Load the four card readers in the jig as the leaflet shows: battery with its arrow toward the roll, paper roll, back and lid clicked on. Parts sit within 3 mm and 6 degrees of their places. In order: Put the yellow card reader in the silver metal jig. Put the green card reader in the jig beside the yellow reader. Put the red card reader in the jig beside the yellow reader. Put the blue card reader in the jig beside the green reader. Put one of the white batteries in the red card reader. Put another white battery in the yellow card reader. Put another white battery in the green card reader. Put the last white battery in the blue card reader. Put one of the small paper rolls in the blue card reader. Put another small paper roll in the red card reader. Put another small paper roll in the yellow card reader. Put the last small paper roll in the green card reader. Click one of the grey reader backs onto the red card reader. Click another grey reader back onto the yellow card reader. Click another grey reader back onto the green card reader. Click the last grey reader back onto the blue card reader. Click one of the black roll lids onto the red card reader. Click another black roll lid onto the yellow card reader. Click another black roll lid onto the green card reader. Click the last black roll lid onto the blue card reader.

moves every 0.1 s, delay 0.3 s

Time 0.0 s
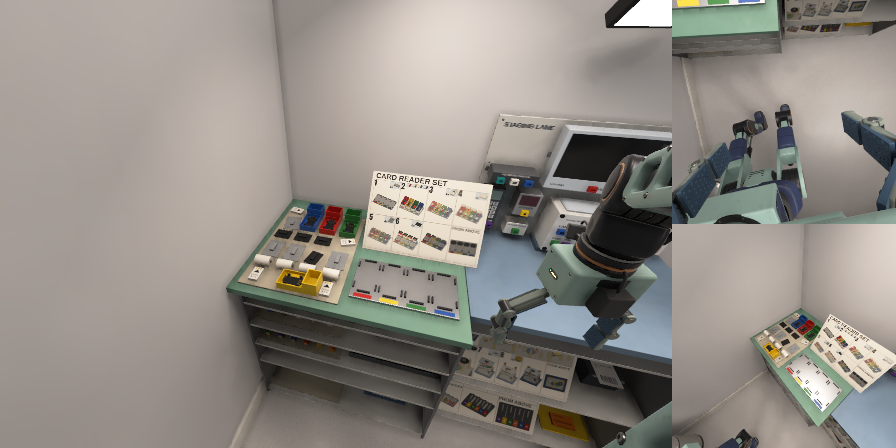C537 R584609319500600501600500495138e537505253

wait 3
Re504500497
hold
Re504500497
hold
Re505501496
hold
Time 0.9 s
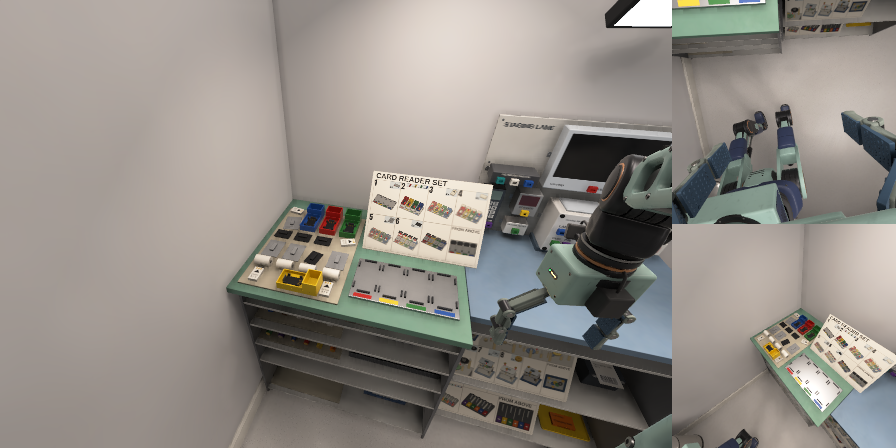C536 R583609319500600501600500495138e538505252

hold
hold
hold
B501501500
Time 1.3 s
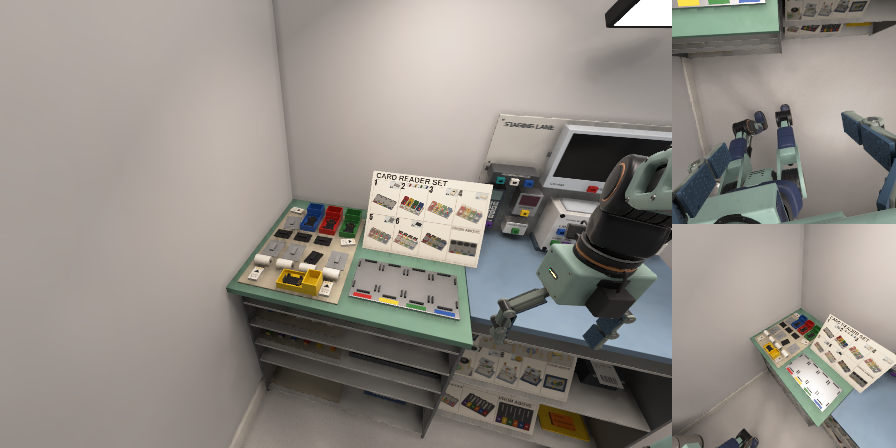C536 R583609319500600501600500495138e540505251

B504504498
B507508497
B510512496
B514516494
B517519492
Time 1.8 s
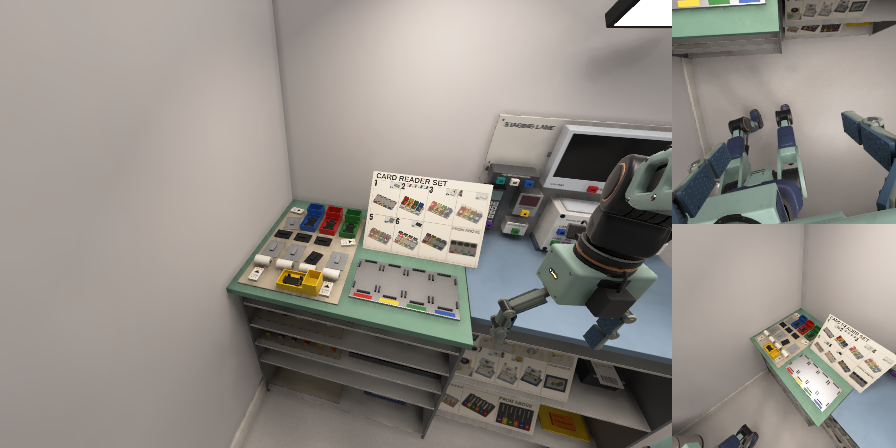C536 R583609319500600501600500495138e540505251

B520522491
B523525491
B525528490
B527530488
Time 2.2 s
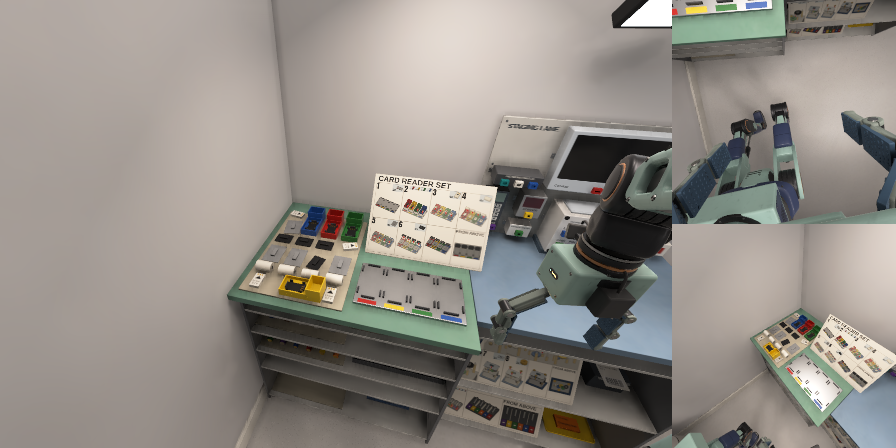C536 R583609319500600501600500495138e539505252

B529532487
B531534487
B532535487
B533536486
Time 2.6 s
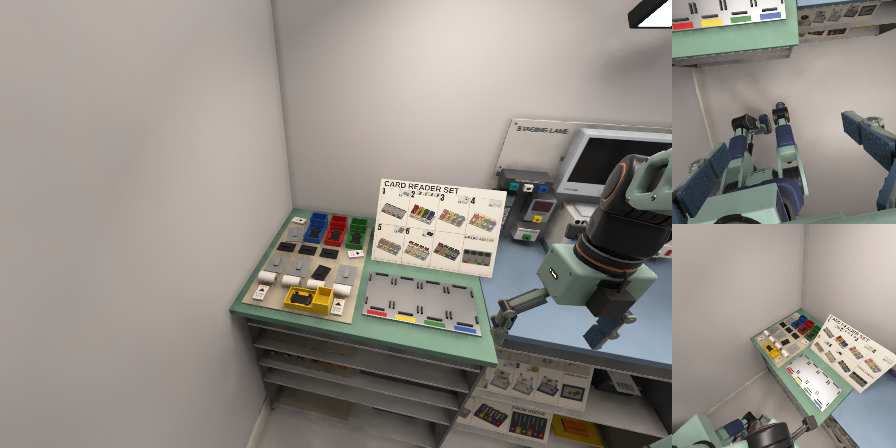C536 R583609319500600501600500495138e540505251

B533537485
B534538485
B534538486
B534537486
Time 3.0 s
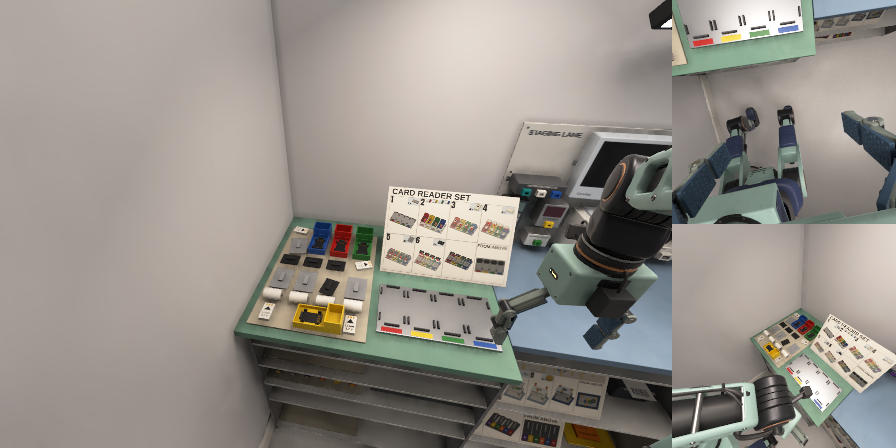C537 R584609319500600501600500495138e538505253

B533536486
B531534486
B530533487
B528531488
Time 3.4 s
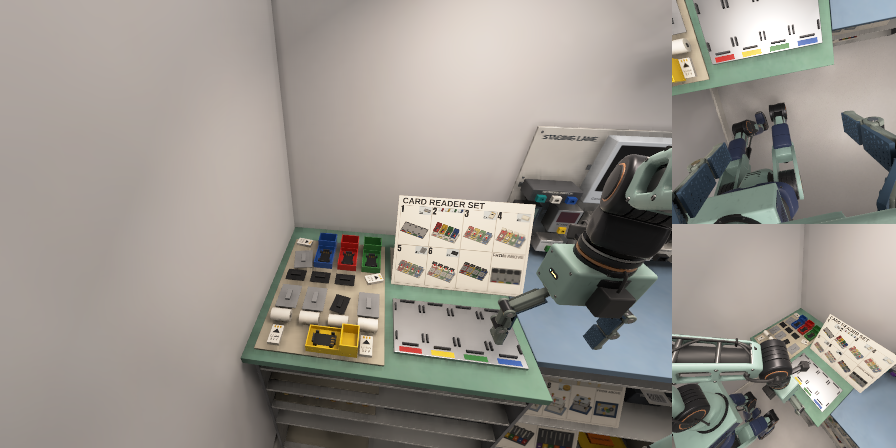C537 R583609319500600501600500495138e540505251

B526529489
B523527490
B521524491
B519520492
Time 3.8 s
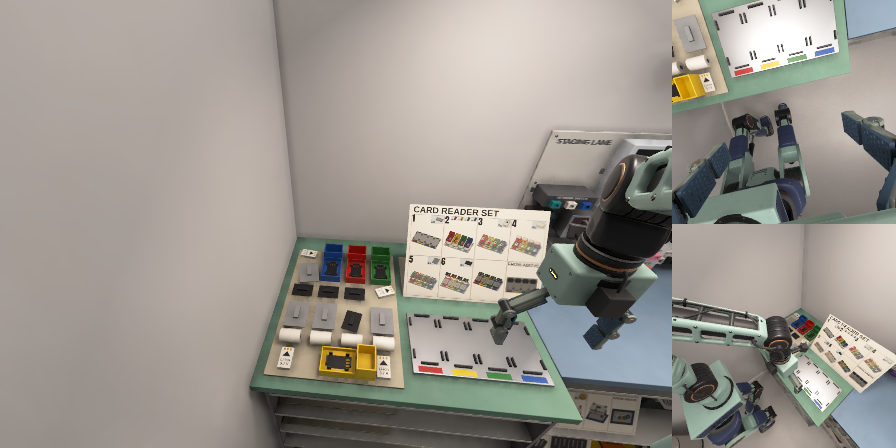C537 R583609319500600501600500495138e538505252

B516517493
B512514495
B508510496
B506506497
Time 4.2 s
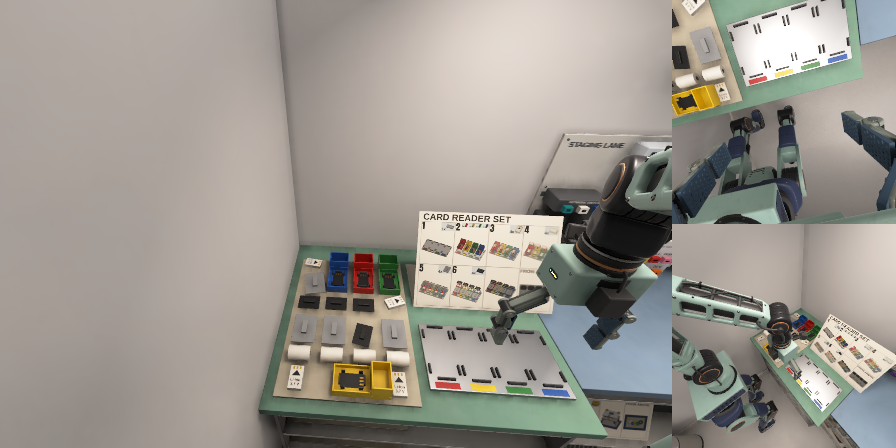C537 R584609319500600501600500495138e540505251

hold
hold
hold
hold
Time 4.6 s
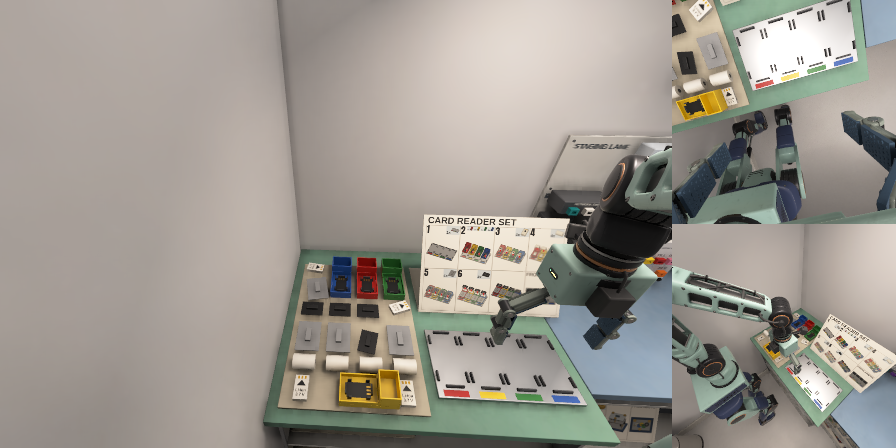C537 R584609319500600501600500495138e540505251

hold
R488508503500500500460
R474518506500500500460
R462525509500499500460
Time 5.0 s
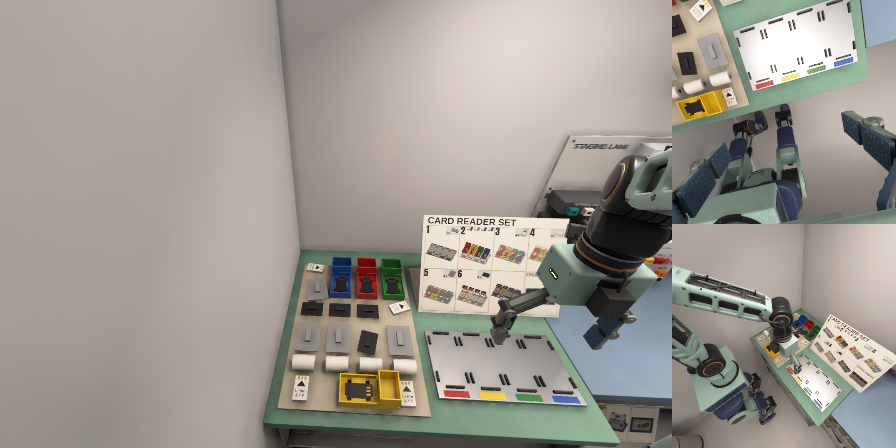C537 R583609319500600501600500495138e540505251

R456529511500499500460
R453531511500500500460
R453531511500500500460
R453532511500500500473
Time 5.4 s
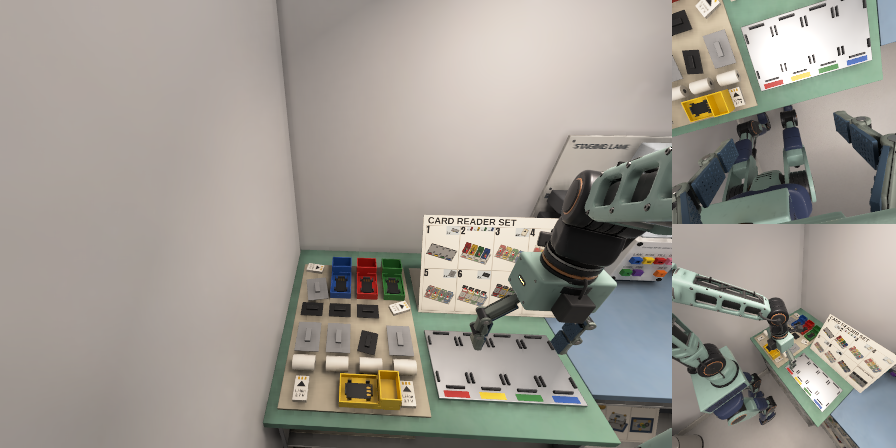C537 R576615321500600501600500495124e540505252

R454533511
R457536510
R461540510501499501500
R468543508
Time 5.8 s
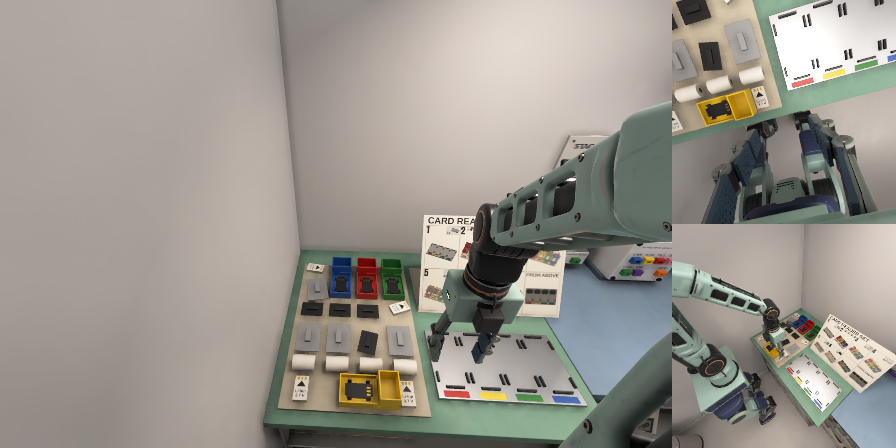C536 R555628326501600500600499495067e537505260

R477543506
R487536503
R494527502
R498514501
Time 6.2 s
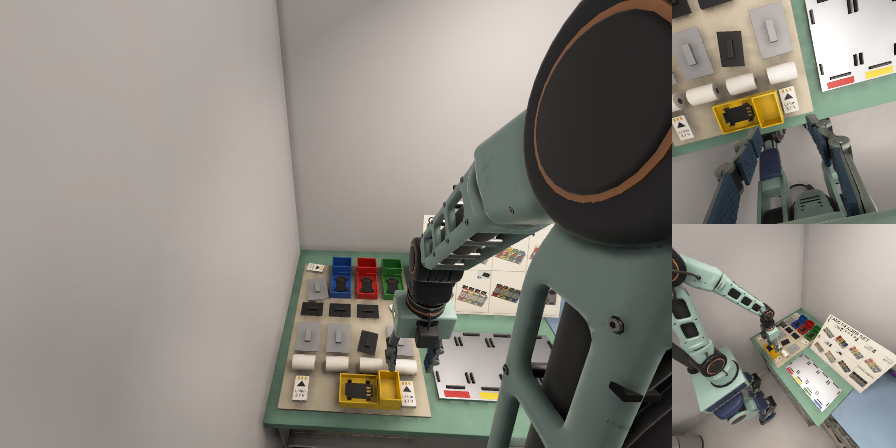C537 R536648330501600499600499496062e532508278

R500504500
hold
hold
R497512502
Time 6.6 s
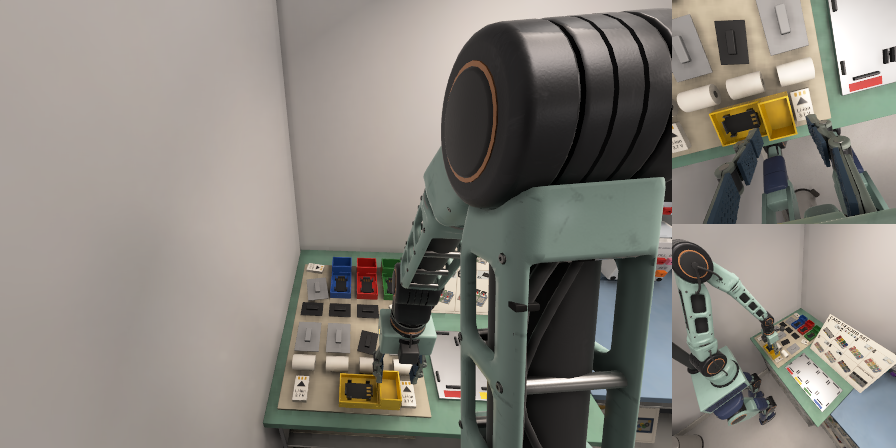C537 R532660331501600499600499496062e528513290

R495525504500501500500
R495526504
R496521502
R498514500
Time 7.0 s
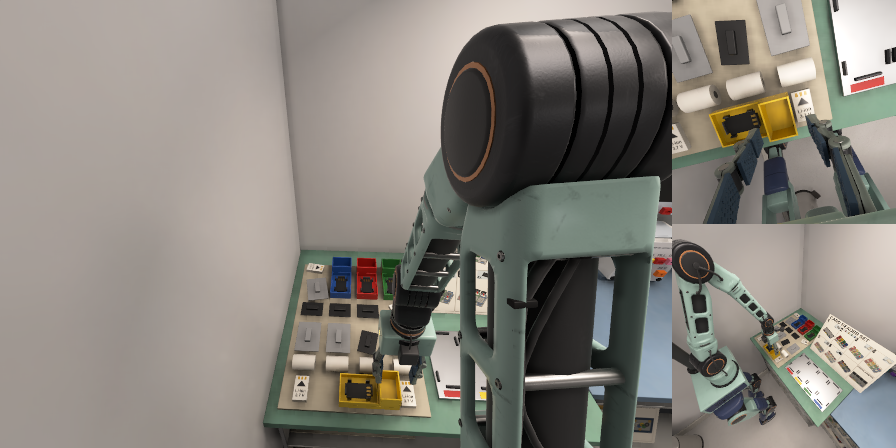C536 R531662331500600500600500496062e528514293

R500509500
R500505500
R500502500500500501460
R500500500500500500460
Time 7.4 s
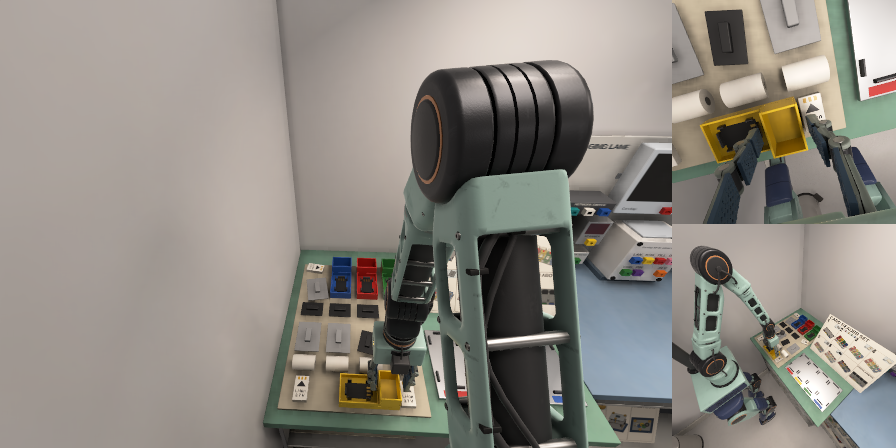C537 R530672332500600500600500495062e527520303

R500500500500500500460
R499500500500500500460
R500500500500500500490
R500500500500500500490
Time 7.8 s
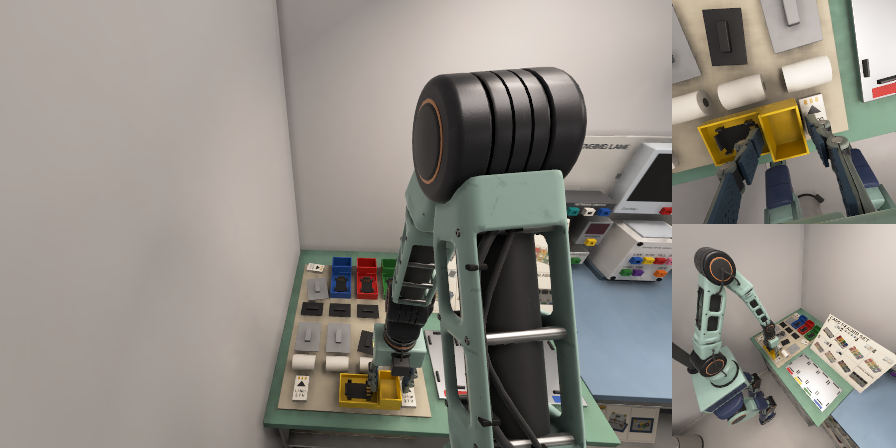C537 R530673332500600500600500495055e527520304

R500497500500500500490
R501484500
R505471498500497500500
R523471492500487501500
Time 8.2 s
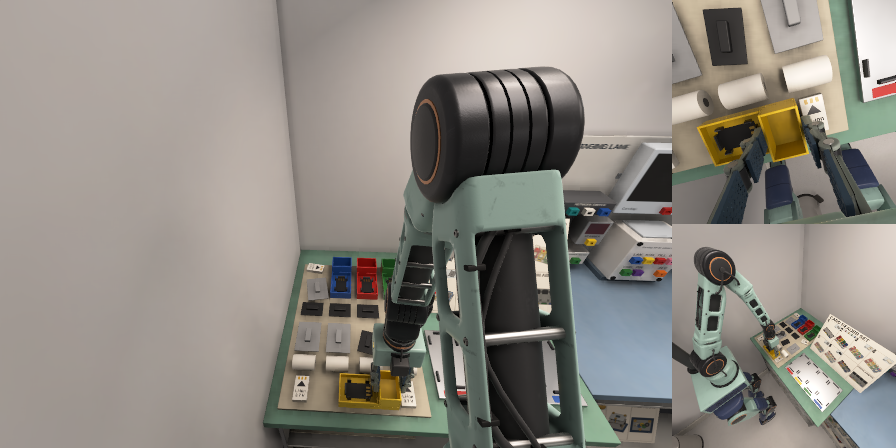C537 R530673332500600500600500495047e527520304

R543479488500476501500
R554490491500470501500
R557497497500467500500
R555500510500467499500e528506507
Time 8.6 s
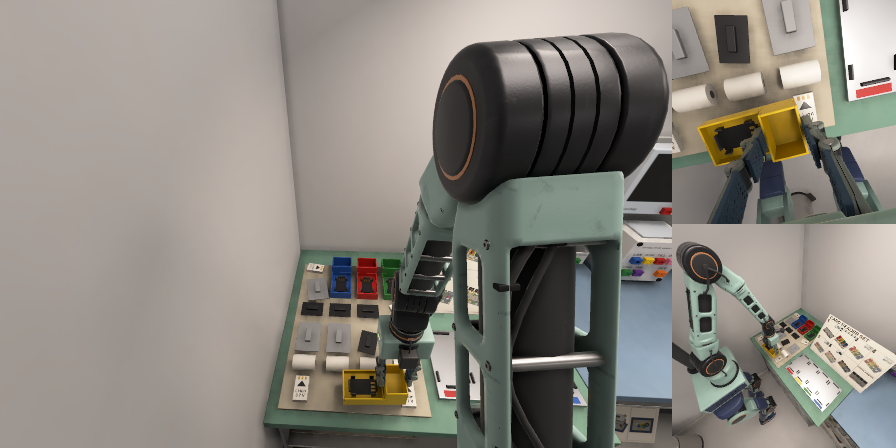C536 R535663331500600500600500504047e531514294

R553500522500467499500
R549500533500467500500
R545500538500467500500
R543500542501467500500
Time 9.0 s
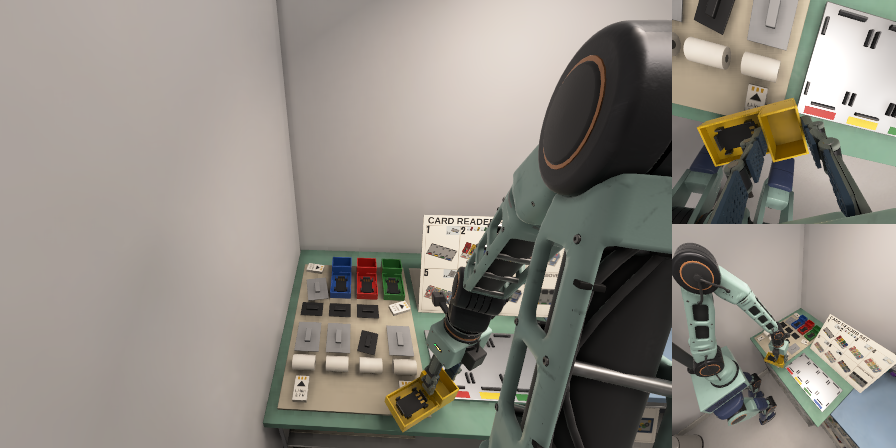C536 R558661330499600500586500550047e545514292

R540500543501468500500
R538500542501469500500
R535502538501471500500
R526507529501478500500
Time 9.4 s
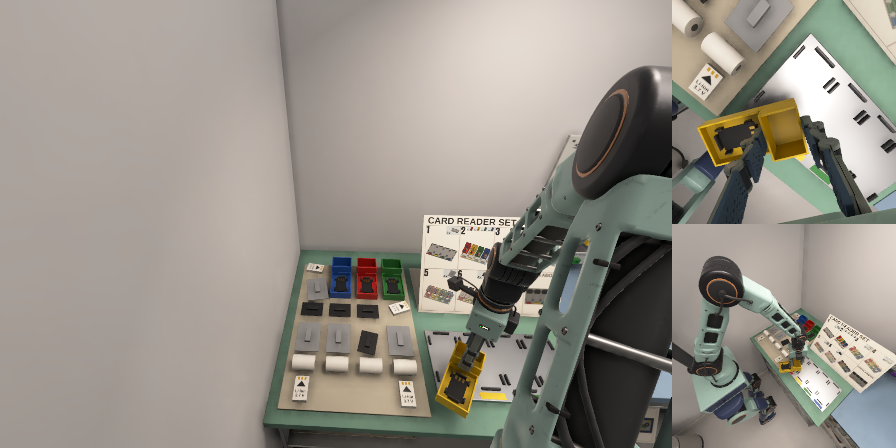C537 R579661346499600499551501586047e559521299

R516510518501487499500
R506507509501494499500
hold
hold
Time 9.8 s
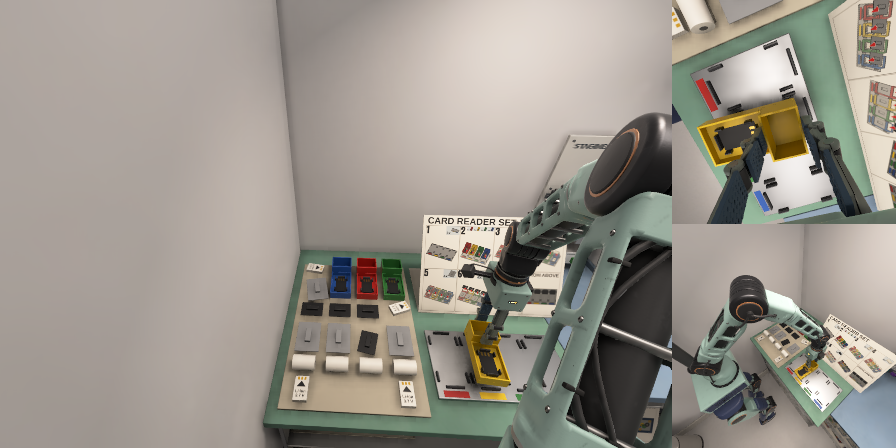C537 R594662362499600499511501599047e571530306

R500499499
hold
hold
R498507500500500500500
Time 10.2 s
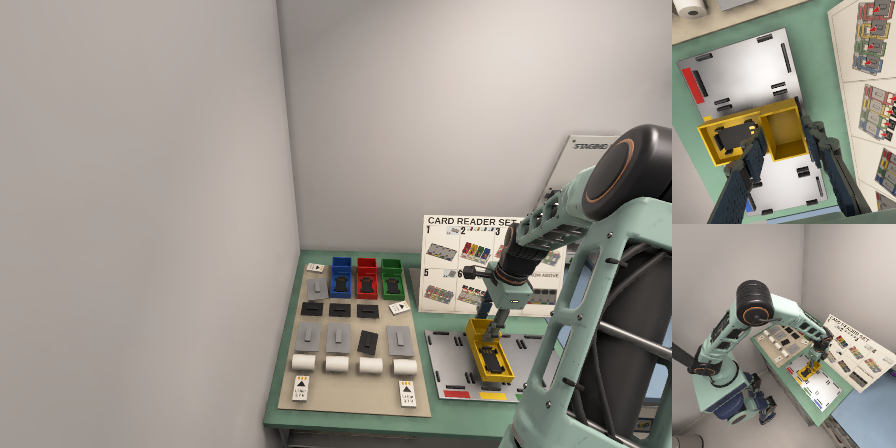C537 R595664365500600500506500600047e573532307

R496514501501499500500
R496515501
R497510500501500500500
R499507500
R500505500
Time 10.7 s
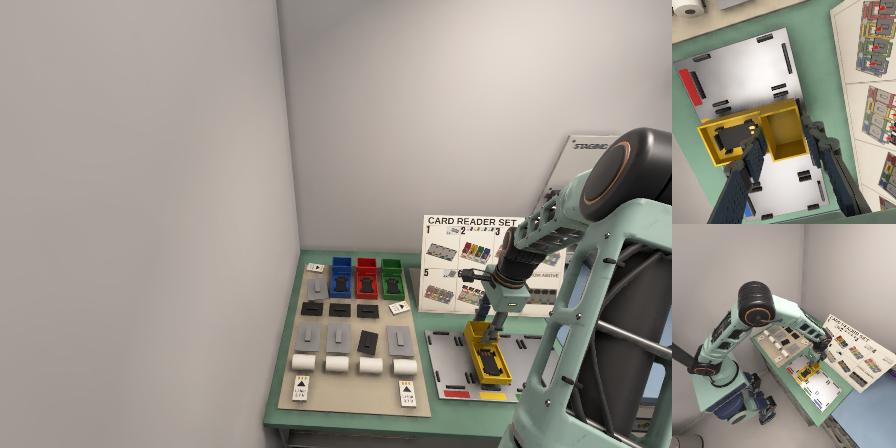C536 R595666365500600500506500600047e573534308

R500503500
R500501500500500499511
hold
hold
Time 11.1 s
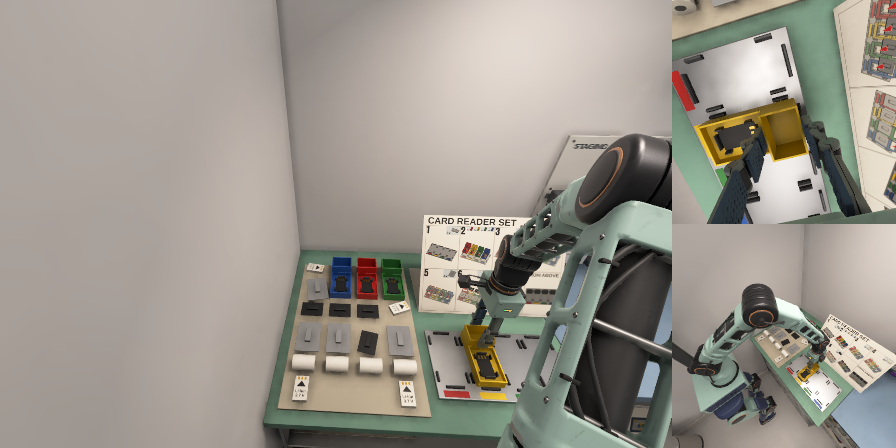C537 R594671365500600502505498600047e574536310

hold
R499498500
R496485502500502500500
R490473504500506501516
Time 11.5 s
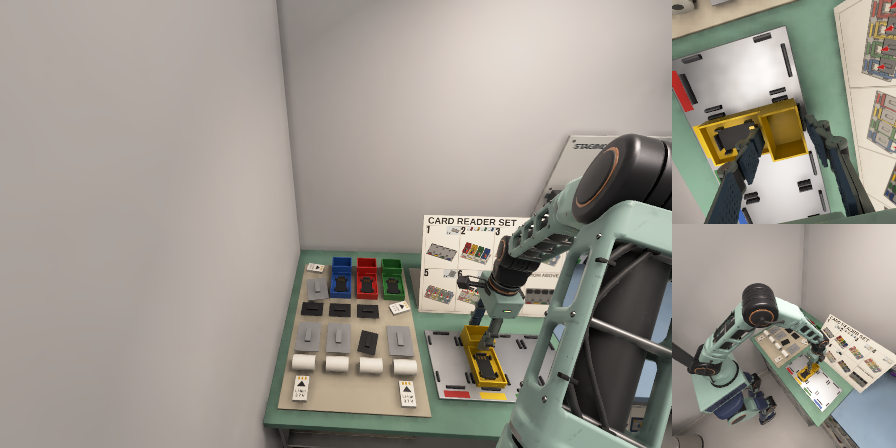C537 R594671365501600502505498600058e574536310

R472476511500516501500
R453487519500526500500
R444495523499531500500
R444499523499531500500
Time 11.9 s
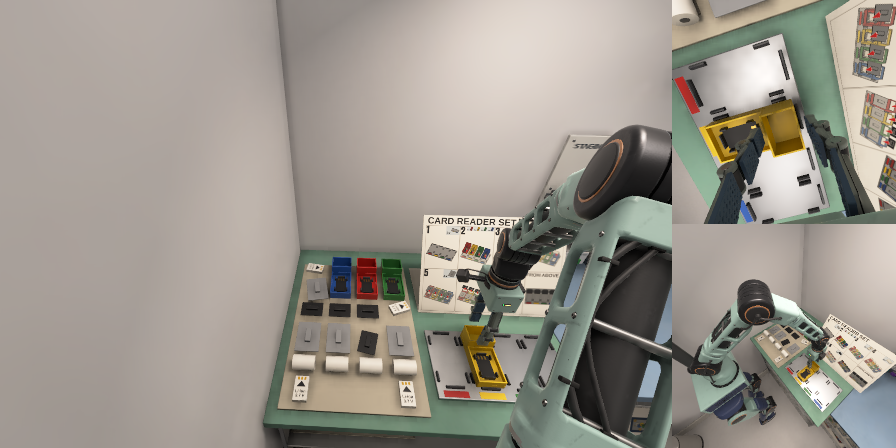C537 R592665366500600502510498600060e571532308

R444501525500532500500
R446501527500532500500
R450501533500532500500e462513519
R456501541500532500500e464520522
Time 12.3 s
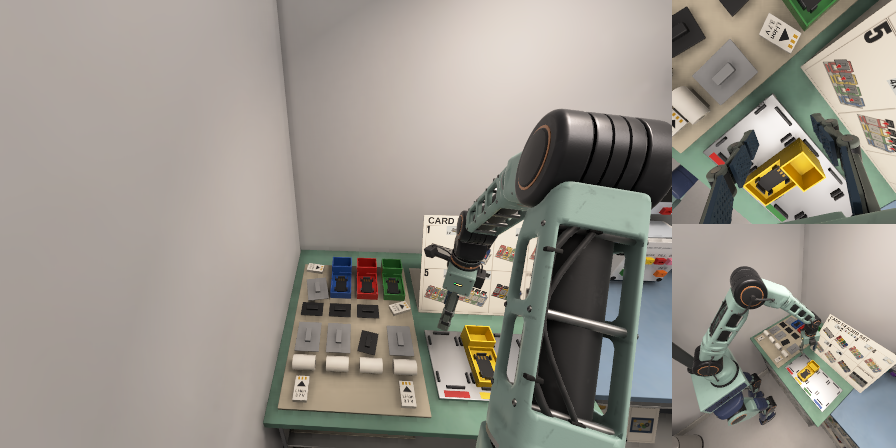C537 R569662375500600501551499586074e555530314

R471502549500531500500e474529525
R487502555501531500500e484537528
R500502556501531501500
R507503553501528500500
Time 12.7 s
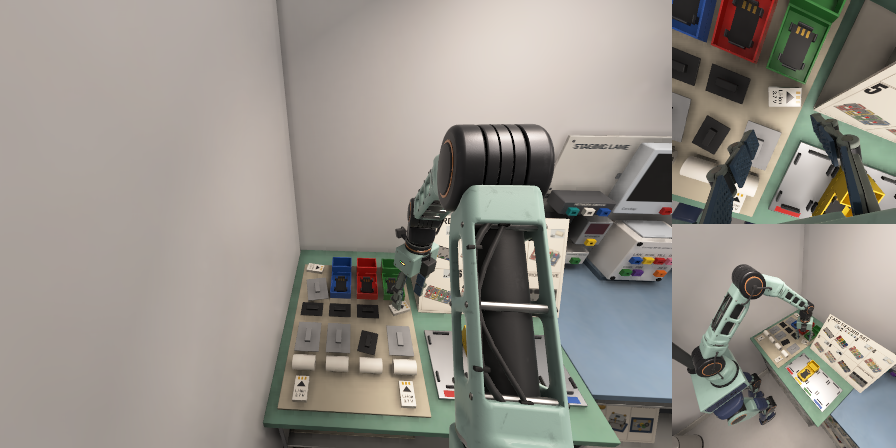C536 R547662389501600500586499552074e538536323

R508508539501521500500
R506512525501513500500
R504508512501506500500
R502503504
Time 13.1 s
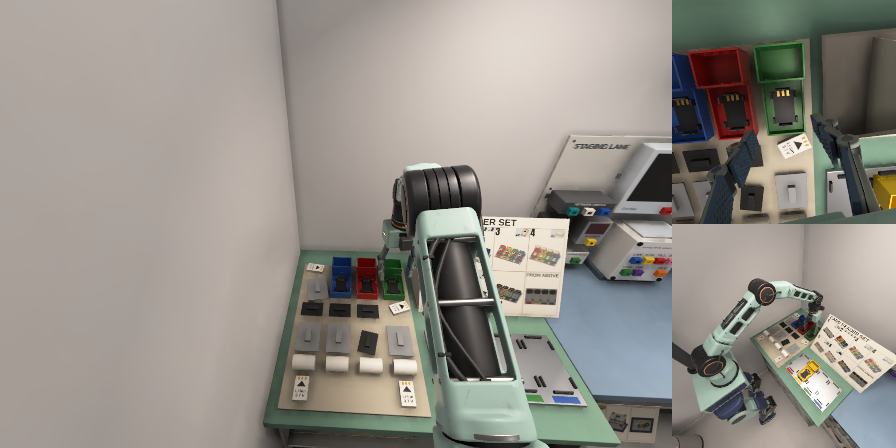C537 R545663413500600499600500508074e534556335

hold
R501500500501500500500
hold
R500502500
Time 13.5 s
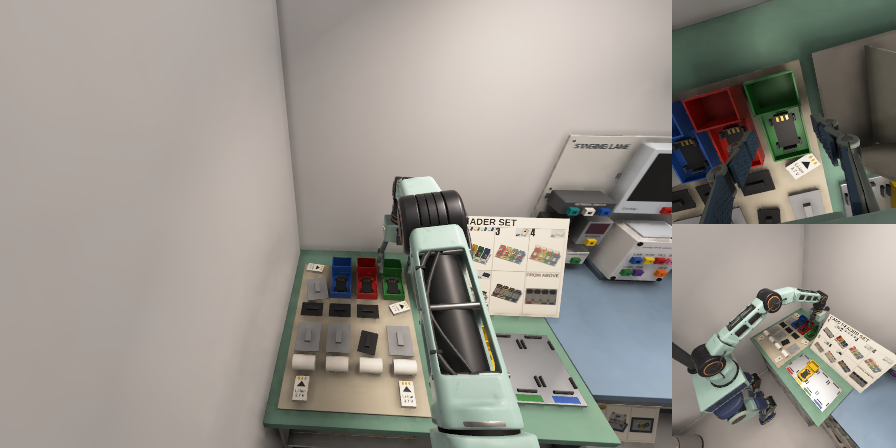C537 R546666420500600499600500495074e535566339

R499512499
R499522498
R499523498500501500500
R499519499
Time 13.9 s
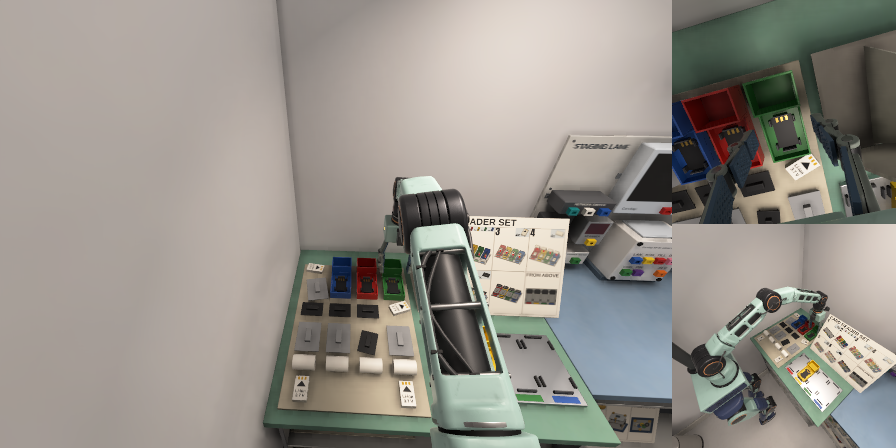C537 R546666420500600500600500495074e536565339

R499514499
R500509500
R500504500
R500502500
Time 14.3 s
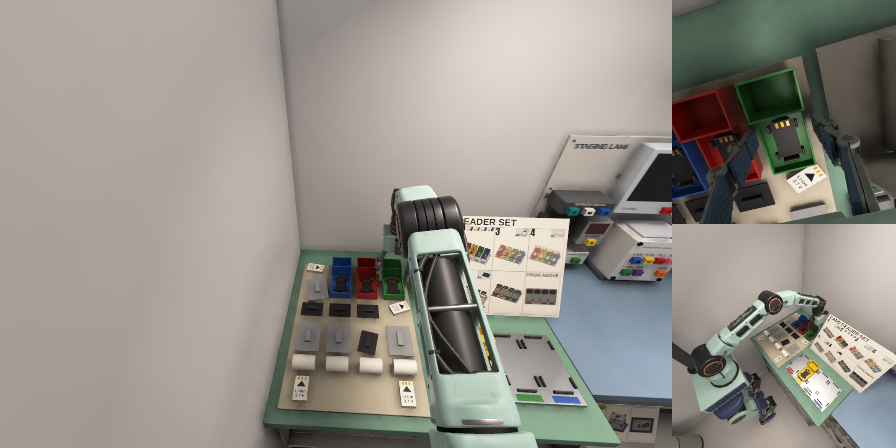C537 R546674419500600500600500494074e535569341

hold
R500500500500500500460
R500500500500500500460
R500500500500500500460
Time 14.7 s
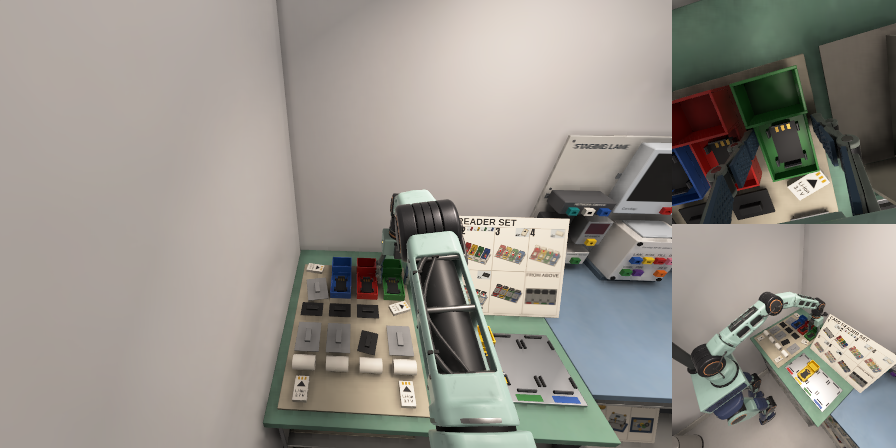C537 R546678419500600500600500494074e535571341

R501500500500500500460
R501500500500500500490
R501500500500500500490
R501500500500500500490
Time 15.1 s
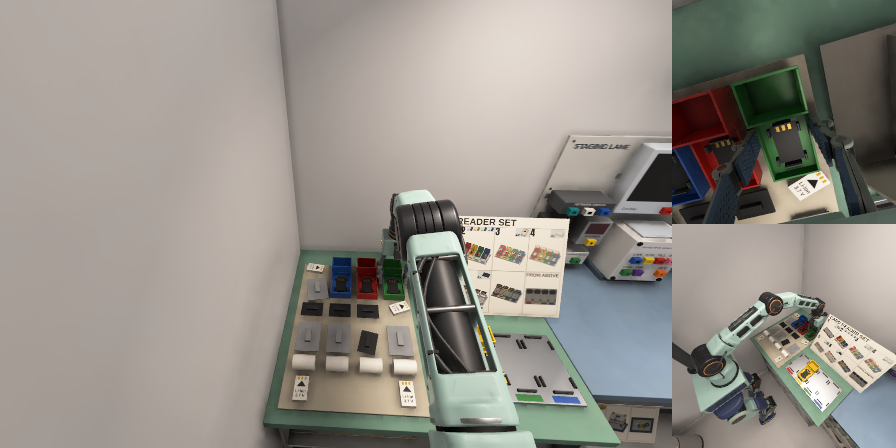C536 R545678419500600500600500494066e535571341

hold
R500500500
hold
hold
hold
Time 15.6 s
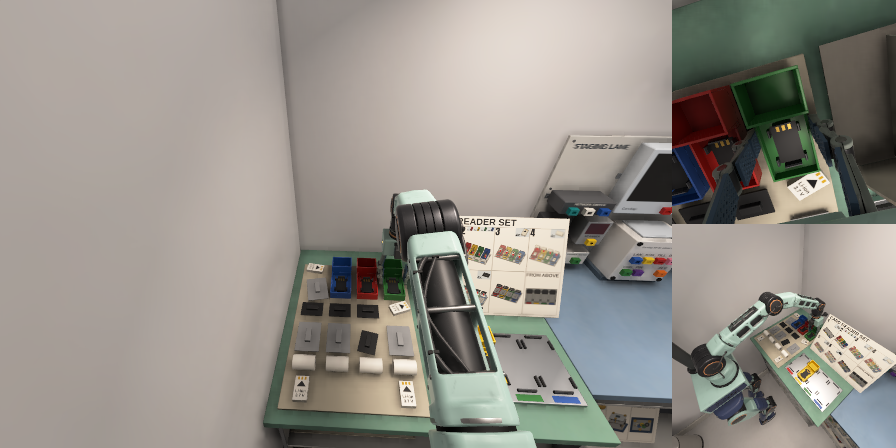C537 R546678419500600500600500494065e535571341

hold
R500483500
R500465500
R499448497
R498443491
R496448477
R494460461
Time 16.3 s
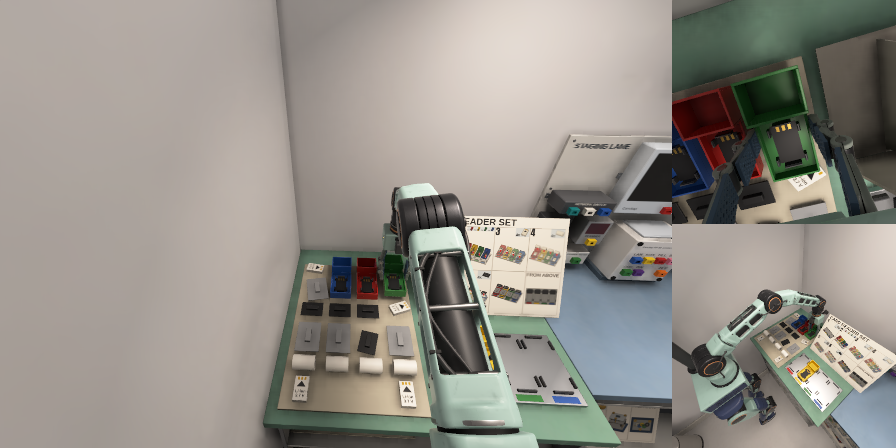C537 R546671419500600500600500494065e535566339

R494480449
R499497443
R514506444
R529506449499500500500
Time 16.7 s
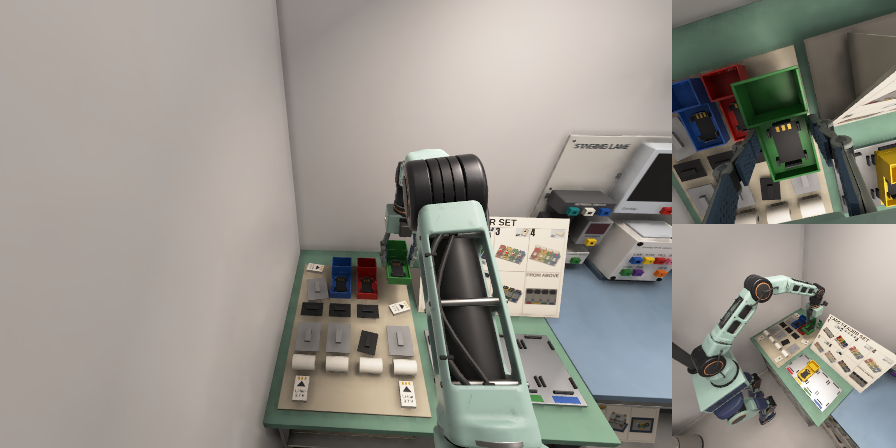C537 R544650409500600501600500494065e533545329

R542506457
R549507464e519491489
R553507469
R554506472
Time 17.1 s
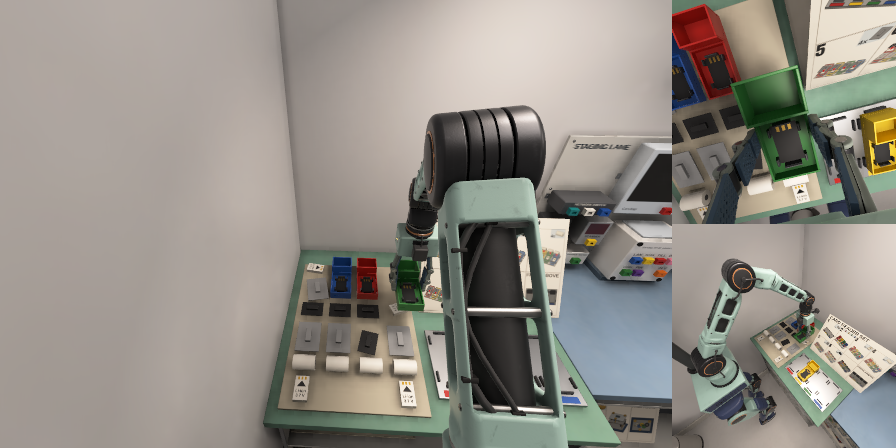C537 R550650385500600501600500495065e535529315

R555505474500500500500
R555505474
R555506474
R555506474
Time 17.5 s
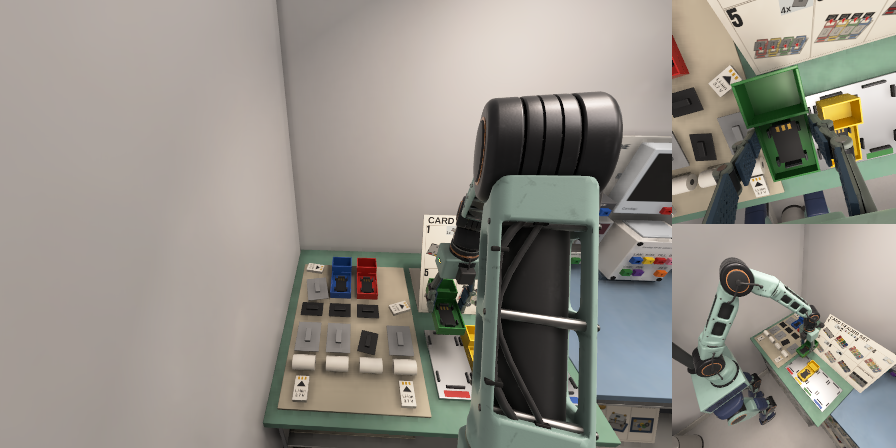C537 R573653371500600501600500495065e545526311

R554506474
R549507476
R536511482
R523513488
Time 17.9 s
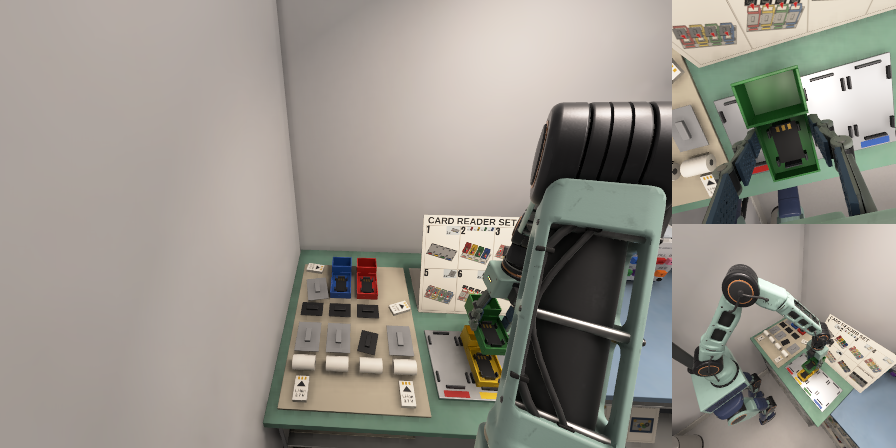C537 R597656360500600501600500495065e558527309

R510508496
R503502499
hold
hold
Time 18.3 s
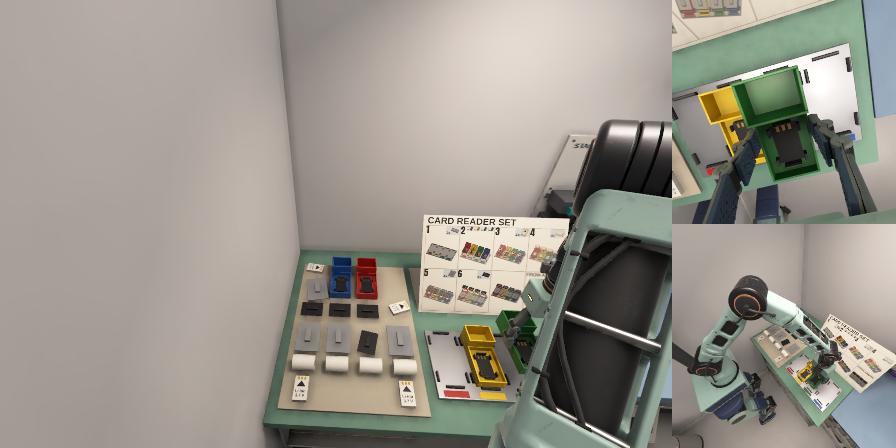C537 R614661352500600501600500495065e568531308

R499514501
R499529502
R500530501
R500522500
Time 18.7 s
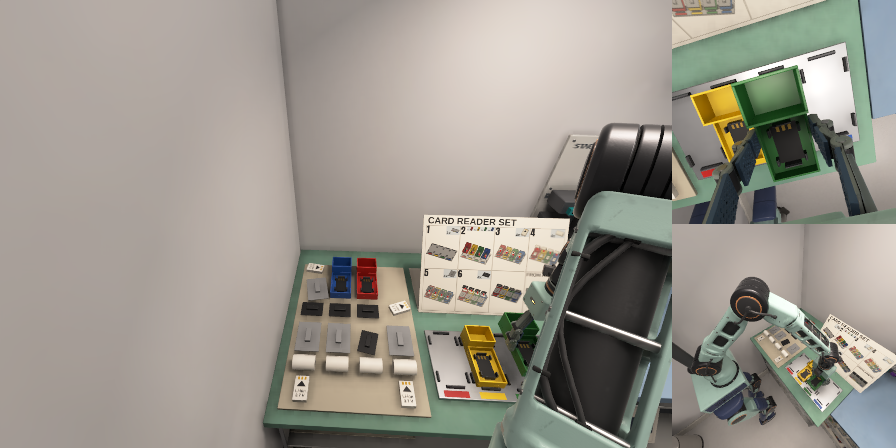C537 R615662351500600501600500495065e569531308

R500514500
R500510500
R500507500
R500505499
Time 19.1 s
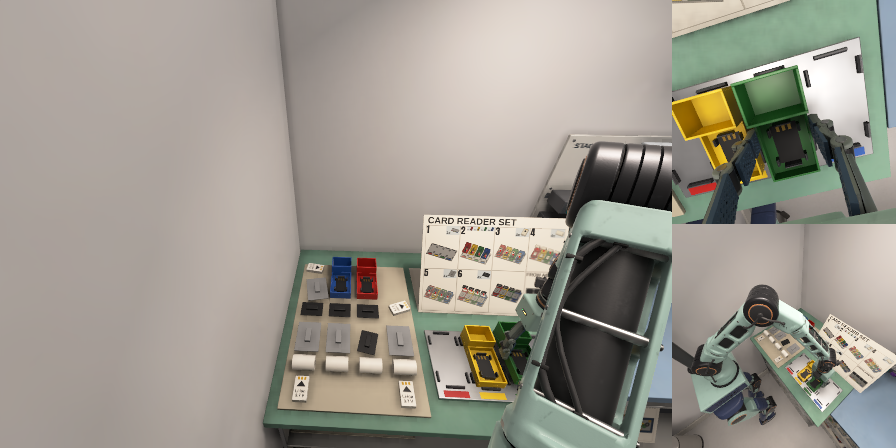C537 R615672352500600501600500495065e573537312

R500503500
R500501500500499500510
R499501500500499500507
hold
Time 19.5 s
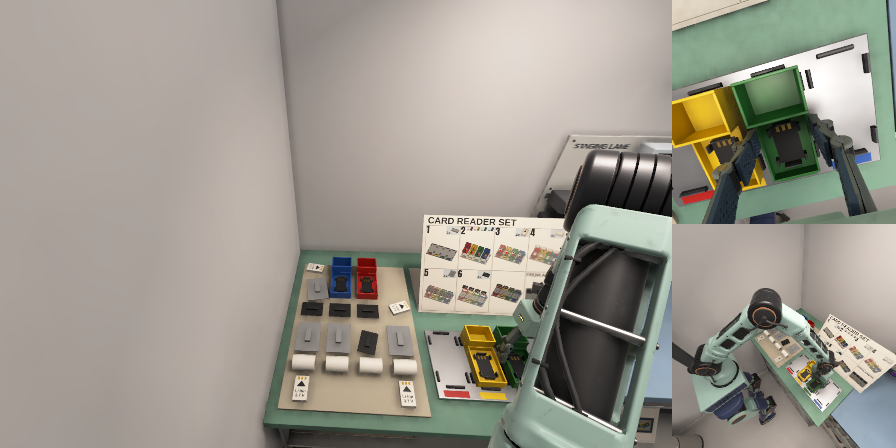C537 R615677352500600501600500495065e574540314

hold
R500498500
R500484501
R498469502500500500506
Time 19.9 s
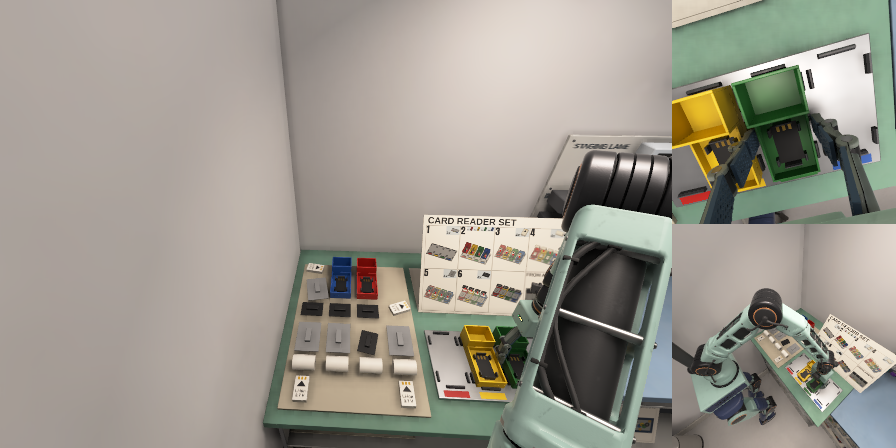C537 R615678352501600500600499495072e574540314

R488458506
R476456512
R463465520
R454480525e467489503
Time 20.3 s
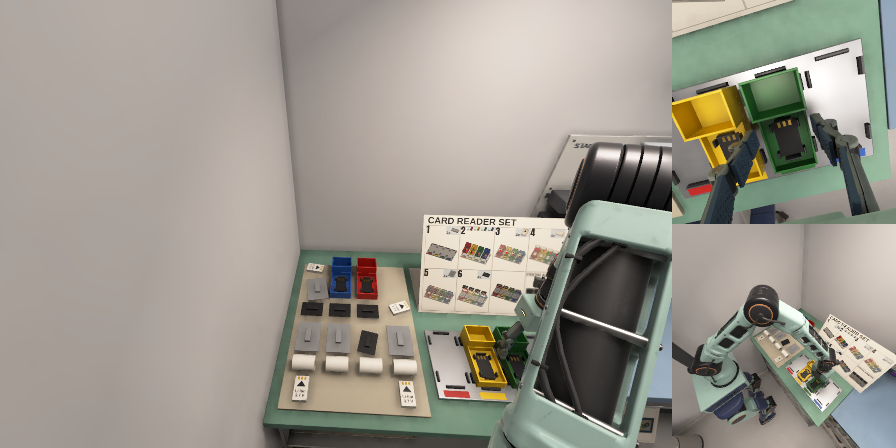C537 R614671352501600501600499495075e571536312

R449493527
R448500528
R449503529
R449505531
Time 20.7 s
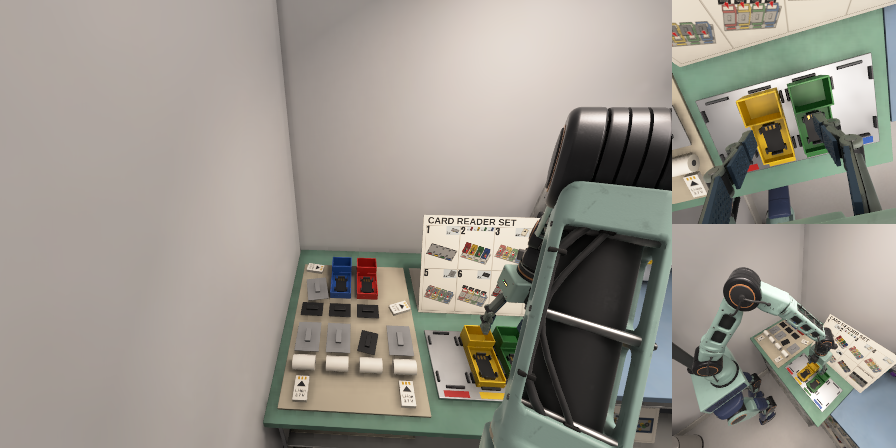C536 R599656360501600501600499495078e558527309

R450506533
R452505534
R454505536
R455505538
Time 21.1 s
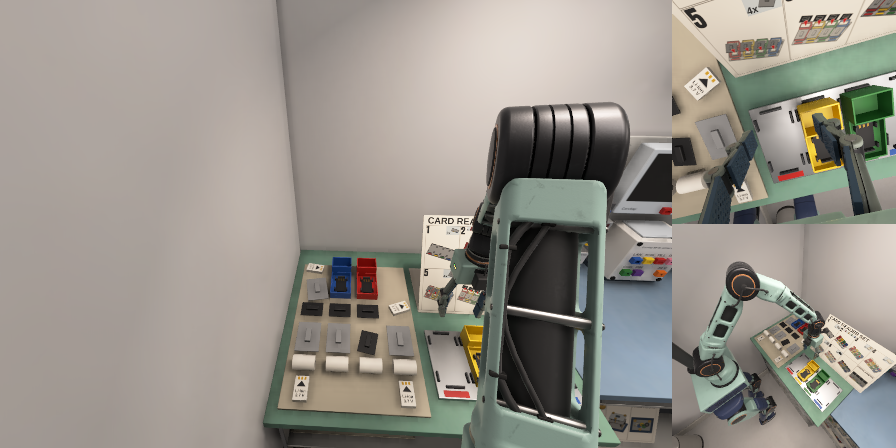C537 R576657373501600500600499495078e547529314

R457505541
R459505542
R460505542
R460506543501501500500
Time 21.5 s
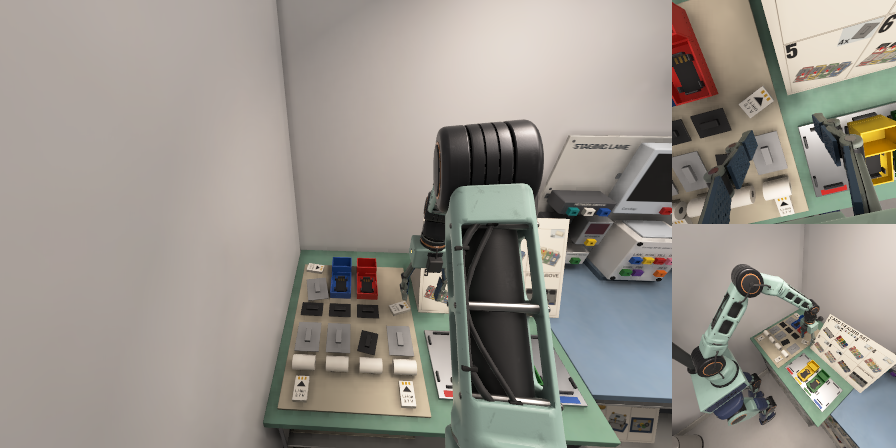C537 R555659388500600500600500495078e537536322

R461506543
R464507539
R475511528
R484513517
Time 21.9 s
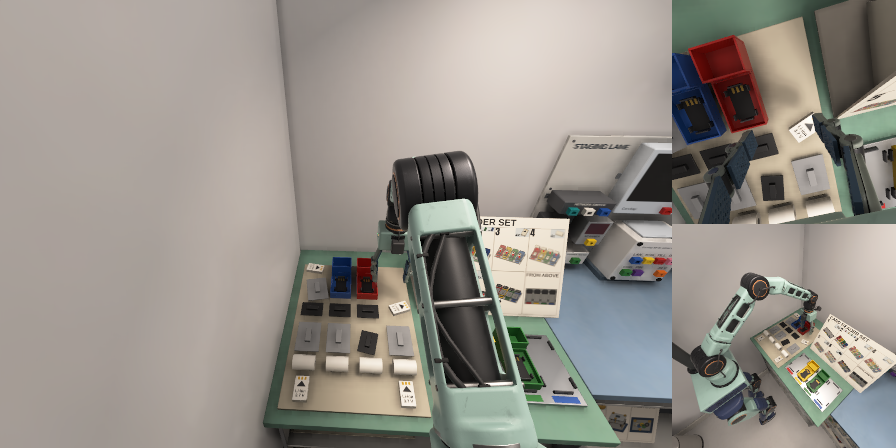C537 R537661407500600499600500494078e529549331

R493509509
hold
hold
hold
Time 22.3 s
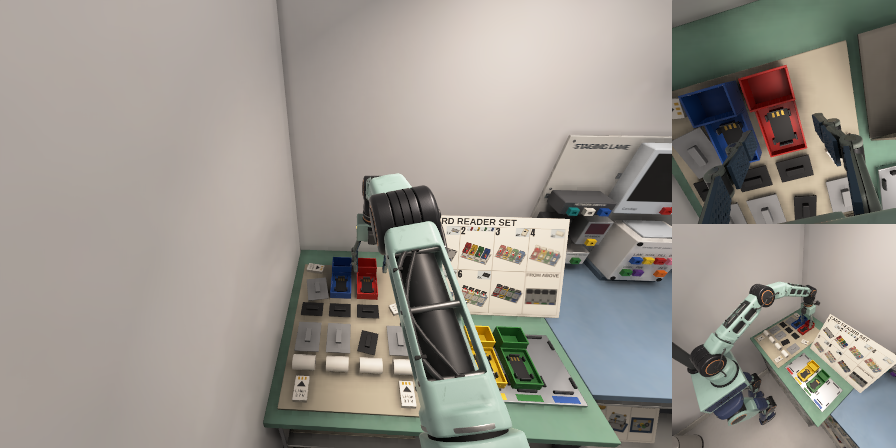C537 R525665419500600499600500494078e525564338

hold
hold
R500512499
R501523498
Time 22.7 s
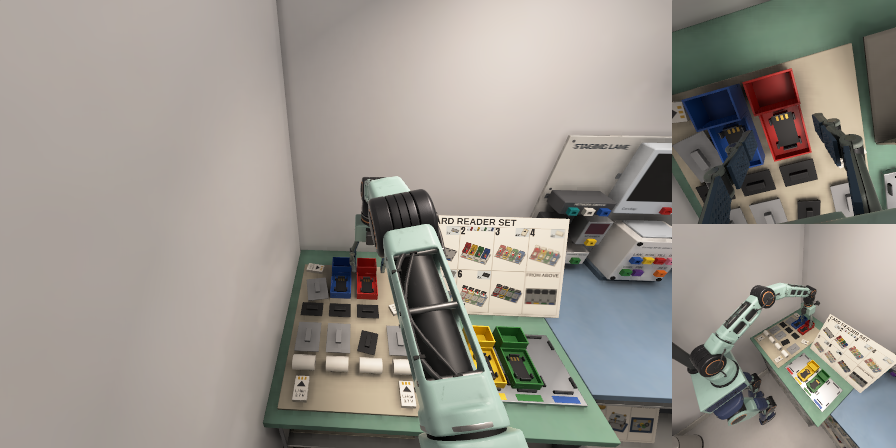C536 R525666420500600500600500494078e525565339

R501525498
R500519500
R500514500
R500509500
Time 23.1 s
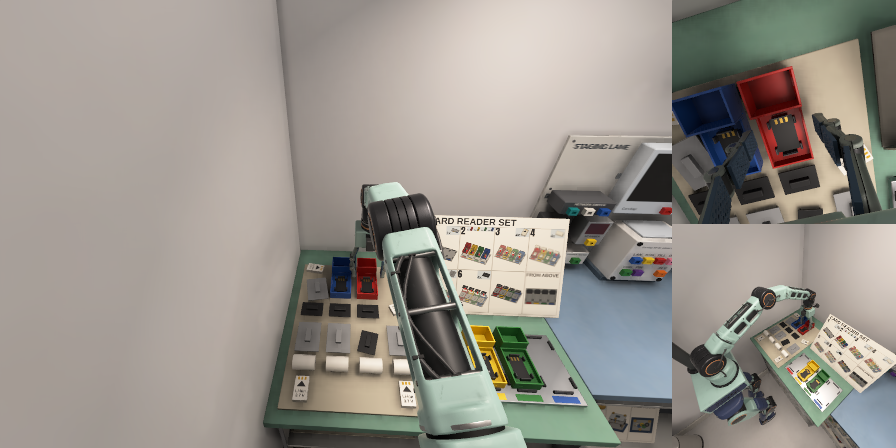C537 R525672420500600500600500494078e525567339

R500504500
R500502500
hold
hold
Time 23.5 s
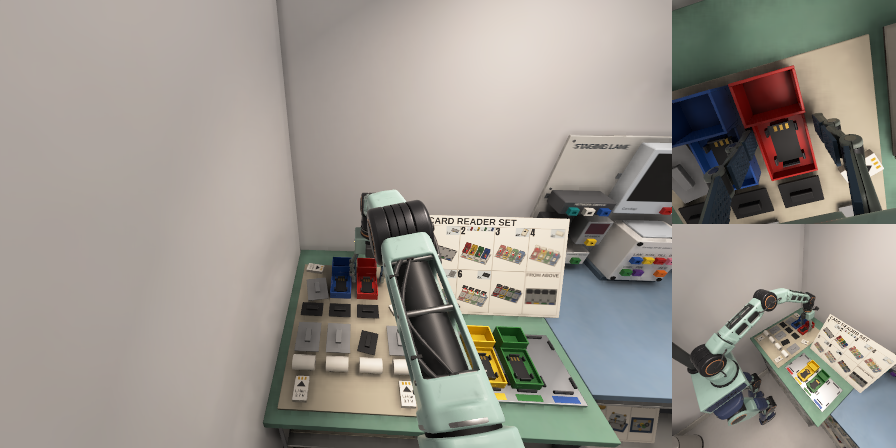C537 R525678420500600500600500494078e525571340

R500500500500500500460
R500500500500500500460
R500500500500500500460
R500500500500500500460
R501500500500500500490
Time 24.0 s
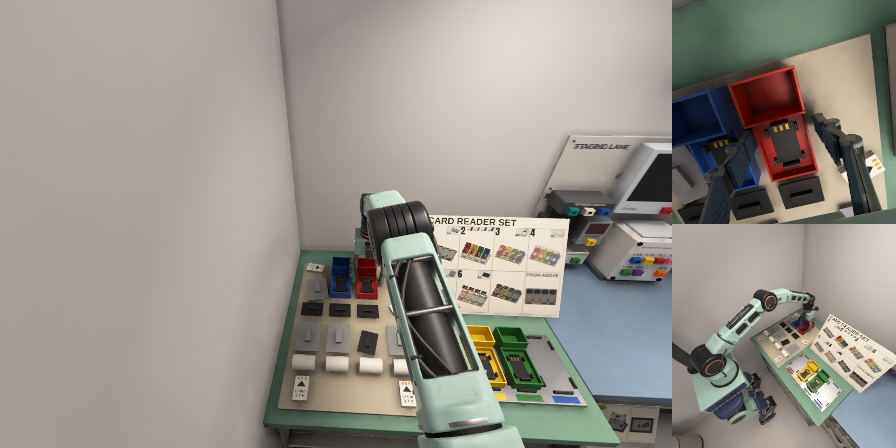C537 R525678420500600500600500494078e525571341

R501500500500500500490
R501500500500500500490
hold
hold
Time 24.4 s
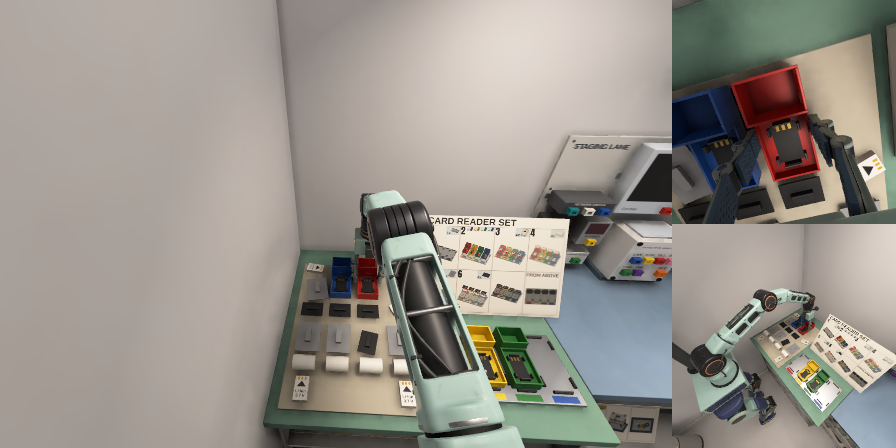C537 R525678420500600500600500494065e525571341

hold
hold
R503488494
R507476486
R515473472
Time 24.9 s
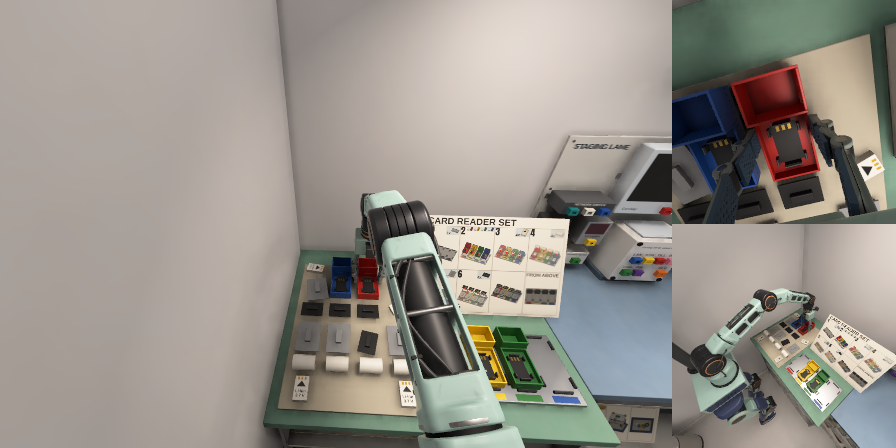C537 R525678420500600500600500494065e525571341

R523480457e503451479
R527486450
R526489449
R528491450
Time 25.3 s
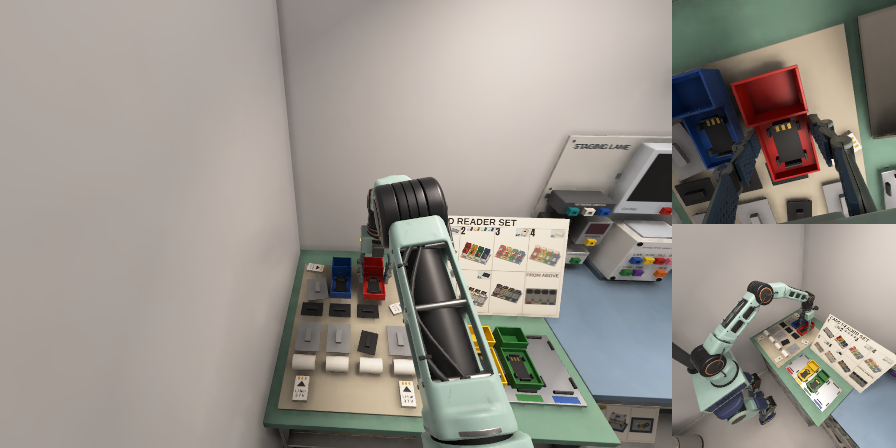C537 R530670411500600501600500494065e526559336

R529491451
R532490452
R533490454
R535491456
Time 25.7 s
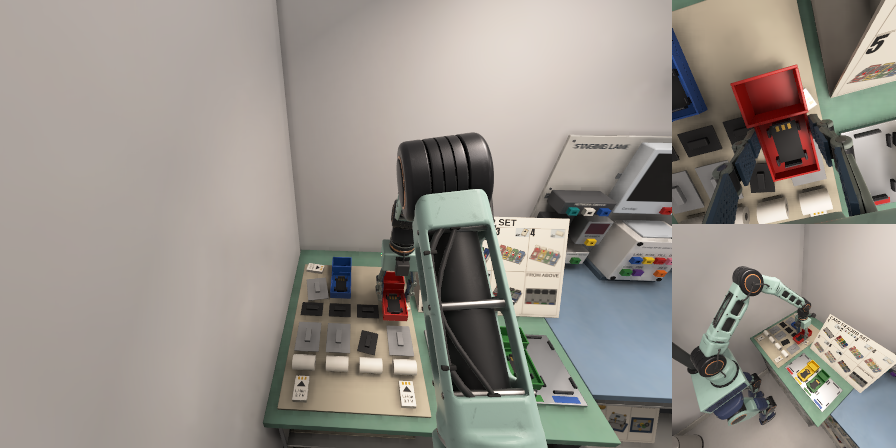C537 R542665389500600501600500494065e530539325

R537492458
R538492461
R536494465
R528501474
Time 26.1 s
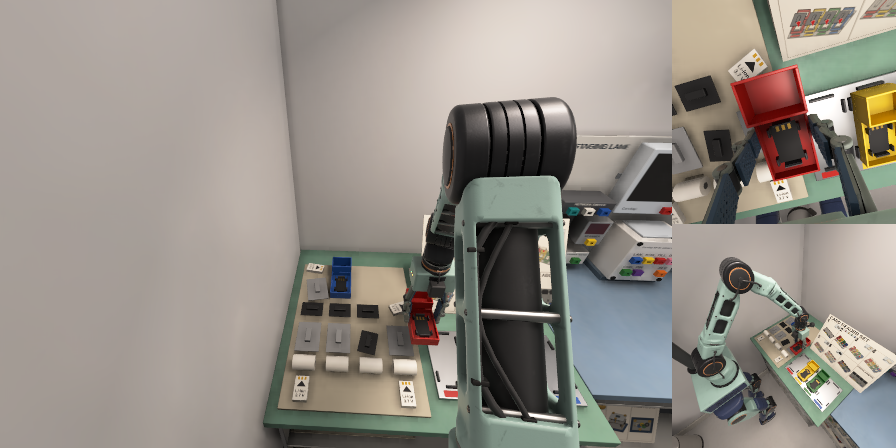C537 R557662368500600501600500494065e537528314

R517507484
R508506492
hold
hold
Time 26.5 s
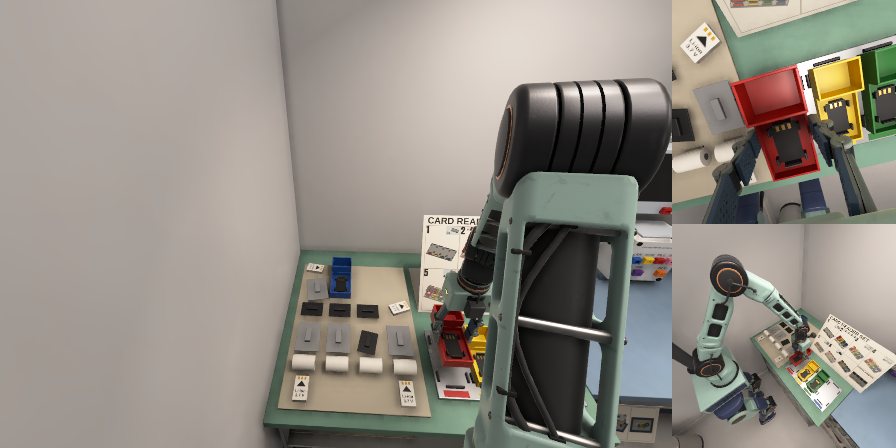C536 R571661355500600501600500494065e545522307

hold
R499515500
R499529498
R499530499
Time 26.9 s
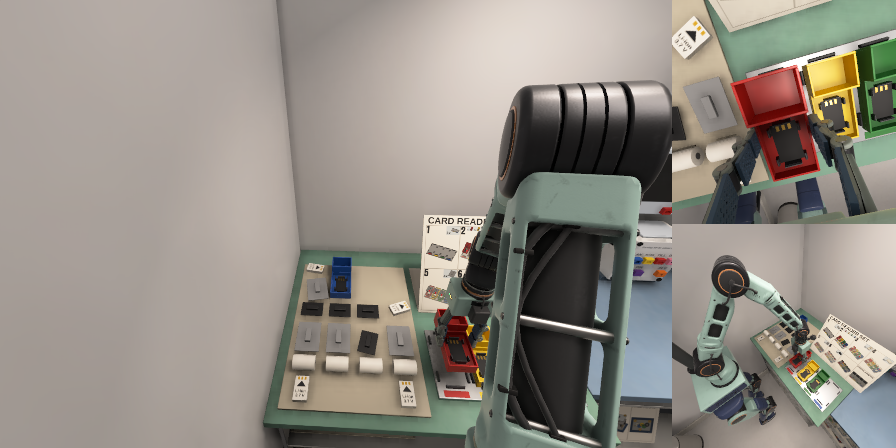C537 R572662354500600500600500495065e547523307

R499521500
R500514500501499499500
R500510500
R500507499500500500500
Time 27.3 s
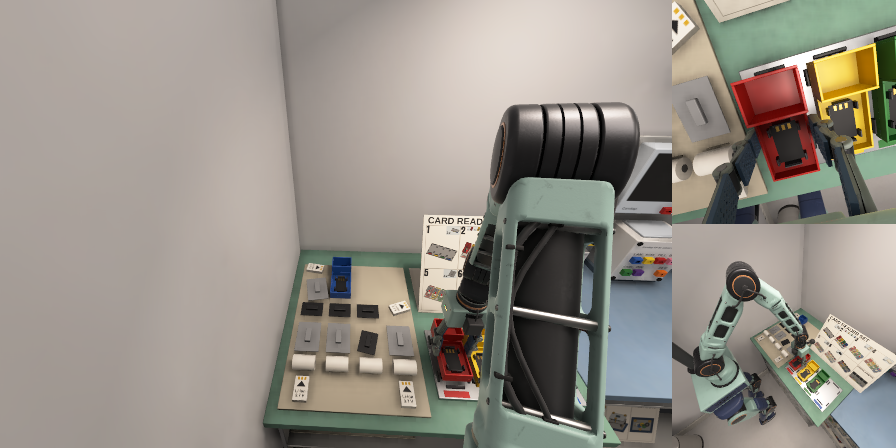C537 R572673353500600500600500494065e549528313

R500505499
R500503501
R500502501500500500510
R500502500500500500507
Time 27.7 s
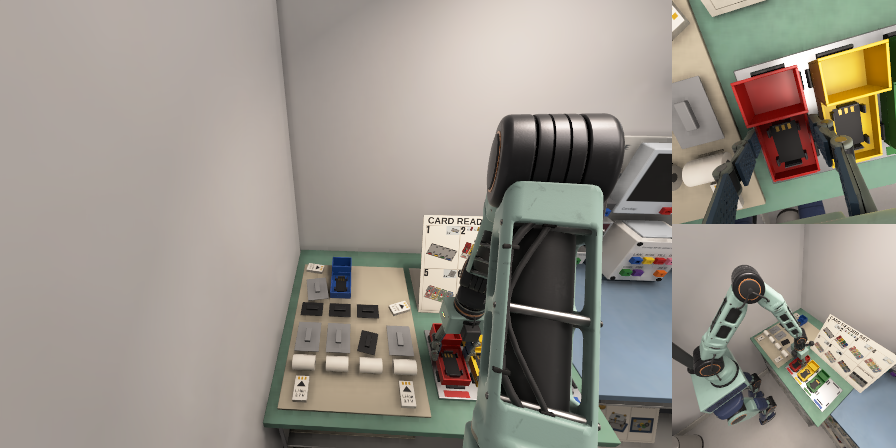C536 R572677353501600501600499495065e550531316

hold
hold
R500497500
R499482501
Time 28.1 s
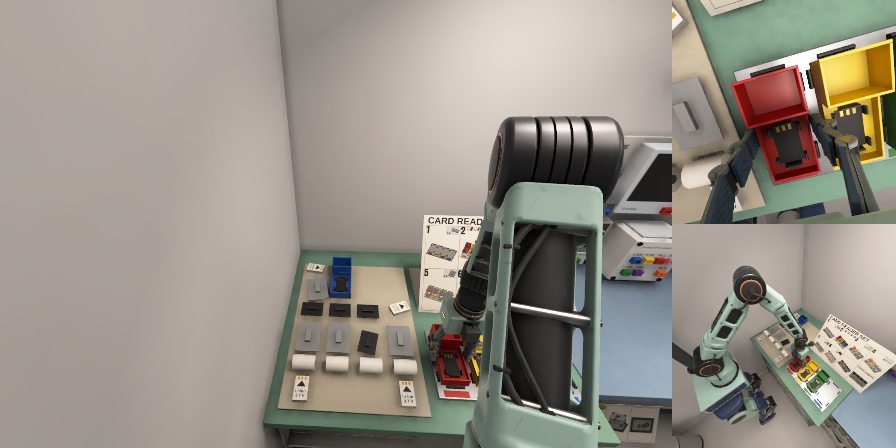C537 R572678354500600500600500495072e551532316

R495467502500500500506
R480461509
R465464518
R454479526
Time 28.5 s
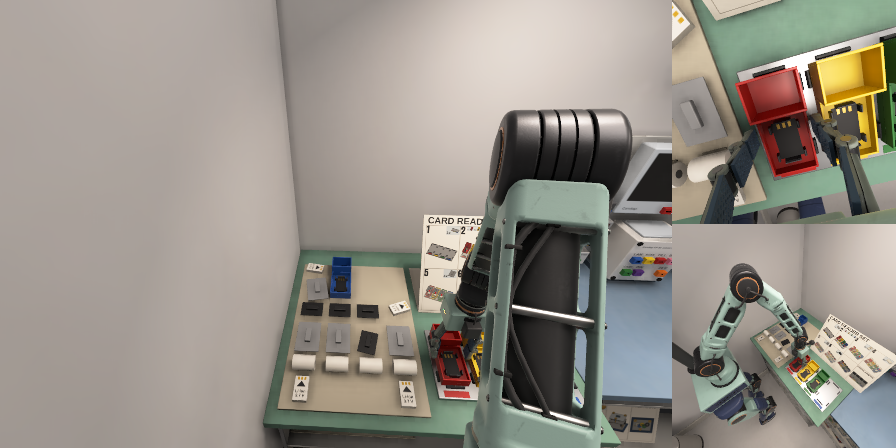C537 R572673354501600500600499495072e550530314

R448494530
R448501537
R451502542500500500500
R455503544e473521521
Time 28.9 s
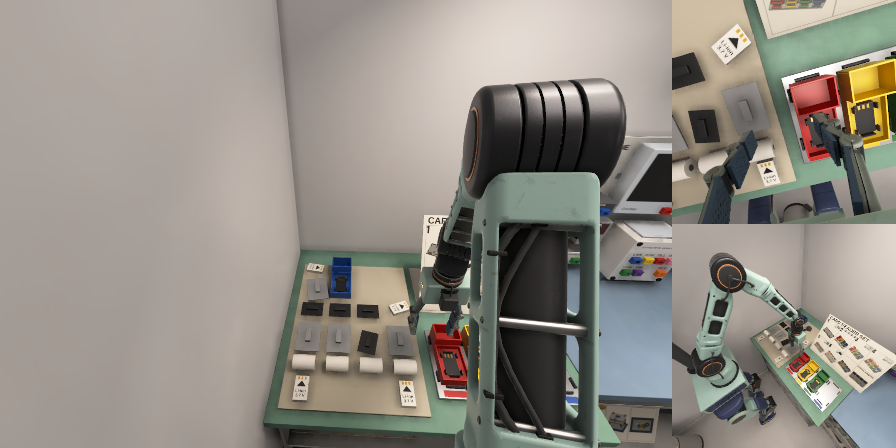C536 R559660361501600501600500495078e539523308

R458502547
R460502549
R461502550
R462503551
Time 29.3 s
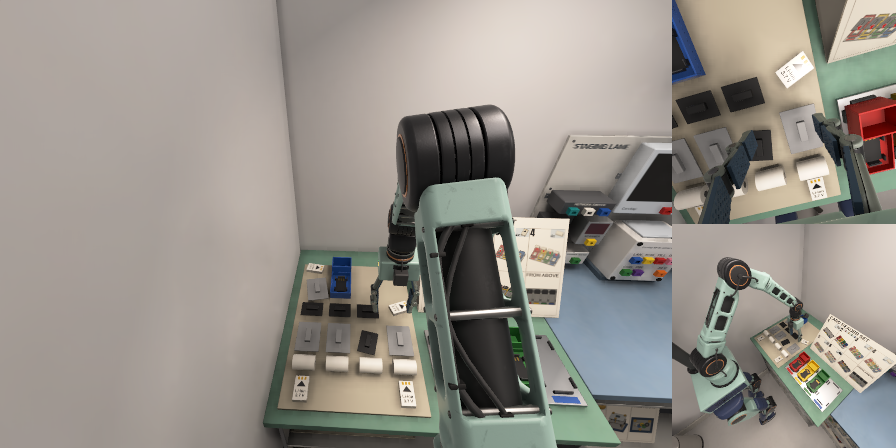C537 R537661378501600500600499495078e527530316

R462503551
R463503549
R465504545
R474508535
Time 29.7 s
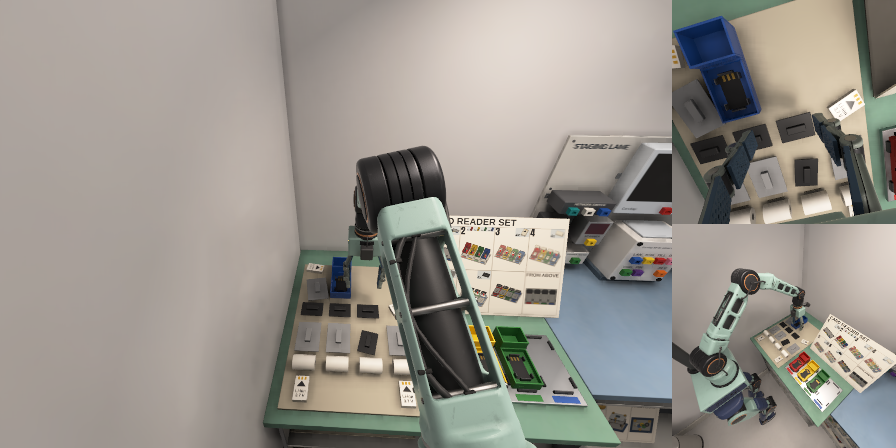C537 R517662403501600499600499495078e519544327

R484512523
R494508511
R499503504
hold
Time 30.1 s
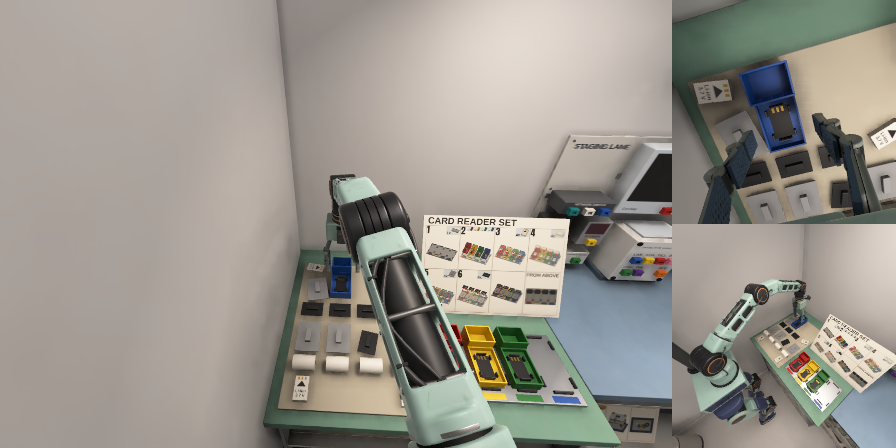C537 R503664419501600499600499495078e514566337

hold
R500512499
R500523499
R500525499
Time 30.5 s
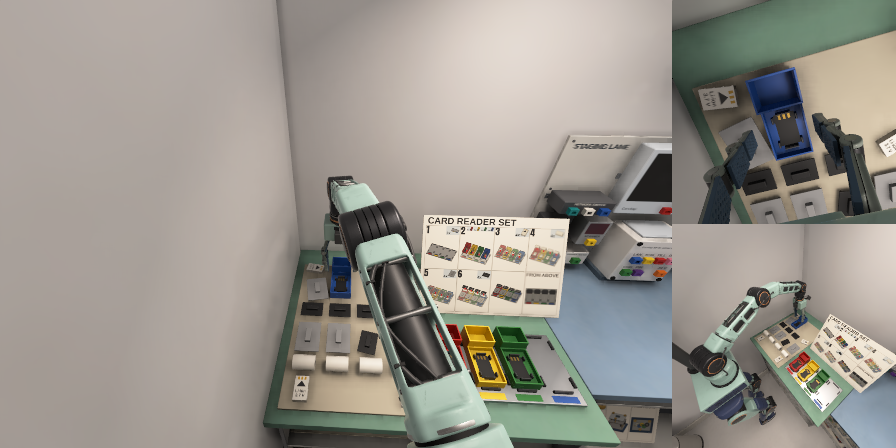C537 R502666421500600500600500495078e514571338

R501519500
R501514500
R500509500
R499505500
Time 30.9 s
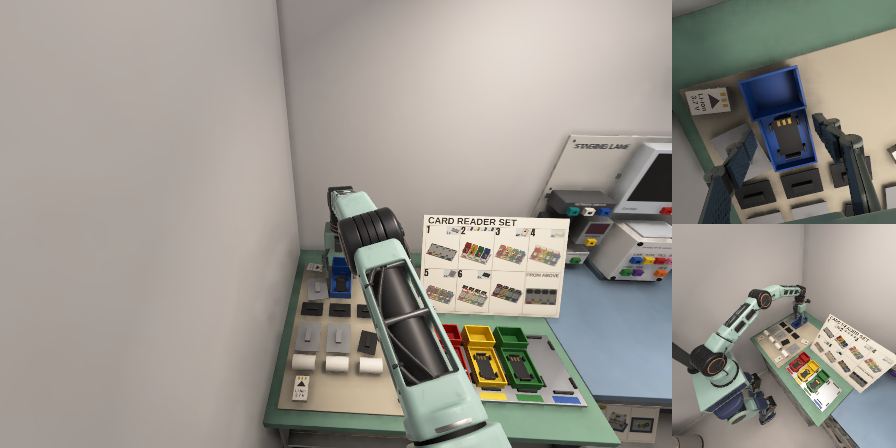C537 R502673421500600500600500495078e514574339

R499502500500500500460
R500501500500500500460
R500500500500500500460
R500500500500500500460
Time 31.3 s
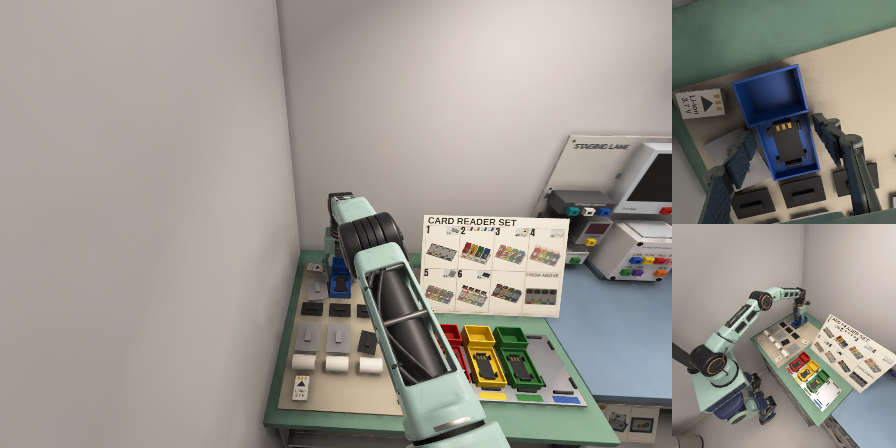C537 R503678421500600500600500495078e514577340

R500500500500500500490
R500500500500500500490
R501497500500500500490
R504485496
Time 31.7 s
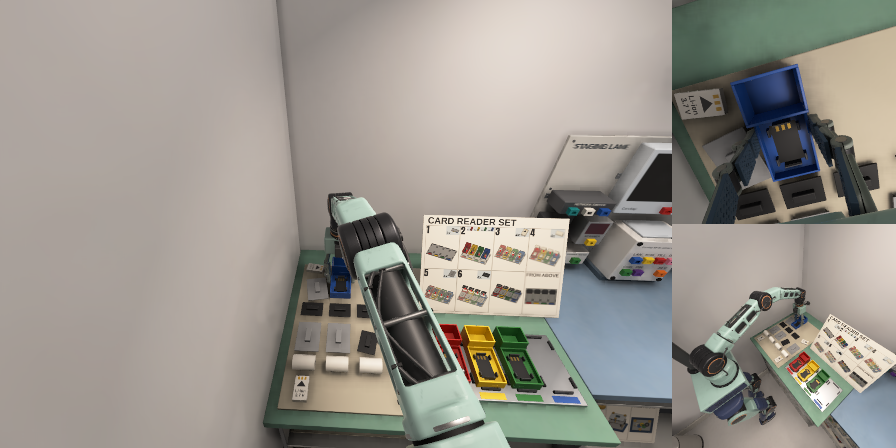C537 R503678421500600500600500495065e514577340

R510472490
R524469478
R537476466
R543484459
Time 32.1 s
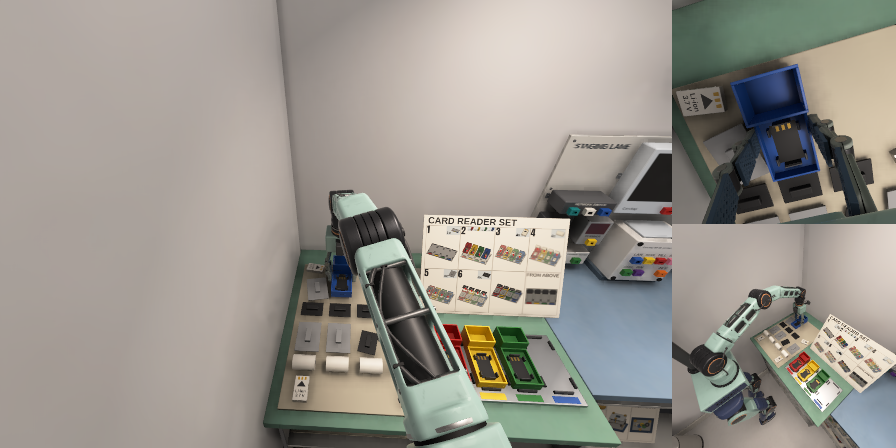C537 R503676420500600500600500495065e514574339

R543490457
R545493457
R545494458
R547494460
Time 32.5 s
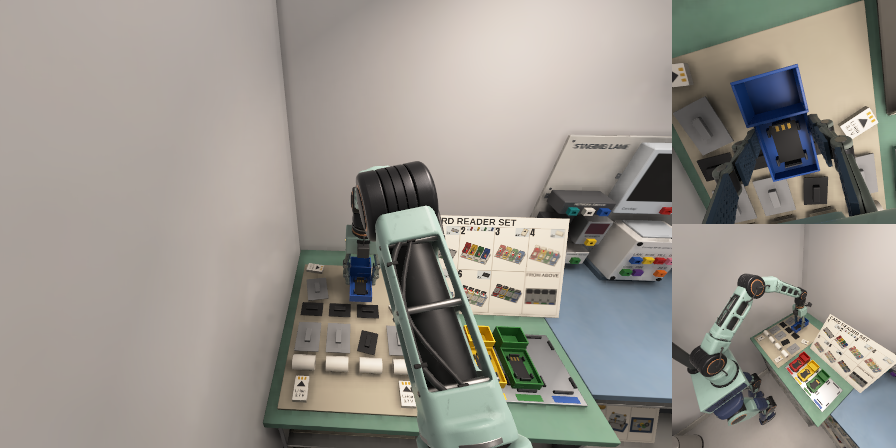C537 R517666407500600501600500495065e519551331

R549494462499500500500e521479484
R551494466
R553495469
R554494472
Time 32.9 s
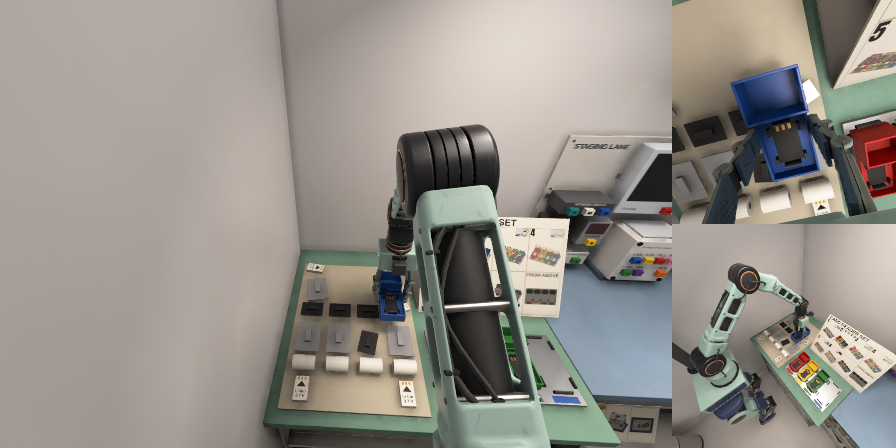C537 R540663387500600501600500495065e529536322

R556494475
R558494478
R558494480
R558495481
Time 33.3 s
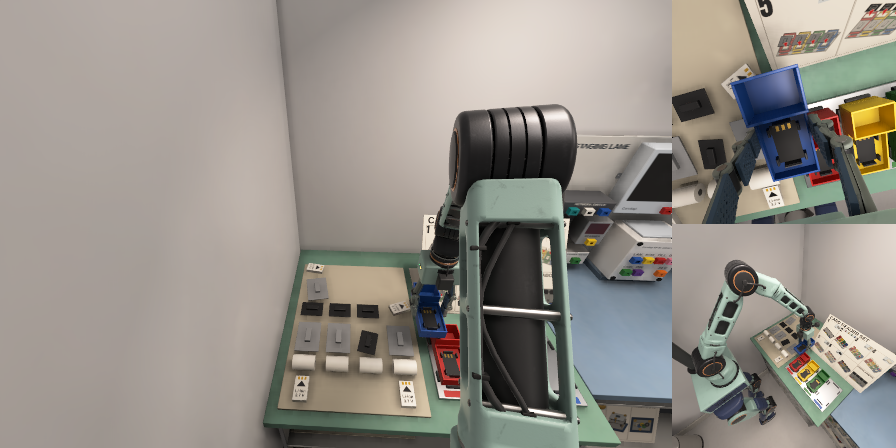C537 R564660374500600501600500495065e540530316

R558495481
R557494481
R558494481
R559494481
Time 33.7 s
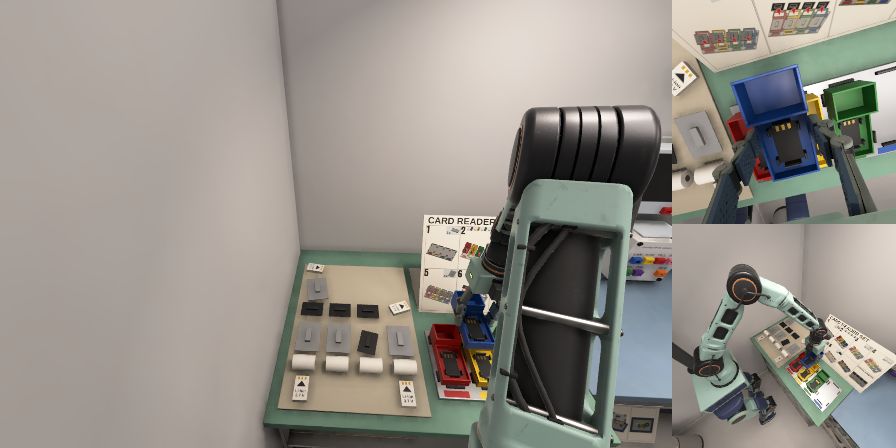C537 R590658365500600500600500495065e553528312

R557496481
R555501482
R551506484
R536514488e521517504
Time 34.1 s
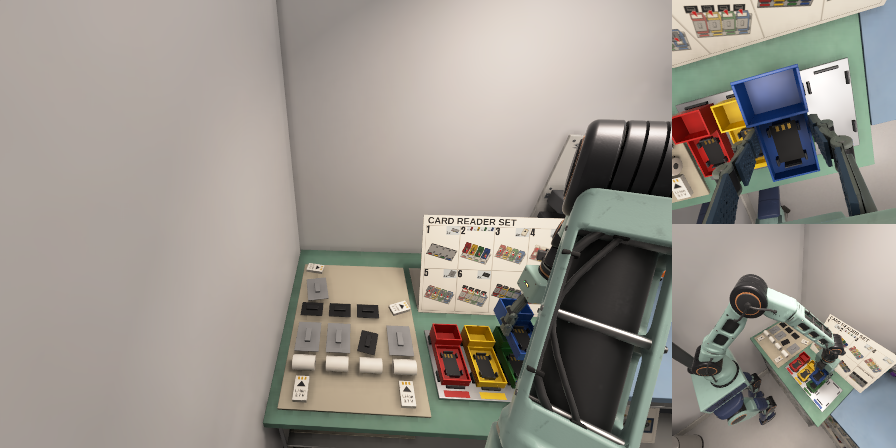C537 R613656358500600500600500495065e566530309

R519517494
R507511498500500499500
R501503500
hold
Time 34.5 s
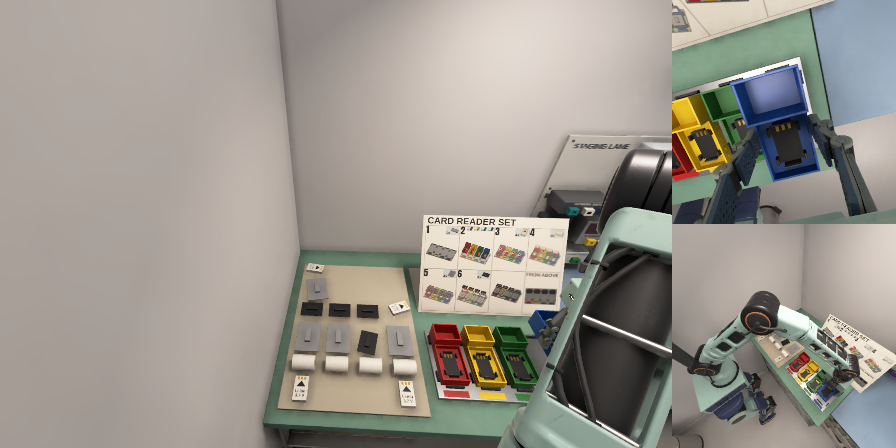C536 R635660351500600500600500495065e578537308

hold
R500499500
R500502500
R500514500
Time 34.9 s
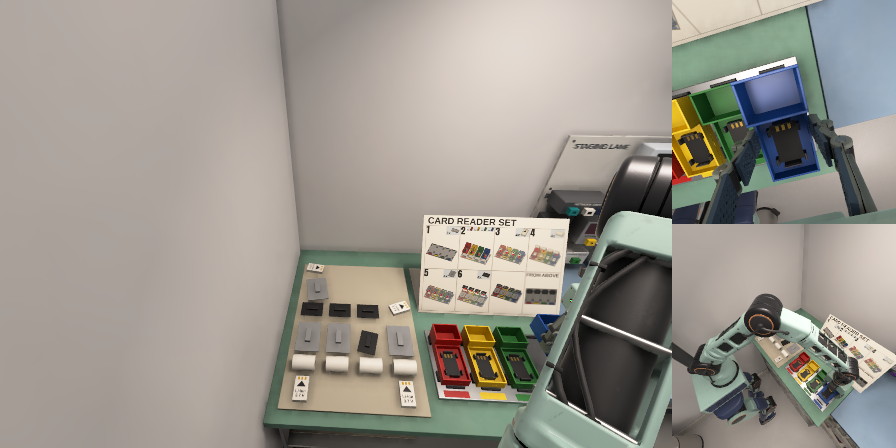C537 R636662350501600500600499495065e580539309

R500526501
R501527501501500499500
R501521500
R500514499
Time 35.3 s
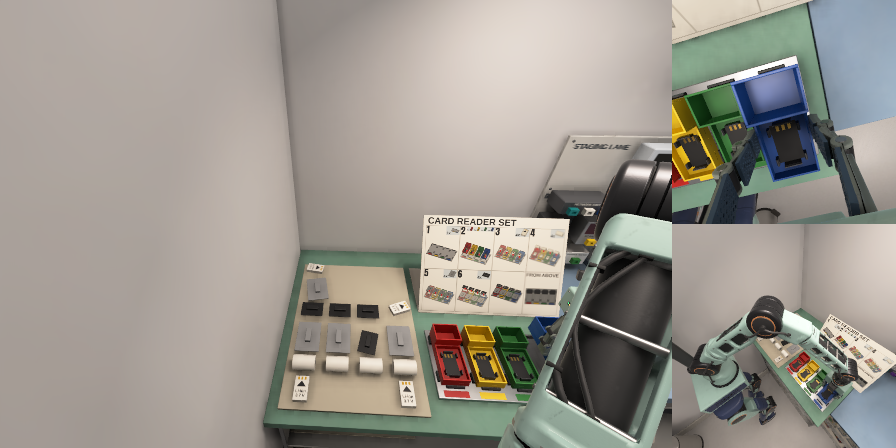C536 R636667350500600500600500495065e581541310

R500510500
R499507500
R500505500
R500503500
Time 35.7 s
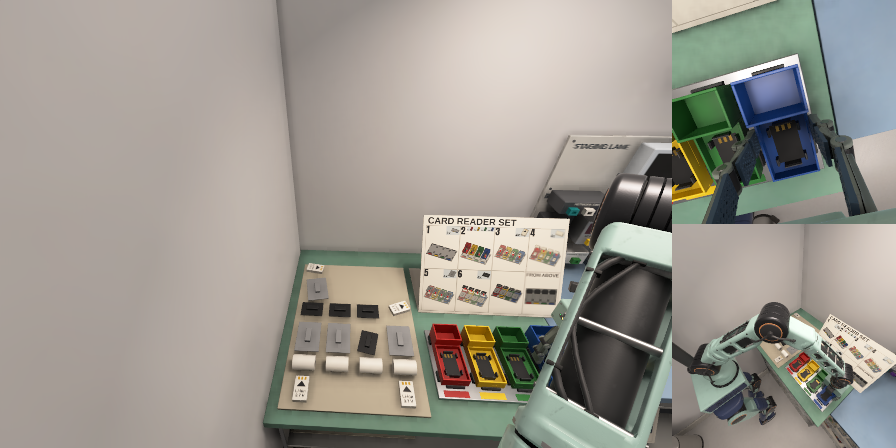C537 R636675351501600501600499495065e583546312

R500502500500500500510
R500501500500500500507
hold
hold
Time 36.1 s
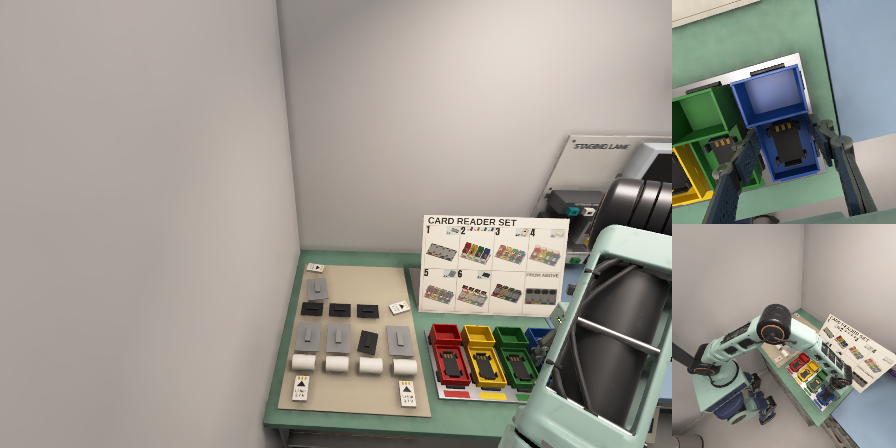C537 R636677351501600501600499495065e584547313

R499497500
R499484500
R498468499500500500475
R492455495
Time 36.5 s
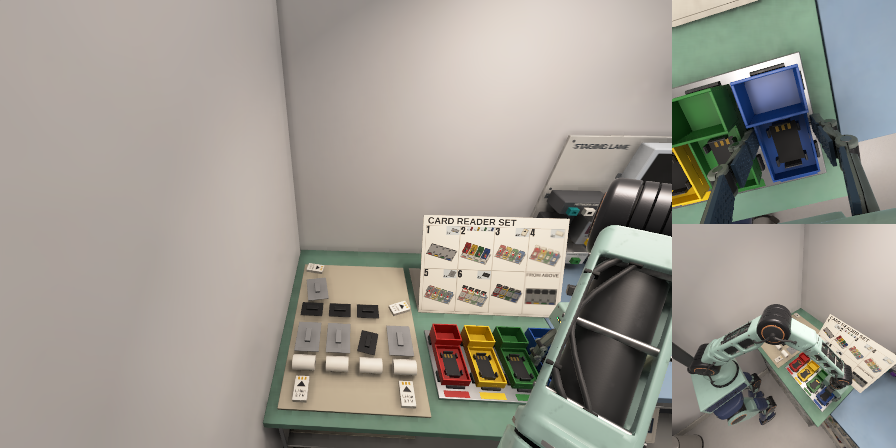C537 R636678351501600501600499495072e584547313

R483452490
R468466482
R456484475
R448498475
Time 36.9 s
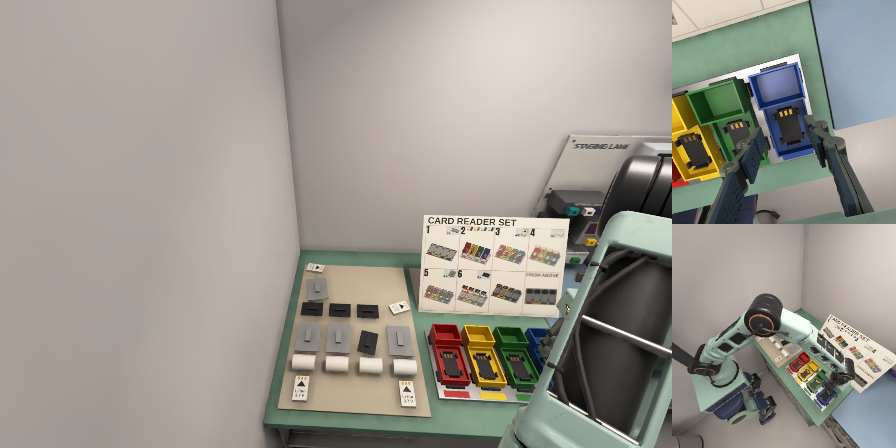C537 R634665350501600501600499495055e580539309

R445505479
R443508484
R442508488
R441508491499500502500
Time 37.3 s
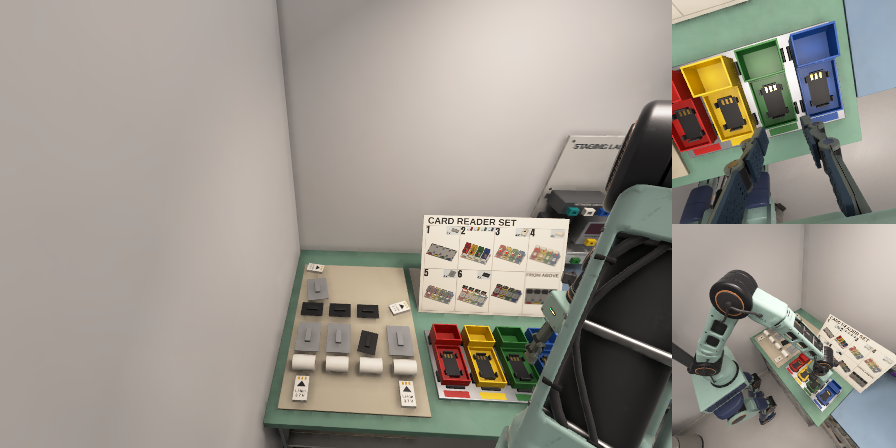C536 R614656339502600501600498495047e567524300

R441508494
R442508496
R441508496
R442507497
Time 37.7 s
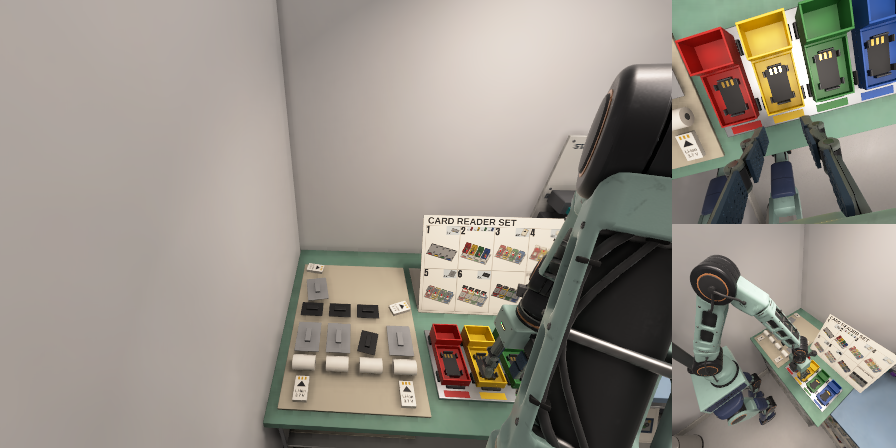C537 R588660334501600501600499495047e556518297

R442507497
R443508497
R449509498
R462512498
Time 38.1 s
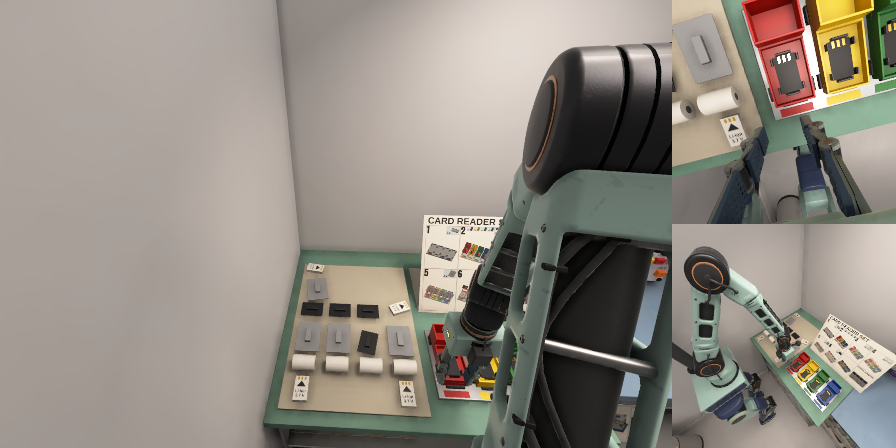C537 R562663332501600500600499495047e544516296

R477514499
R489509499
hold
R500500500
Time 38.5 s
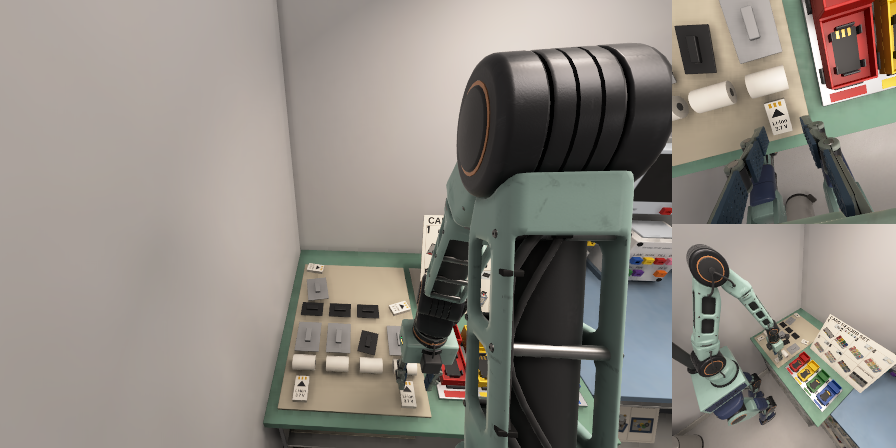C537 R542668331501600500600499495047e534517299

hold
hold
hold
R501510502
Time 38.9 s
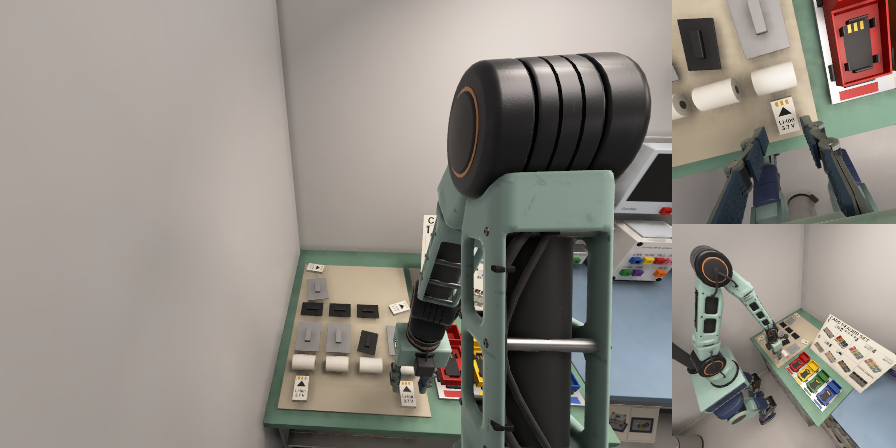C536 R540670331500600500600500495047e533518301

R502520503
R502521503
R502516502
R501512501
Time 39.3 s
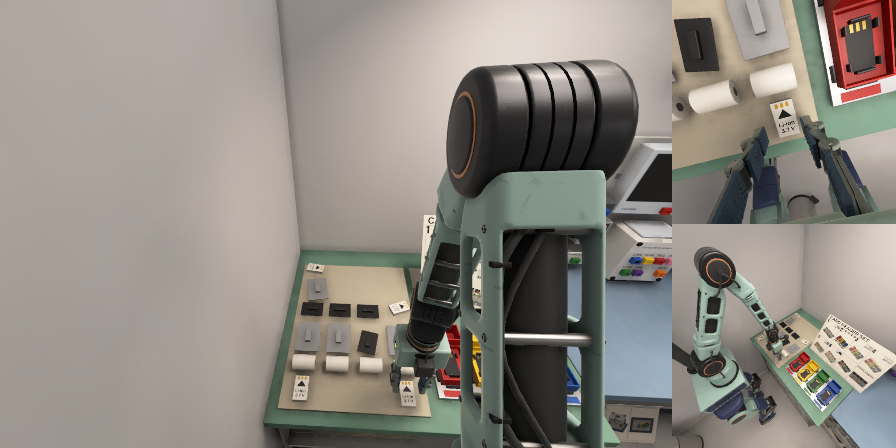C536 R541673331500600500600500495047e534519303

R501508500500501500500
R500505500
hold
hold
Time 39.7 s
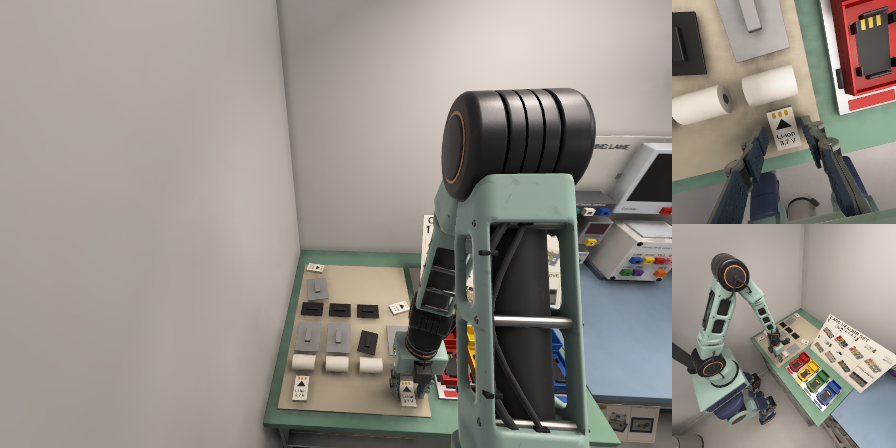C537 R541680332500600500600500495047e536525310

R500500500500500500460
R500500500500500500460
R500500500500500500460
R500500500500500500462
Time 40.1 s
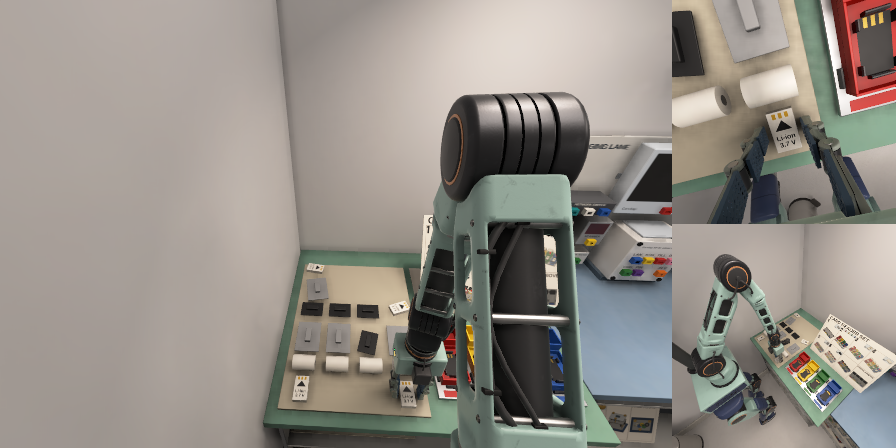C537 R541681332500600500600500494047e537526312

hold
hold
R501498500
R504487499
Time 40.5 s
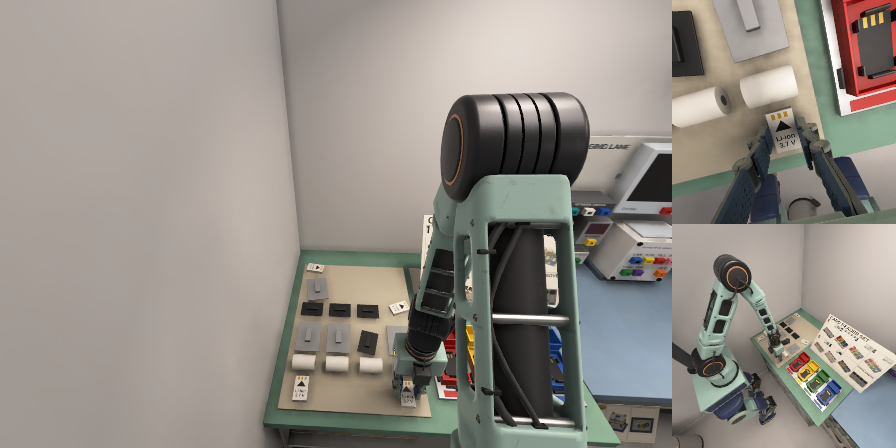C537 R541681332500600500600500494033e537526312

R510476498
R526475497
R542479499e518488481
R546482512e518495490
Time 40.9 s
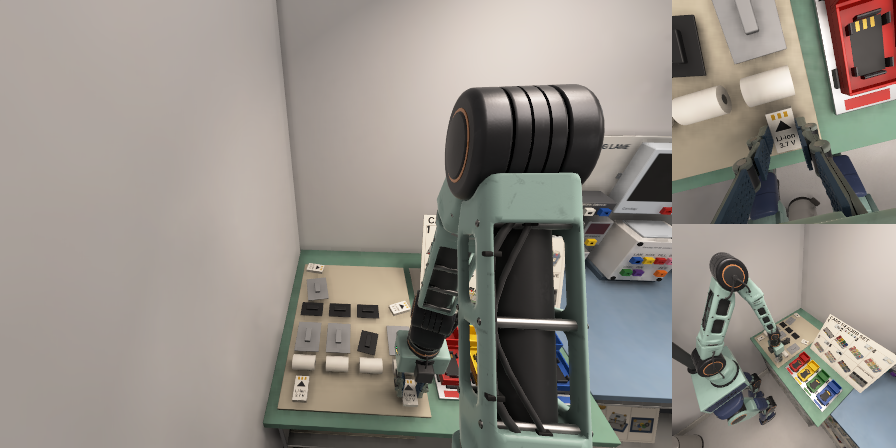C537 R543677332500600500600500494033e537524309

R542484527500499500500e513501499
R536487534e509505506
R529490534
R522497526
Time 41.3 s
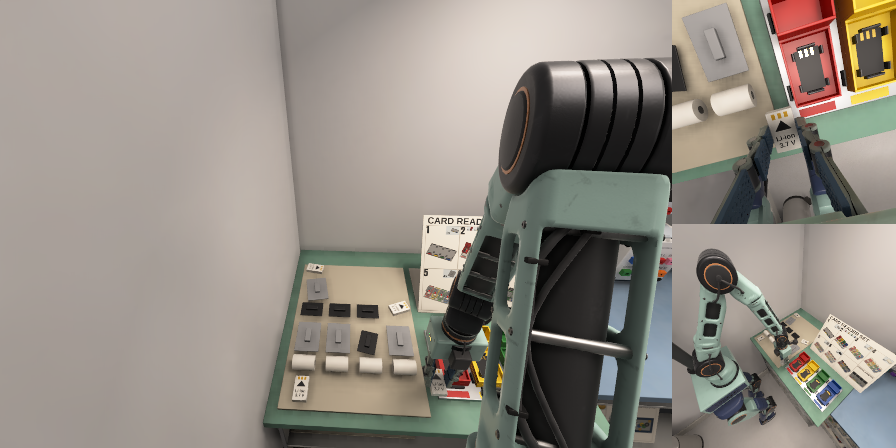C536 R559667335499600500600501494033e543518301

R514504517
R506505509
hold
R500500500
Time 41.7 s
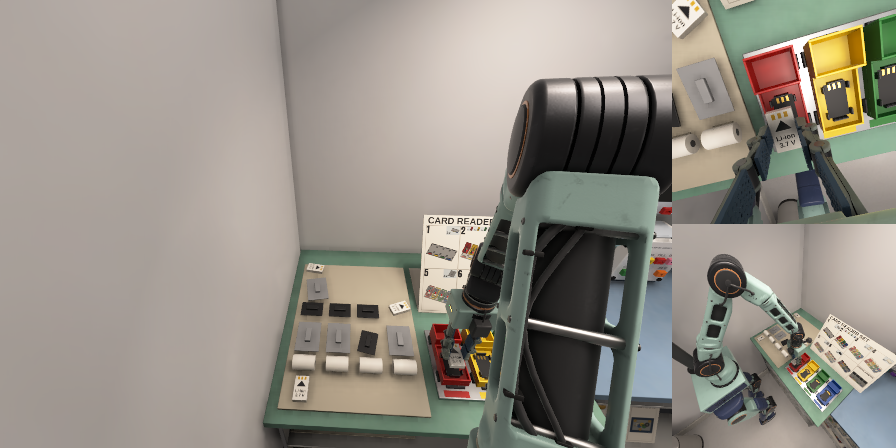C537 R571664347499600500600501495033e547521305

hold
R500502499
R499510498
R499518498
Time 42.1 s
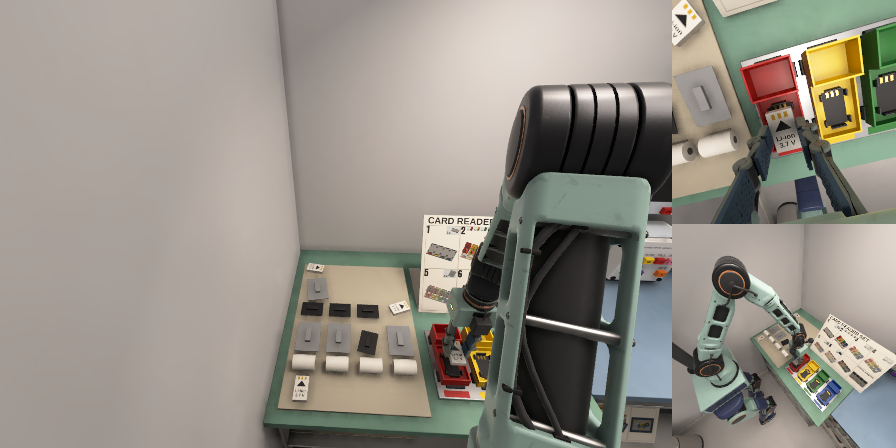C537 R572665350500600500600500495033e548523307

R500519499
R500514499
R500509500500500500500
R500507500
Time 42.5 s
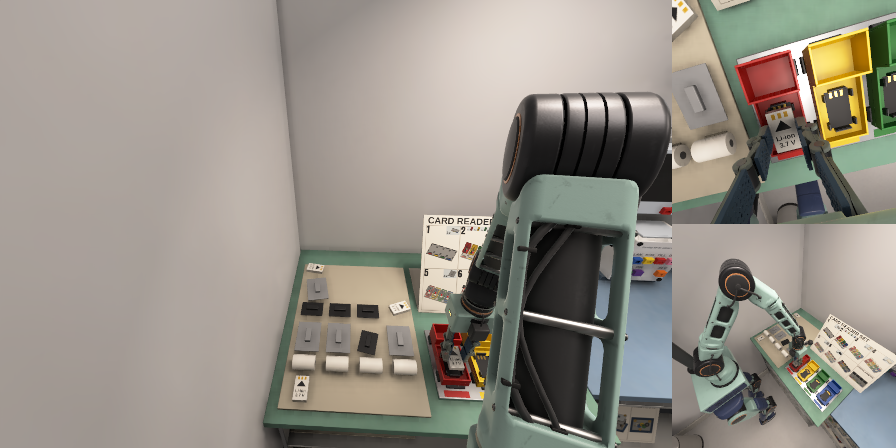C537 R572671349500600500600500495033e549525309

R500506500
R500505500
hold
hold
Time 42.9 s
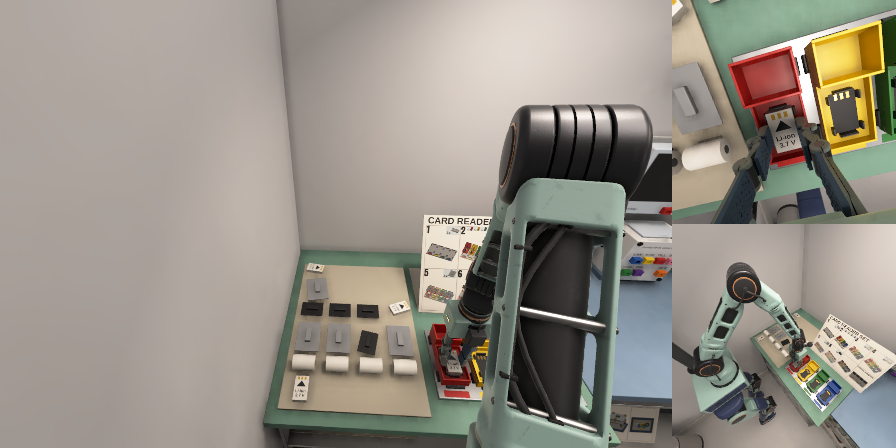C537 R572675349500600500600500495033e551528312

hold
R500500500500500500510
hold
R498492500
R494478499500500500490
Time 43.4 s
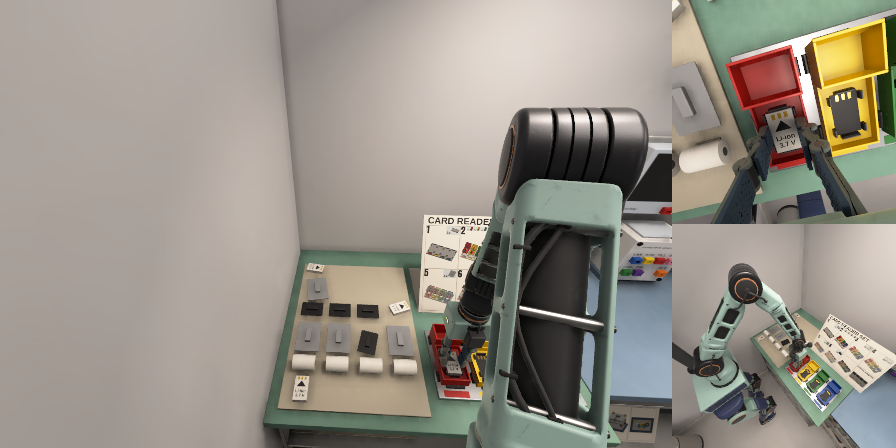C537 R572676349500600500600500495033e551529313

R480472497500500500504
R461476495
R447486494
R443495493
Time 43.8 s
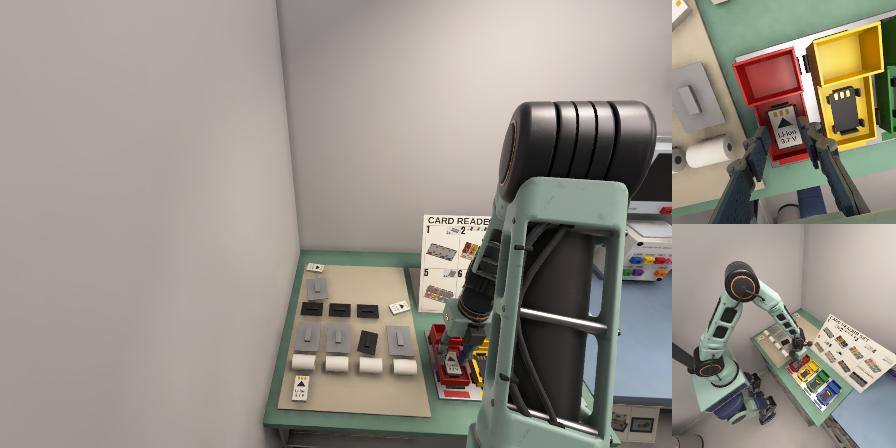C537 R571671349500600500600500495041e549526310

R442500492
R442501492
R442501493
R441502493
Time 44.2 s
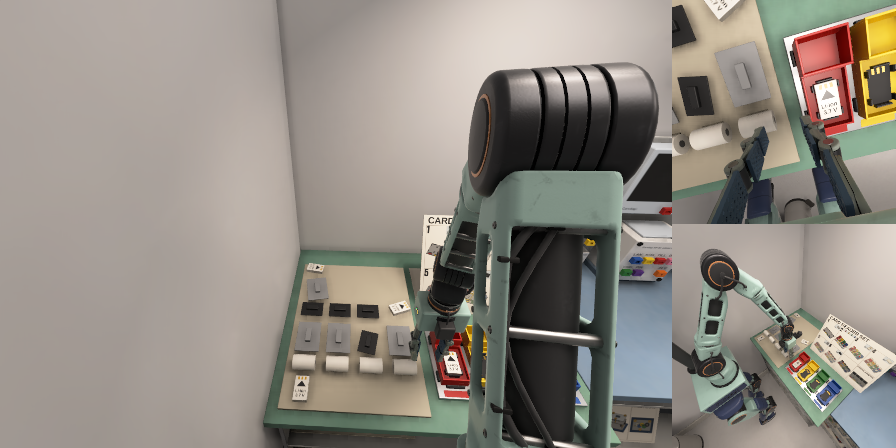C536 R550664346500600500600500495047e536519303

R441502493500500500500
R442501492
R442501493
R442502493500501501500
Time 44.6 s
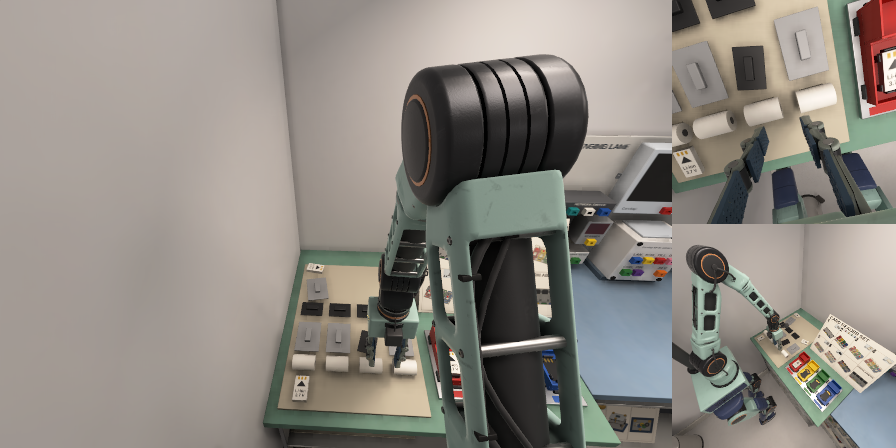C537 R527665343500600500600500495047e523518300

R443503492
R445503493
R454505494
R469510496
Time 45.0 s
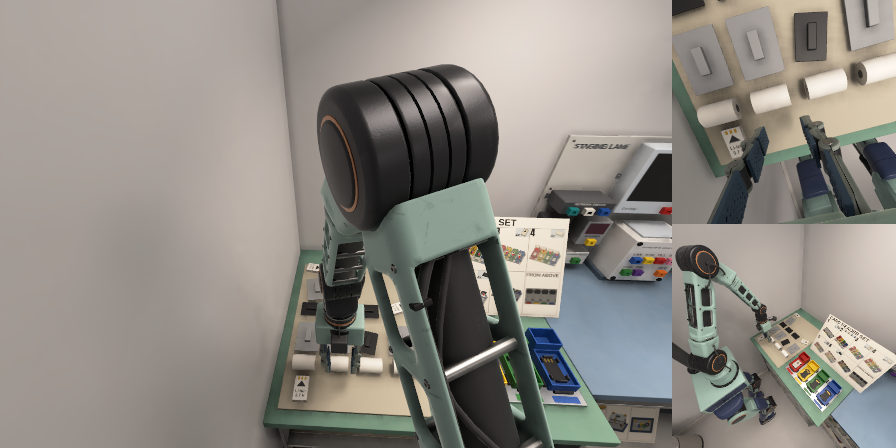C537 R501666339501600500600499495047e508520297

R483510498
R494505499
hold
hold
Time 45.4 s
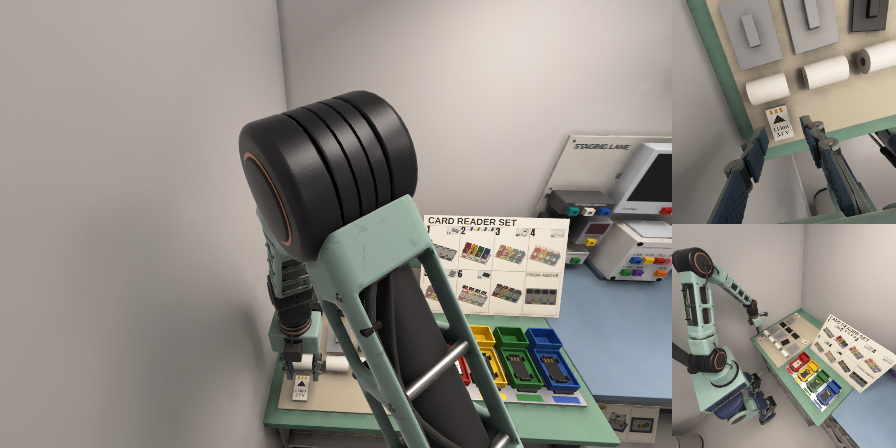C536 R478669336501600499600499494047e498524295

R500500501501500500500
hold
hold
R501511498
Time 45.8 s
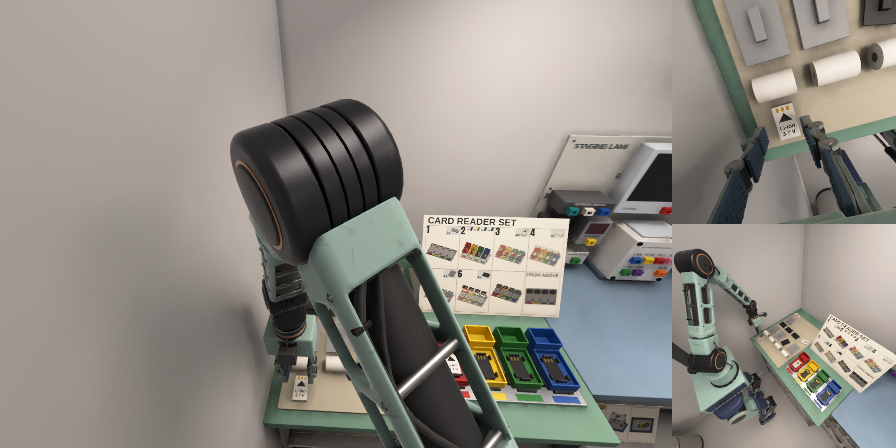C537 R477670335500600499600500494047e496525296

R502520497500499500500
R502521498
R501517498
R501512499
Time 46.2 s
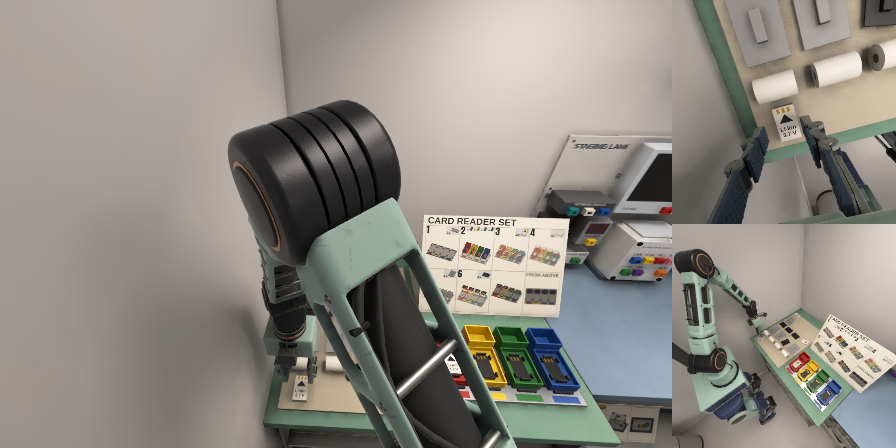C536 R477672335500600500600500494047e495526296

R500508500
R500505500
R500502500500500500460
R500500500500500500460
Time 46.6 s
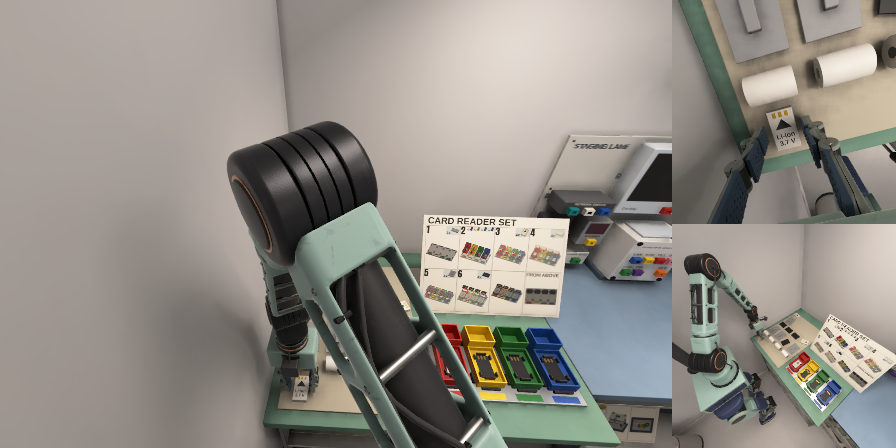C537 R477679334500600500600500495047e493530301

R500500500500500500460
R500500500500500500466
hold
hold
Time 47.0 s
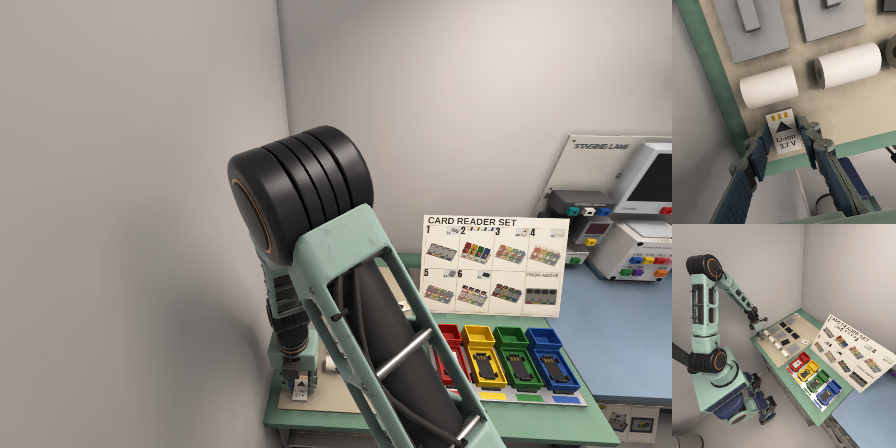C537 R477681334500600500600500495034e493531302

R501498500
R508487499
R519476498
R537478497
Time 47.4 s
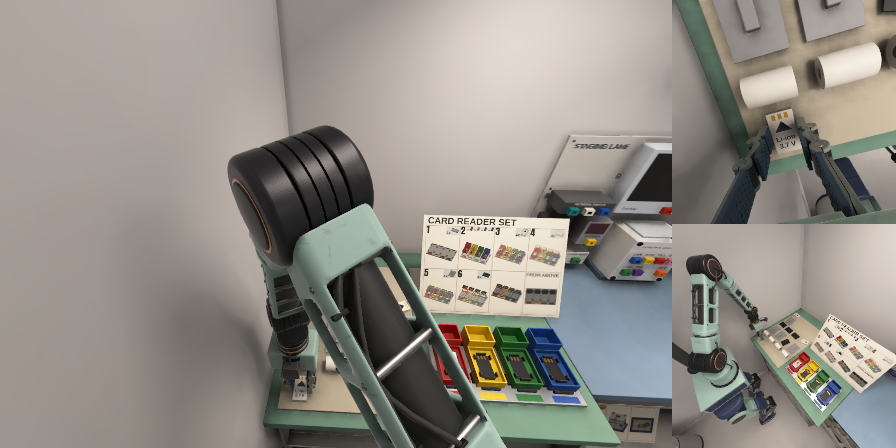C537 R477681334500600500600500495033e493531302

R554485497499500500500
R560491497
R562494496
R561495496
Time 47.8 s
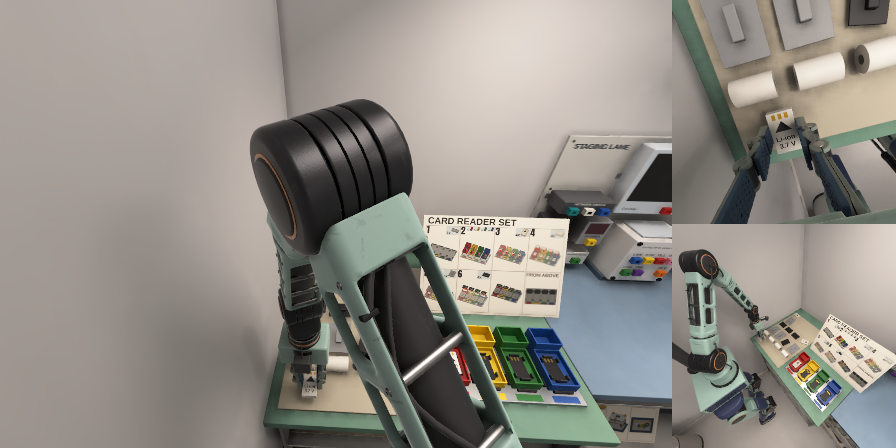C536 R487673334500600501600500495033e501524299

R562494498
R562494501
R561494503e532497501
R561494506e531499501
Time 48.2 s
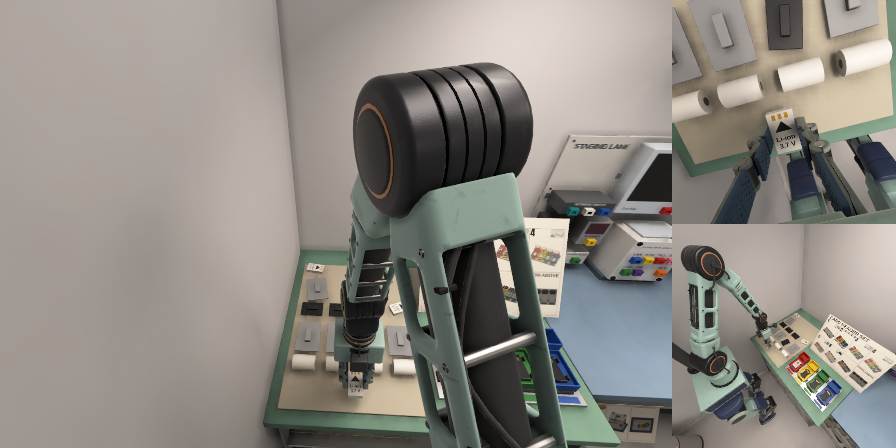C537 R513670332499600500600501495033e519519300

R560495509500500500500e531501502
R561495512
R561494514
R560494515
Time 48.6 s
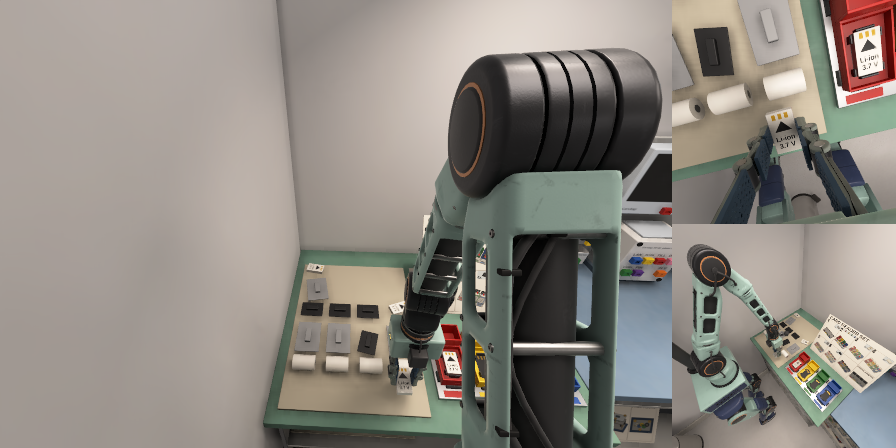C537 R541667334500600500600500495033e535517300

R558495516
R557495516500500499500
R553497515
R540504511
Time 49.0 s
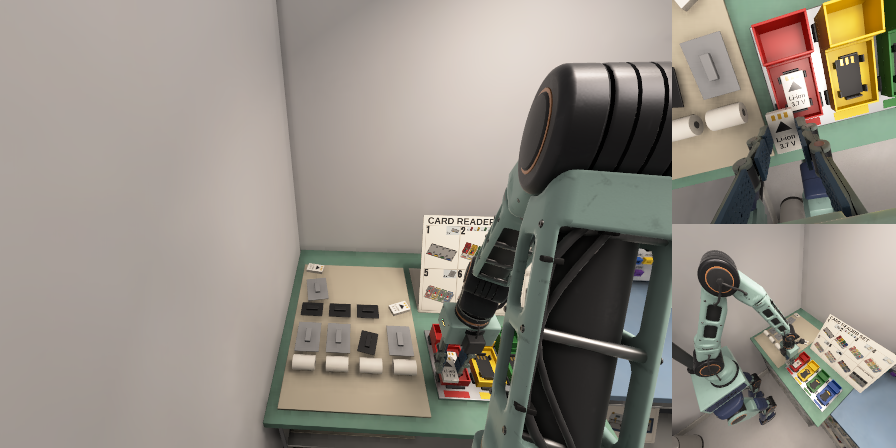C537 R568665340499600500600501495033e549519301

R526509507
R512507504
hold
hold
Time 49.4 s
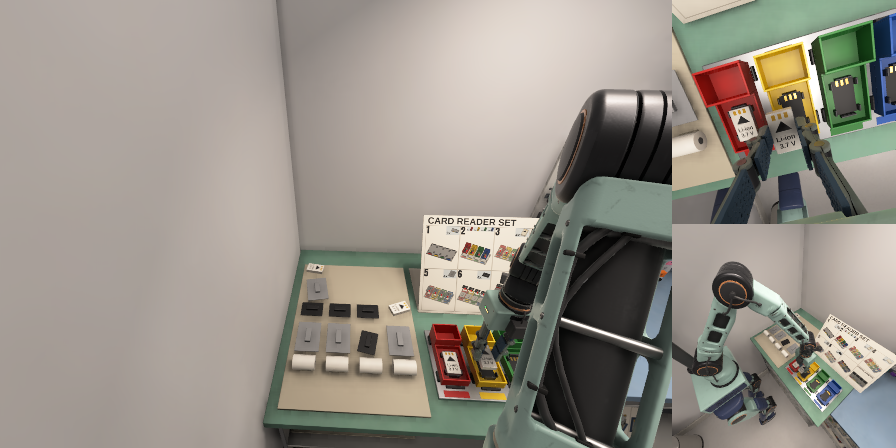C537 R590664347499600500600501495033e560524304

hold
R501509500
R501518501499500500500
R500518501
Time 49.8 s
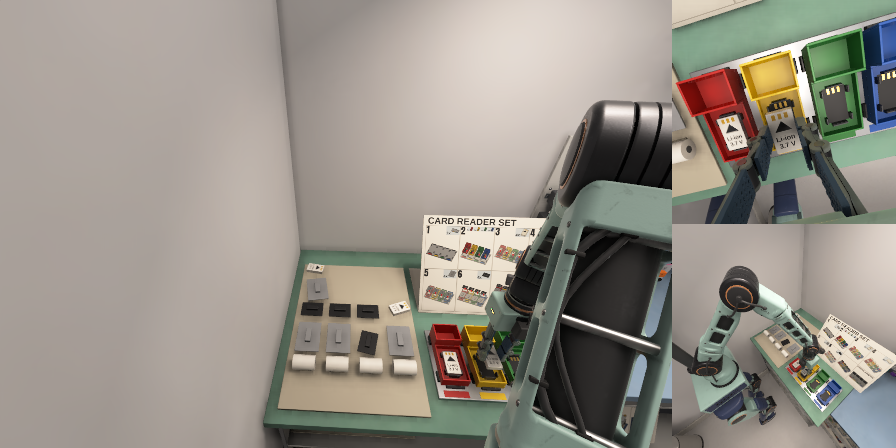C537 R593666348500600500600500495033e562526306

R500513501
R500509500
R500507500
R500506499
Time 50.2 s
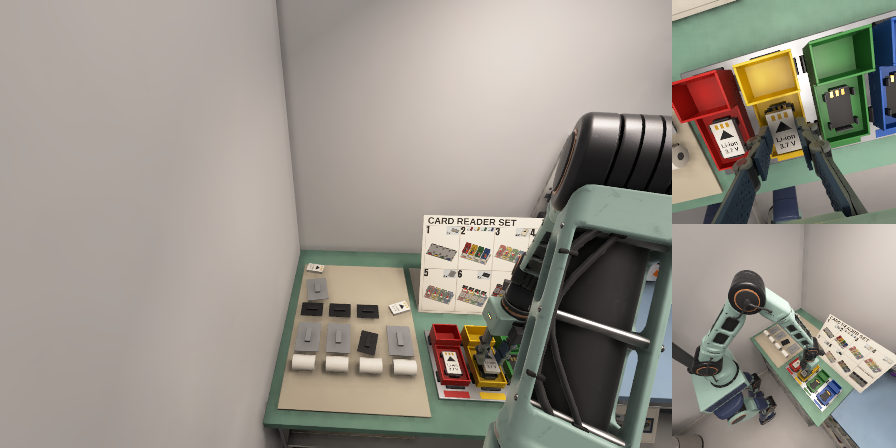C537 R593672348500600499600500495033e563530309

R500505500
hold
hold
hold
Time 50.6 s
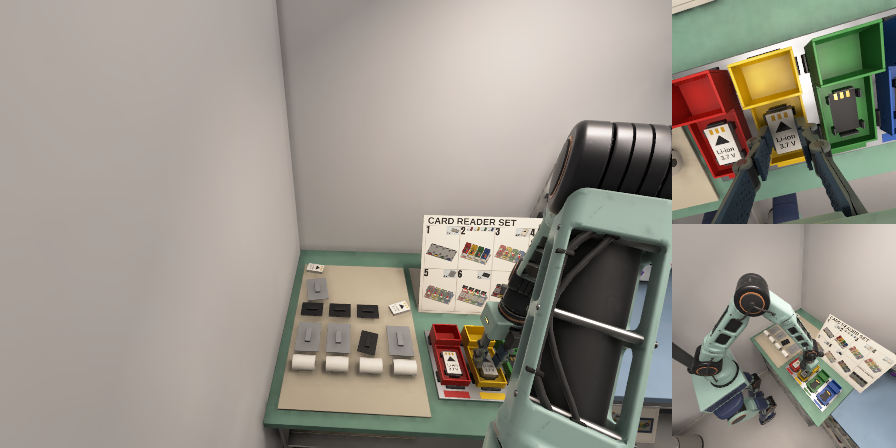C537 R594675348500600499600500495033e565532311

R500500500500500500510
hold
R499498500
R498485501500501500490
R495472505500504500504
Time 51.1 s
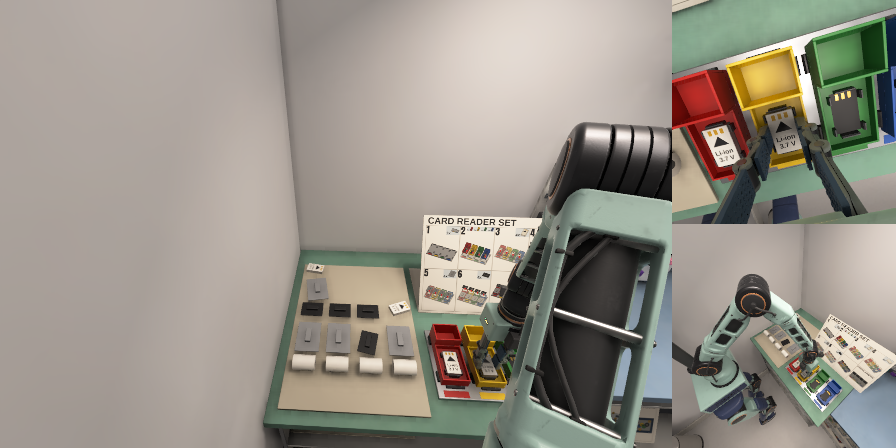C537 R593676348500600499600500495034e565532311

R484469517500513500500
R472474530500522500500
R464484538500527499500
R461495540500529499500
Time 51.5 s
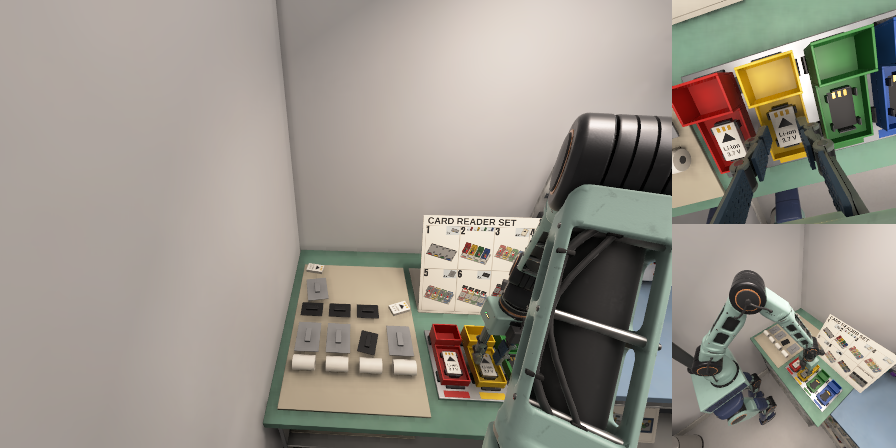C536 R592670349500600500600500492033e562528309

R461503541500530500500
R461506542500531500500
R461507542501531499500
R460507542501530499500
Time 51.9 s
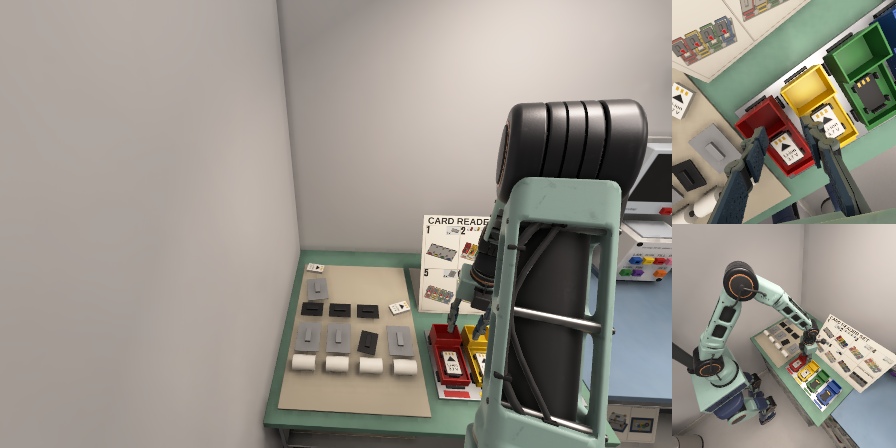C536 R578662364500600500589500455047e548528313

R463507539501528500500
R466508535501526500500
R475511525501519500500
R485513516501512500500
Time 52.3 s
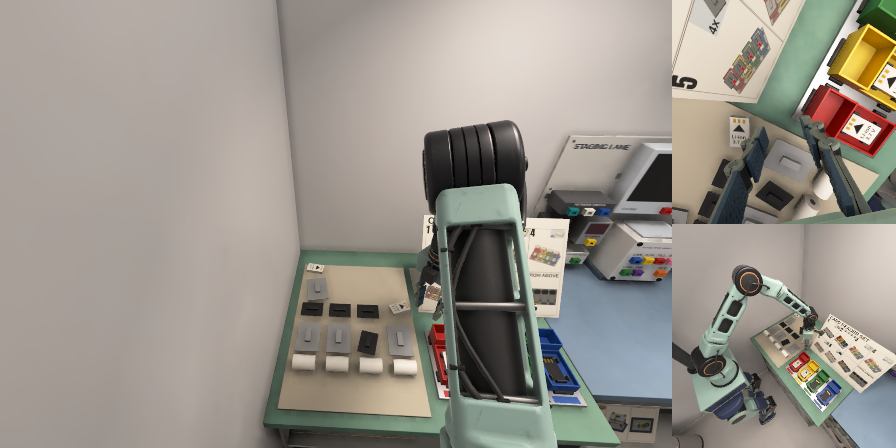C537 R562664380500600499564499423047e534537323

R495509507501506500500
R499503502
hold
hold
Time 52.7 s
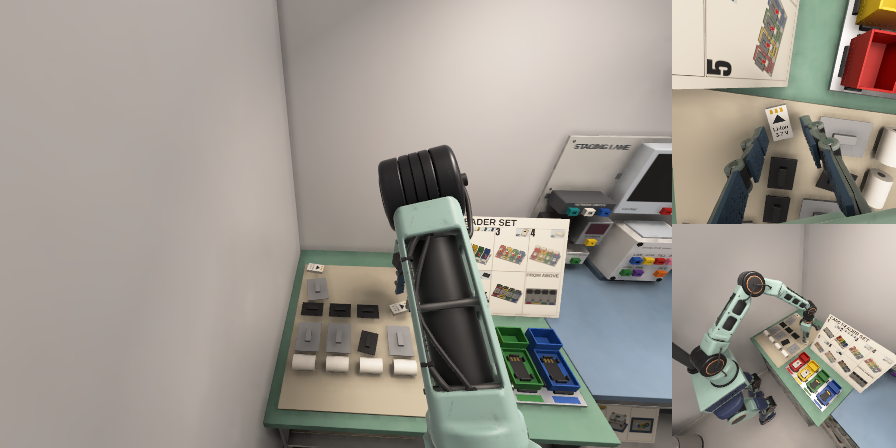C537 R549669394500600499533499406047e526546329

R499510500
R497519500
R497521501
R499516501
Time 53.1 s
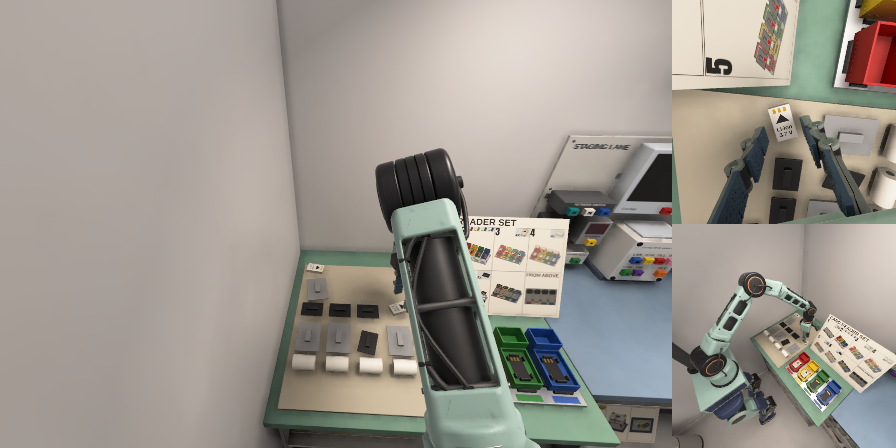C537 R548670394500600500531500405047e525547330

R500512500
R499508500
R499504500
R500502500501500500460
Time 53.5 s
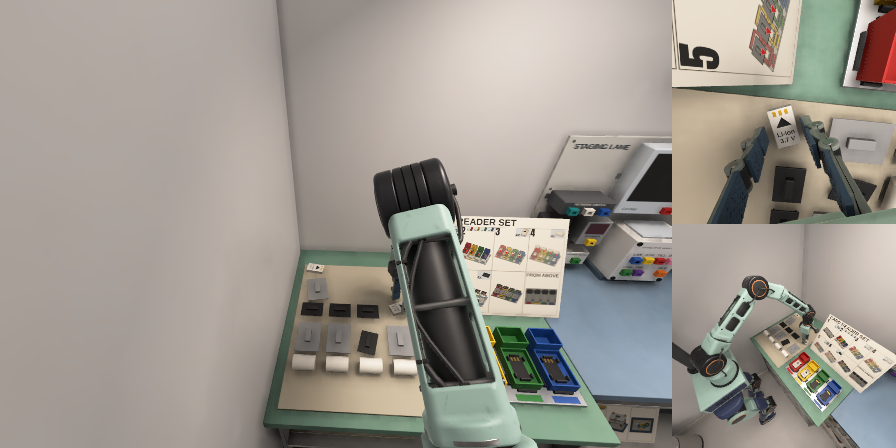C537 R547678395500600500531500405047e525551332

R500501500501500500460
R500500500500500500460
R500500500500500500463
hold
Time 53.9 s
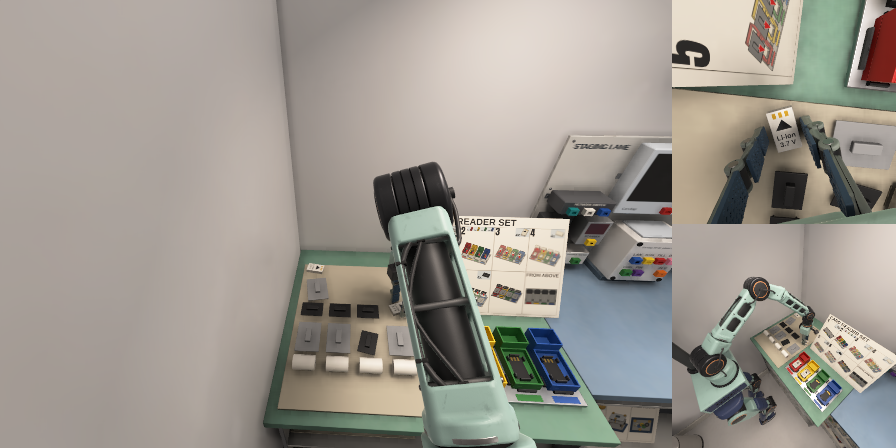C537 R547680395500600500531500405047e525553333

hold
R500497499
R503484498499499500500
R508470495500496500500
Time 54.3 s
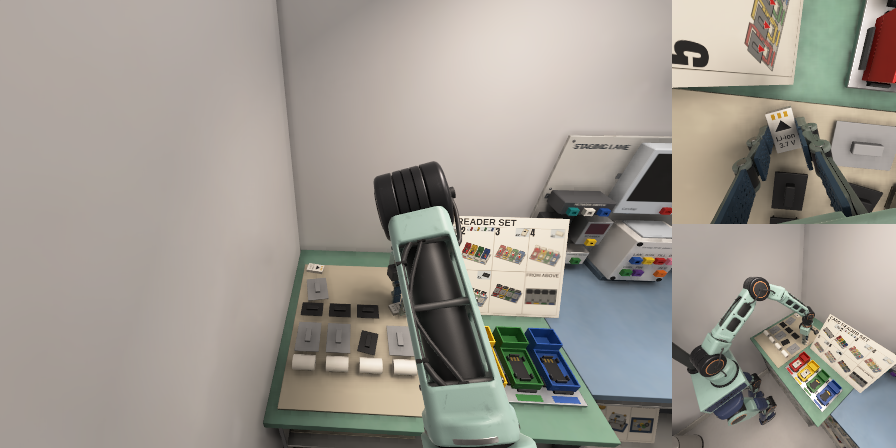C537 R547681395500600501531501405033e525552333

R522465485500489500500
R536467474499482500500
R544477468499477501500
R548485465499475501500e530479483
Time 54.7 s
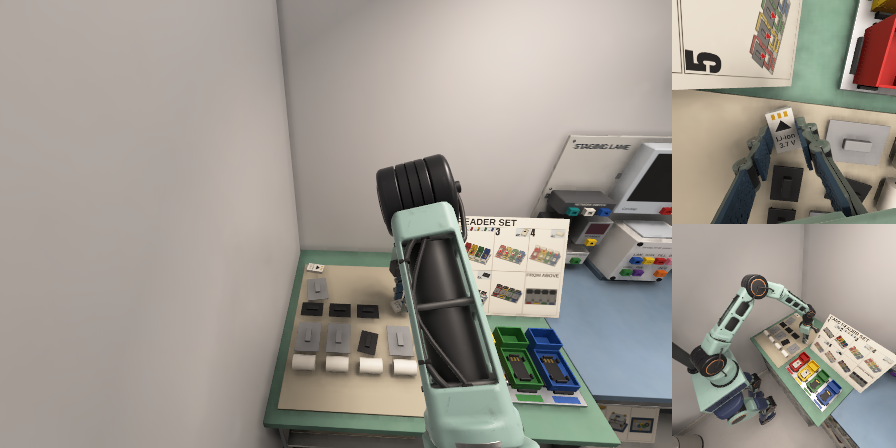C537 R549674394500600501534501406033e526548330

R549491464499475500500e530484484
R549494464499475500500
R550495464499474500500
R550494464499474500500
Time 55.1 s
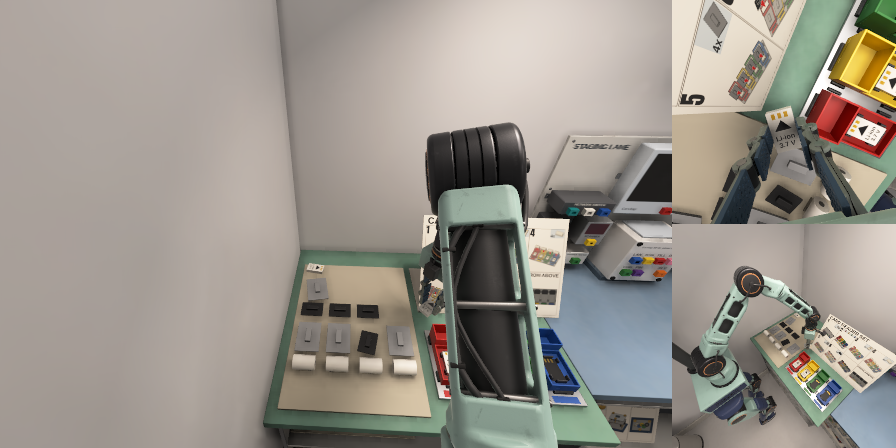C537 R567663381499600501563501422033e538535322

R549494465500475500500
R549496465500475500500
R548501466499476500500
R542507469499478500500
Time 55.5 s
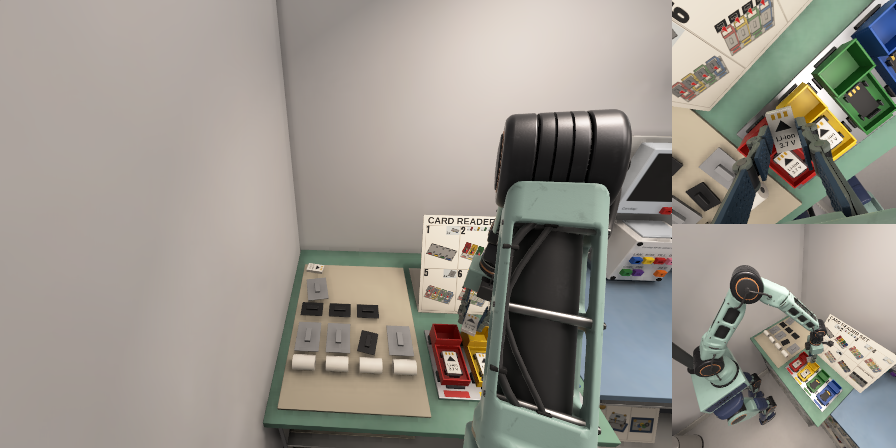C537 R589660365500600500588500452033e553530313

R530514478500484500500
R517517487500491500500
R507512495
hold
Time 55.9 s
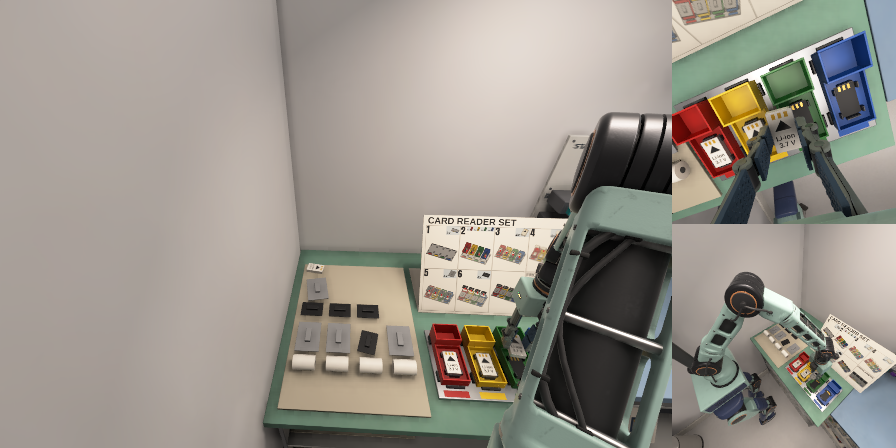C537 R610661350500600500599500486033e567529306

R499500500500500499500
hold
hold
R500509501
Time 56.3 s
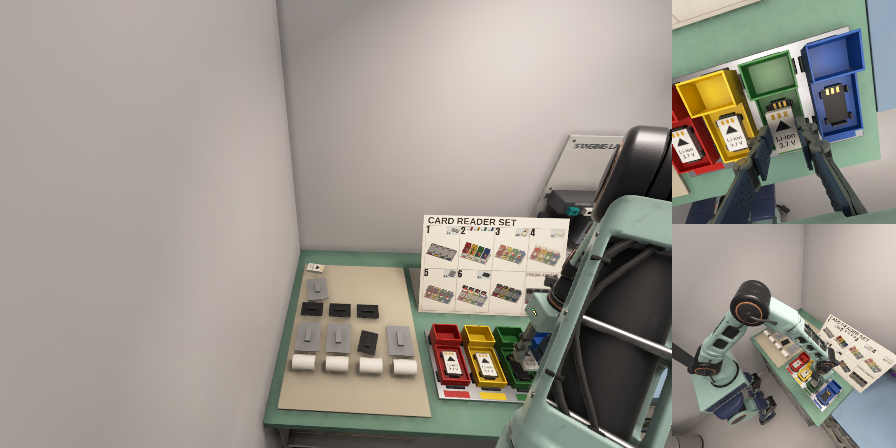C537 R615666347500600500600500494033e572531306

R500518501
R500519501
R500513501
R500509500
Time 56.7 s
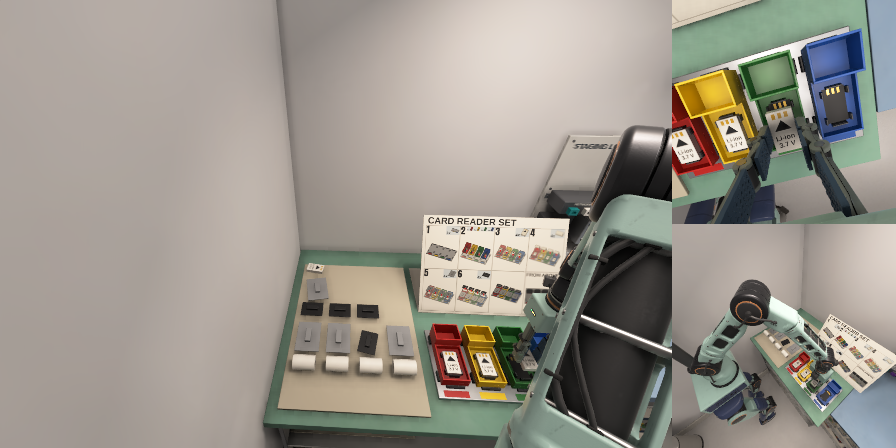C536 R615667347500600500600500495033e573532307

R500506500
R500505500
R500505500
hold
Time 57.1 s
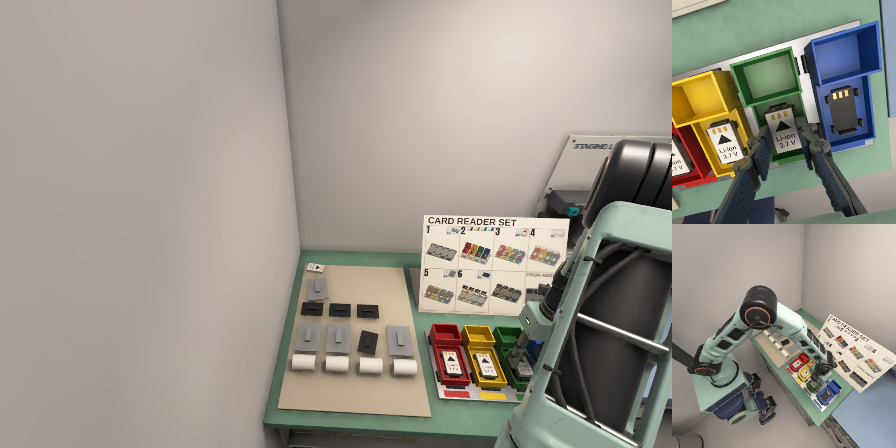C537 R615674347500600500600500494033e575536309

R500501500
hold
hold
R500500500500500500510
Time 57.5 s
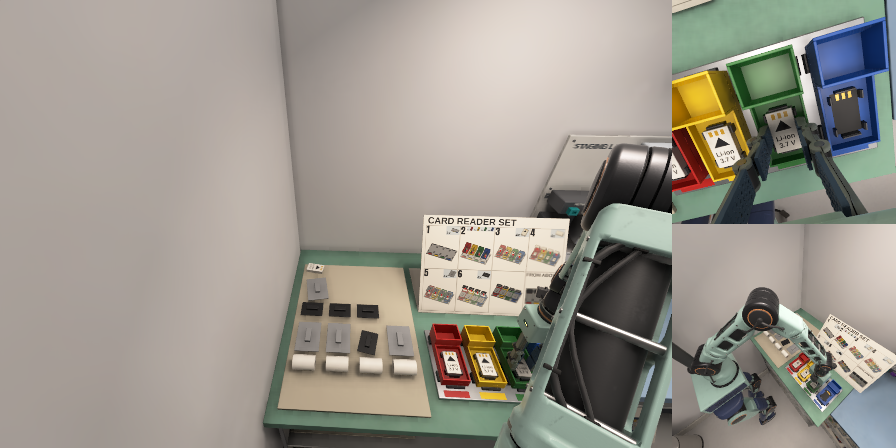C537 R615676347500600500600500494033e576537310

hold
R498491502500501501500
R493476505501502501494
R481469513501507501504
R463476524501514503500
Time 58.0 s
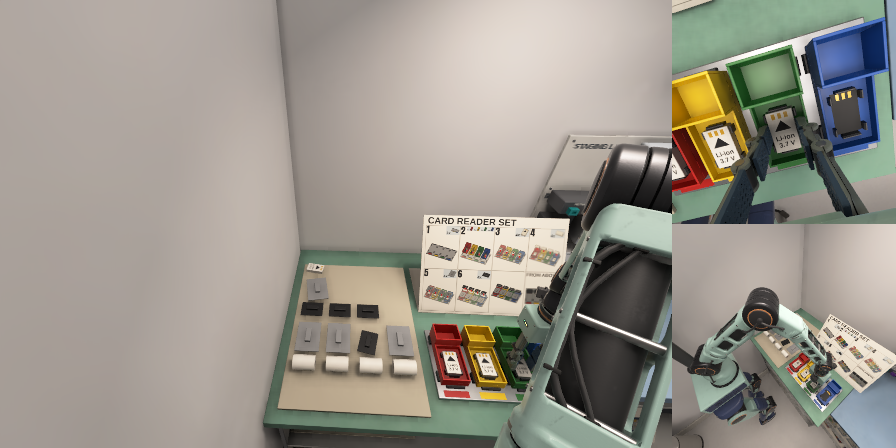C537 R615676347500600500600500494039e576537310

R451486533501518505500
R448494536501519505500
R447498536501520505500
R447500536501520506500
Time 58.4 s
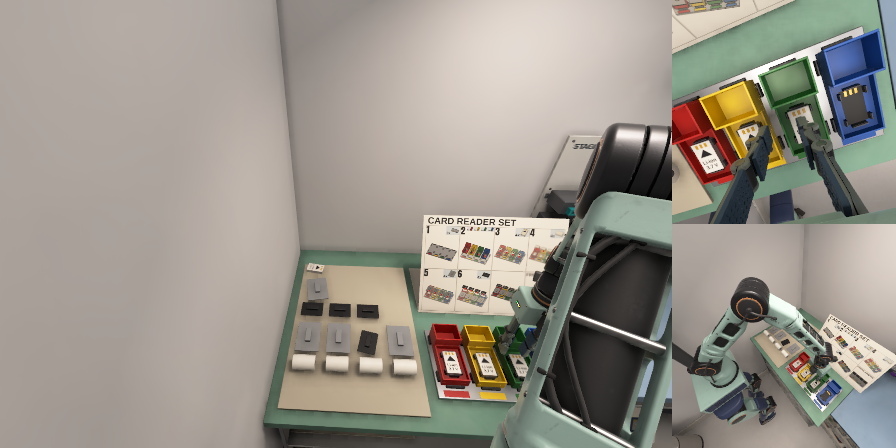C536 R606665353498600502598503483041e568531308

R448500536500520506500
R447499537500520506500
R446499537500520506500
R446500536500520506500
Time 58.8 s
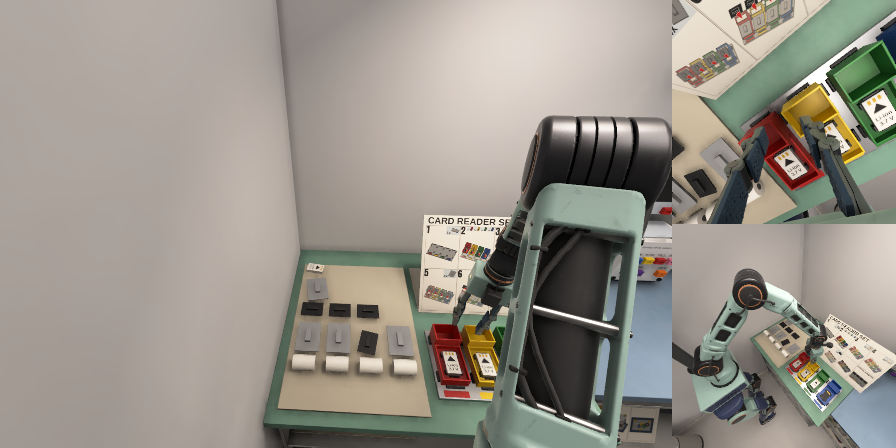C537 R582663369491599505588511454047e557531314

R447500536500519506500
R447499536500519507500e475512513
R448499536499520507500
R447499536499520507500
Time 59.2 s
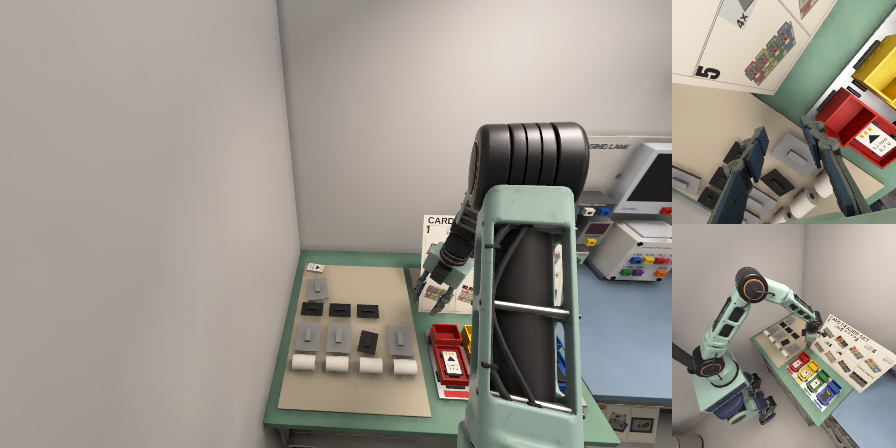C537 R558663385484598508569517430047e546535320

R447500536498519507500
R447500536498519507500
R447500536498519507500
R447499536498519508500
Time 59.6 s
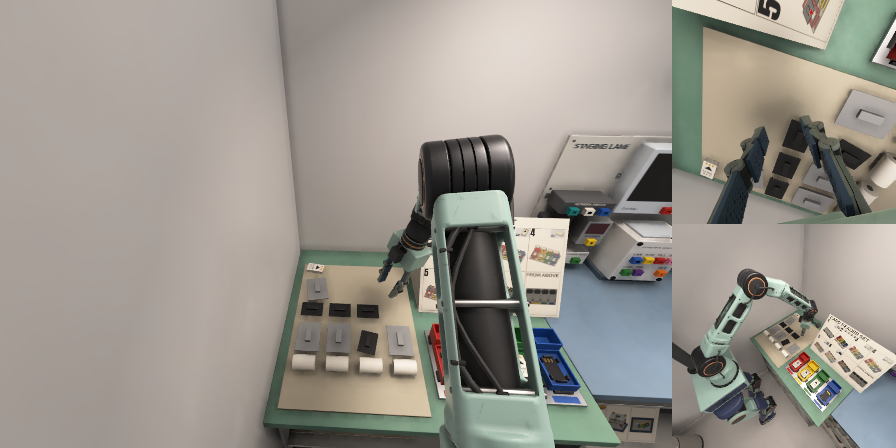C537 R535663400477597511543521412047e535541326

R447499537497519508500
R447500537497519508500
R448503536497519508500
R450508534497518508500
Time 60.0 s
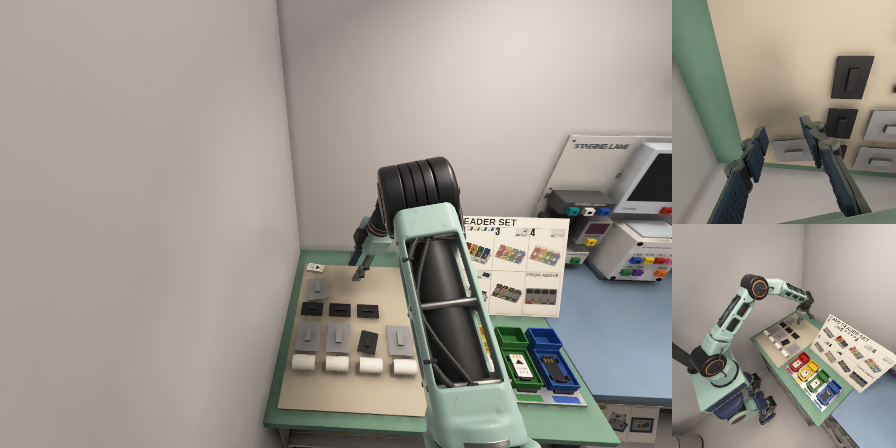C536 R511662416470594514514519403047e525551332

R460514527498514507500
R476520517499509504500
R489516509500505502500
R497508504
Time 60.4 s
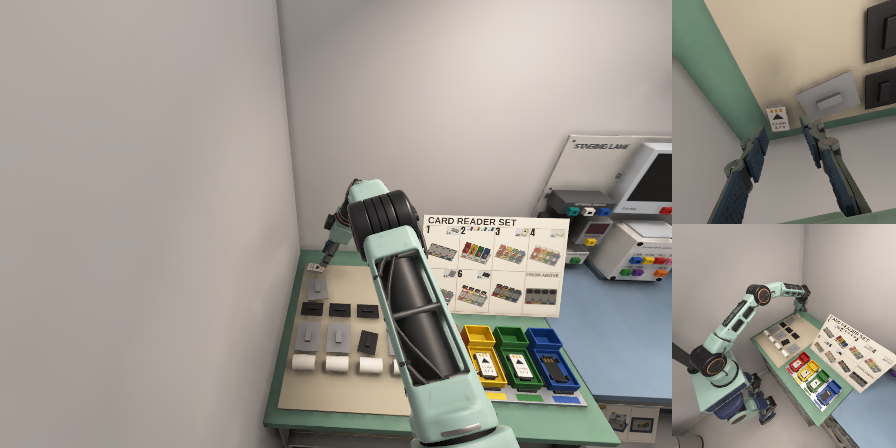C536 R490663430464592516488513402047e516568338

hold
hold
hold
hold
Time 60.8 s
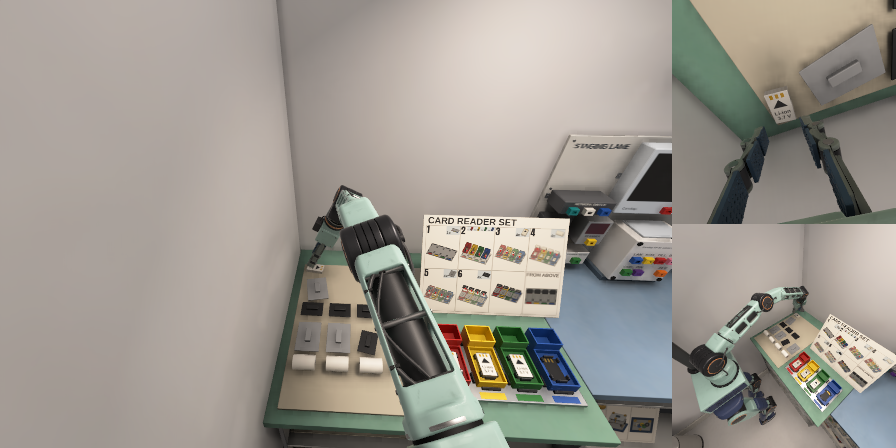C537 R480670436462591518475509404047e515579340

hold
R501500501
hold
hold
hold
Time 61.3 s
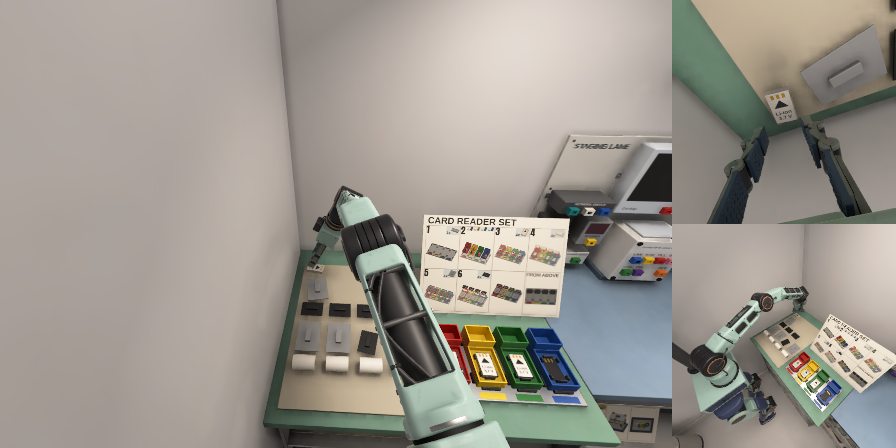C537 R481670436461590519475510404047e515579341

R501510499
R501518498
R501519499
R501514500
R501510500
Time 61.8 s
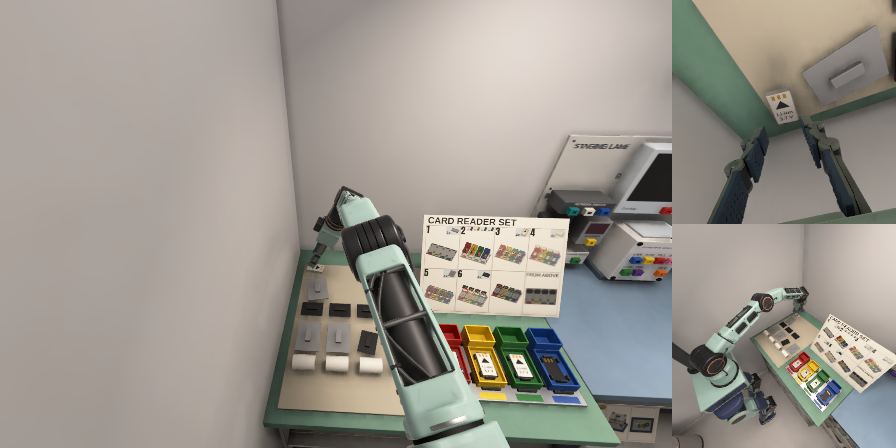C536 R481671437461590519475510404047e515580341

R500507500
R499504500
R500503500
hold
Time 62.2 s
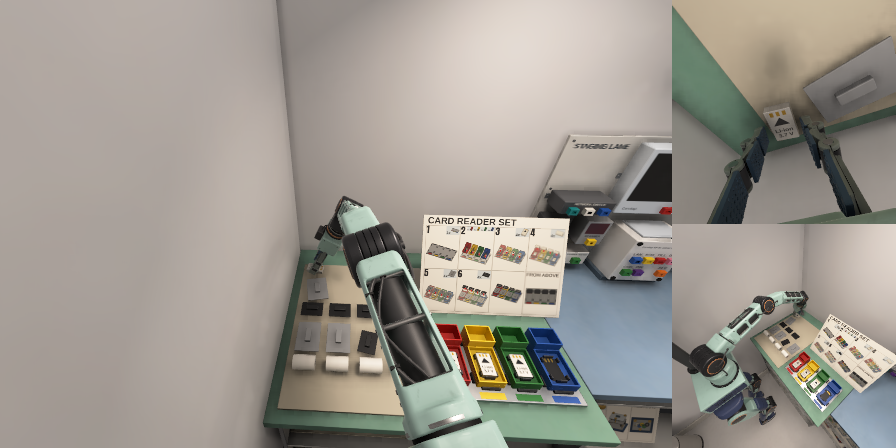C537 R481678436461590519475509404047e516584341

hold
R500500500500500500460
R500500500500500500460
R500500500500500500460
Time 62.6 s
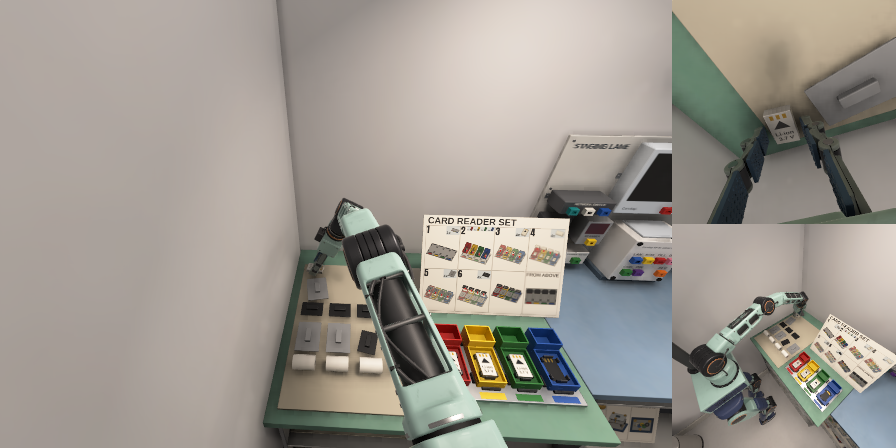C537 R481679436461590519475510404047e516585342

R500500500500500500462
hold
hold
hold
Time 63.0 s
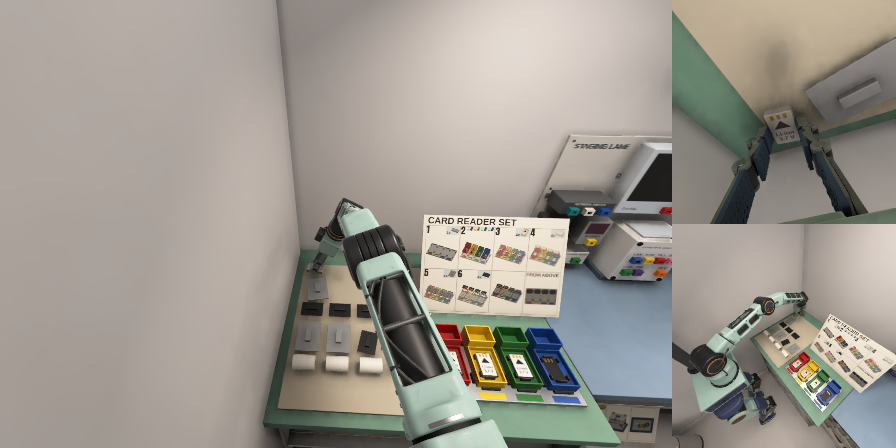C537 R481679436461590519475510404034e516585342

hold
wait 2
R499500499
hold
hold
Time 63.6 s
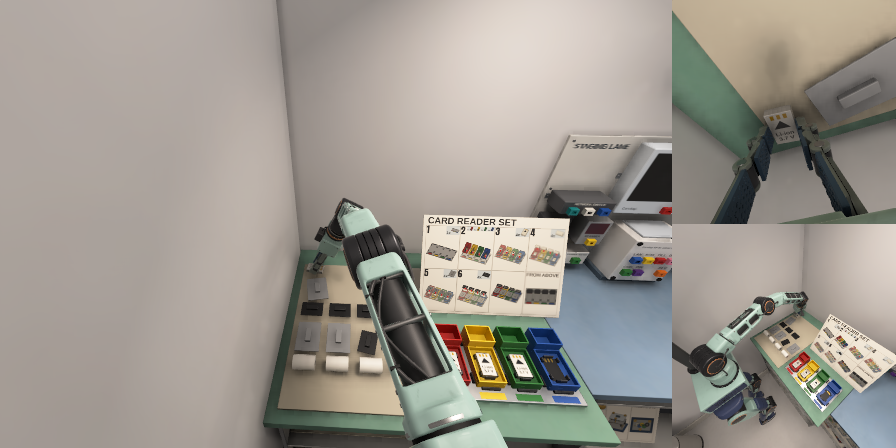C537 R481679436461590519475510404033e516585342

hold
R505485497500499500500
R512472492500496499500
R528470483500491497500
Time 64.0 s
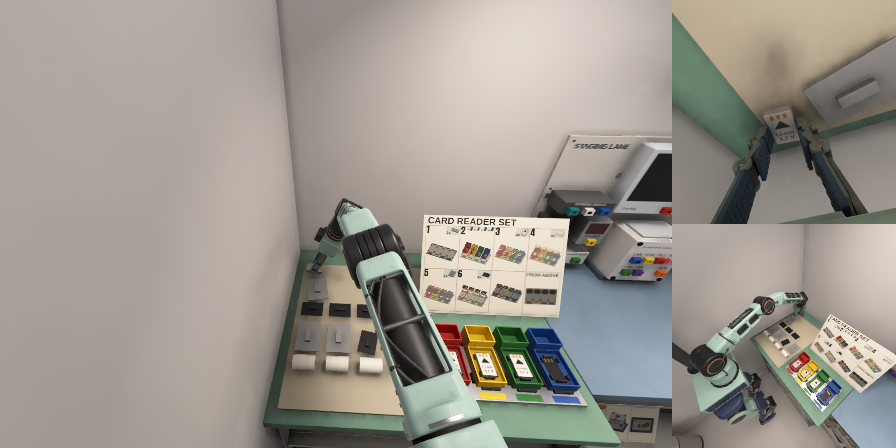C537 R481679436461590519475510404033e516584342

R542479473499487495500
R550486468499485494500
R552492466499483494500e515471492
R551496466498483495500
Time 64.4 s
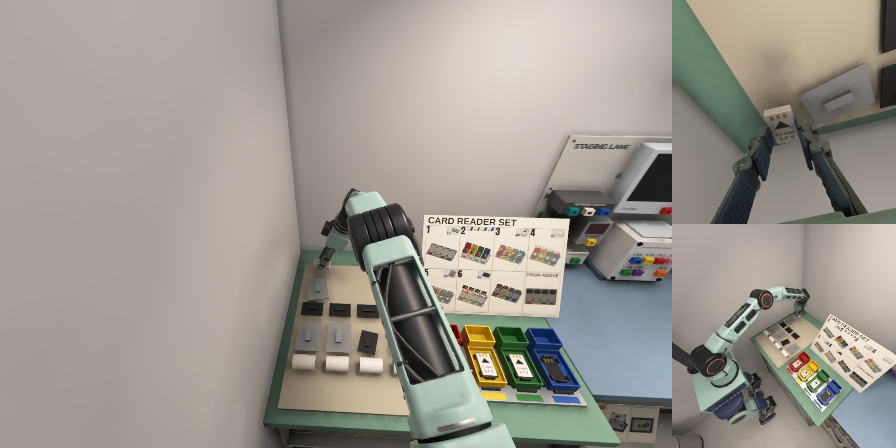C536 R487670432462591517482511402033e518573340

R551496466498483495500
R552496466498483495500
R553496466498483495500
R552497467497483496500
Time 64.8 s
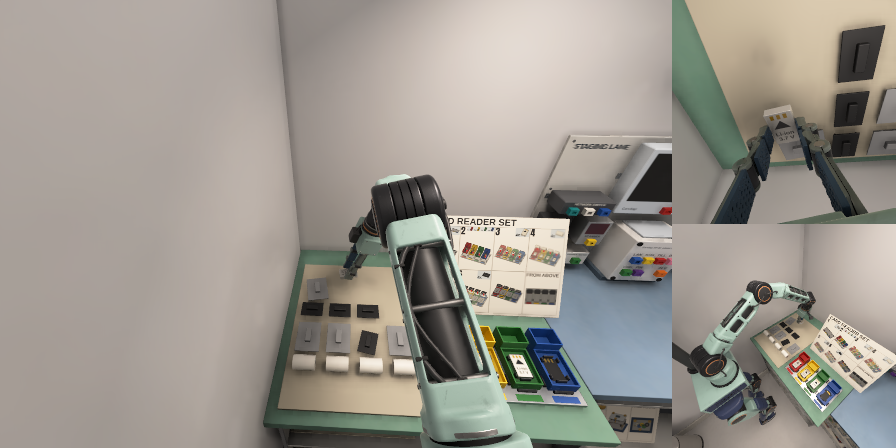C537 R512666416467594508510511401033e525558336

R553497467497482497500
R552496468497483497500
R553496468497483497500
R552496469497483498500
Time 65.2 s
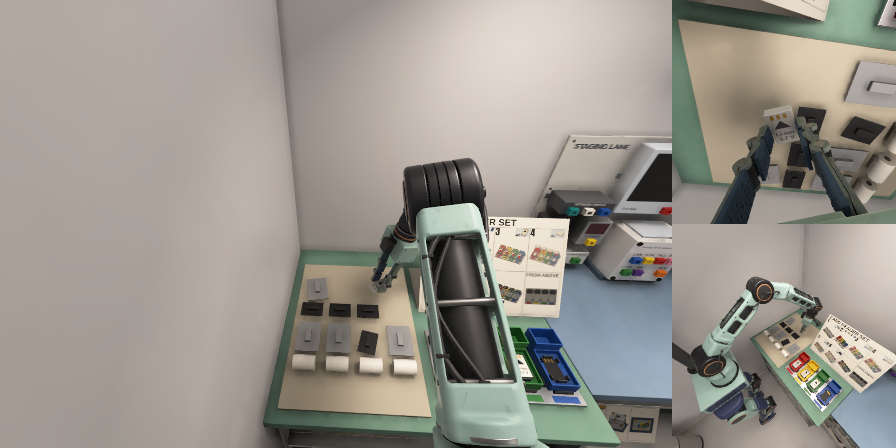C537 R535664401473596498536508407033e534550332

R553496470497483498500
R554496471497483499500
R553496471496483499500
R554496471496483499500
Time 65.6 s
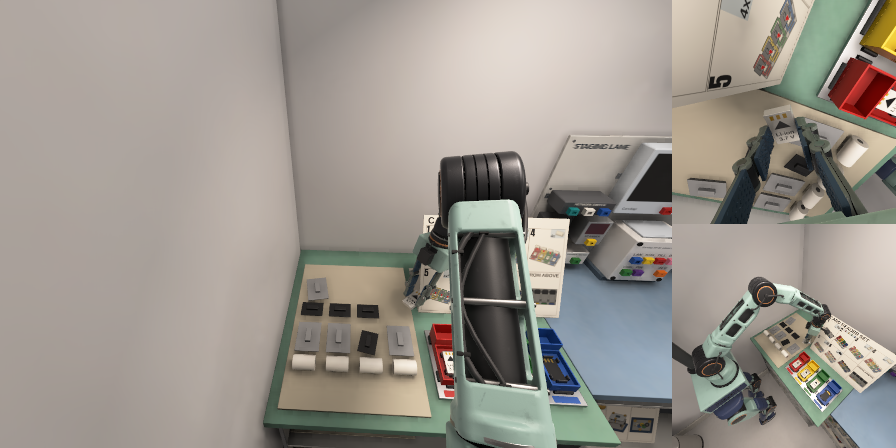C537 R558663388478597488559504419033e544546329

R554496472496483500500
R553496472496483500500
R553496472496483500500
R553496472496483501500
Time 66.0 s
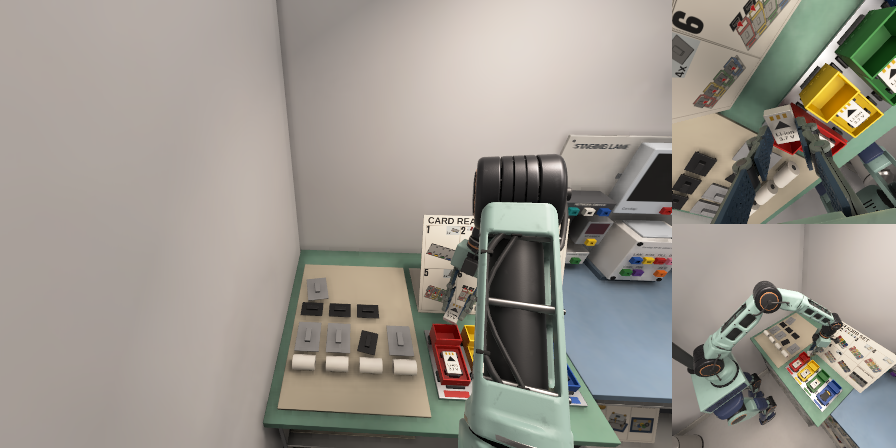C537 R579661376483596480576500435033e554546327

R553496472495484502500e521511498
R553497472495484502500
R553498472495484501500
R551502473495484502500
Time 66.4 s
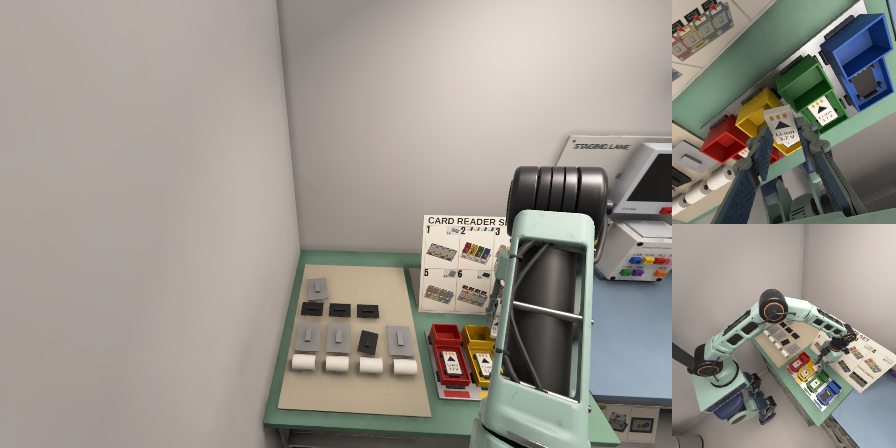C536 R606659363488595470592498460033e565548325

R546508476496486502500
R532515484497490501500
R517518490498494500500
R506512497
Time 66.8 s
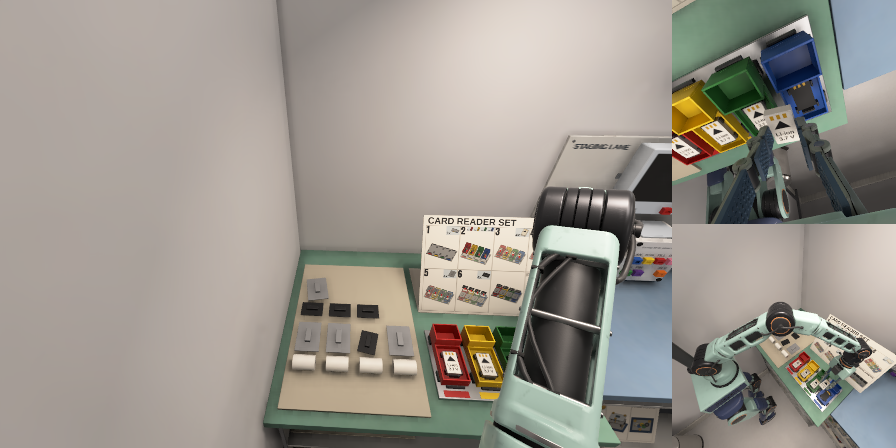C536 R629660351493592461599500483033e576555324

hold
hold
R500500500
R500502500
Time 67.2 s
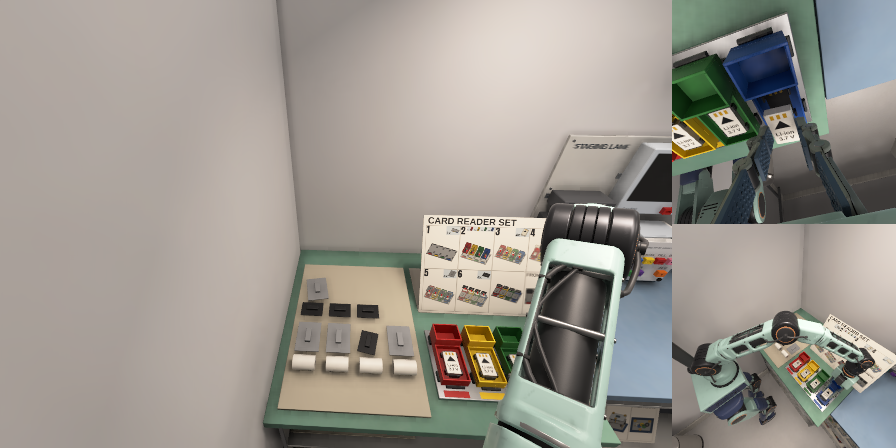C537 R636665347496591458600500490033e582562324

R500510500
R500517501
R500518500
R500514500
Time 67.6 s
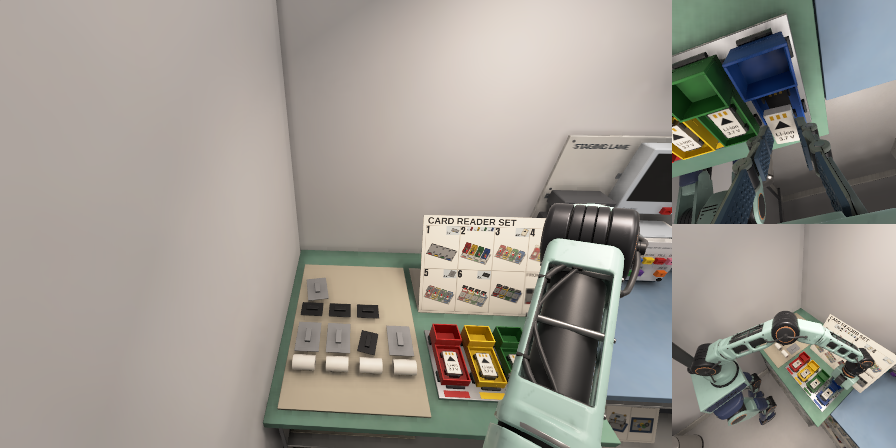C537 R636666347496591458600500490033e582562324

R500510500
R500507500
R500505500
R500503500
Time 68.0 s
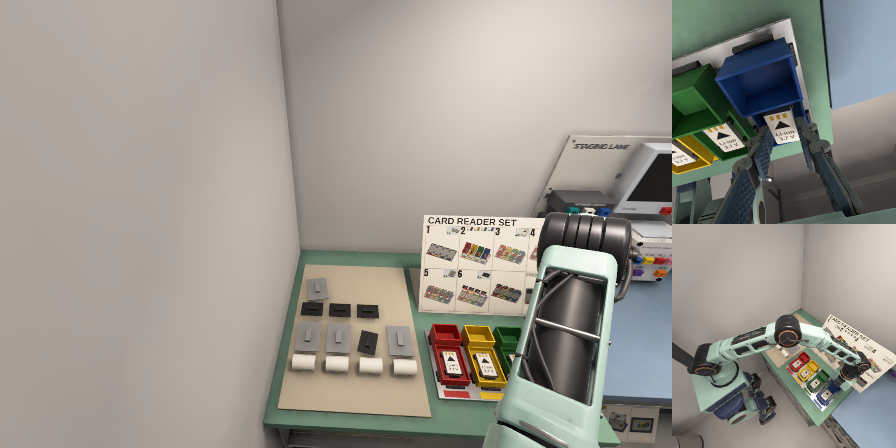C537 R636673347496591458600500490033e583566325

R500502500
hold
hold
R500501500500500500510
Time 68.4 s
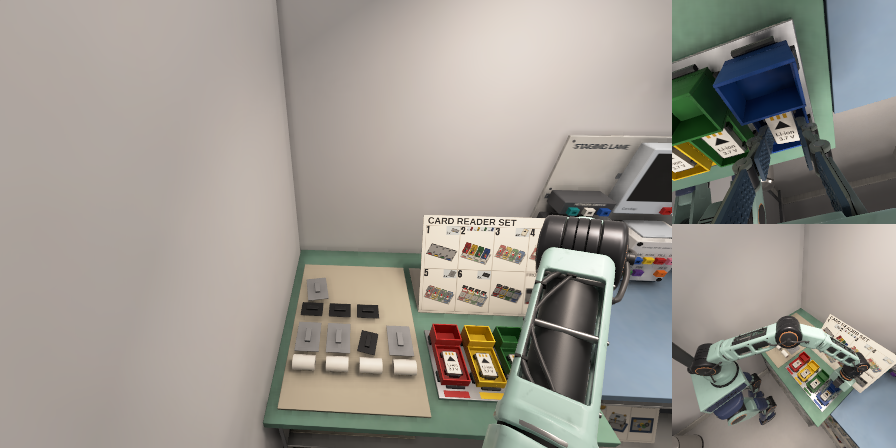C537 R636675347496591458600500490033e583567325

hold
R500492500
R499476500500500500493
R496458500500500500525
R490447501501500500500
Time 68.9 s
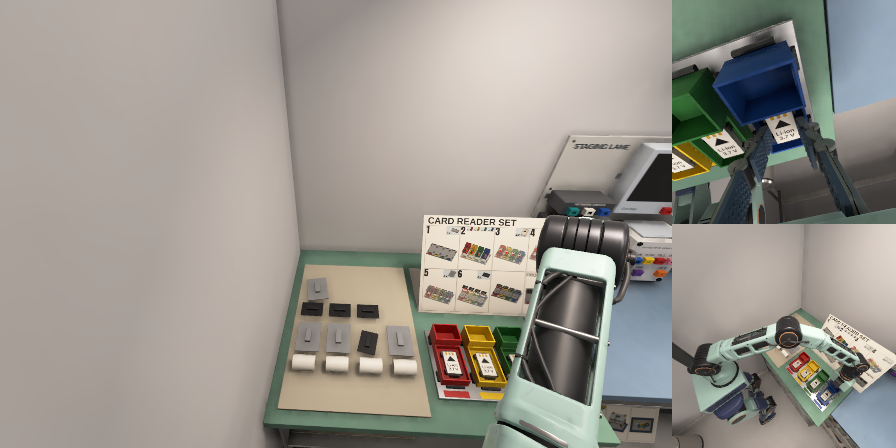C537 R636675347496591459600500490040e583567325

R477449501502500500500
R463458500503500500500
R451473501504500500500
R443488502504500500500
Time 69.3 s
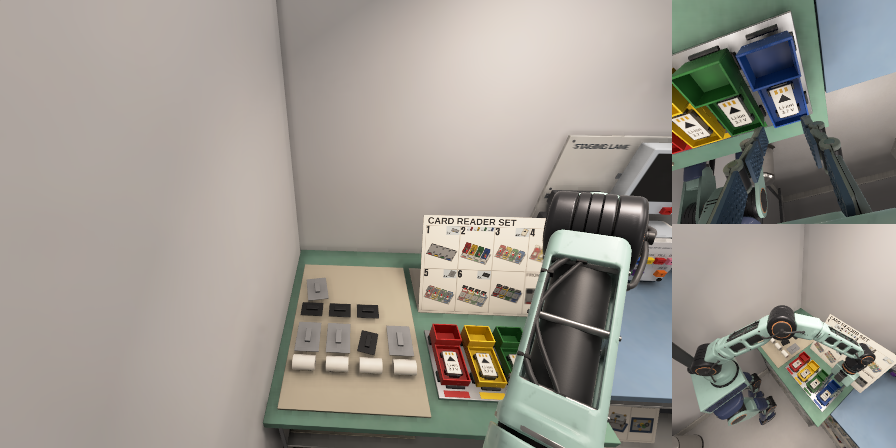C537 R633656347496592460600500491055e579556322

R440500502504500500500
R440506501505500500500
R441508501505499501500
R441509501505499501500
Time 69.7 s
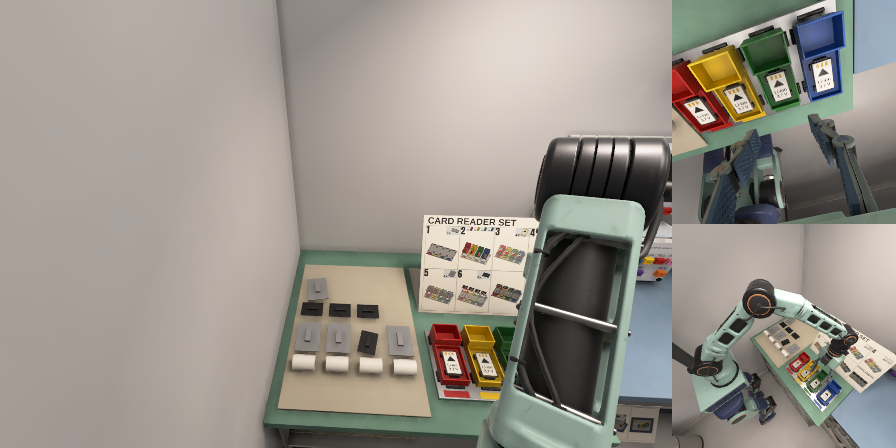C536 R610647348498594466600499491068e565536316

R440510502505500500500
R439509501505500500500
R440509501506500500500
R440509501506500501500
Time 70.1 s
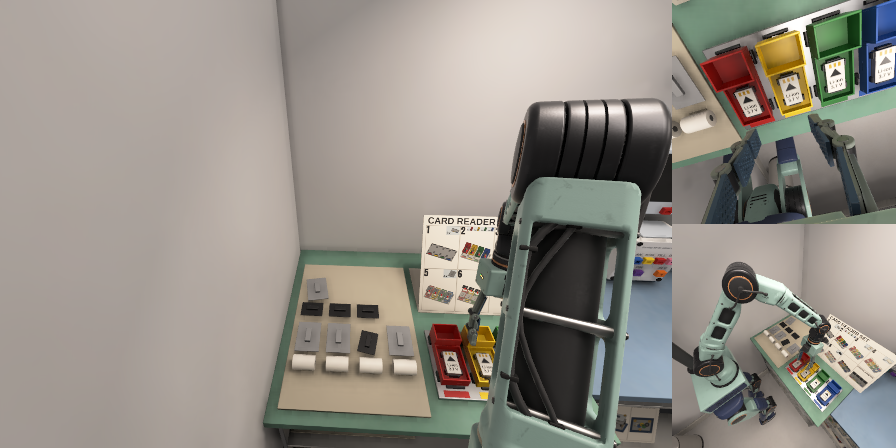C537 R584651348498597474600500492068e552527310

R441508502505499501500
R441509502505499500500
R441509501505500500500
R441509501505500500500
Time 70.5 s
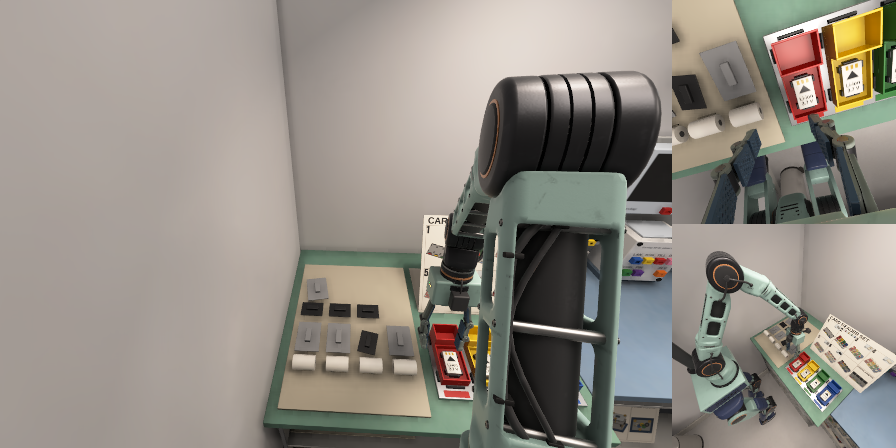C536 R557655348499598482600500492068e541521306

R440509501506500500500
R439509501506499500500e470501496
R441509501505499500500e470503497
R445510501505500500500e472505498
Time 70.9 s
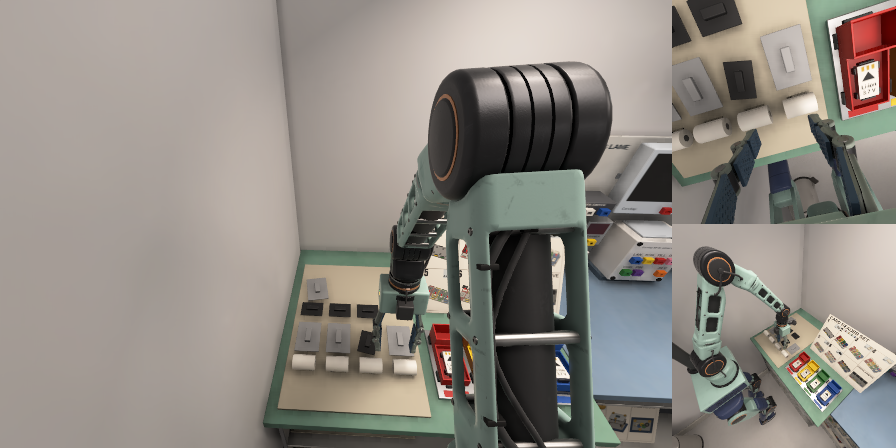C536 R534658348500599489600499493068e530519303

R454512502505500501500e475506501
R469514501e482508505
R483512501501500501500e490507506
hold
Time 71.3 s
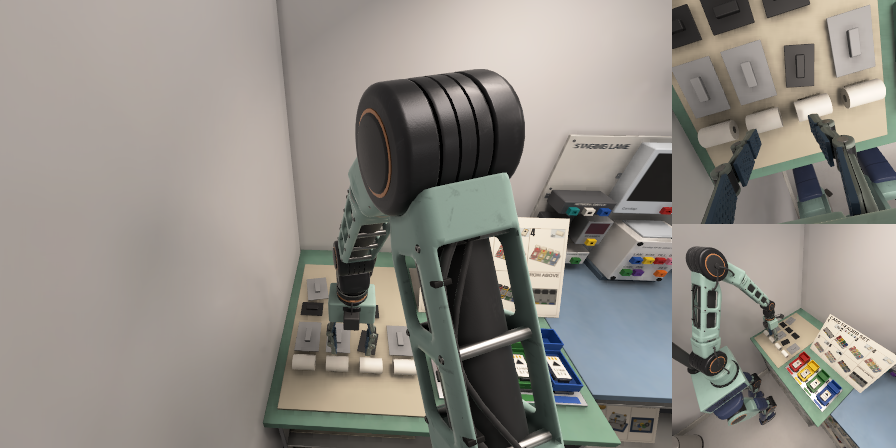C537 R508662348501600497600499493068e517521302

R499501500
hold
hold
R501508499501499500500
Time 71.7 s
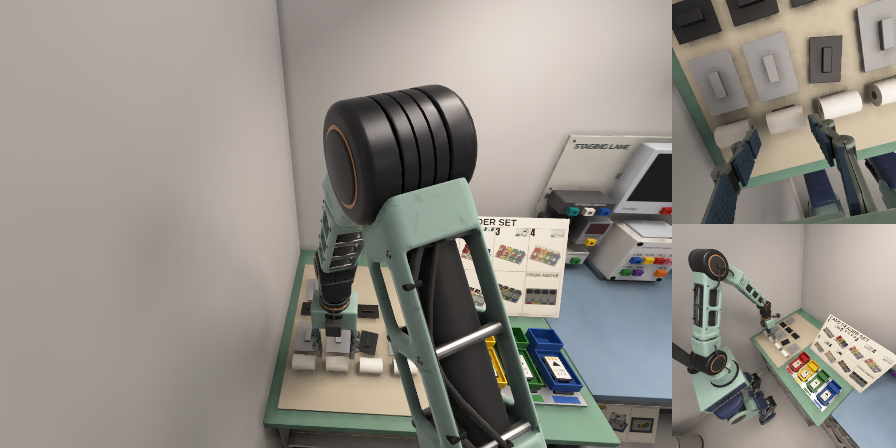C537 R498667349500600499600500493068e511524304

R502516499
R502517499
R501512500
R501507499
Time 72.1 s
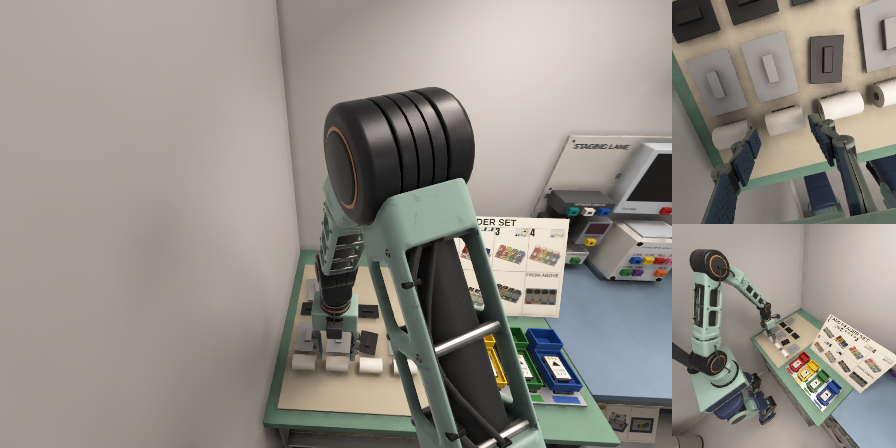C536 R499670348500600500600500494068e511524305

R500504500500500500460
R500501500500500500460
R500500500500500500460
R500500500500500500460
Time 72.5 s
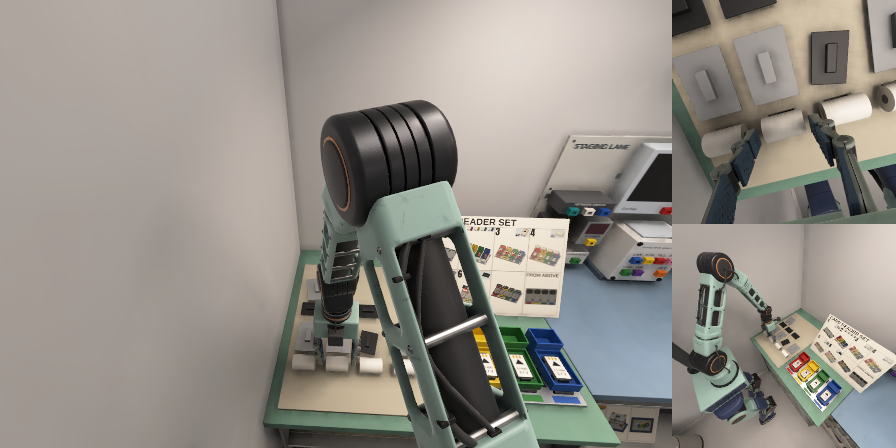C537 R499674348500600500600500494068e510527308

R500500500500500500490
R500500500500500500490
R500498500500500500490
R502485501
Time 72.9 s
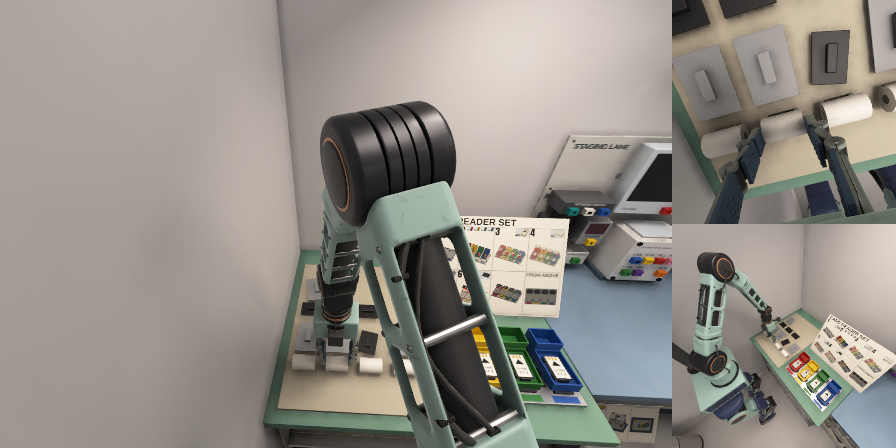C537 R499675348500600500600500494055e510528308

R506471503
R519465510
R534468518
R544478524500500500500
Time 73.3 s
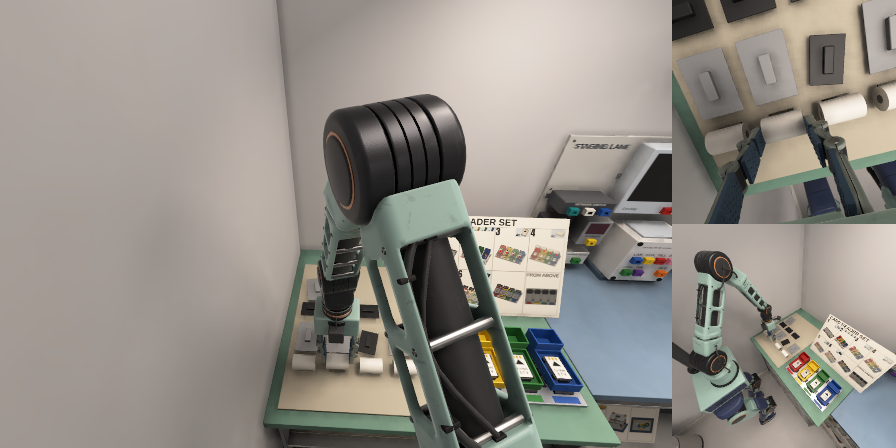C537 R500670349500600501600500494055e511526306

R549488525
R552494524
R553496521501500500500
R554496515
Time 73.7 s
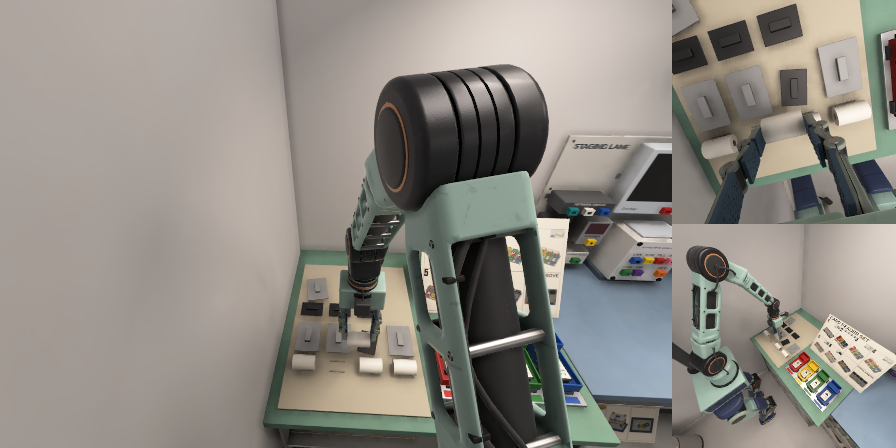C536 R513659356500600501600500495055e520520302

R556496511501500499500
R557497506501500499500
R557497502
R555497500501500500500
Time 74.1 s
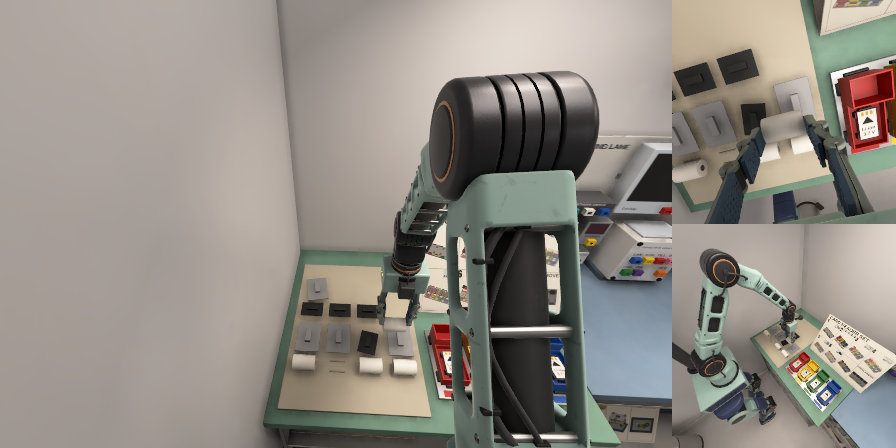C537 R539656365499600502600501495055e531521306

R550499499501500500500
R538505499501500499500
R523509499
R510507500
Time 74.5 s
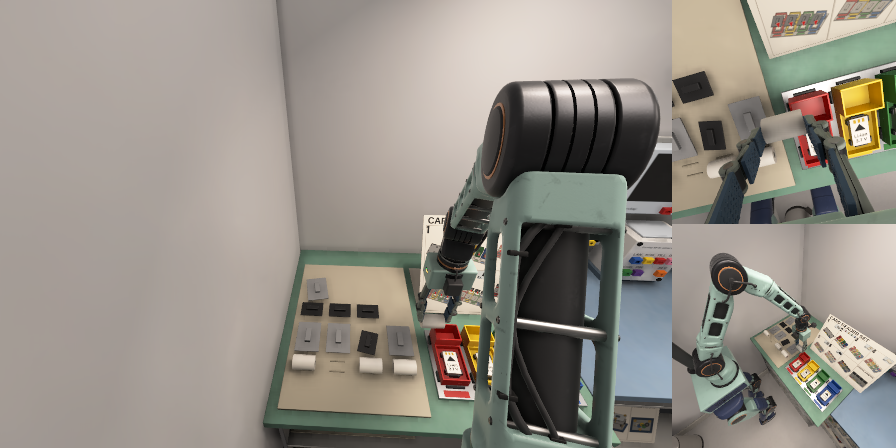C537 R564655367499600503600501495055e543522307

hold
R500500500
hold
R502500498
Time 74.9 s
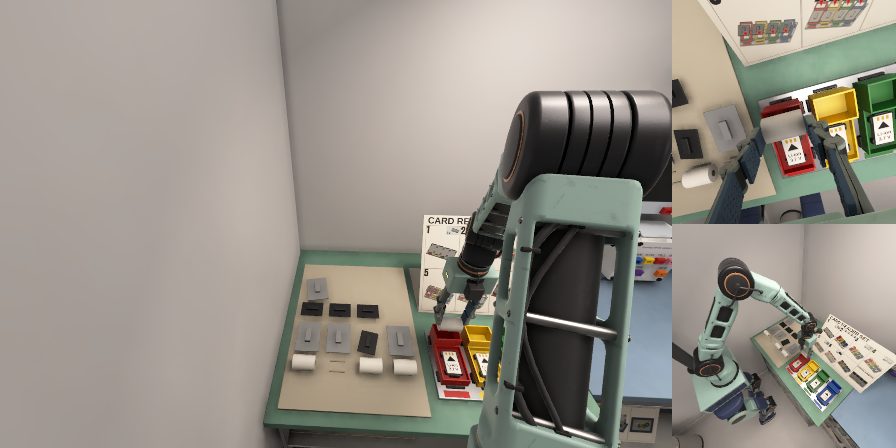C537 R573658367500600503600500495055e549525309

R513499487
R526498475
R537497463
R543497457
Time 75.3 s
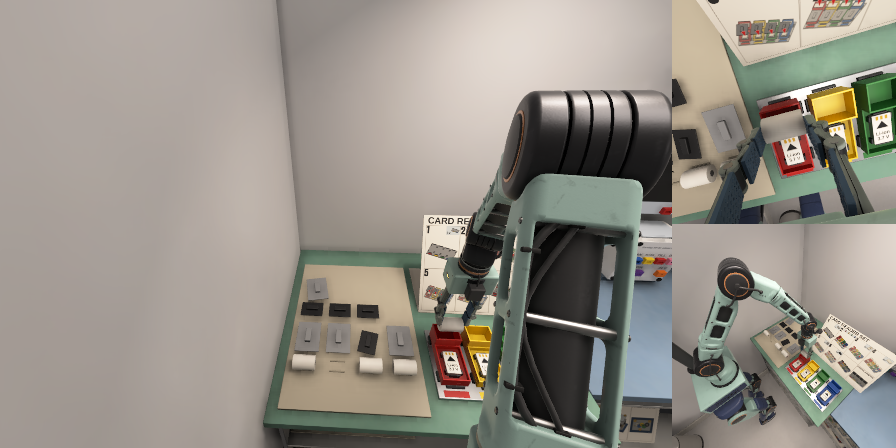C537 R574658366500600503600500495055e549524308

R546497455
R548497455
R550497458499500500500
R552498462
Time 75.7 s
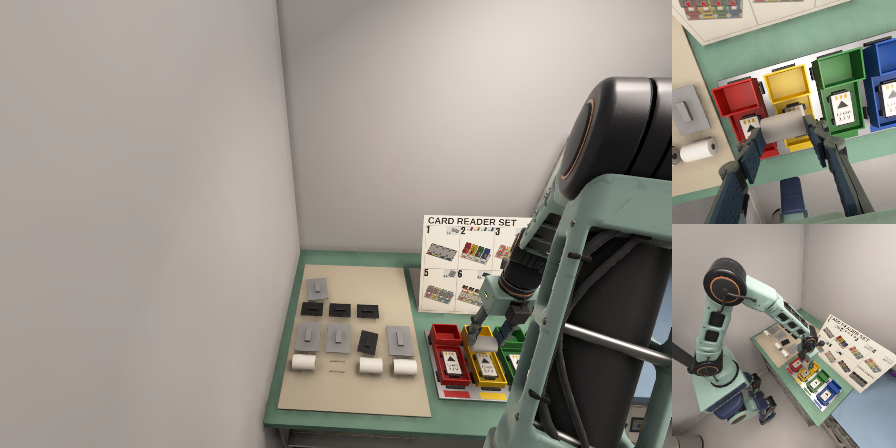C537 R591656349500600504600500495055e557521301

R556499470
R558503478
R550519486
R538536492
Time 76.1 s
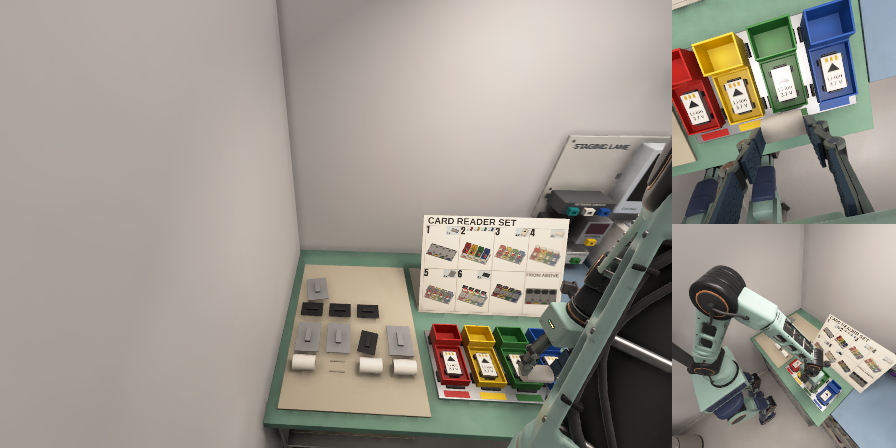C536 R614655332500600504600500495055e567520293

R521538497
R507530499e514518511
R500517500
hold
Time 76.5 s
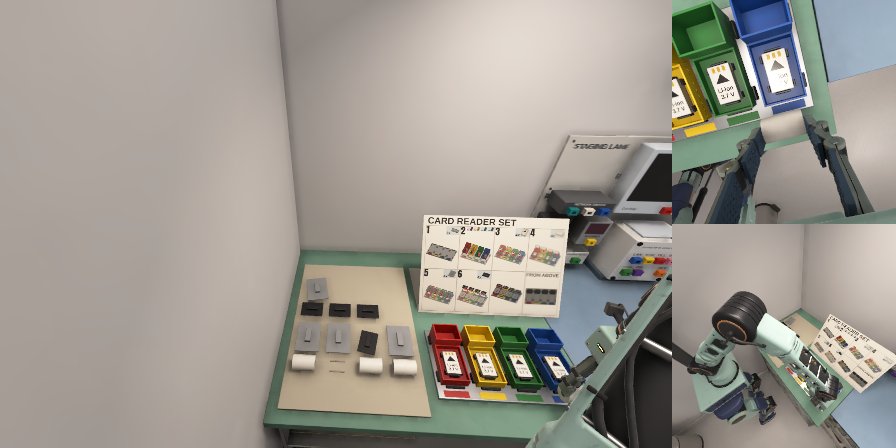C537 R634666326499600503600501495055e582529293

hold
hold
R501500504
R503499508
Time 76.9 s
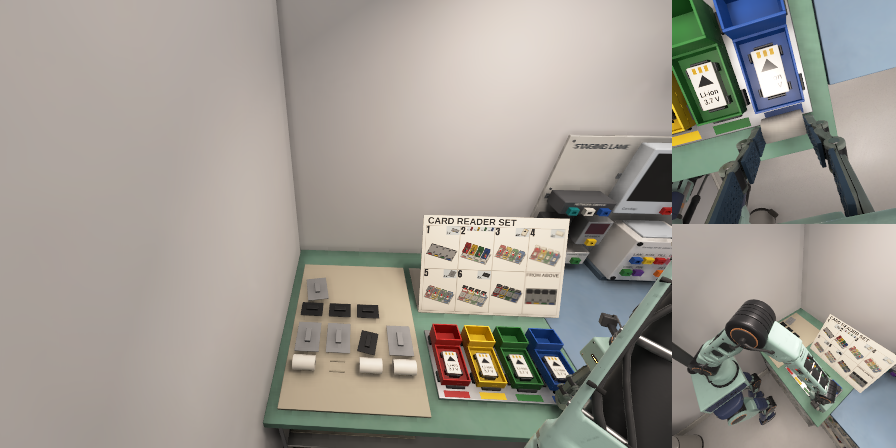C537 R635672326501600503600500495055e587534297

R502499507
R501500505
R500500503
R500500503
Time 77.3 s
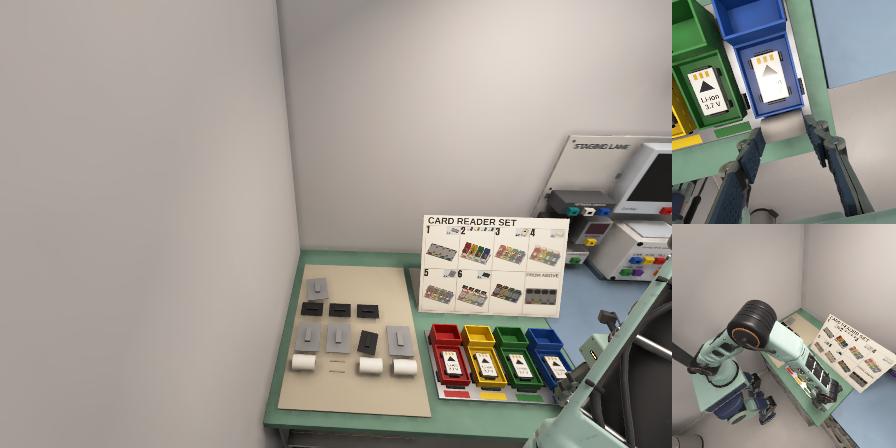C537 R635672328500600503600500495055e587535297

R500499503
hold
hold
hold
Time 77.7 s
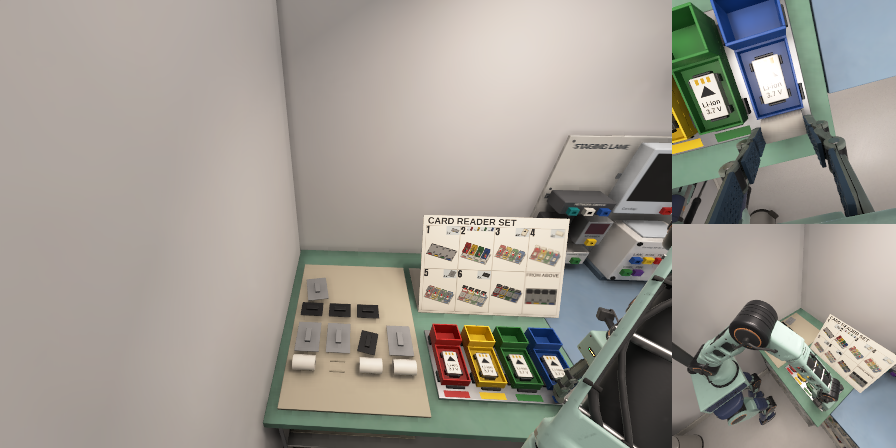C537 R635672330501600503600500495055e587535298

R500496499
R500490498
R500479499
R500470504
R501463518
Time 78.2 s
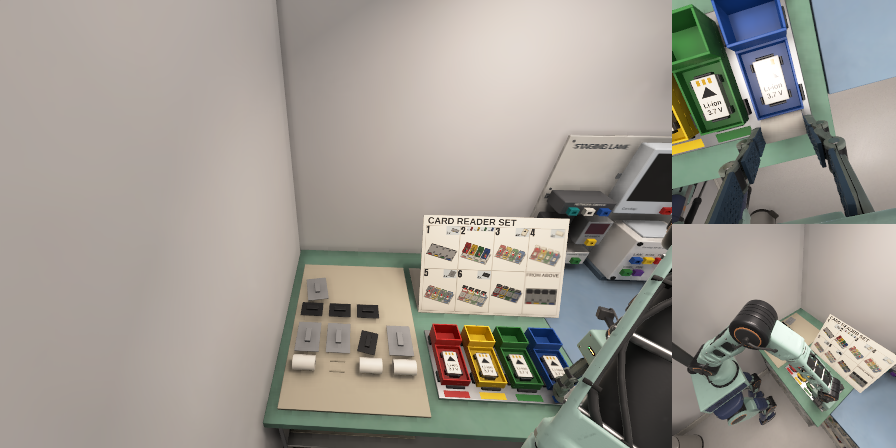C537 R635671330501600503600500495055e586535298

R502463532
R503474545
R504487552
R504500553
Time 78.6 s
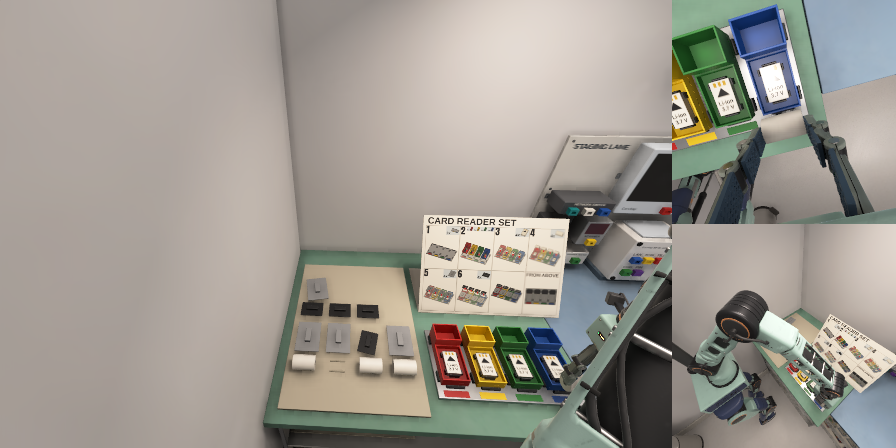C536 R636659333501600504600499495055e581529296

R503508547
R502514532
R501517518
R500512506
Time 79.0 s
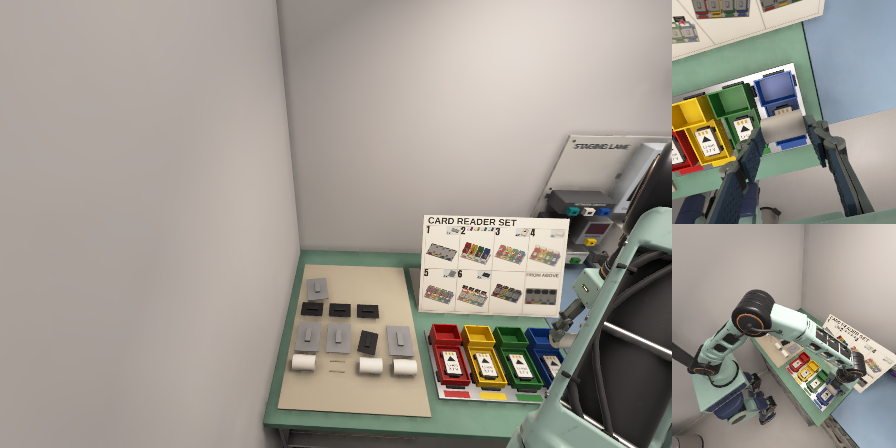C537 R637651354500600502600500495055e580535305

hold
hold
hold
R500505500
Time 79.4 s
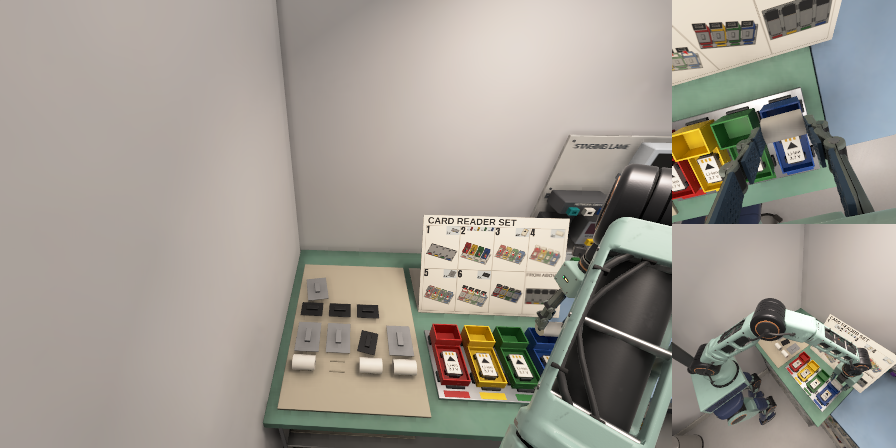C537 R637657363500600503600500495055e582542310

R499510500
R499514500
R500516500
R500515500
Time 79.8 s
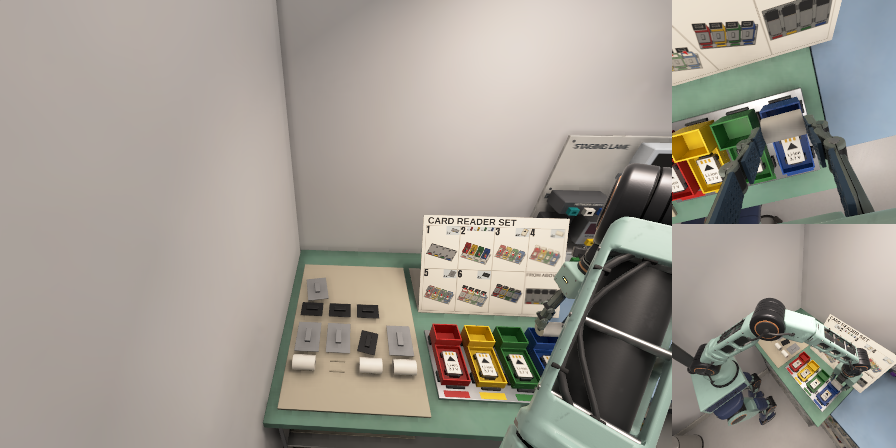C537 R637658363500600503600500495055e582543311

R500513500
R500509499
R500505500
hold
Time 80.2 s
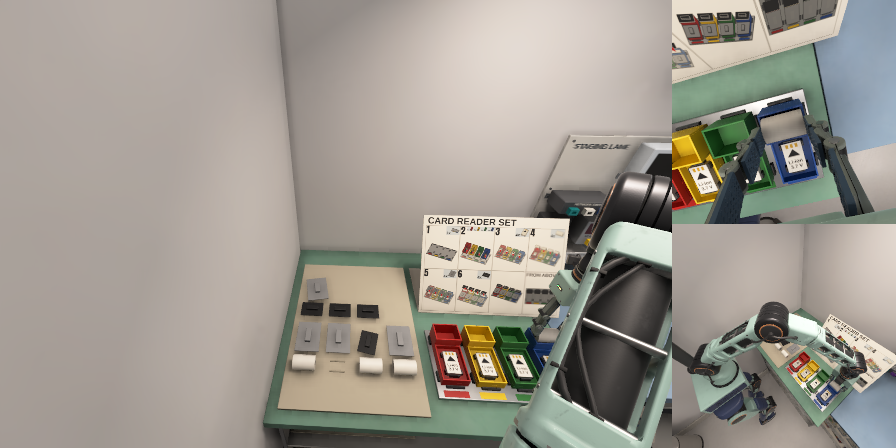C537 R637665363500600503600500495055e584546312

hold
hold
R500500499500500500513
hold
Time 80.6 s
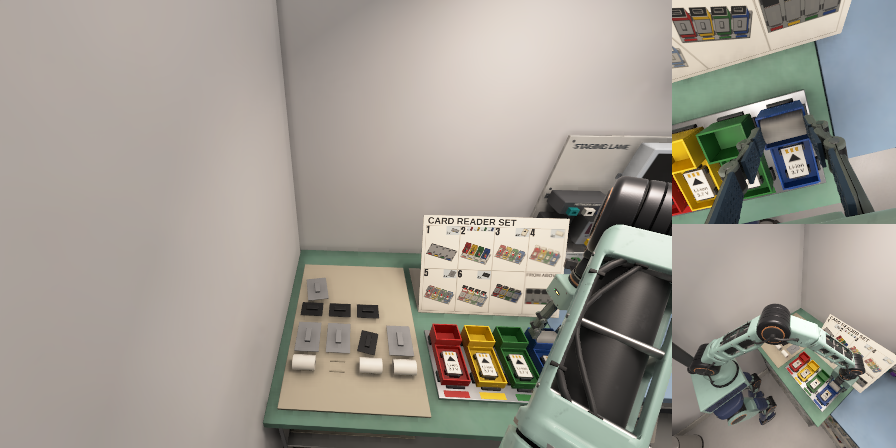C537 R637667363500600503600500495055e584547313

hold
hold
R499498500
R492486499
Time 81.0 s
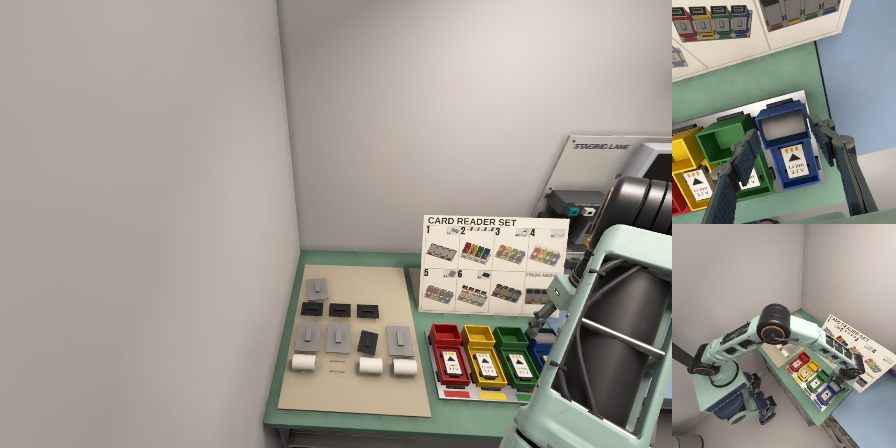C537 R637667363500600503600500495068e584547313

R482475498
R464477496
R447487493
R440496492
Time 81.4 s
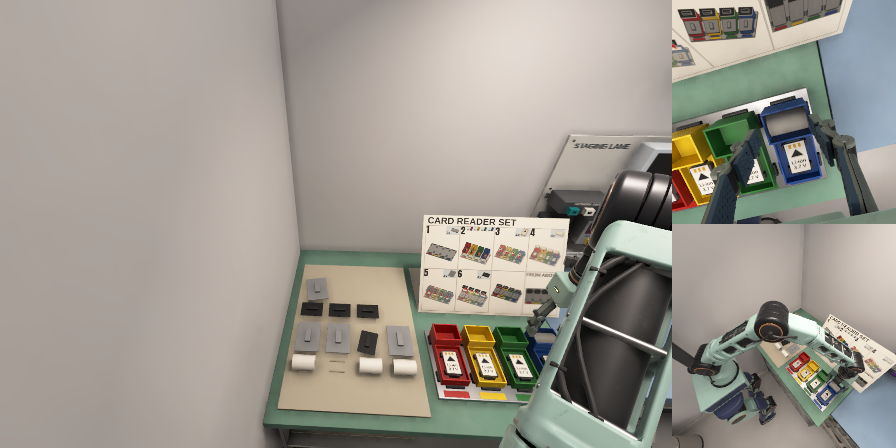C537 R634663363500600504600500495068e583545312

R439500492499500501500
R439503492
R439503492
R440503492499500500500
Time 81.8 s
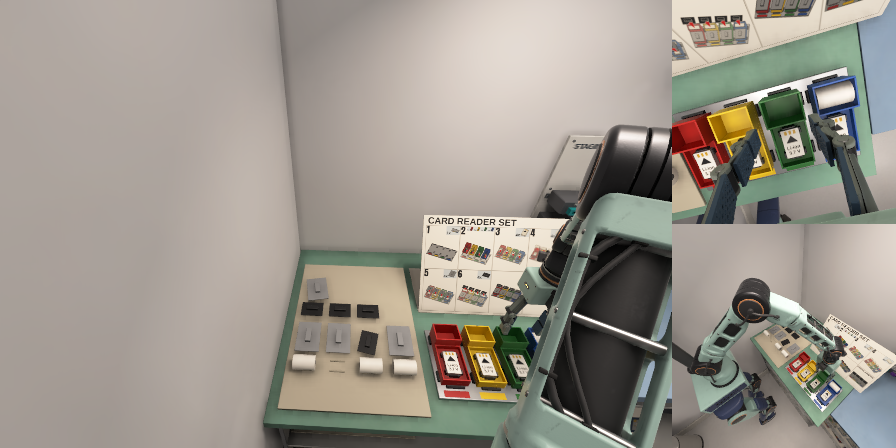C536 R612659360501600504600499495068e570532308

R440503492
R439504492498500501500
R439503492
R439503493
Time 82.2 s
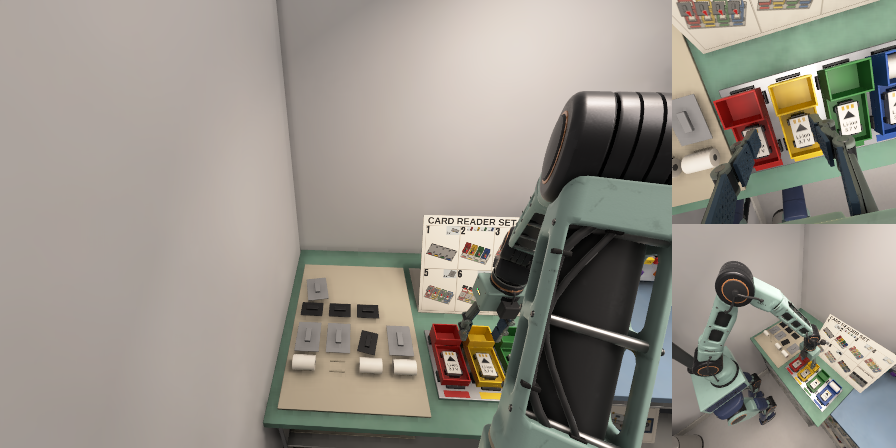C536 R588660356501600503600499495068e557524306

R438503492
R440503492
R440504492
R442504493499500500500
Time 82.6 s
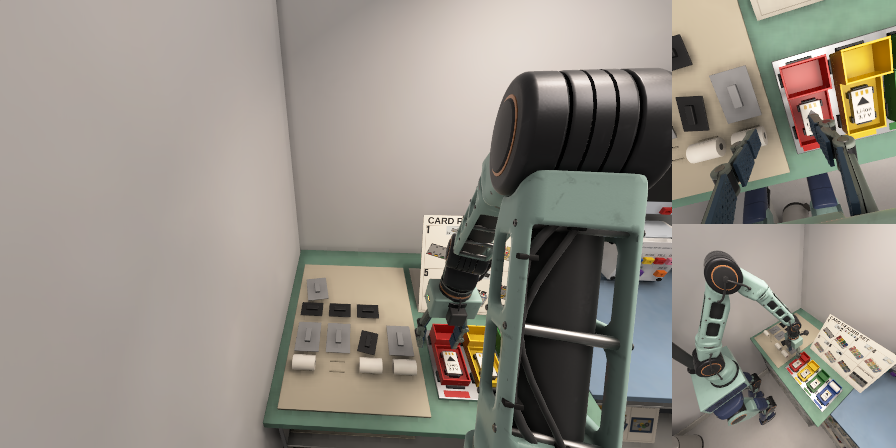C537 R560661353500600501600500495068e543520304

R445505493e469502499
R459509495e476505503
R475512497
R489509498
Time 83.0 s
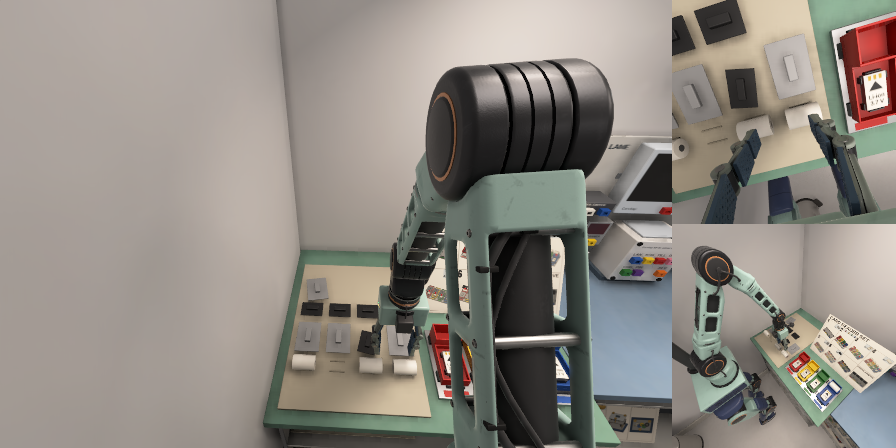C537 R531663348501600501600499495068e530519302

hold
R500500500
hold
hold
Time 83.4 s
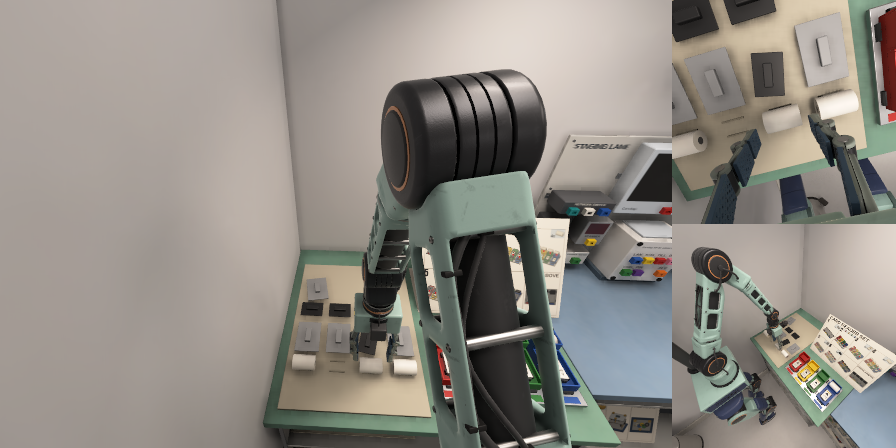C537 R521667347501600500600499495068e522521304

hold
R500509501
R500517502
R499517501
R500511500
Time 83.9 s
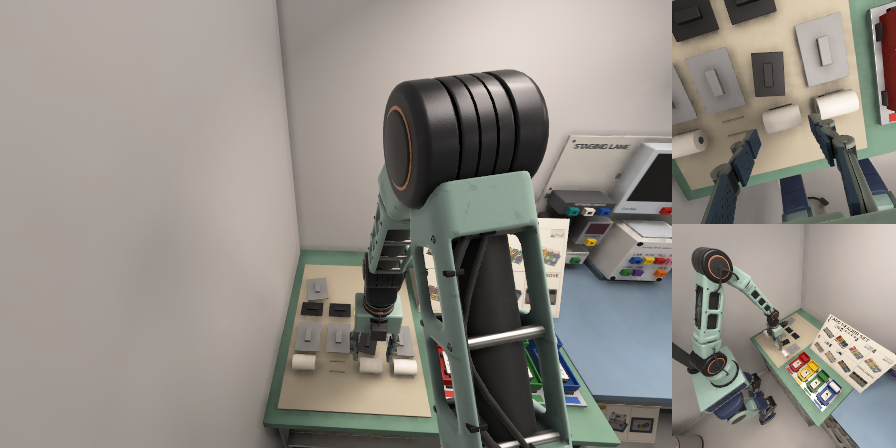C537 R521667347500600500600500495068e522521304

R500506500
R500504500500500500460
R500502500500500500460
R500500500500500500460
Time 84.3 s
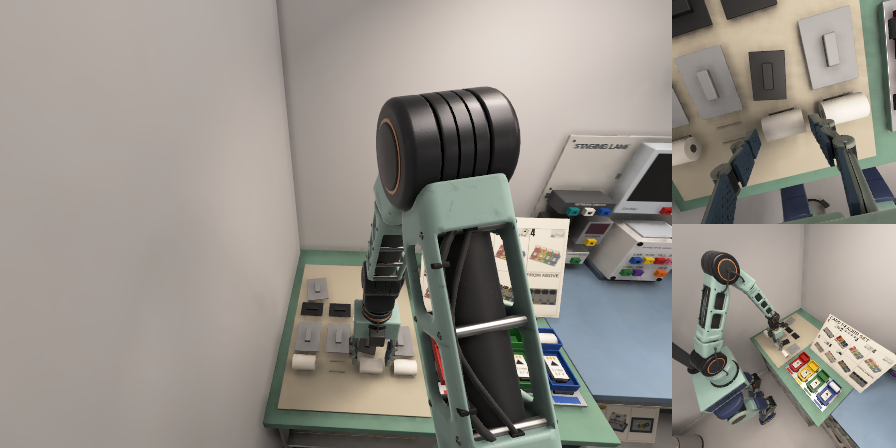C537 R521674347500600500600500495068e522525309

R500500500500500500460
R500500500500500500490
R500500500500500500490
R501497500500500500490
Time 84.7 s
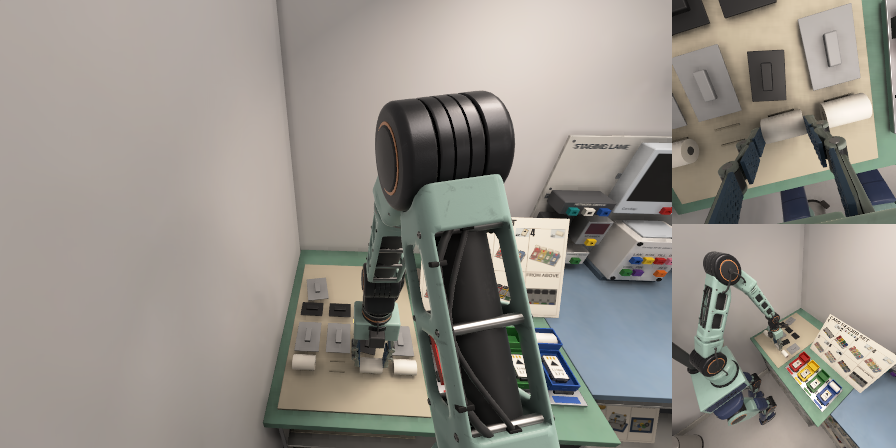C537 R521675348500600500600500495056e521526310

R502482501
R506467502
R519458506
R534458512500500500500
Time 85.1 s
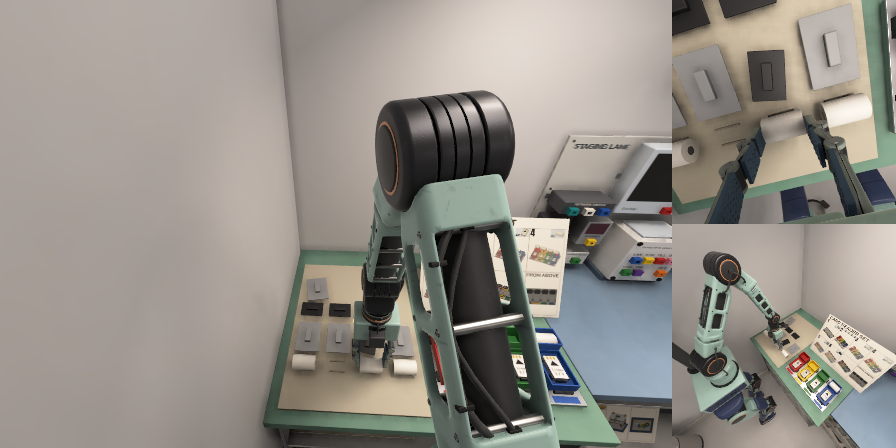C537 R521675348500600500600500495055e521525310

R547470517
R555483520501500500500
R558494521
R560500520
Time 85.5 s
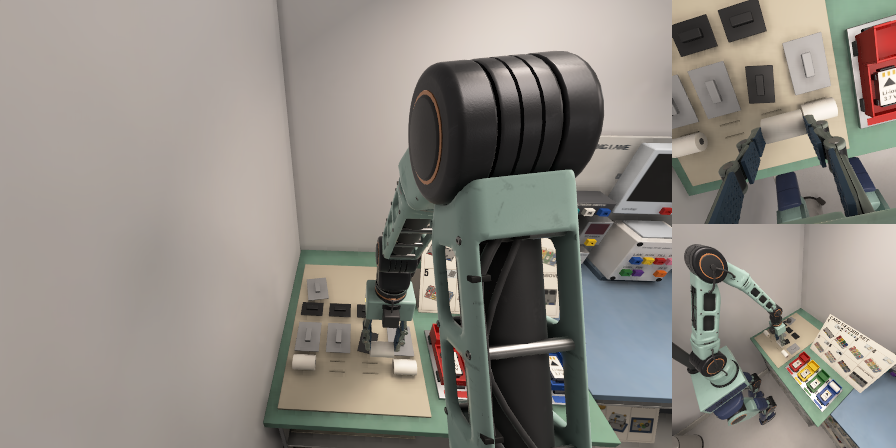C536 R527660350500600501600500495055e527517299

R559502520501500499500
R553503519502500499500
R540508514
R525512509
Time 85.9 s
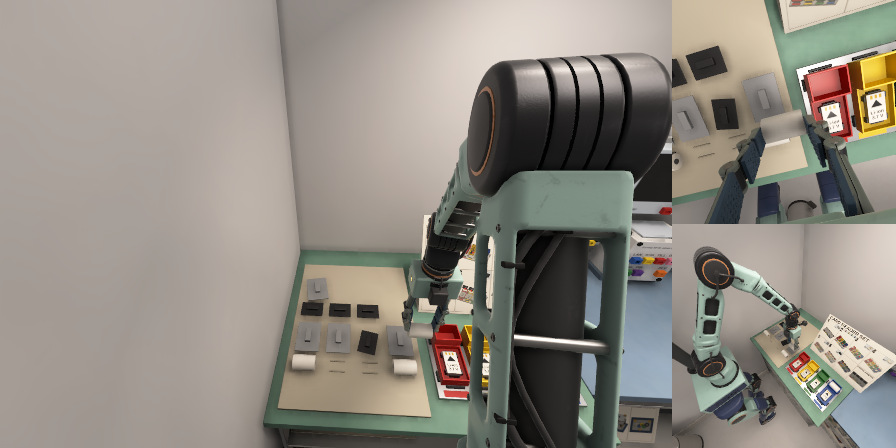C536 R554653360500600501600500495055e538519302

R511508505
hold
hold
hold
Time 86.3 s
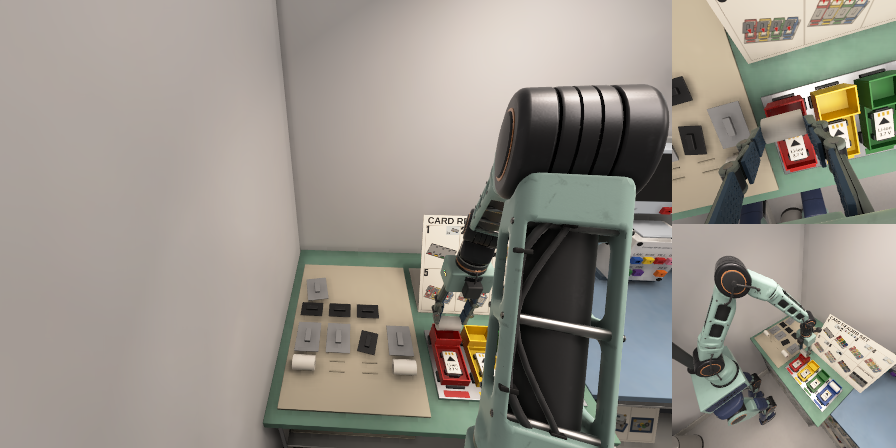C537 R571656366500600503600500495055e547524309

R500507499500499500500
R500513498
R499516498
R499516498
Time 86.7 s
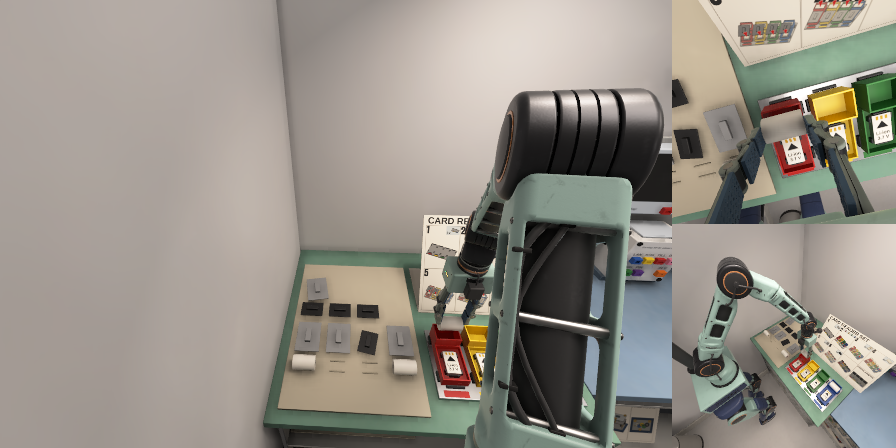C537 R573657366501600503600500495055e547524309

R500515499
R500512499
R500508500
R500505500
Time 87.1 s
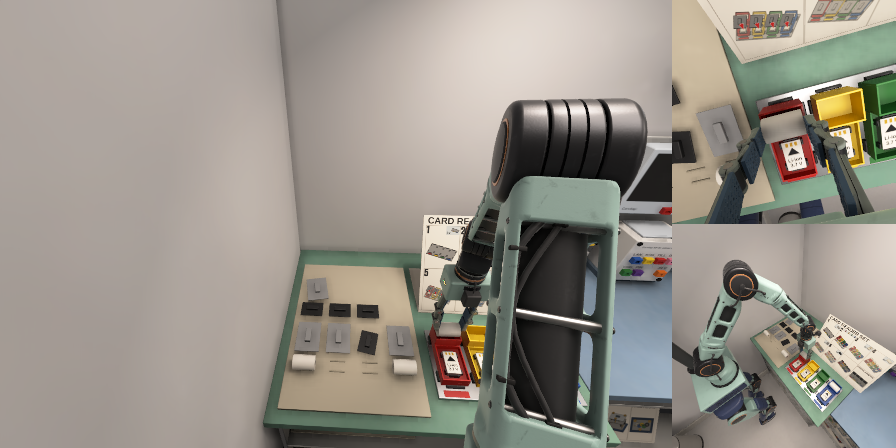C537 R573663366500600503600500496055e549527312

hold
R500500500
hold
hold
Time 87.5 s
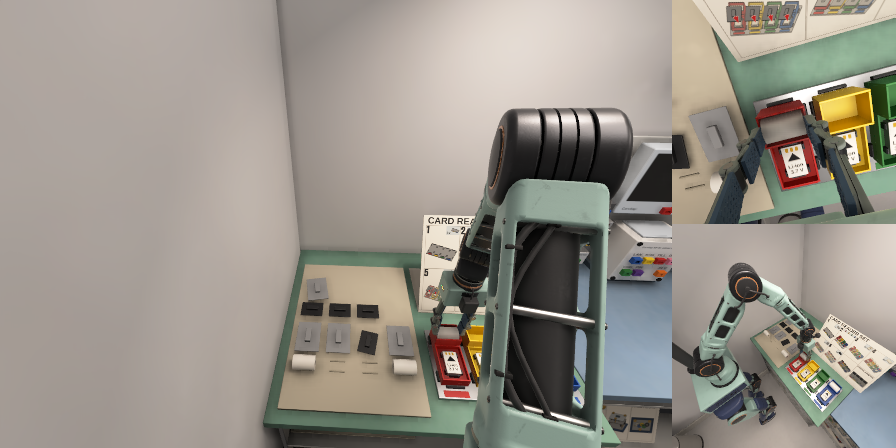C537 R573668366500600503600500496055e549529314

R500500500500500501513
hold
hold
hold
R493496499
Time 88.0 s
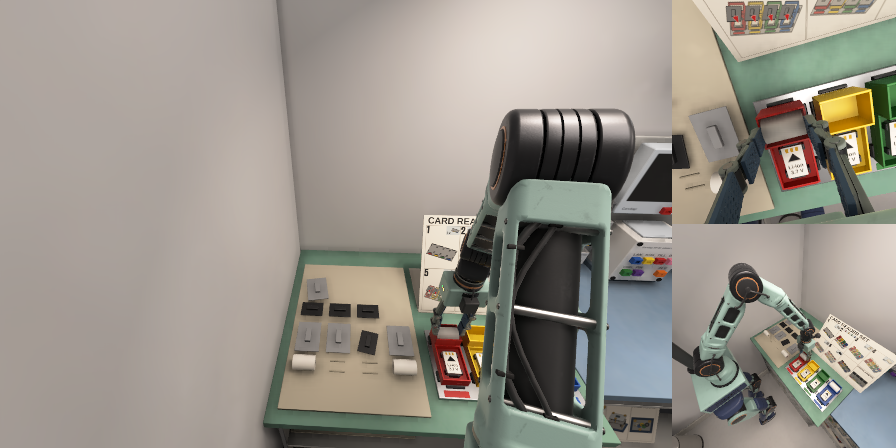C537 R573668366500600503600500496059e550529314

R480489497
R463488494
R448494491
R440499490499500499500
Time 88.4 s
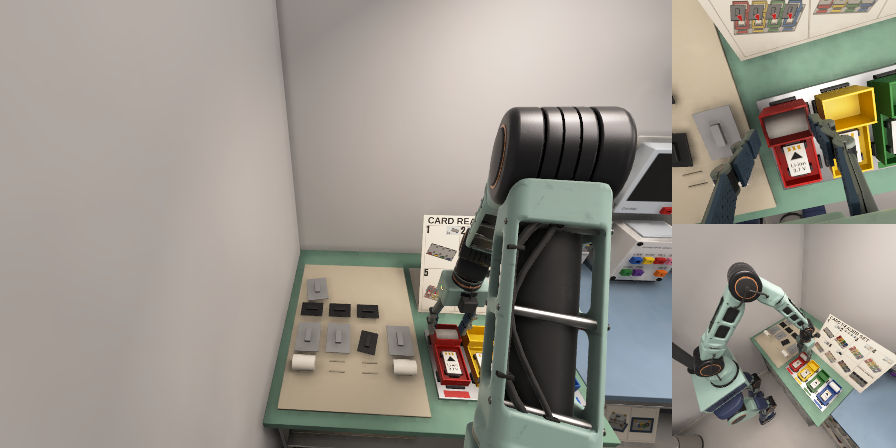C537 R570666365500600503600501496068e549529313

R437499490
R437499490
R437500490499500501500e465497492
R437501490
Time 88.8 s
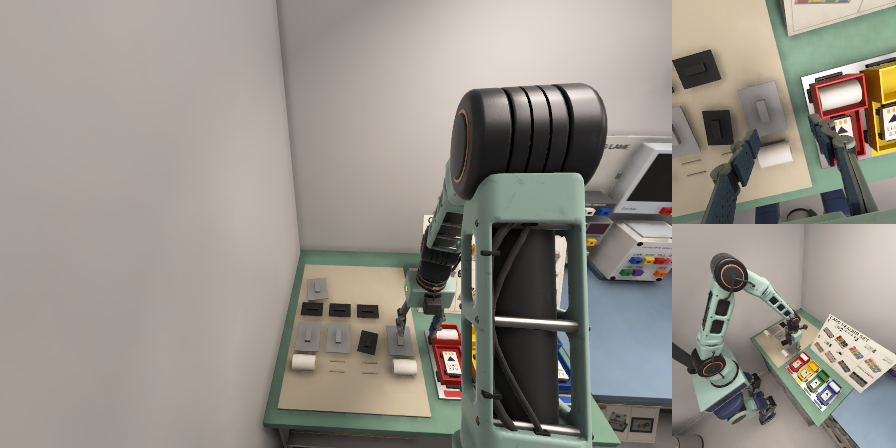C537 R547664361501600503600499496068e537524309

R437500490
R437500489499500500500
R437500490
R437500491
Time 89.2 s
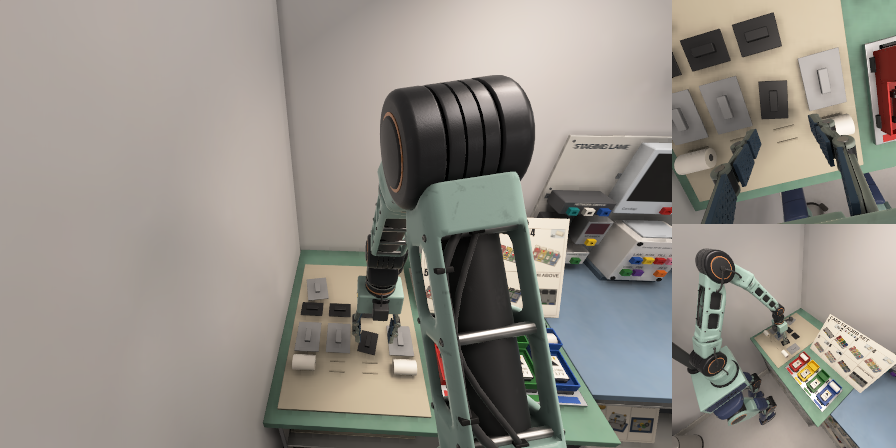C537 R519664357500600502600500496068e522522306

R441501491499500501500
R451504492
R465510494
R480510496
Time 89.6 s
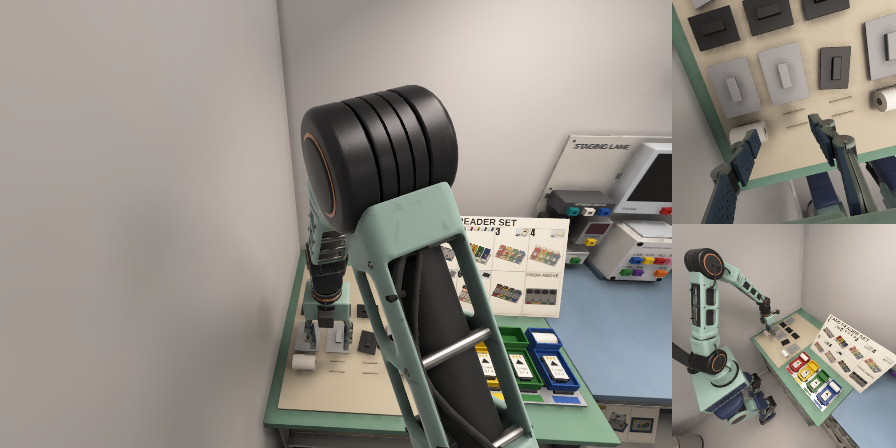C537 R491664352501600501600499495068e507524301

R492505499
hold
hold
hold
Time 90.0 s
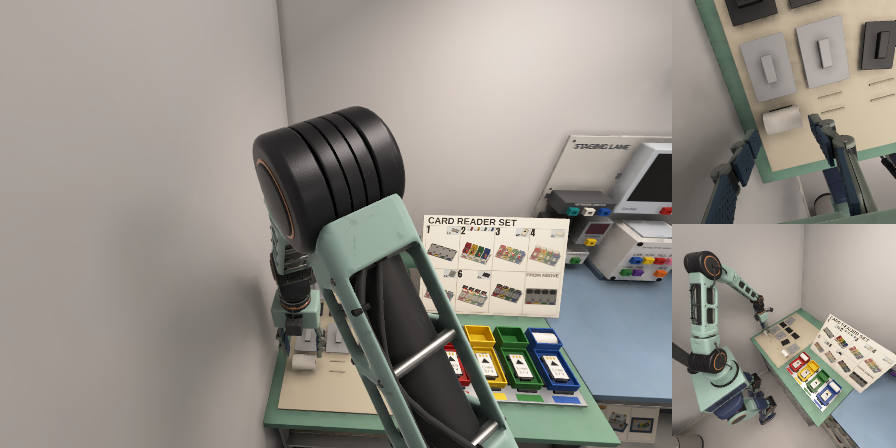C537 R478667349501600500600499495068e498527301

hold
R500508500500501500500
R501516499
R501517500
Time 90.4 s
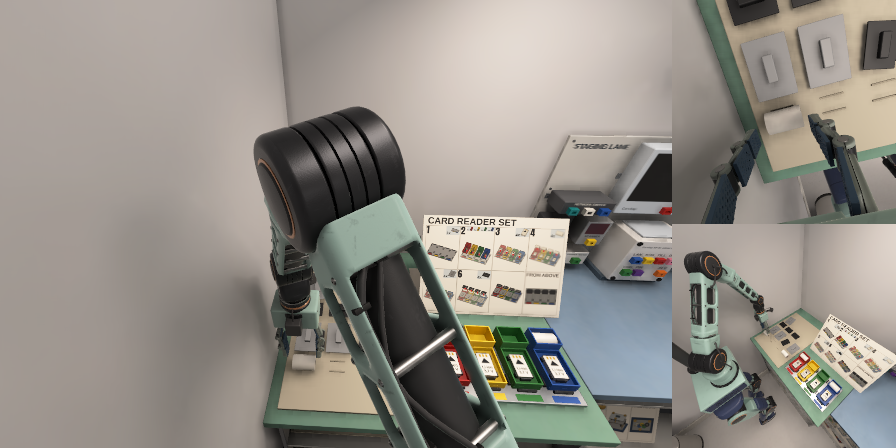C537 R478667349500600500600500495068e498527301

R500512500
R500507500
R500504499500500500460
R500501500500500500460
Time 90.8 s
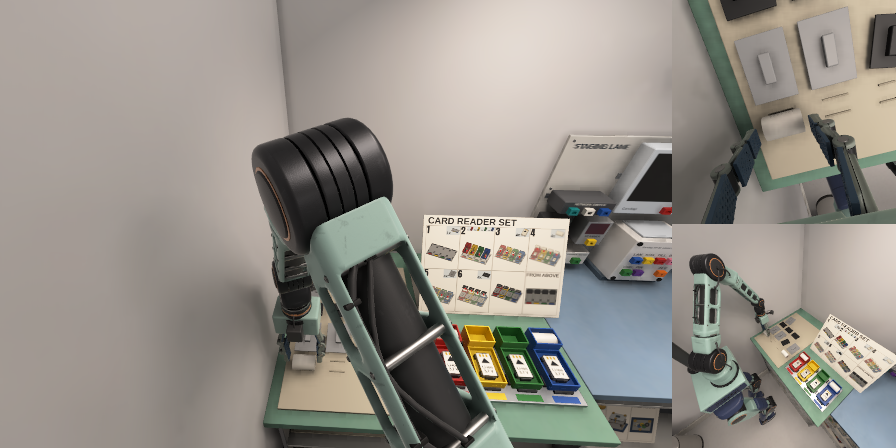C537 R478672349500600500600500495068e497530304

R500500500500500500460
R500500500500500500460
R500500500500500500490
R500500500500500500490
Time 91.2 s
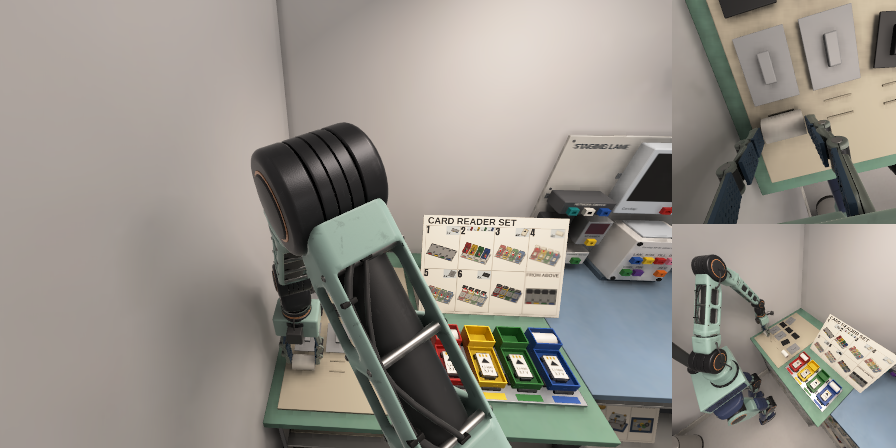C537 R478674349500600500600500495056e496531305

R502498500500500500490
R510490501
R523481503
R540481505
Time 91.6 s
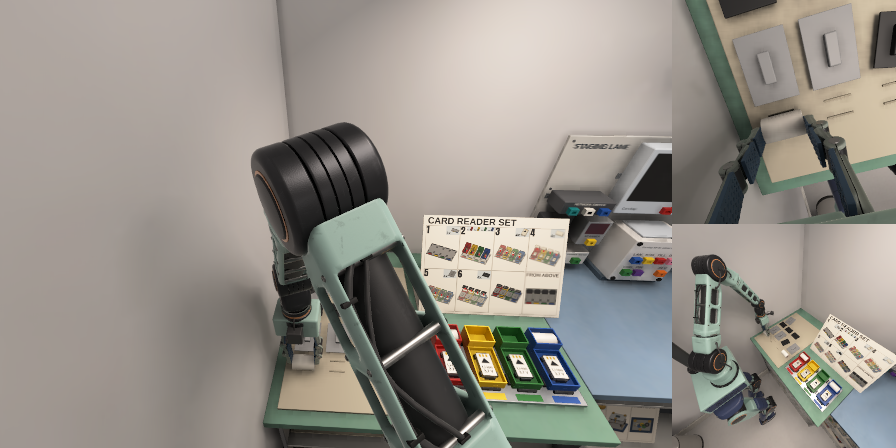C537 R478674349500600500600500495055e496531305

R554486507500500500500
R560489508
R561489507
R561489507
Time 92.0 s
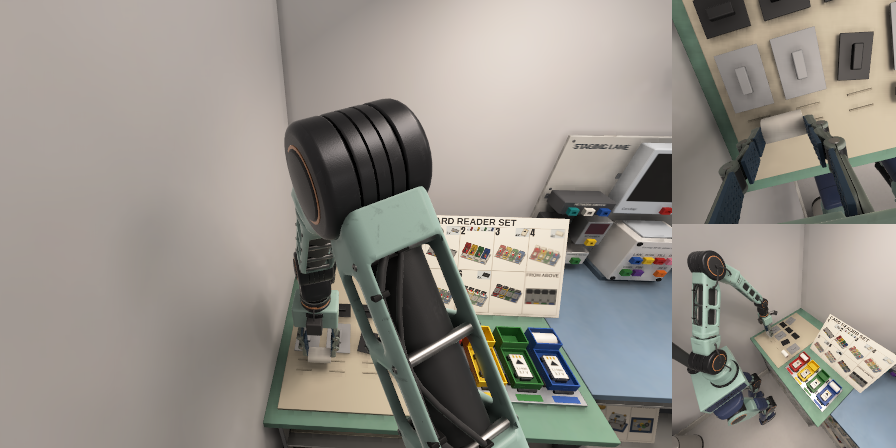C536 R488668351500600500600500495055e504526303

R561490507
R560490507501500500500
R561489507
R561489508
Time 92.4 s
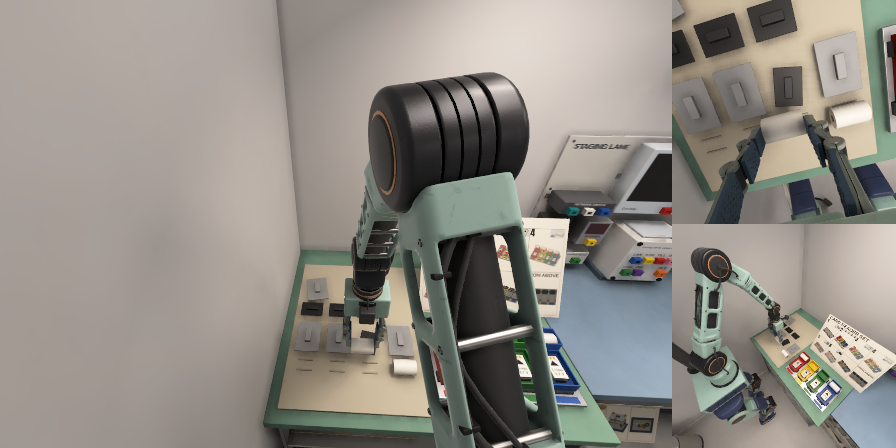C537 R518663355500600501600501495055e519522304

R561489508
R560490508
R560490508501500499500e521503502
R561490507
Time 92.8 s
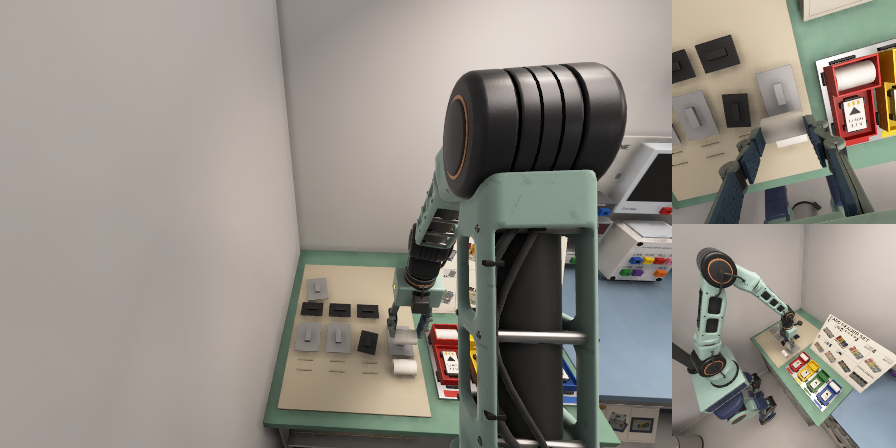C537 R546658358499600502600501495055e533520304

R560490507
R559495507
R554502507501500499500
R538511505
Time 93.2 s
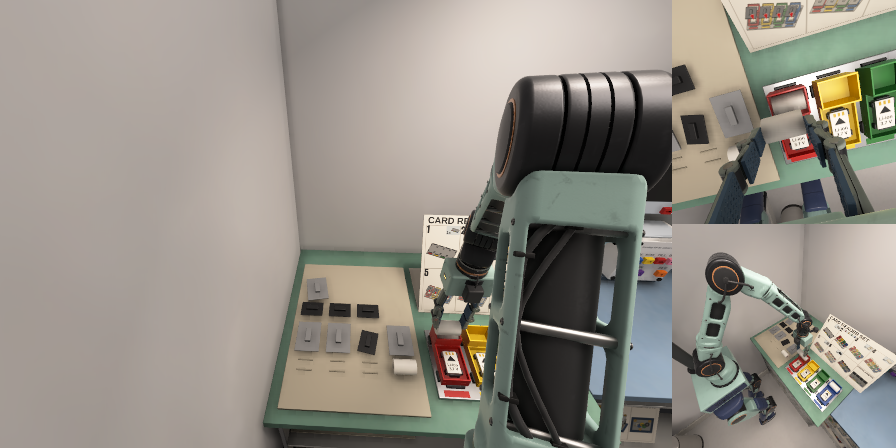C537 R573653362500600502600501495055e544521305

R521516503
R508511501
hold
R500500500
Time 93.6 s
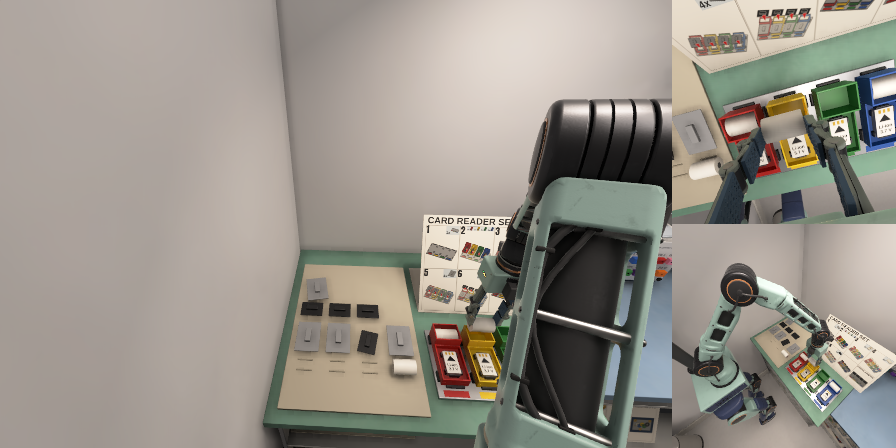C537 R593655364500600503600501495055e555526308

hold
hold
R499505500
R500510501
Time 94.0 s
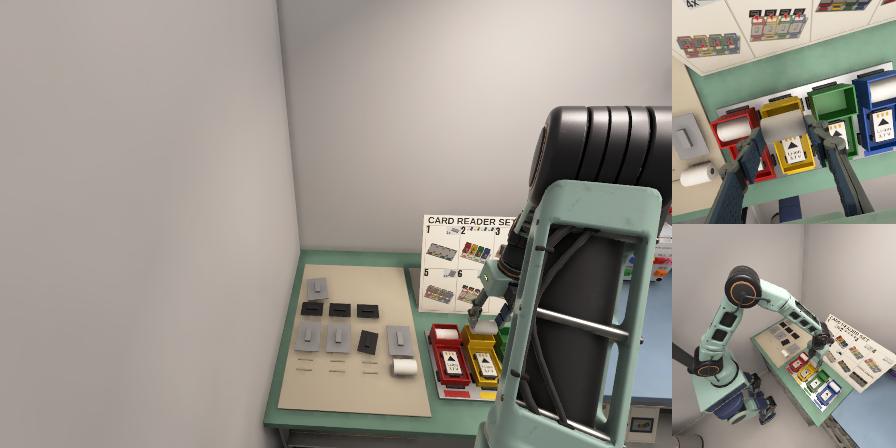C536 R594657365500600504600500495055e557528310

R500515501
R500516501
R500515500
R500512499
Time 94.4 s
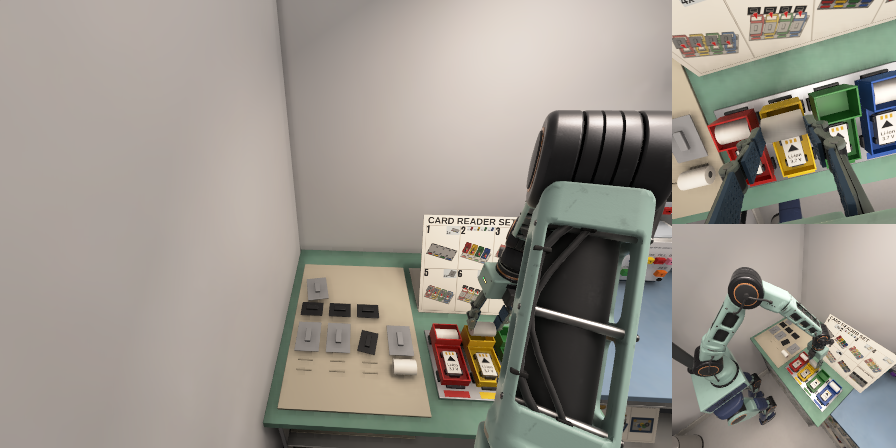C537 R594660365500600503600500495055e558529311

R500508500
R500505500
hold
hold
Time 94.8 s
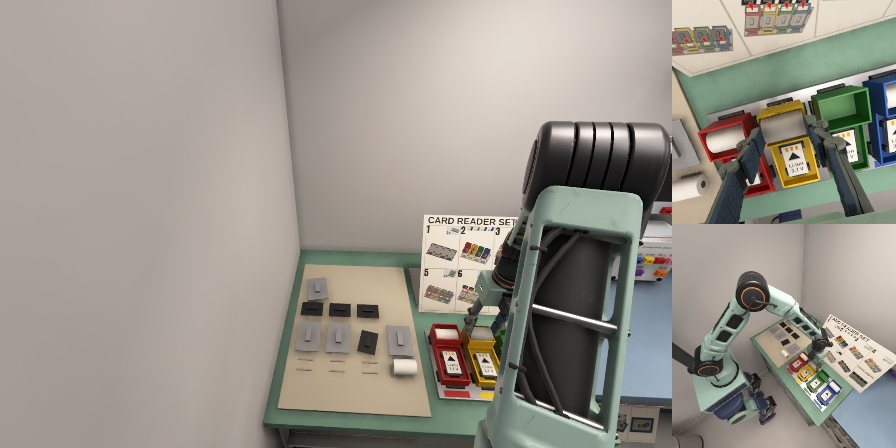C537 R594667365500600503600500495055e559532314

hold
R500500500500499500513
hold
hold
hold
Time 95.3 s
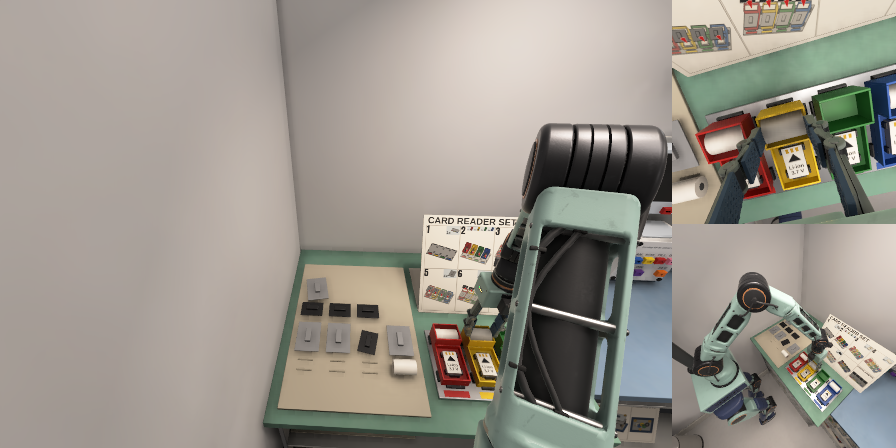C537 R594667365500600503600500495055e560533315

R497493499
R491481497
R478478492
R462484486499501500500
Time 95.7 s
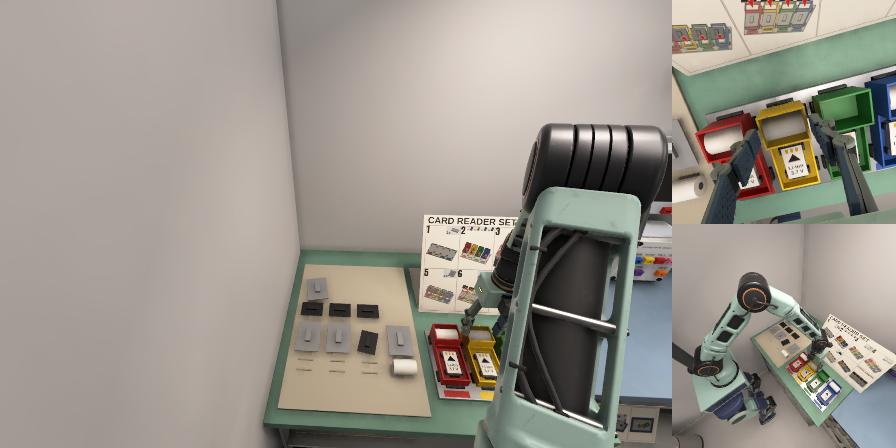C537 R594667365500600503600500496068e560533315

R451493482
R447501481
R447505481498500501500
R448506481
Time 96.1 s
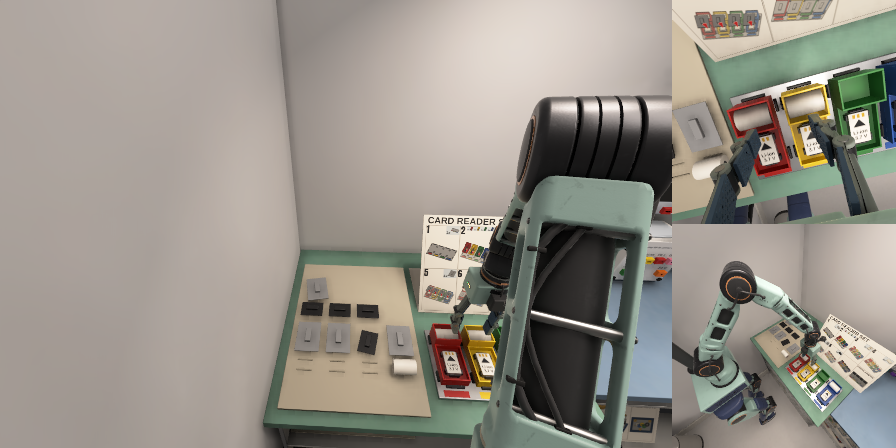C537 R581660360501600503600500495068e553526309

R448507482
R451507483499500500500
R460510485
R473513490499500501500
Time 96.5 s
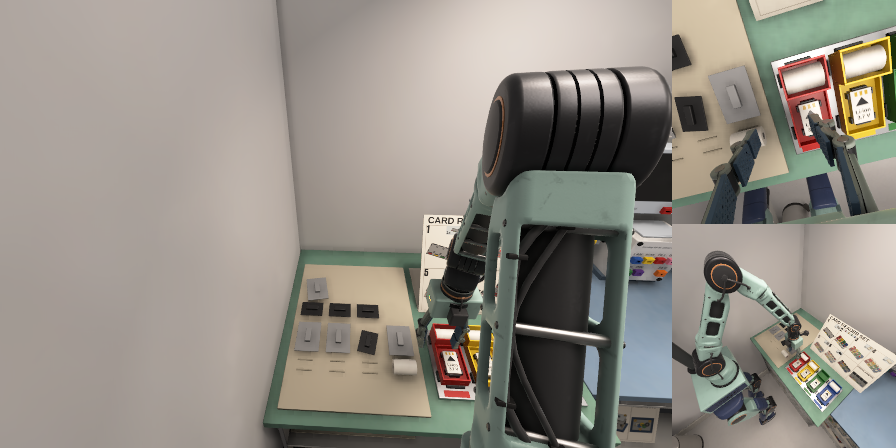C537 R558662351500600502600500495068e541520304

R486511495
R495506498
hold
hold
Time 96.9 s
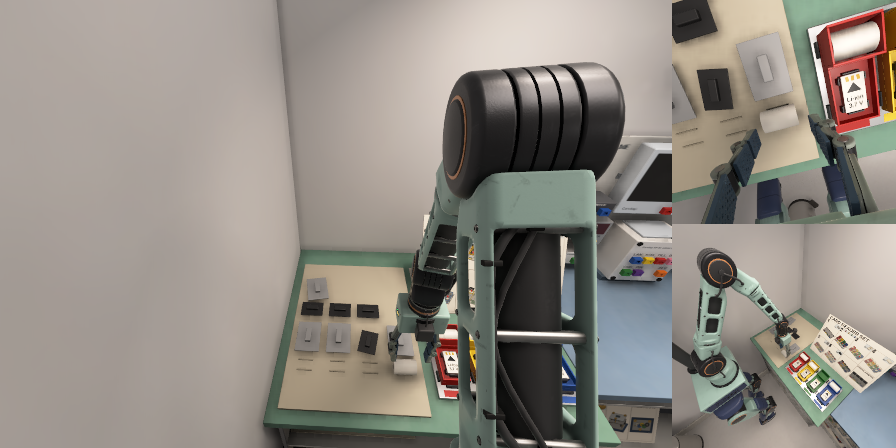C536 R544666346501600501600499495068e533520304

hold
R500508502
R500516503
R500516503
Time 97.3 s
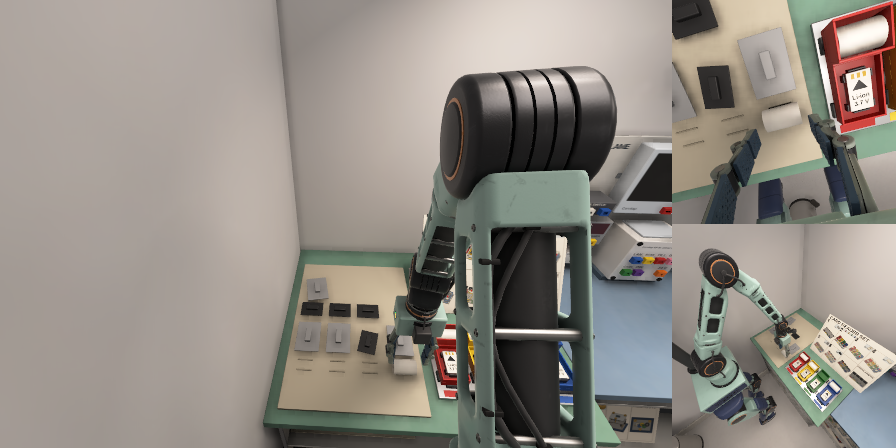C537 R542667345500600500600500495068e533520305

R500511502
R500507501500500500500
R500504501500500500460
R499501500500500500460
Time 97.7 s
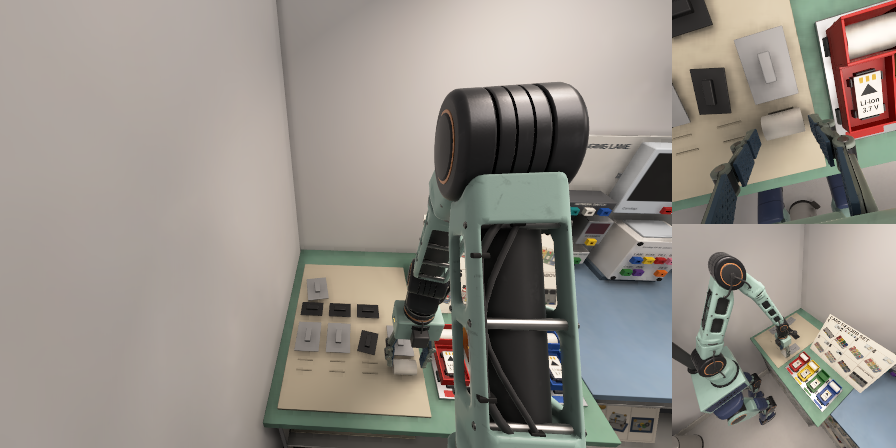C537 R542673346500600500600500495068e534524309

R499500500500500500460
R500500500500500500460
R500500500500500500490
R500500500500500500490
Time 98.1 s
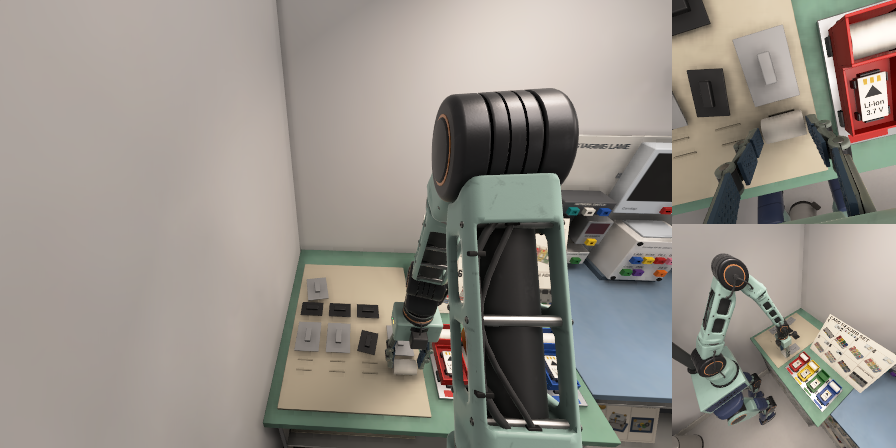C537 R542674347500600500600500495062e534525311

R501497500500500500490
R505483501
R511469502
R528465506
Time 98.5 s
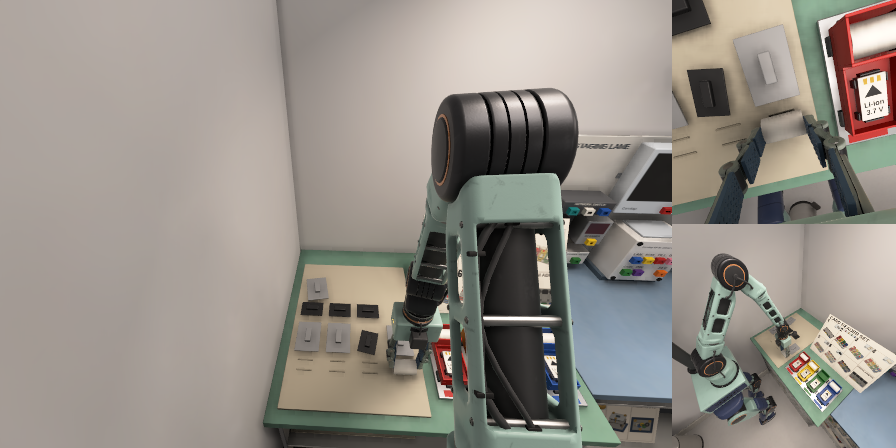C537 R542674347500600500600500495055e534525311

R547469511500500500500e515490486
R557479514
R560488514501500500500
R562494514
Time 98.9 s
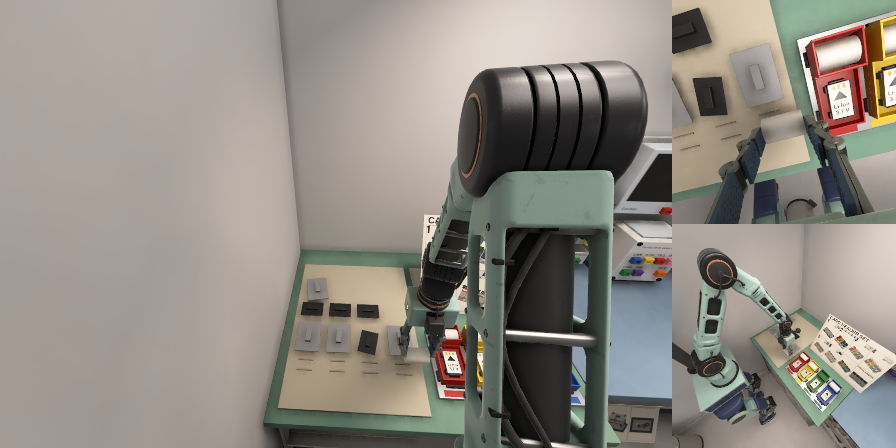C536 R551662349500600501600500495055e536519303

R563496514501500499500
R563496514
R562496514501500499500
R560497514502500499500
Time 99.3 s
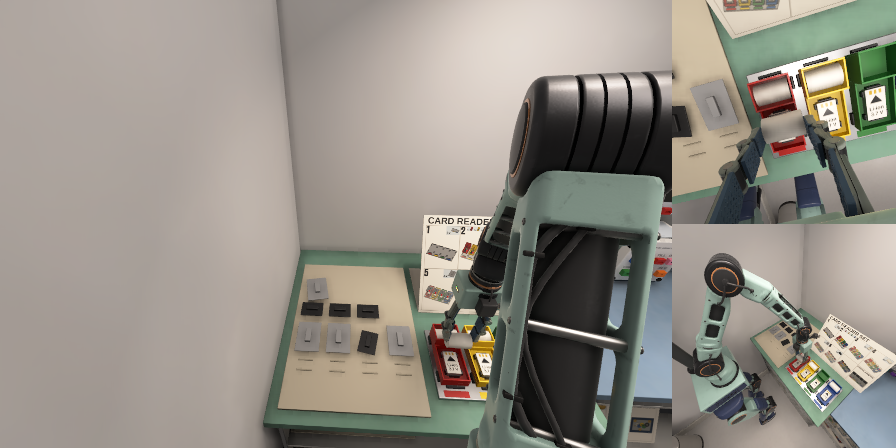C536 R578656355499600501600501495055e547521304

R555499513
R542504509
R528509506
R513507503
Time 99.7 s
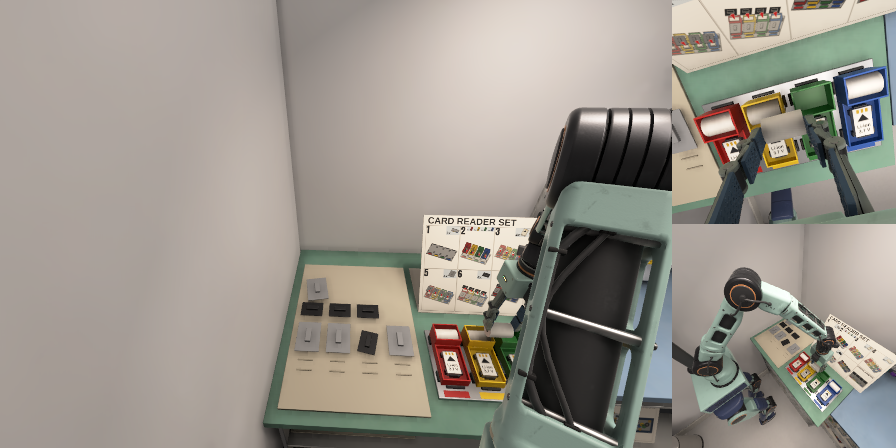C537 R605655362499600502600501495055e560528309

R503502501
hold
hold
R500505501
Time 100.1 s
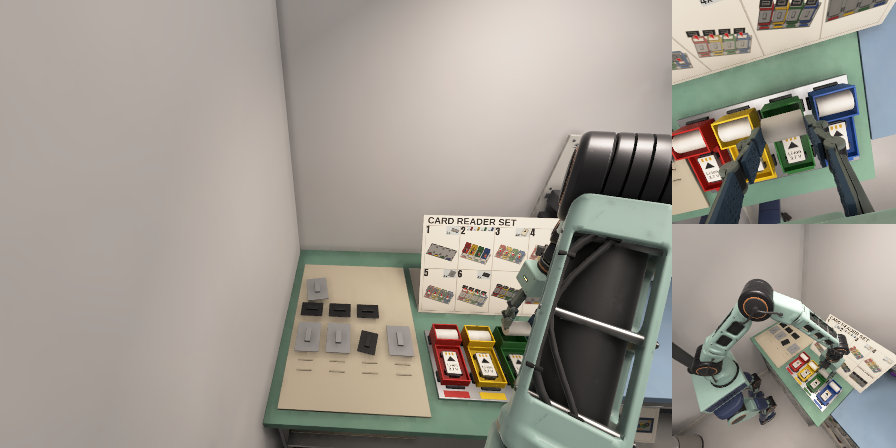C537 R615658364500600503600500495055e568534311

R501510501
R501515501
R500516501
R499515500501499500500
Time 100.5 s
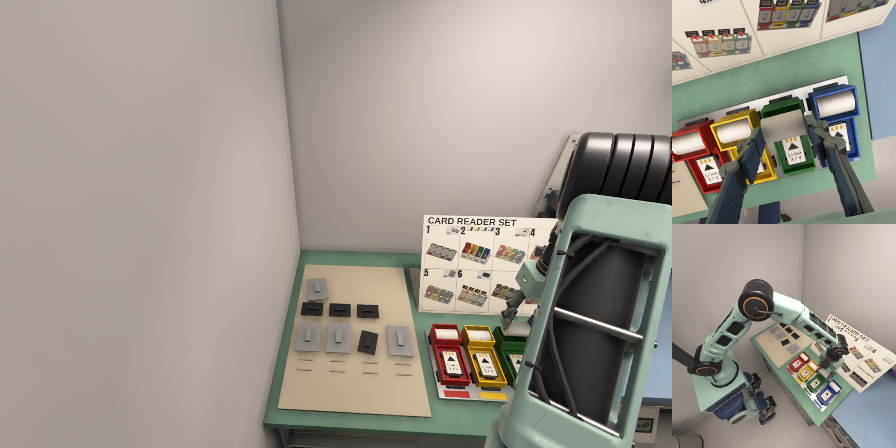C536 R615659364500600503600500495055e568534312

R499512500
R500508500
R500505500
hold
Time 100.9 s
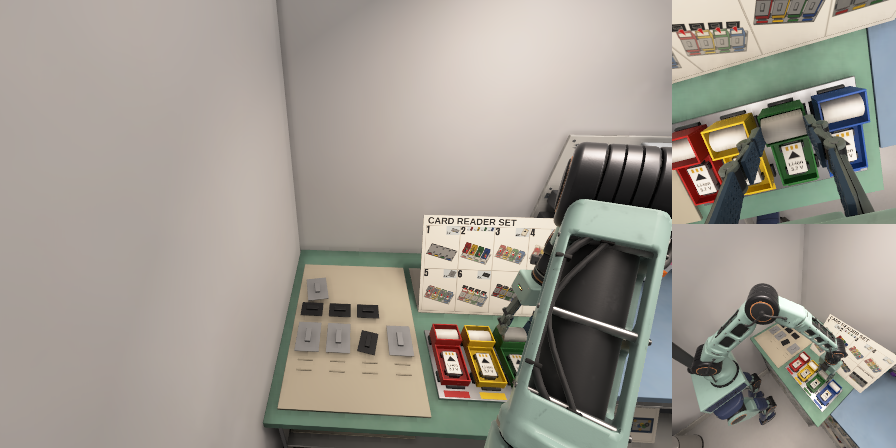C537 R615666364500600504600500496055e570538314

hold
hold
R500500500500500500513
hold
hold
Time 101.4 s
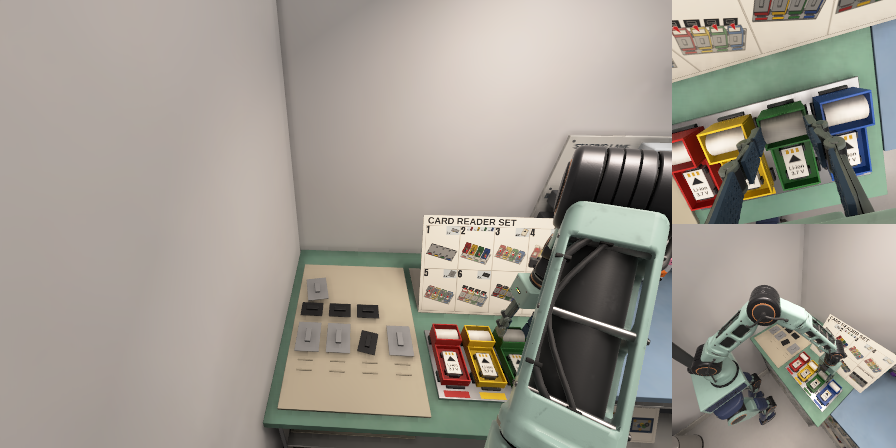C537 R615668364500600504600500496055e571539315

hold
R495494500
R486484500
R470483501499500500461
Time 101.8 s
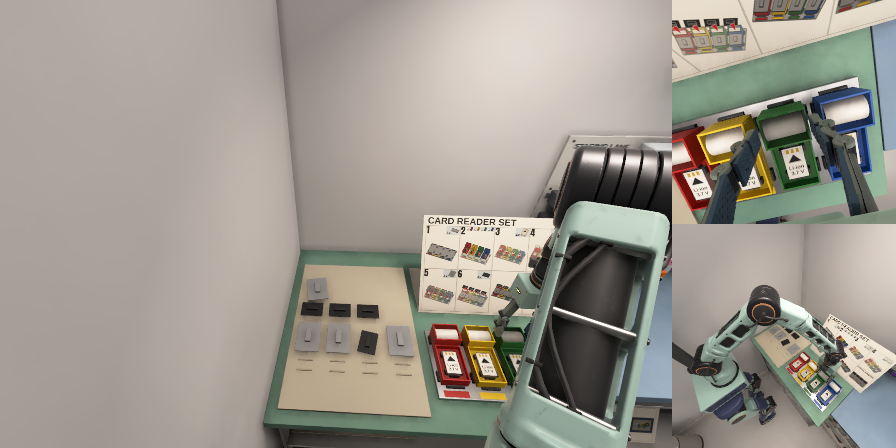C537 R615668365500600504600500496068e571539315

R453490503
R442499504
R439502503
R439503502
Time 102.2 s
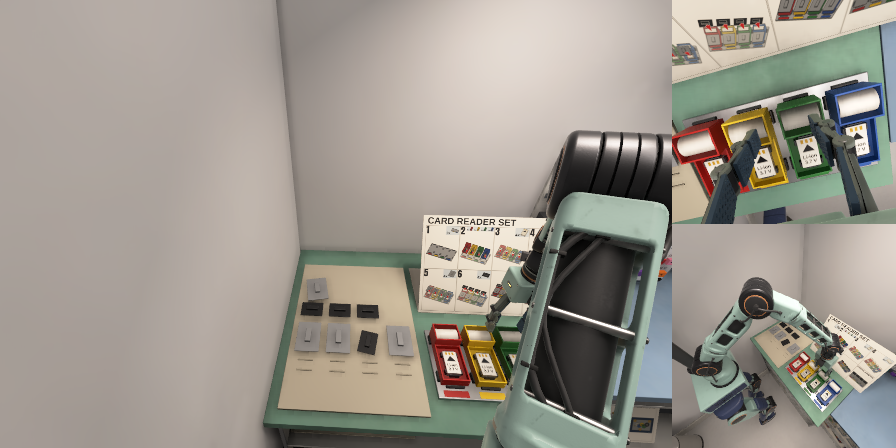C536 R606662365500600503600500496065e566534313

R440504503499501500500
R440504503
R439504503e466497502
R440504503e466499501
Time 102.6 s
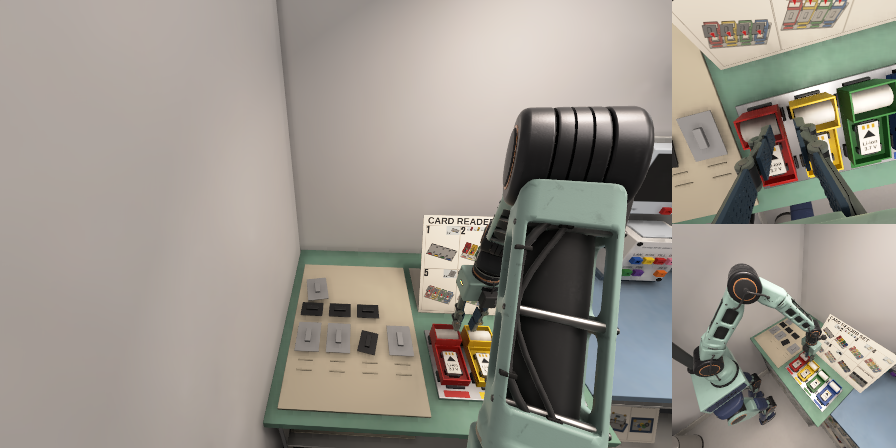C536 R579663366500600503600500495029e552529313

R440504504499500501500
R440503503
R439503503
R439504503
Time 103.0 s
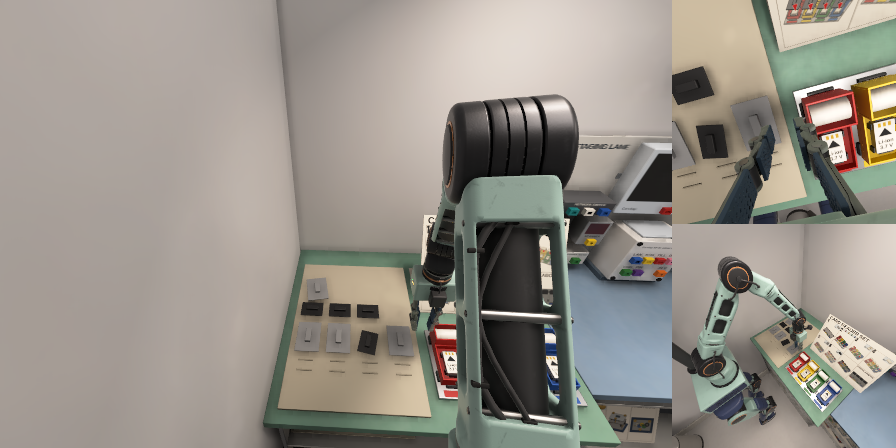C536 R555665367500600502600500495029e537527313

R441504503500500500500
R442505503
R444505503
R454507502
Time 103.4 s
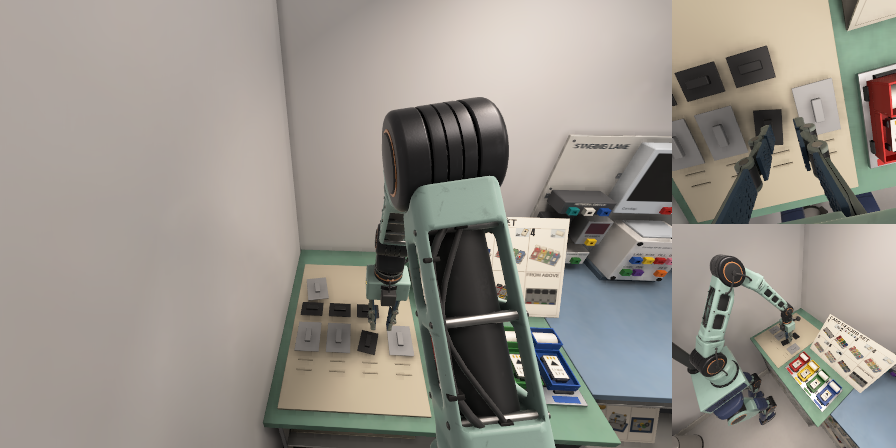C536 R528666368500600501600500495029e523528313

R468512501499500501500
R482511501
hold
R499501500
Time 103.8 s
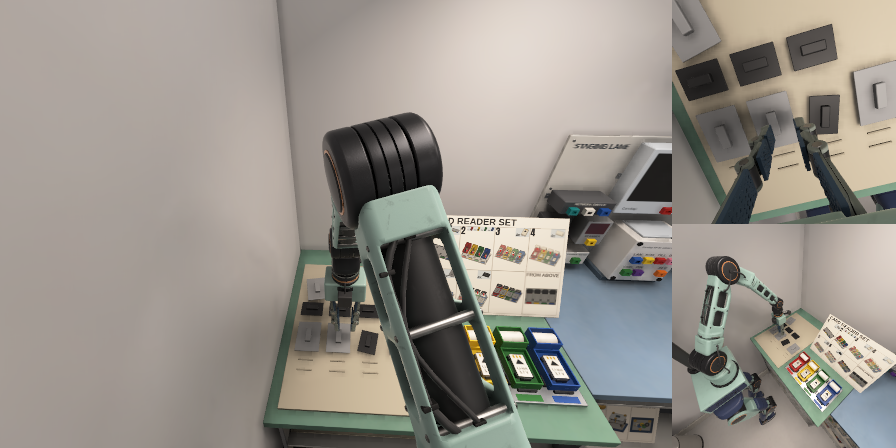C537 R505669369500600501600500495029e510531313

hold
hold
R501509499
R501518499
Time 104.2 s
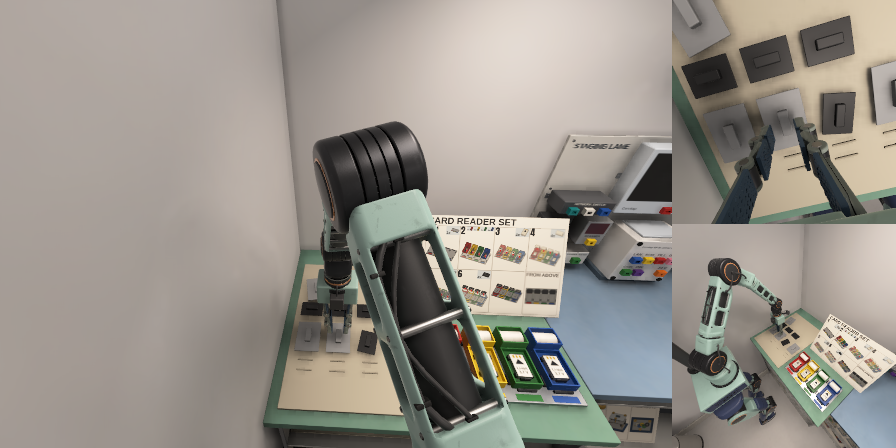C536 R500671369500600500600500495029e507534315

R500519500
R500514500
R500508500
R500505500500499500471
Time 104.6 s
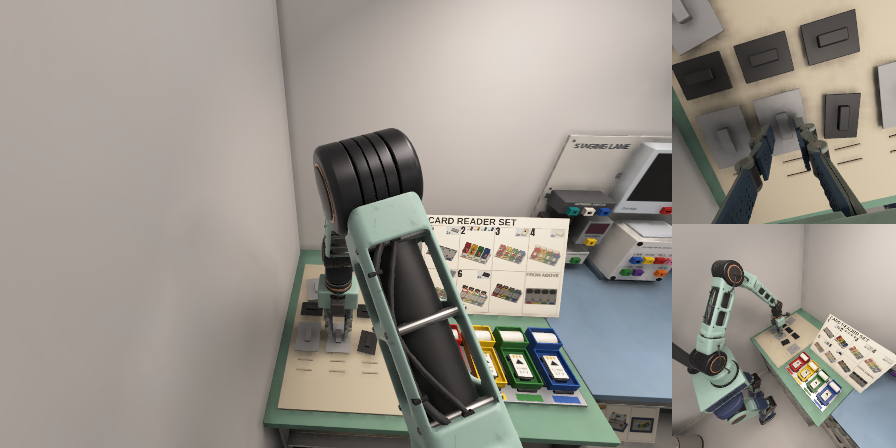C536 R500676369500600500600500494029e507536317

hold
hold
R501503500500501499500
hold
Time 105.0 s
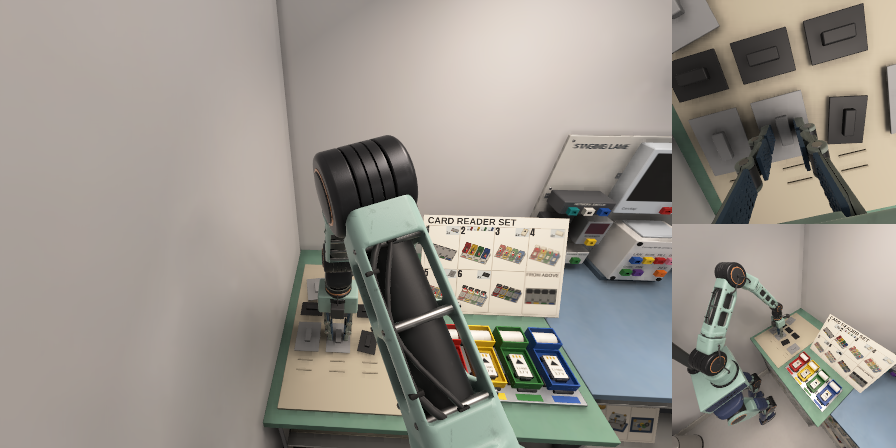C536 R500679369499600500600501495028e507539319

hold
R502499499
R506486498
R514471496
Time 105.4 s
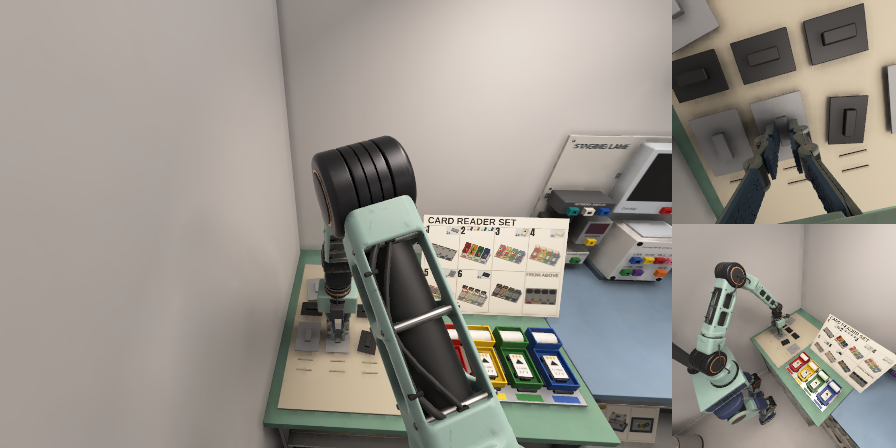C536 R500680369500600500600500495015e507539319

R532468491
R548476486
R556484483
R559489482
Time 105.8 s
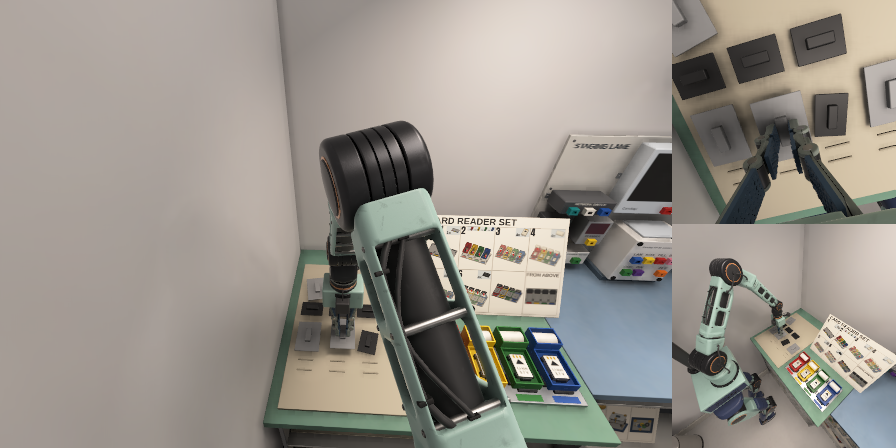C536 R505671368500600501600500495015e509534315

R559493483499499500500
R559493483e529491493
R559493483e527492492
R559493482e528493492
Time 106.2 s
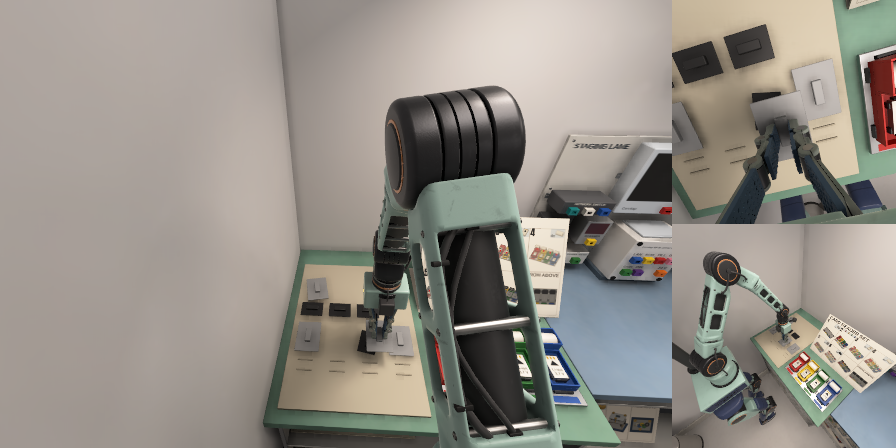C536 R526665361500600501600500495015e523525309

R558494482e528495493
R553496484e526497494
R540502488e520502500
R526508492e514505504
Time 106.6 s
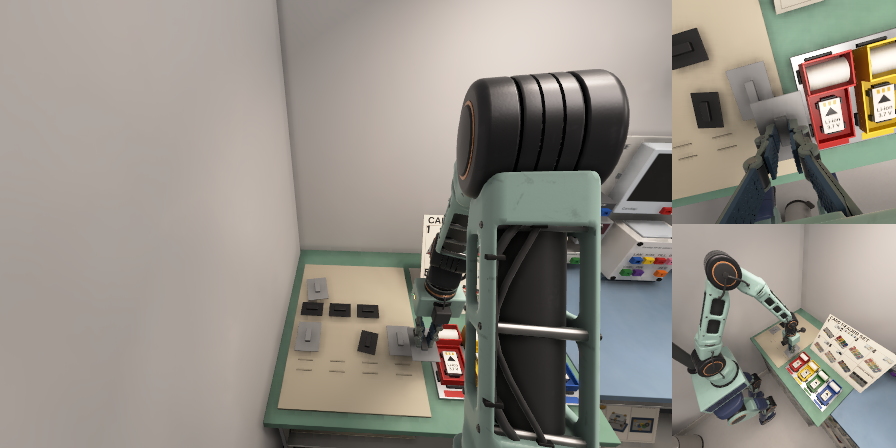C537 R556662353499600500600501496015e537521306

R513507497e507504504
R504502500500500500500e501502502
hold
R499500500
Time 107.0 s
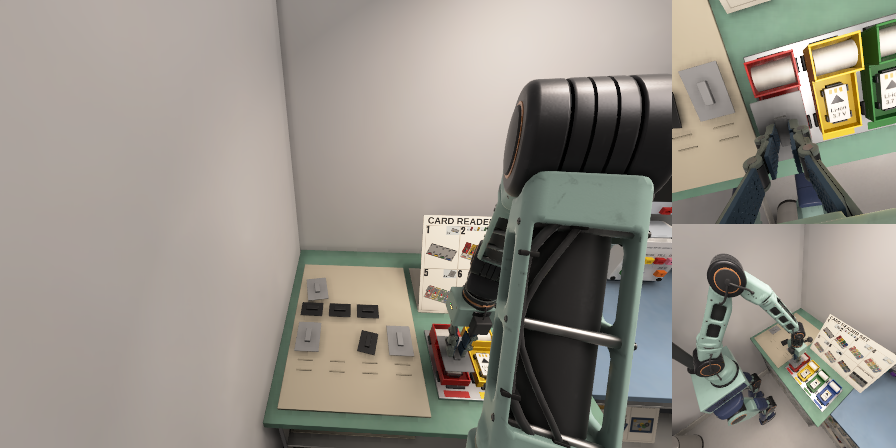C537 R572664348500600500600500495015e546521305

hold
hold
R500510500
R500519500
R500519501
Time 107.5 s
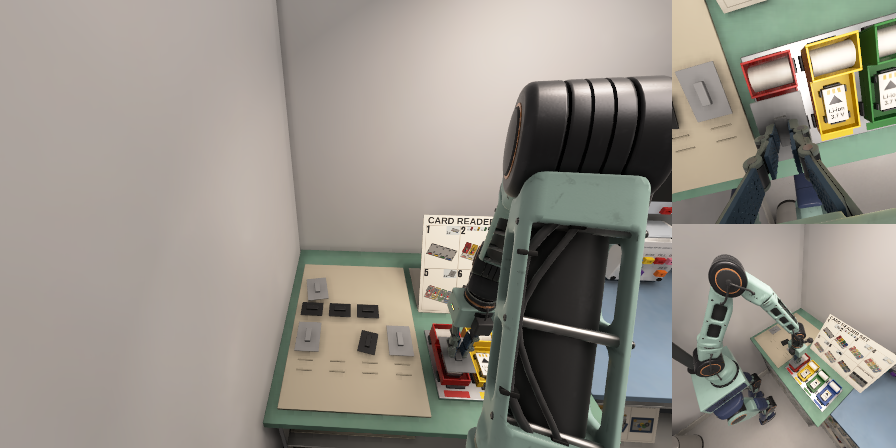C537 R572664348500600500600500496015e547522306

R500513502
R500509501
R500507501
R500507500
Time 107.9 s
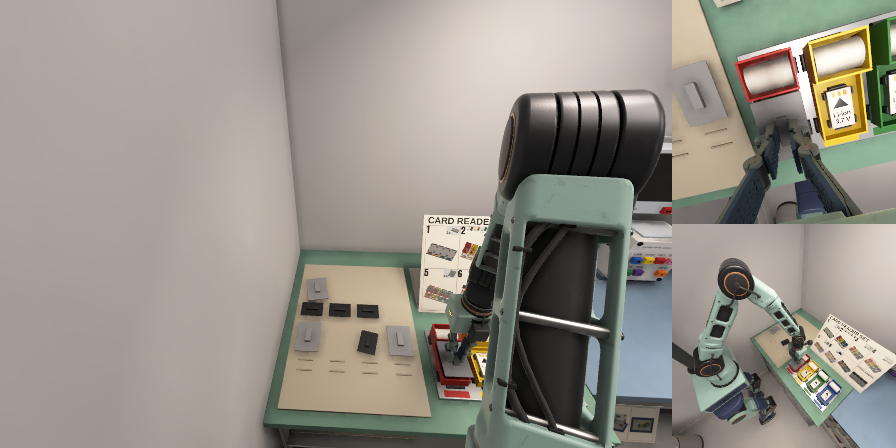C537 R572670348500600500600500495015e548525310

R500506500
R500507500
R500510500
hold
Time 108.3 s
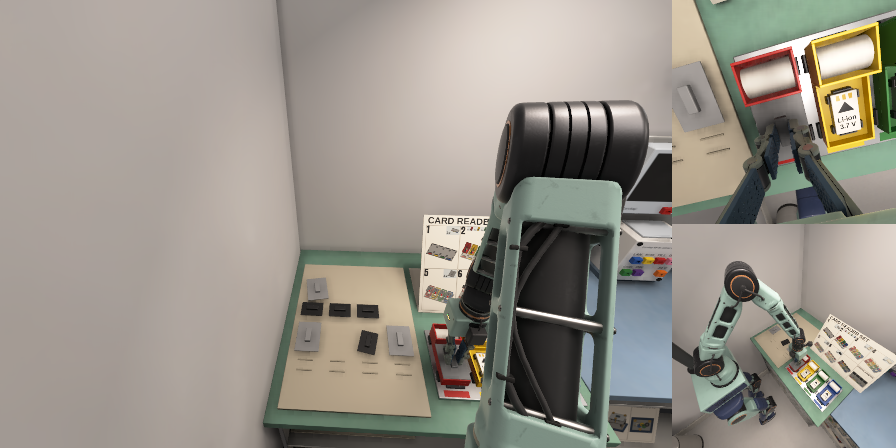C537 R572673349500600500600500495015e550527312

hold
R500506500
R500502500
R500501500
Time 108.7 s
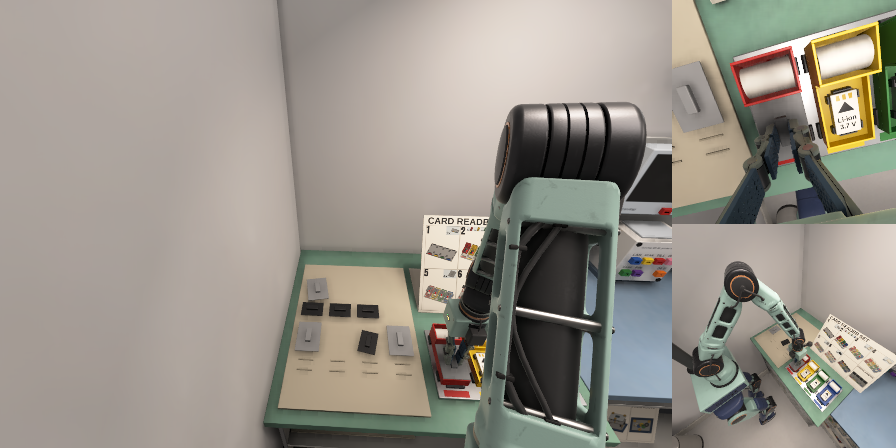C536 R572673349500600500600500495015e550528313

hold
hold
R500501500500500500514
hold
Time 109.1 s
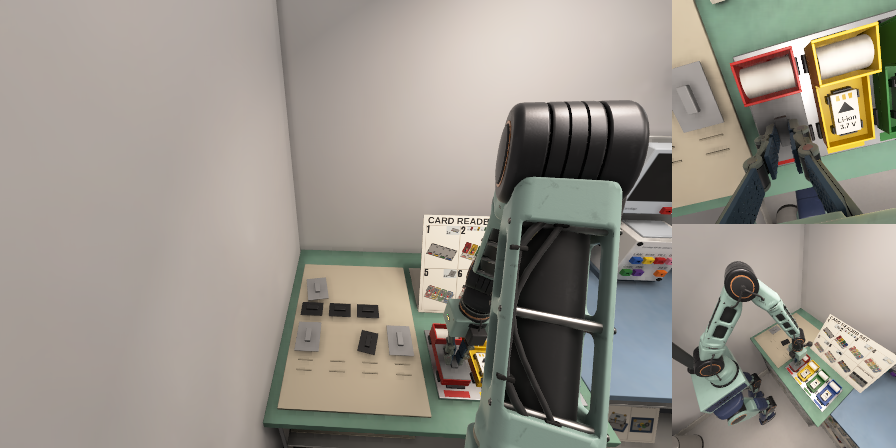C536 R572673349500600500600500495015e550527312

hold
hold
hold
hold
R499492500
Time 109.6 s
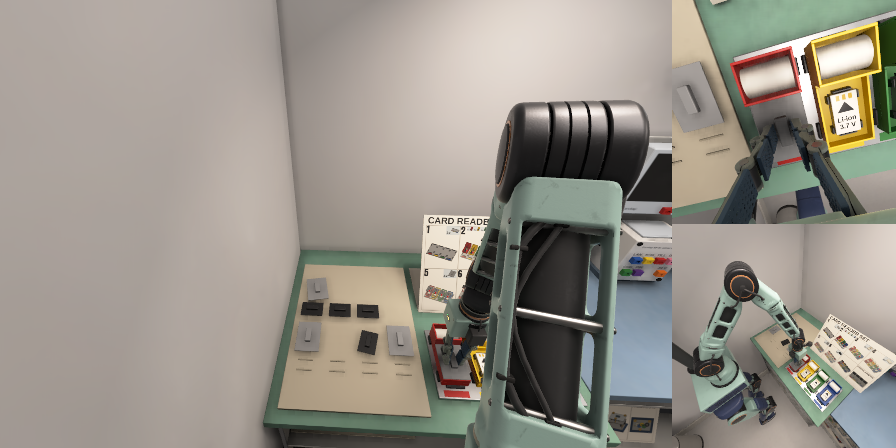C536 R572673349500600501600500495028e550527312

R498476500
R488463503
R472458507
R457467511
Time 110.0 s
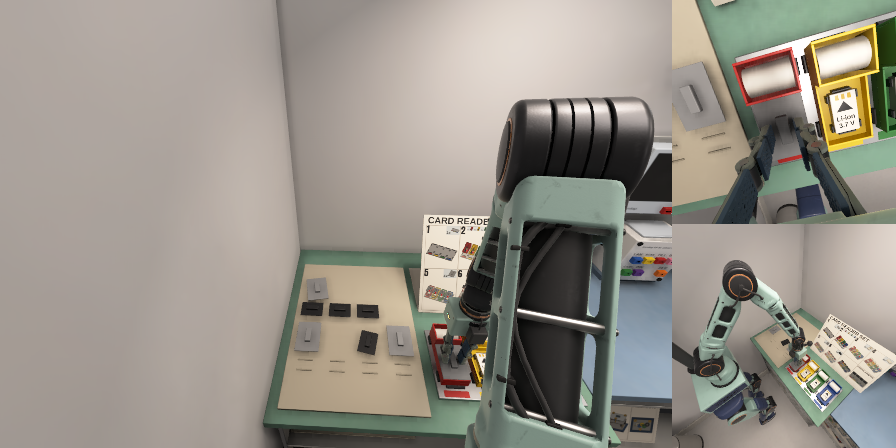C537 R572671349500600500600500495029e549526311

R446484513
R440499514
R439507515
R439511515
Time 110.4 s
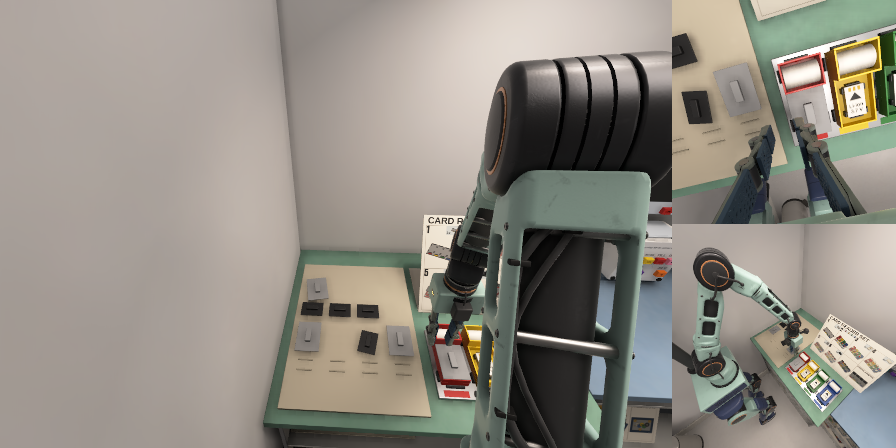C536 R558655352500600501600500495029e540518301

R440512514
R440511514
R441511514
R440511514
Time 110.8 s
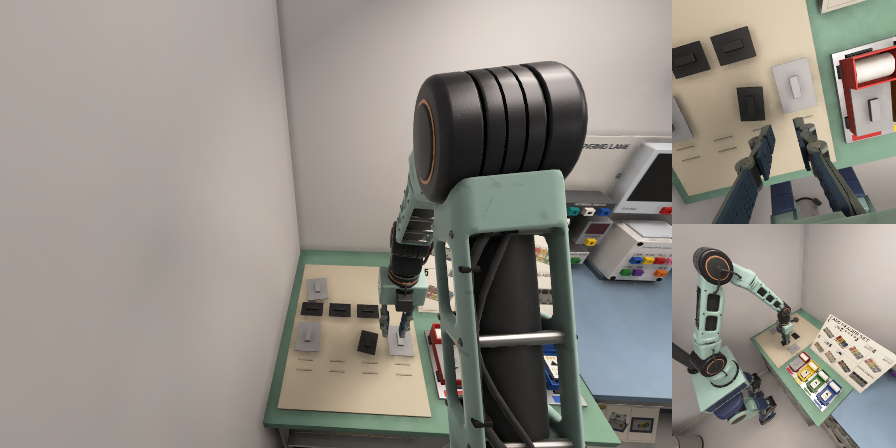C537 R534658357500600500600500495029e527520303

R440511514501500500500
R441512514
R443512513
R454513511
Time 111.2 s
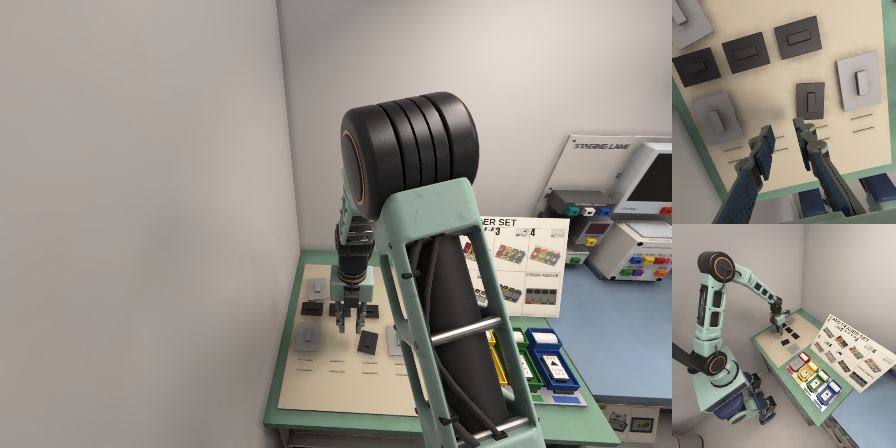C537 R504663364500600499600500495029e514526308

R468516508
R483513505
R494506502
hold
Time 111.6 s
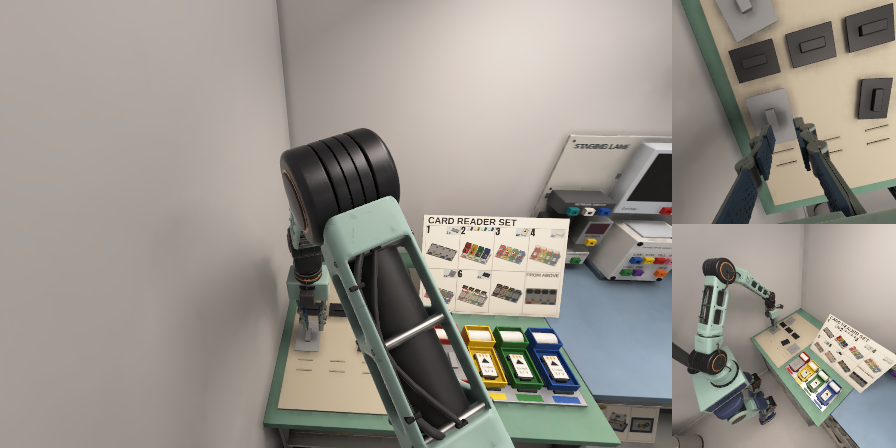C537 R483668369501600499600499495029e501535312

hold
hold
hold
R501509499
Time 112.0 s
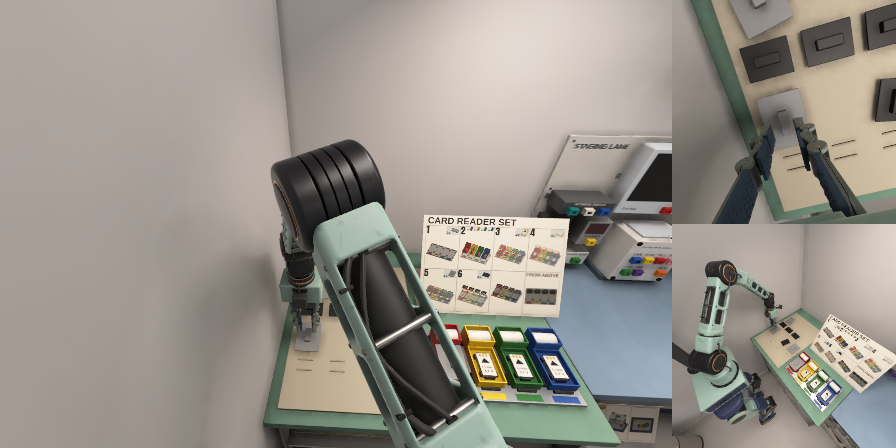C536 R479672370500600500600500495029e498538313

R501518499
R500519499
R499513500
R500508500
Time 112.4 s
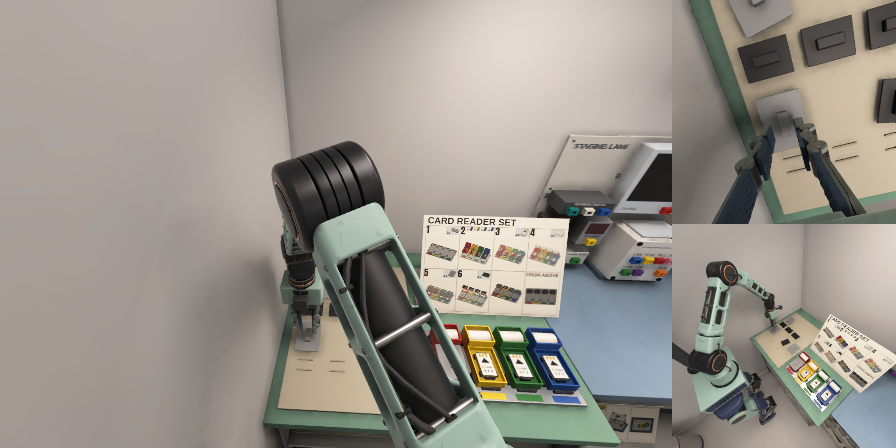C536 R479674370500600500600500495029e498539314

R500505500500500500471
R500503500
hold
hold
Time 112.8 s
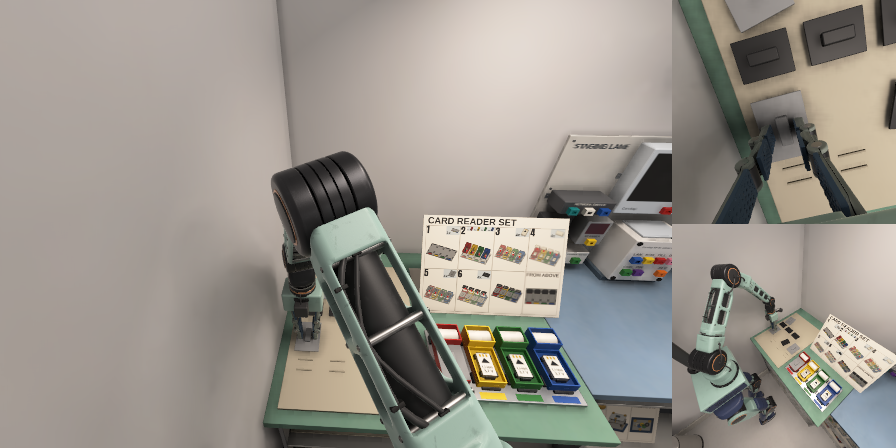C537 R479679370500600500600500495029e497542316

hold
hold
R502500499
R511490497e503490494
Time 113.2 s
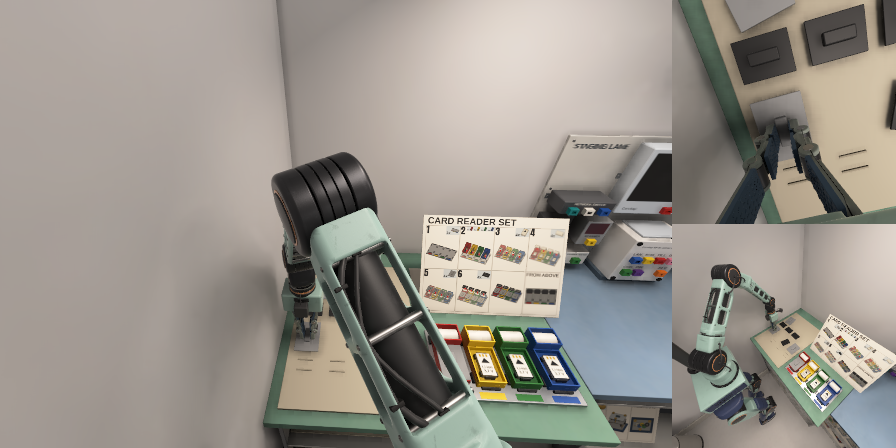C536 R479680370500600500600500495015e497543317

R523480495
R539479492
R554486489
R560490488
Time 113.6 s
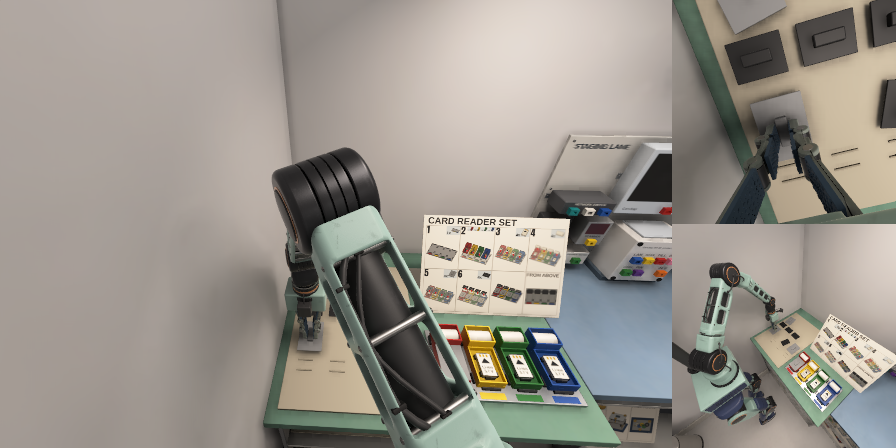C537 R482677369500600500600500495015e497541315

R560490487
R559490487
R560490487499500500500
R559490487
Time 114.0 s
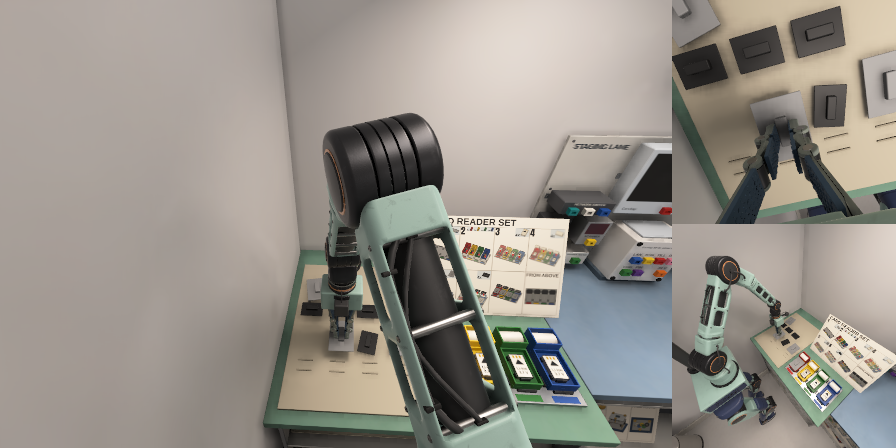C537 R505671364500600501600500495015e510531313

R560490487
R560490487
R559491487
R560491487
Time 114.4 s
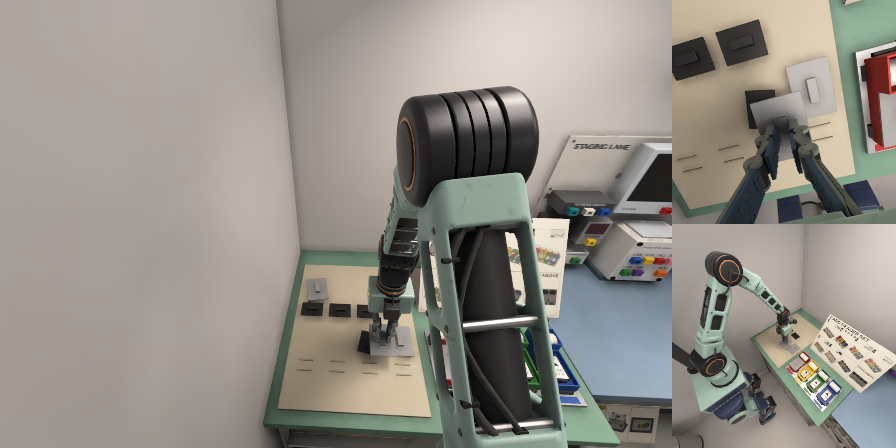C537 R529667359499600500600501495015e526525310

R560490487
R559490488
R559491488
R558496488499501500500e524504498
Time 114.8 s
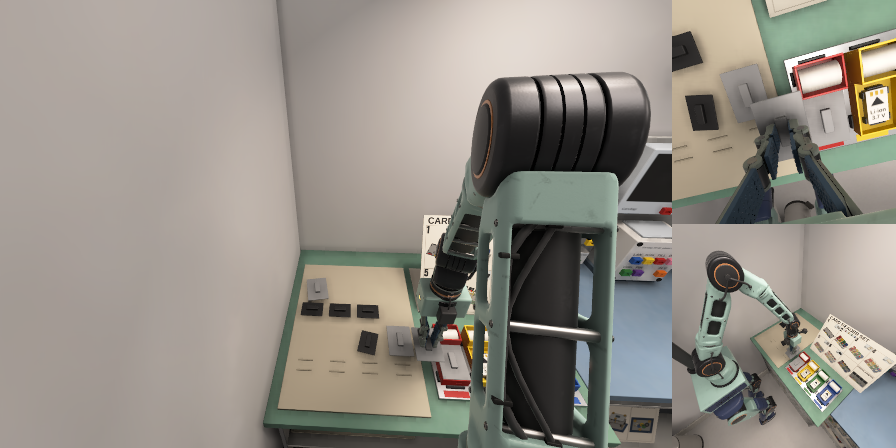C537 R559662353499600500600501495015e540521306

R553502489
R538511492
R521517495
R508512498
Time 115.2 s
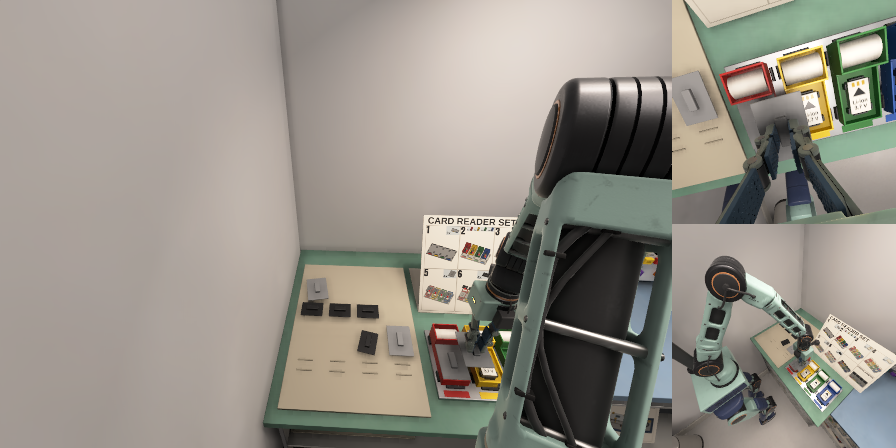C536 R585659348499600500600501495015e552521303

hold
hold
R499500500
R500502501
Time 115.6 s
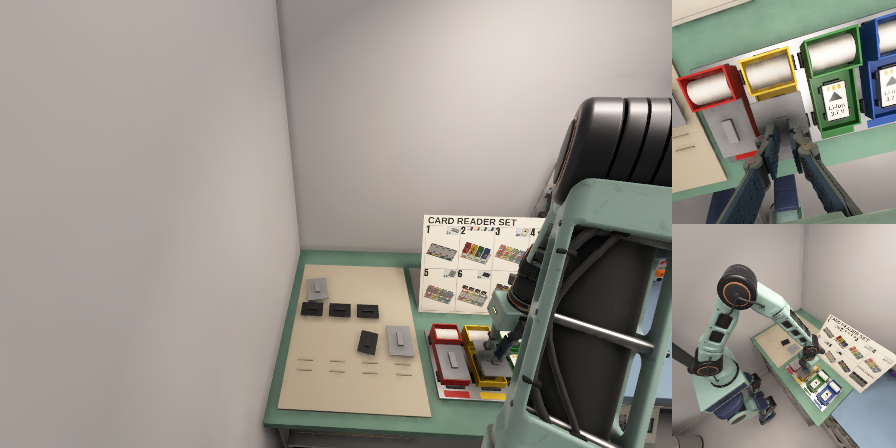C537 R593664346499600499600501494015e559525306

R500509502
R500516503501499500500
R501516503
R501513503
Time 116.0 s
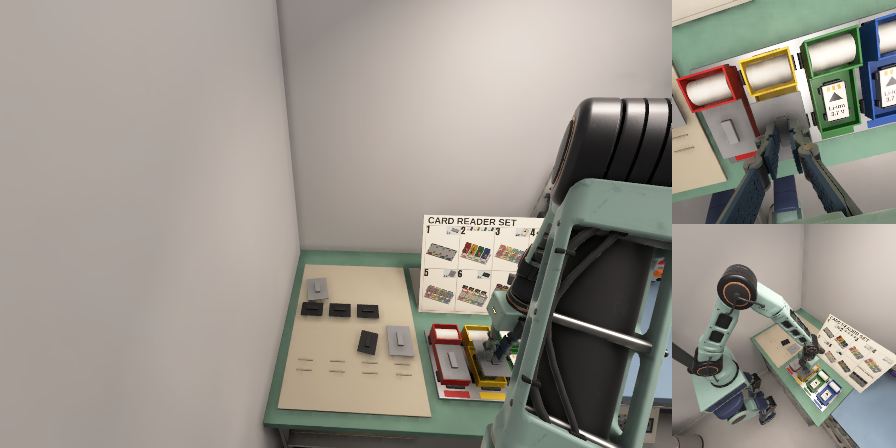C536 R593665347500600500600500494015e559525306

R500509502
R500507501
R500506500
R500507500
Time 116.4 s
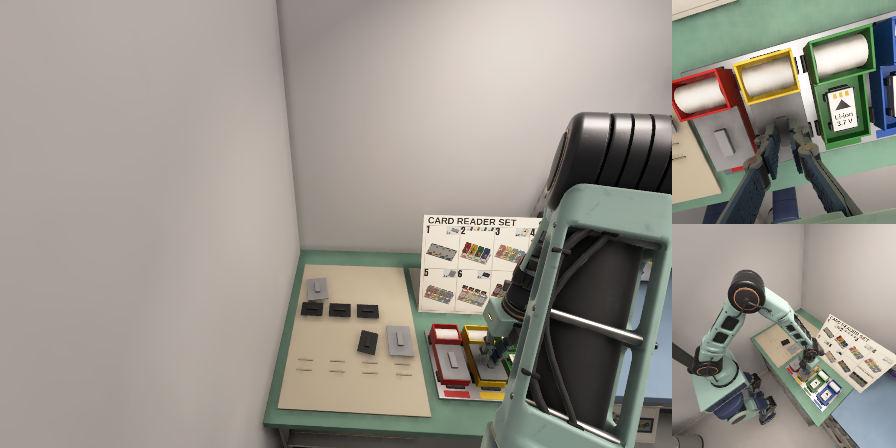C536 R593671348499600500600501495015e562529310

R500507500
R500509500
R500509500
hold
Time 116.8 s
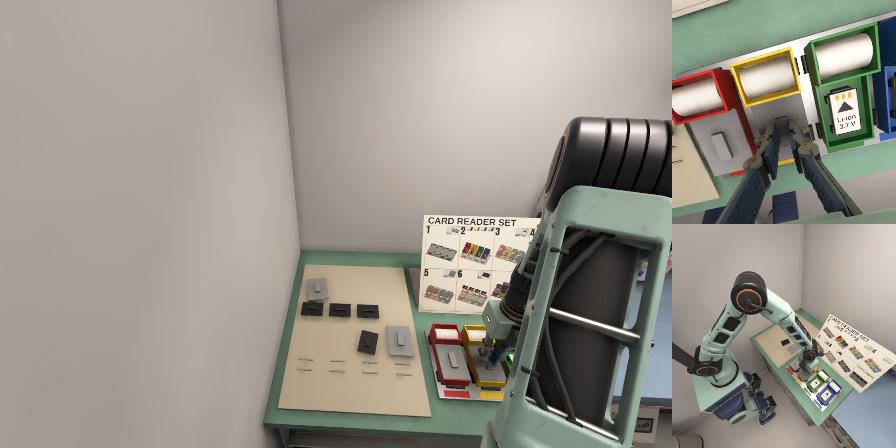C536 R594673348500600501600500495015e563530311

R500506500
R500502500
R500501500
hold
hold
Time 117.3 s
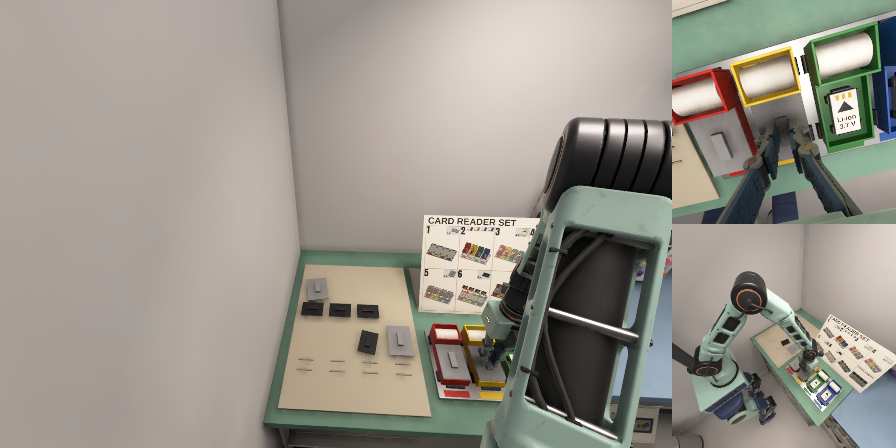C536 R594673348500600501600500495015e563530311

R500501500499500501514
hold
hold
R500501500500500500500
hold
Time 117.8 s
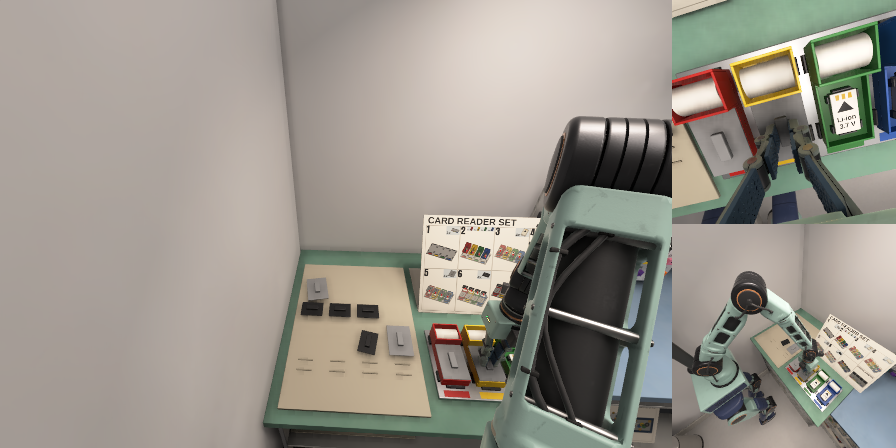C536 R594673348500600500600500495015e563530311

hold
R499492500
R498476500
R488464504
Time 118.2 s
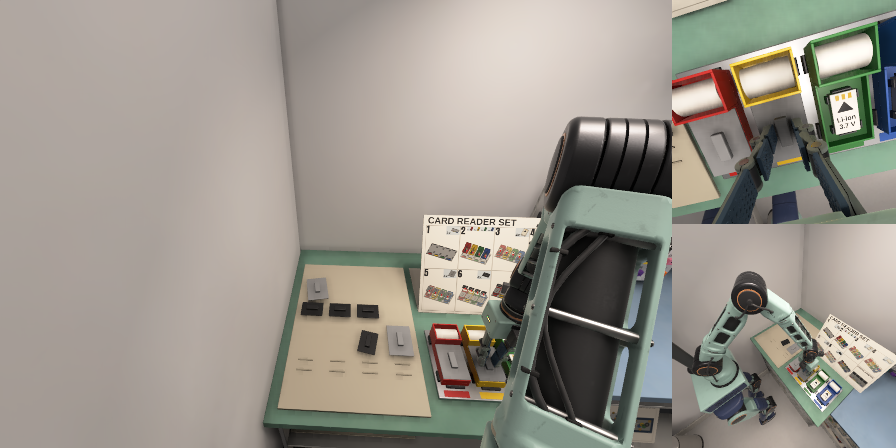C536 R594673348500600500600500495028e563530311

R471462511
R456474517
R447493520
R443509521500501500500
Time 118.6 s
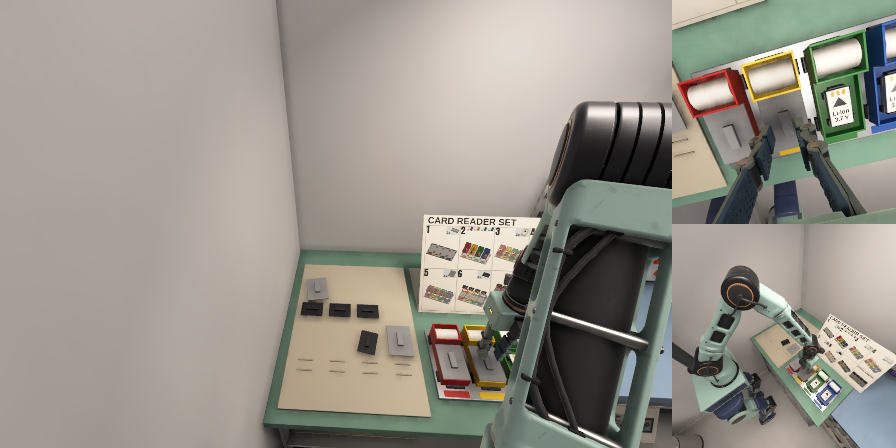C536 R591664349500600501600500495029e558525306

R444517521
R446518521500500500500
R447519520
R456520516
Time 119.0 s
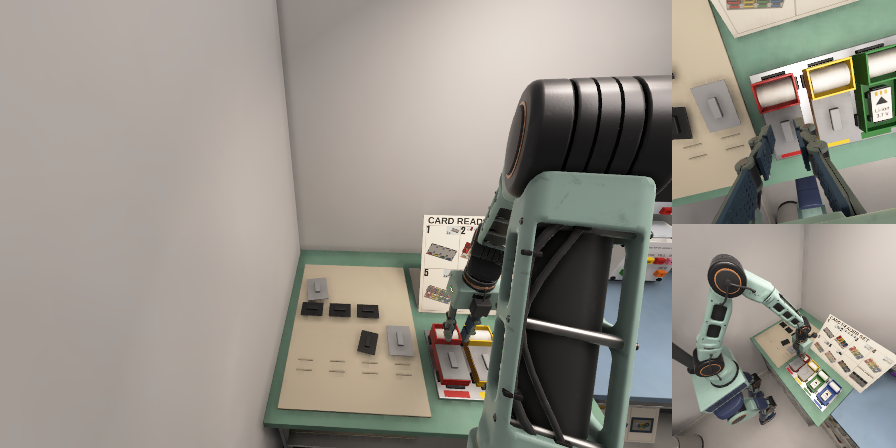C537 R569659357500600500600500495029e546522306

R471520511
R485515506
R494507503
hold
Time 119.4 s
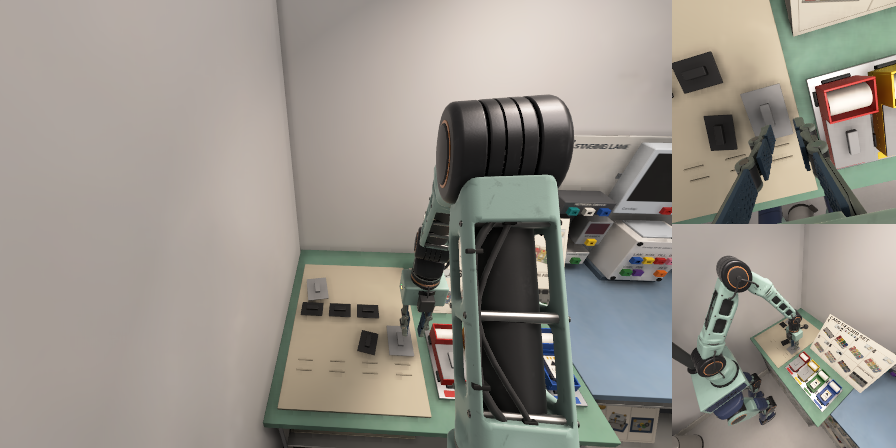C537 R547668365501600500600499495029e535528314

hold
hold
R500509501
R500518502
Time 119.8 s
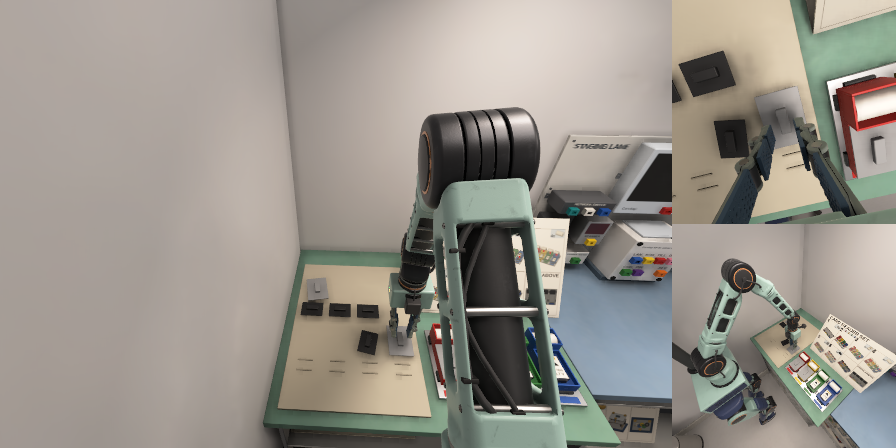C537 R543672366500600500600500495029e533530317

R500518502
R500514501
R500509501
R500505500500500500471
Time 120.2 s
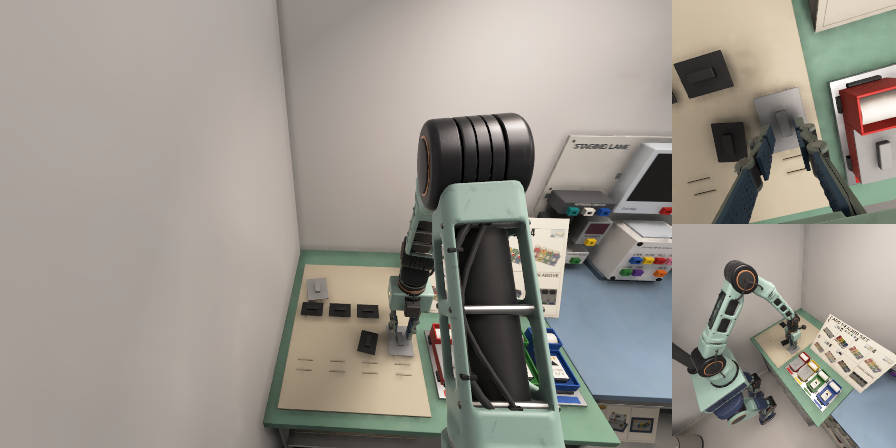C536 R543674367500600500600500495029e533533320

R500502500
hold
hold
hold
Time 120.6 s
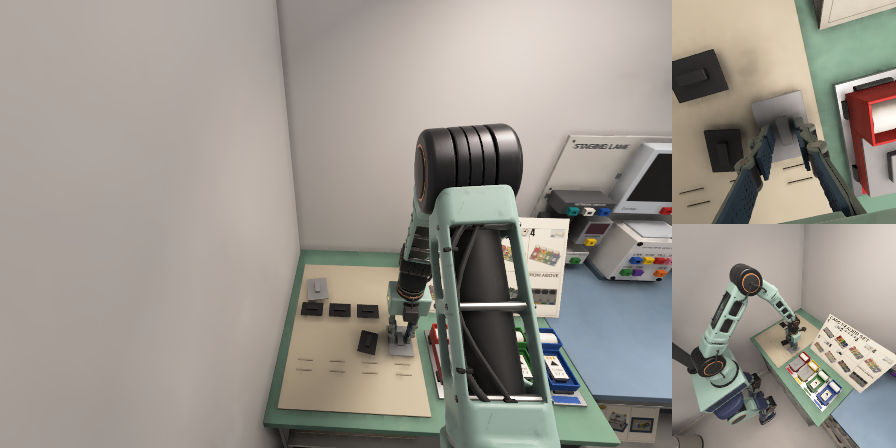C536 R543680367500600500600500495028e534536322

hold
R501499500
R502485500
R505468499
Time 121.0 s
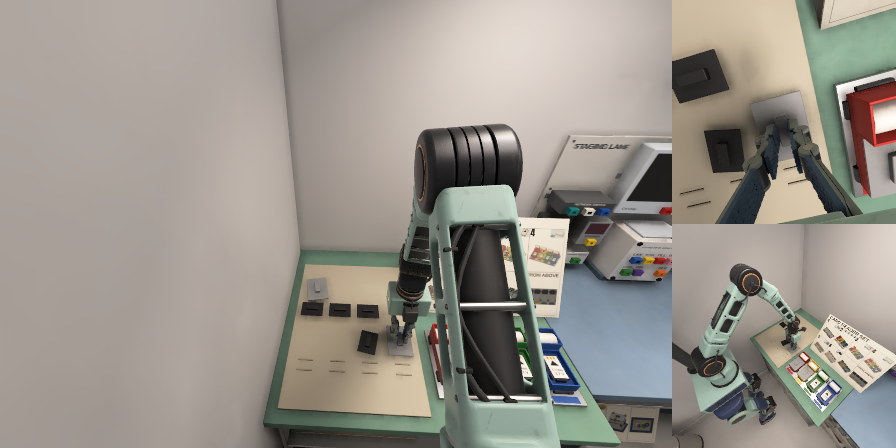C536 R543680367500600500600500495015e534536322

R516459495
R529459490e509476474
R542469487
R550482485
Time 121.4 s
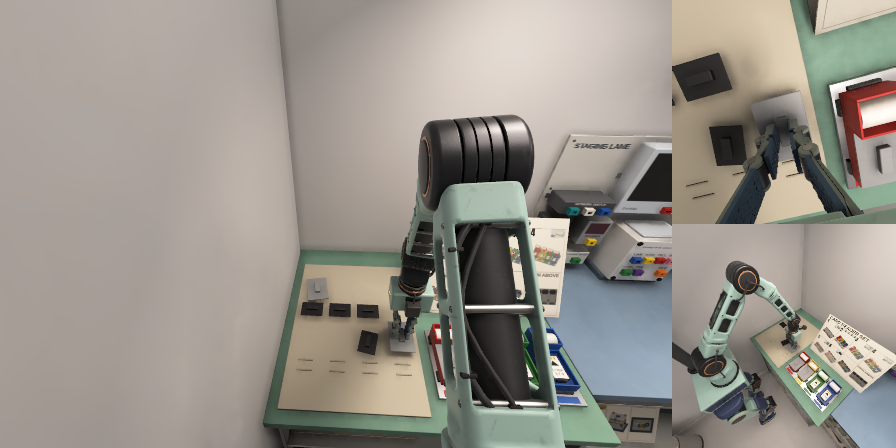C537 R544673367500600500600500495015e534531318

R554493483
R555498483
R555501483
R555503483
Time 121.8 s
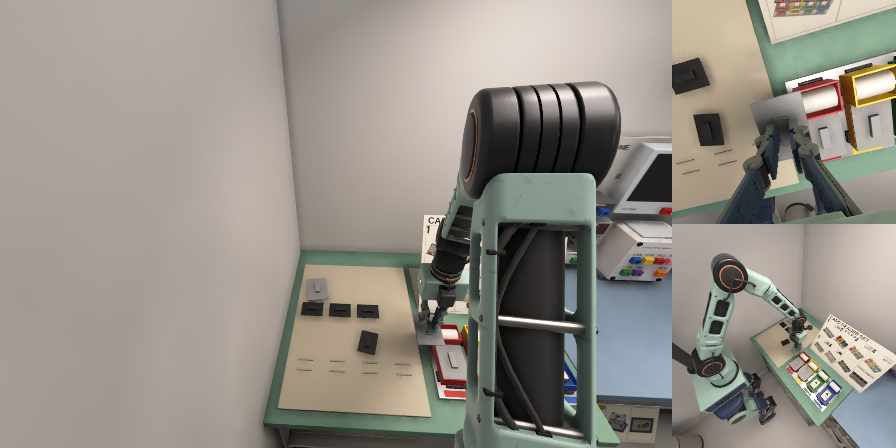C536 R561659362500600500600500495015e541523308

R555503483500500500500
R555502484
R553503484
R548505485
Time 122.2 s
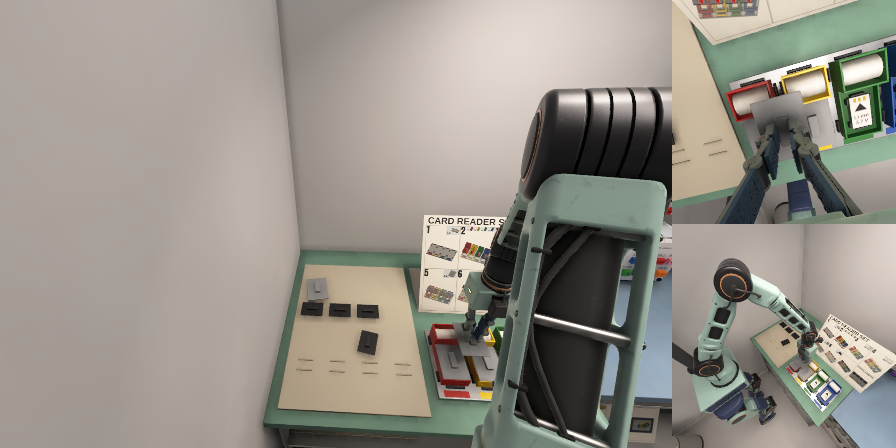C537 R585659354500600500600500495015e554524306

R535509489
R522511493
R510508497
hold
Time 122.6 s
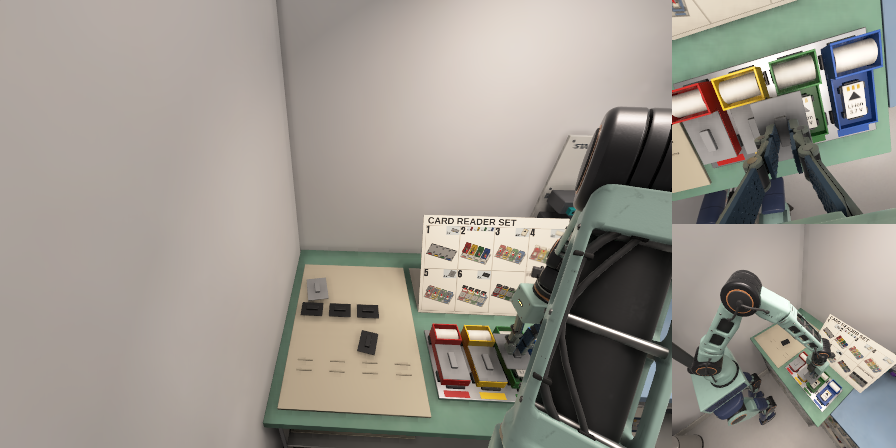C537 R608661348499600500600501495015e567528305

R500500500
hold
R500502500
R500509501
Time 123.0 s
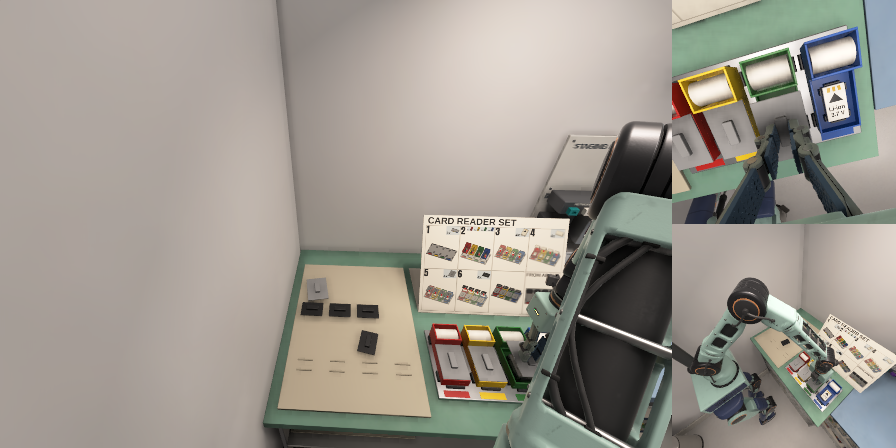C537 R615664346500600500600500495015e571530306

R500516502
R500516503
R500513503
R500509502
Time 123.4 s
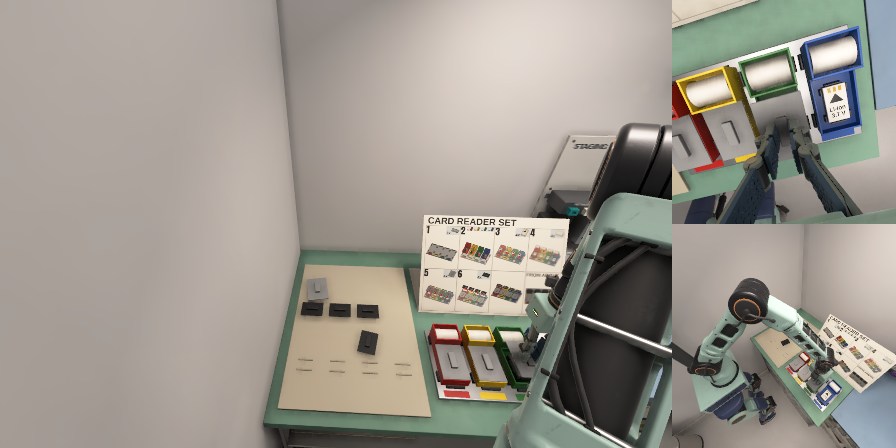C536 R615666346500600500600500495015e571531307

R500507500
R500506500
R500506500
R500507500
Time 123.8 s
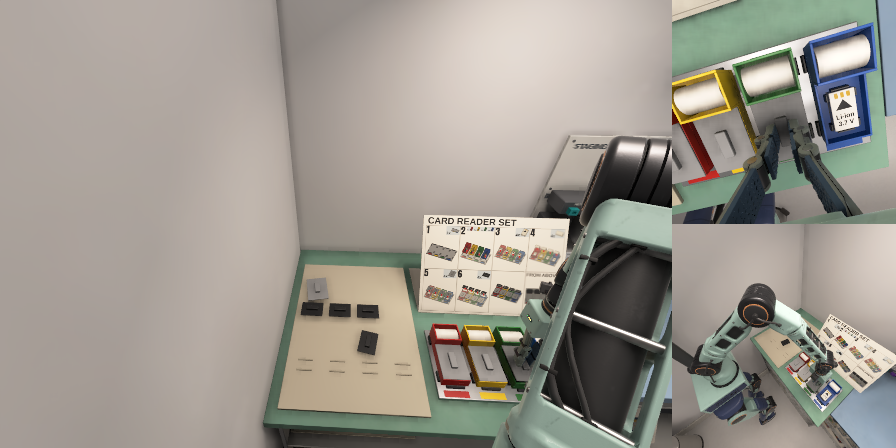C537 R615672347500600500600500495015e573535309

R500509500
R500509500
hold
R500505500
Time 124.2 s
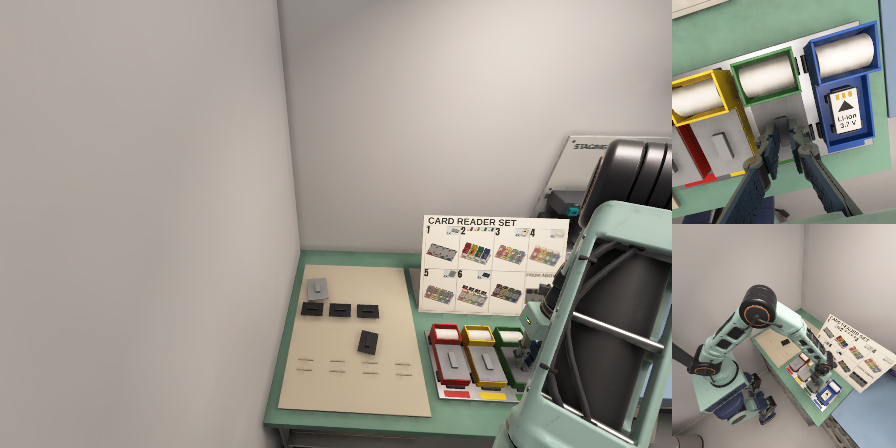C536 R615673347500600501600500495015e574536310

R500502500
R500501500
hold
hold
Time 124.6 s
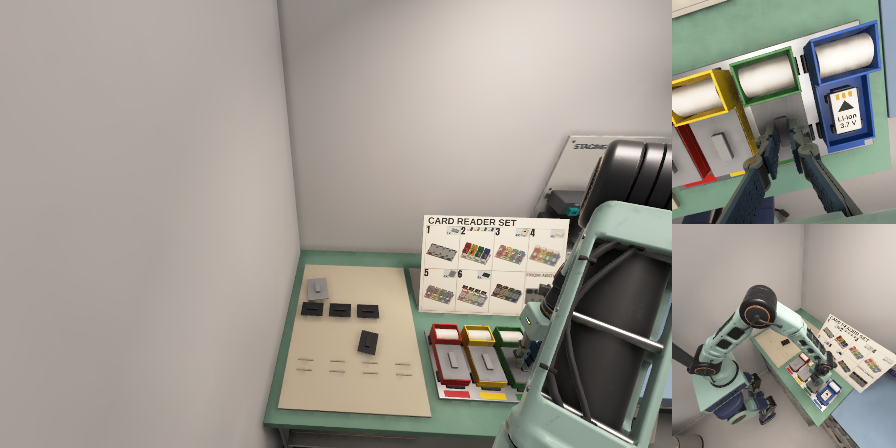C536 R615673347500600500600500495015e574536310

R500501500500500501514
hold
hold
hold
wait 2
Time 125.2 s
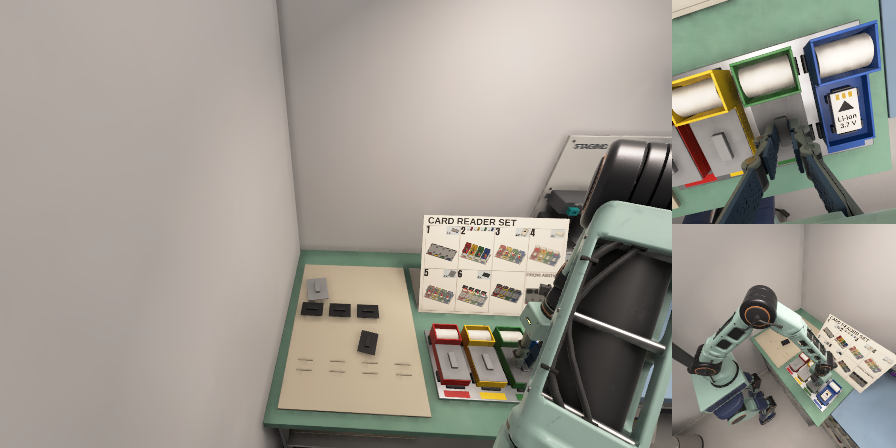C536 R615673347500600501600500495022e574536310

R499492501
R497477502
R488467510500499500500
R474468522
R462478533499498500500e469492508
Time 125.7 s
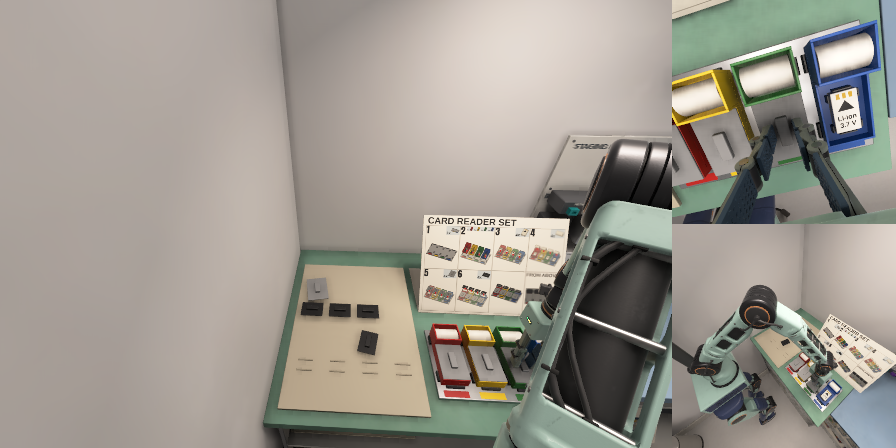C537 R614672347499600500600501495029e574535309

R457490538
R454499538500498500500
R453504536500497500500
R451505535
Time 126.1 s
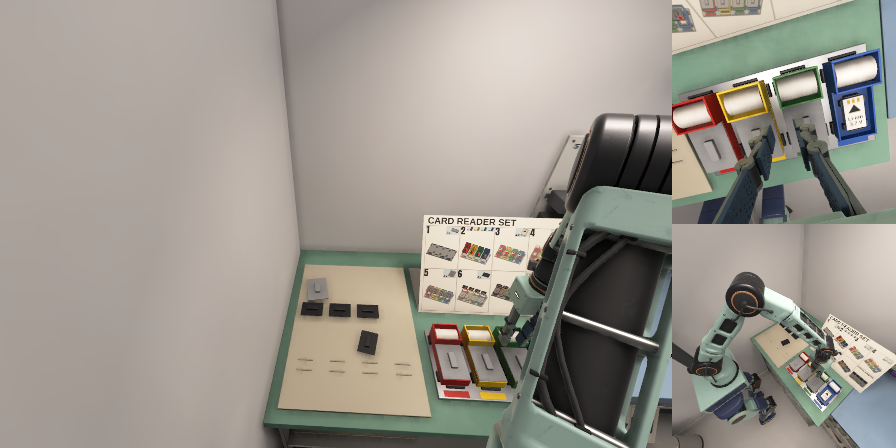C536 R604659356499600500600501497029e563529308

R449505533500498500500
R449504530501498500500
R448505527501498500500
R446505525500497500500
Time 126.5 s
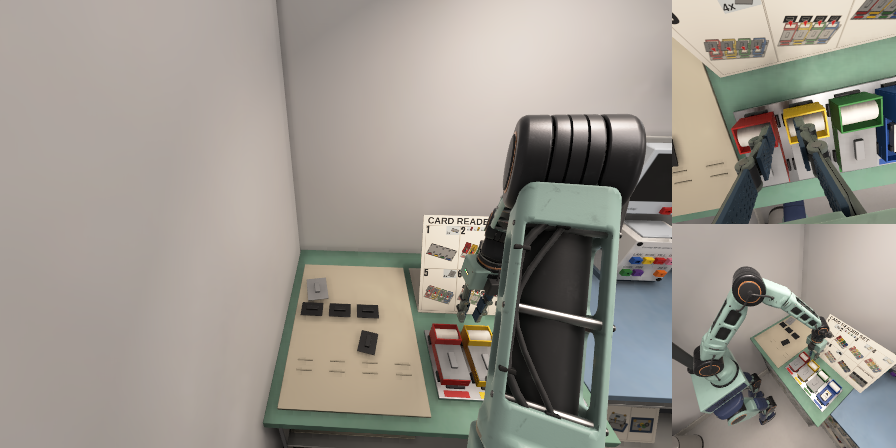C536 R586659370500600500600500500029e552531315

R445504525
R445505524501498500500
R445505523501498500500
R445505522500498500500
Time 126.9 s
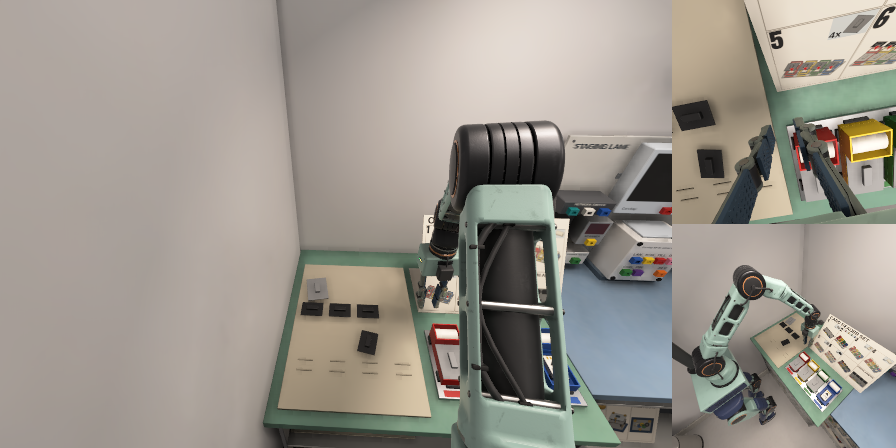C536 R563662383500600500600500502029e541535321

R444505523500497500500
R444505523
R444505522501498501500
R445505522501498501500
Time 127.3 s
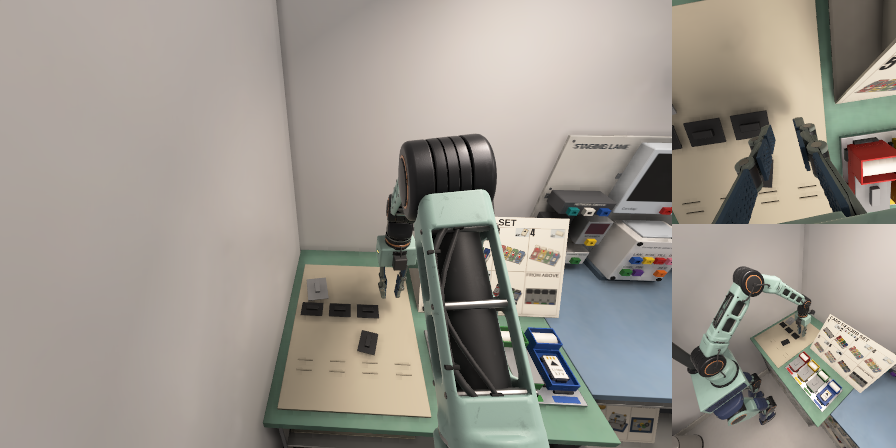C537 R535664394500600499600500506029e529541326

R444504523501498500500
R446505523501498500500
R447506522501497500500
R457509517
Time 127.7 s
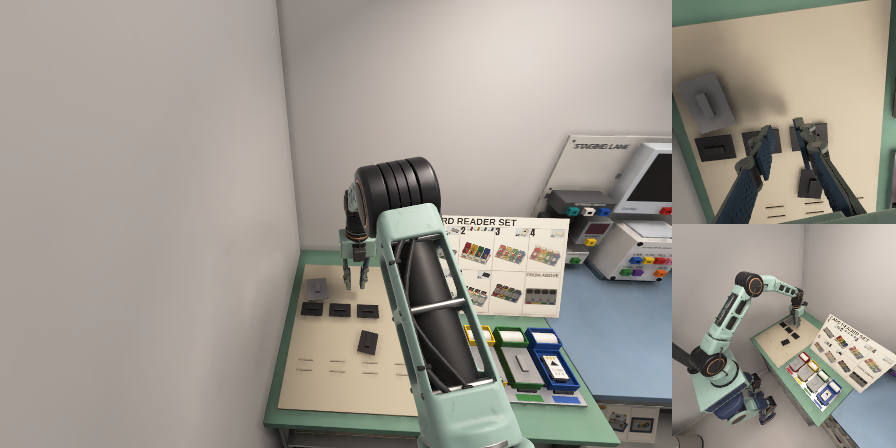C536 R510666404500600499600500509029e517550330

R470513512501499501500
R484512507
hold
hold
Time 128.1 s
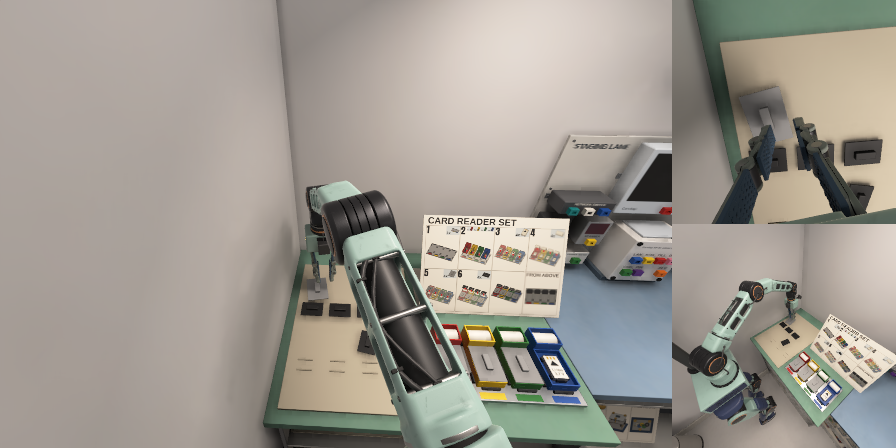C537 R489668412501600500599499513029e507566335

hold
hold
R500500500
R500501500
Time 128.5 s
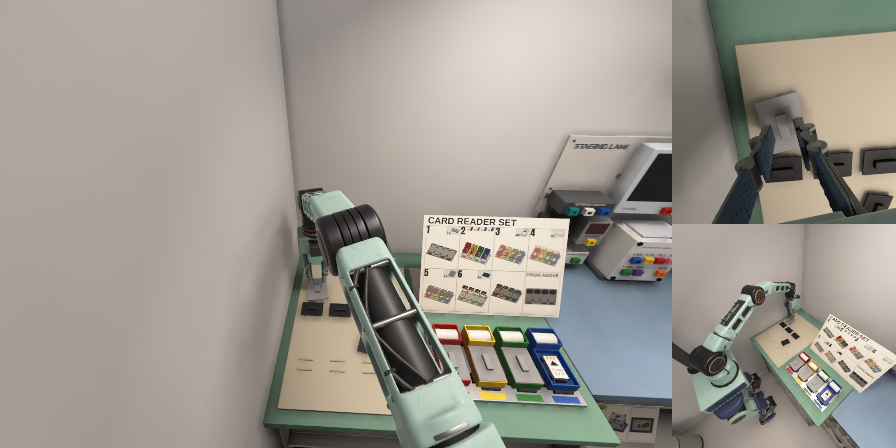C537 R483671415500600500599500513029e505571336

R499509499
R498517497
R498518496
R499514498
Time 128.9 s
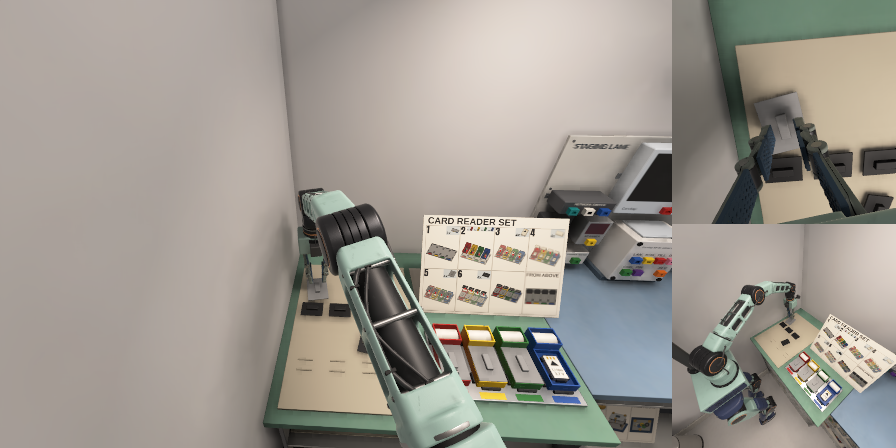C536 R483672415500600500599500513029e506570336

R500508499
R500505500500500500471
hold
hold
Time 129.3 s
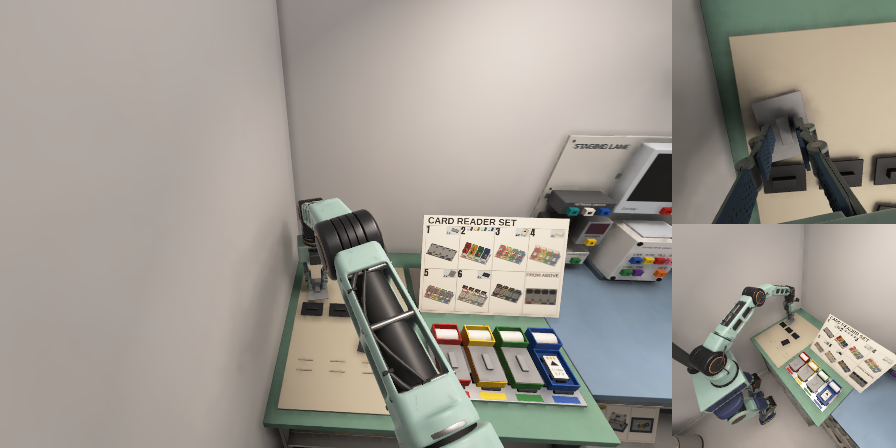C537 R483678413500600500599500513029e505573336

R501502500
hold
hold
R501499500
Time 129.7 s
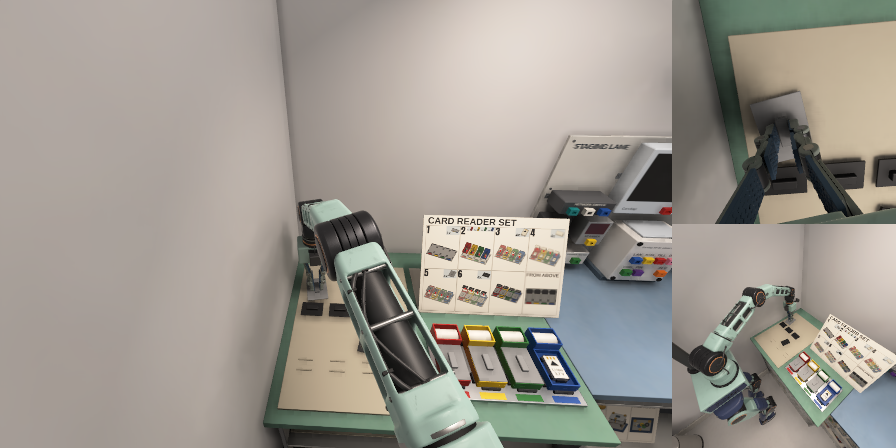C537 R483679413500600500599500513016e505574336

R502483499
R506465498
R519454492e506460488
R534457485499501500500
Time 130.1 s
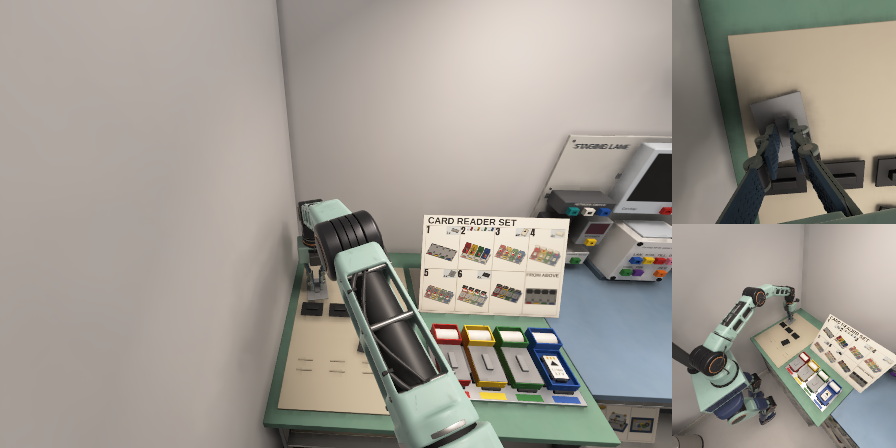C537 R483679413500600500599500513015e505574336

R545468479499502500500
R553482476499502500500
R557494474499502500500
R557499474499502500500
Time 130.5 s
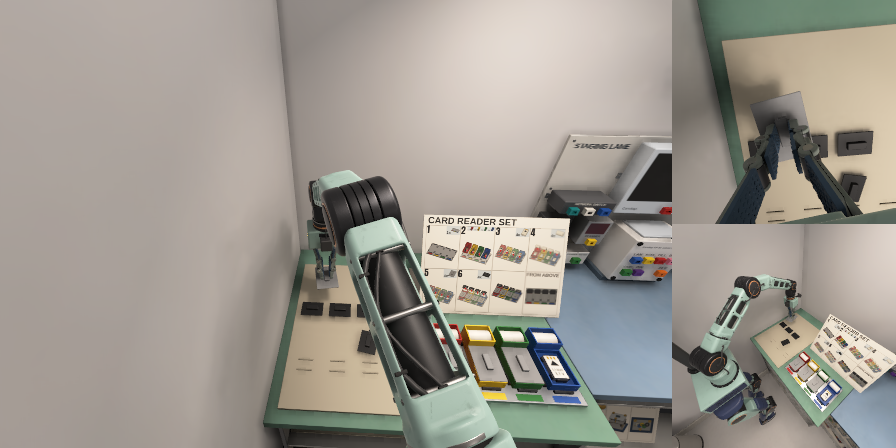C537 R491662410500600501599500512015e508557331

R557500473499502499500
R557500473499502499500
R557501474499502500500
R557501475499502500500
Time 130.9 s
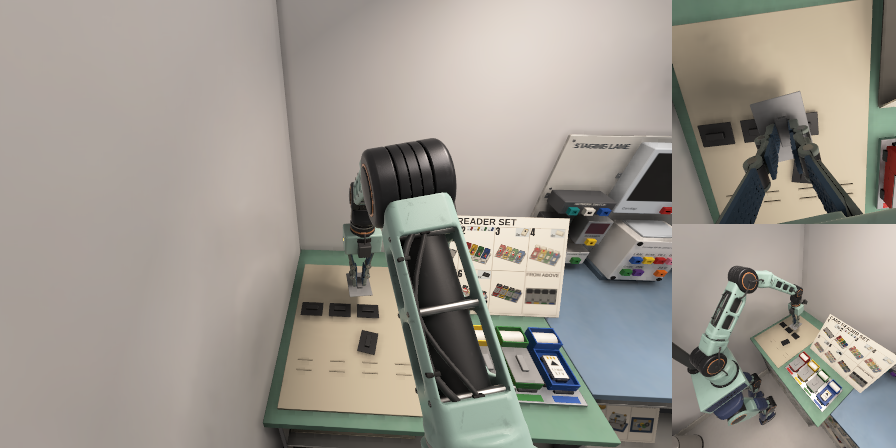C537 R518658397499600501600501509015e520541325

R558501474499502500500
R557501474500502500500
R557501473500502500500
R556501474499502499500
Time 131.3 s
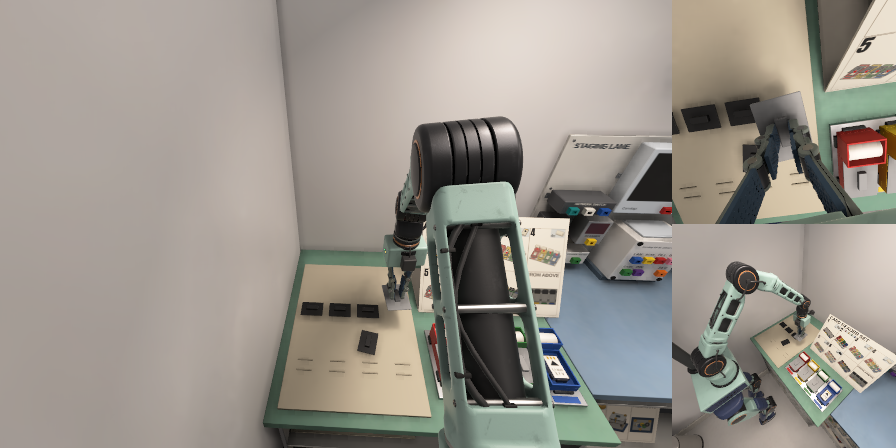C537 R541658387499600500600501506015e532533320

R557501474499502499500
R557501474499502500500
R557501474500502500500
R557501474500502500500e525501493
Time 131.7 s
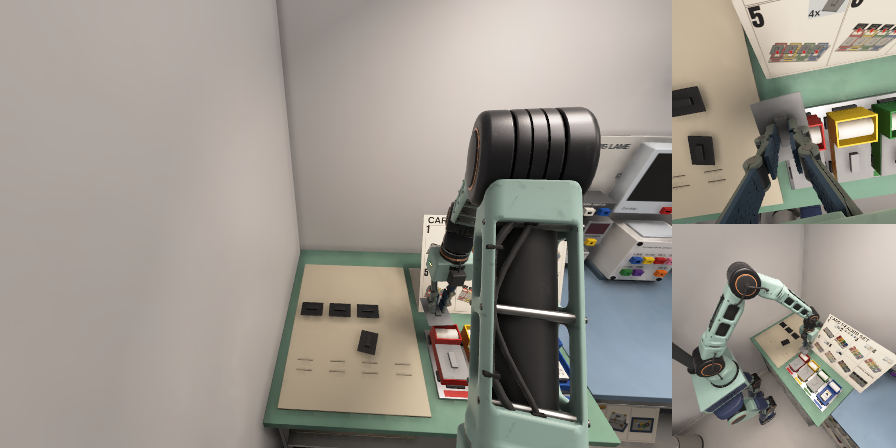C537 R570659375500600500600500503015e544530316

R557501474500502499500e525503494
R557501474500502499500e528504493
R557501474500502500500
R556502474499502500500
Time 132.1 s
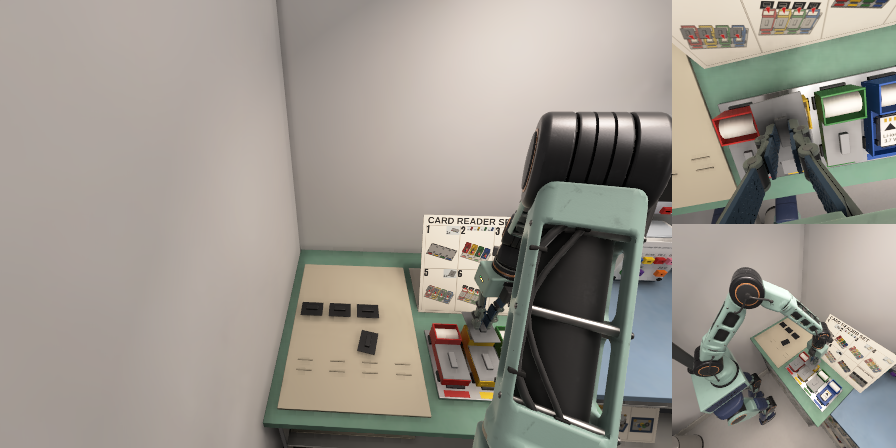C537 R595659363499600500600501500015e557529312

R555502475500502499500
R552503476500502499500
R539507482
R523512489500501500500
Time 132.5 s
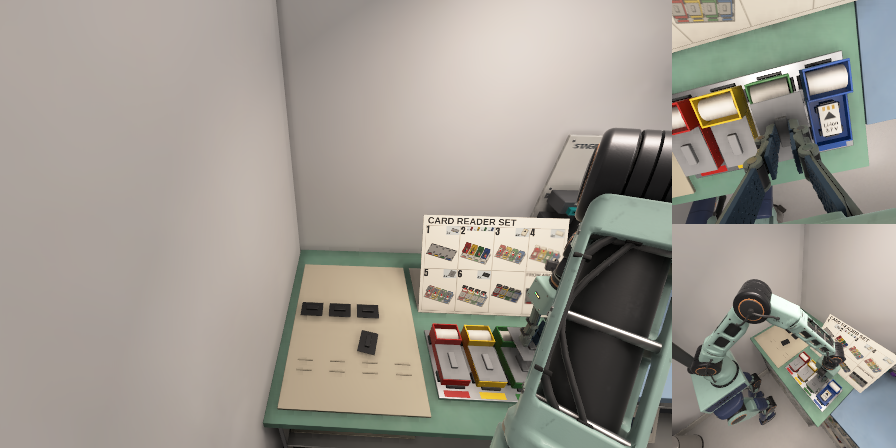C536 R617660353499600500600501497015e570532309

R511508496500501499500
R503502499
hold
hold
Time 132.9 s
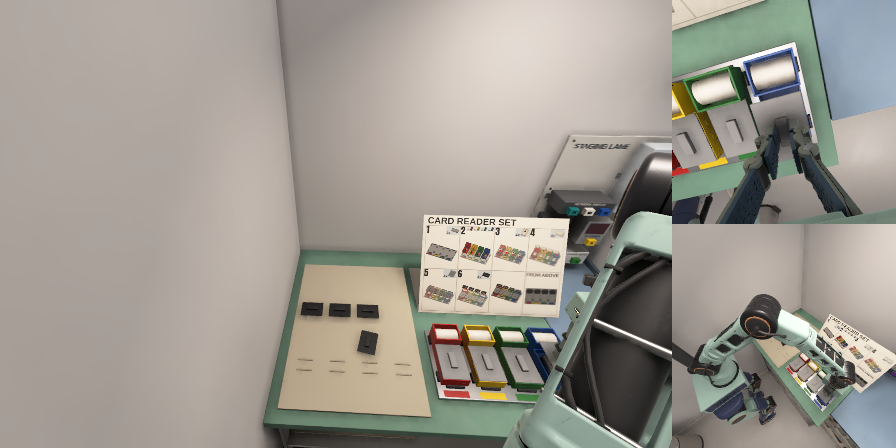C537 R635664345499600500600501495015e581537306

R500509501
R500517503
R500518503
R500513503
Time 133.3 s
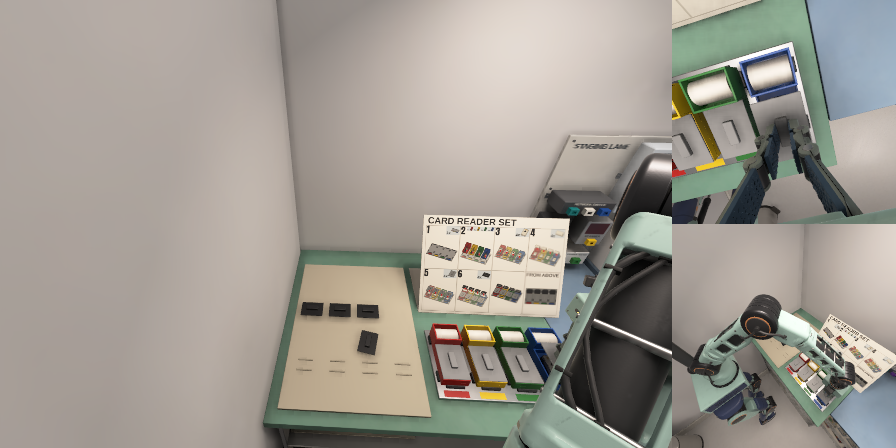C537 R636664345500600500600500495015e581538306

R500509501
R501507501
R500506500
R500507500
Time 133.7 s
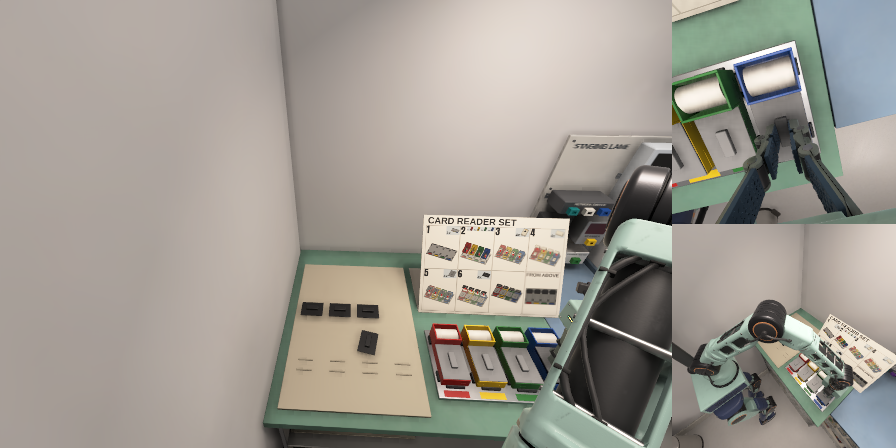C537 R636671346500600500600500495015e583542309

R500507500
R500509500
R499509500
hold
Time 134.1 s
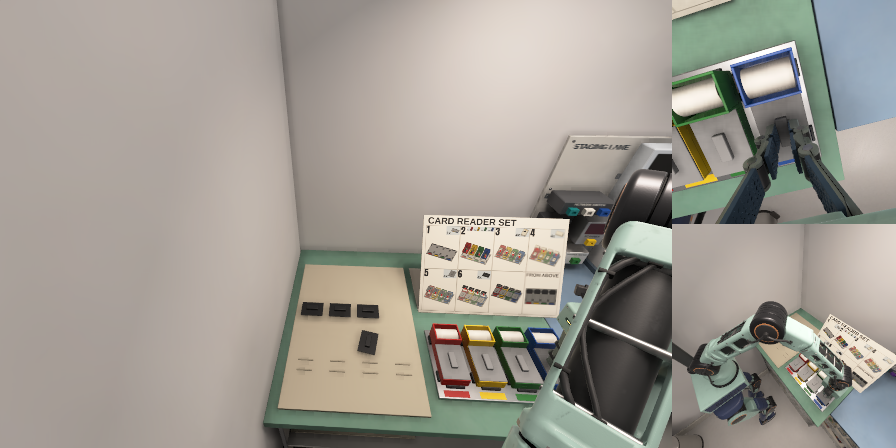C536 R636673347500600500600500495015e585543310

R499505500
R500501500
hold
hold
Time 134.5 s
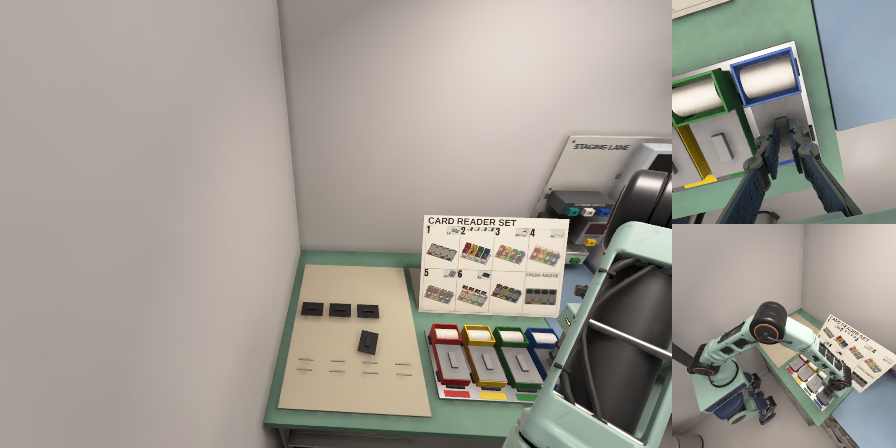C536 R636673347501600501600499495015e585543310

R499501500500500501514
hold
hold
R500501500
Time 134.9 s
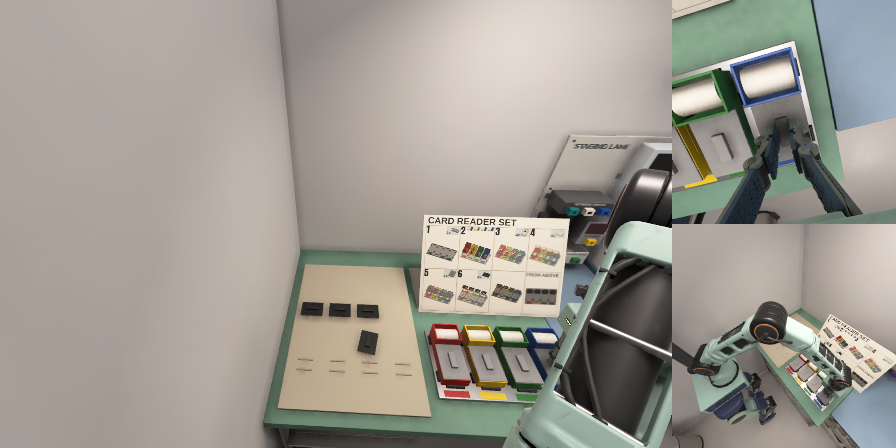C536 R636673346500600501600500495015e584543309

R500499500499500500500
R495485502
R486471505500500500520
R468472510
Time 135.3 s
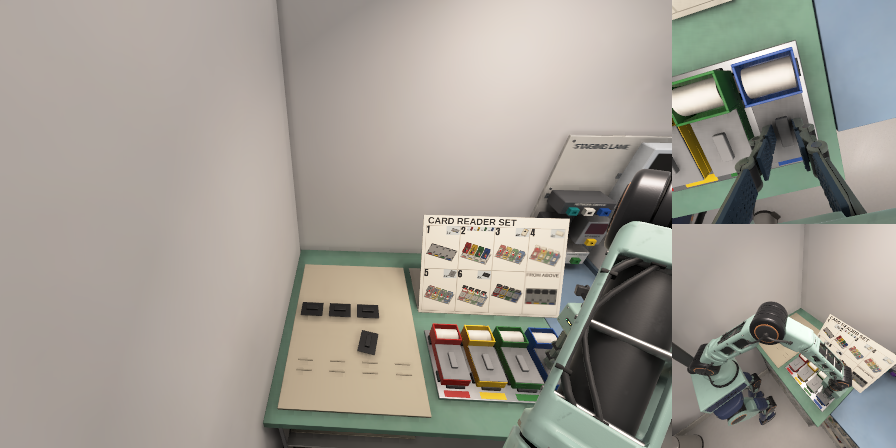C536 R636673346500600501600500495028e584543309

R449483515
R440494519
R439499520
R440502519
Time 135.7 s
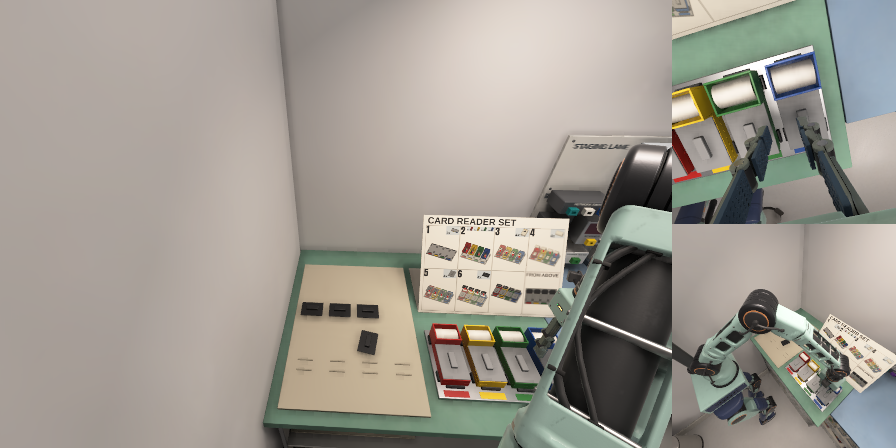C536 R629664349500600501600500495038e577536308

R438503519e465493509
R439503518500500500500
R439502519
R440502519
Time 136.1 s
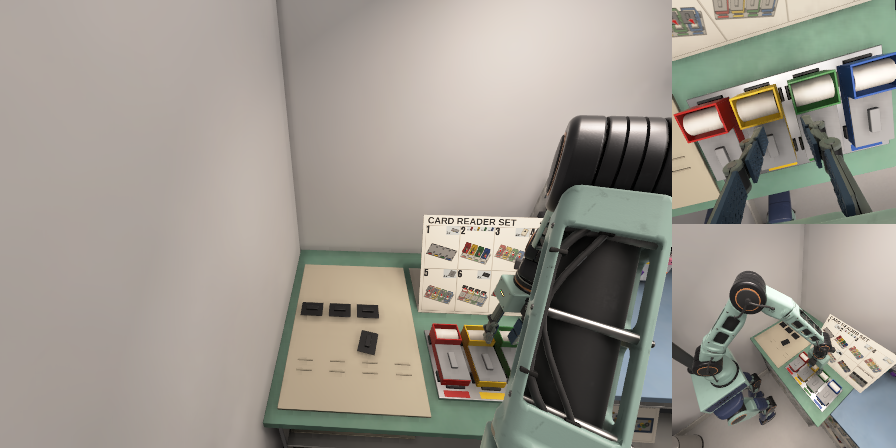C537 R598663358500600500600500495049e562530310

R439503519
R440503519
R440503519
R439503519
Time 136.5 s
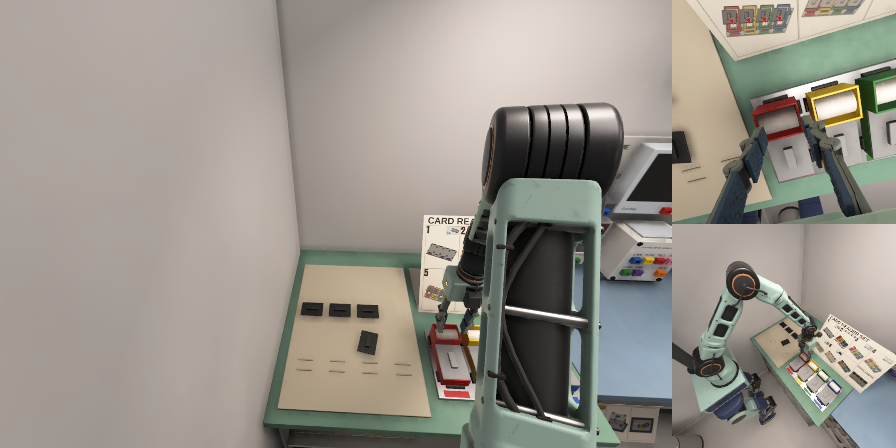C536 R574664365500600500600500495049e547528314

R439503519
R439503519
R439502519
R439502519501500500500
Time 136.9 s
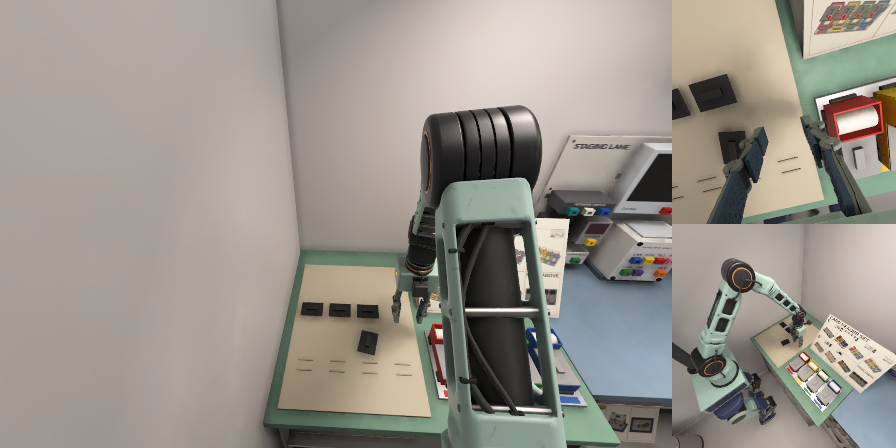C537 R544665374500600500600500495049e533530317

R438503519
R439503519
R439503519
R441504518
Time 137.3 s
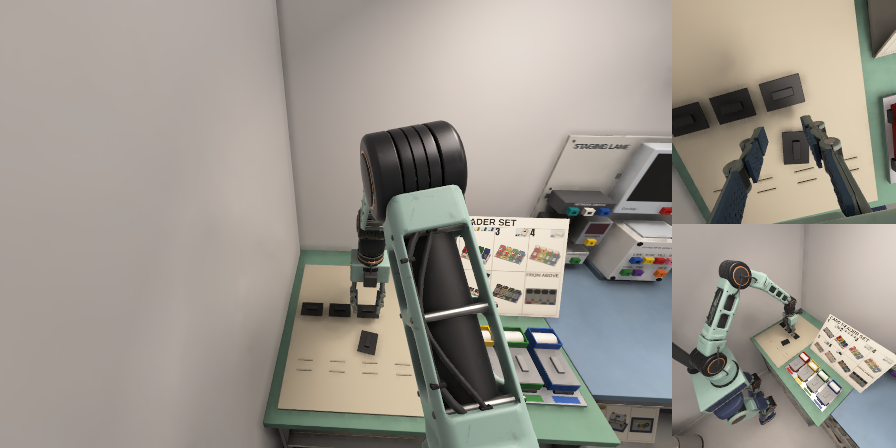C537 R516666382500600500600500494049e519535319

R445505517e471524505
R459509513
R473512508
R488509504
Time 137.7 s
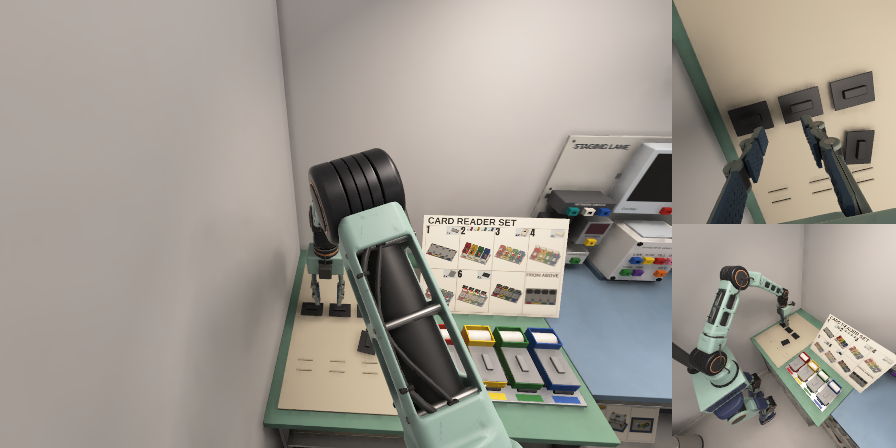C537 R490668390500600500600500494049e505544322

hold
hold
hold
hold
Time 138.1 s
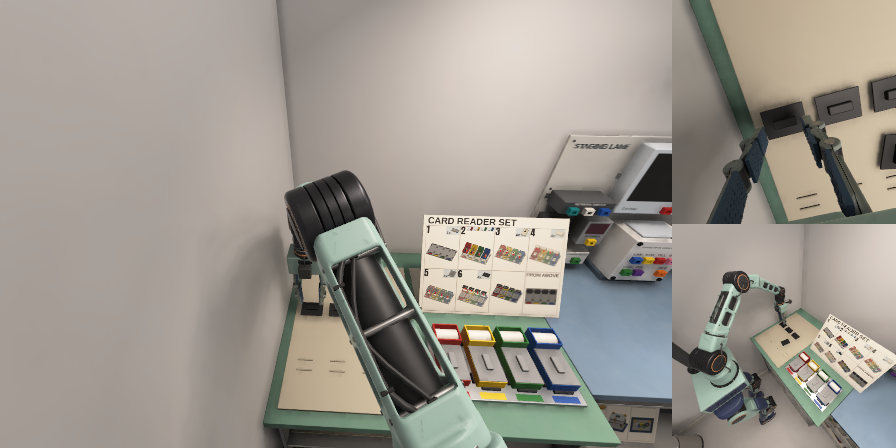C537 R480672393500600500600500494049e498552324

hold
R500509500
R501518500
R501519500
R500514500
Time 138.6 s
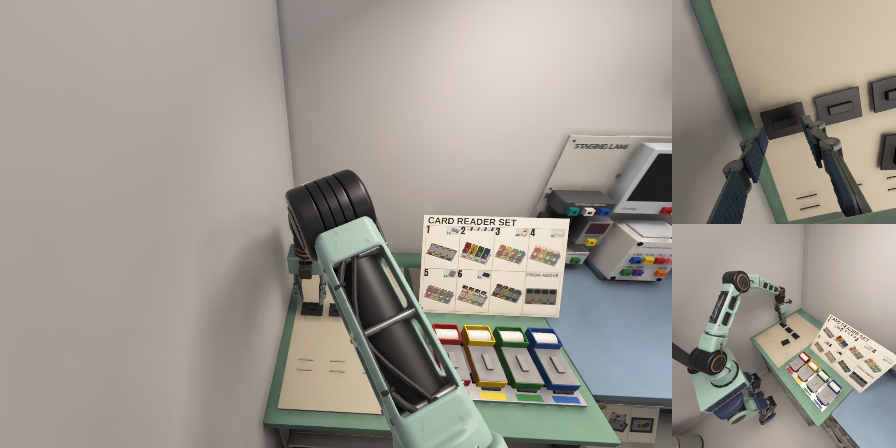C537 R480671393500600500600500494049e498551324

R499509500
R500506499500500500460
R500503499500500500460
R501503499500500499460
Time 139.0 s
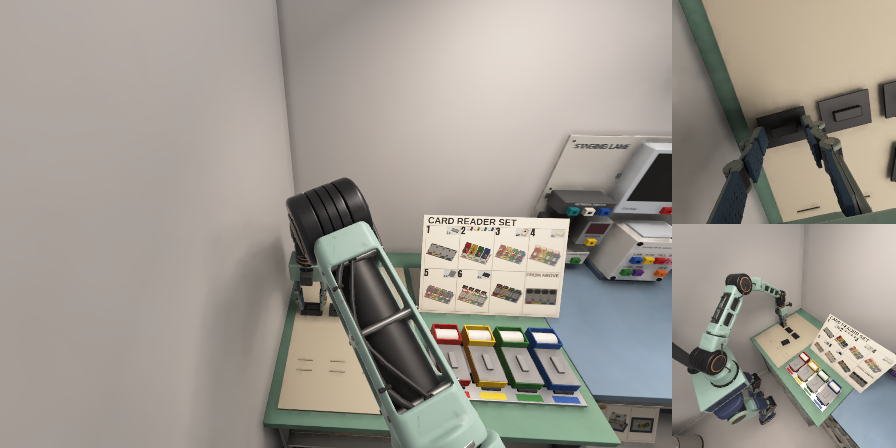C537 R480678393500600500600500494049e498555326

R501503499500500499490
R500503500500500499490
R500503500500500500490
R502501499500500500490
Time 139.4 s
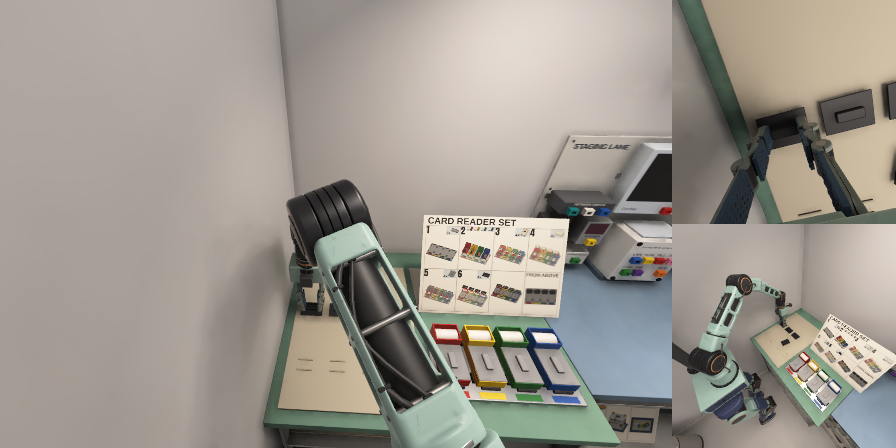C536 R480679393499600500600501494036e498556327

R507489498
R516476495
R532473491
R548480486
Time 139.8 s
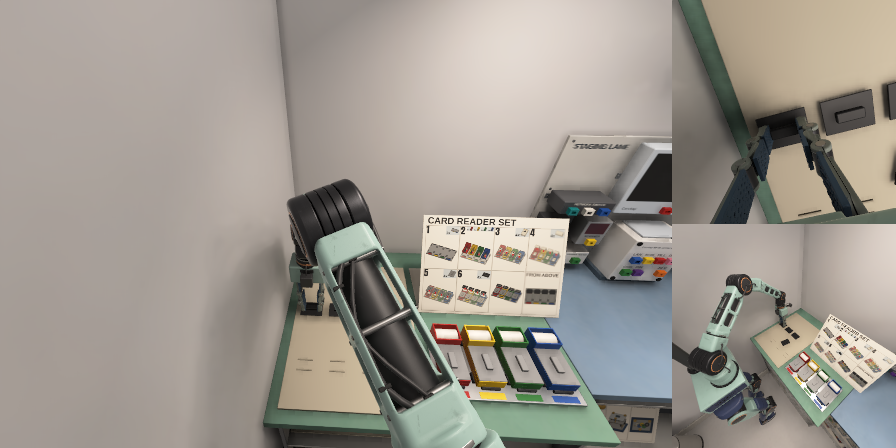C536 R480679393499600500600501495035e498556326

R555487485
R556490484
R555491483
R555490484
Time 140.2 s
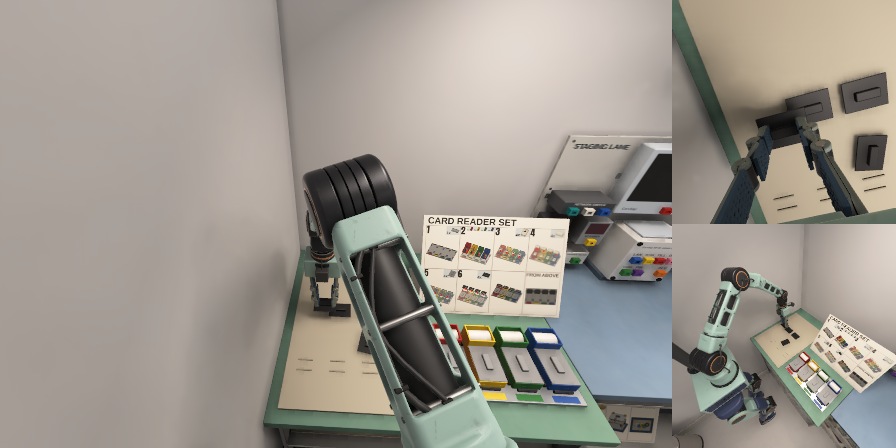C537 R493670389500600501600501495035e505544322

R556490484
R557491484
R556491484
R556490484499500500500
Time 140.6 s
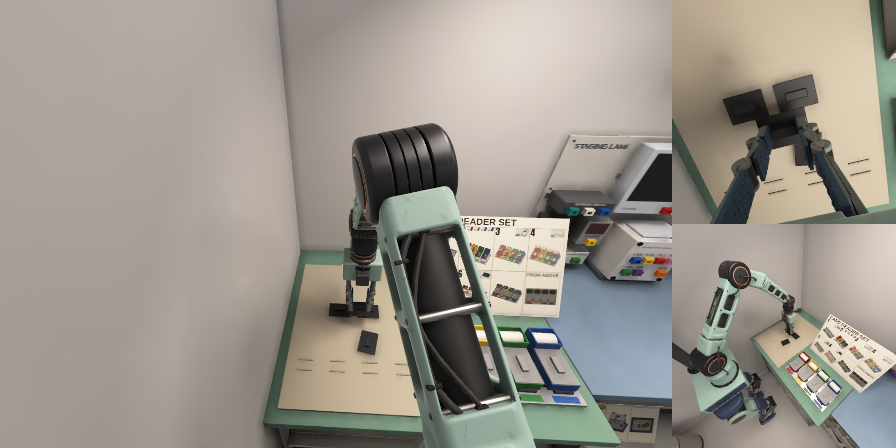C537 R515666383500600501600501495035e518535319

R555490484e524492493
R555491484
R552492484
R549494485
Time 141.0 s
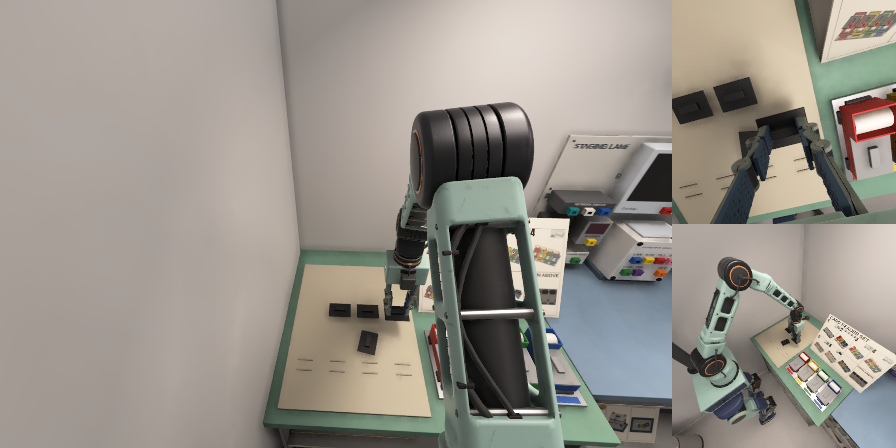C537 R543661375499600501600501495035e532529315

R537501490
R524507494
R511506497
hold
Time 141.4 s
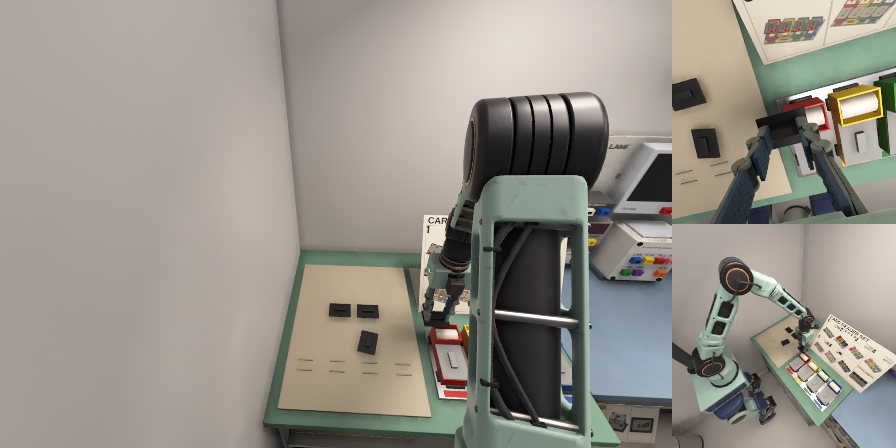C537 R564658369499600501600501495035e543526312

R500500500
hold
R500502500
R499507499
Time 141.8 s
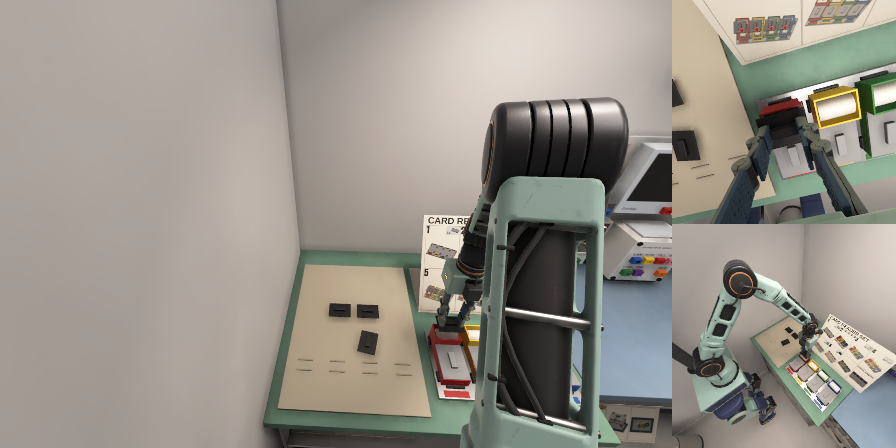C537 R573660367500600501600500495035e546527312

R498513499
R499513499
R500509499500499500500
R499506499
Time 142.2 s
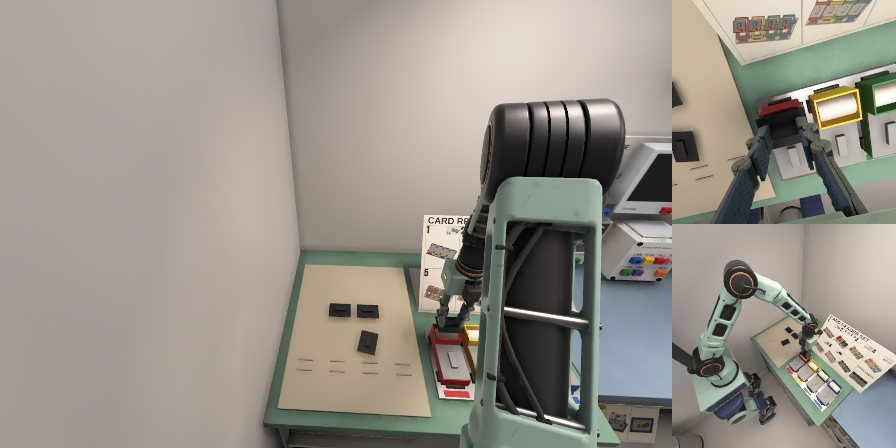C536 R573661367500600501600500495035e546528313

R499505500
R500506500
R500507500
R500507500
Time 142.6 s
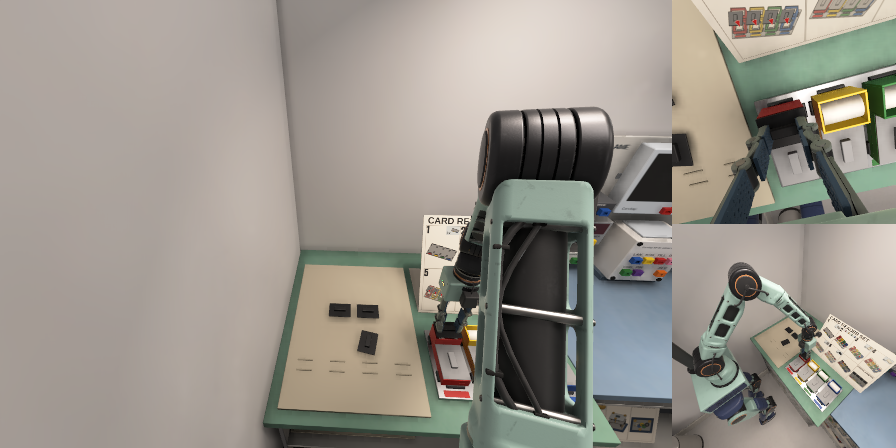C537 R573665366500600501600500496035e547530315

R500509500
R499509500
hold
R499506500
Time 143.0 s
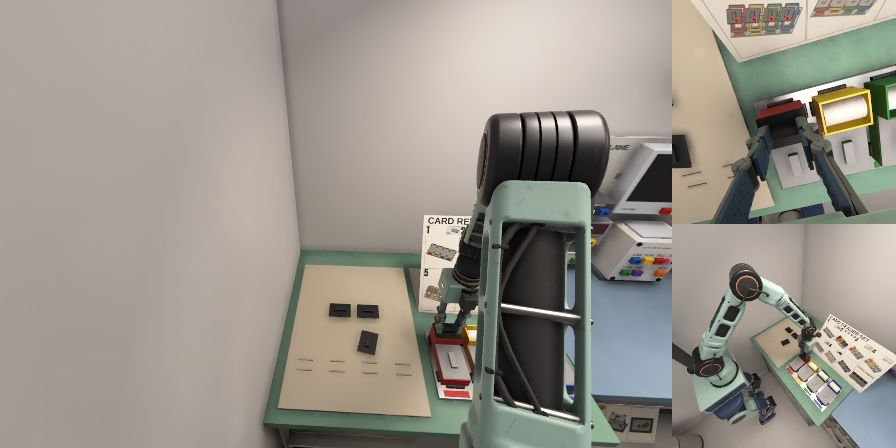C536 R573667367500600501600500496035e547531316

R499502500
R499501500
hold
hold
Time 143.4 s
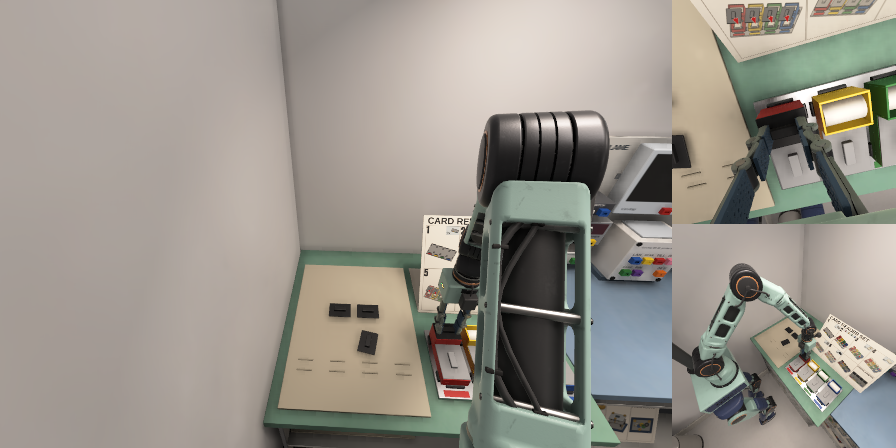C536 R573667367500600501600500496035e547530316

R500501500499500500514
hold
hold
hold
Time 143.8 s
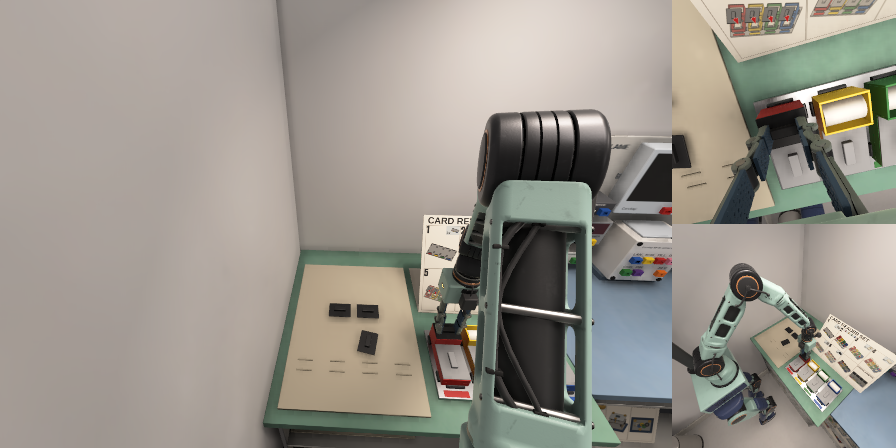C536 R573667366500600501600500496035e547530316

R499493501
R497478502
R488469509
R473471519
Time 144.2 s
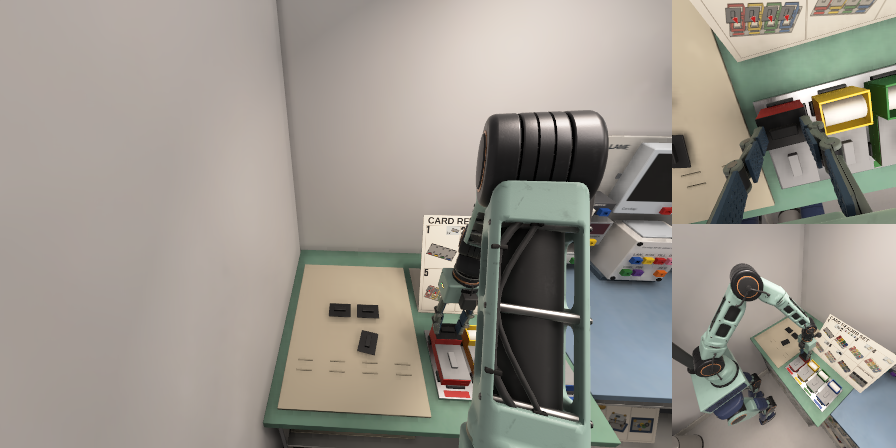C537 R573667366500600500600500495049e547531316

R461483528
R454498532500501500500
R452509530
R450513528
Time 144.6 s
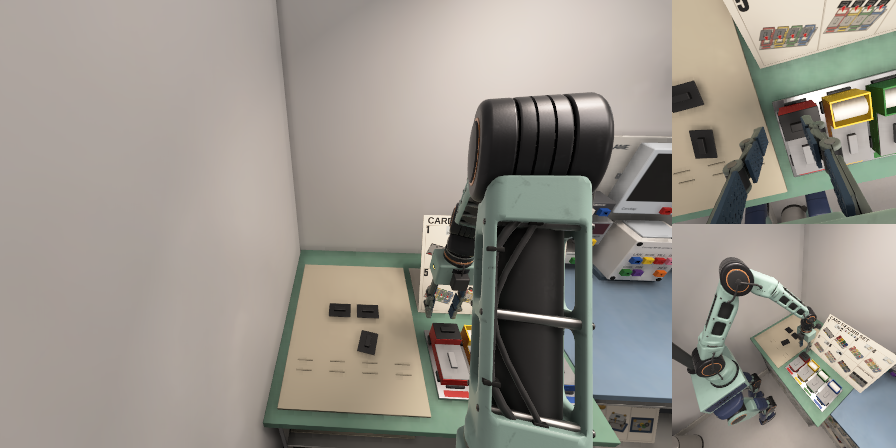C536 R564655372500600500600500496049e542526312

R448513524
R446513519
R445513514
R444513510
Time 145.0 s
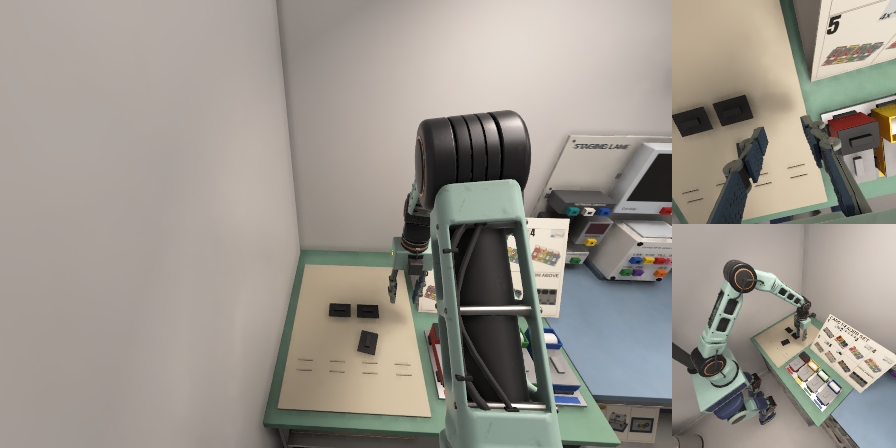C537 R543659385500600500600500495049e532532318

R445513507501500500500
R447513506e469514503
R457514504
R472516502
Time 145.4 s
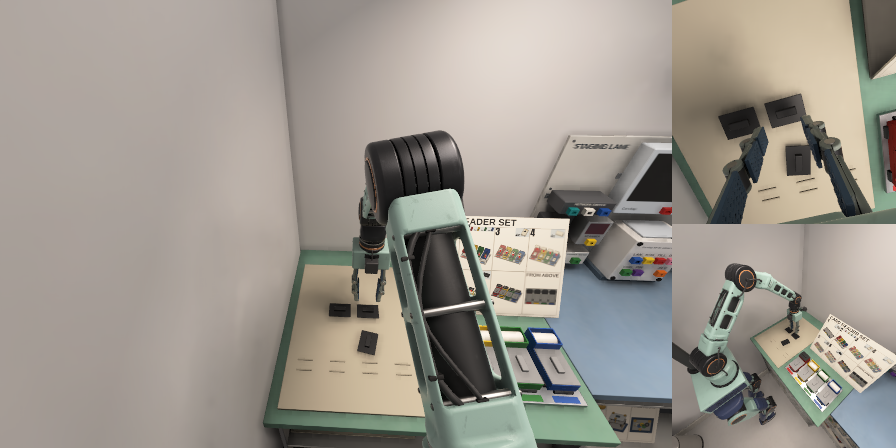C537 R518664390500600500600500495049e520538323

R486513501
hold
R499501500
R501500500500500500500
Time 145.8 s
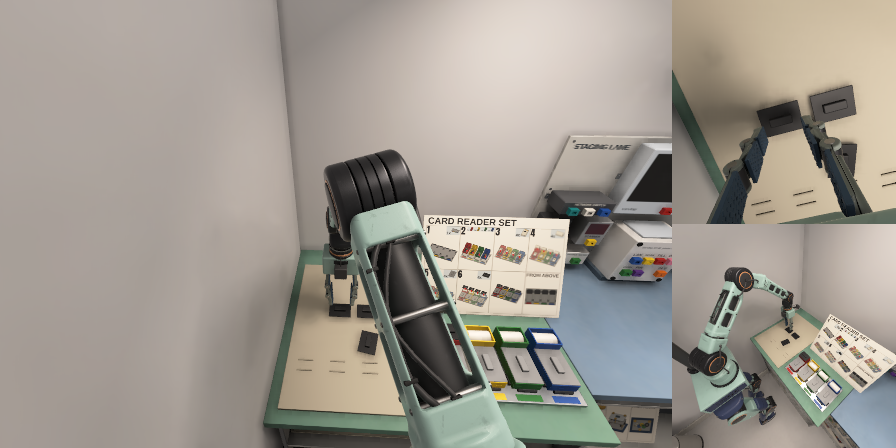C537 R502671392500600500600500494049e509545325

hold
R500500500
R500505500
R501514501
R501518501
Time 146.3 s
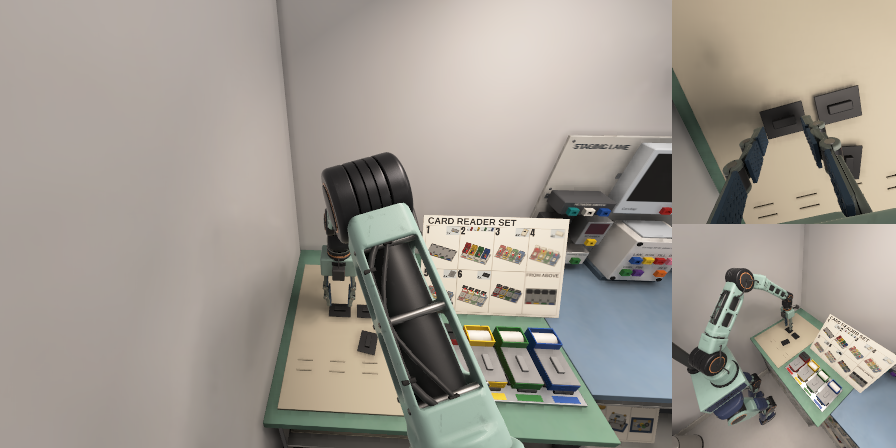C537 R501672392500600500600500494049e509546325

R500517501
R500511500
R500507500
R500504500500500500460
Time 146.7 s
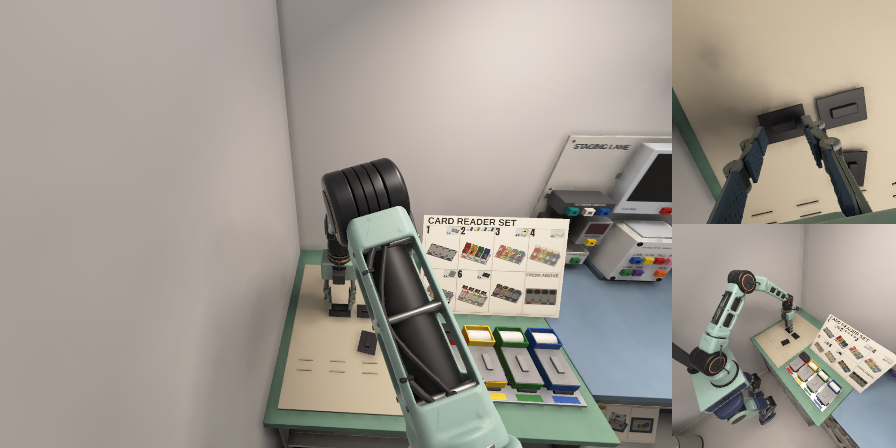C537 R501677392500600500600500494049e509549327

R500503500500500500490
R501503500500500500490
R502503500500500499490
R501503500500500499490
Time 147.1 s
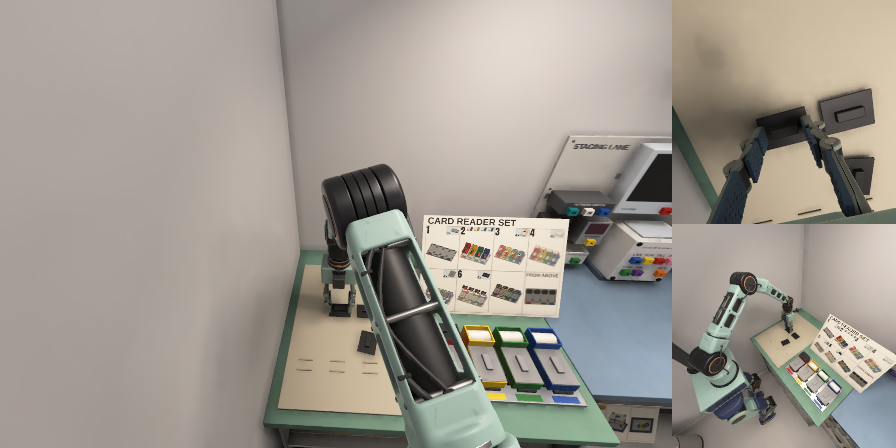C536 R501680392500600500600500494049e508551328

R500503500500500499490
R500503500500500499490
R500503500500500500490
R504495499
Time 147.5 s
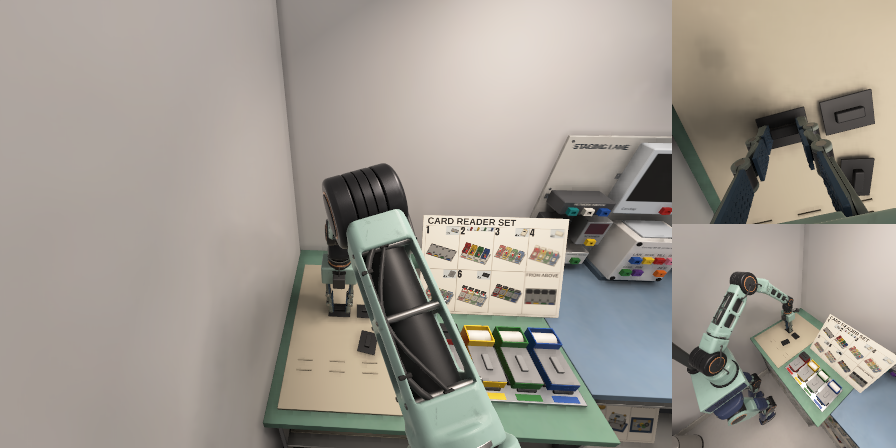C536 R501680392500600500600500495035e509551328

R510481497
R524472493
R541475488
R552483485499500500500
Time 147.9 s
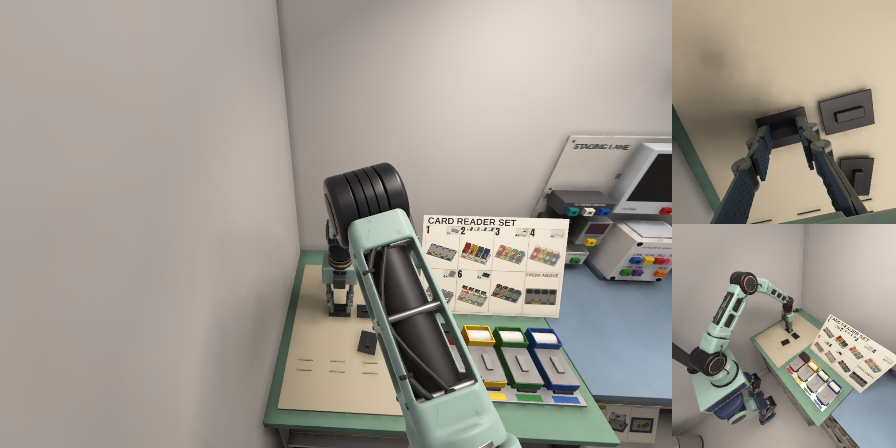C536 R501679392499600500600501495035e509550328

R556486484
R556487483
R556488483
R557488483
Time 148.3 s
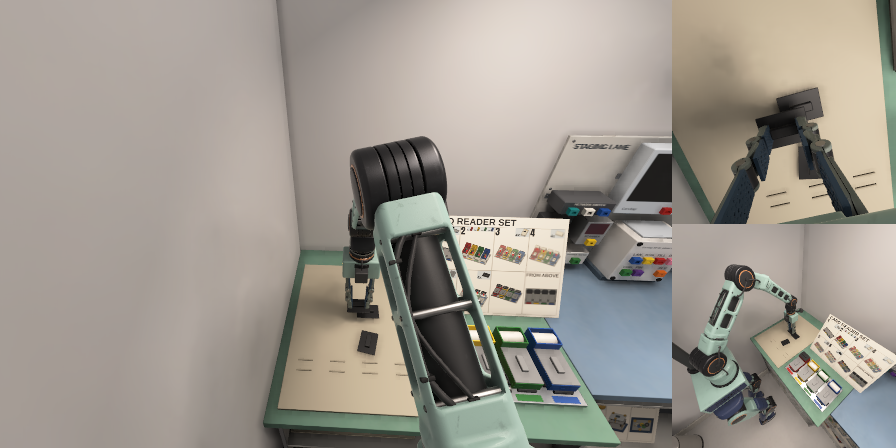C537 R518669387500600501600500495035e518539323

R556489483499500500500
R555488483
R556488483
R556488483
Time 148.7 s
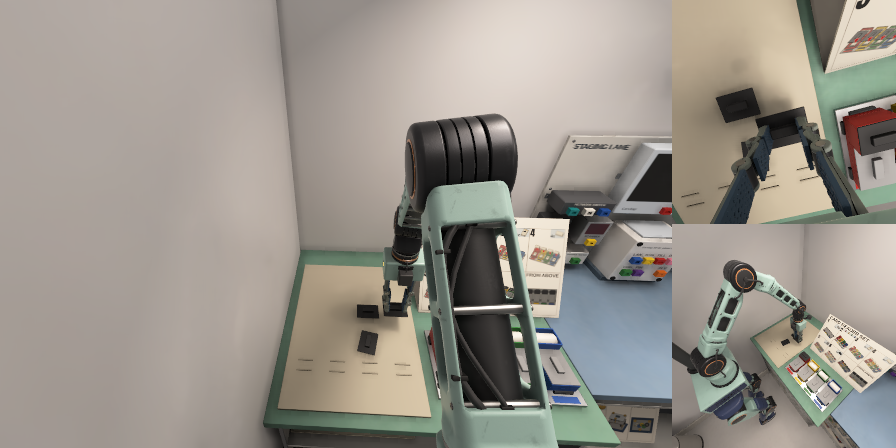C537 R540664381500600501600500495035e532532318

R557489483e524496491
R554492483e523499494
R552497484500499500500e524502496
R543505487
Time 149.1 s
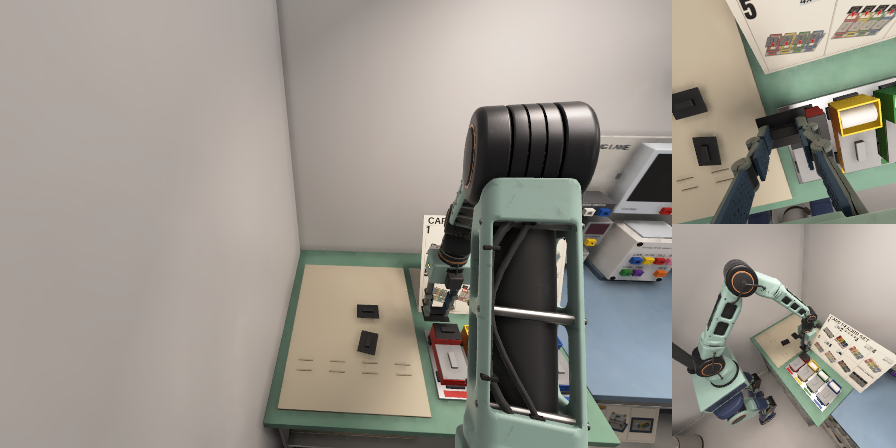C537 R565659374500600500600500495035e544528314

R528514492
R513514497
R504507499
hold
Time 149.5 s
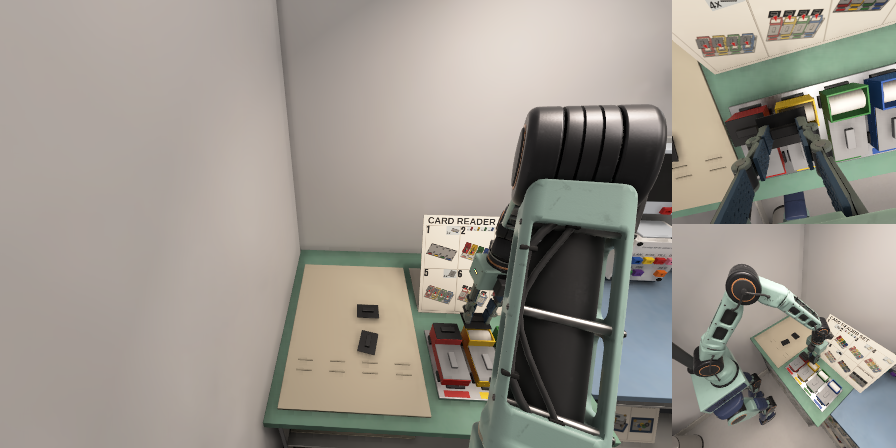C536 R590657366499600500600501496035e555528312

hold
hold
R500507500
R500513500
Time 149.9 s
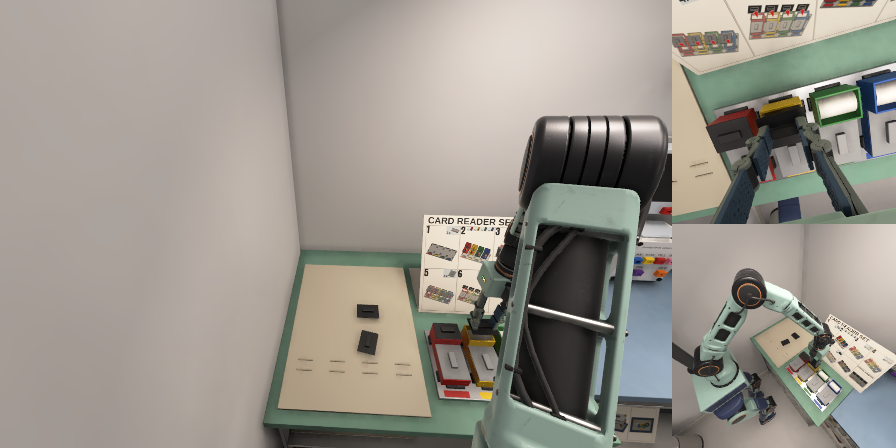C537 R594660365500600500600500496035e557531313

R501512501
R501508501
R500506500
R499506500
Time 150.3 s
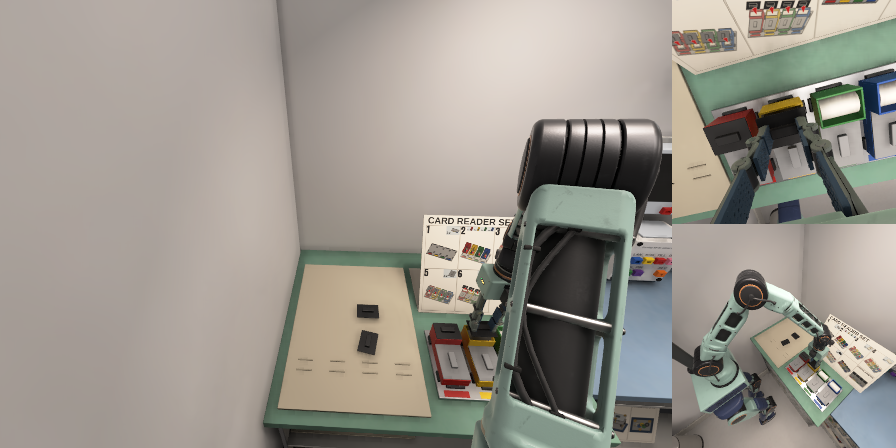C537 R594663365500600500600500496035e558532314

R500506500
R500507500
R500507500
R500509500
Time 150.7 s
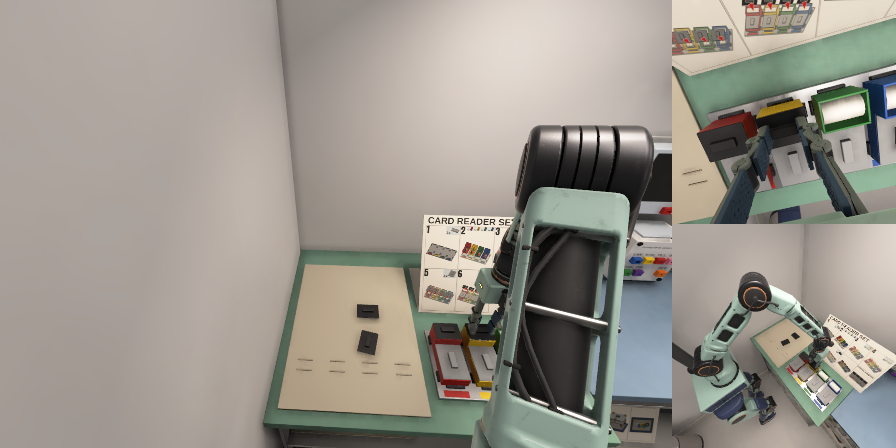C537 R594666365500600500600500496035e559534316

R500510500
hold
R500506500
R500502500
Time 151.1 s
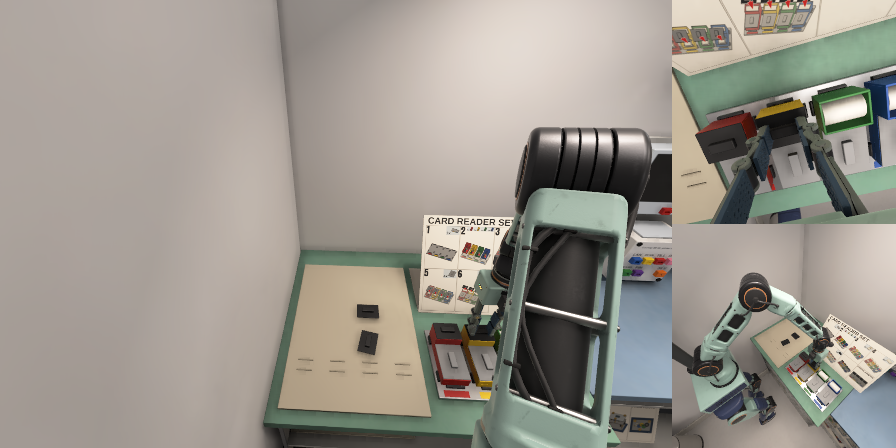C536 R594667366500600501600500496035e559534317

R500501500
hold
hold
R500501500499500500514
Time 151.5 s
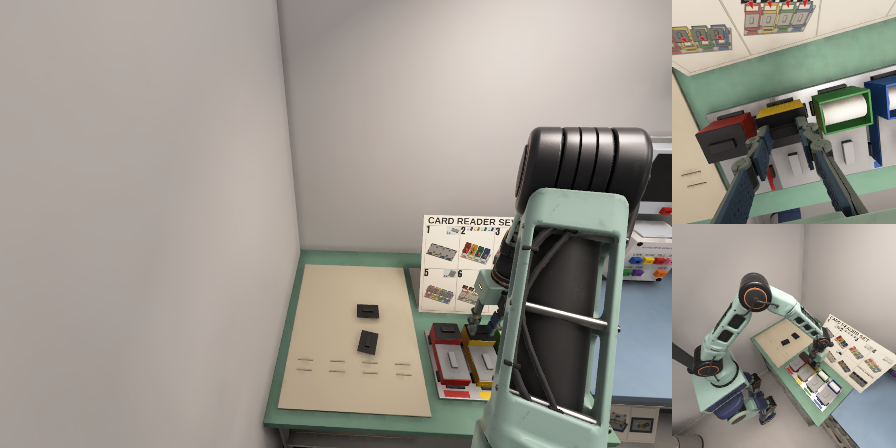C536 R594667365500600501600500496035e559534316

hold
hold
hold
R499493500
R498478500500499500500
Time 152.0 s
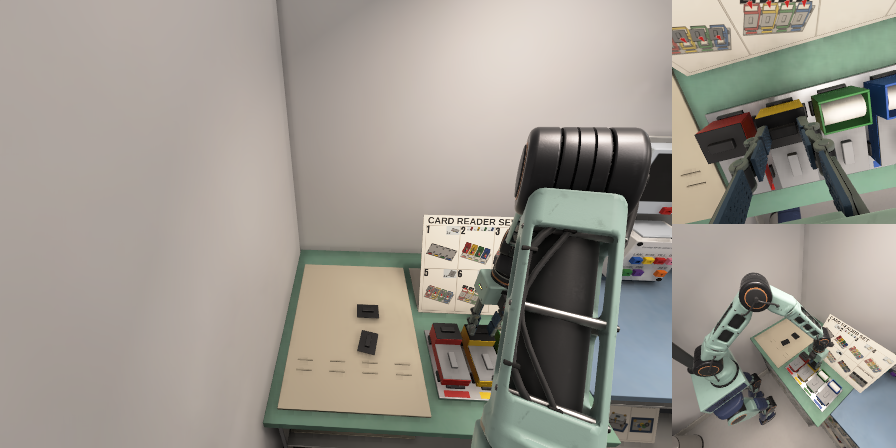C537 R594667365500600500600500496044e559534316

R489465500500494500500
R475461500500487500500
R460471501500479500500
R449489500500473500500
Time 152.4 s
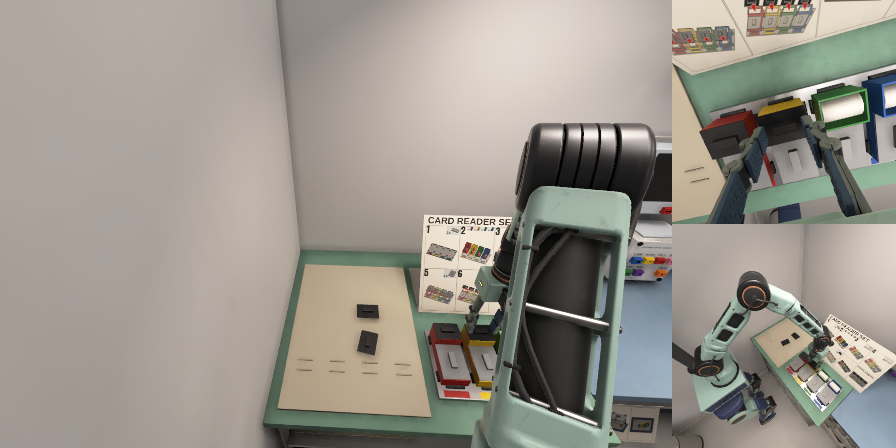C537 R594663365500600500600500496049e558532314

R444505500499471500500
R442514500499470501500
R443517500500471501500
R444518500500471501500
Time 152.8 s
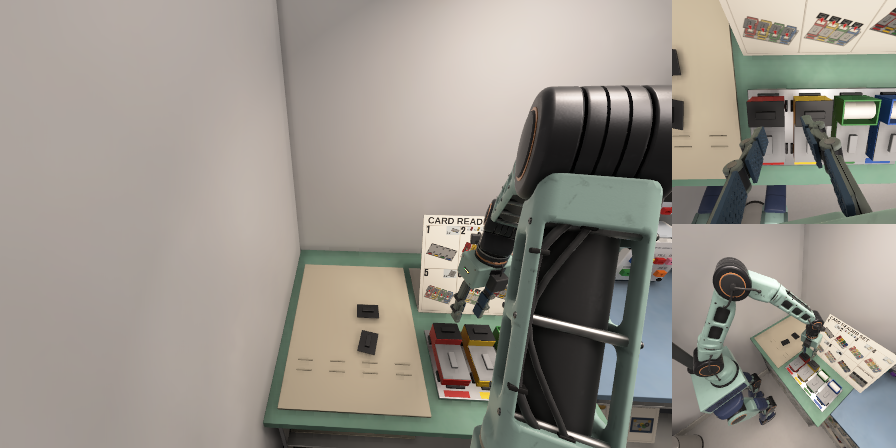C536 R578651365500600501597500526049e550523306

R445517500500471500500
R445518500500471500500
R446518500500472501500
R448518500500473501500
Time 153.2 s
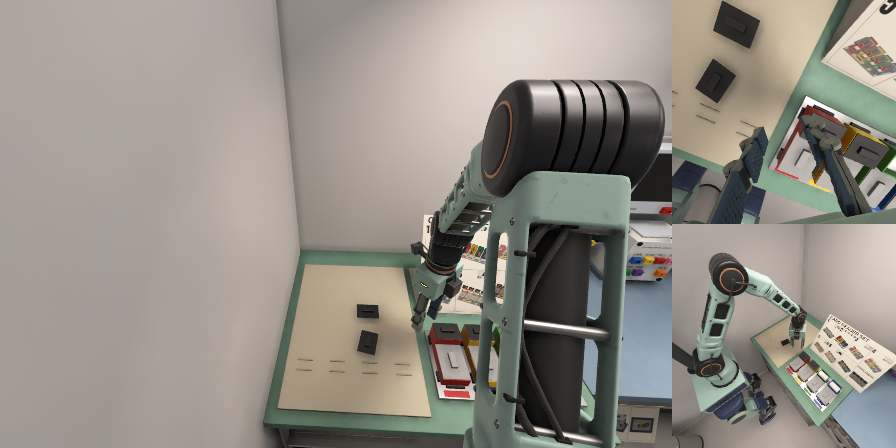C536 R552658365500600500575500566049e543523307

R458518500500478500500
R472518500500486500500
R486514500500493501500
R495507500500497501500
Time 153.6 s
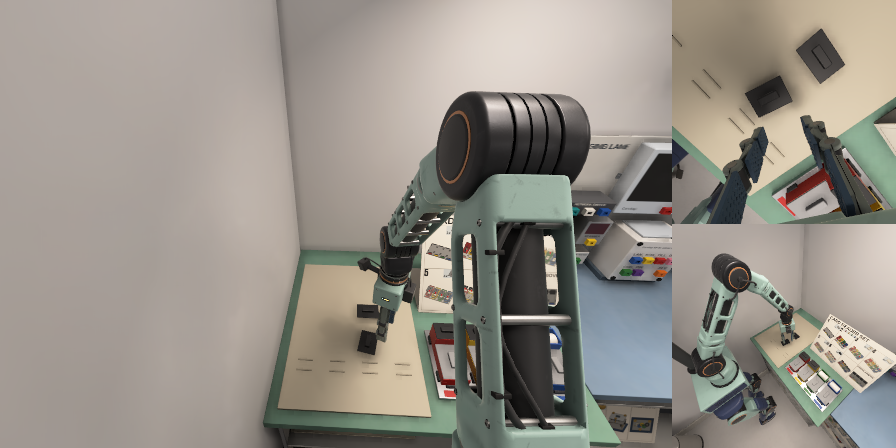C537 R531665365500600500545500589049e535526312

hold
hold
hold
R501509501
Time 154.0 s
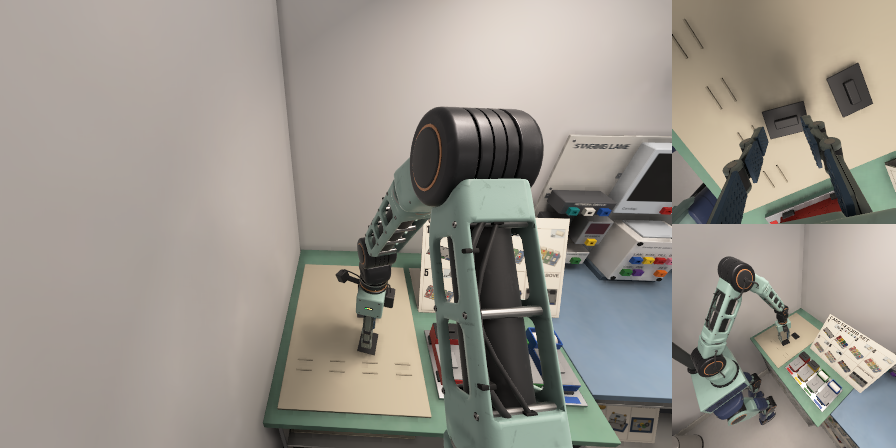C537 R520671365500600500527500596049e532530316

R501518502
R501519502
R500514501
R500509500
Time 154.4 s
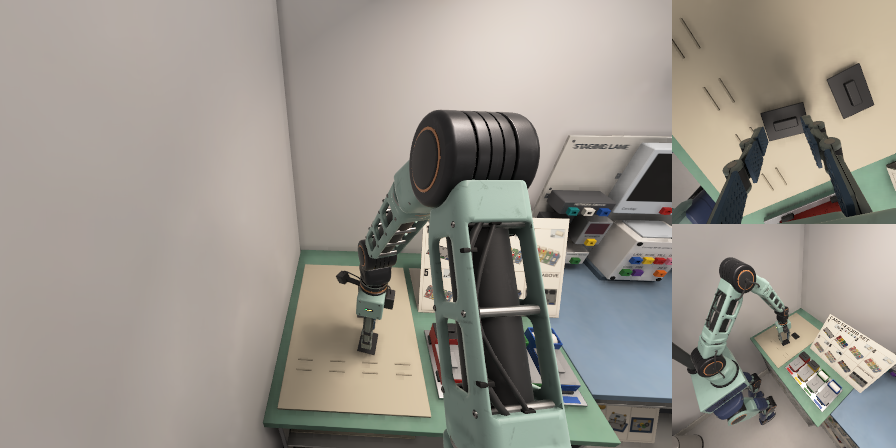C536 R521674365500600500527500596049e532531317

R500505500500500500460
R501502500500500500460
R501502500500500500490
R500502499500500500460
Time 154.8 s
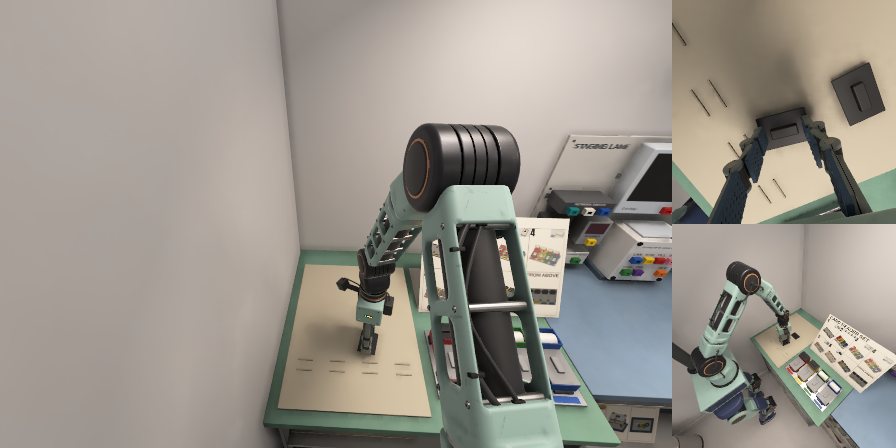C536 R521679365500600500527500596049e532535321

R500502499
hold
hold
hold
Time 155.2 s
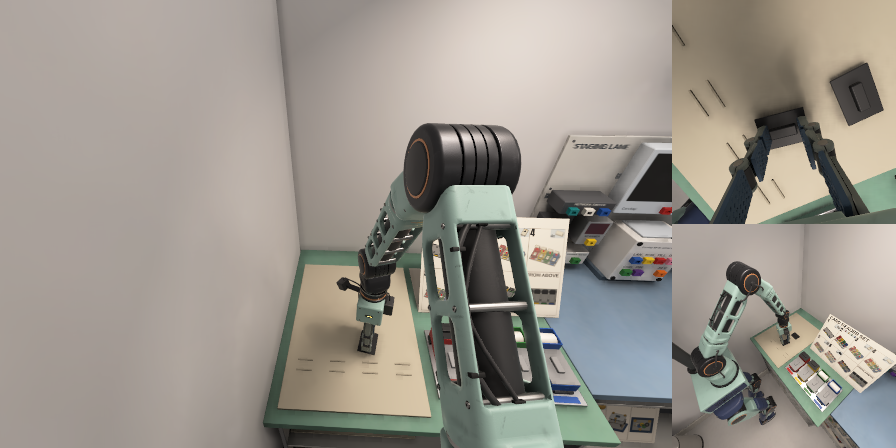C536 R521679366500600501527500596037e532535321

R501500500
R504485500499501500500e499491491
R510469500499504500500e503480481
R525462499500511500500e513477478
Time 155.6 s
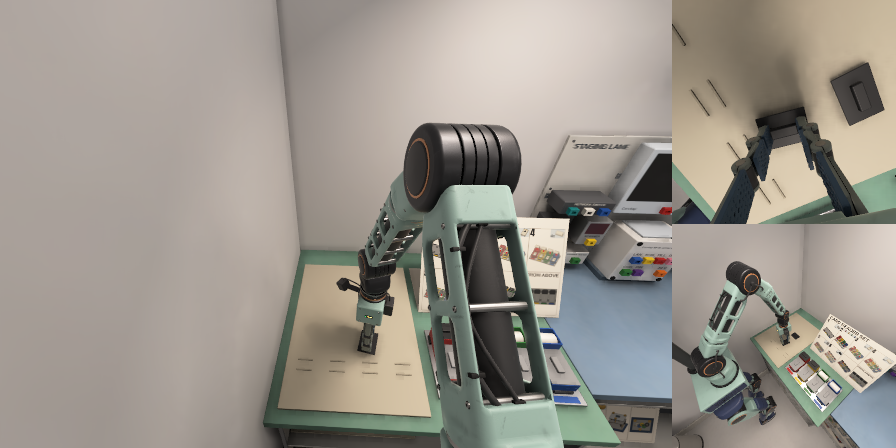C536 R521679366500600501527499596035e532535321

R542466499500517500500
R553476499499521500500
R558484499499524500500
R559489499500525500500
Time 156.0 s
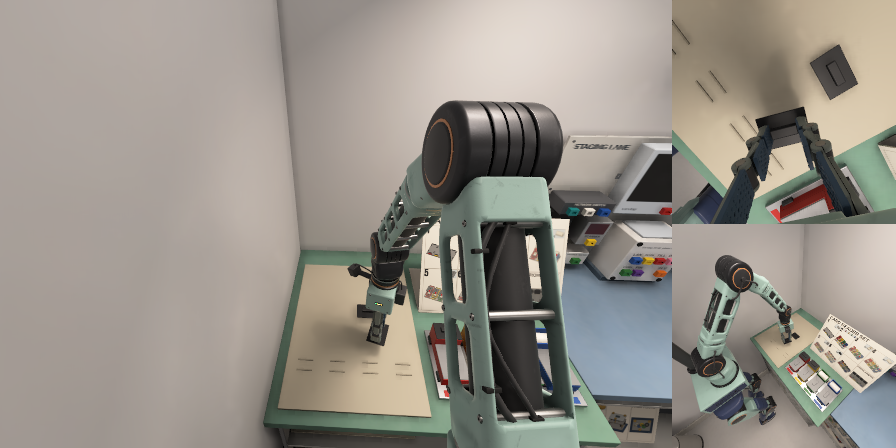C536 R529667366500600501538499593035e534528314

R560492498500525500500
R560493499500525499500
R561493499500524499500
R560493499500524499500
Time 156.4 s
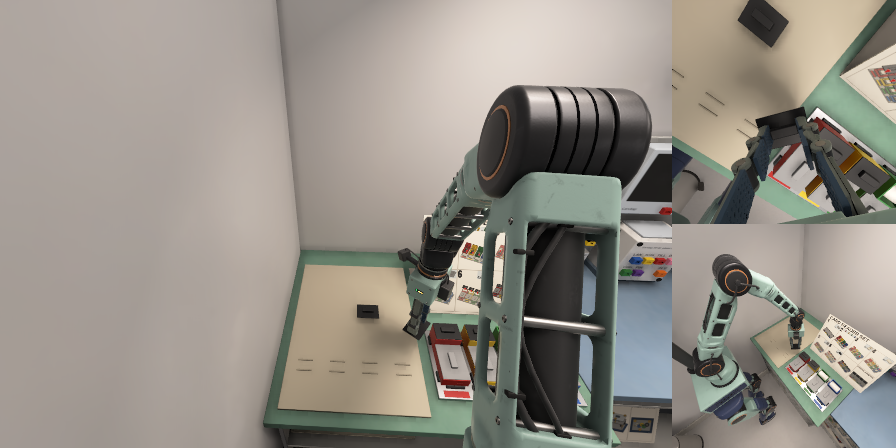C537 R551660365499600500565501576035e544524309

R560493499500525500500
R560493499500525500500
R560494499500524499500
R557499499500523499500
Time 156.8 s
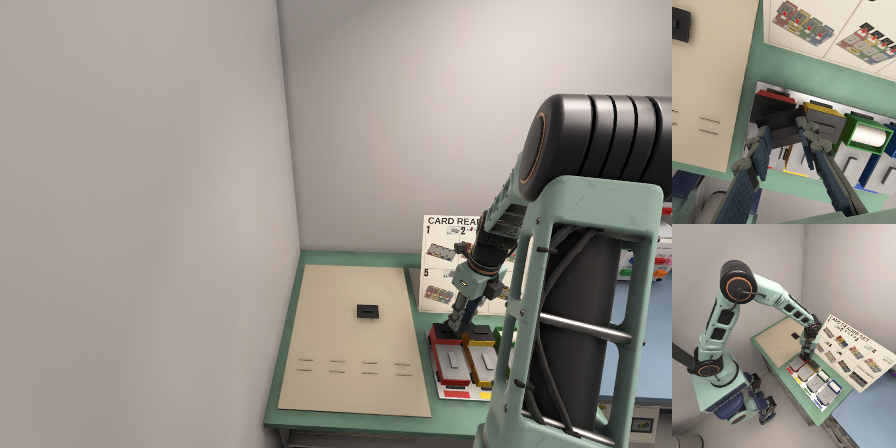C536 R581657365499600500591501542035e553525308

R552505499500521499500
R538513499500515499500
R521518499500509499500
R507512500
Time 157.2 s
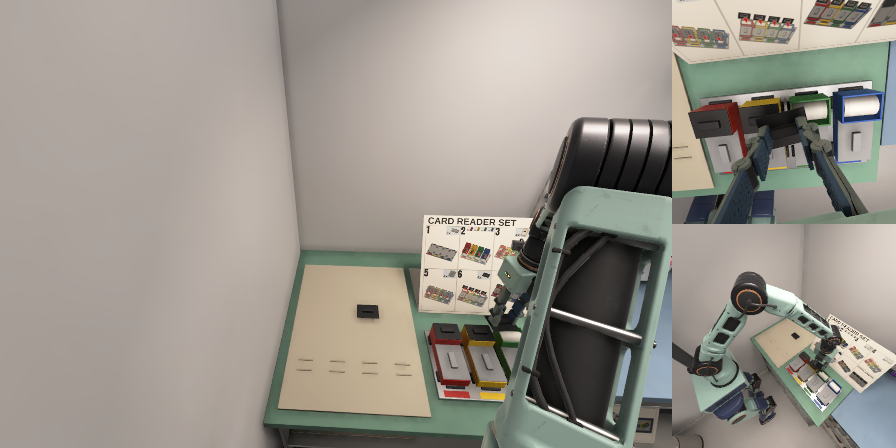C536 R604655365499600500599501511035e563530310

hold
hold
R500500500
hold
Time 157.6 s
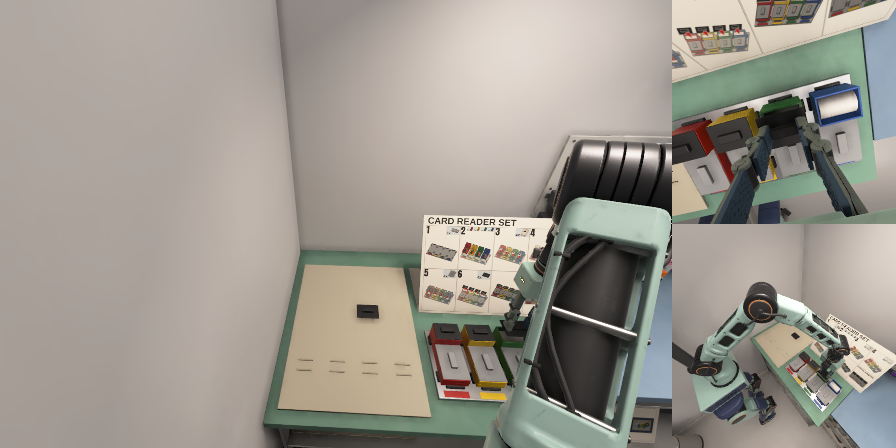C537 R615661364499600500600501495035e569537314

R500504500
R500510501
R500512501
R500510501
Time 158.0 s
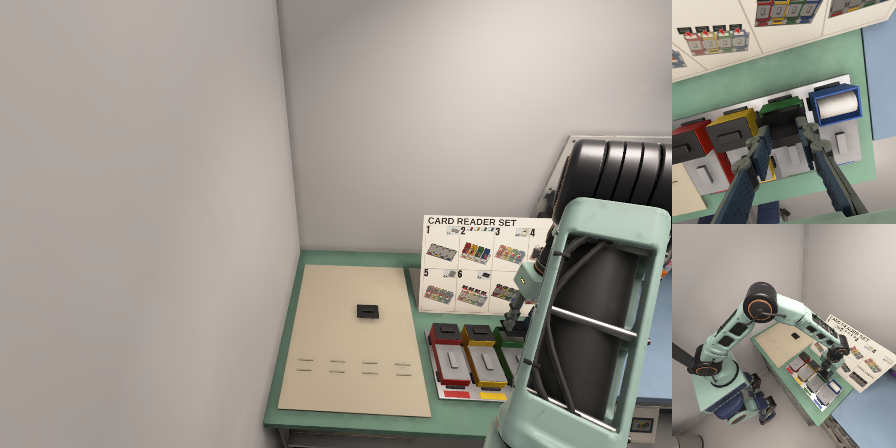C537 R616661364500600500600500495035e569537314

R500507500
R500506500
R500506500
R500506500
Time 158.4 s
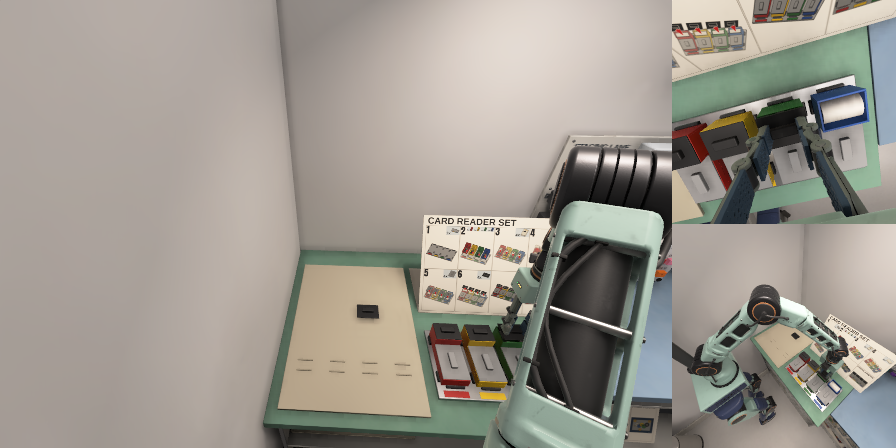C537 R615665365499600500600501495035e570539315

R500506500e498504504
R500509500
R500510500
R500510500
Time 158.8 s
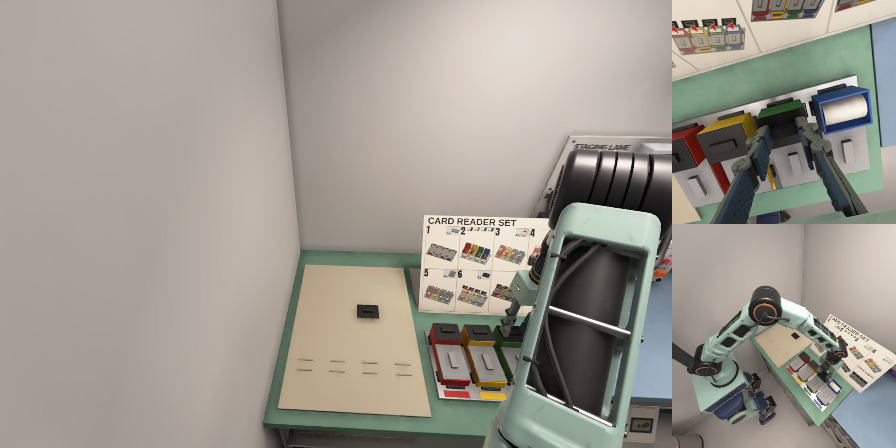C536 R616667365500600500600500495035e571540316

R500508500
R500504500
R500502500
hold
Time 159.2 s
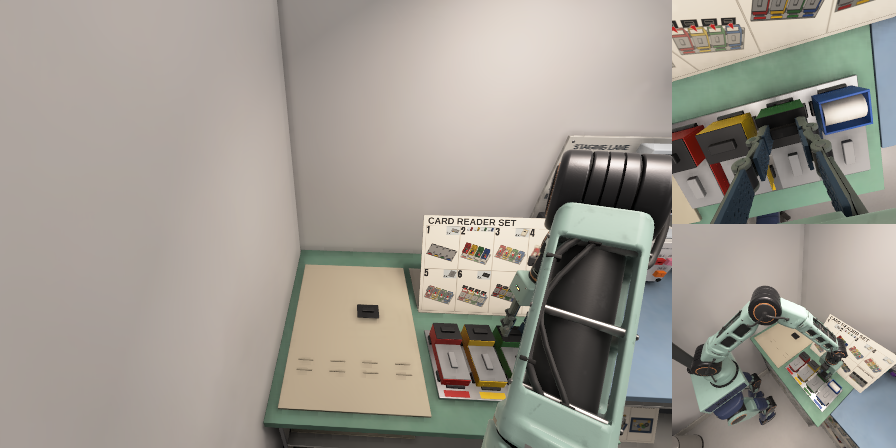C536 R616667365500600500600500495035e571540317

hold
R500500500500500500500
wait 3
R500500500500500500514
hold
hold
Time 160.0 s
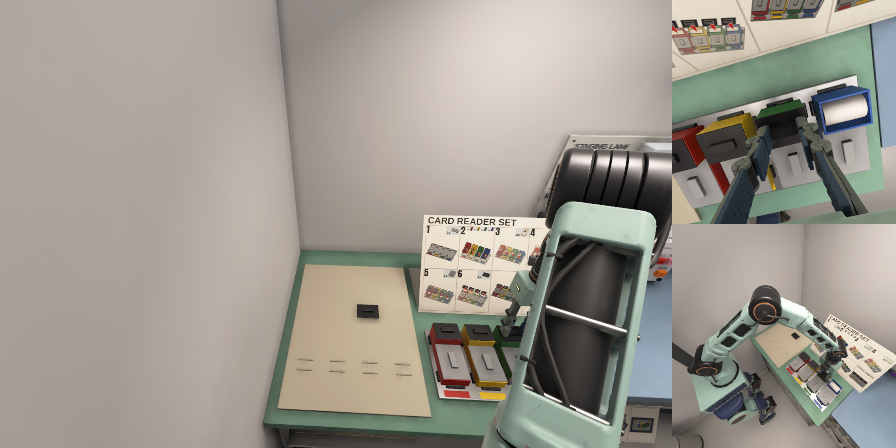C537 R615667365500600501600500495035e570540316

hold
R500494501
R498479502499500500500
R491468507
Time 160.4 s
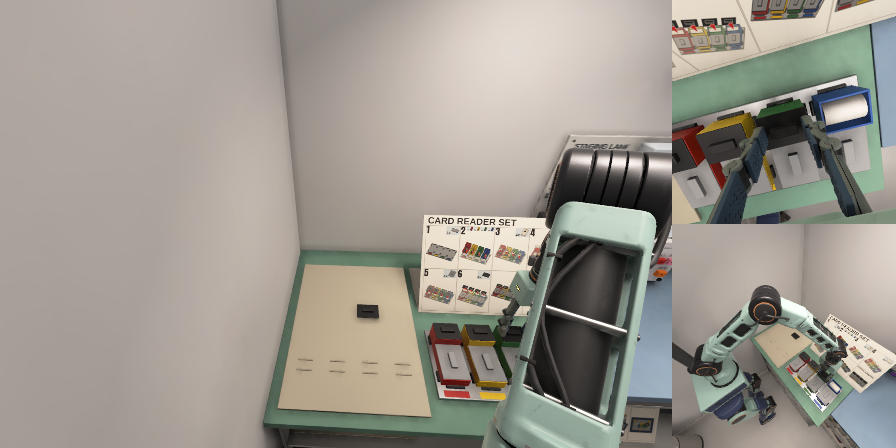C537 R615667365500600501600500495049e570540316

R474469518
R460480528
R451495532
R447507529
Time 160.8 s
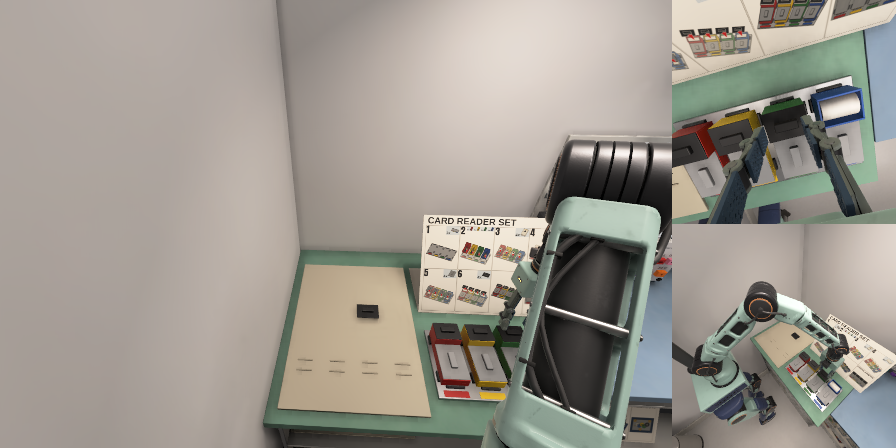C537 R615661365500600500600500495049e567536314

R444511524
R442511520
R440511516501500500500
R439511512
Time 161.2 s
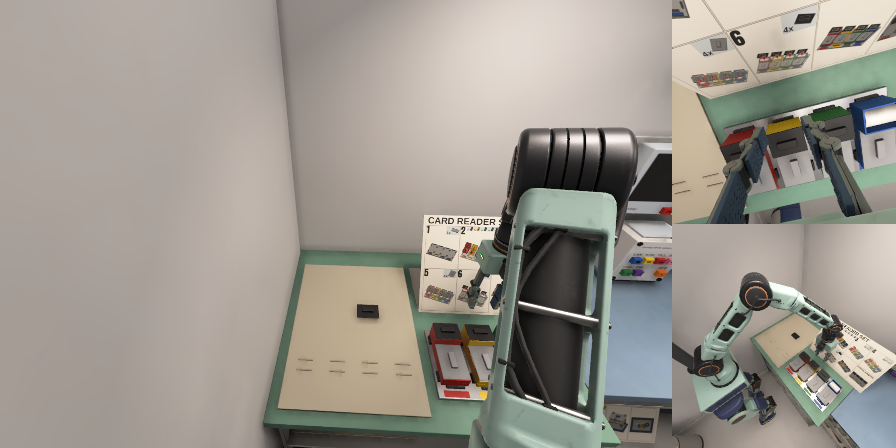C537 R593655378500600499600500495049e556535318

R439511510
R439511509
R439511510
R440511509
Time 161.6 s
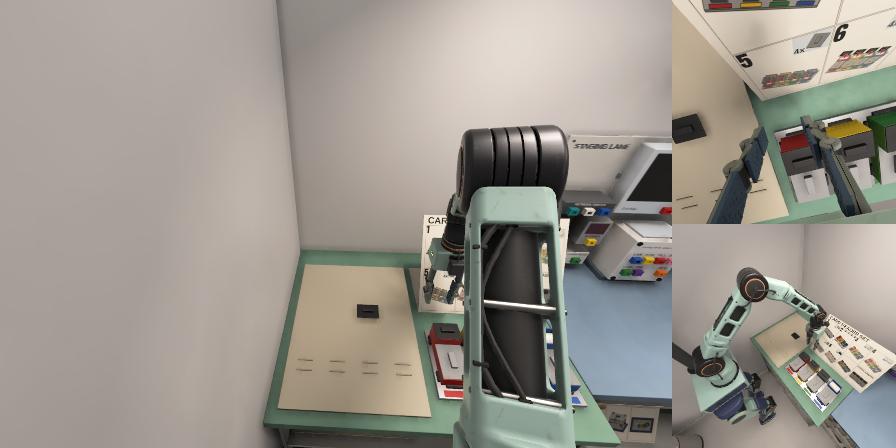C537 R567660386500600500600500495049e543536322

R442511508
R450512507
R465515506501500500500e478512505
R479515503
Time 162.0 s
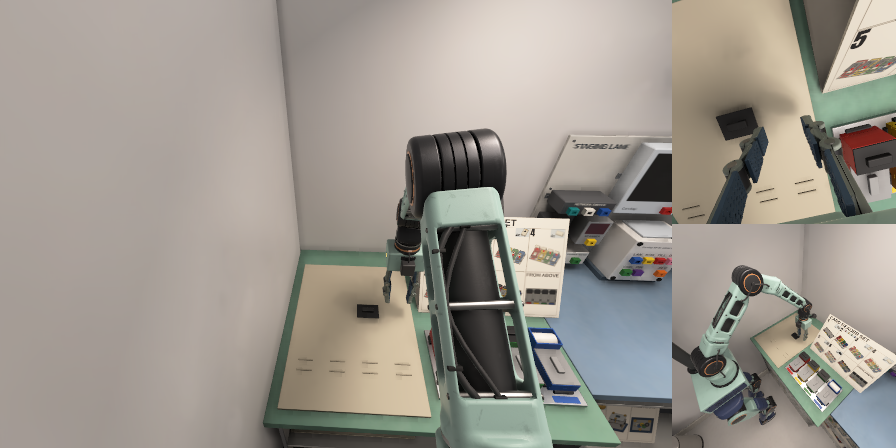C537 R540665389500600500600500495049e530538324

R491507502
hold
R501500500
hold
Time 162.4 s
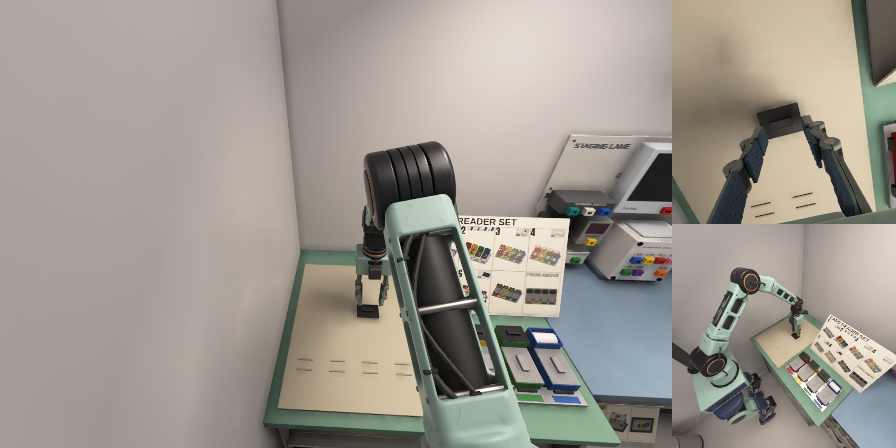C537 R524670391500600500600500495049e520543326

R500504499
R500512498
R500518498
R500517499
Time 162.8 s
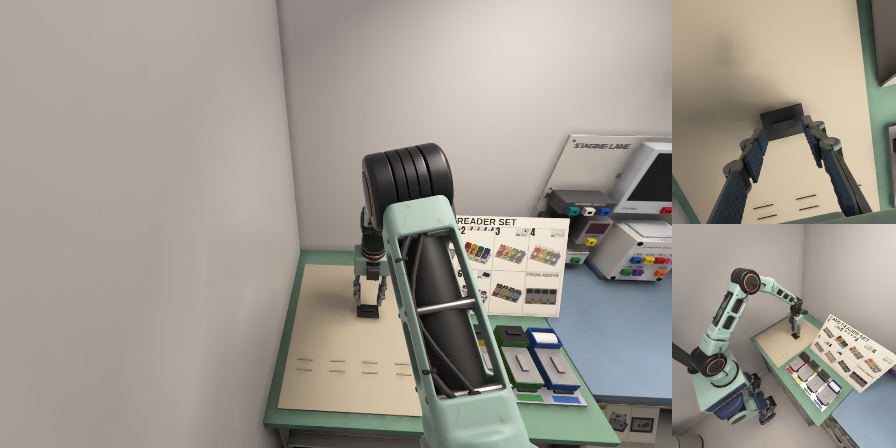C537 R523671392500600500600500495049e520543326

R500513500
R500508501
R500504500500500500460
R500502500500500500490
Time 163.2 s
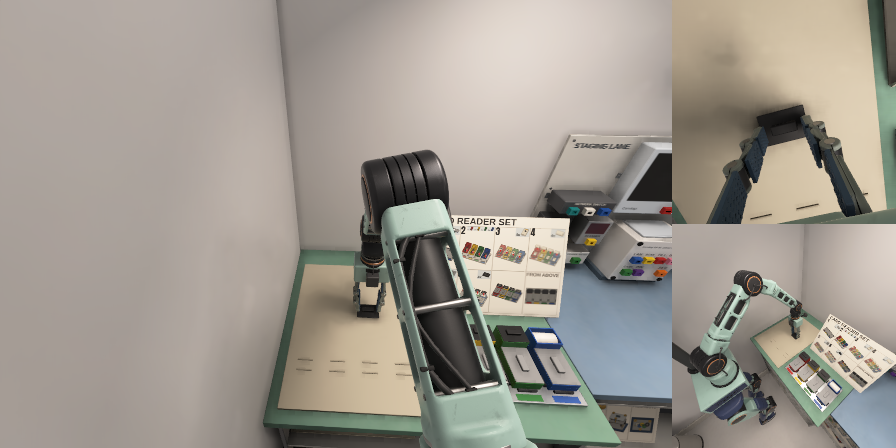C537 R523678391500600500600500495049e520547329

R500502500500500500460
R502503499499501499490
R502503499499501499490
R501503499500500499490
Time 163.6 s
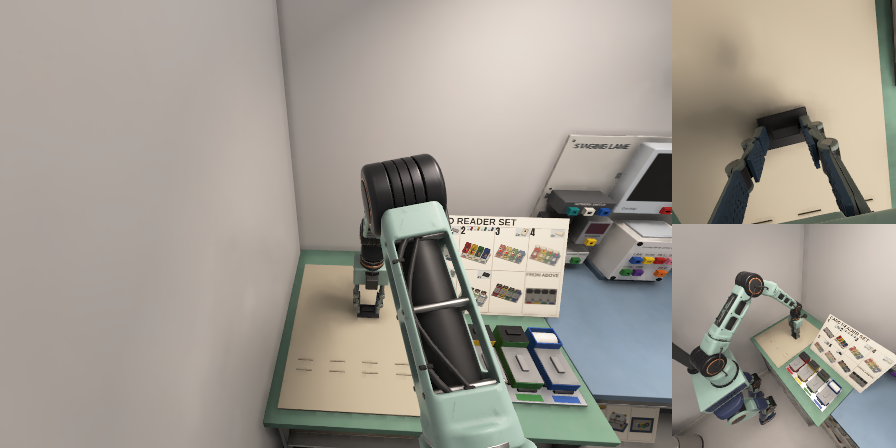C536 R522679392499600500600501495041e520548330

R501503499500500500490
R501503499499500500490
R505498499
R515488497
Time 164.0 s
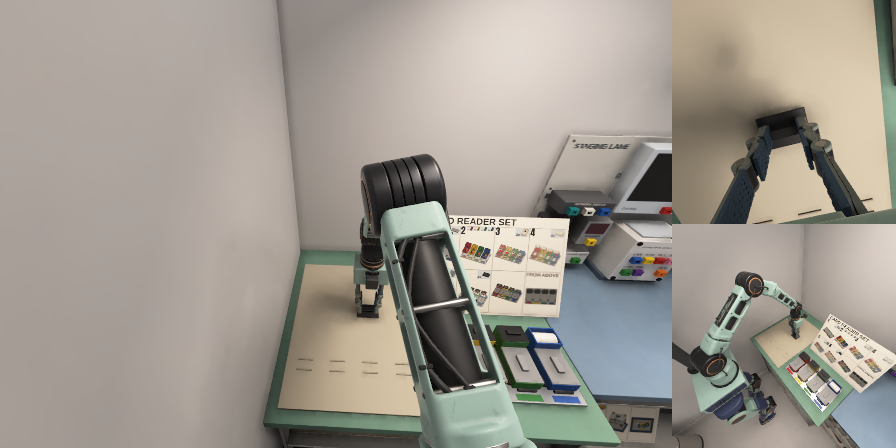C536 R522679392500600500600500494035e520548330

R529480496
R545481495
R557488493
R561491492
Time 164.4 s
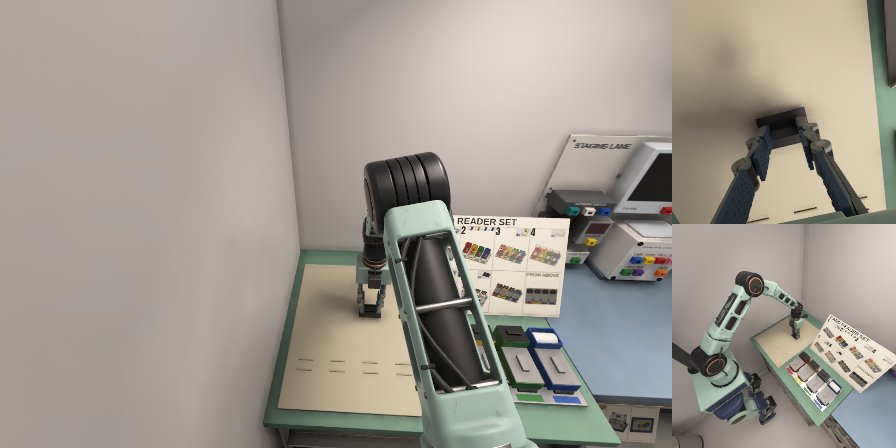C537 R524678391500600500600500495035e522546329

R561491492
R561490492
R561490492
R561491492
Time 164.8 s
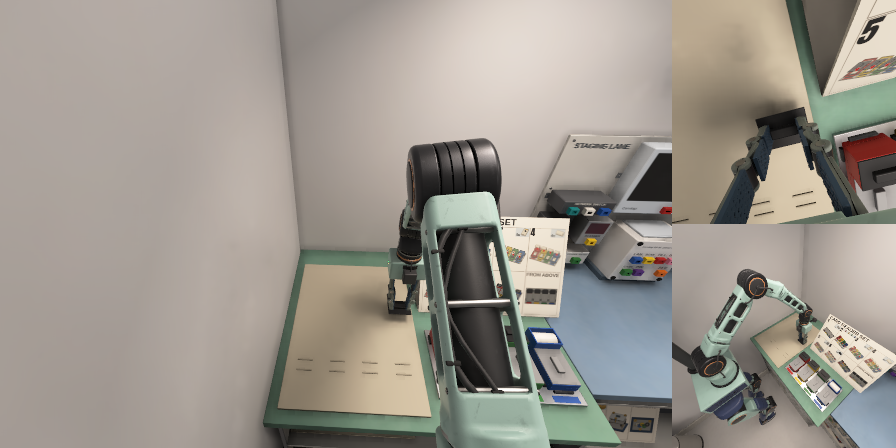C537 R548671388499600500600501495035e535541326

R560491492
R559491491
R560491488
R559491485e527504494
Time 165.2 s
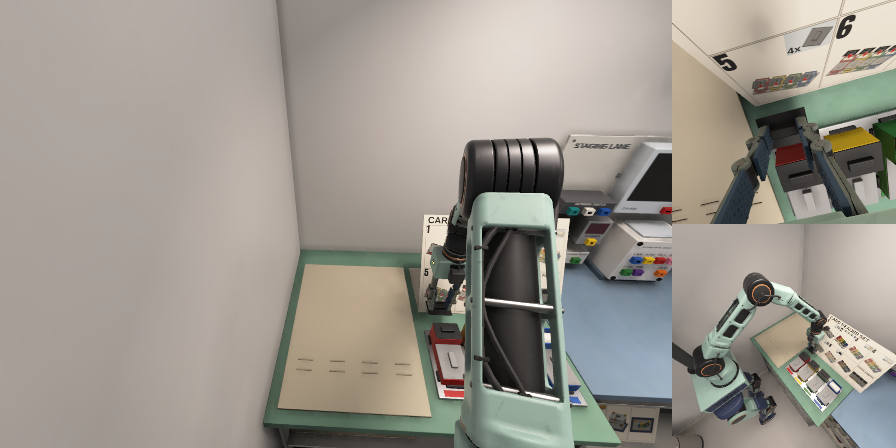C537 R576666385499600500600501495035e550540324

R558491482
R556491478
R554491475
R552492473
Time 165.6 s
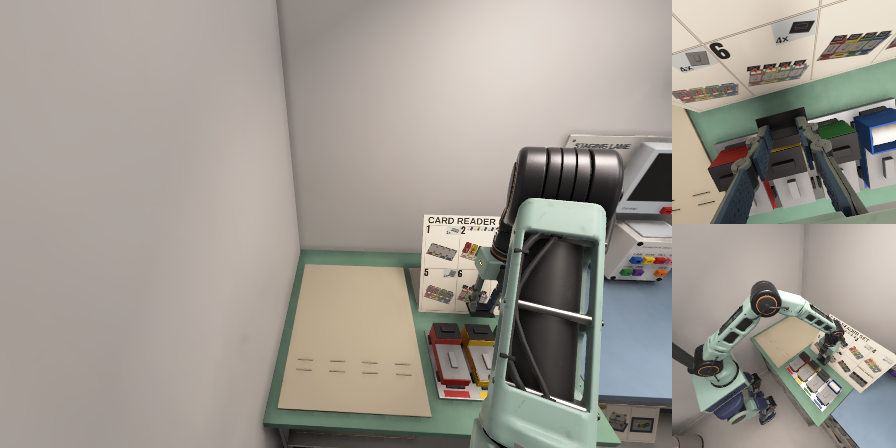C537 R602662380500600500600500495035e563542321

R545496474
R533503481
R519507489
R508505495
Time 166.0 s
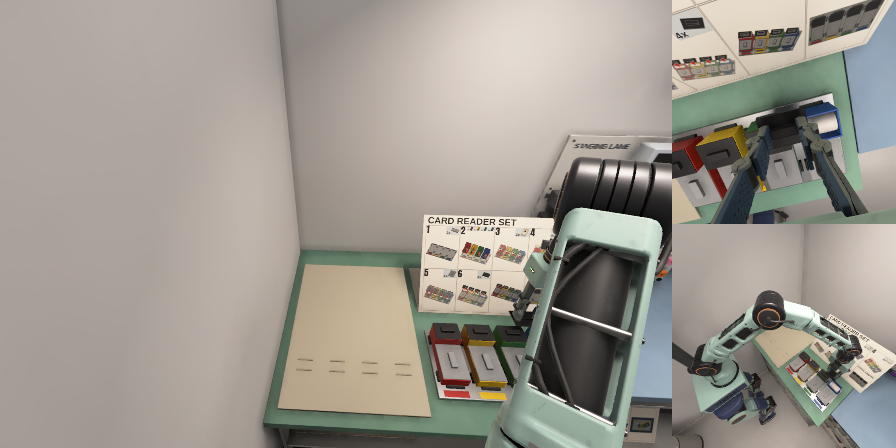C537 R624659371500600500600500495035e575543316

hold
hold
hold
hold
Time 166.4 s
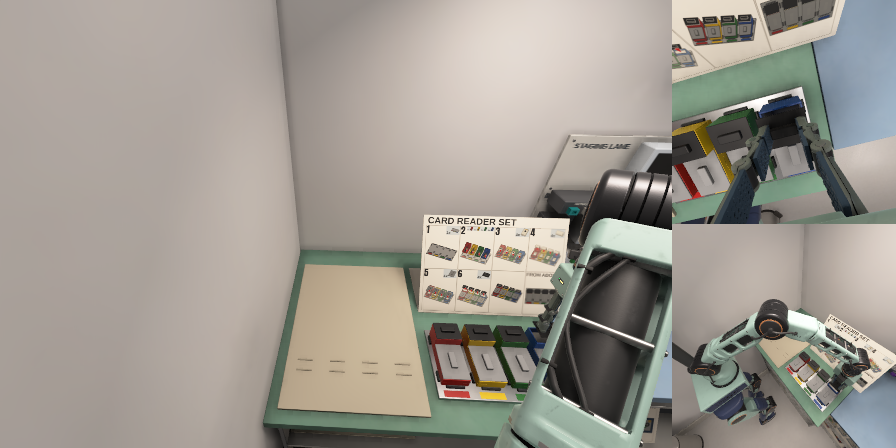C537 R637660363500600500600500495035e581545313

R500507501499500501500
R500513502
R501513502
R500508501
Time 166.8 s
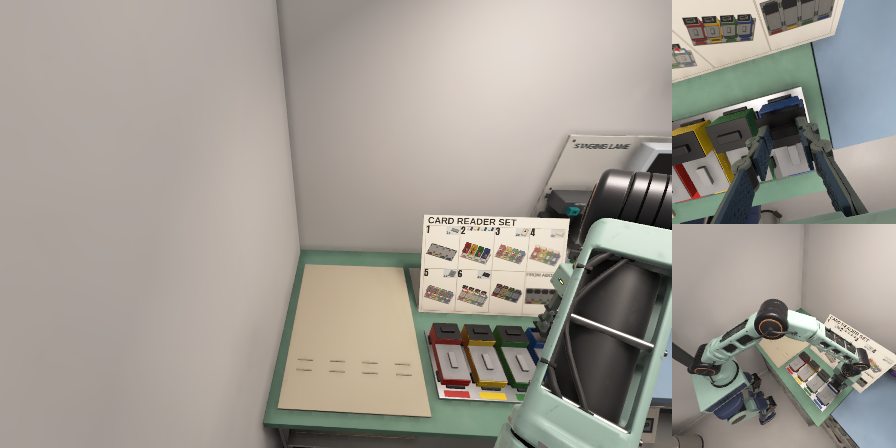C536 R637660364500600500600500495035e581545314

R500506500
R500506500
R500506500
R500507500
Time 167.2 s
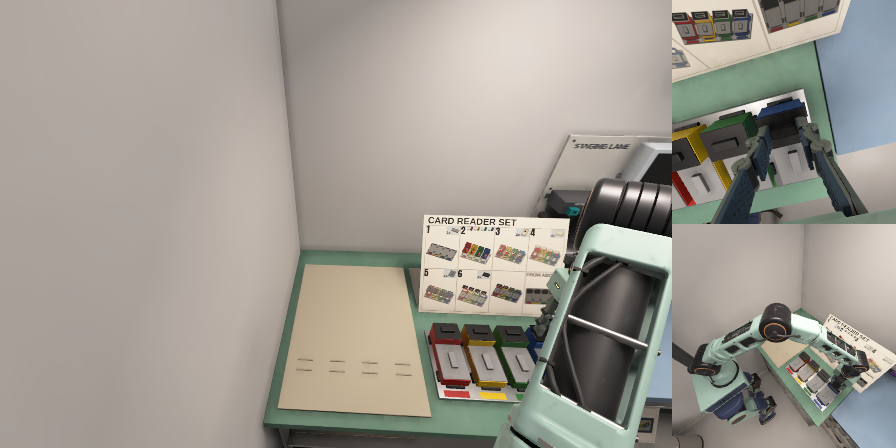C536 R637665364499600499600501494035e582549315

R500509500
R500510500
R500511500
hold
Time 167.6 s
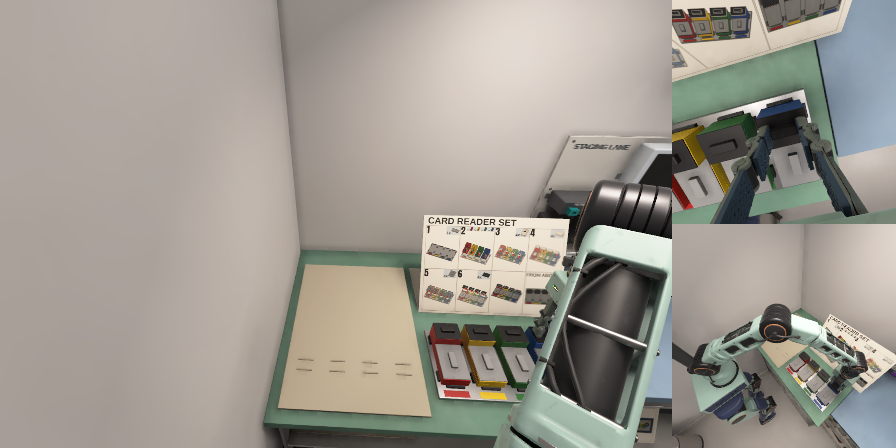C536 R637667364500600500600500495035e583549316

R500507500
R500503500
hold
R500502500
hold
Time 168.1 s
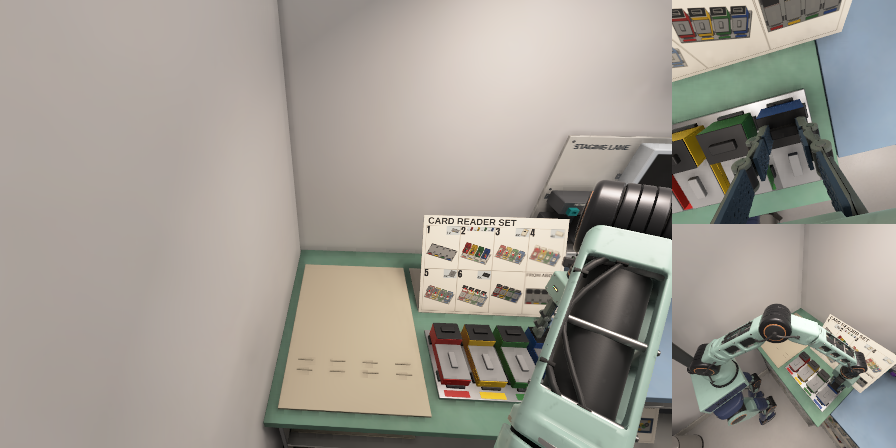C536 R637667364500600500600500495035e583549316

hold
R500500500500500500500
hold
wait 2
R500500500500500500514
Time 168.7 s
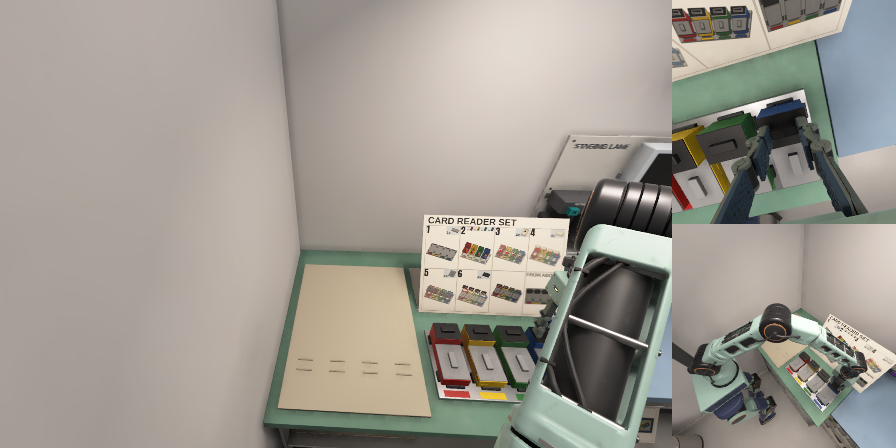C536 R637667364500600500600500495035e583549315

hold
hold
hold
R501495499499500500500
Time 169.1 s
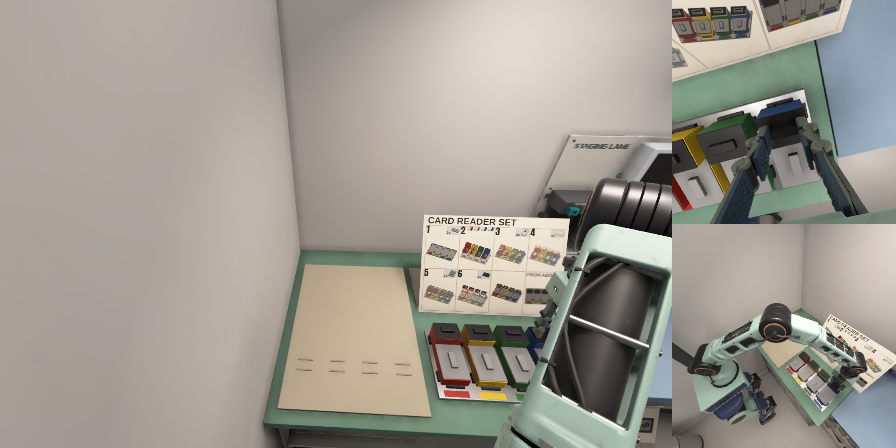C537 R637667364500600500600500495038e583548315

R500482496
R500467491500500500540
R499455481500500501540
R499449473500500501540
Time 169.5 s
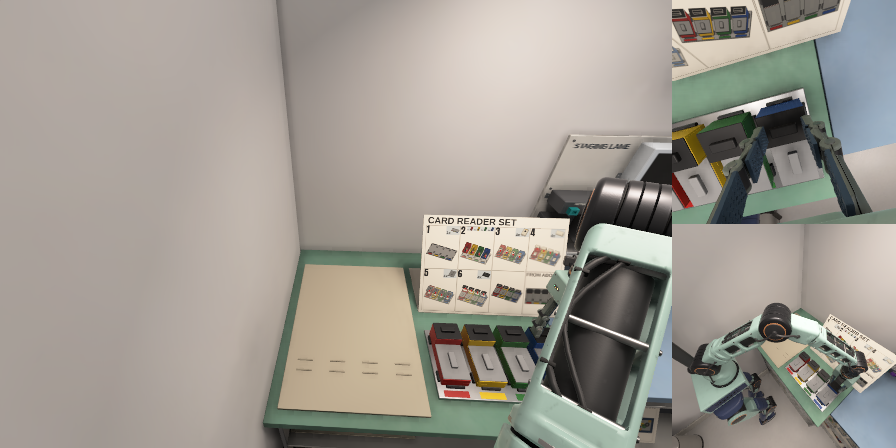C537 R637666364500600500600500495049e582548315

R499451471499500500540
R498459474499500500540
R498474480499500501540
R499487486499500501540
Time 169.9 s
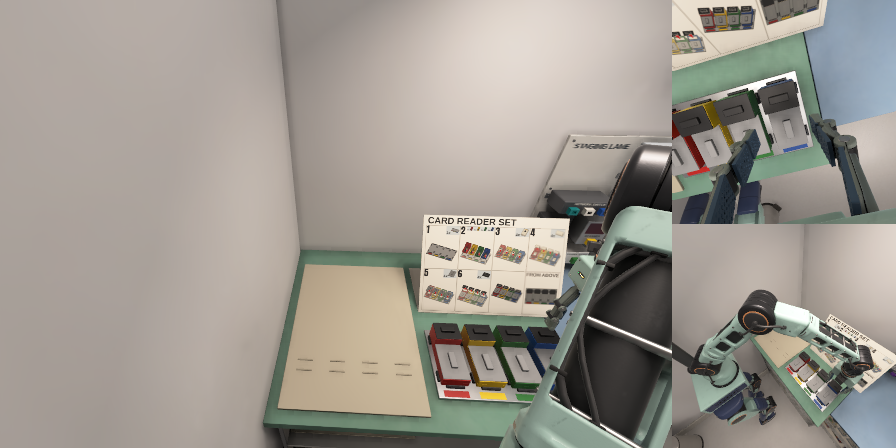C537 R637648356500600500600500495070e578536307

R500495493
hold
hold
hold
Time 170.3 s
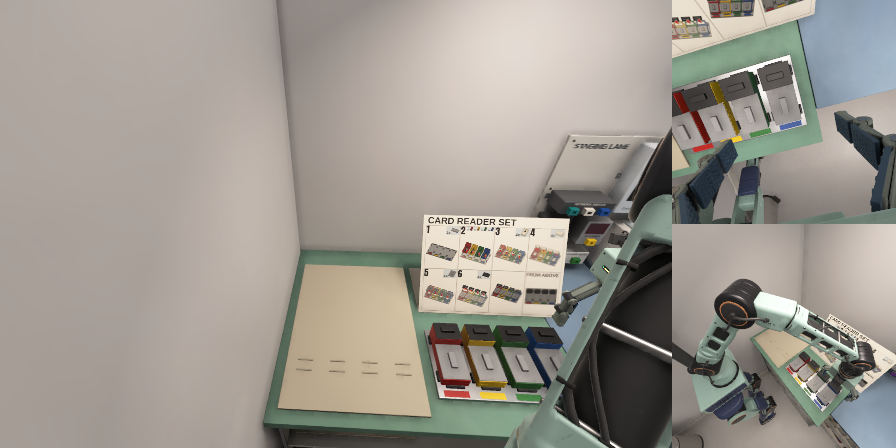C536 R636635347500600500600500495126e574527299

hold
hold
hold
hold
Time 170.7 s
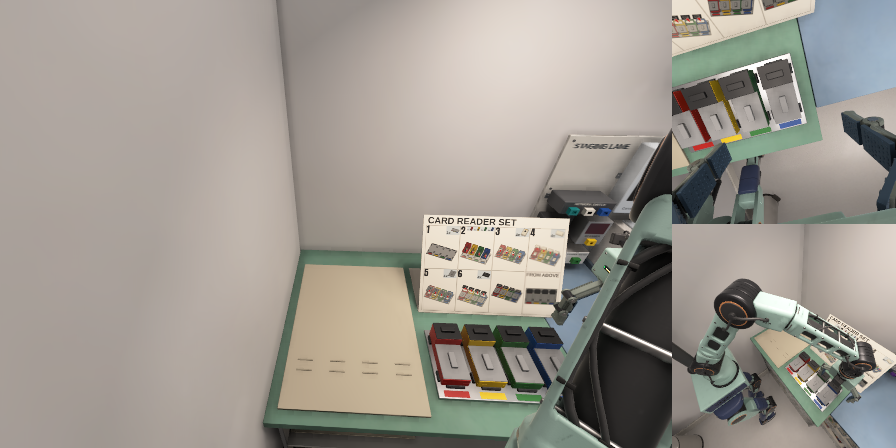C537 R636635346500600499600500495138e574527299

hold
hold
hold
hold
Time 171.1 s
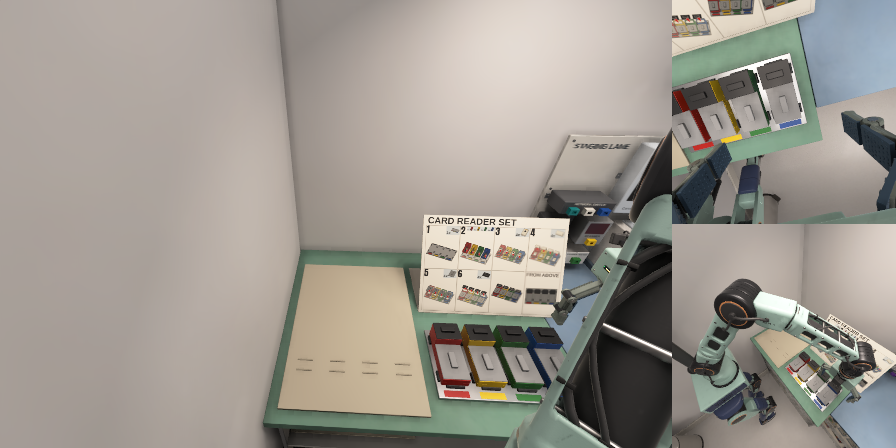C537 R636635346500600499600500495138e574527299

done
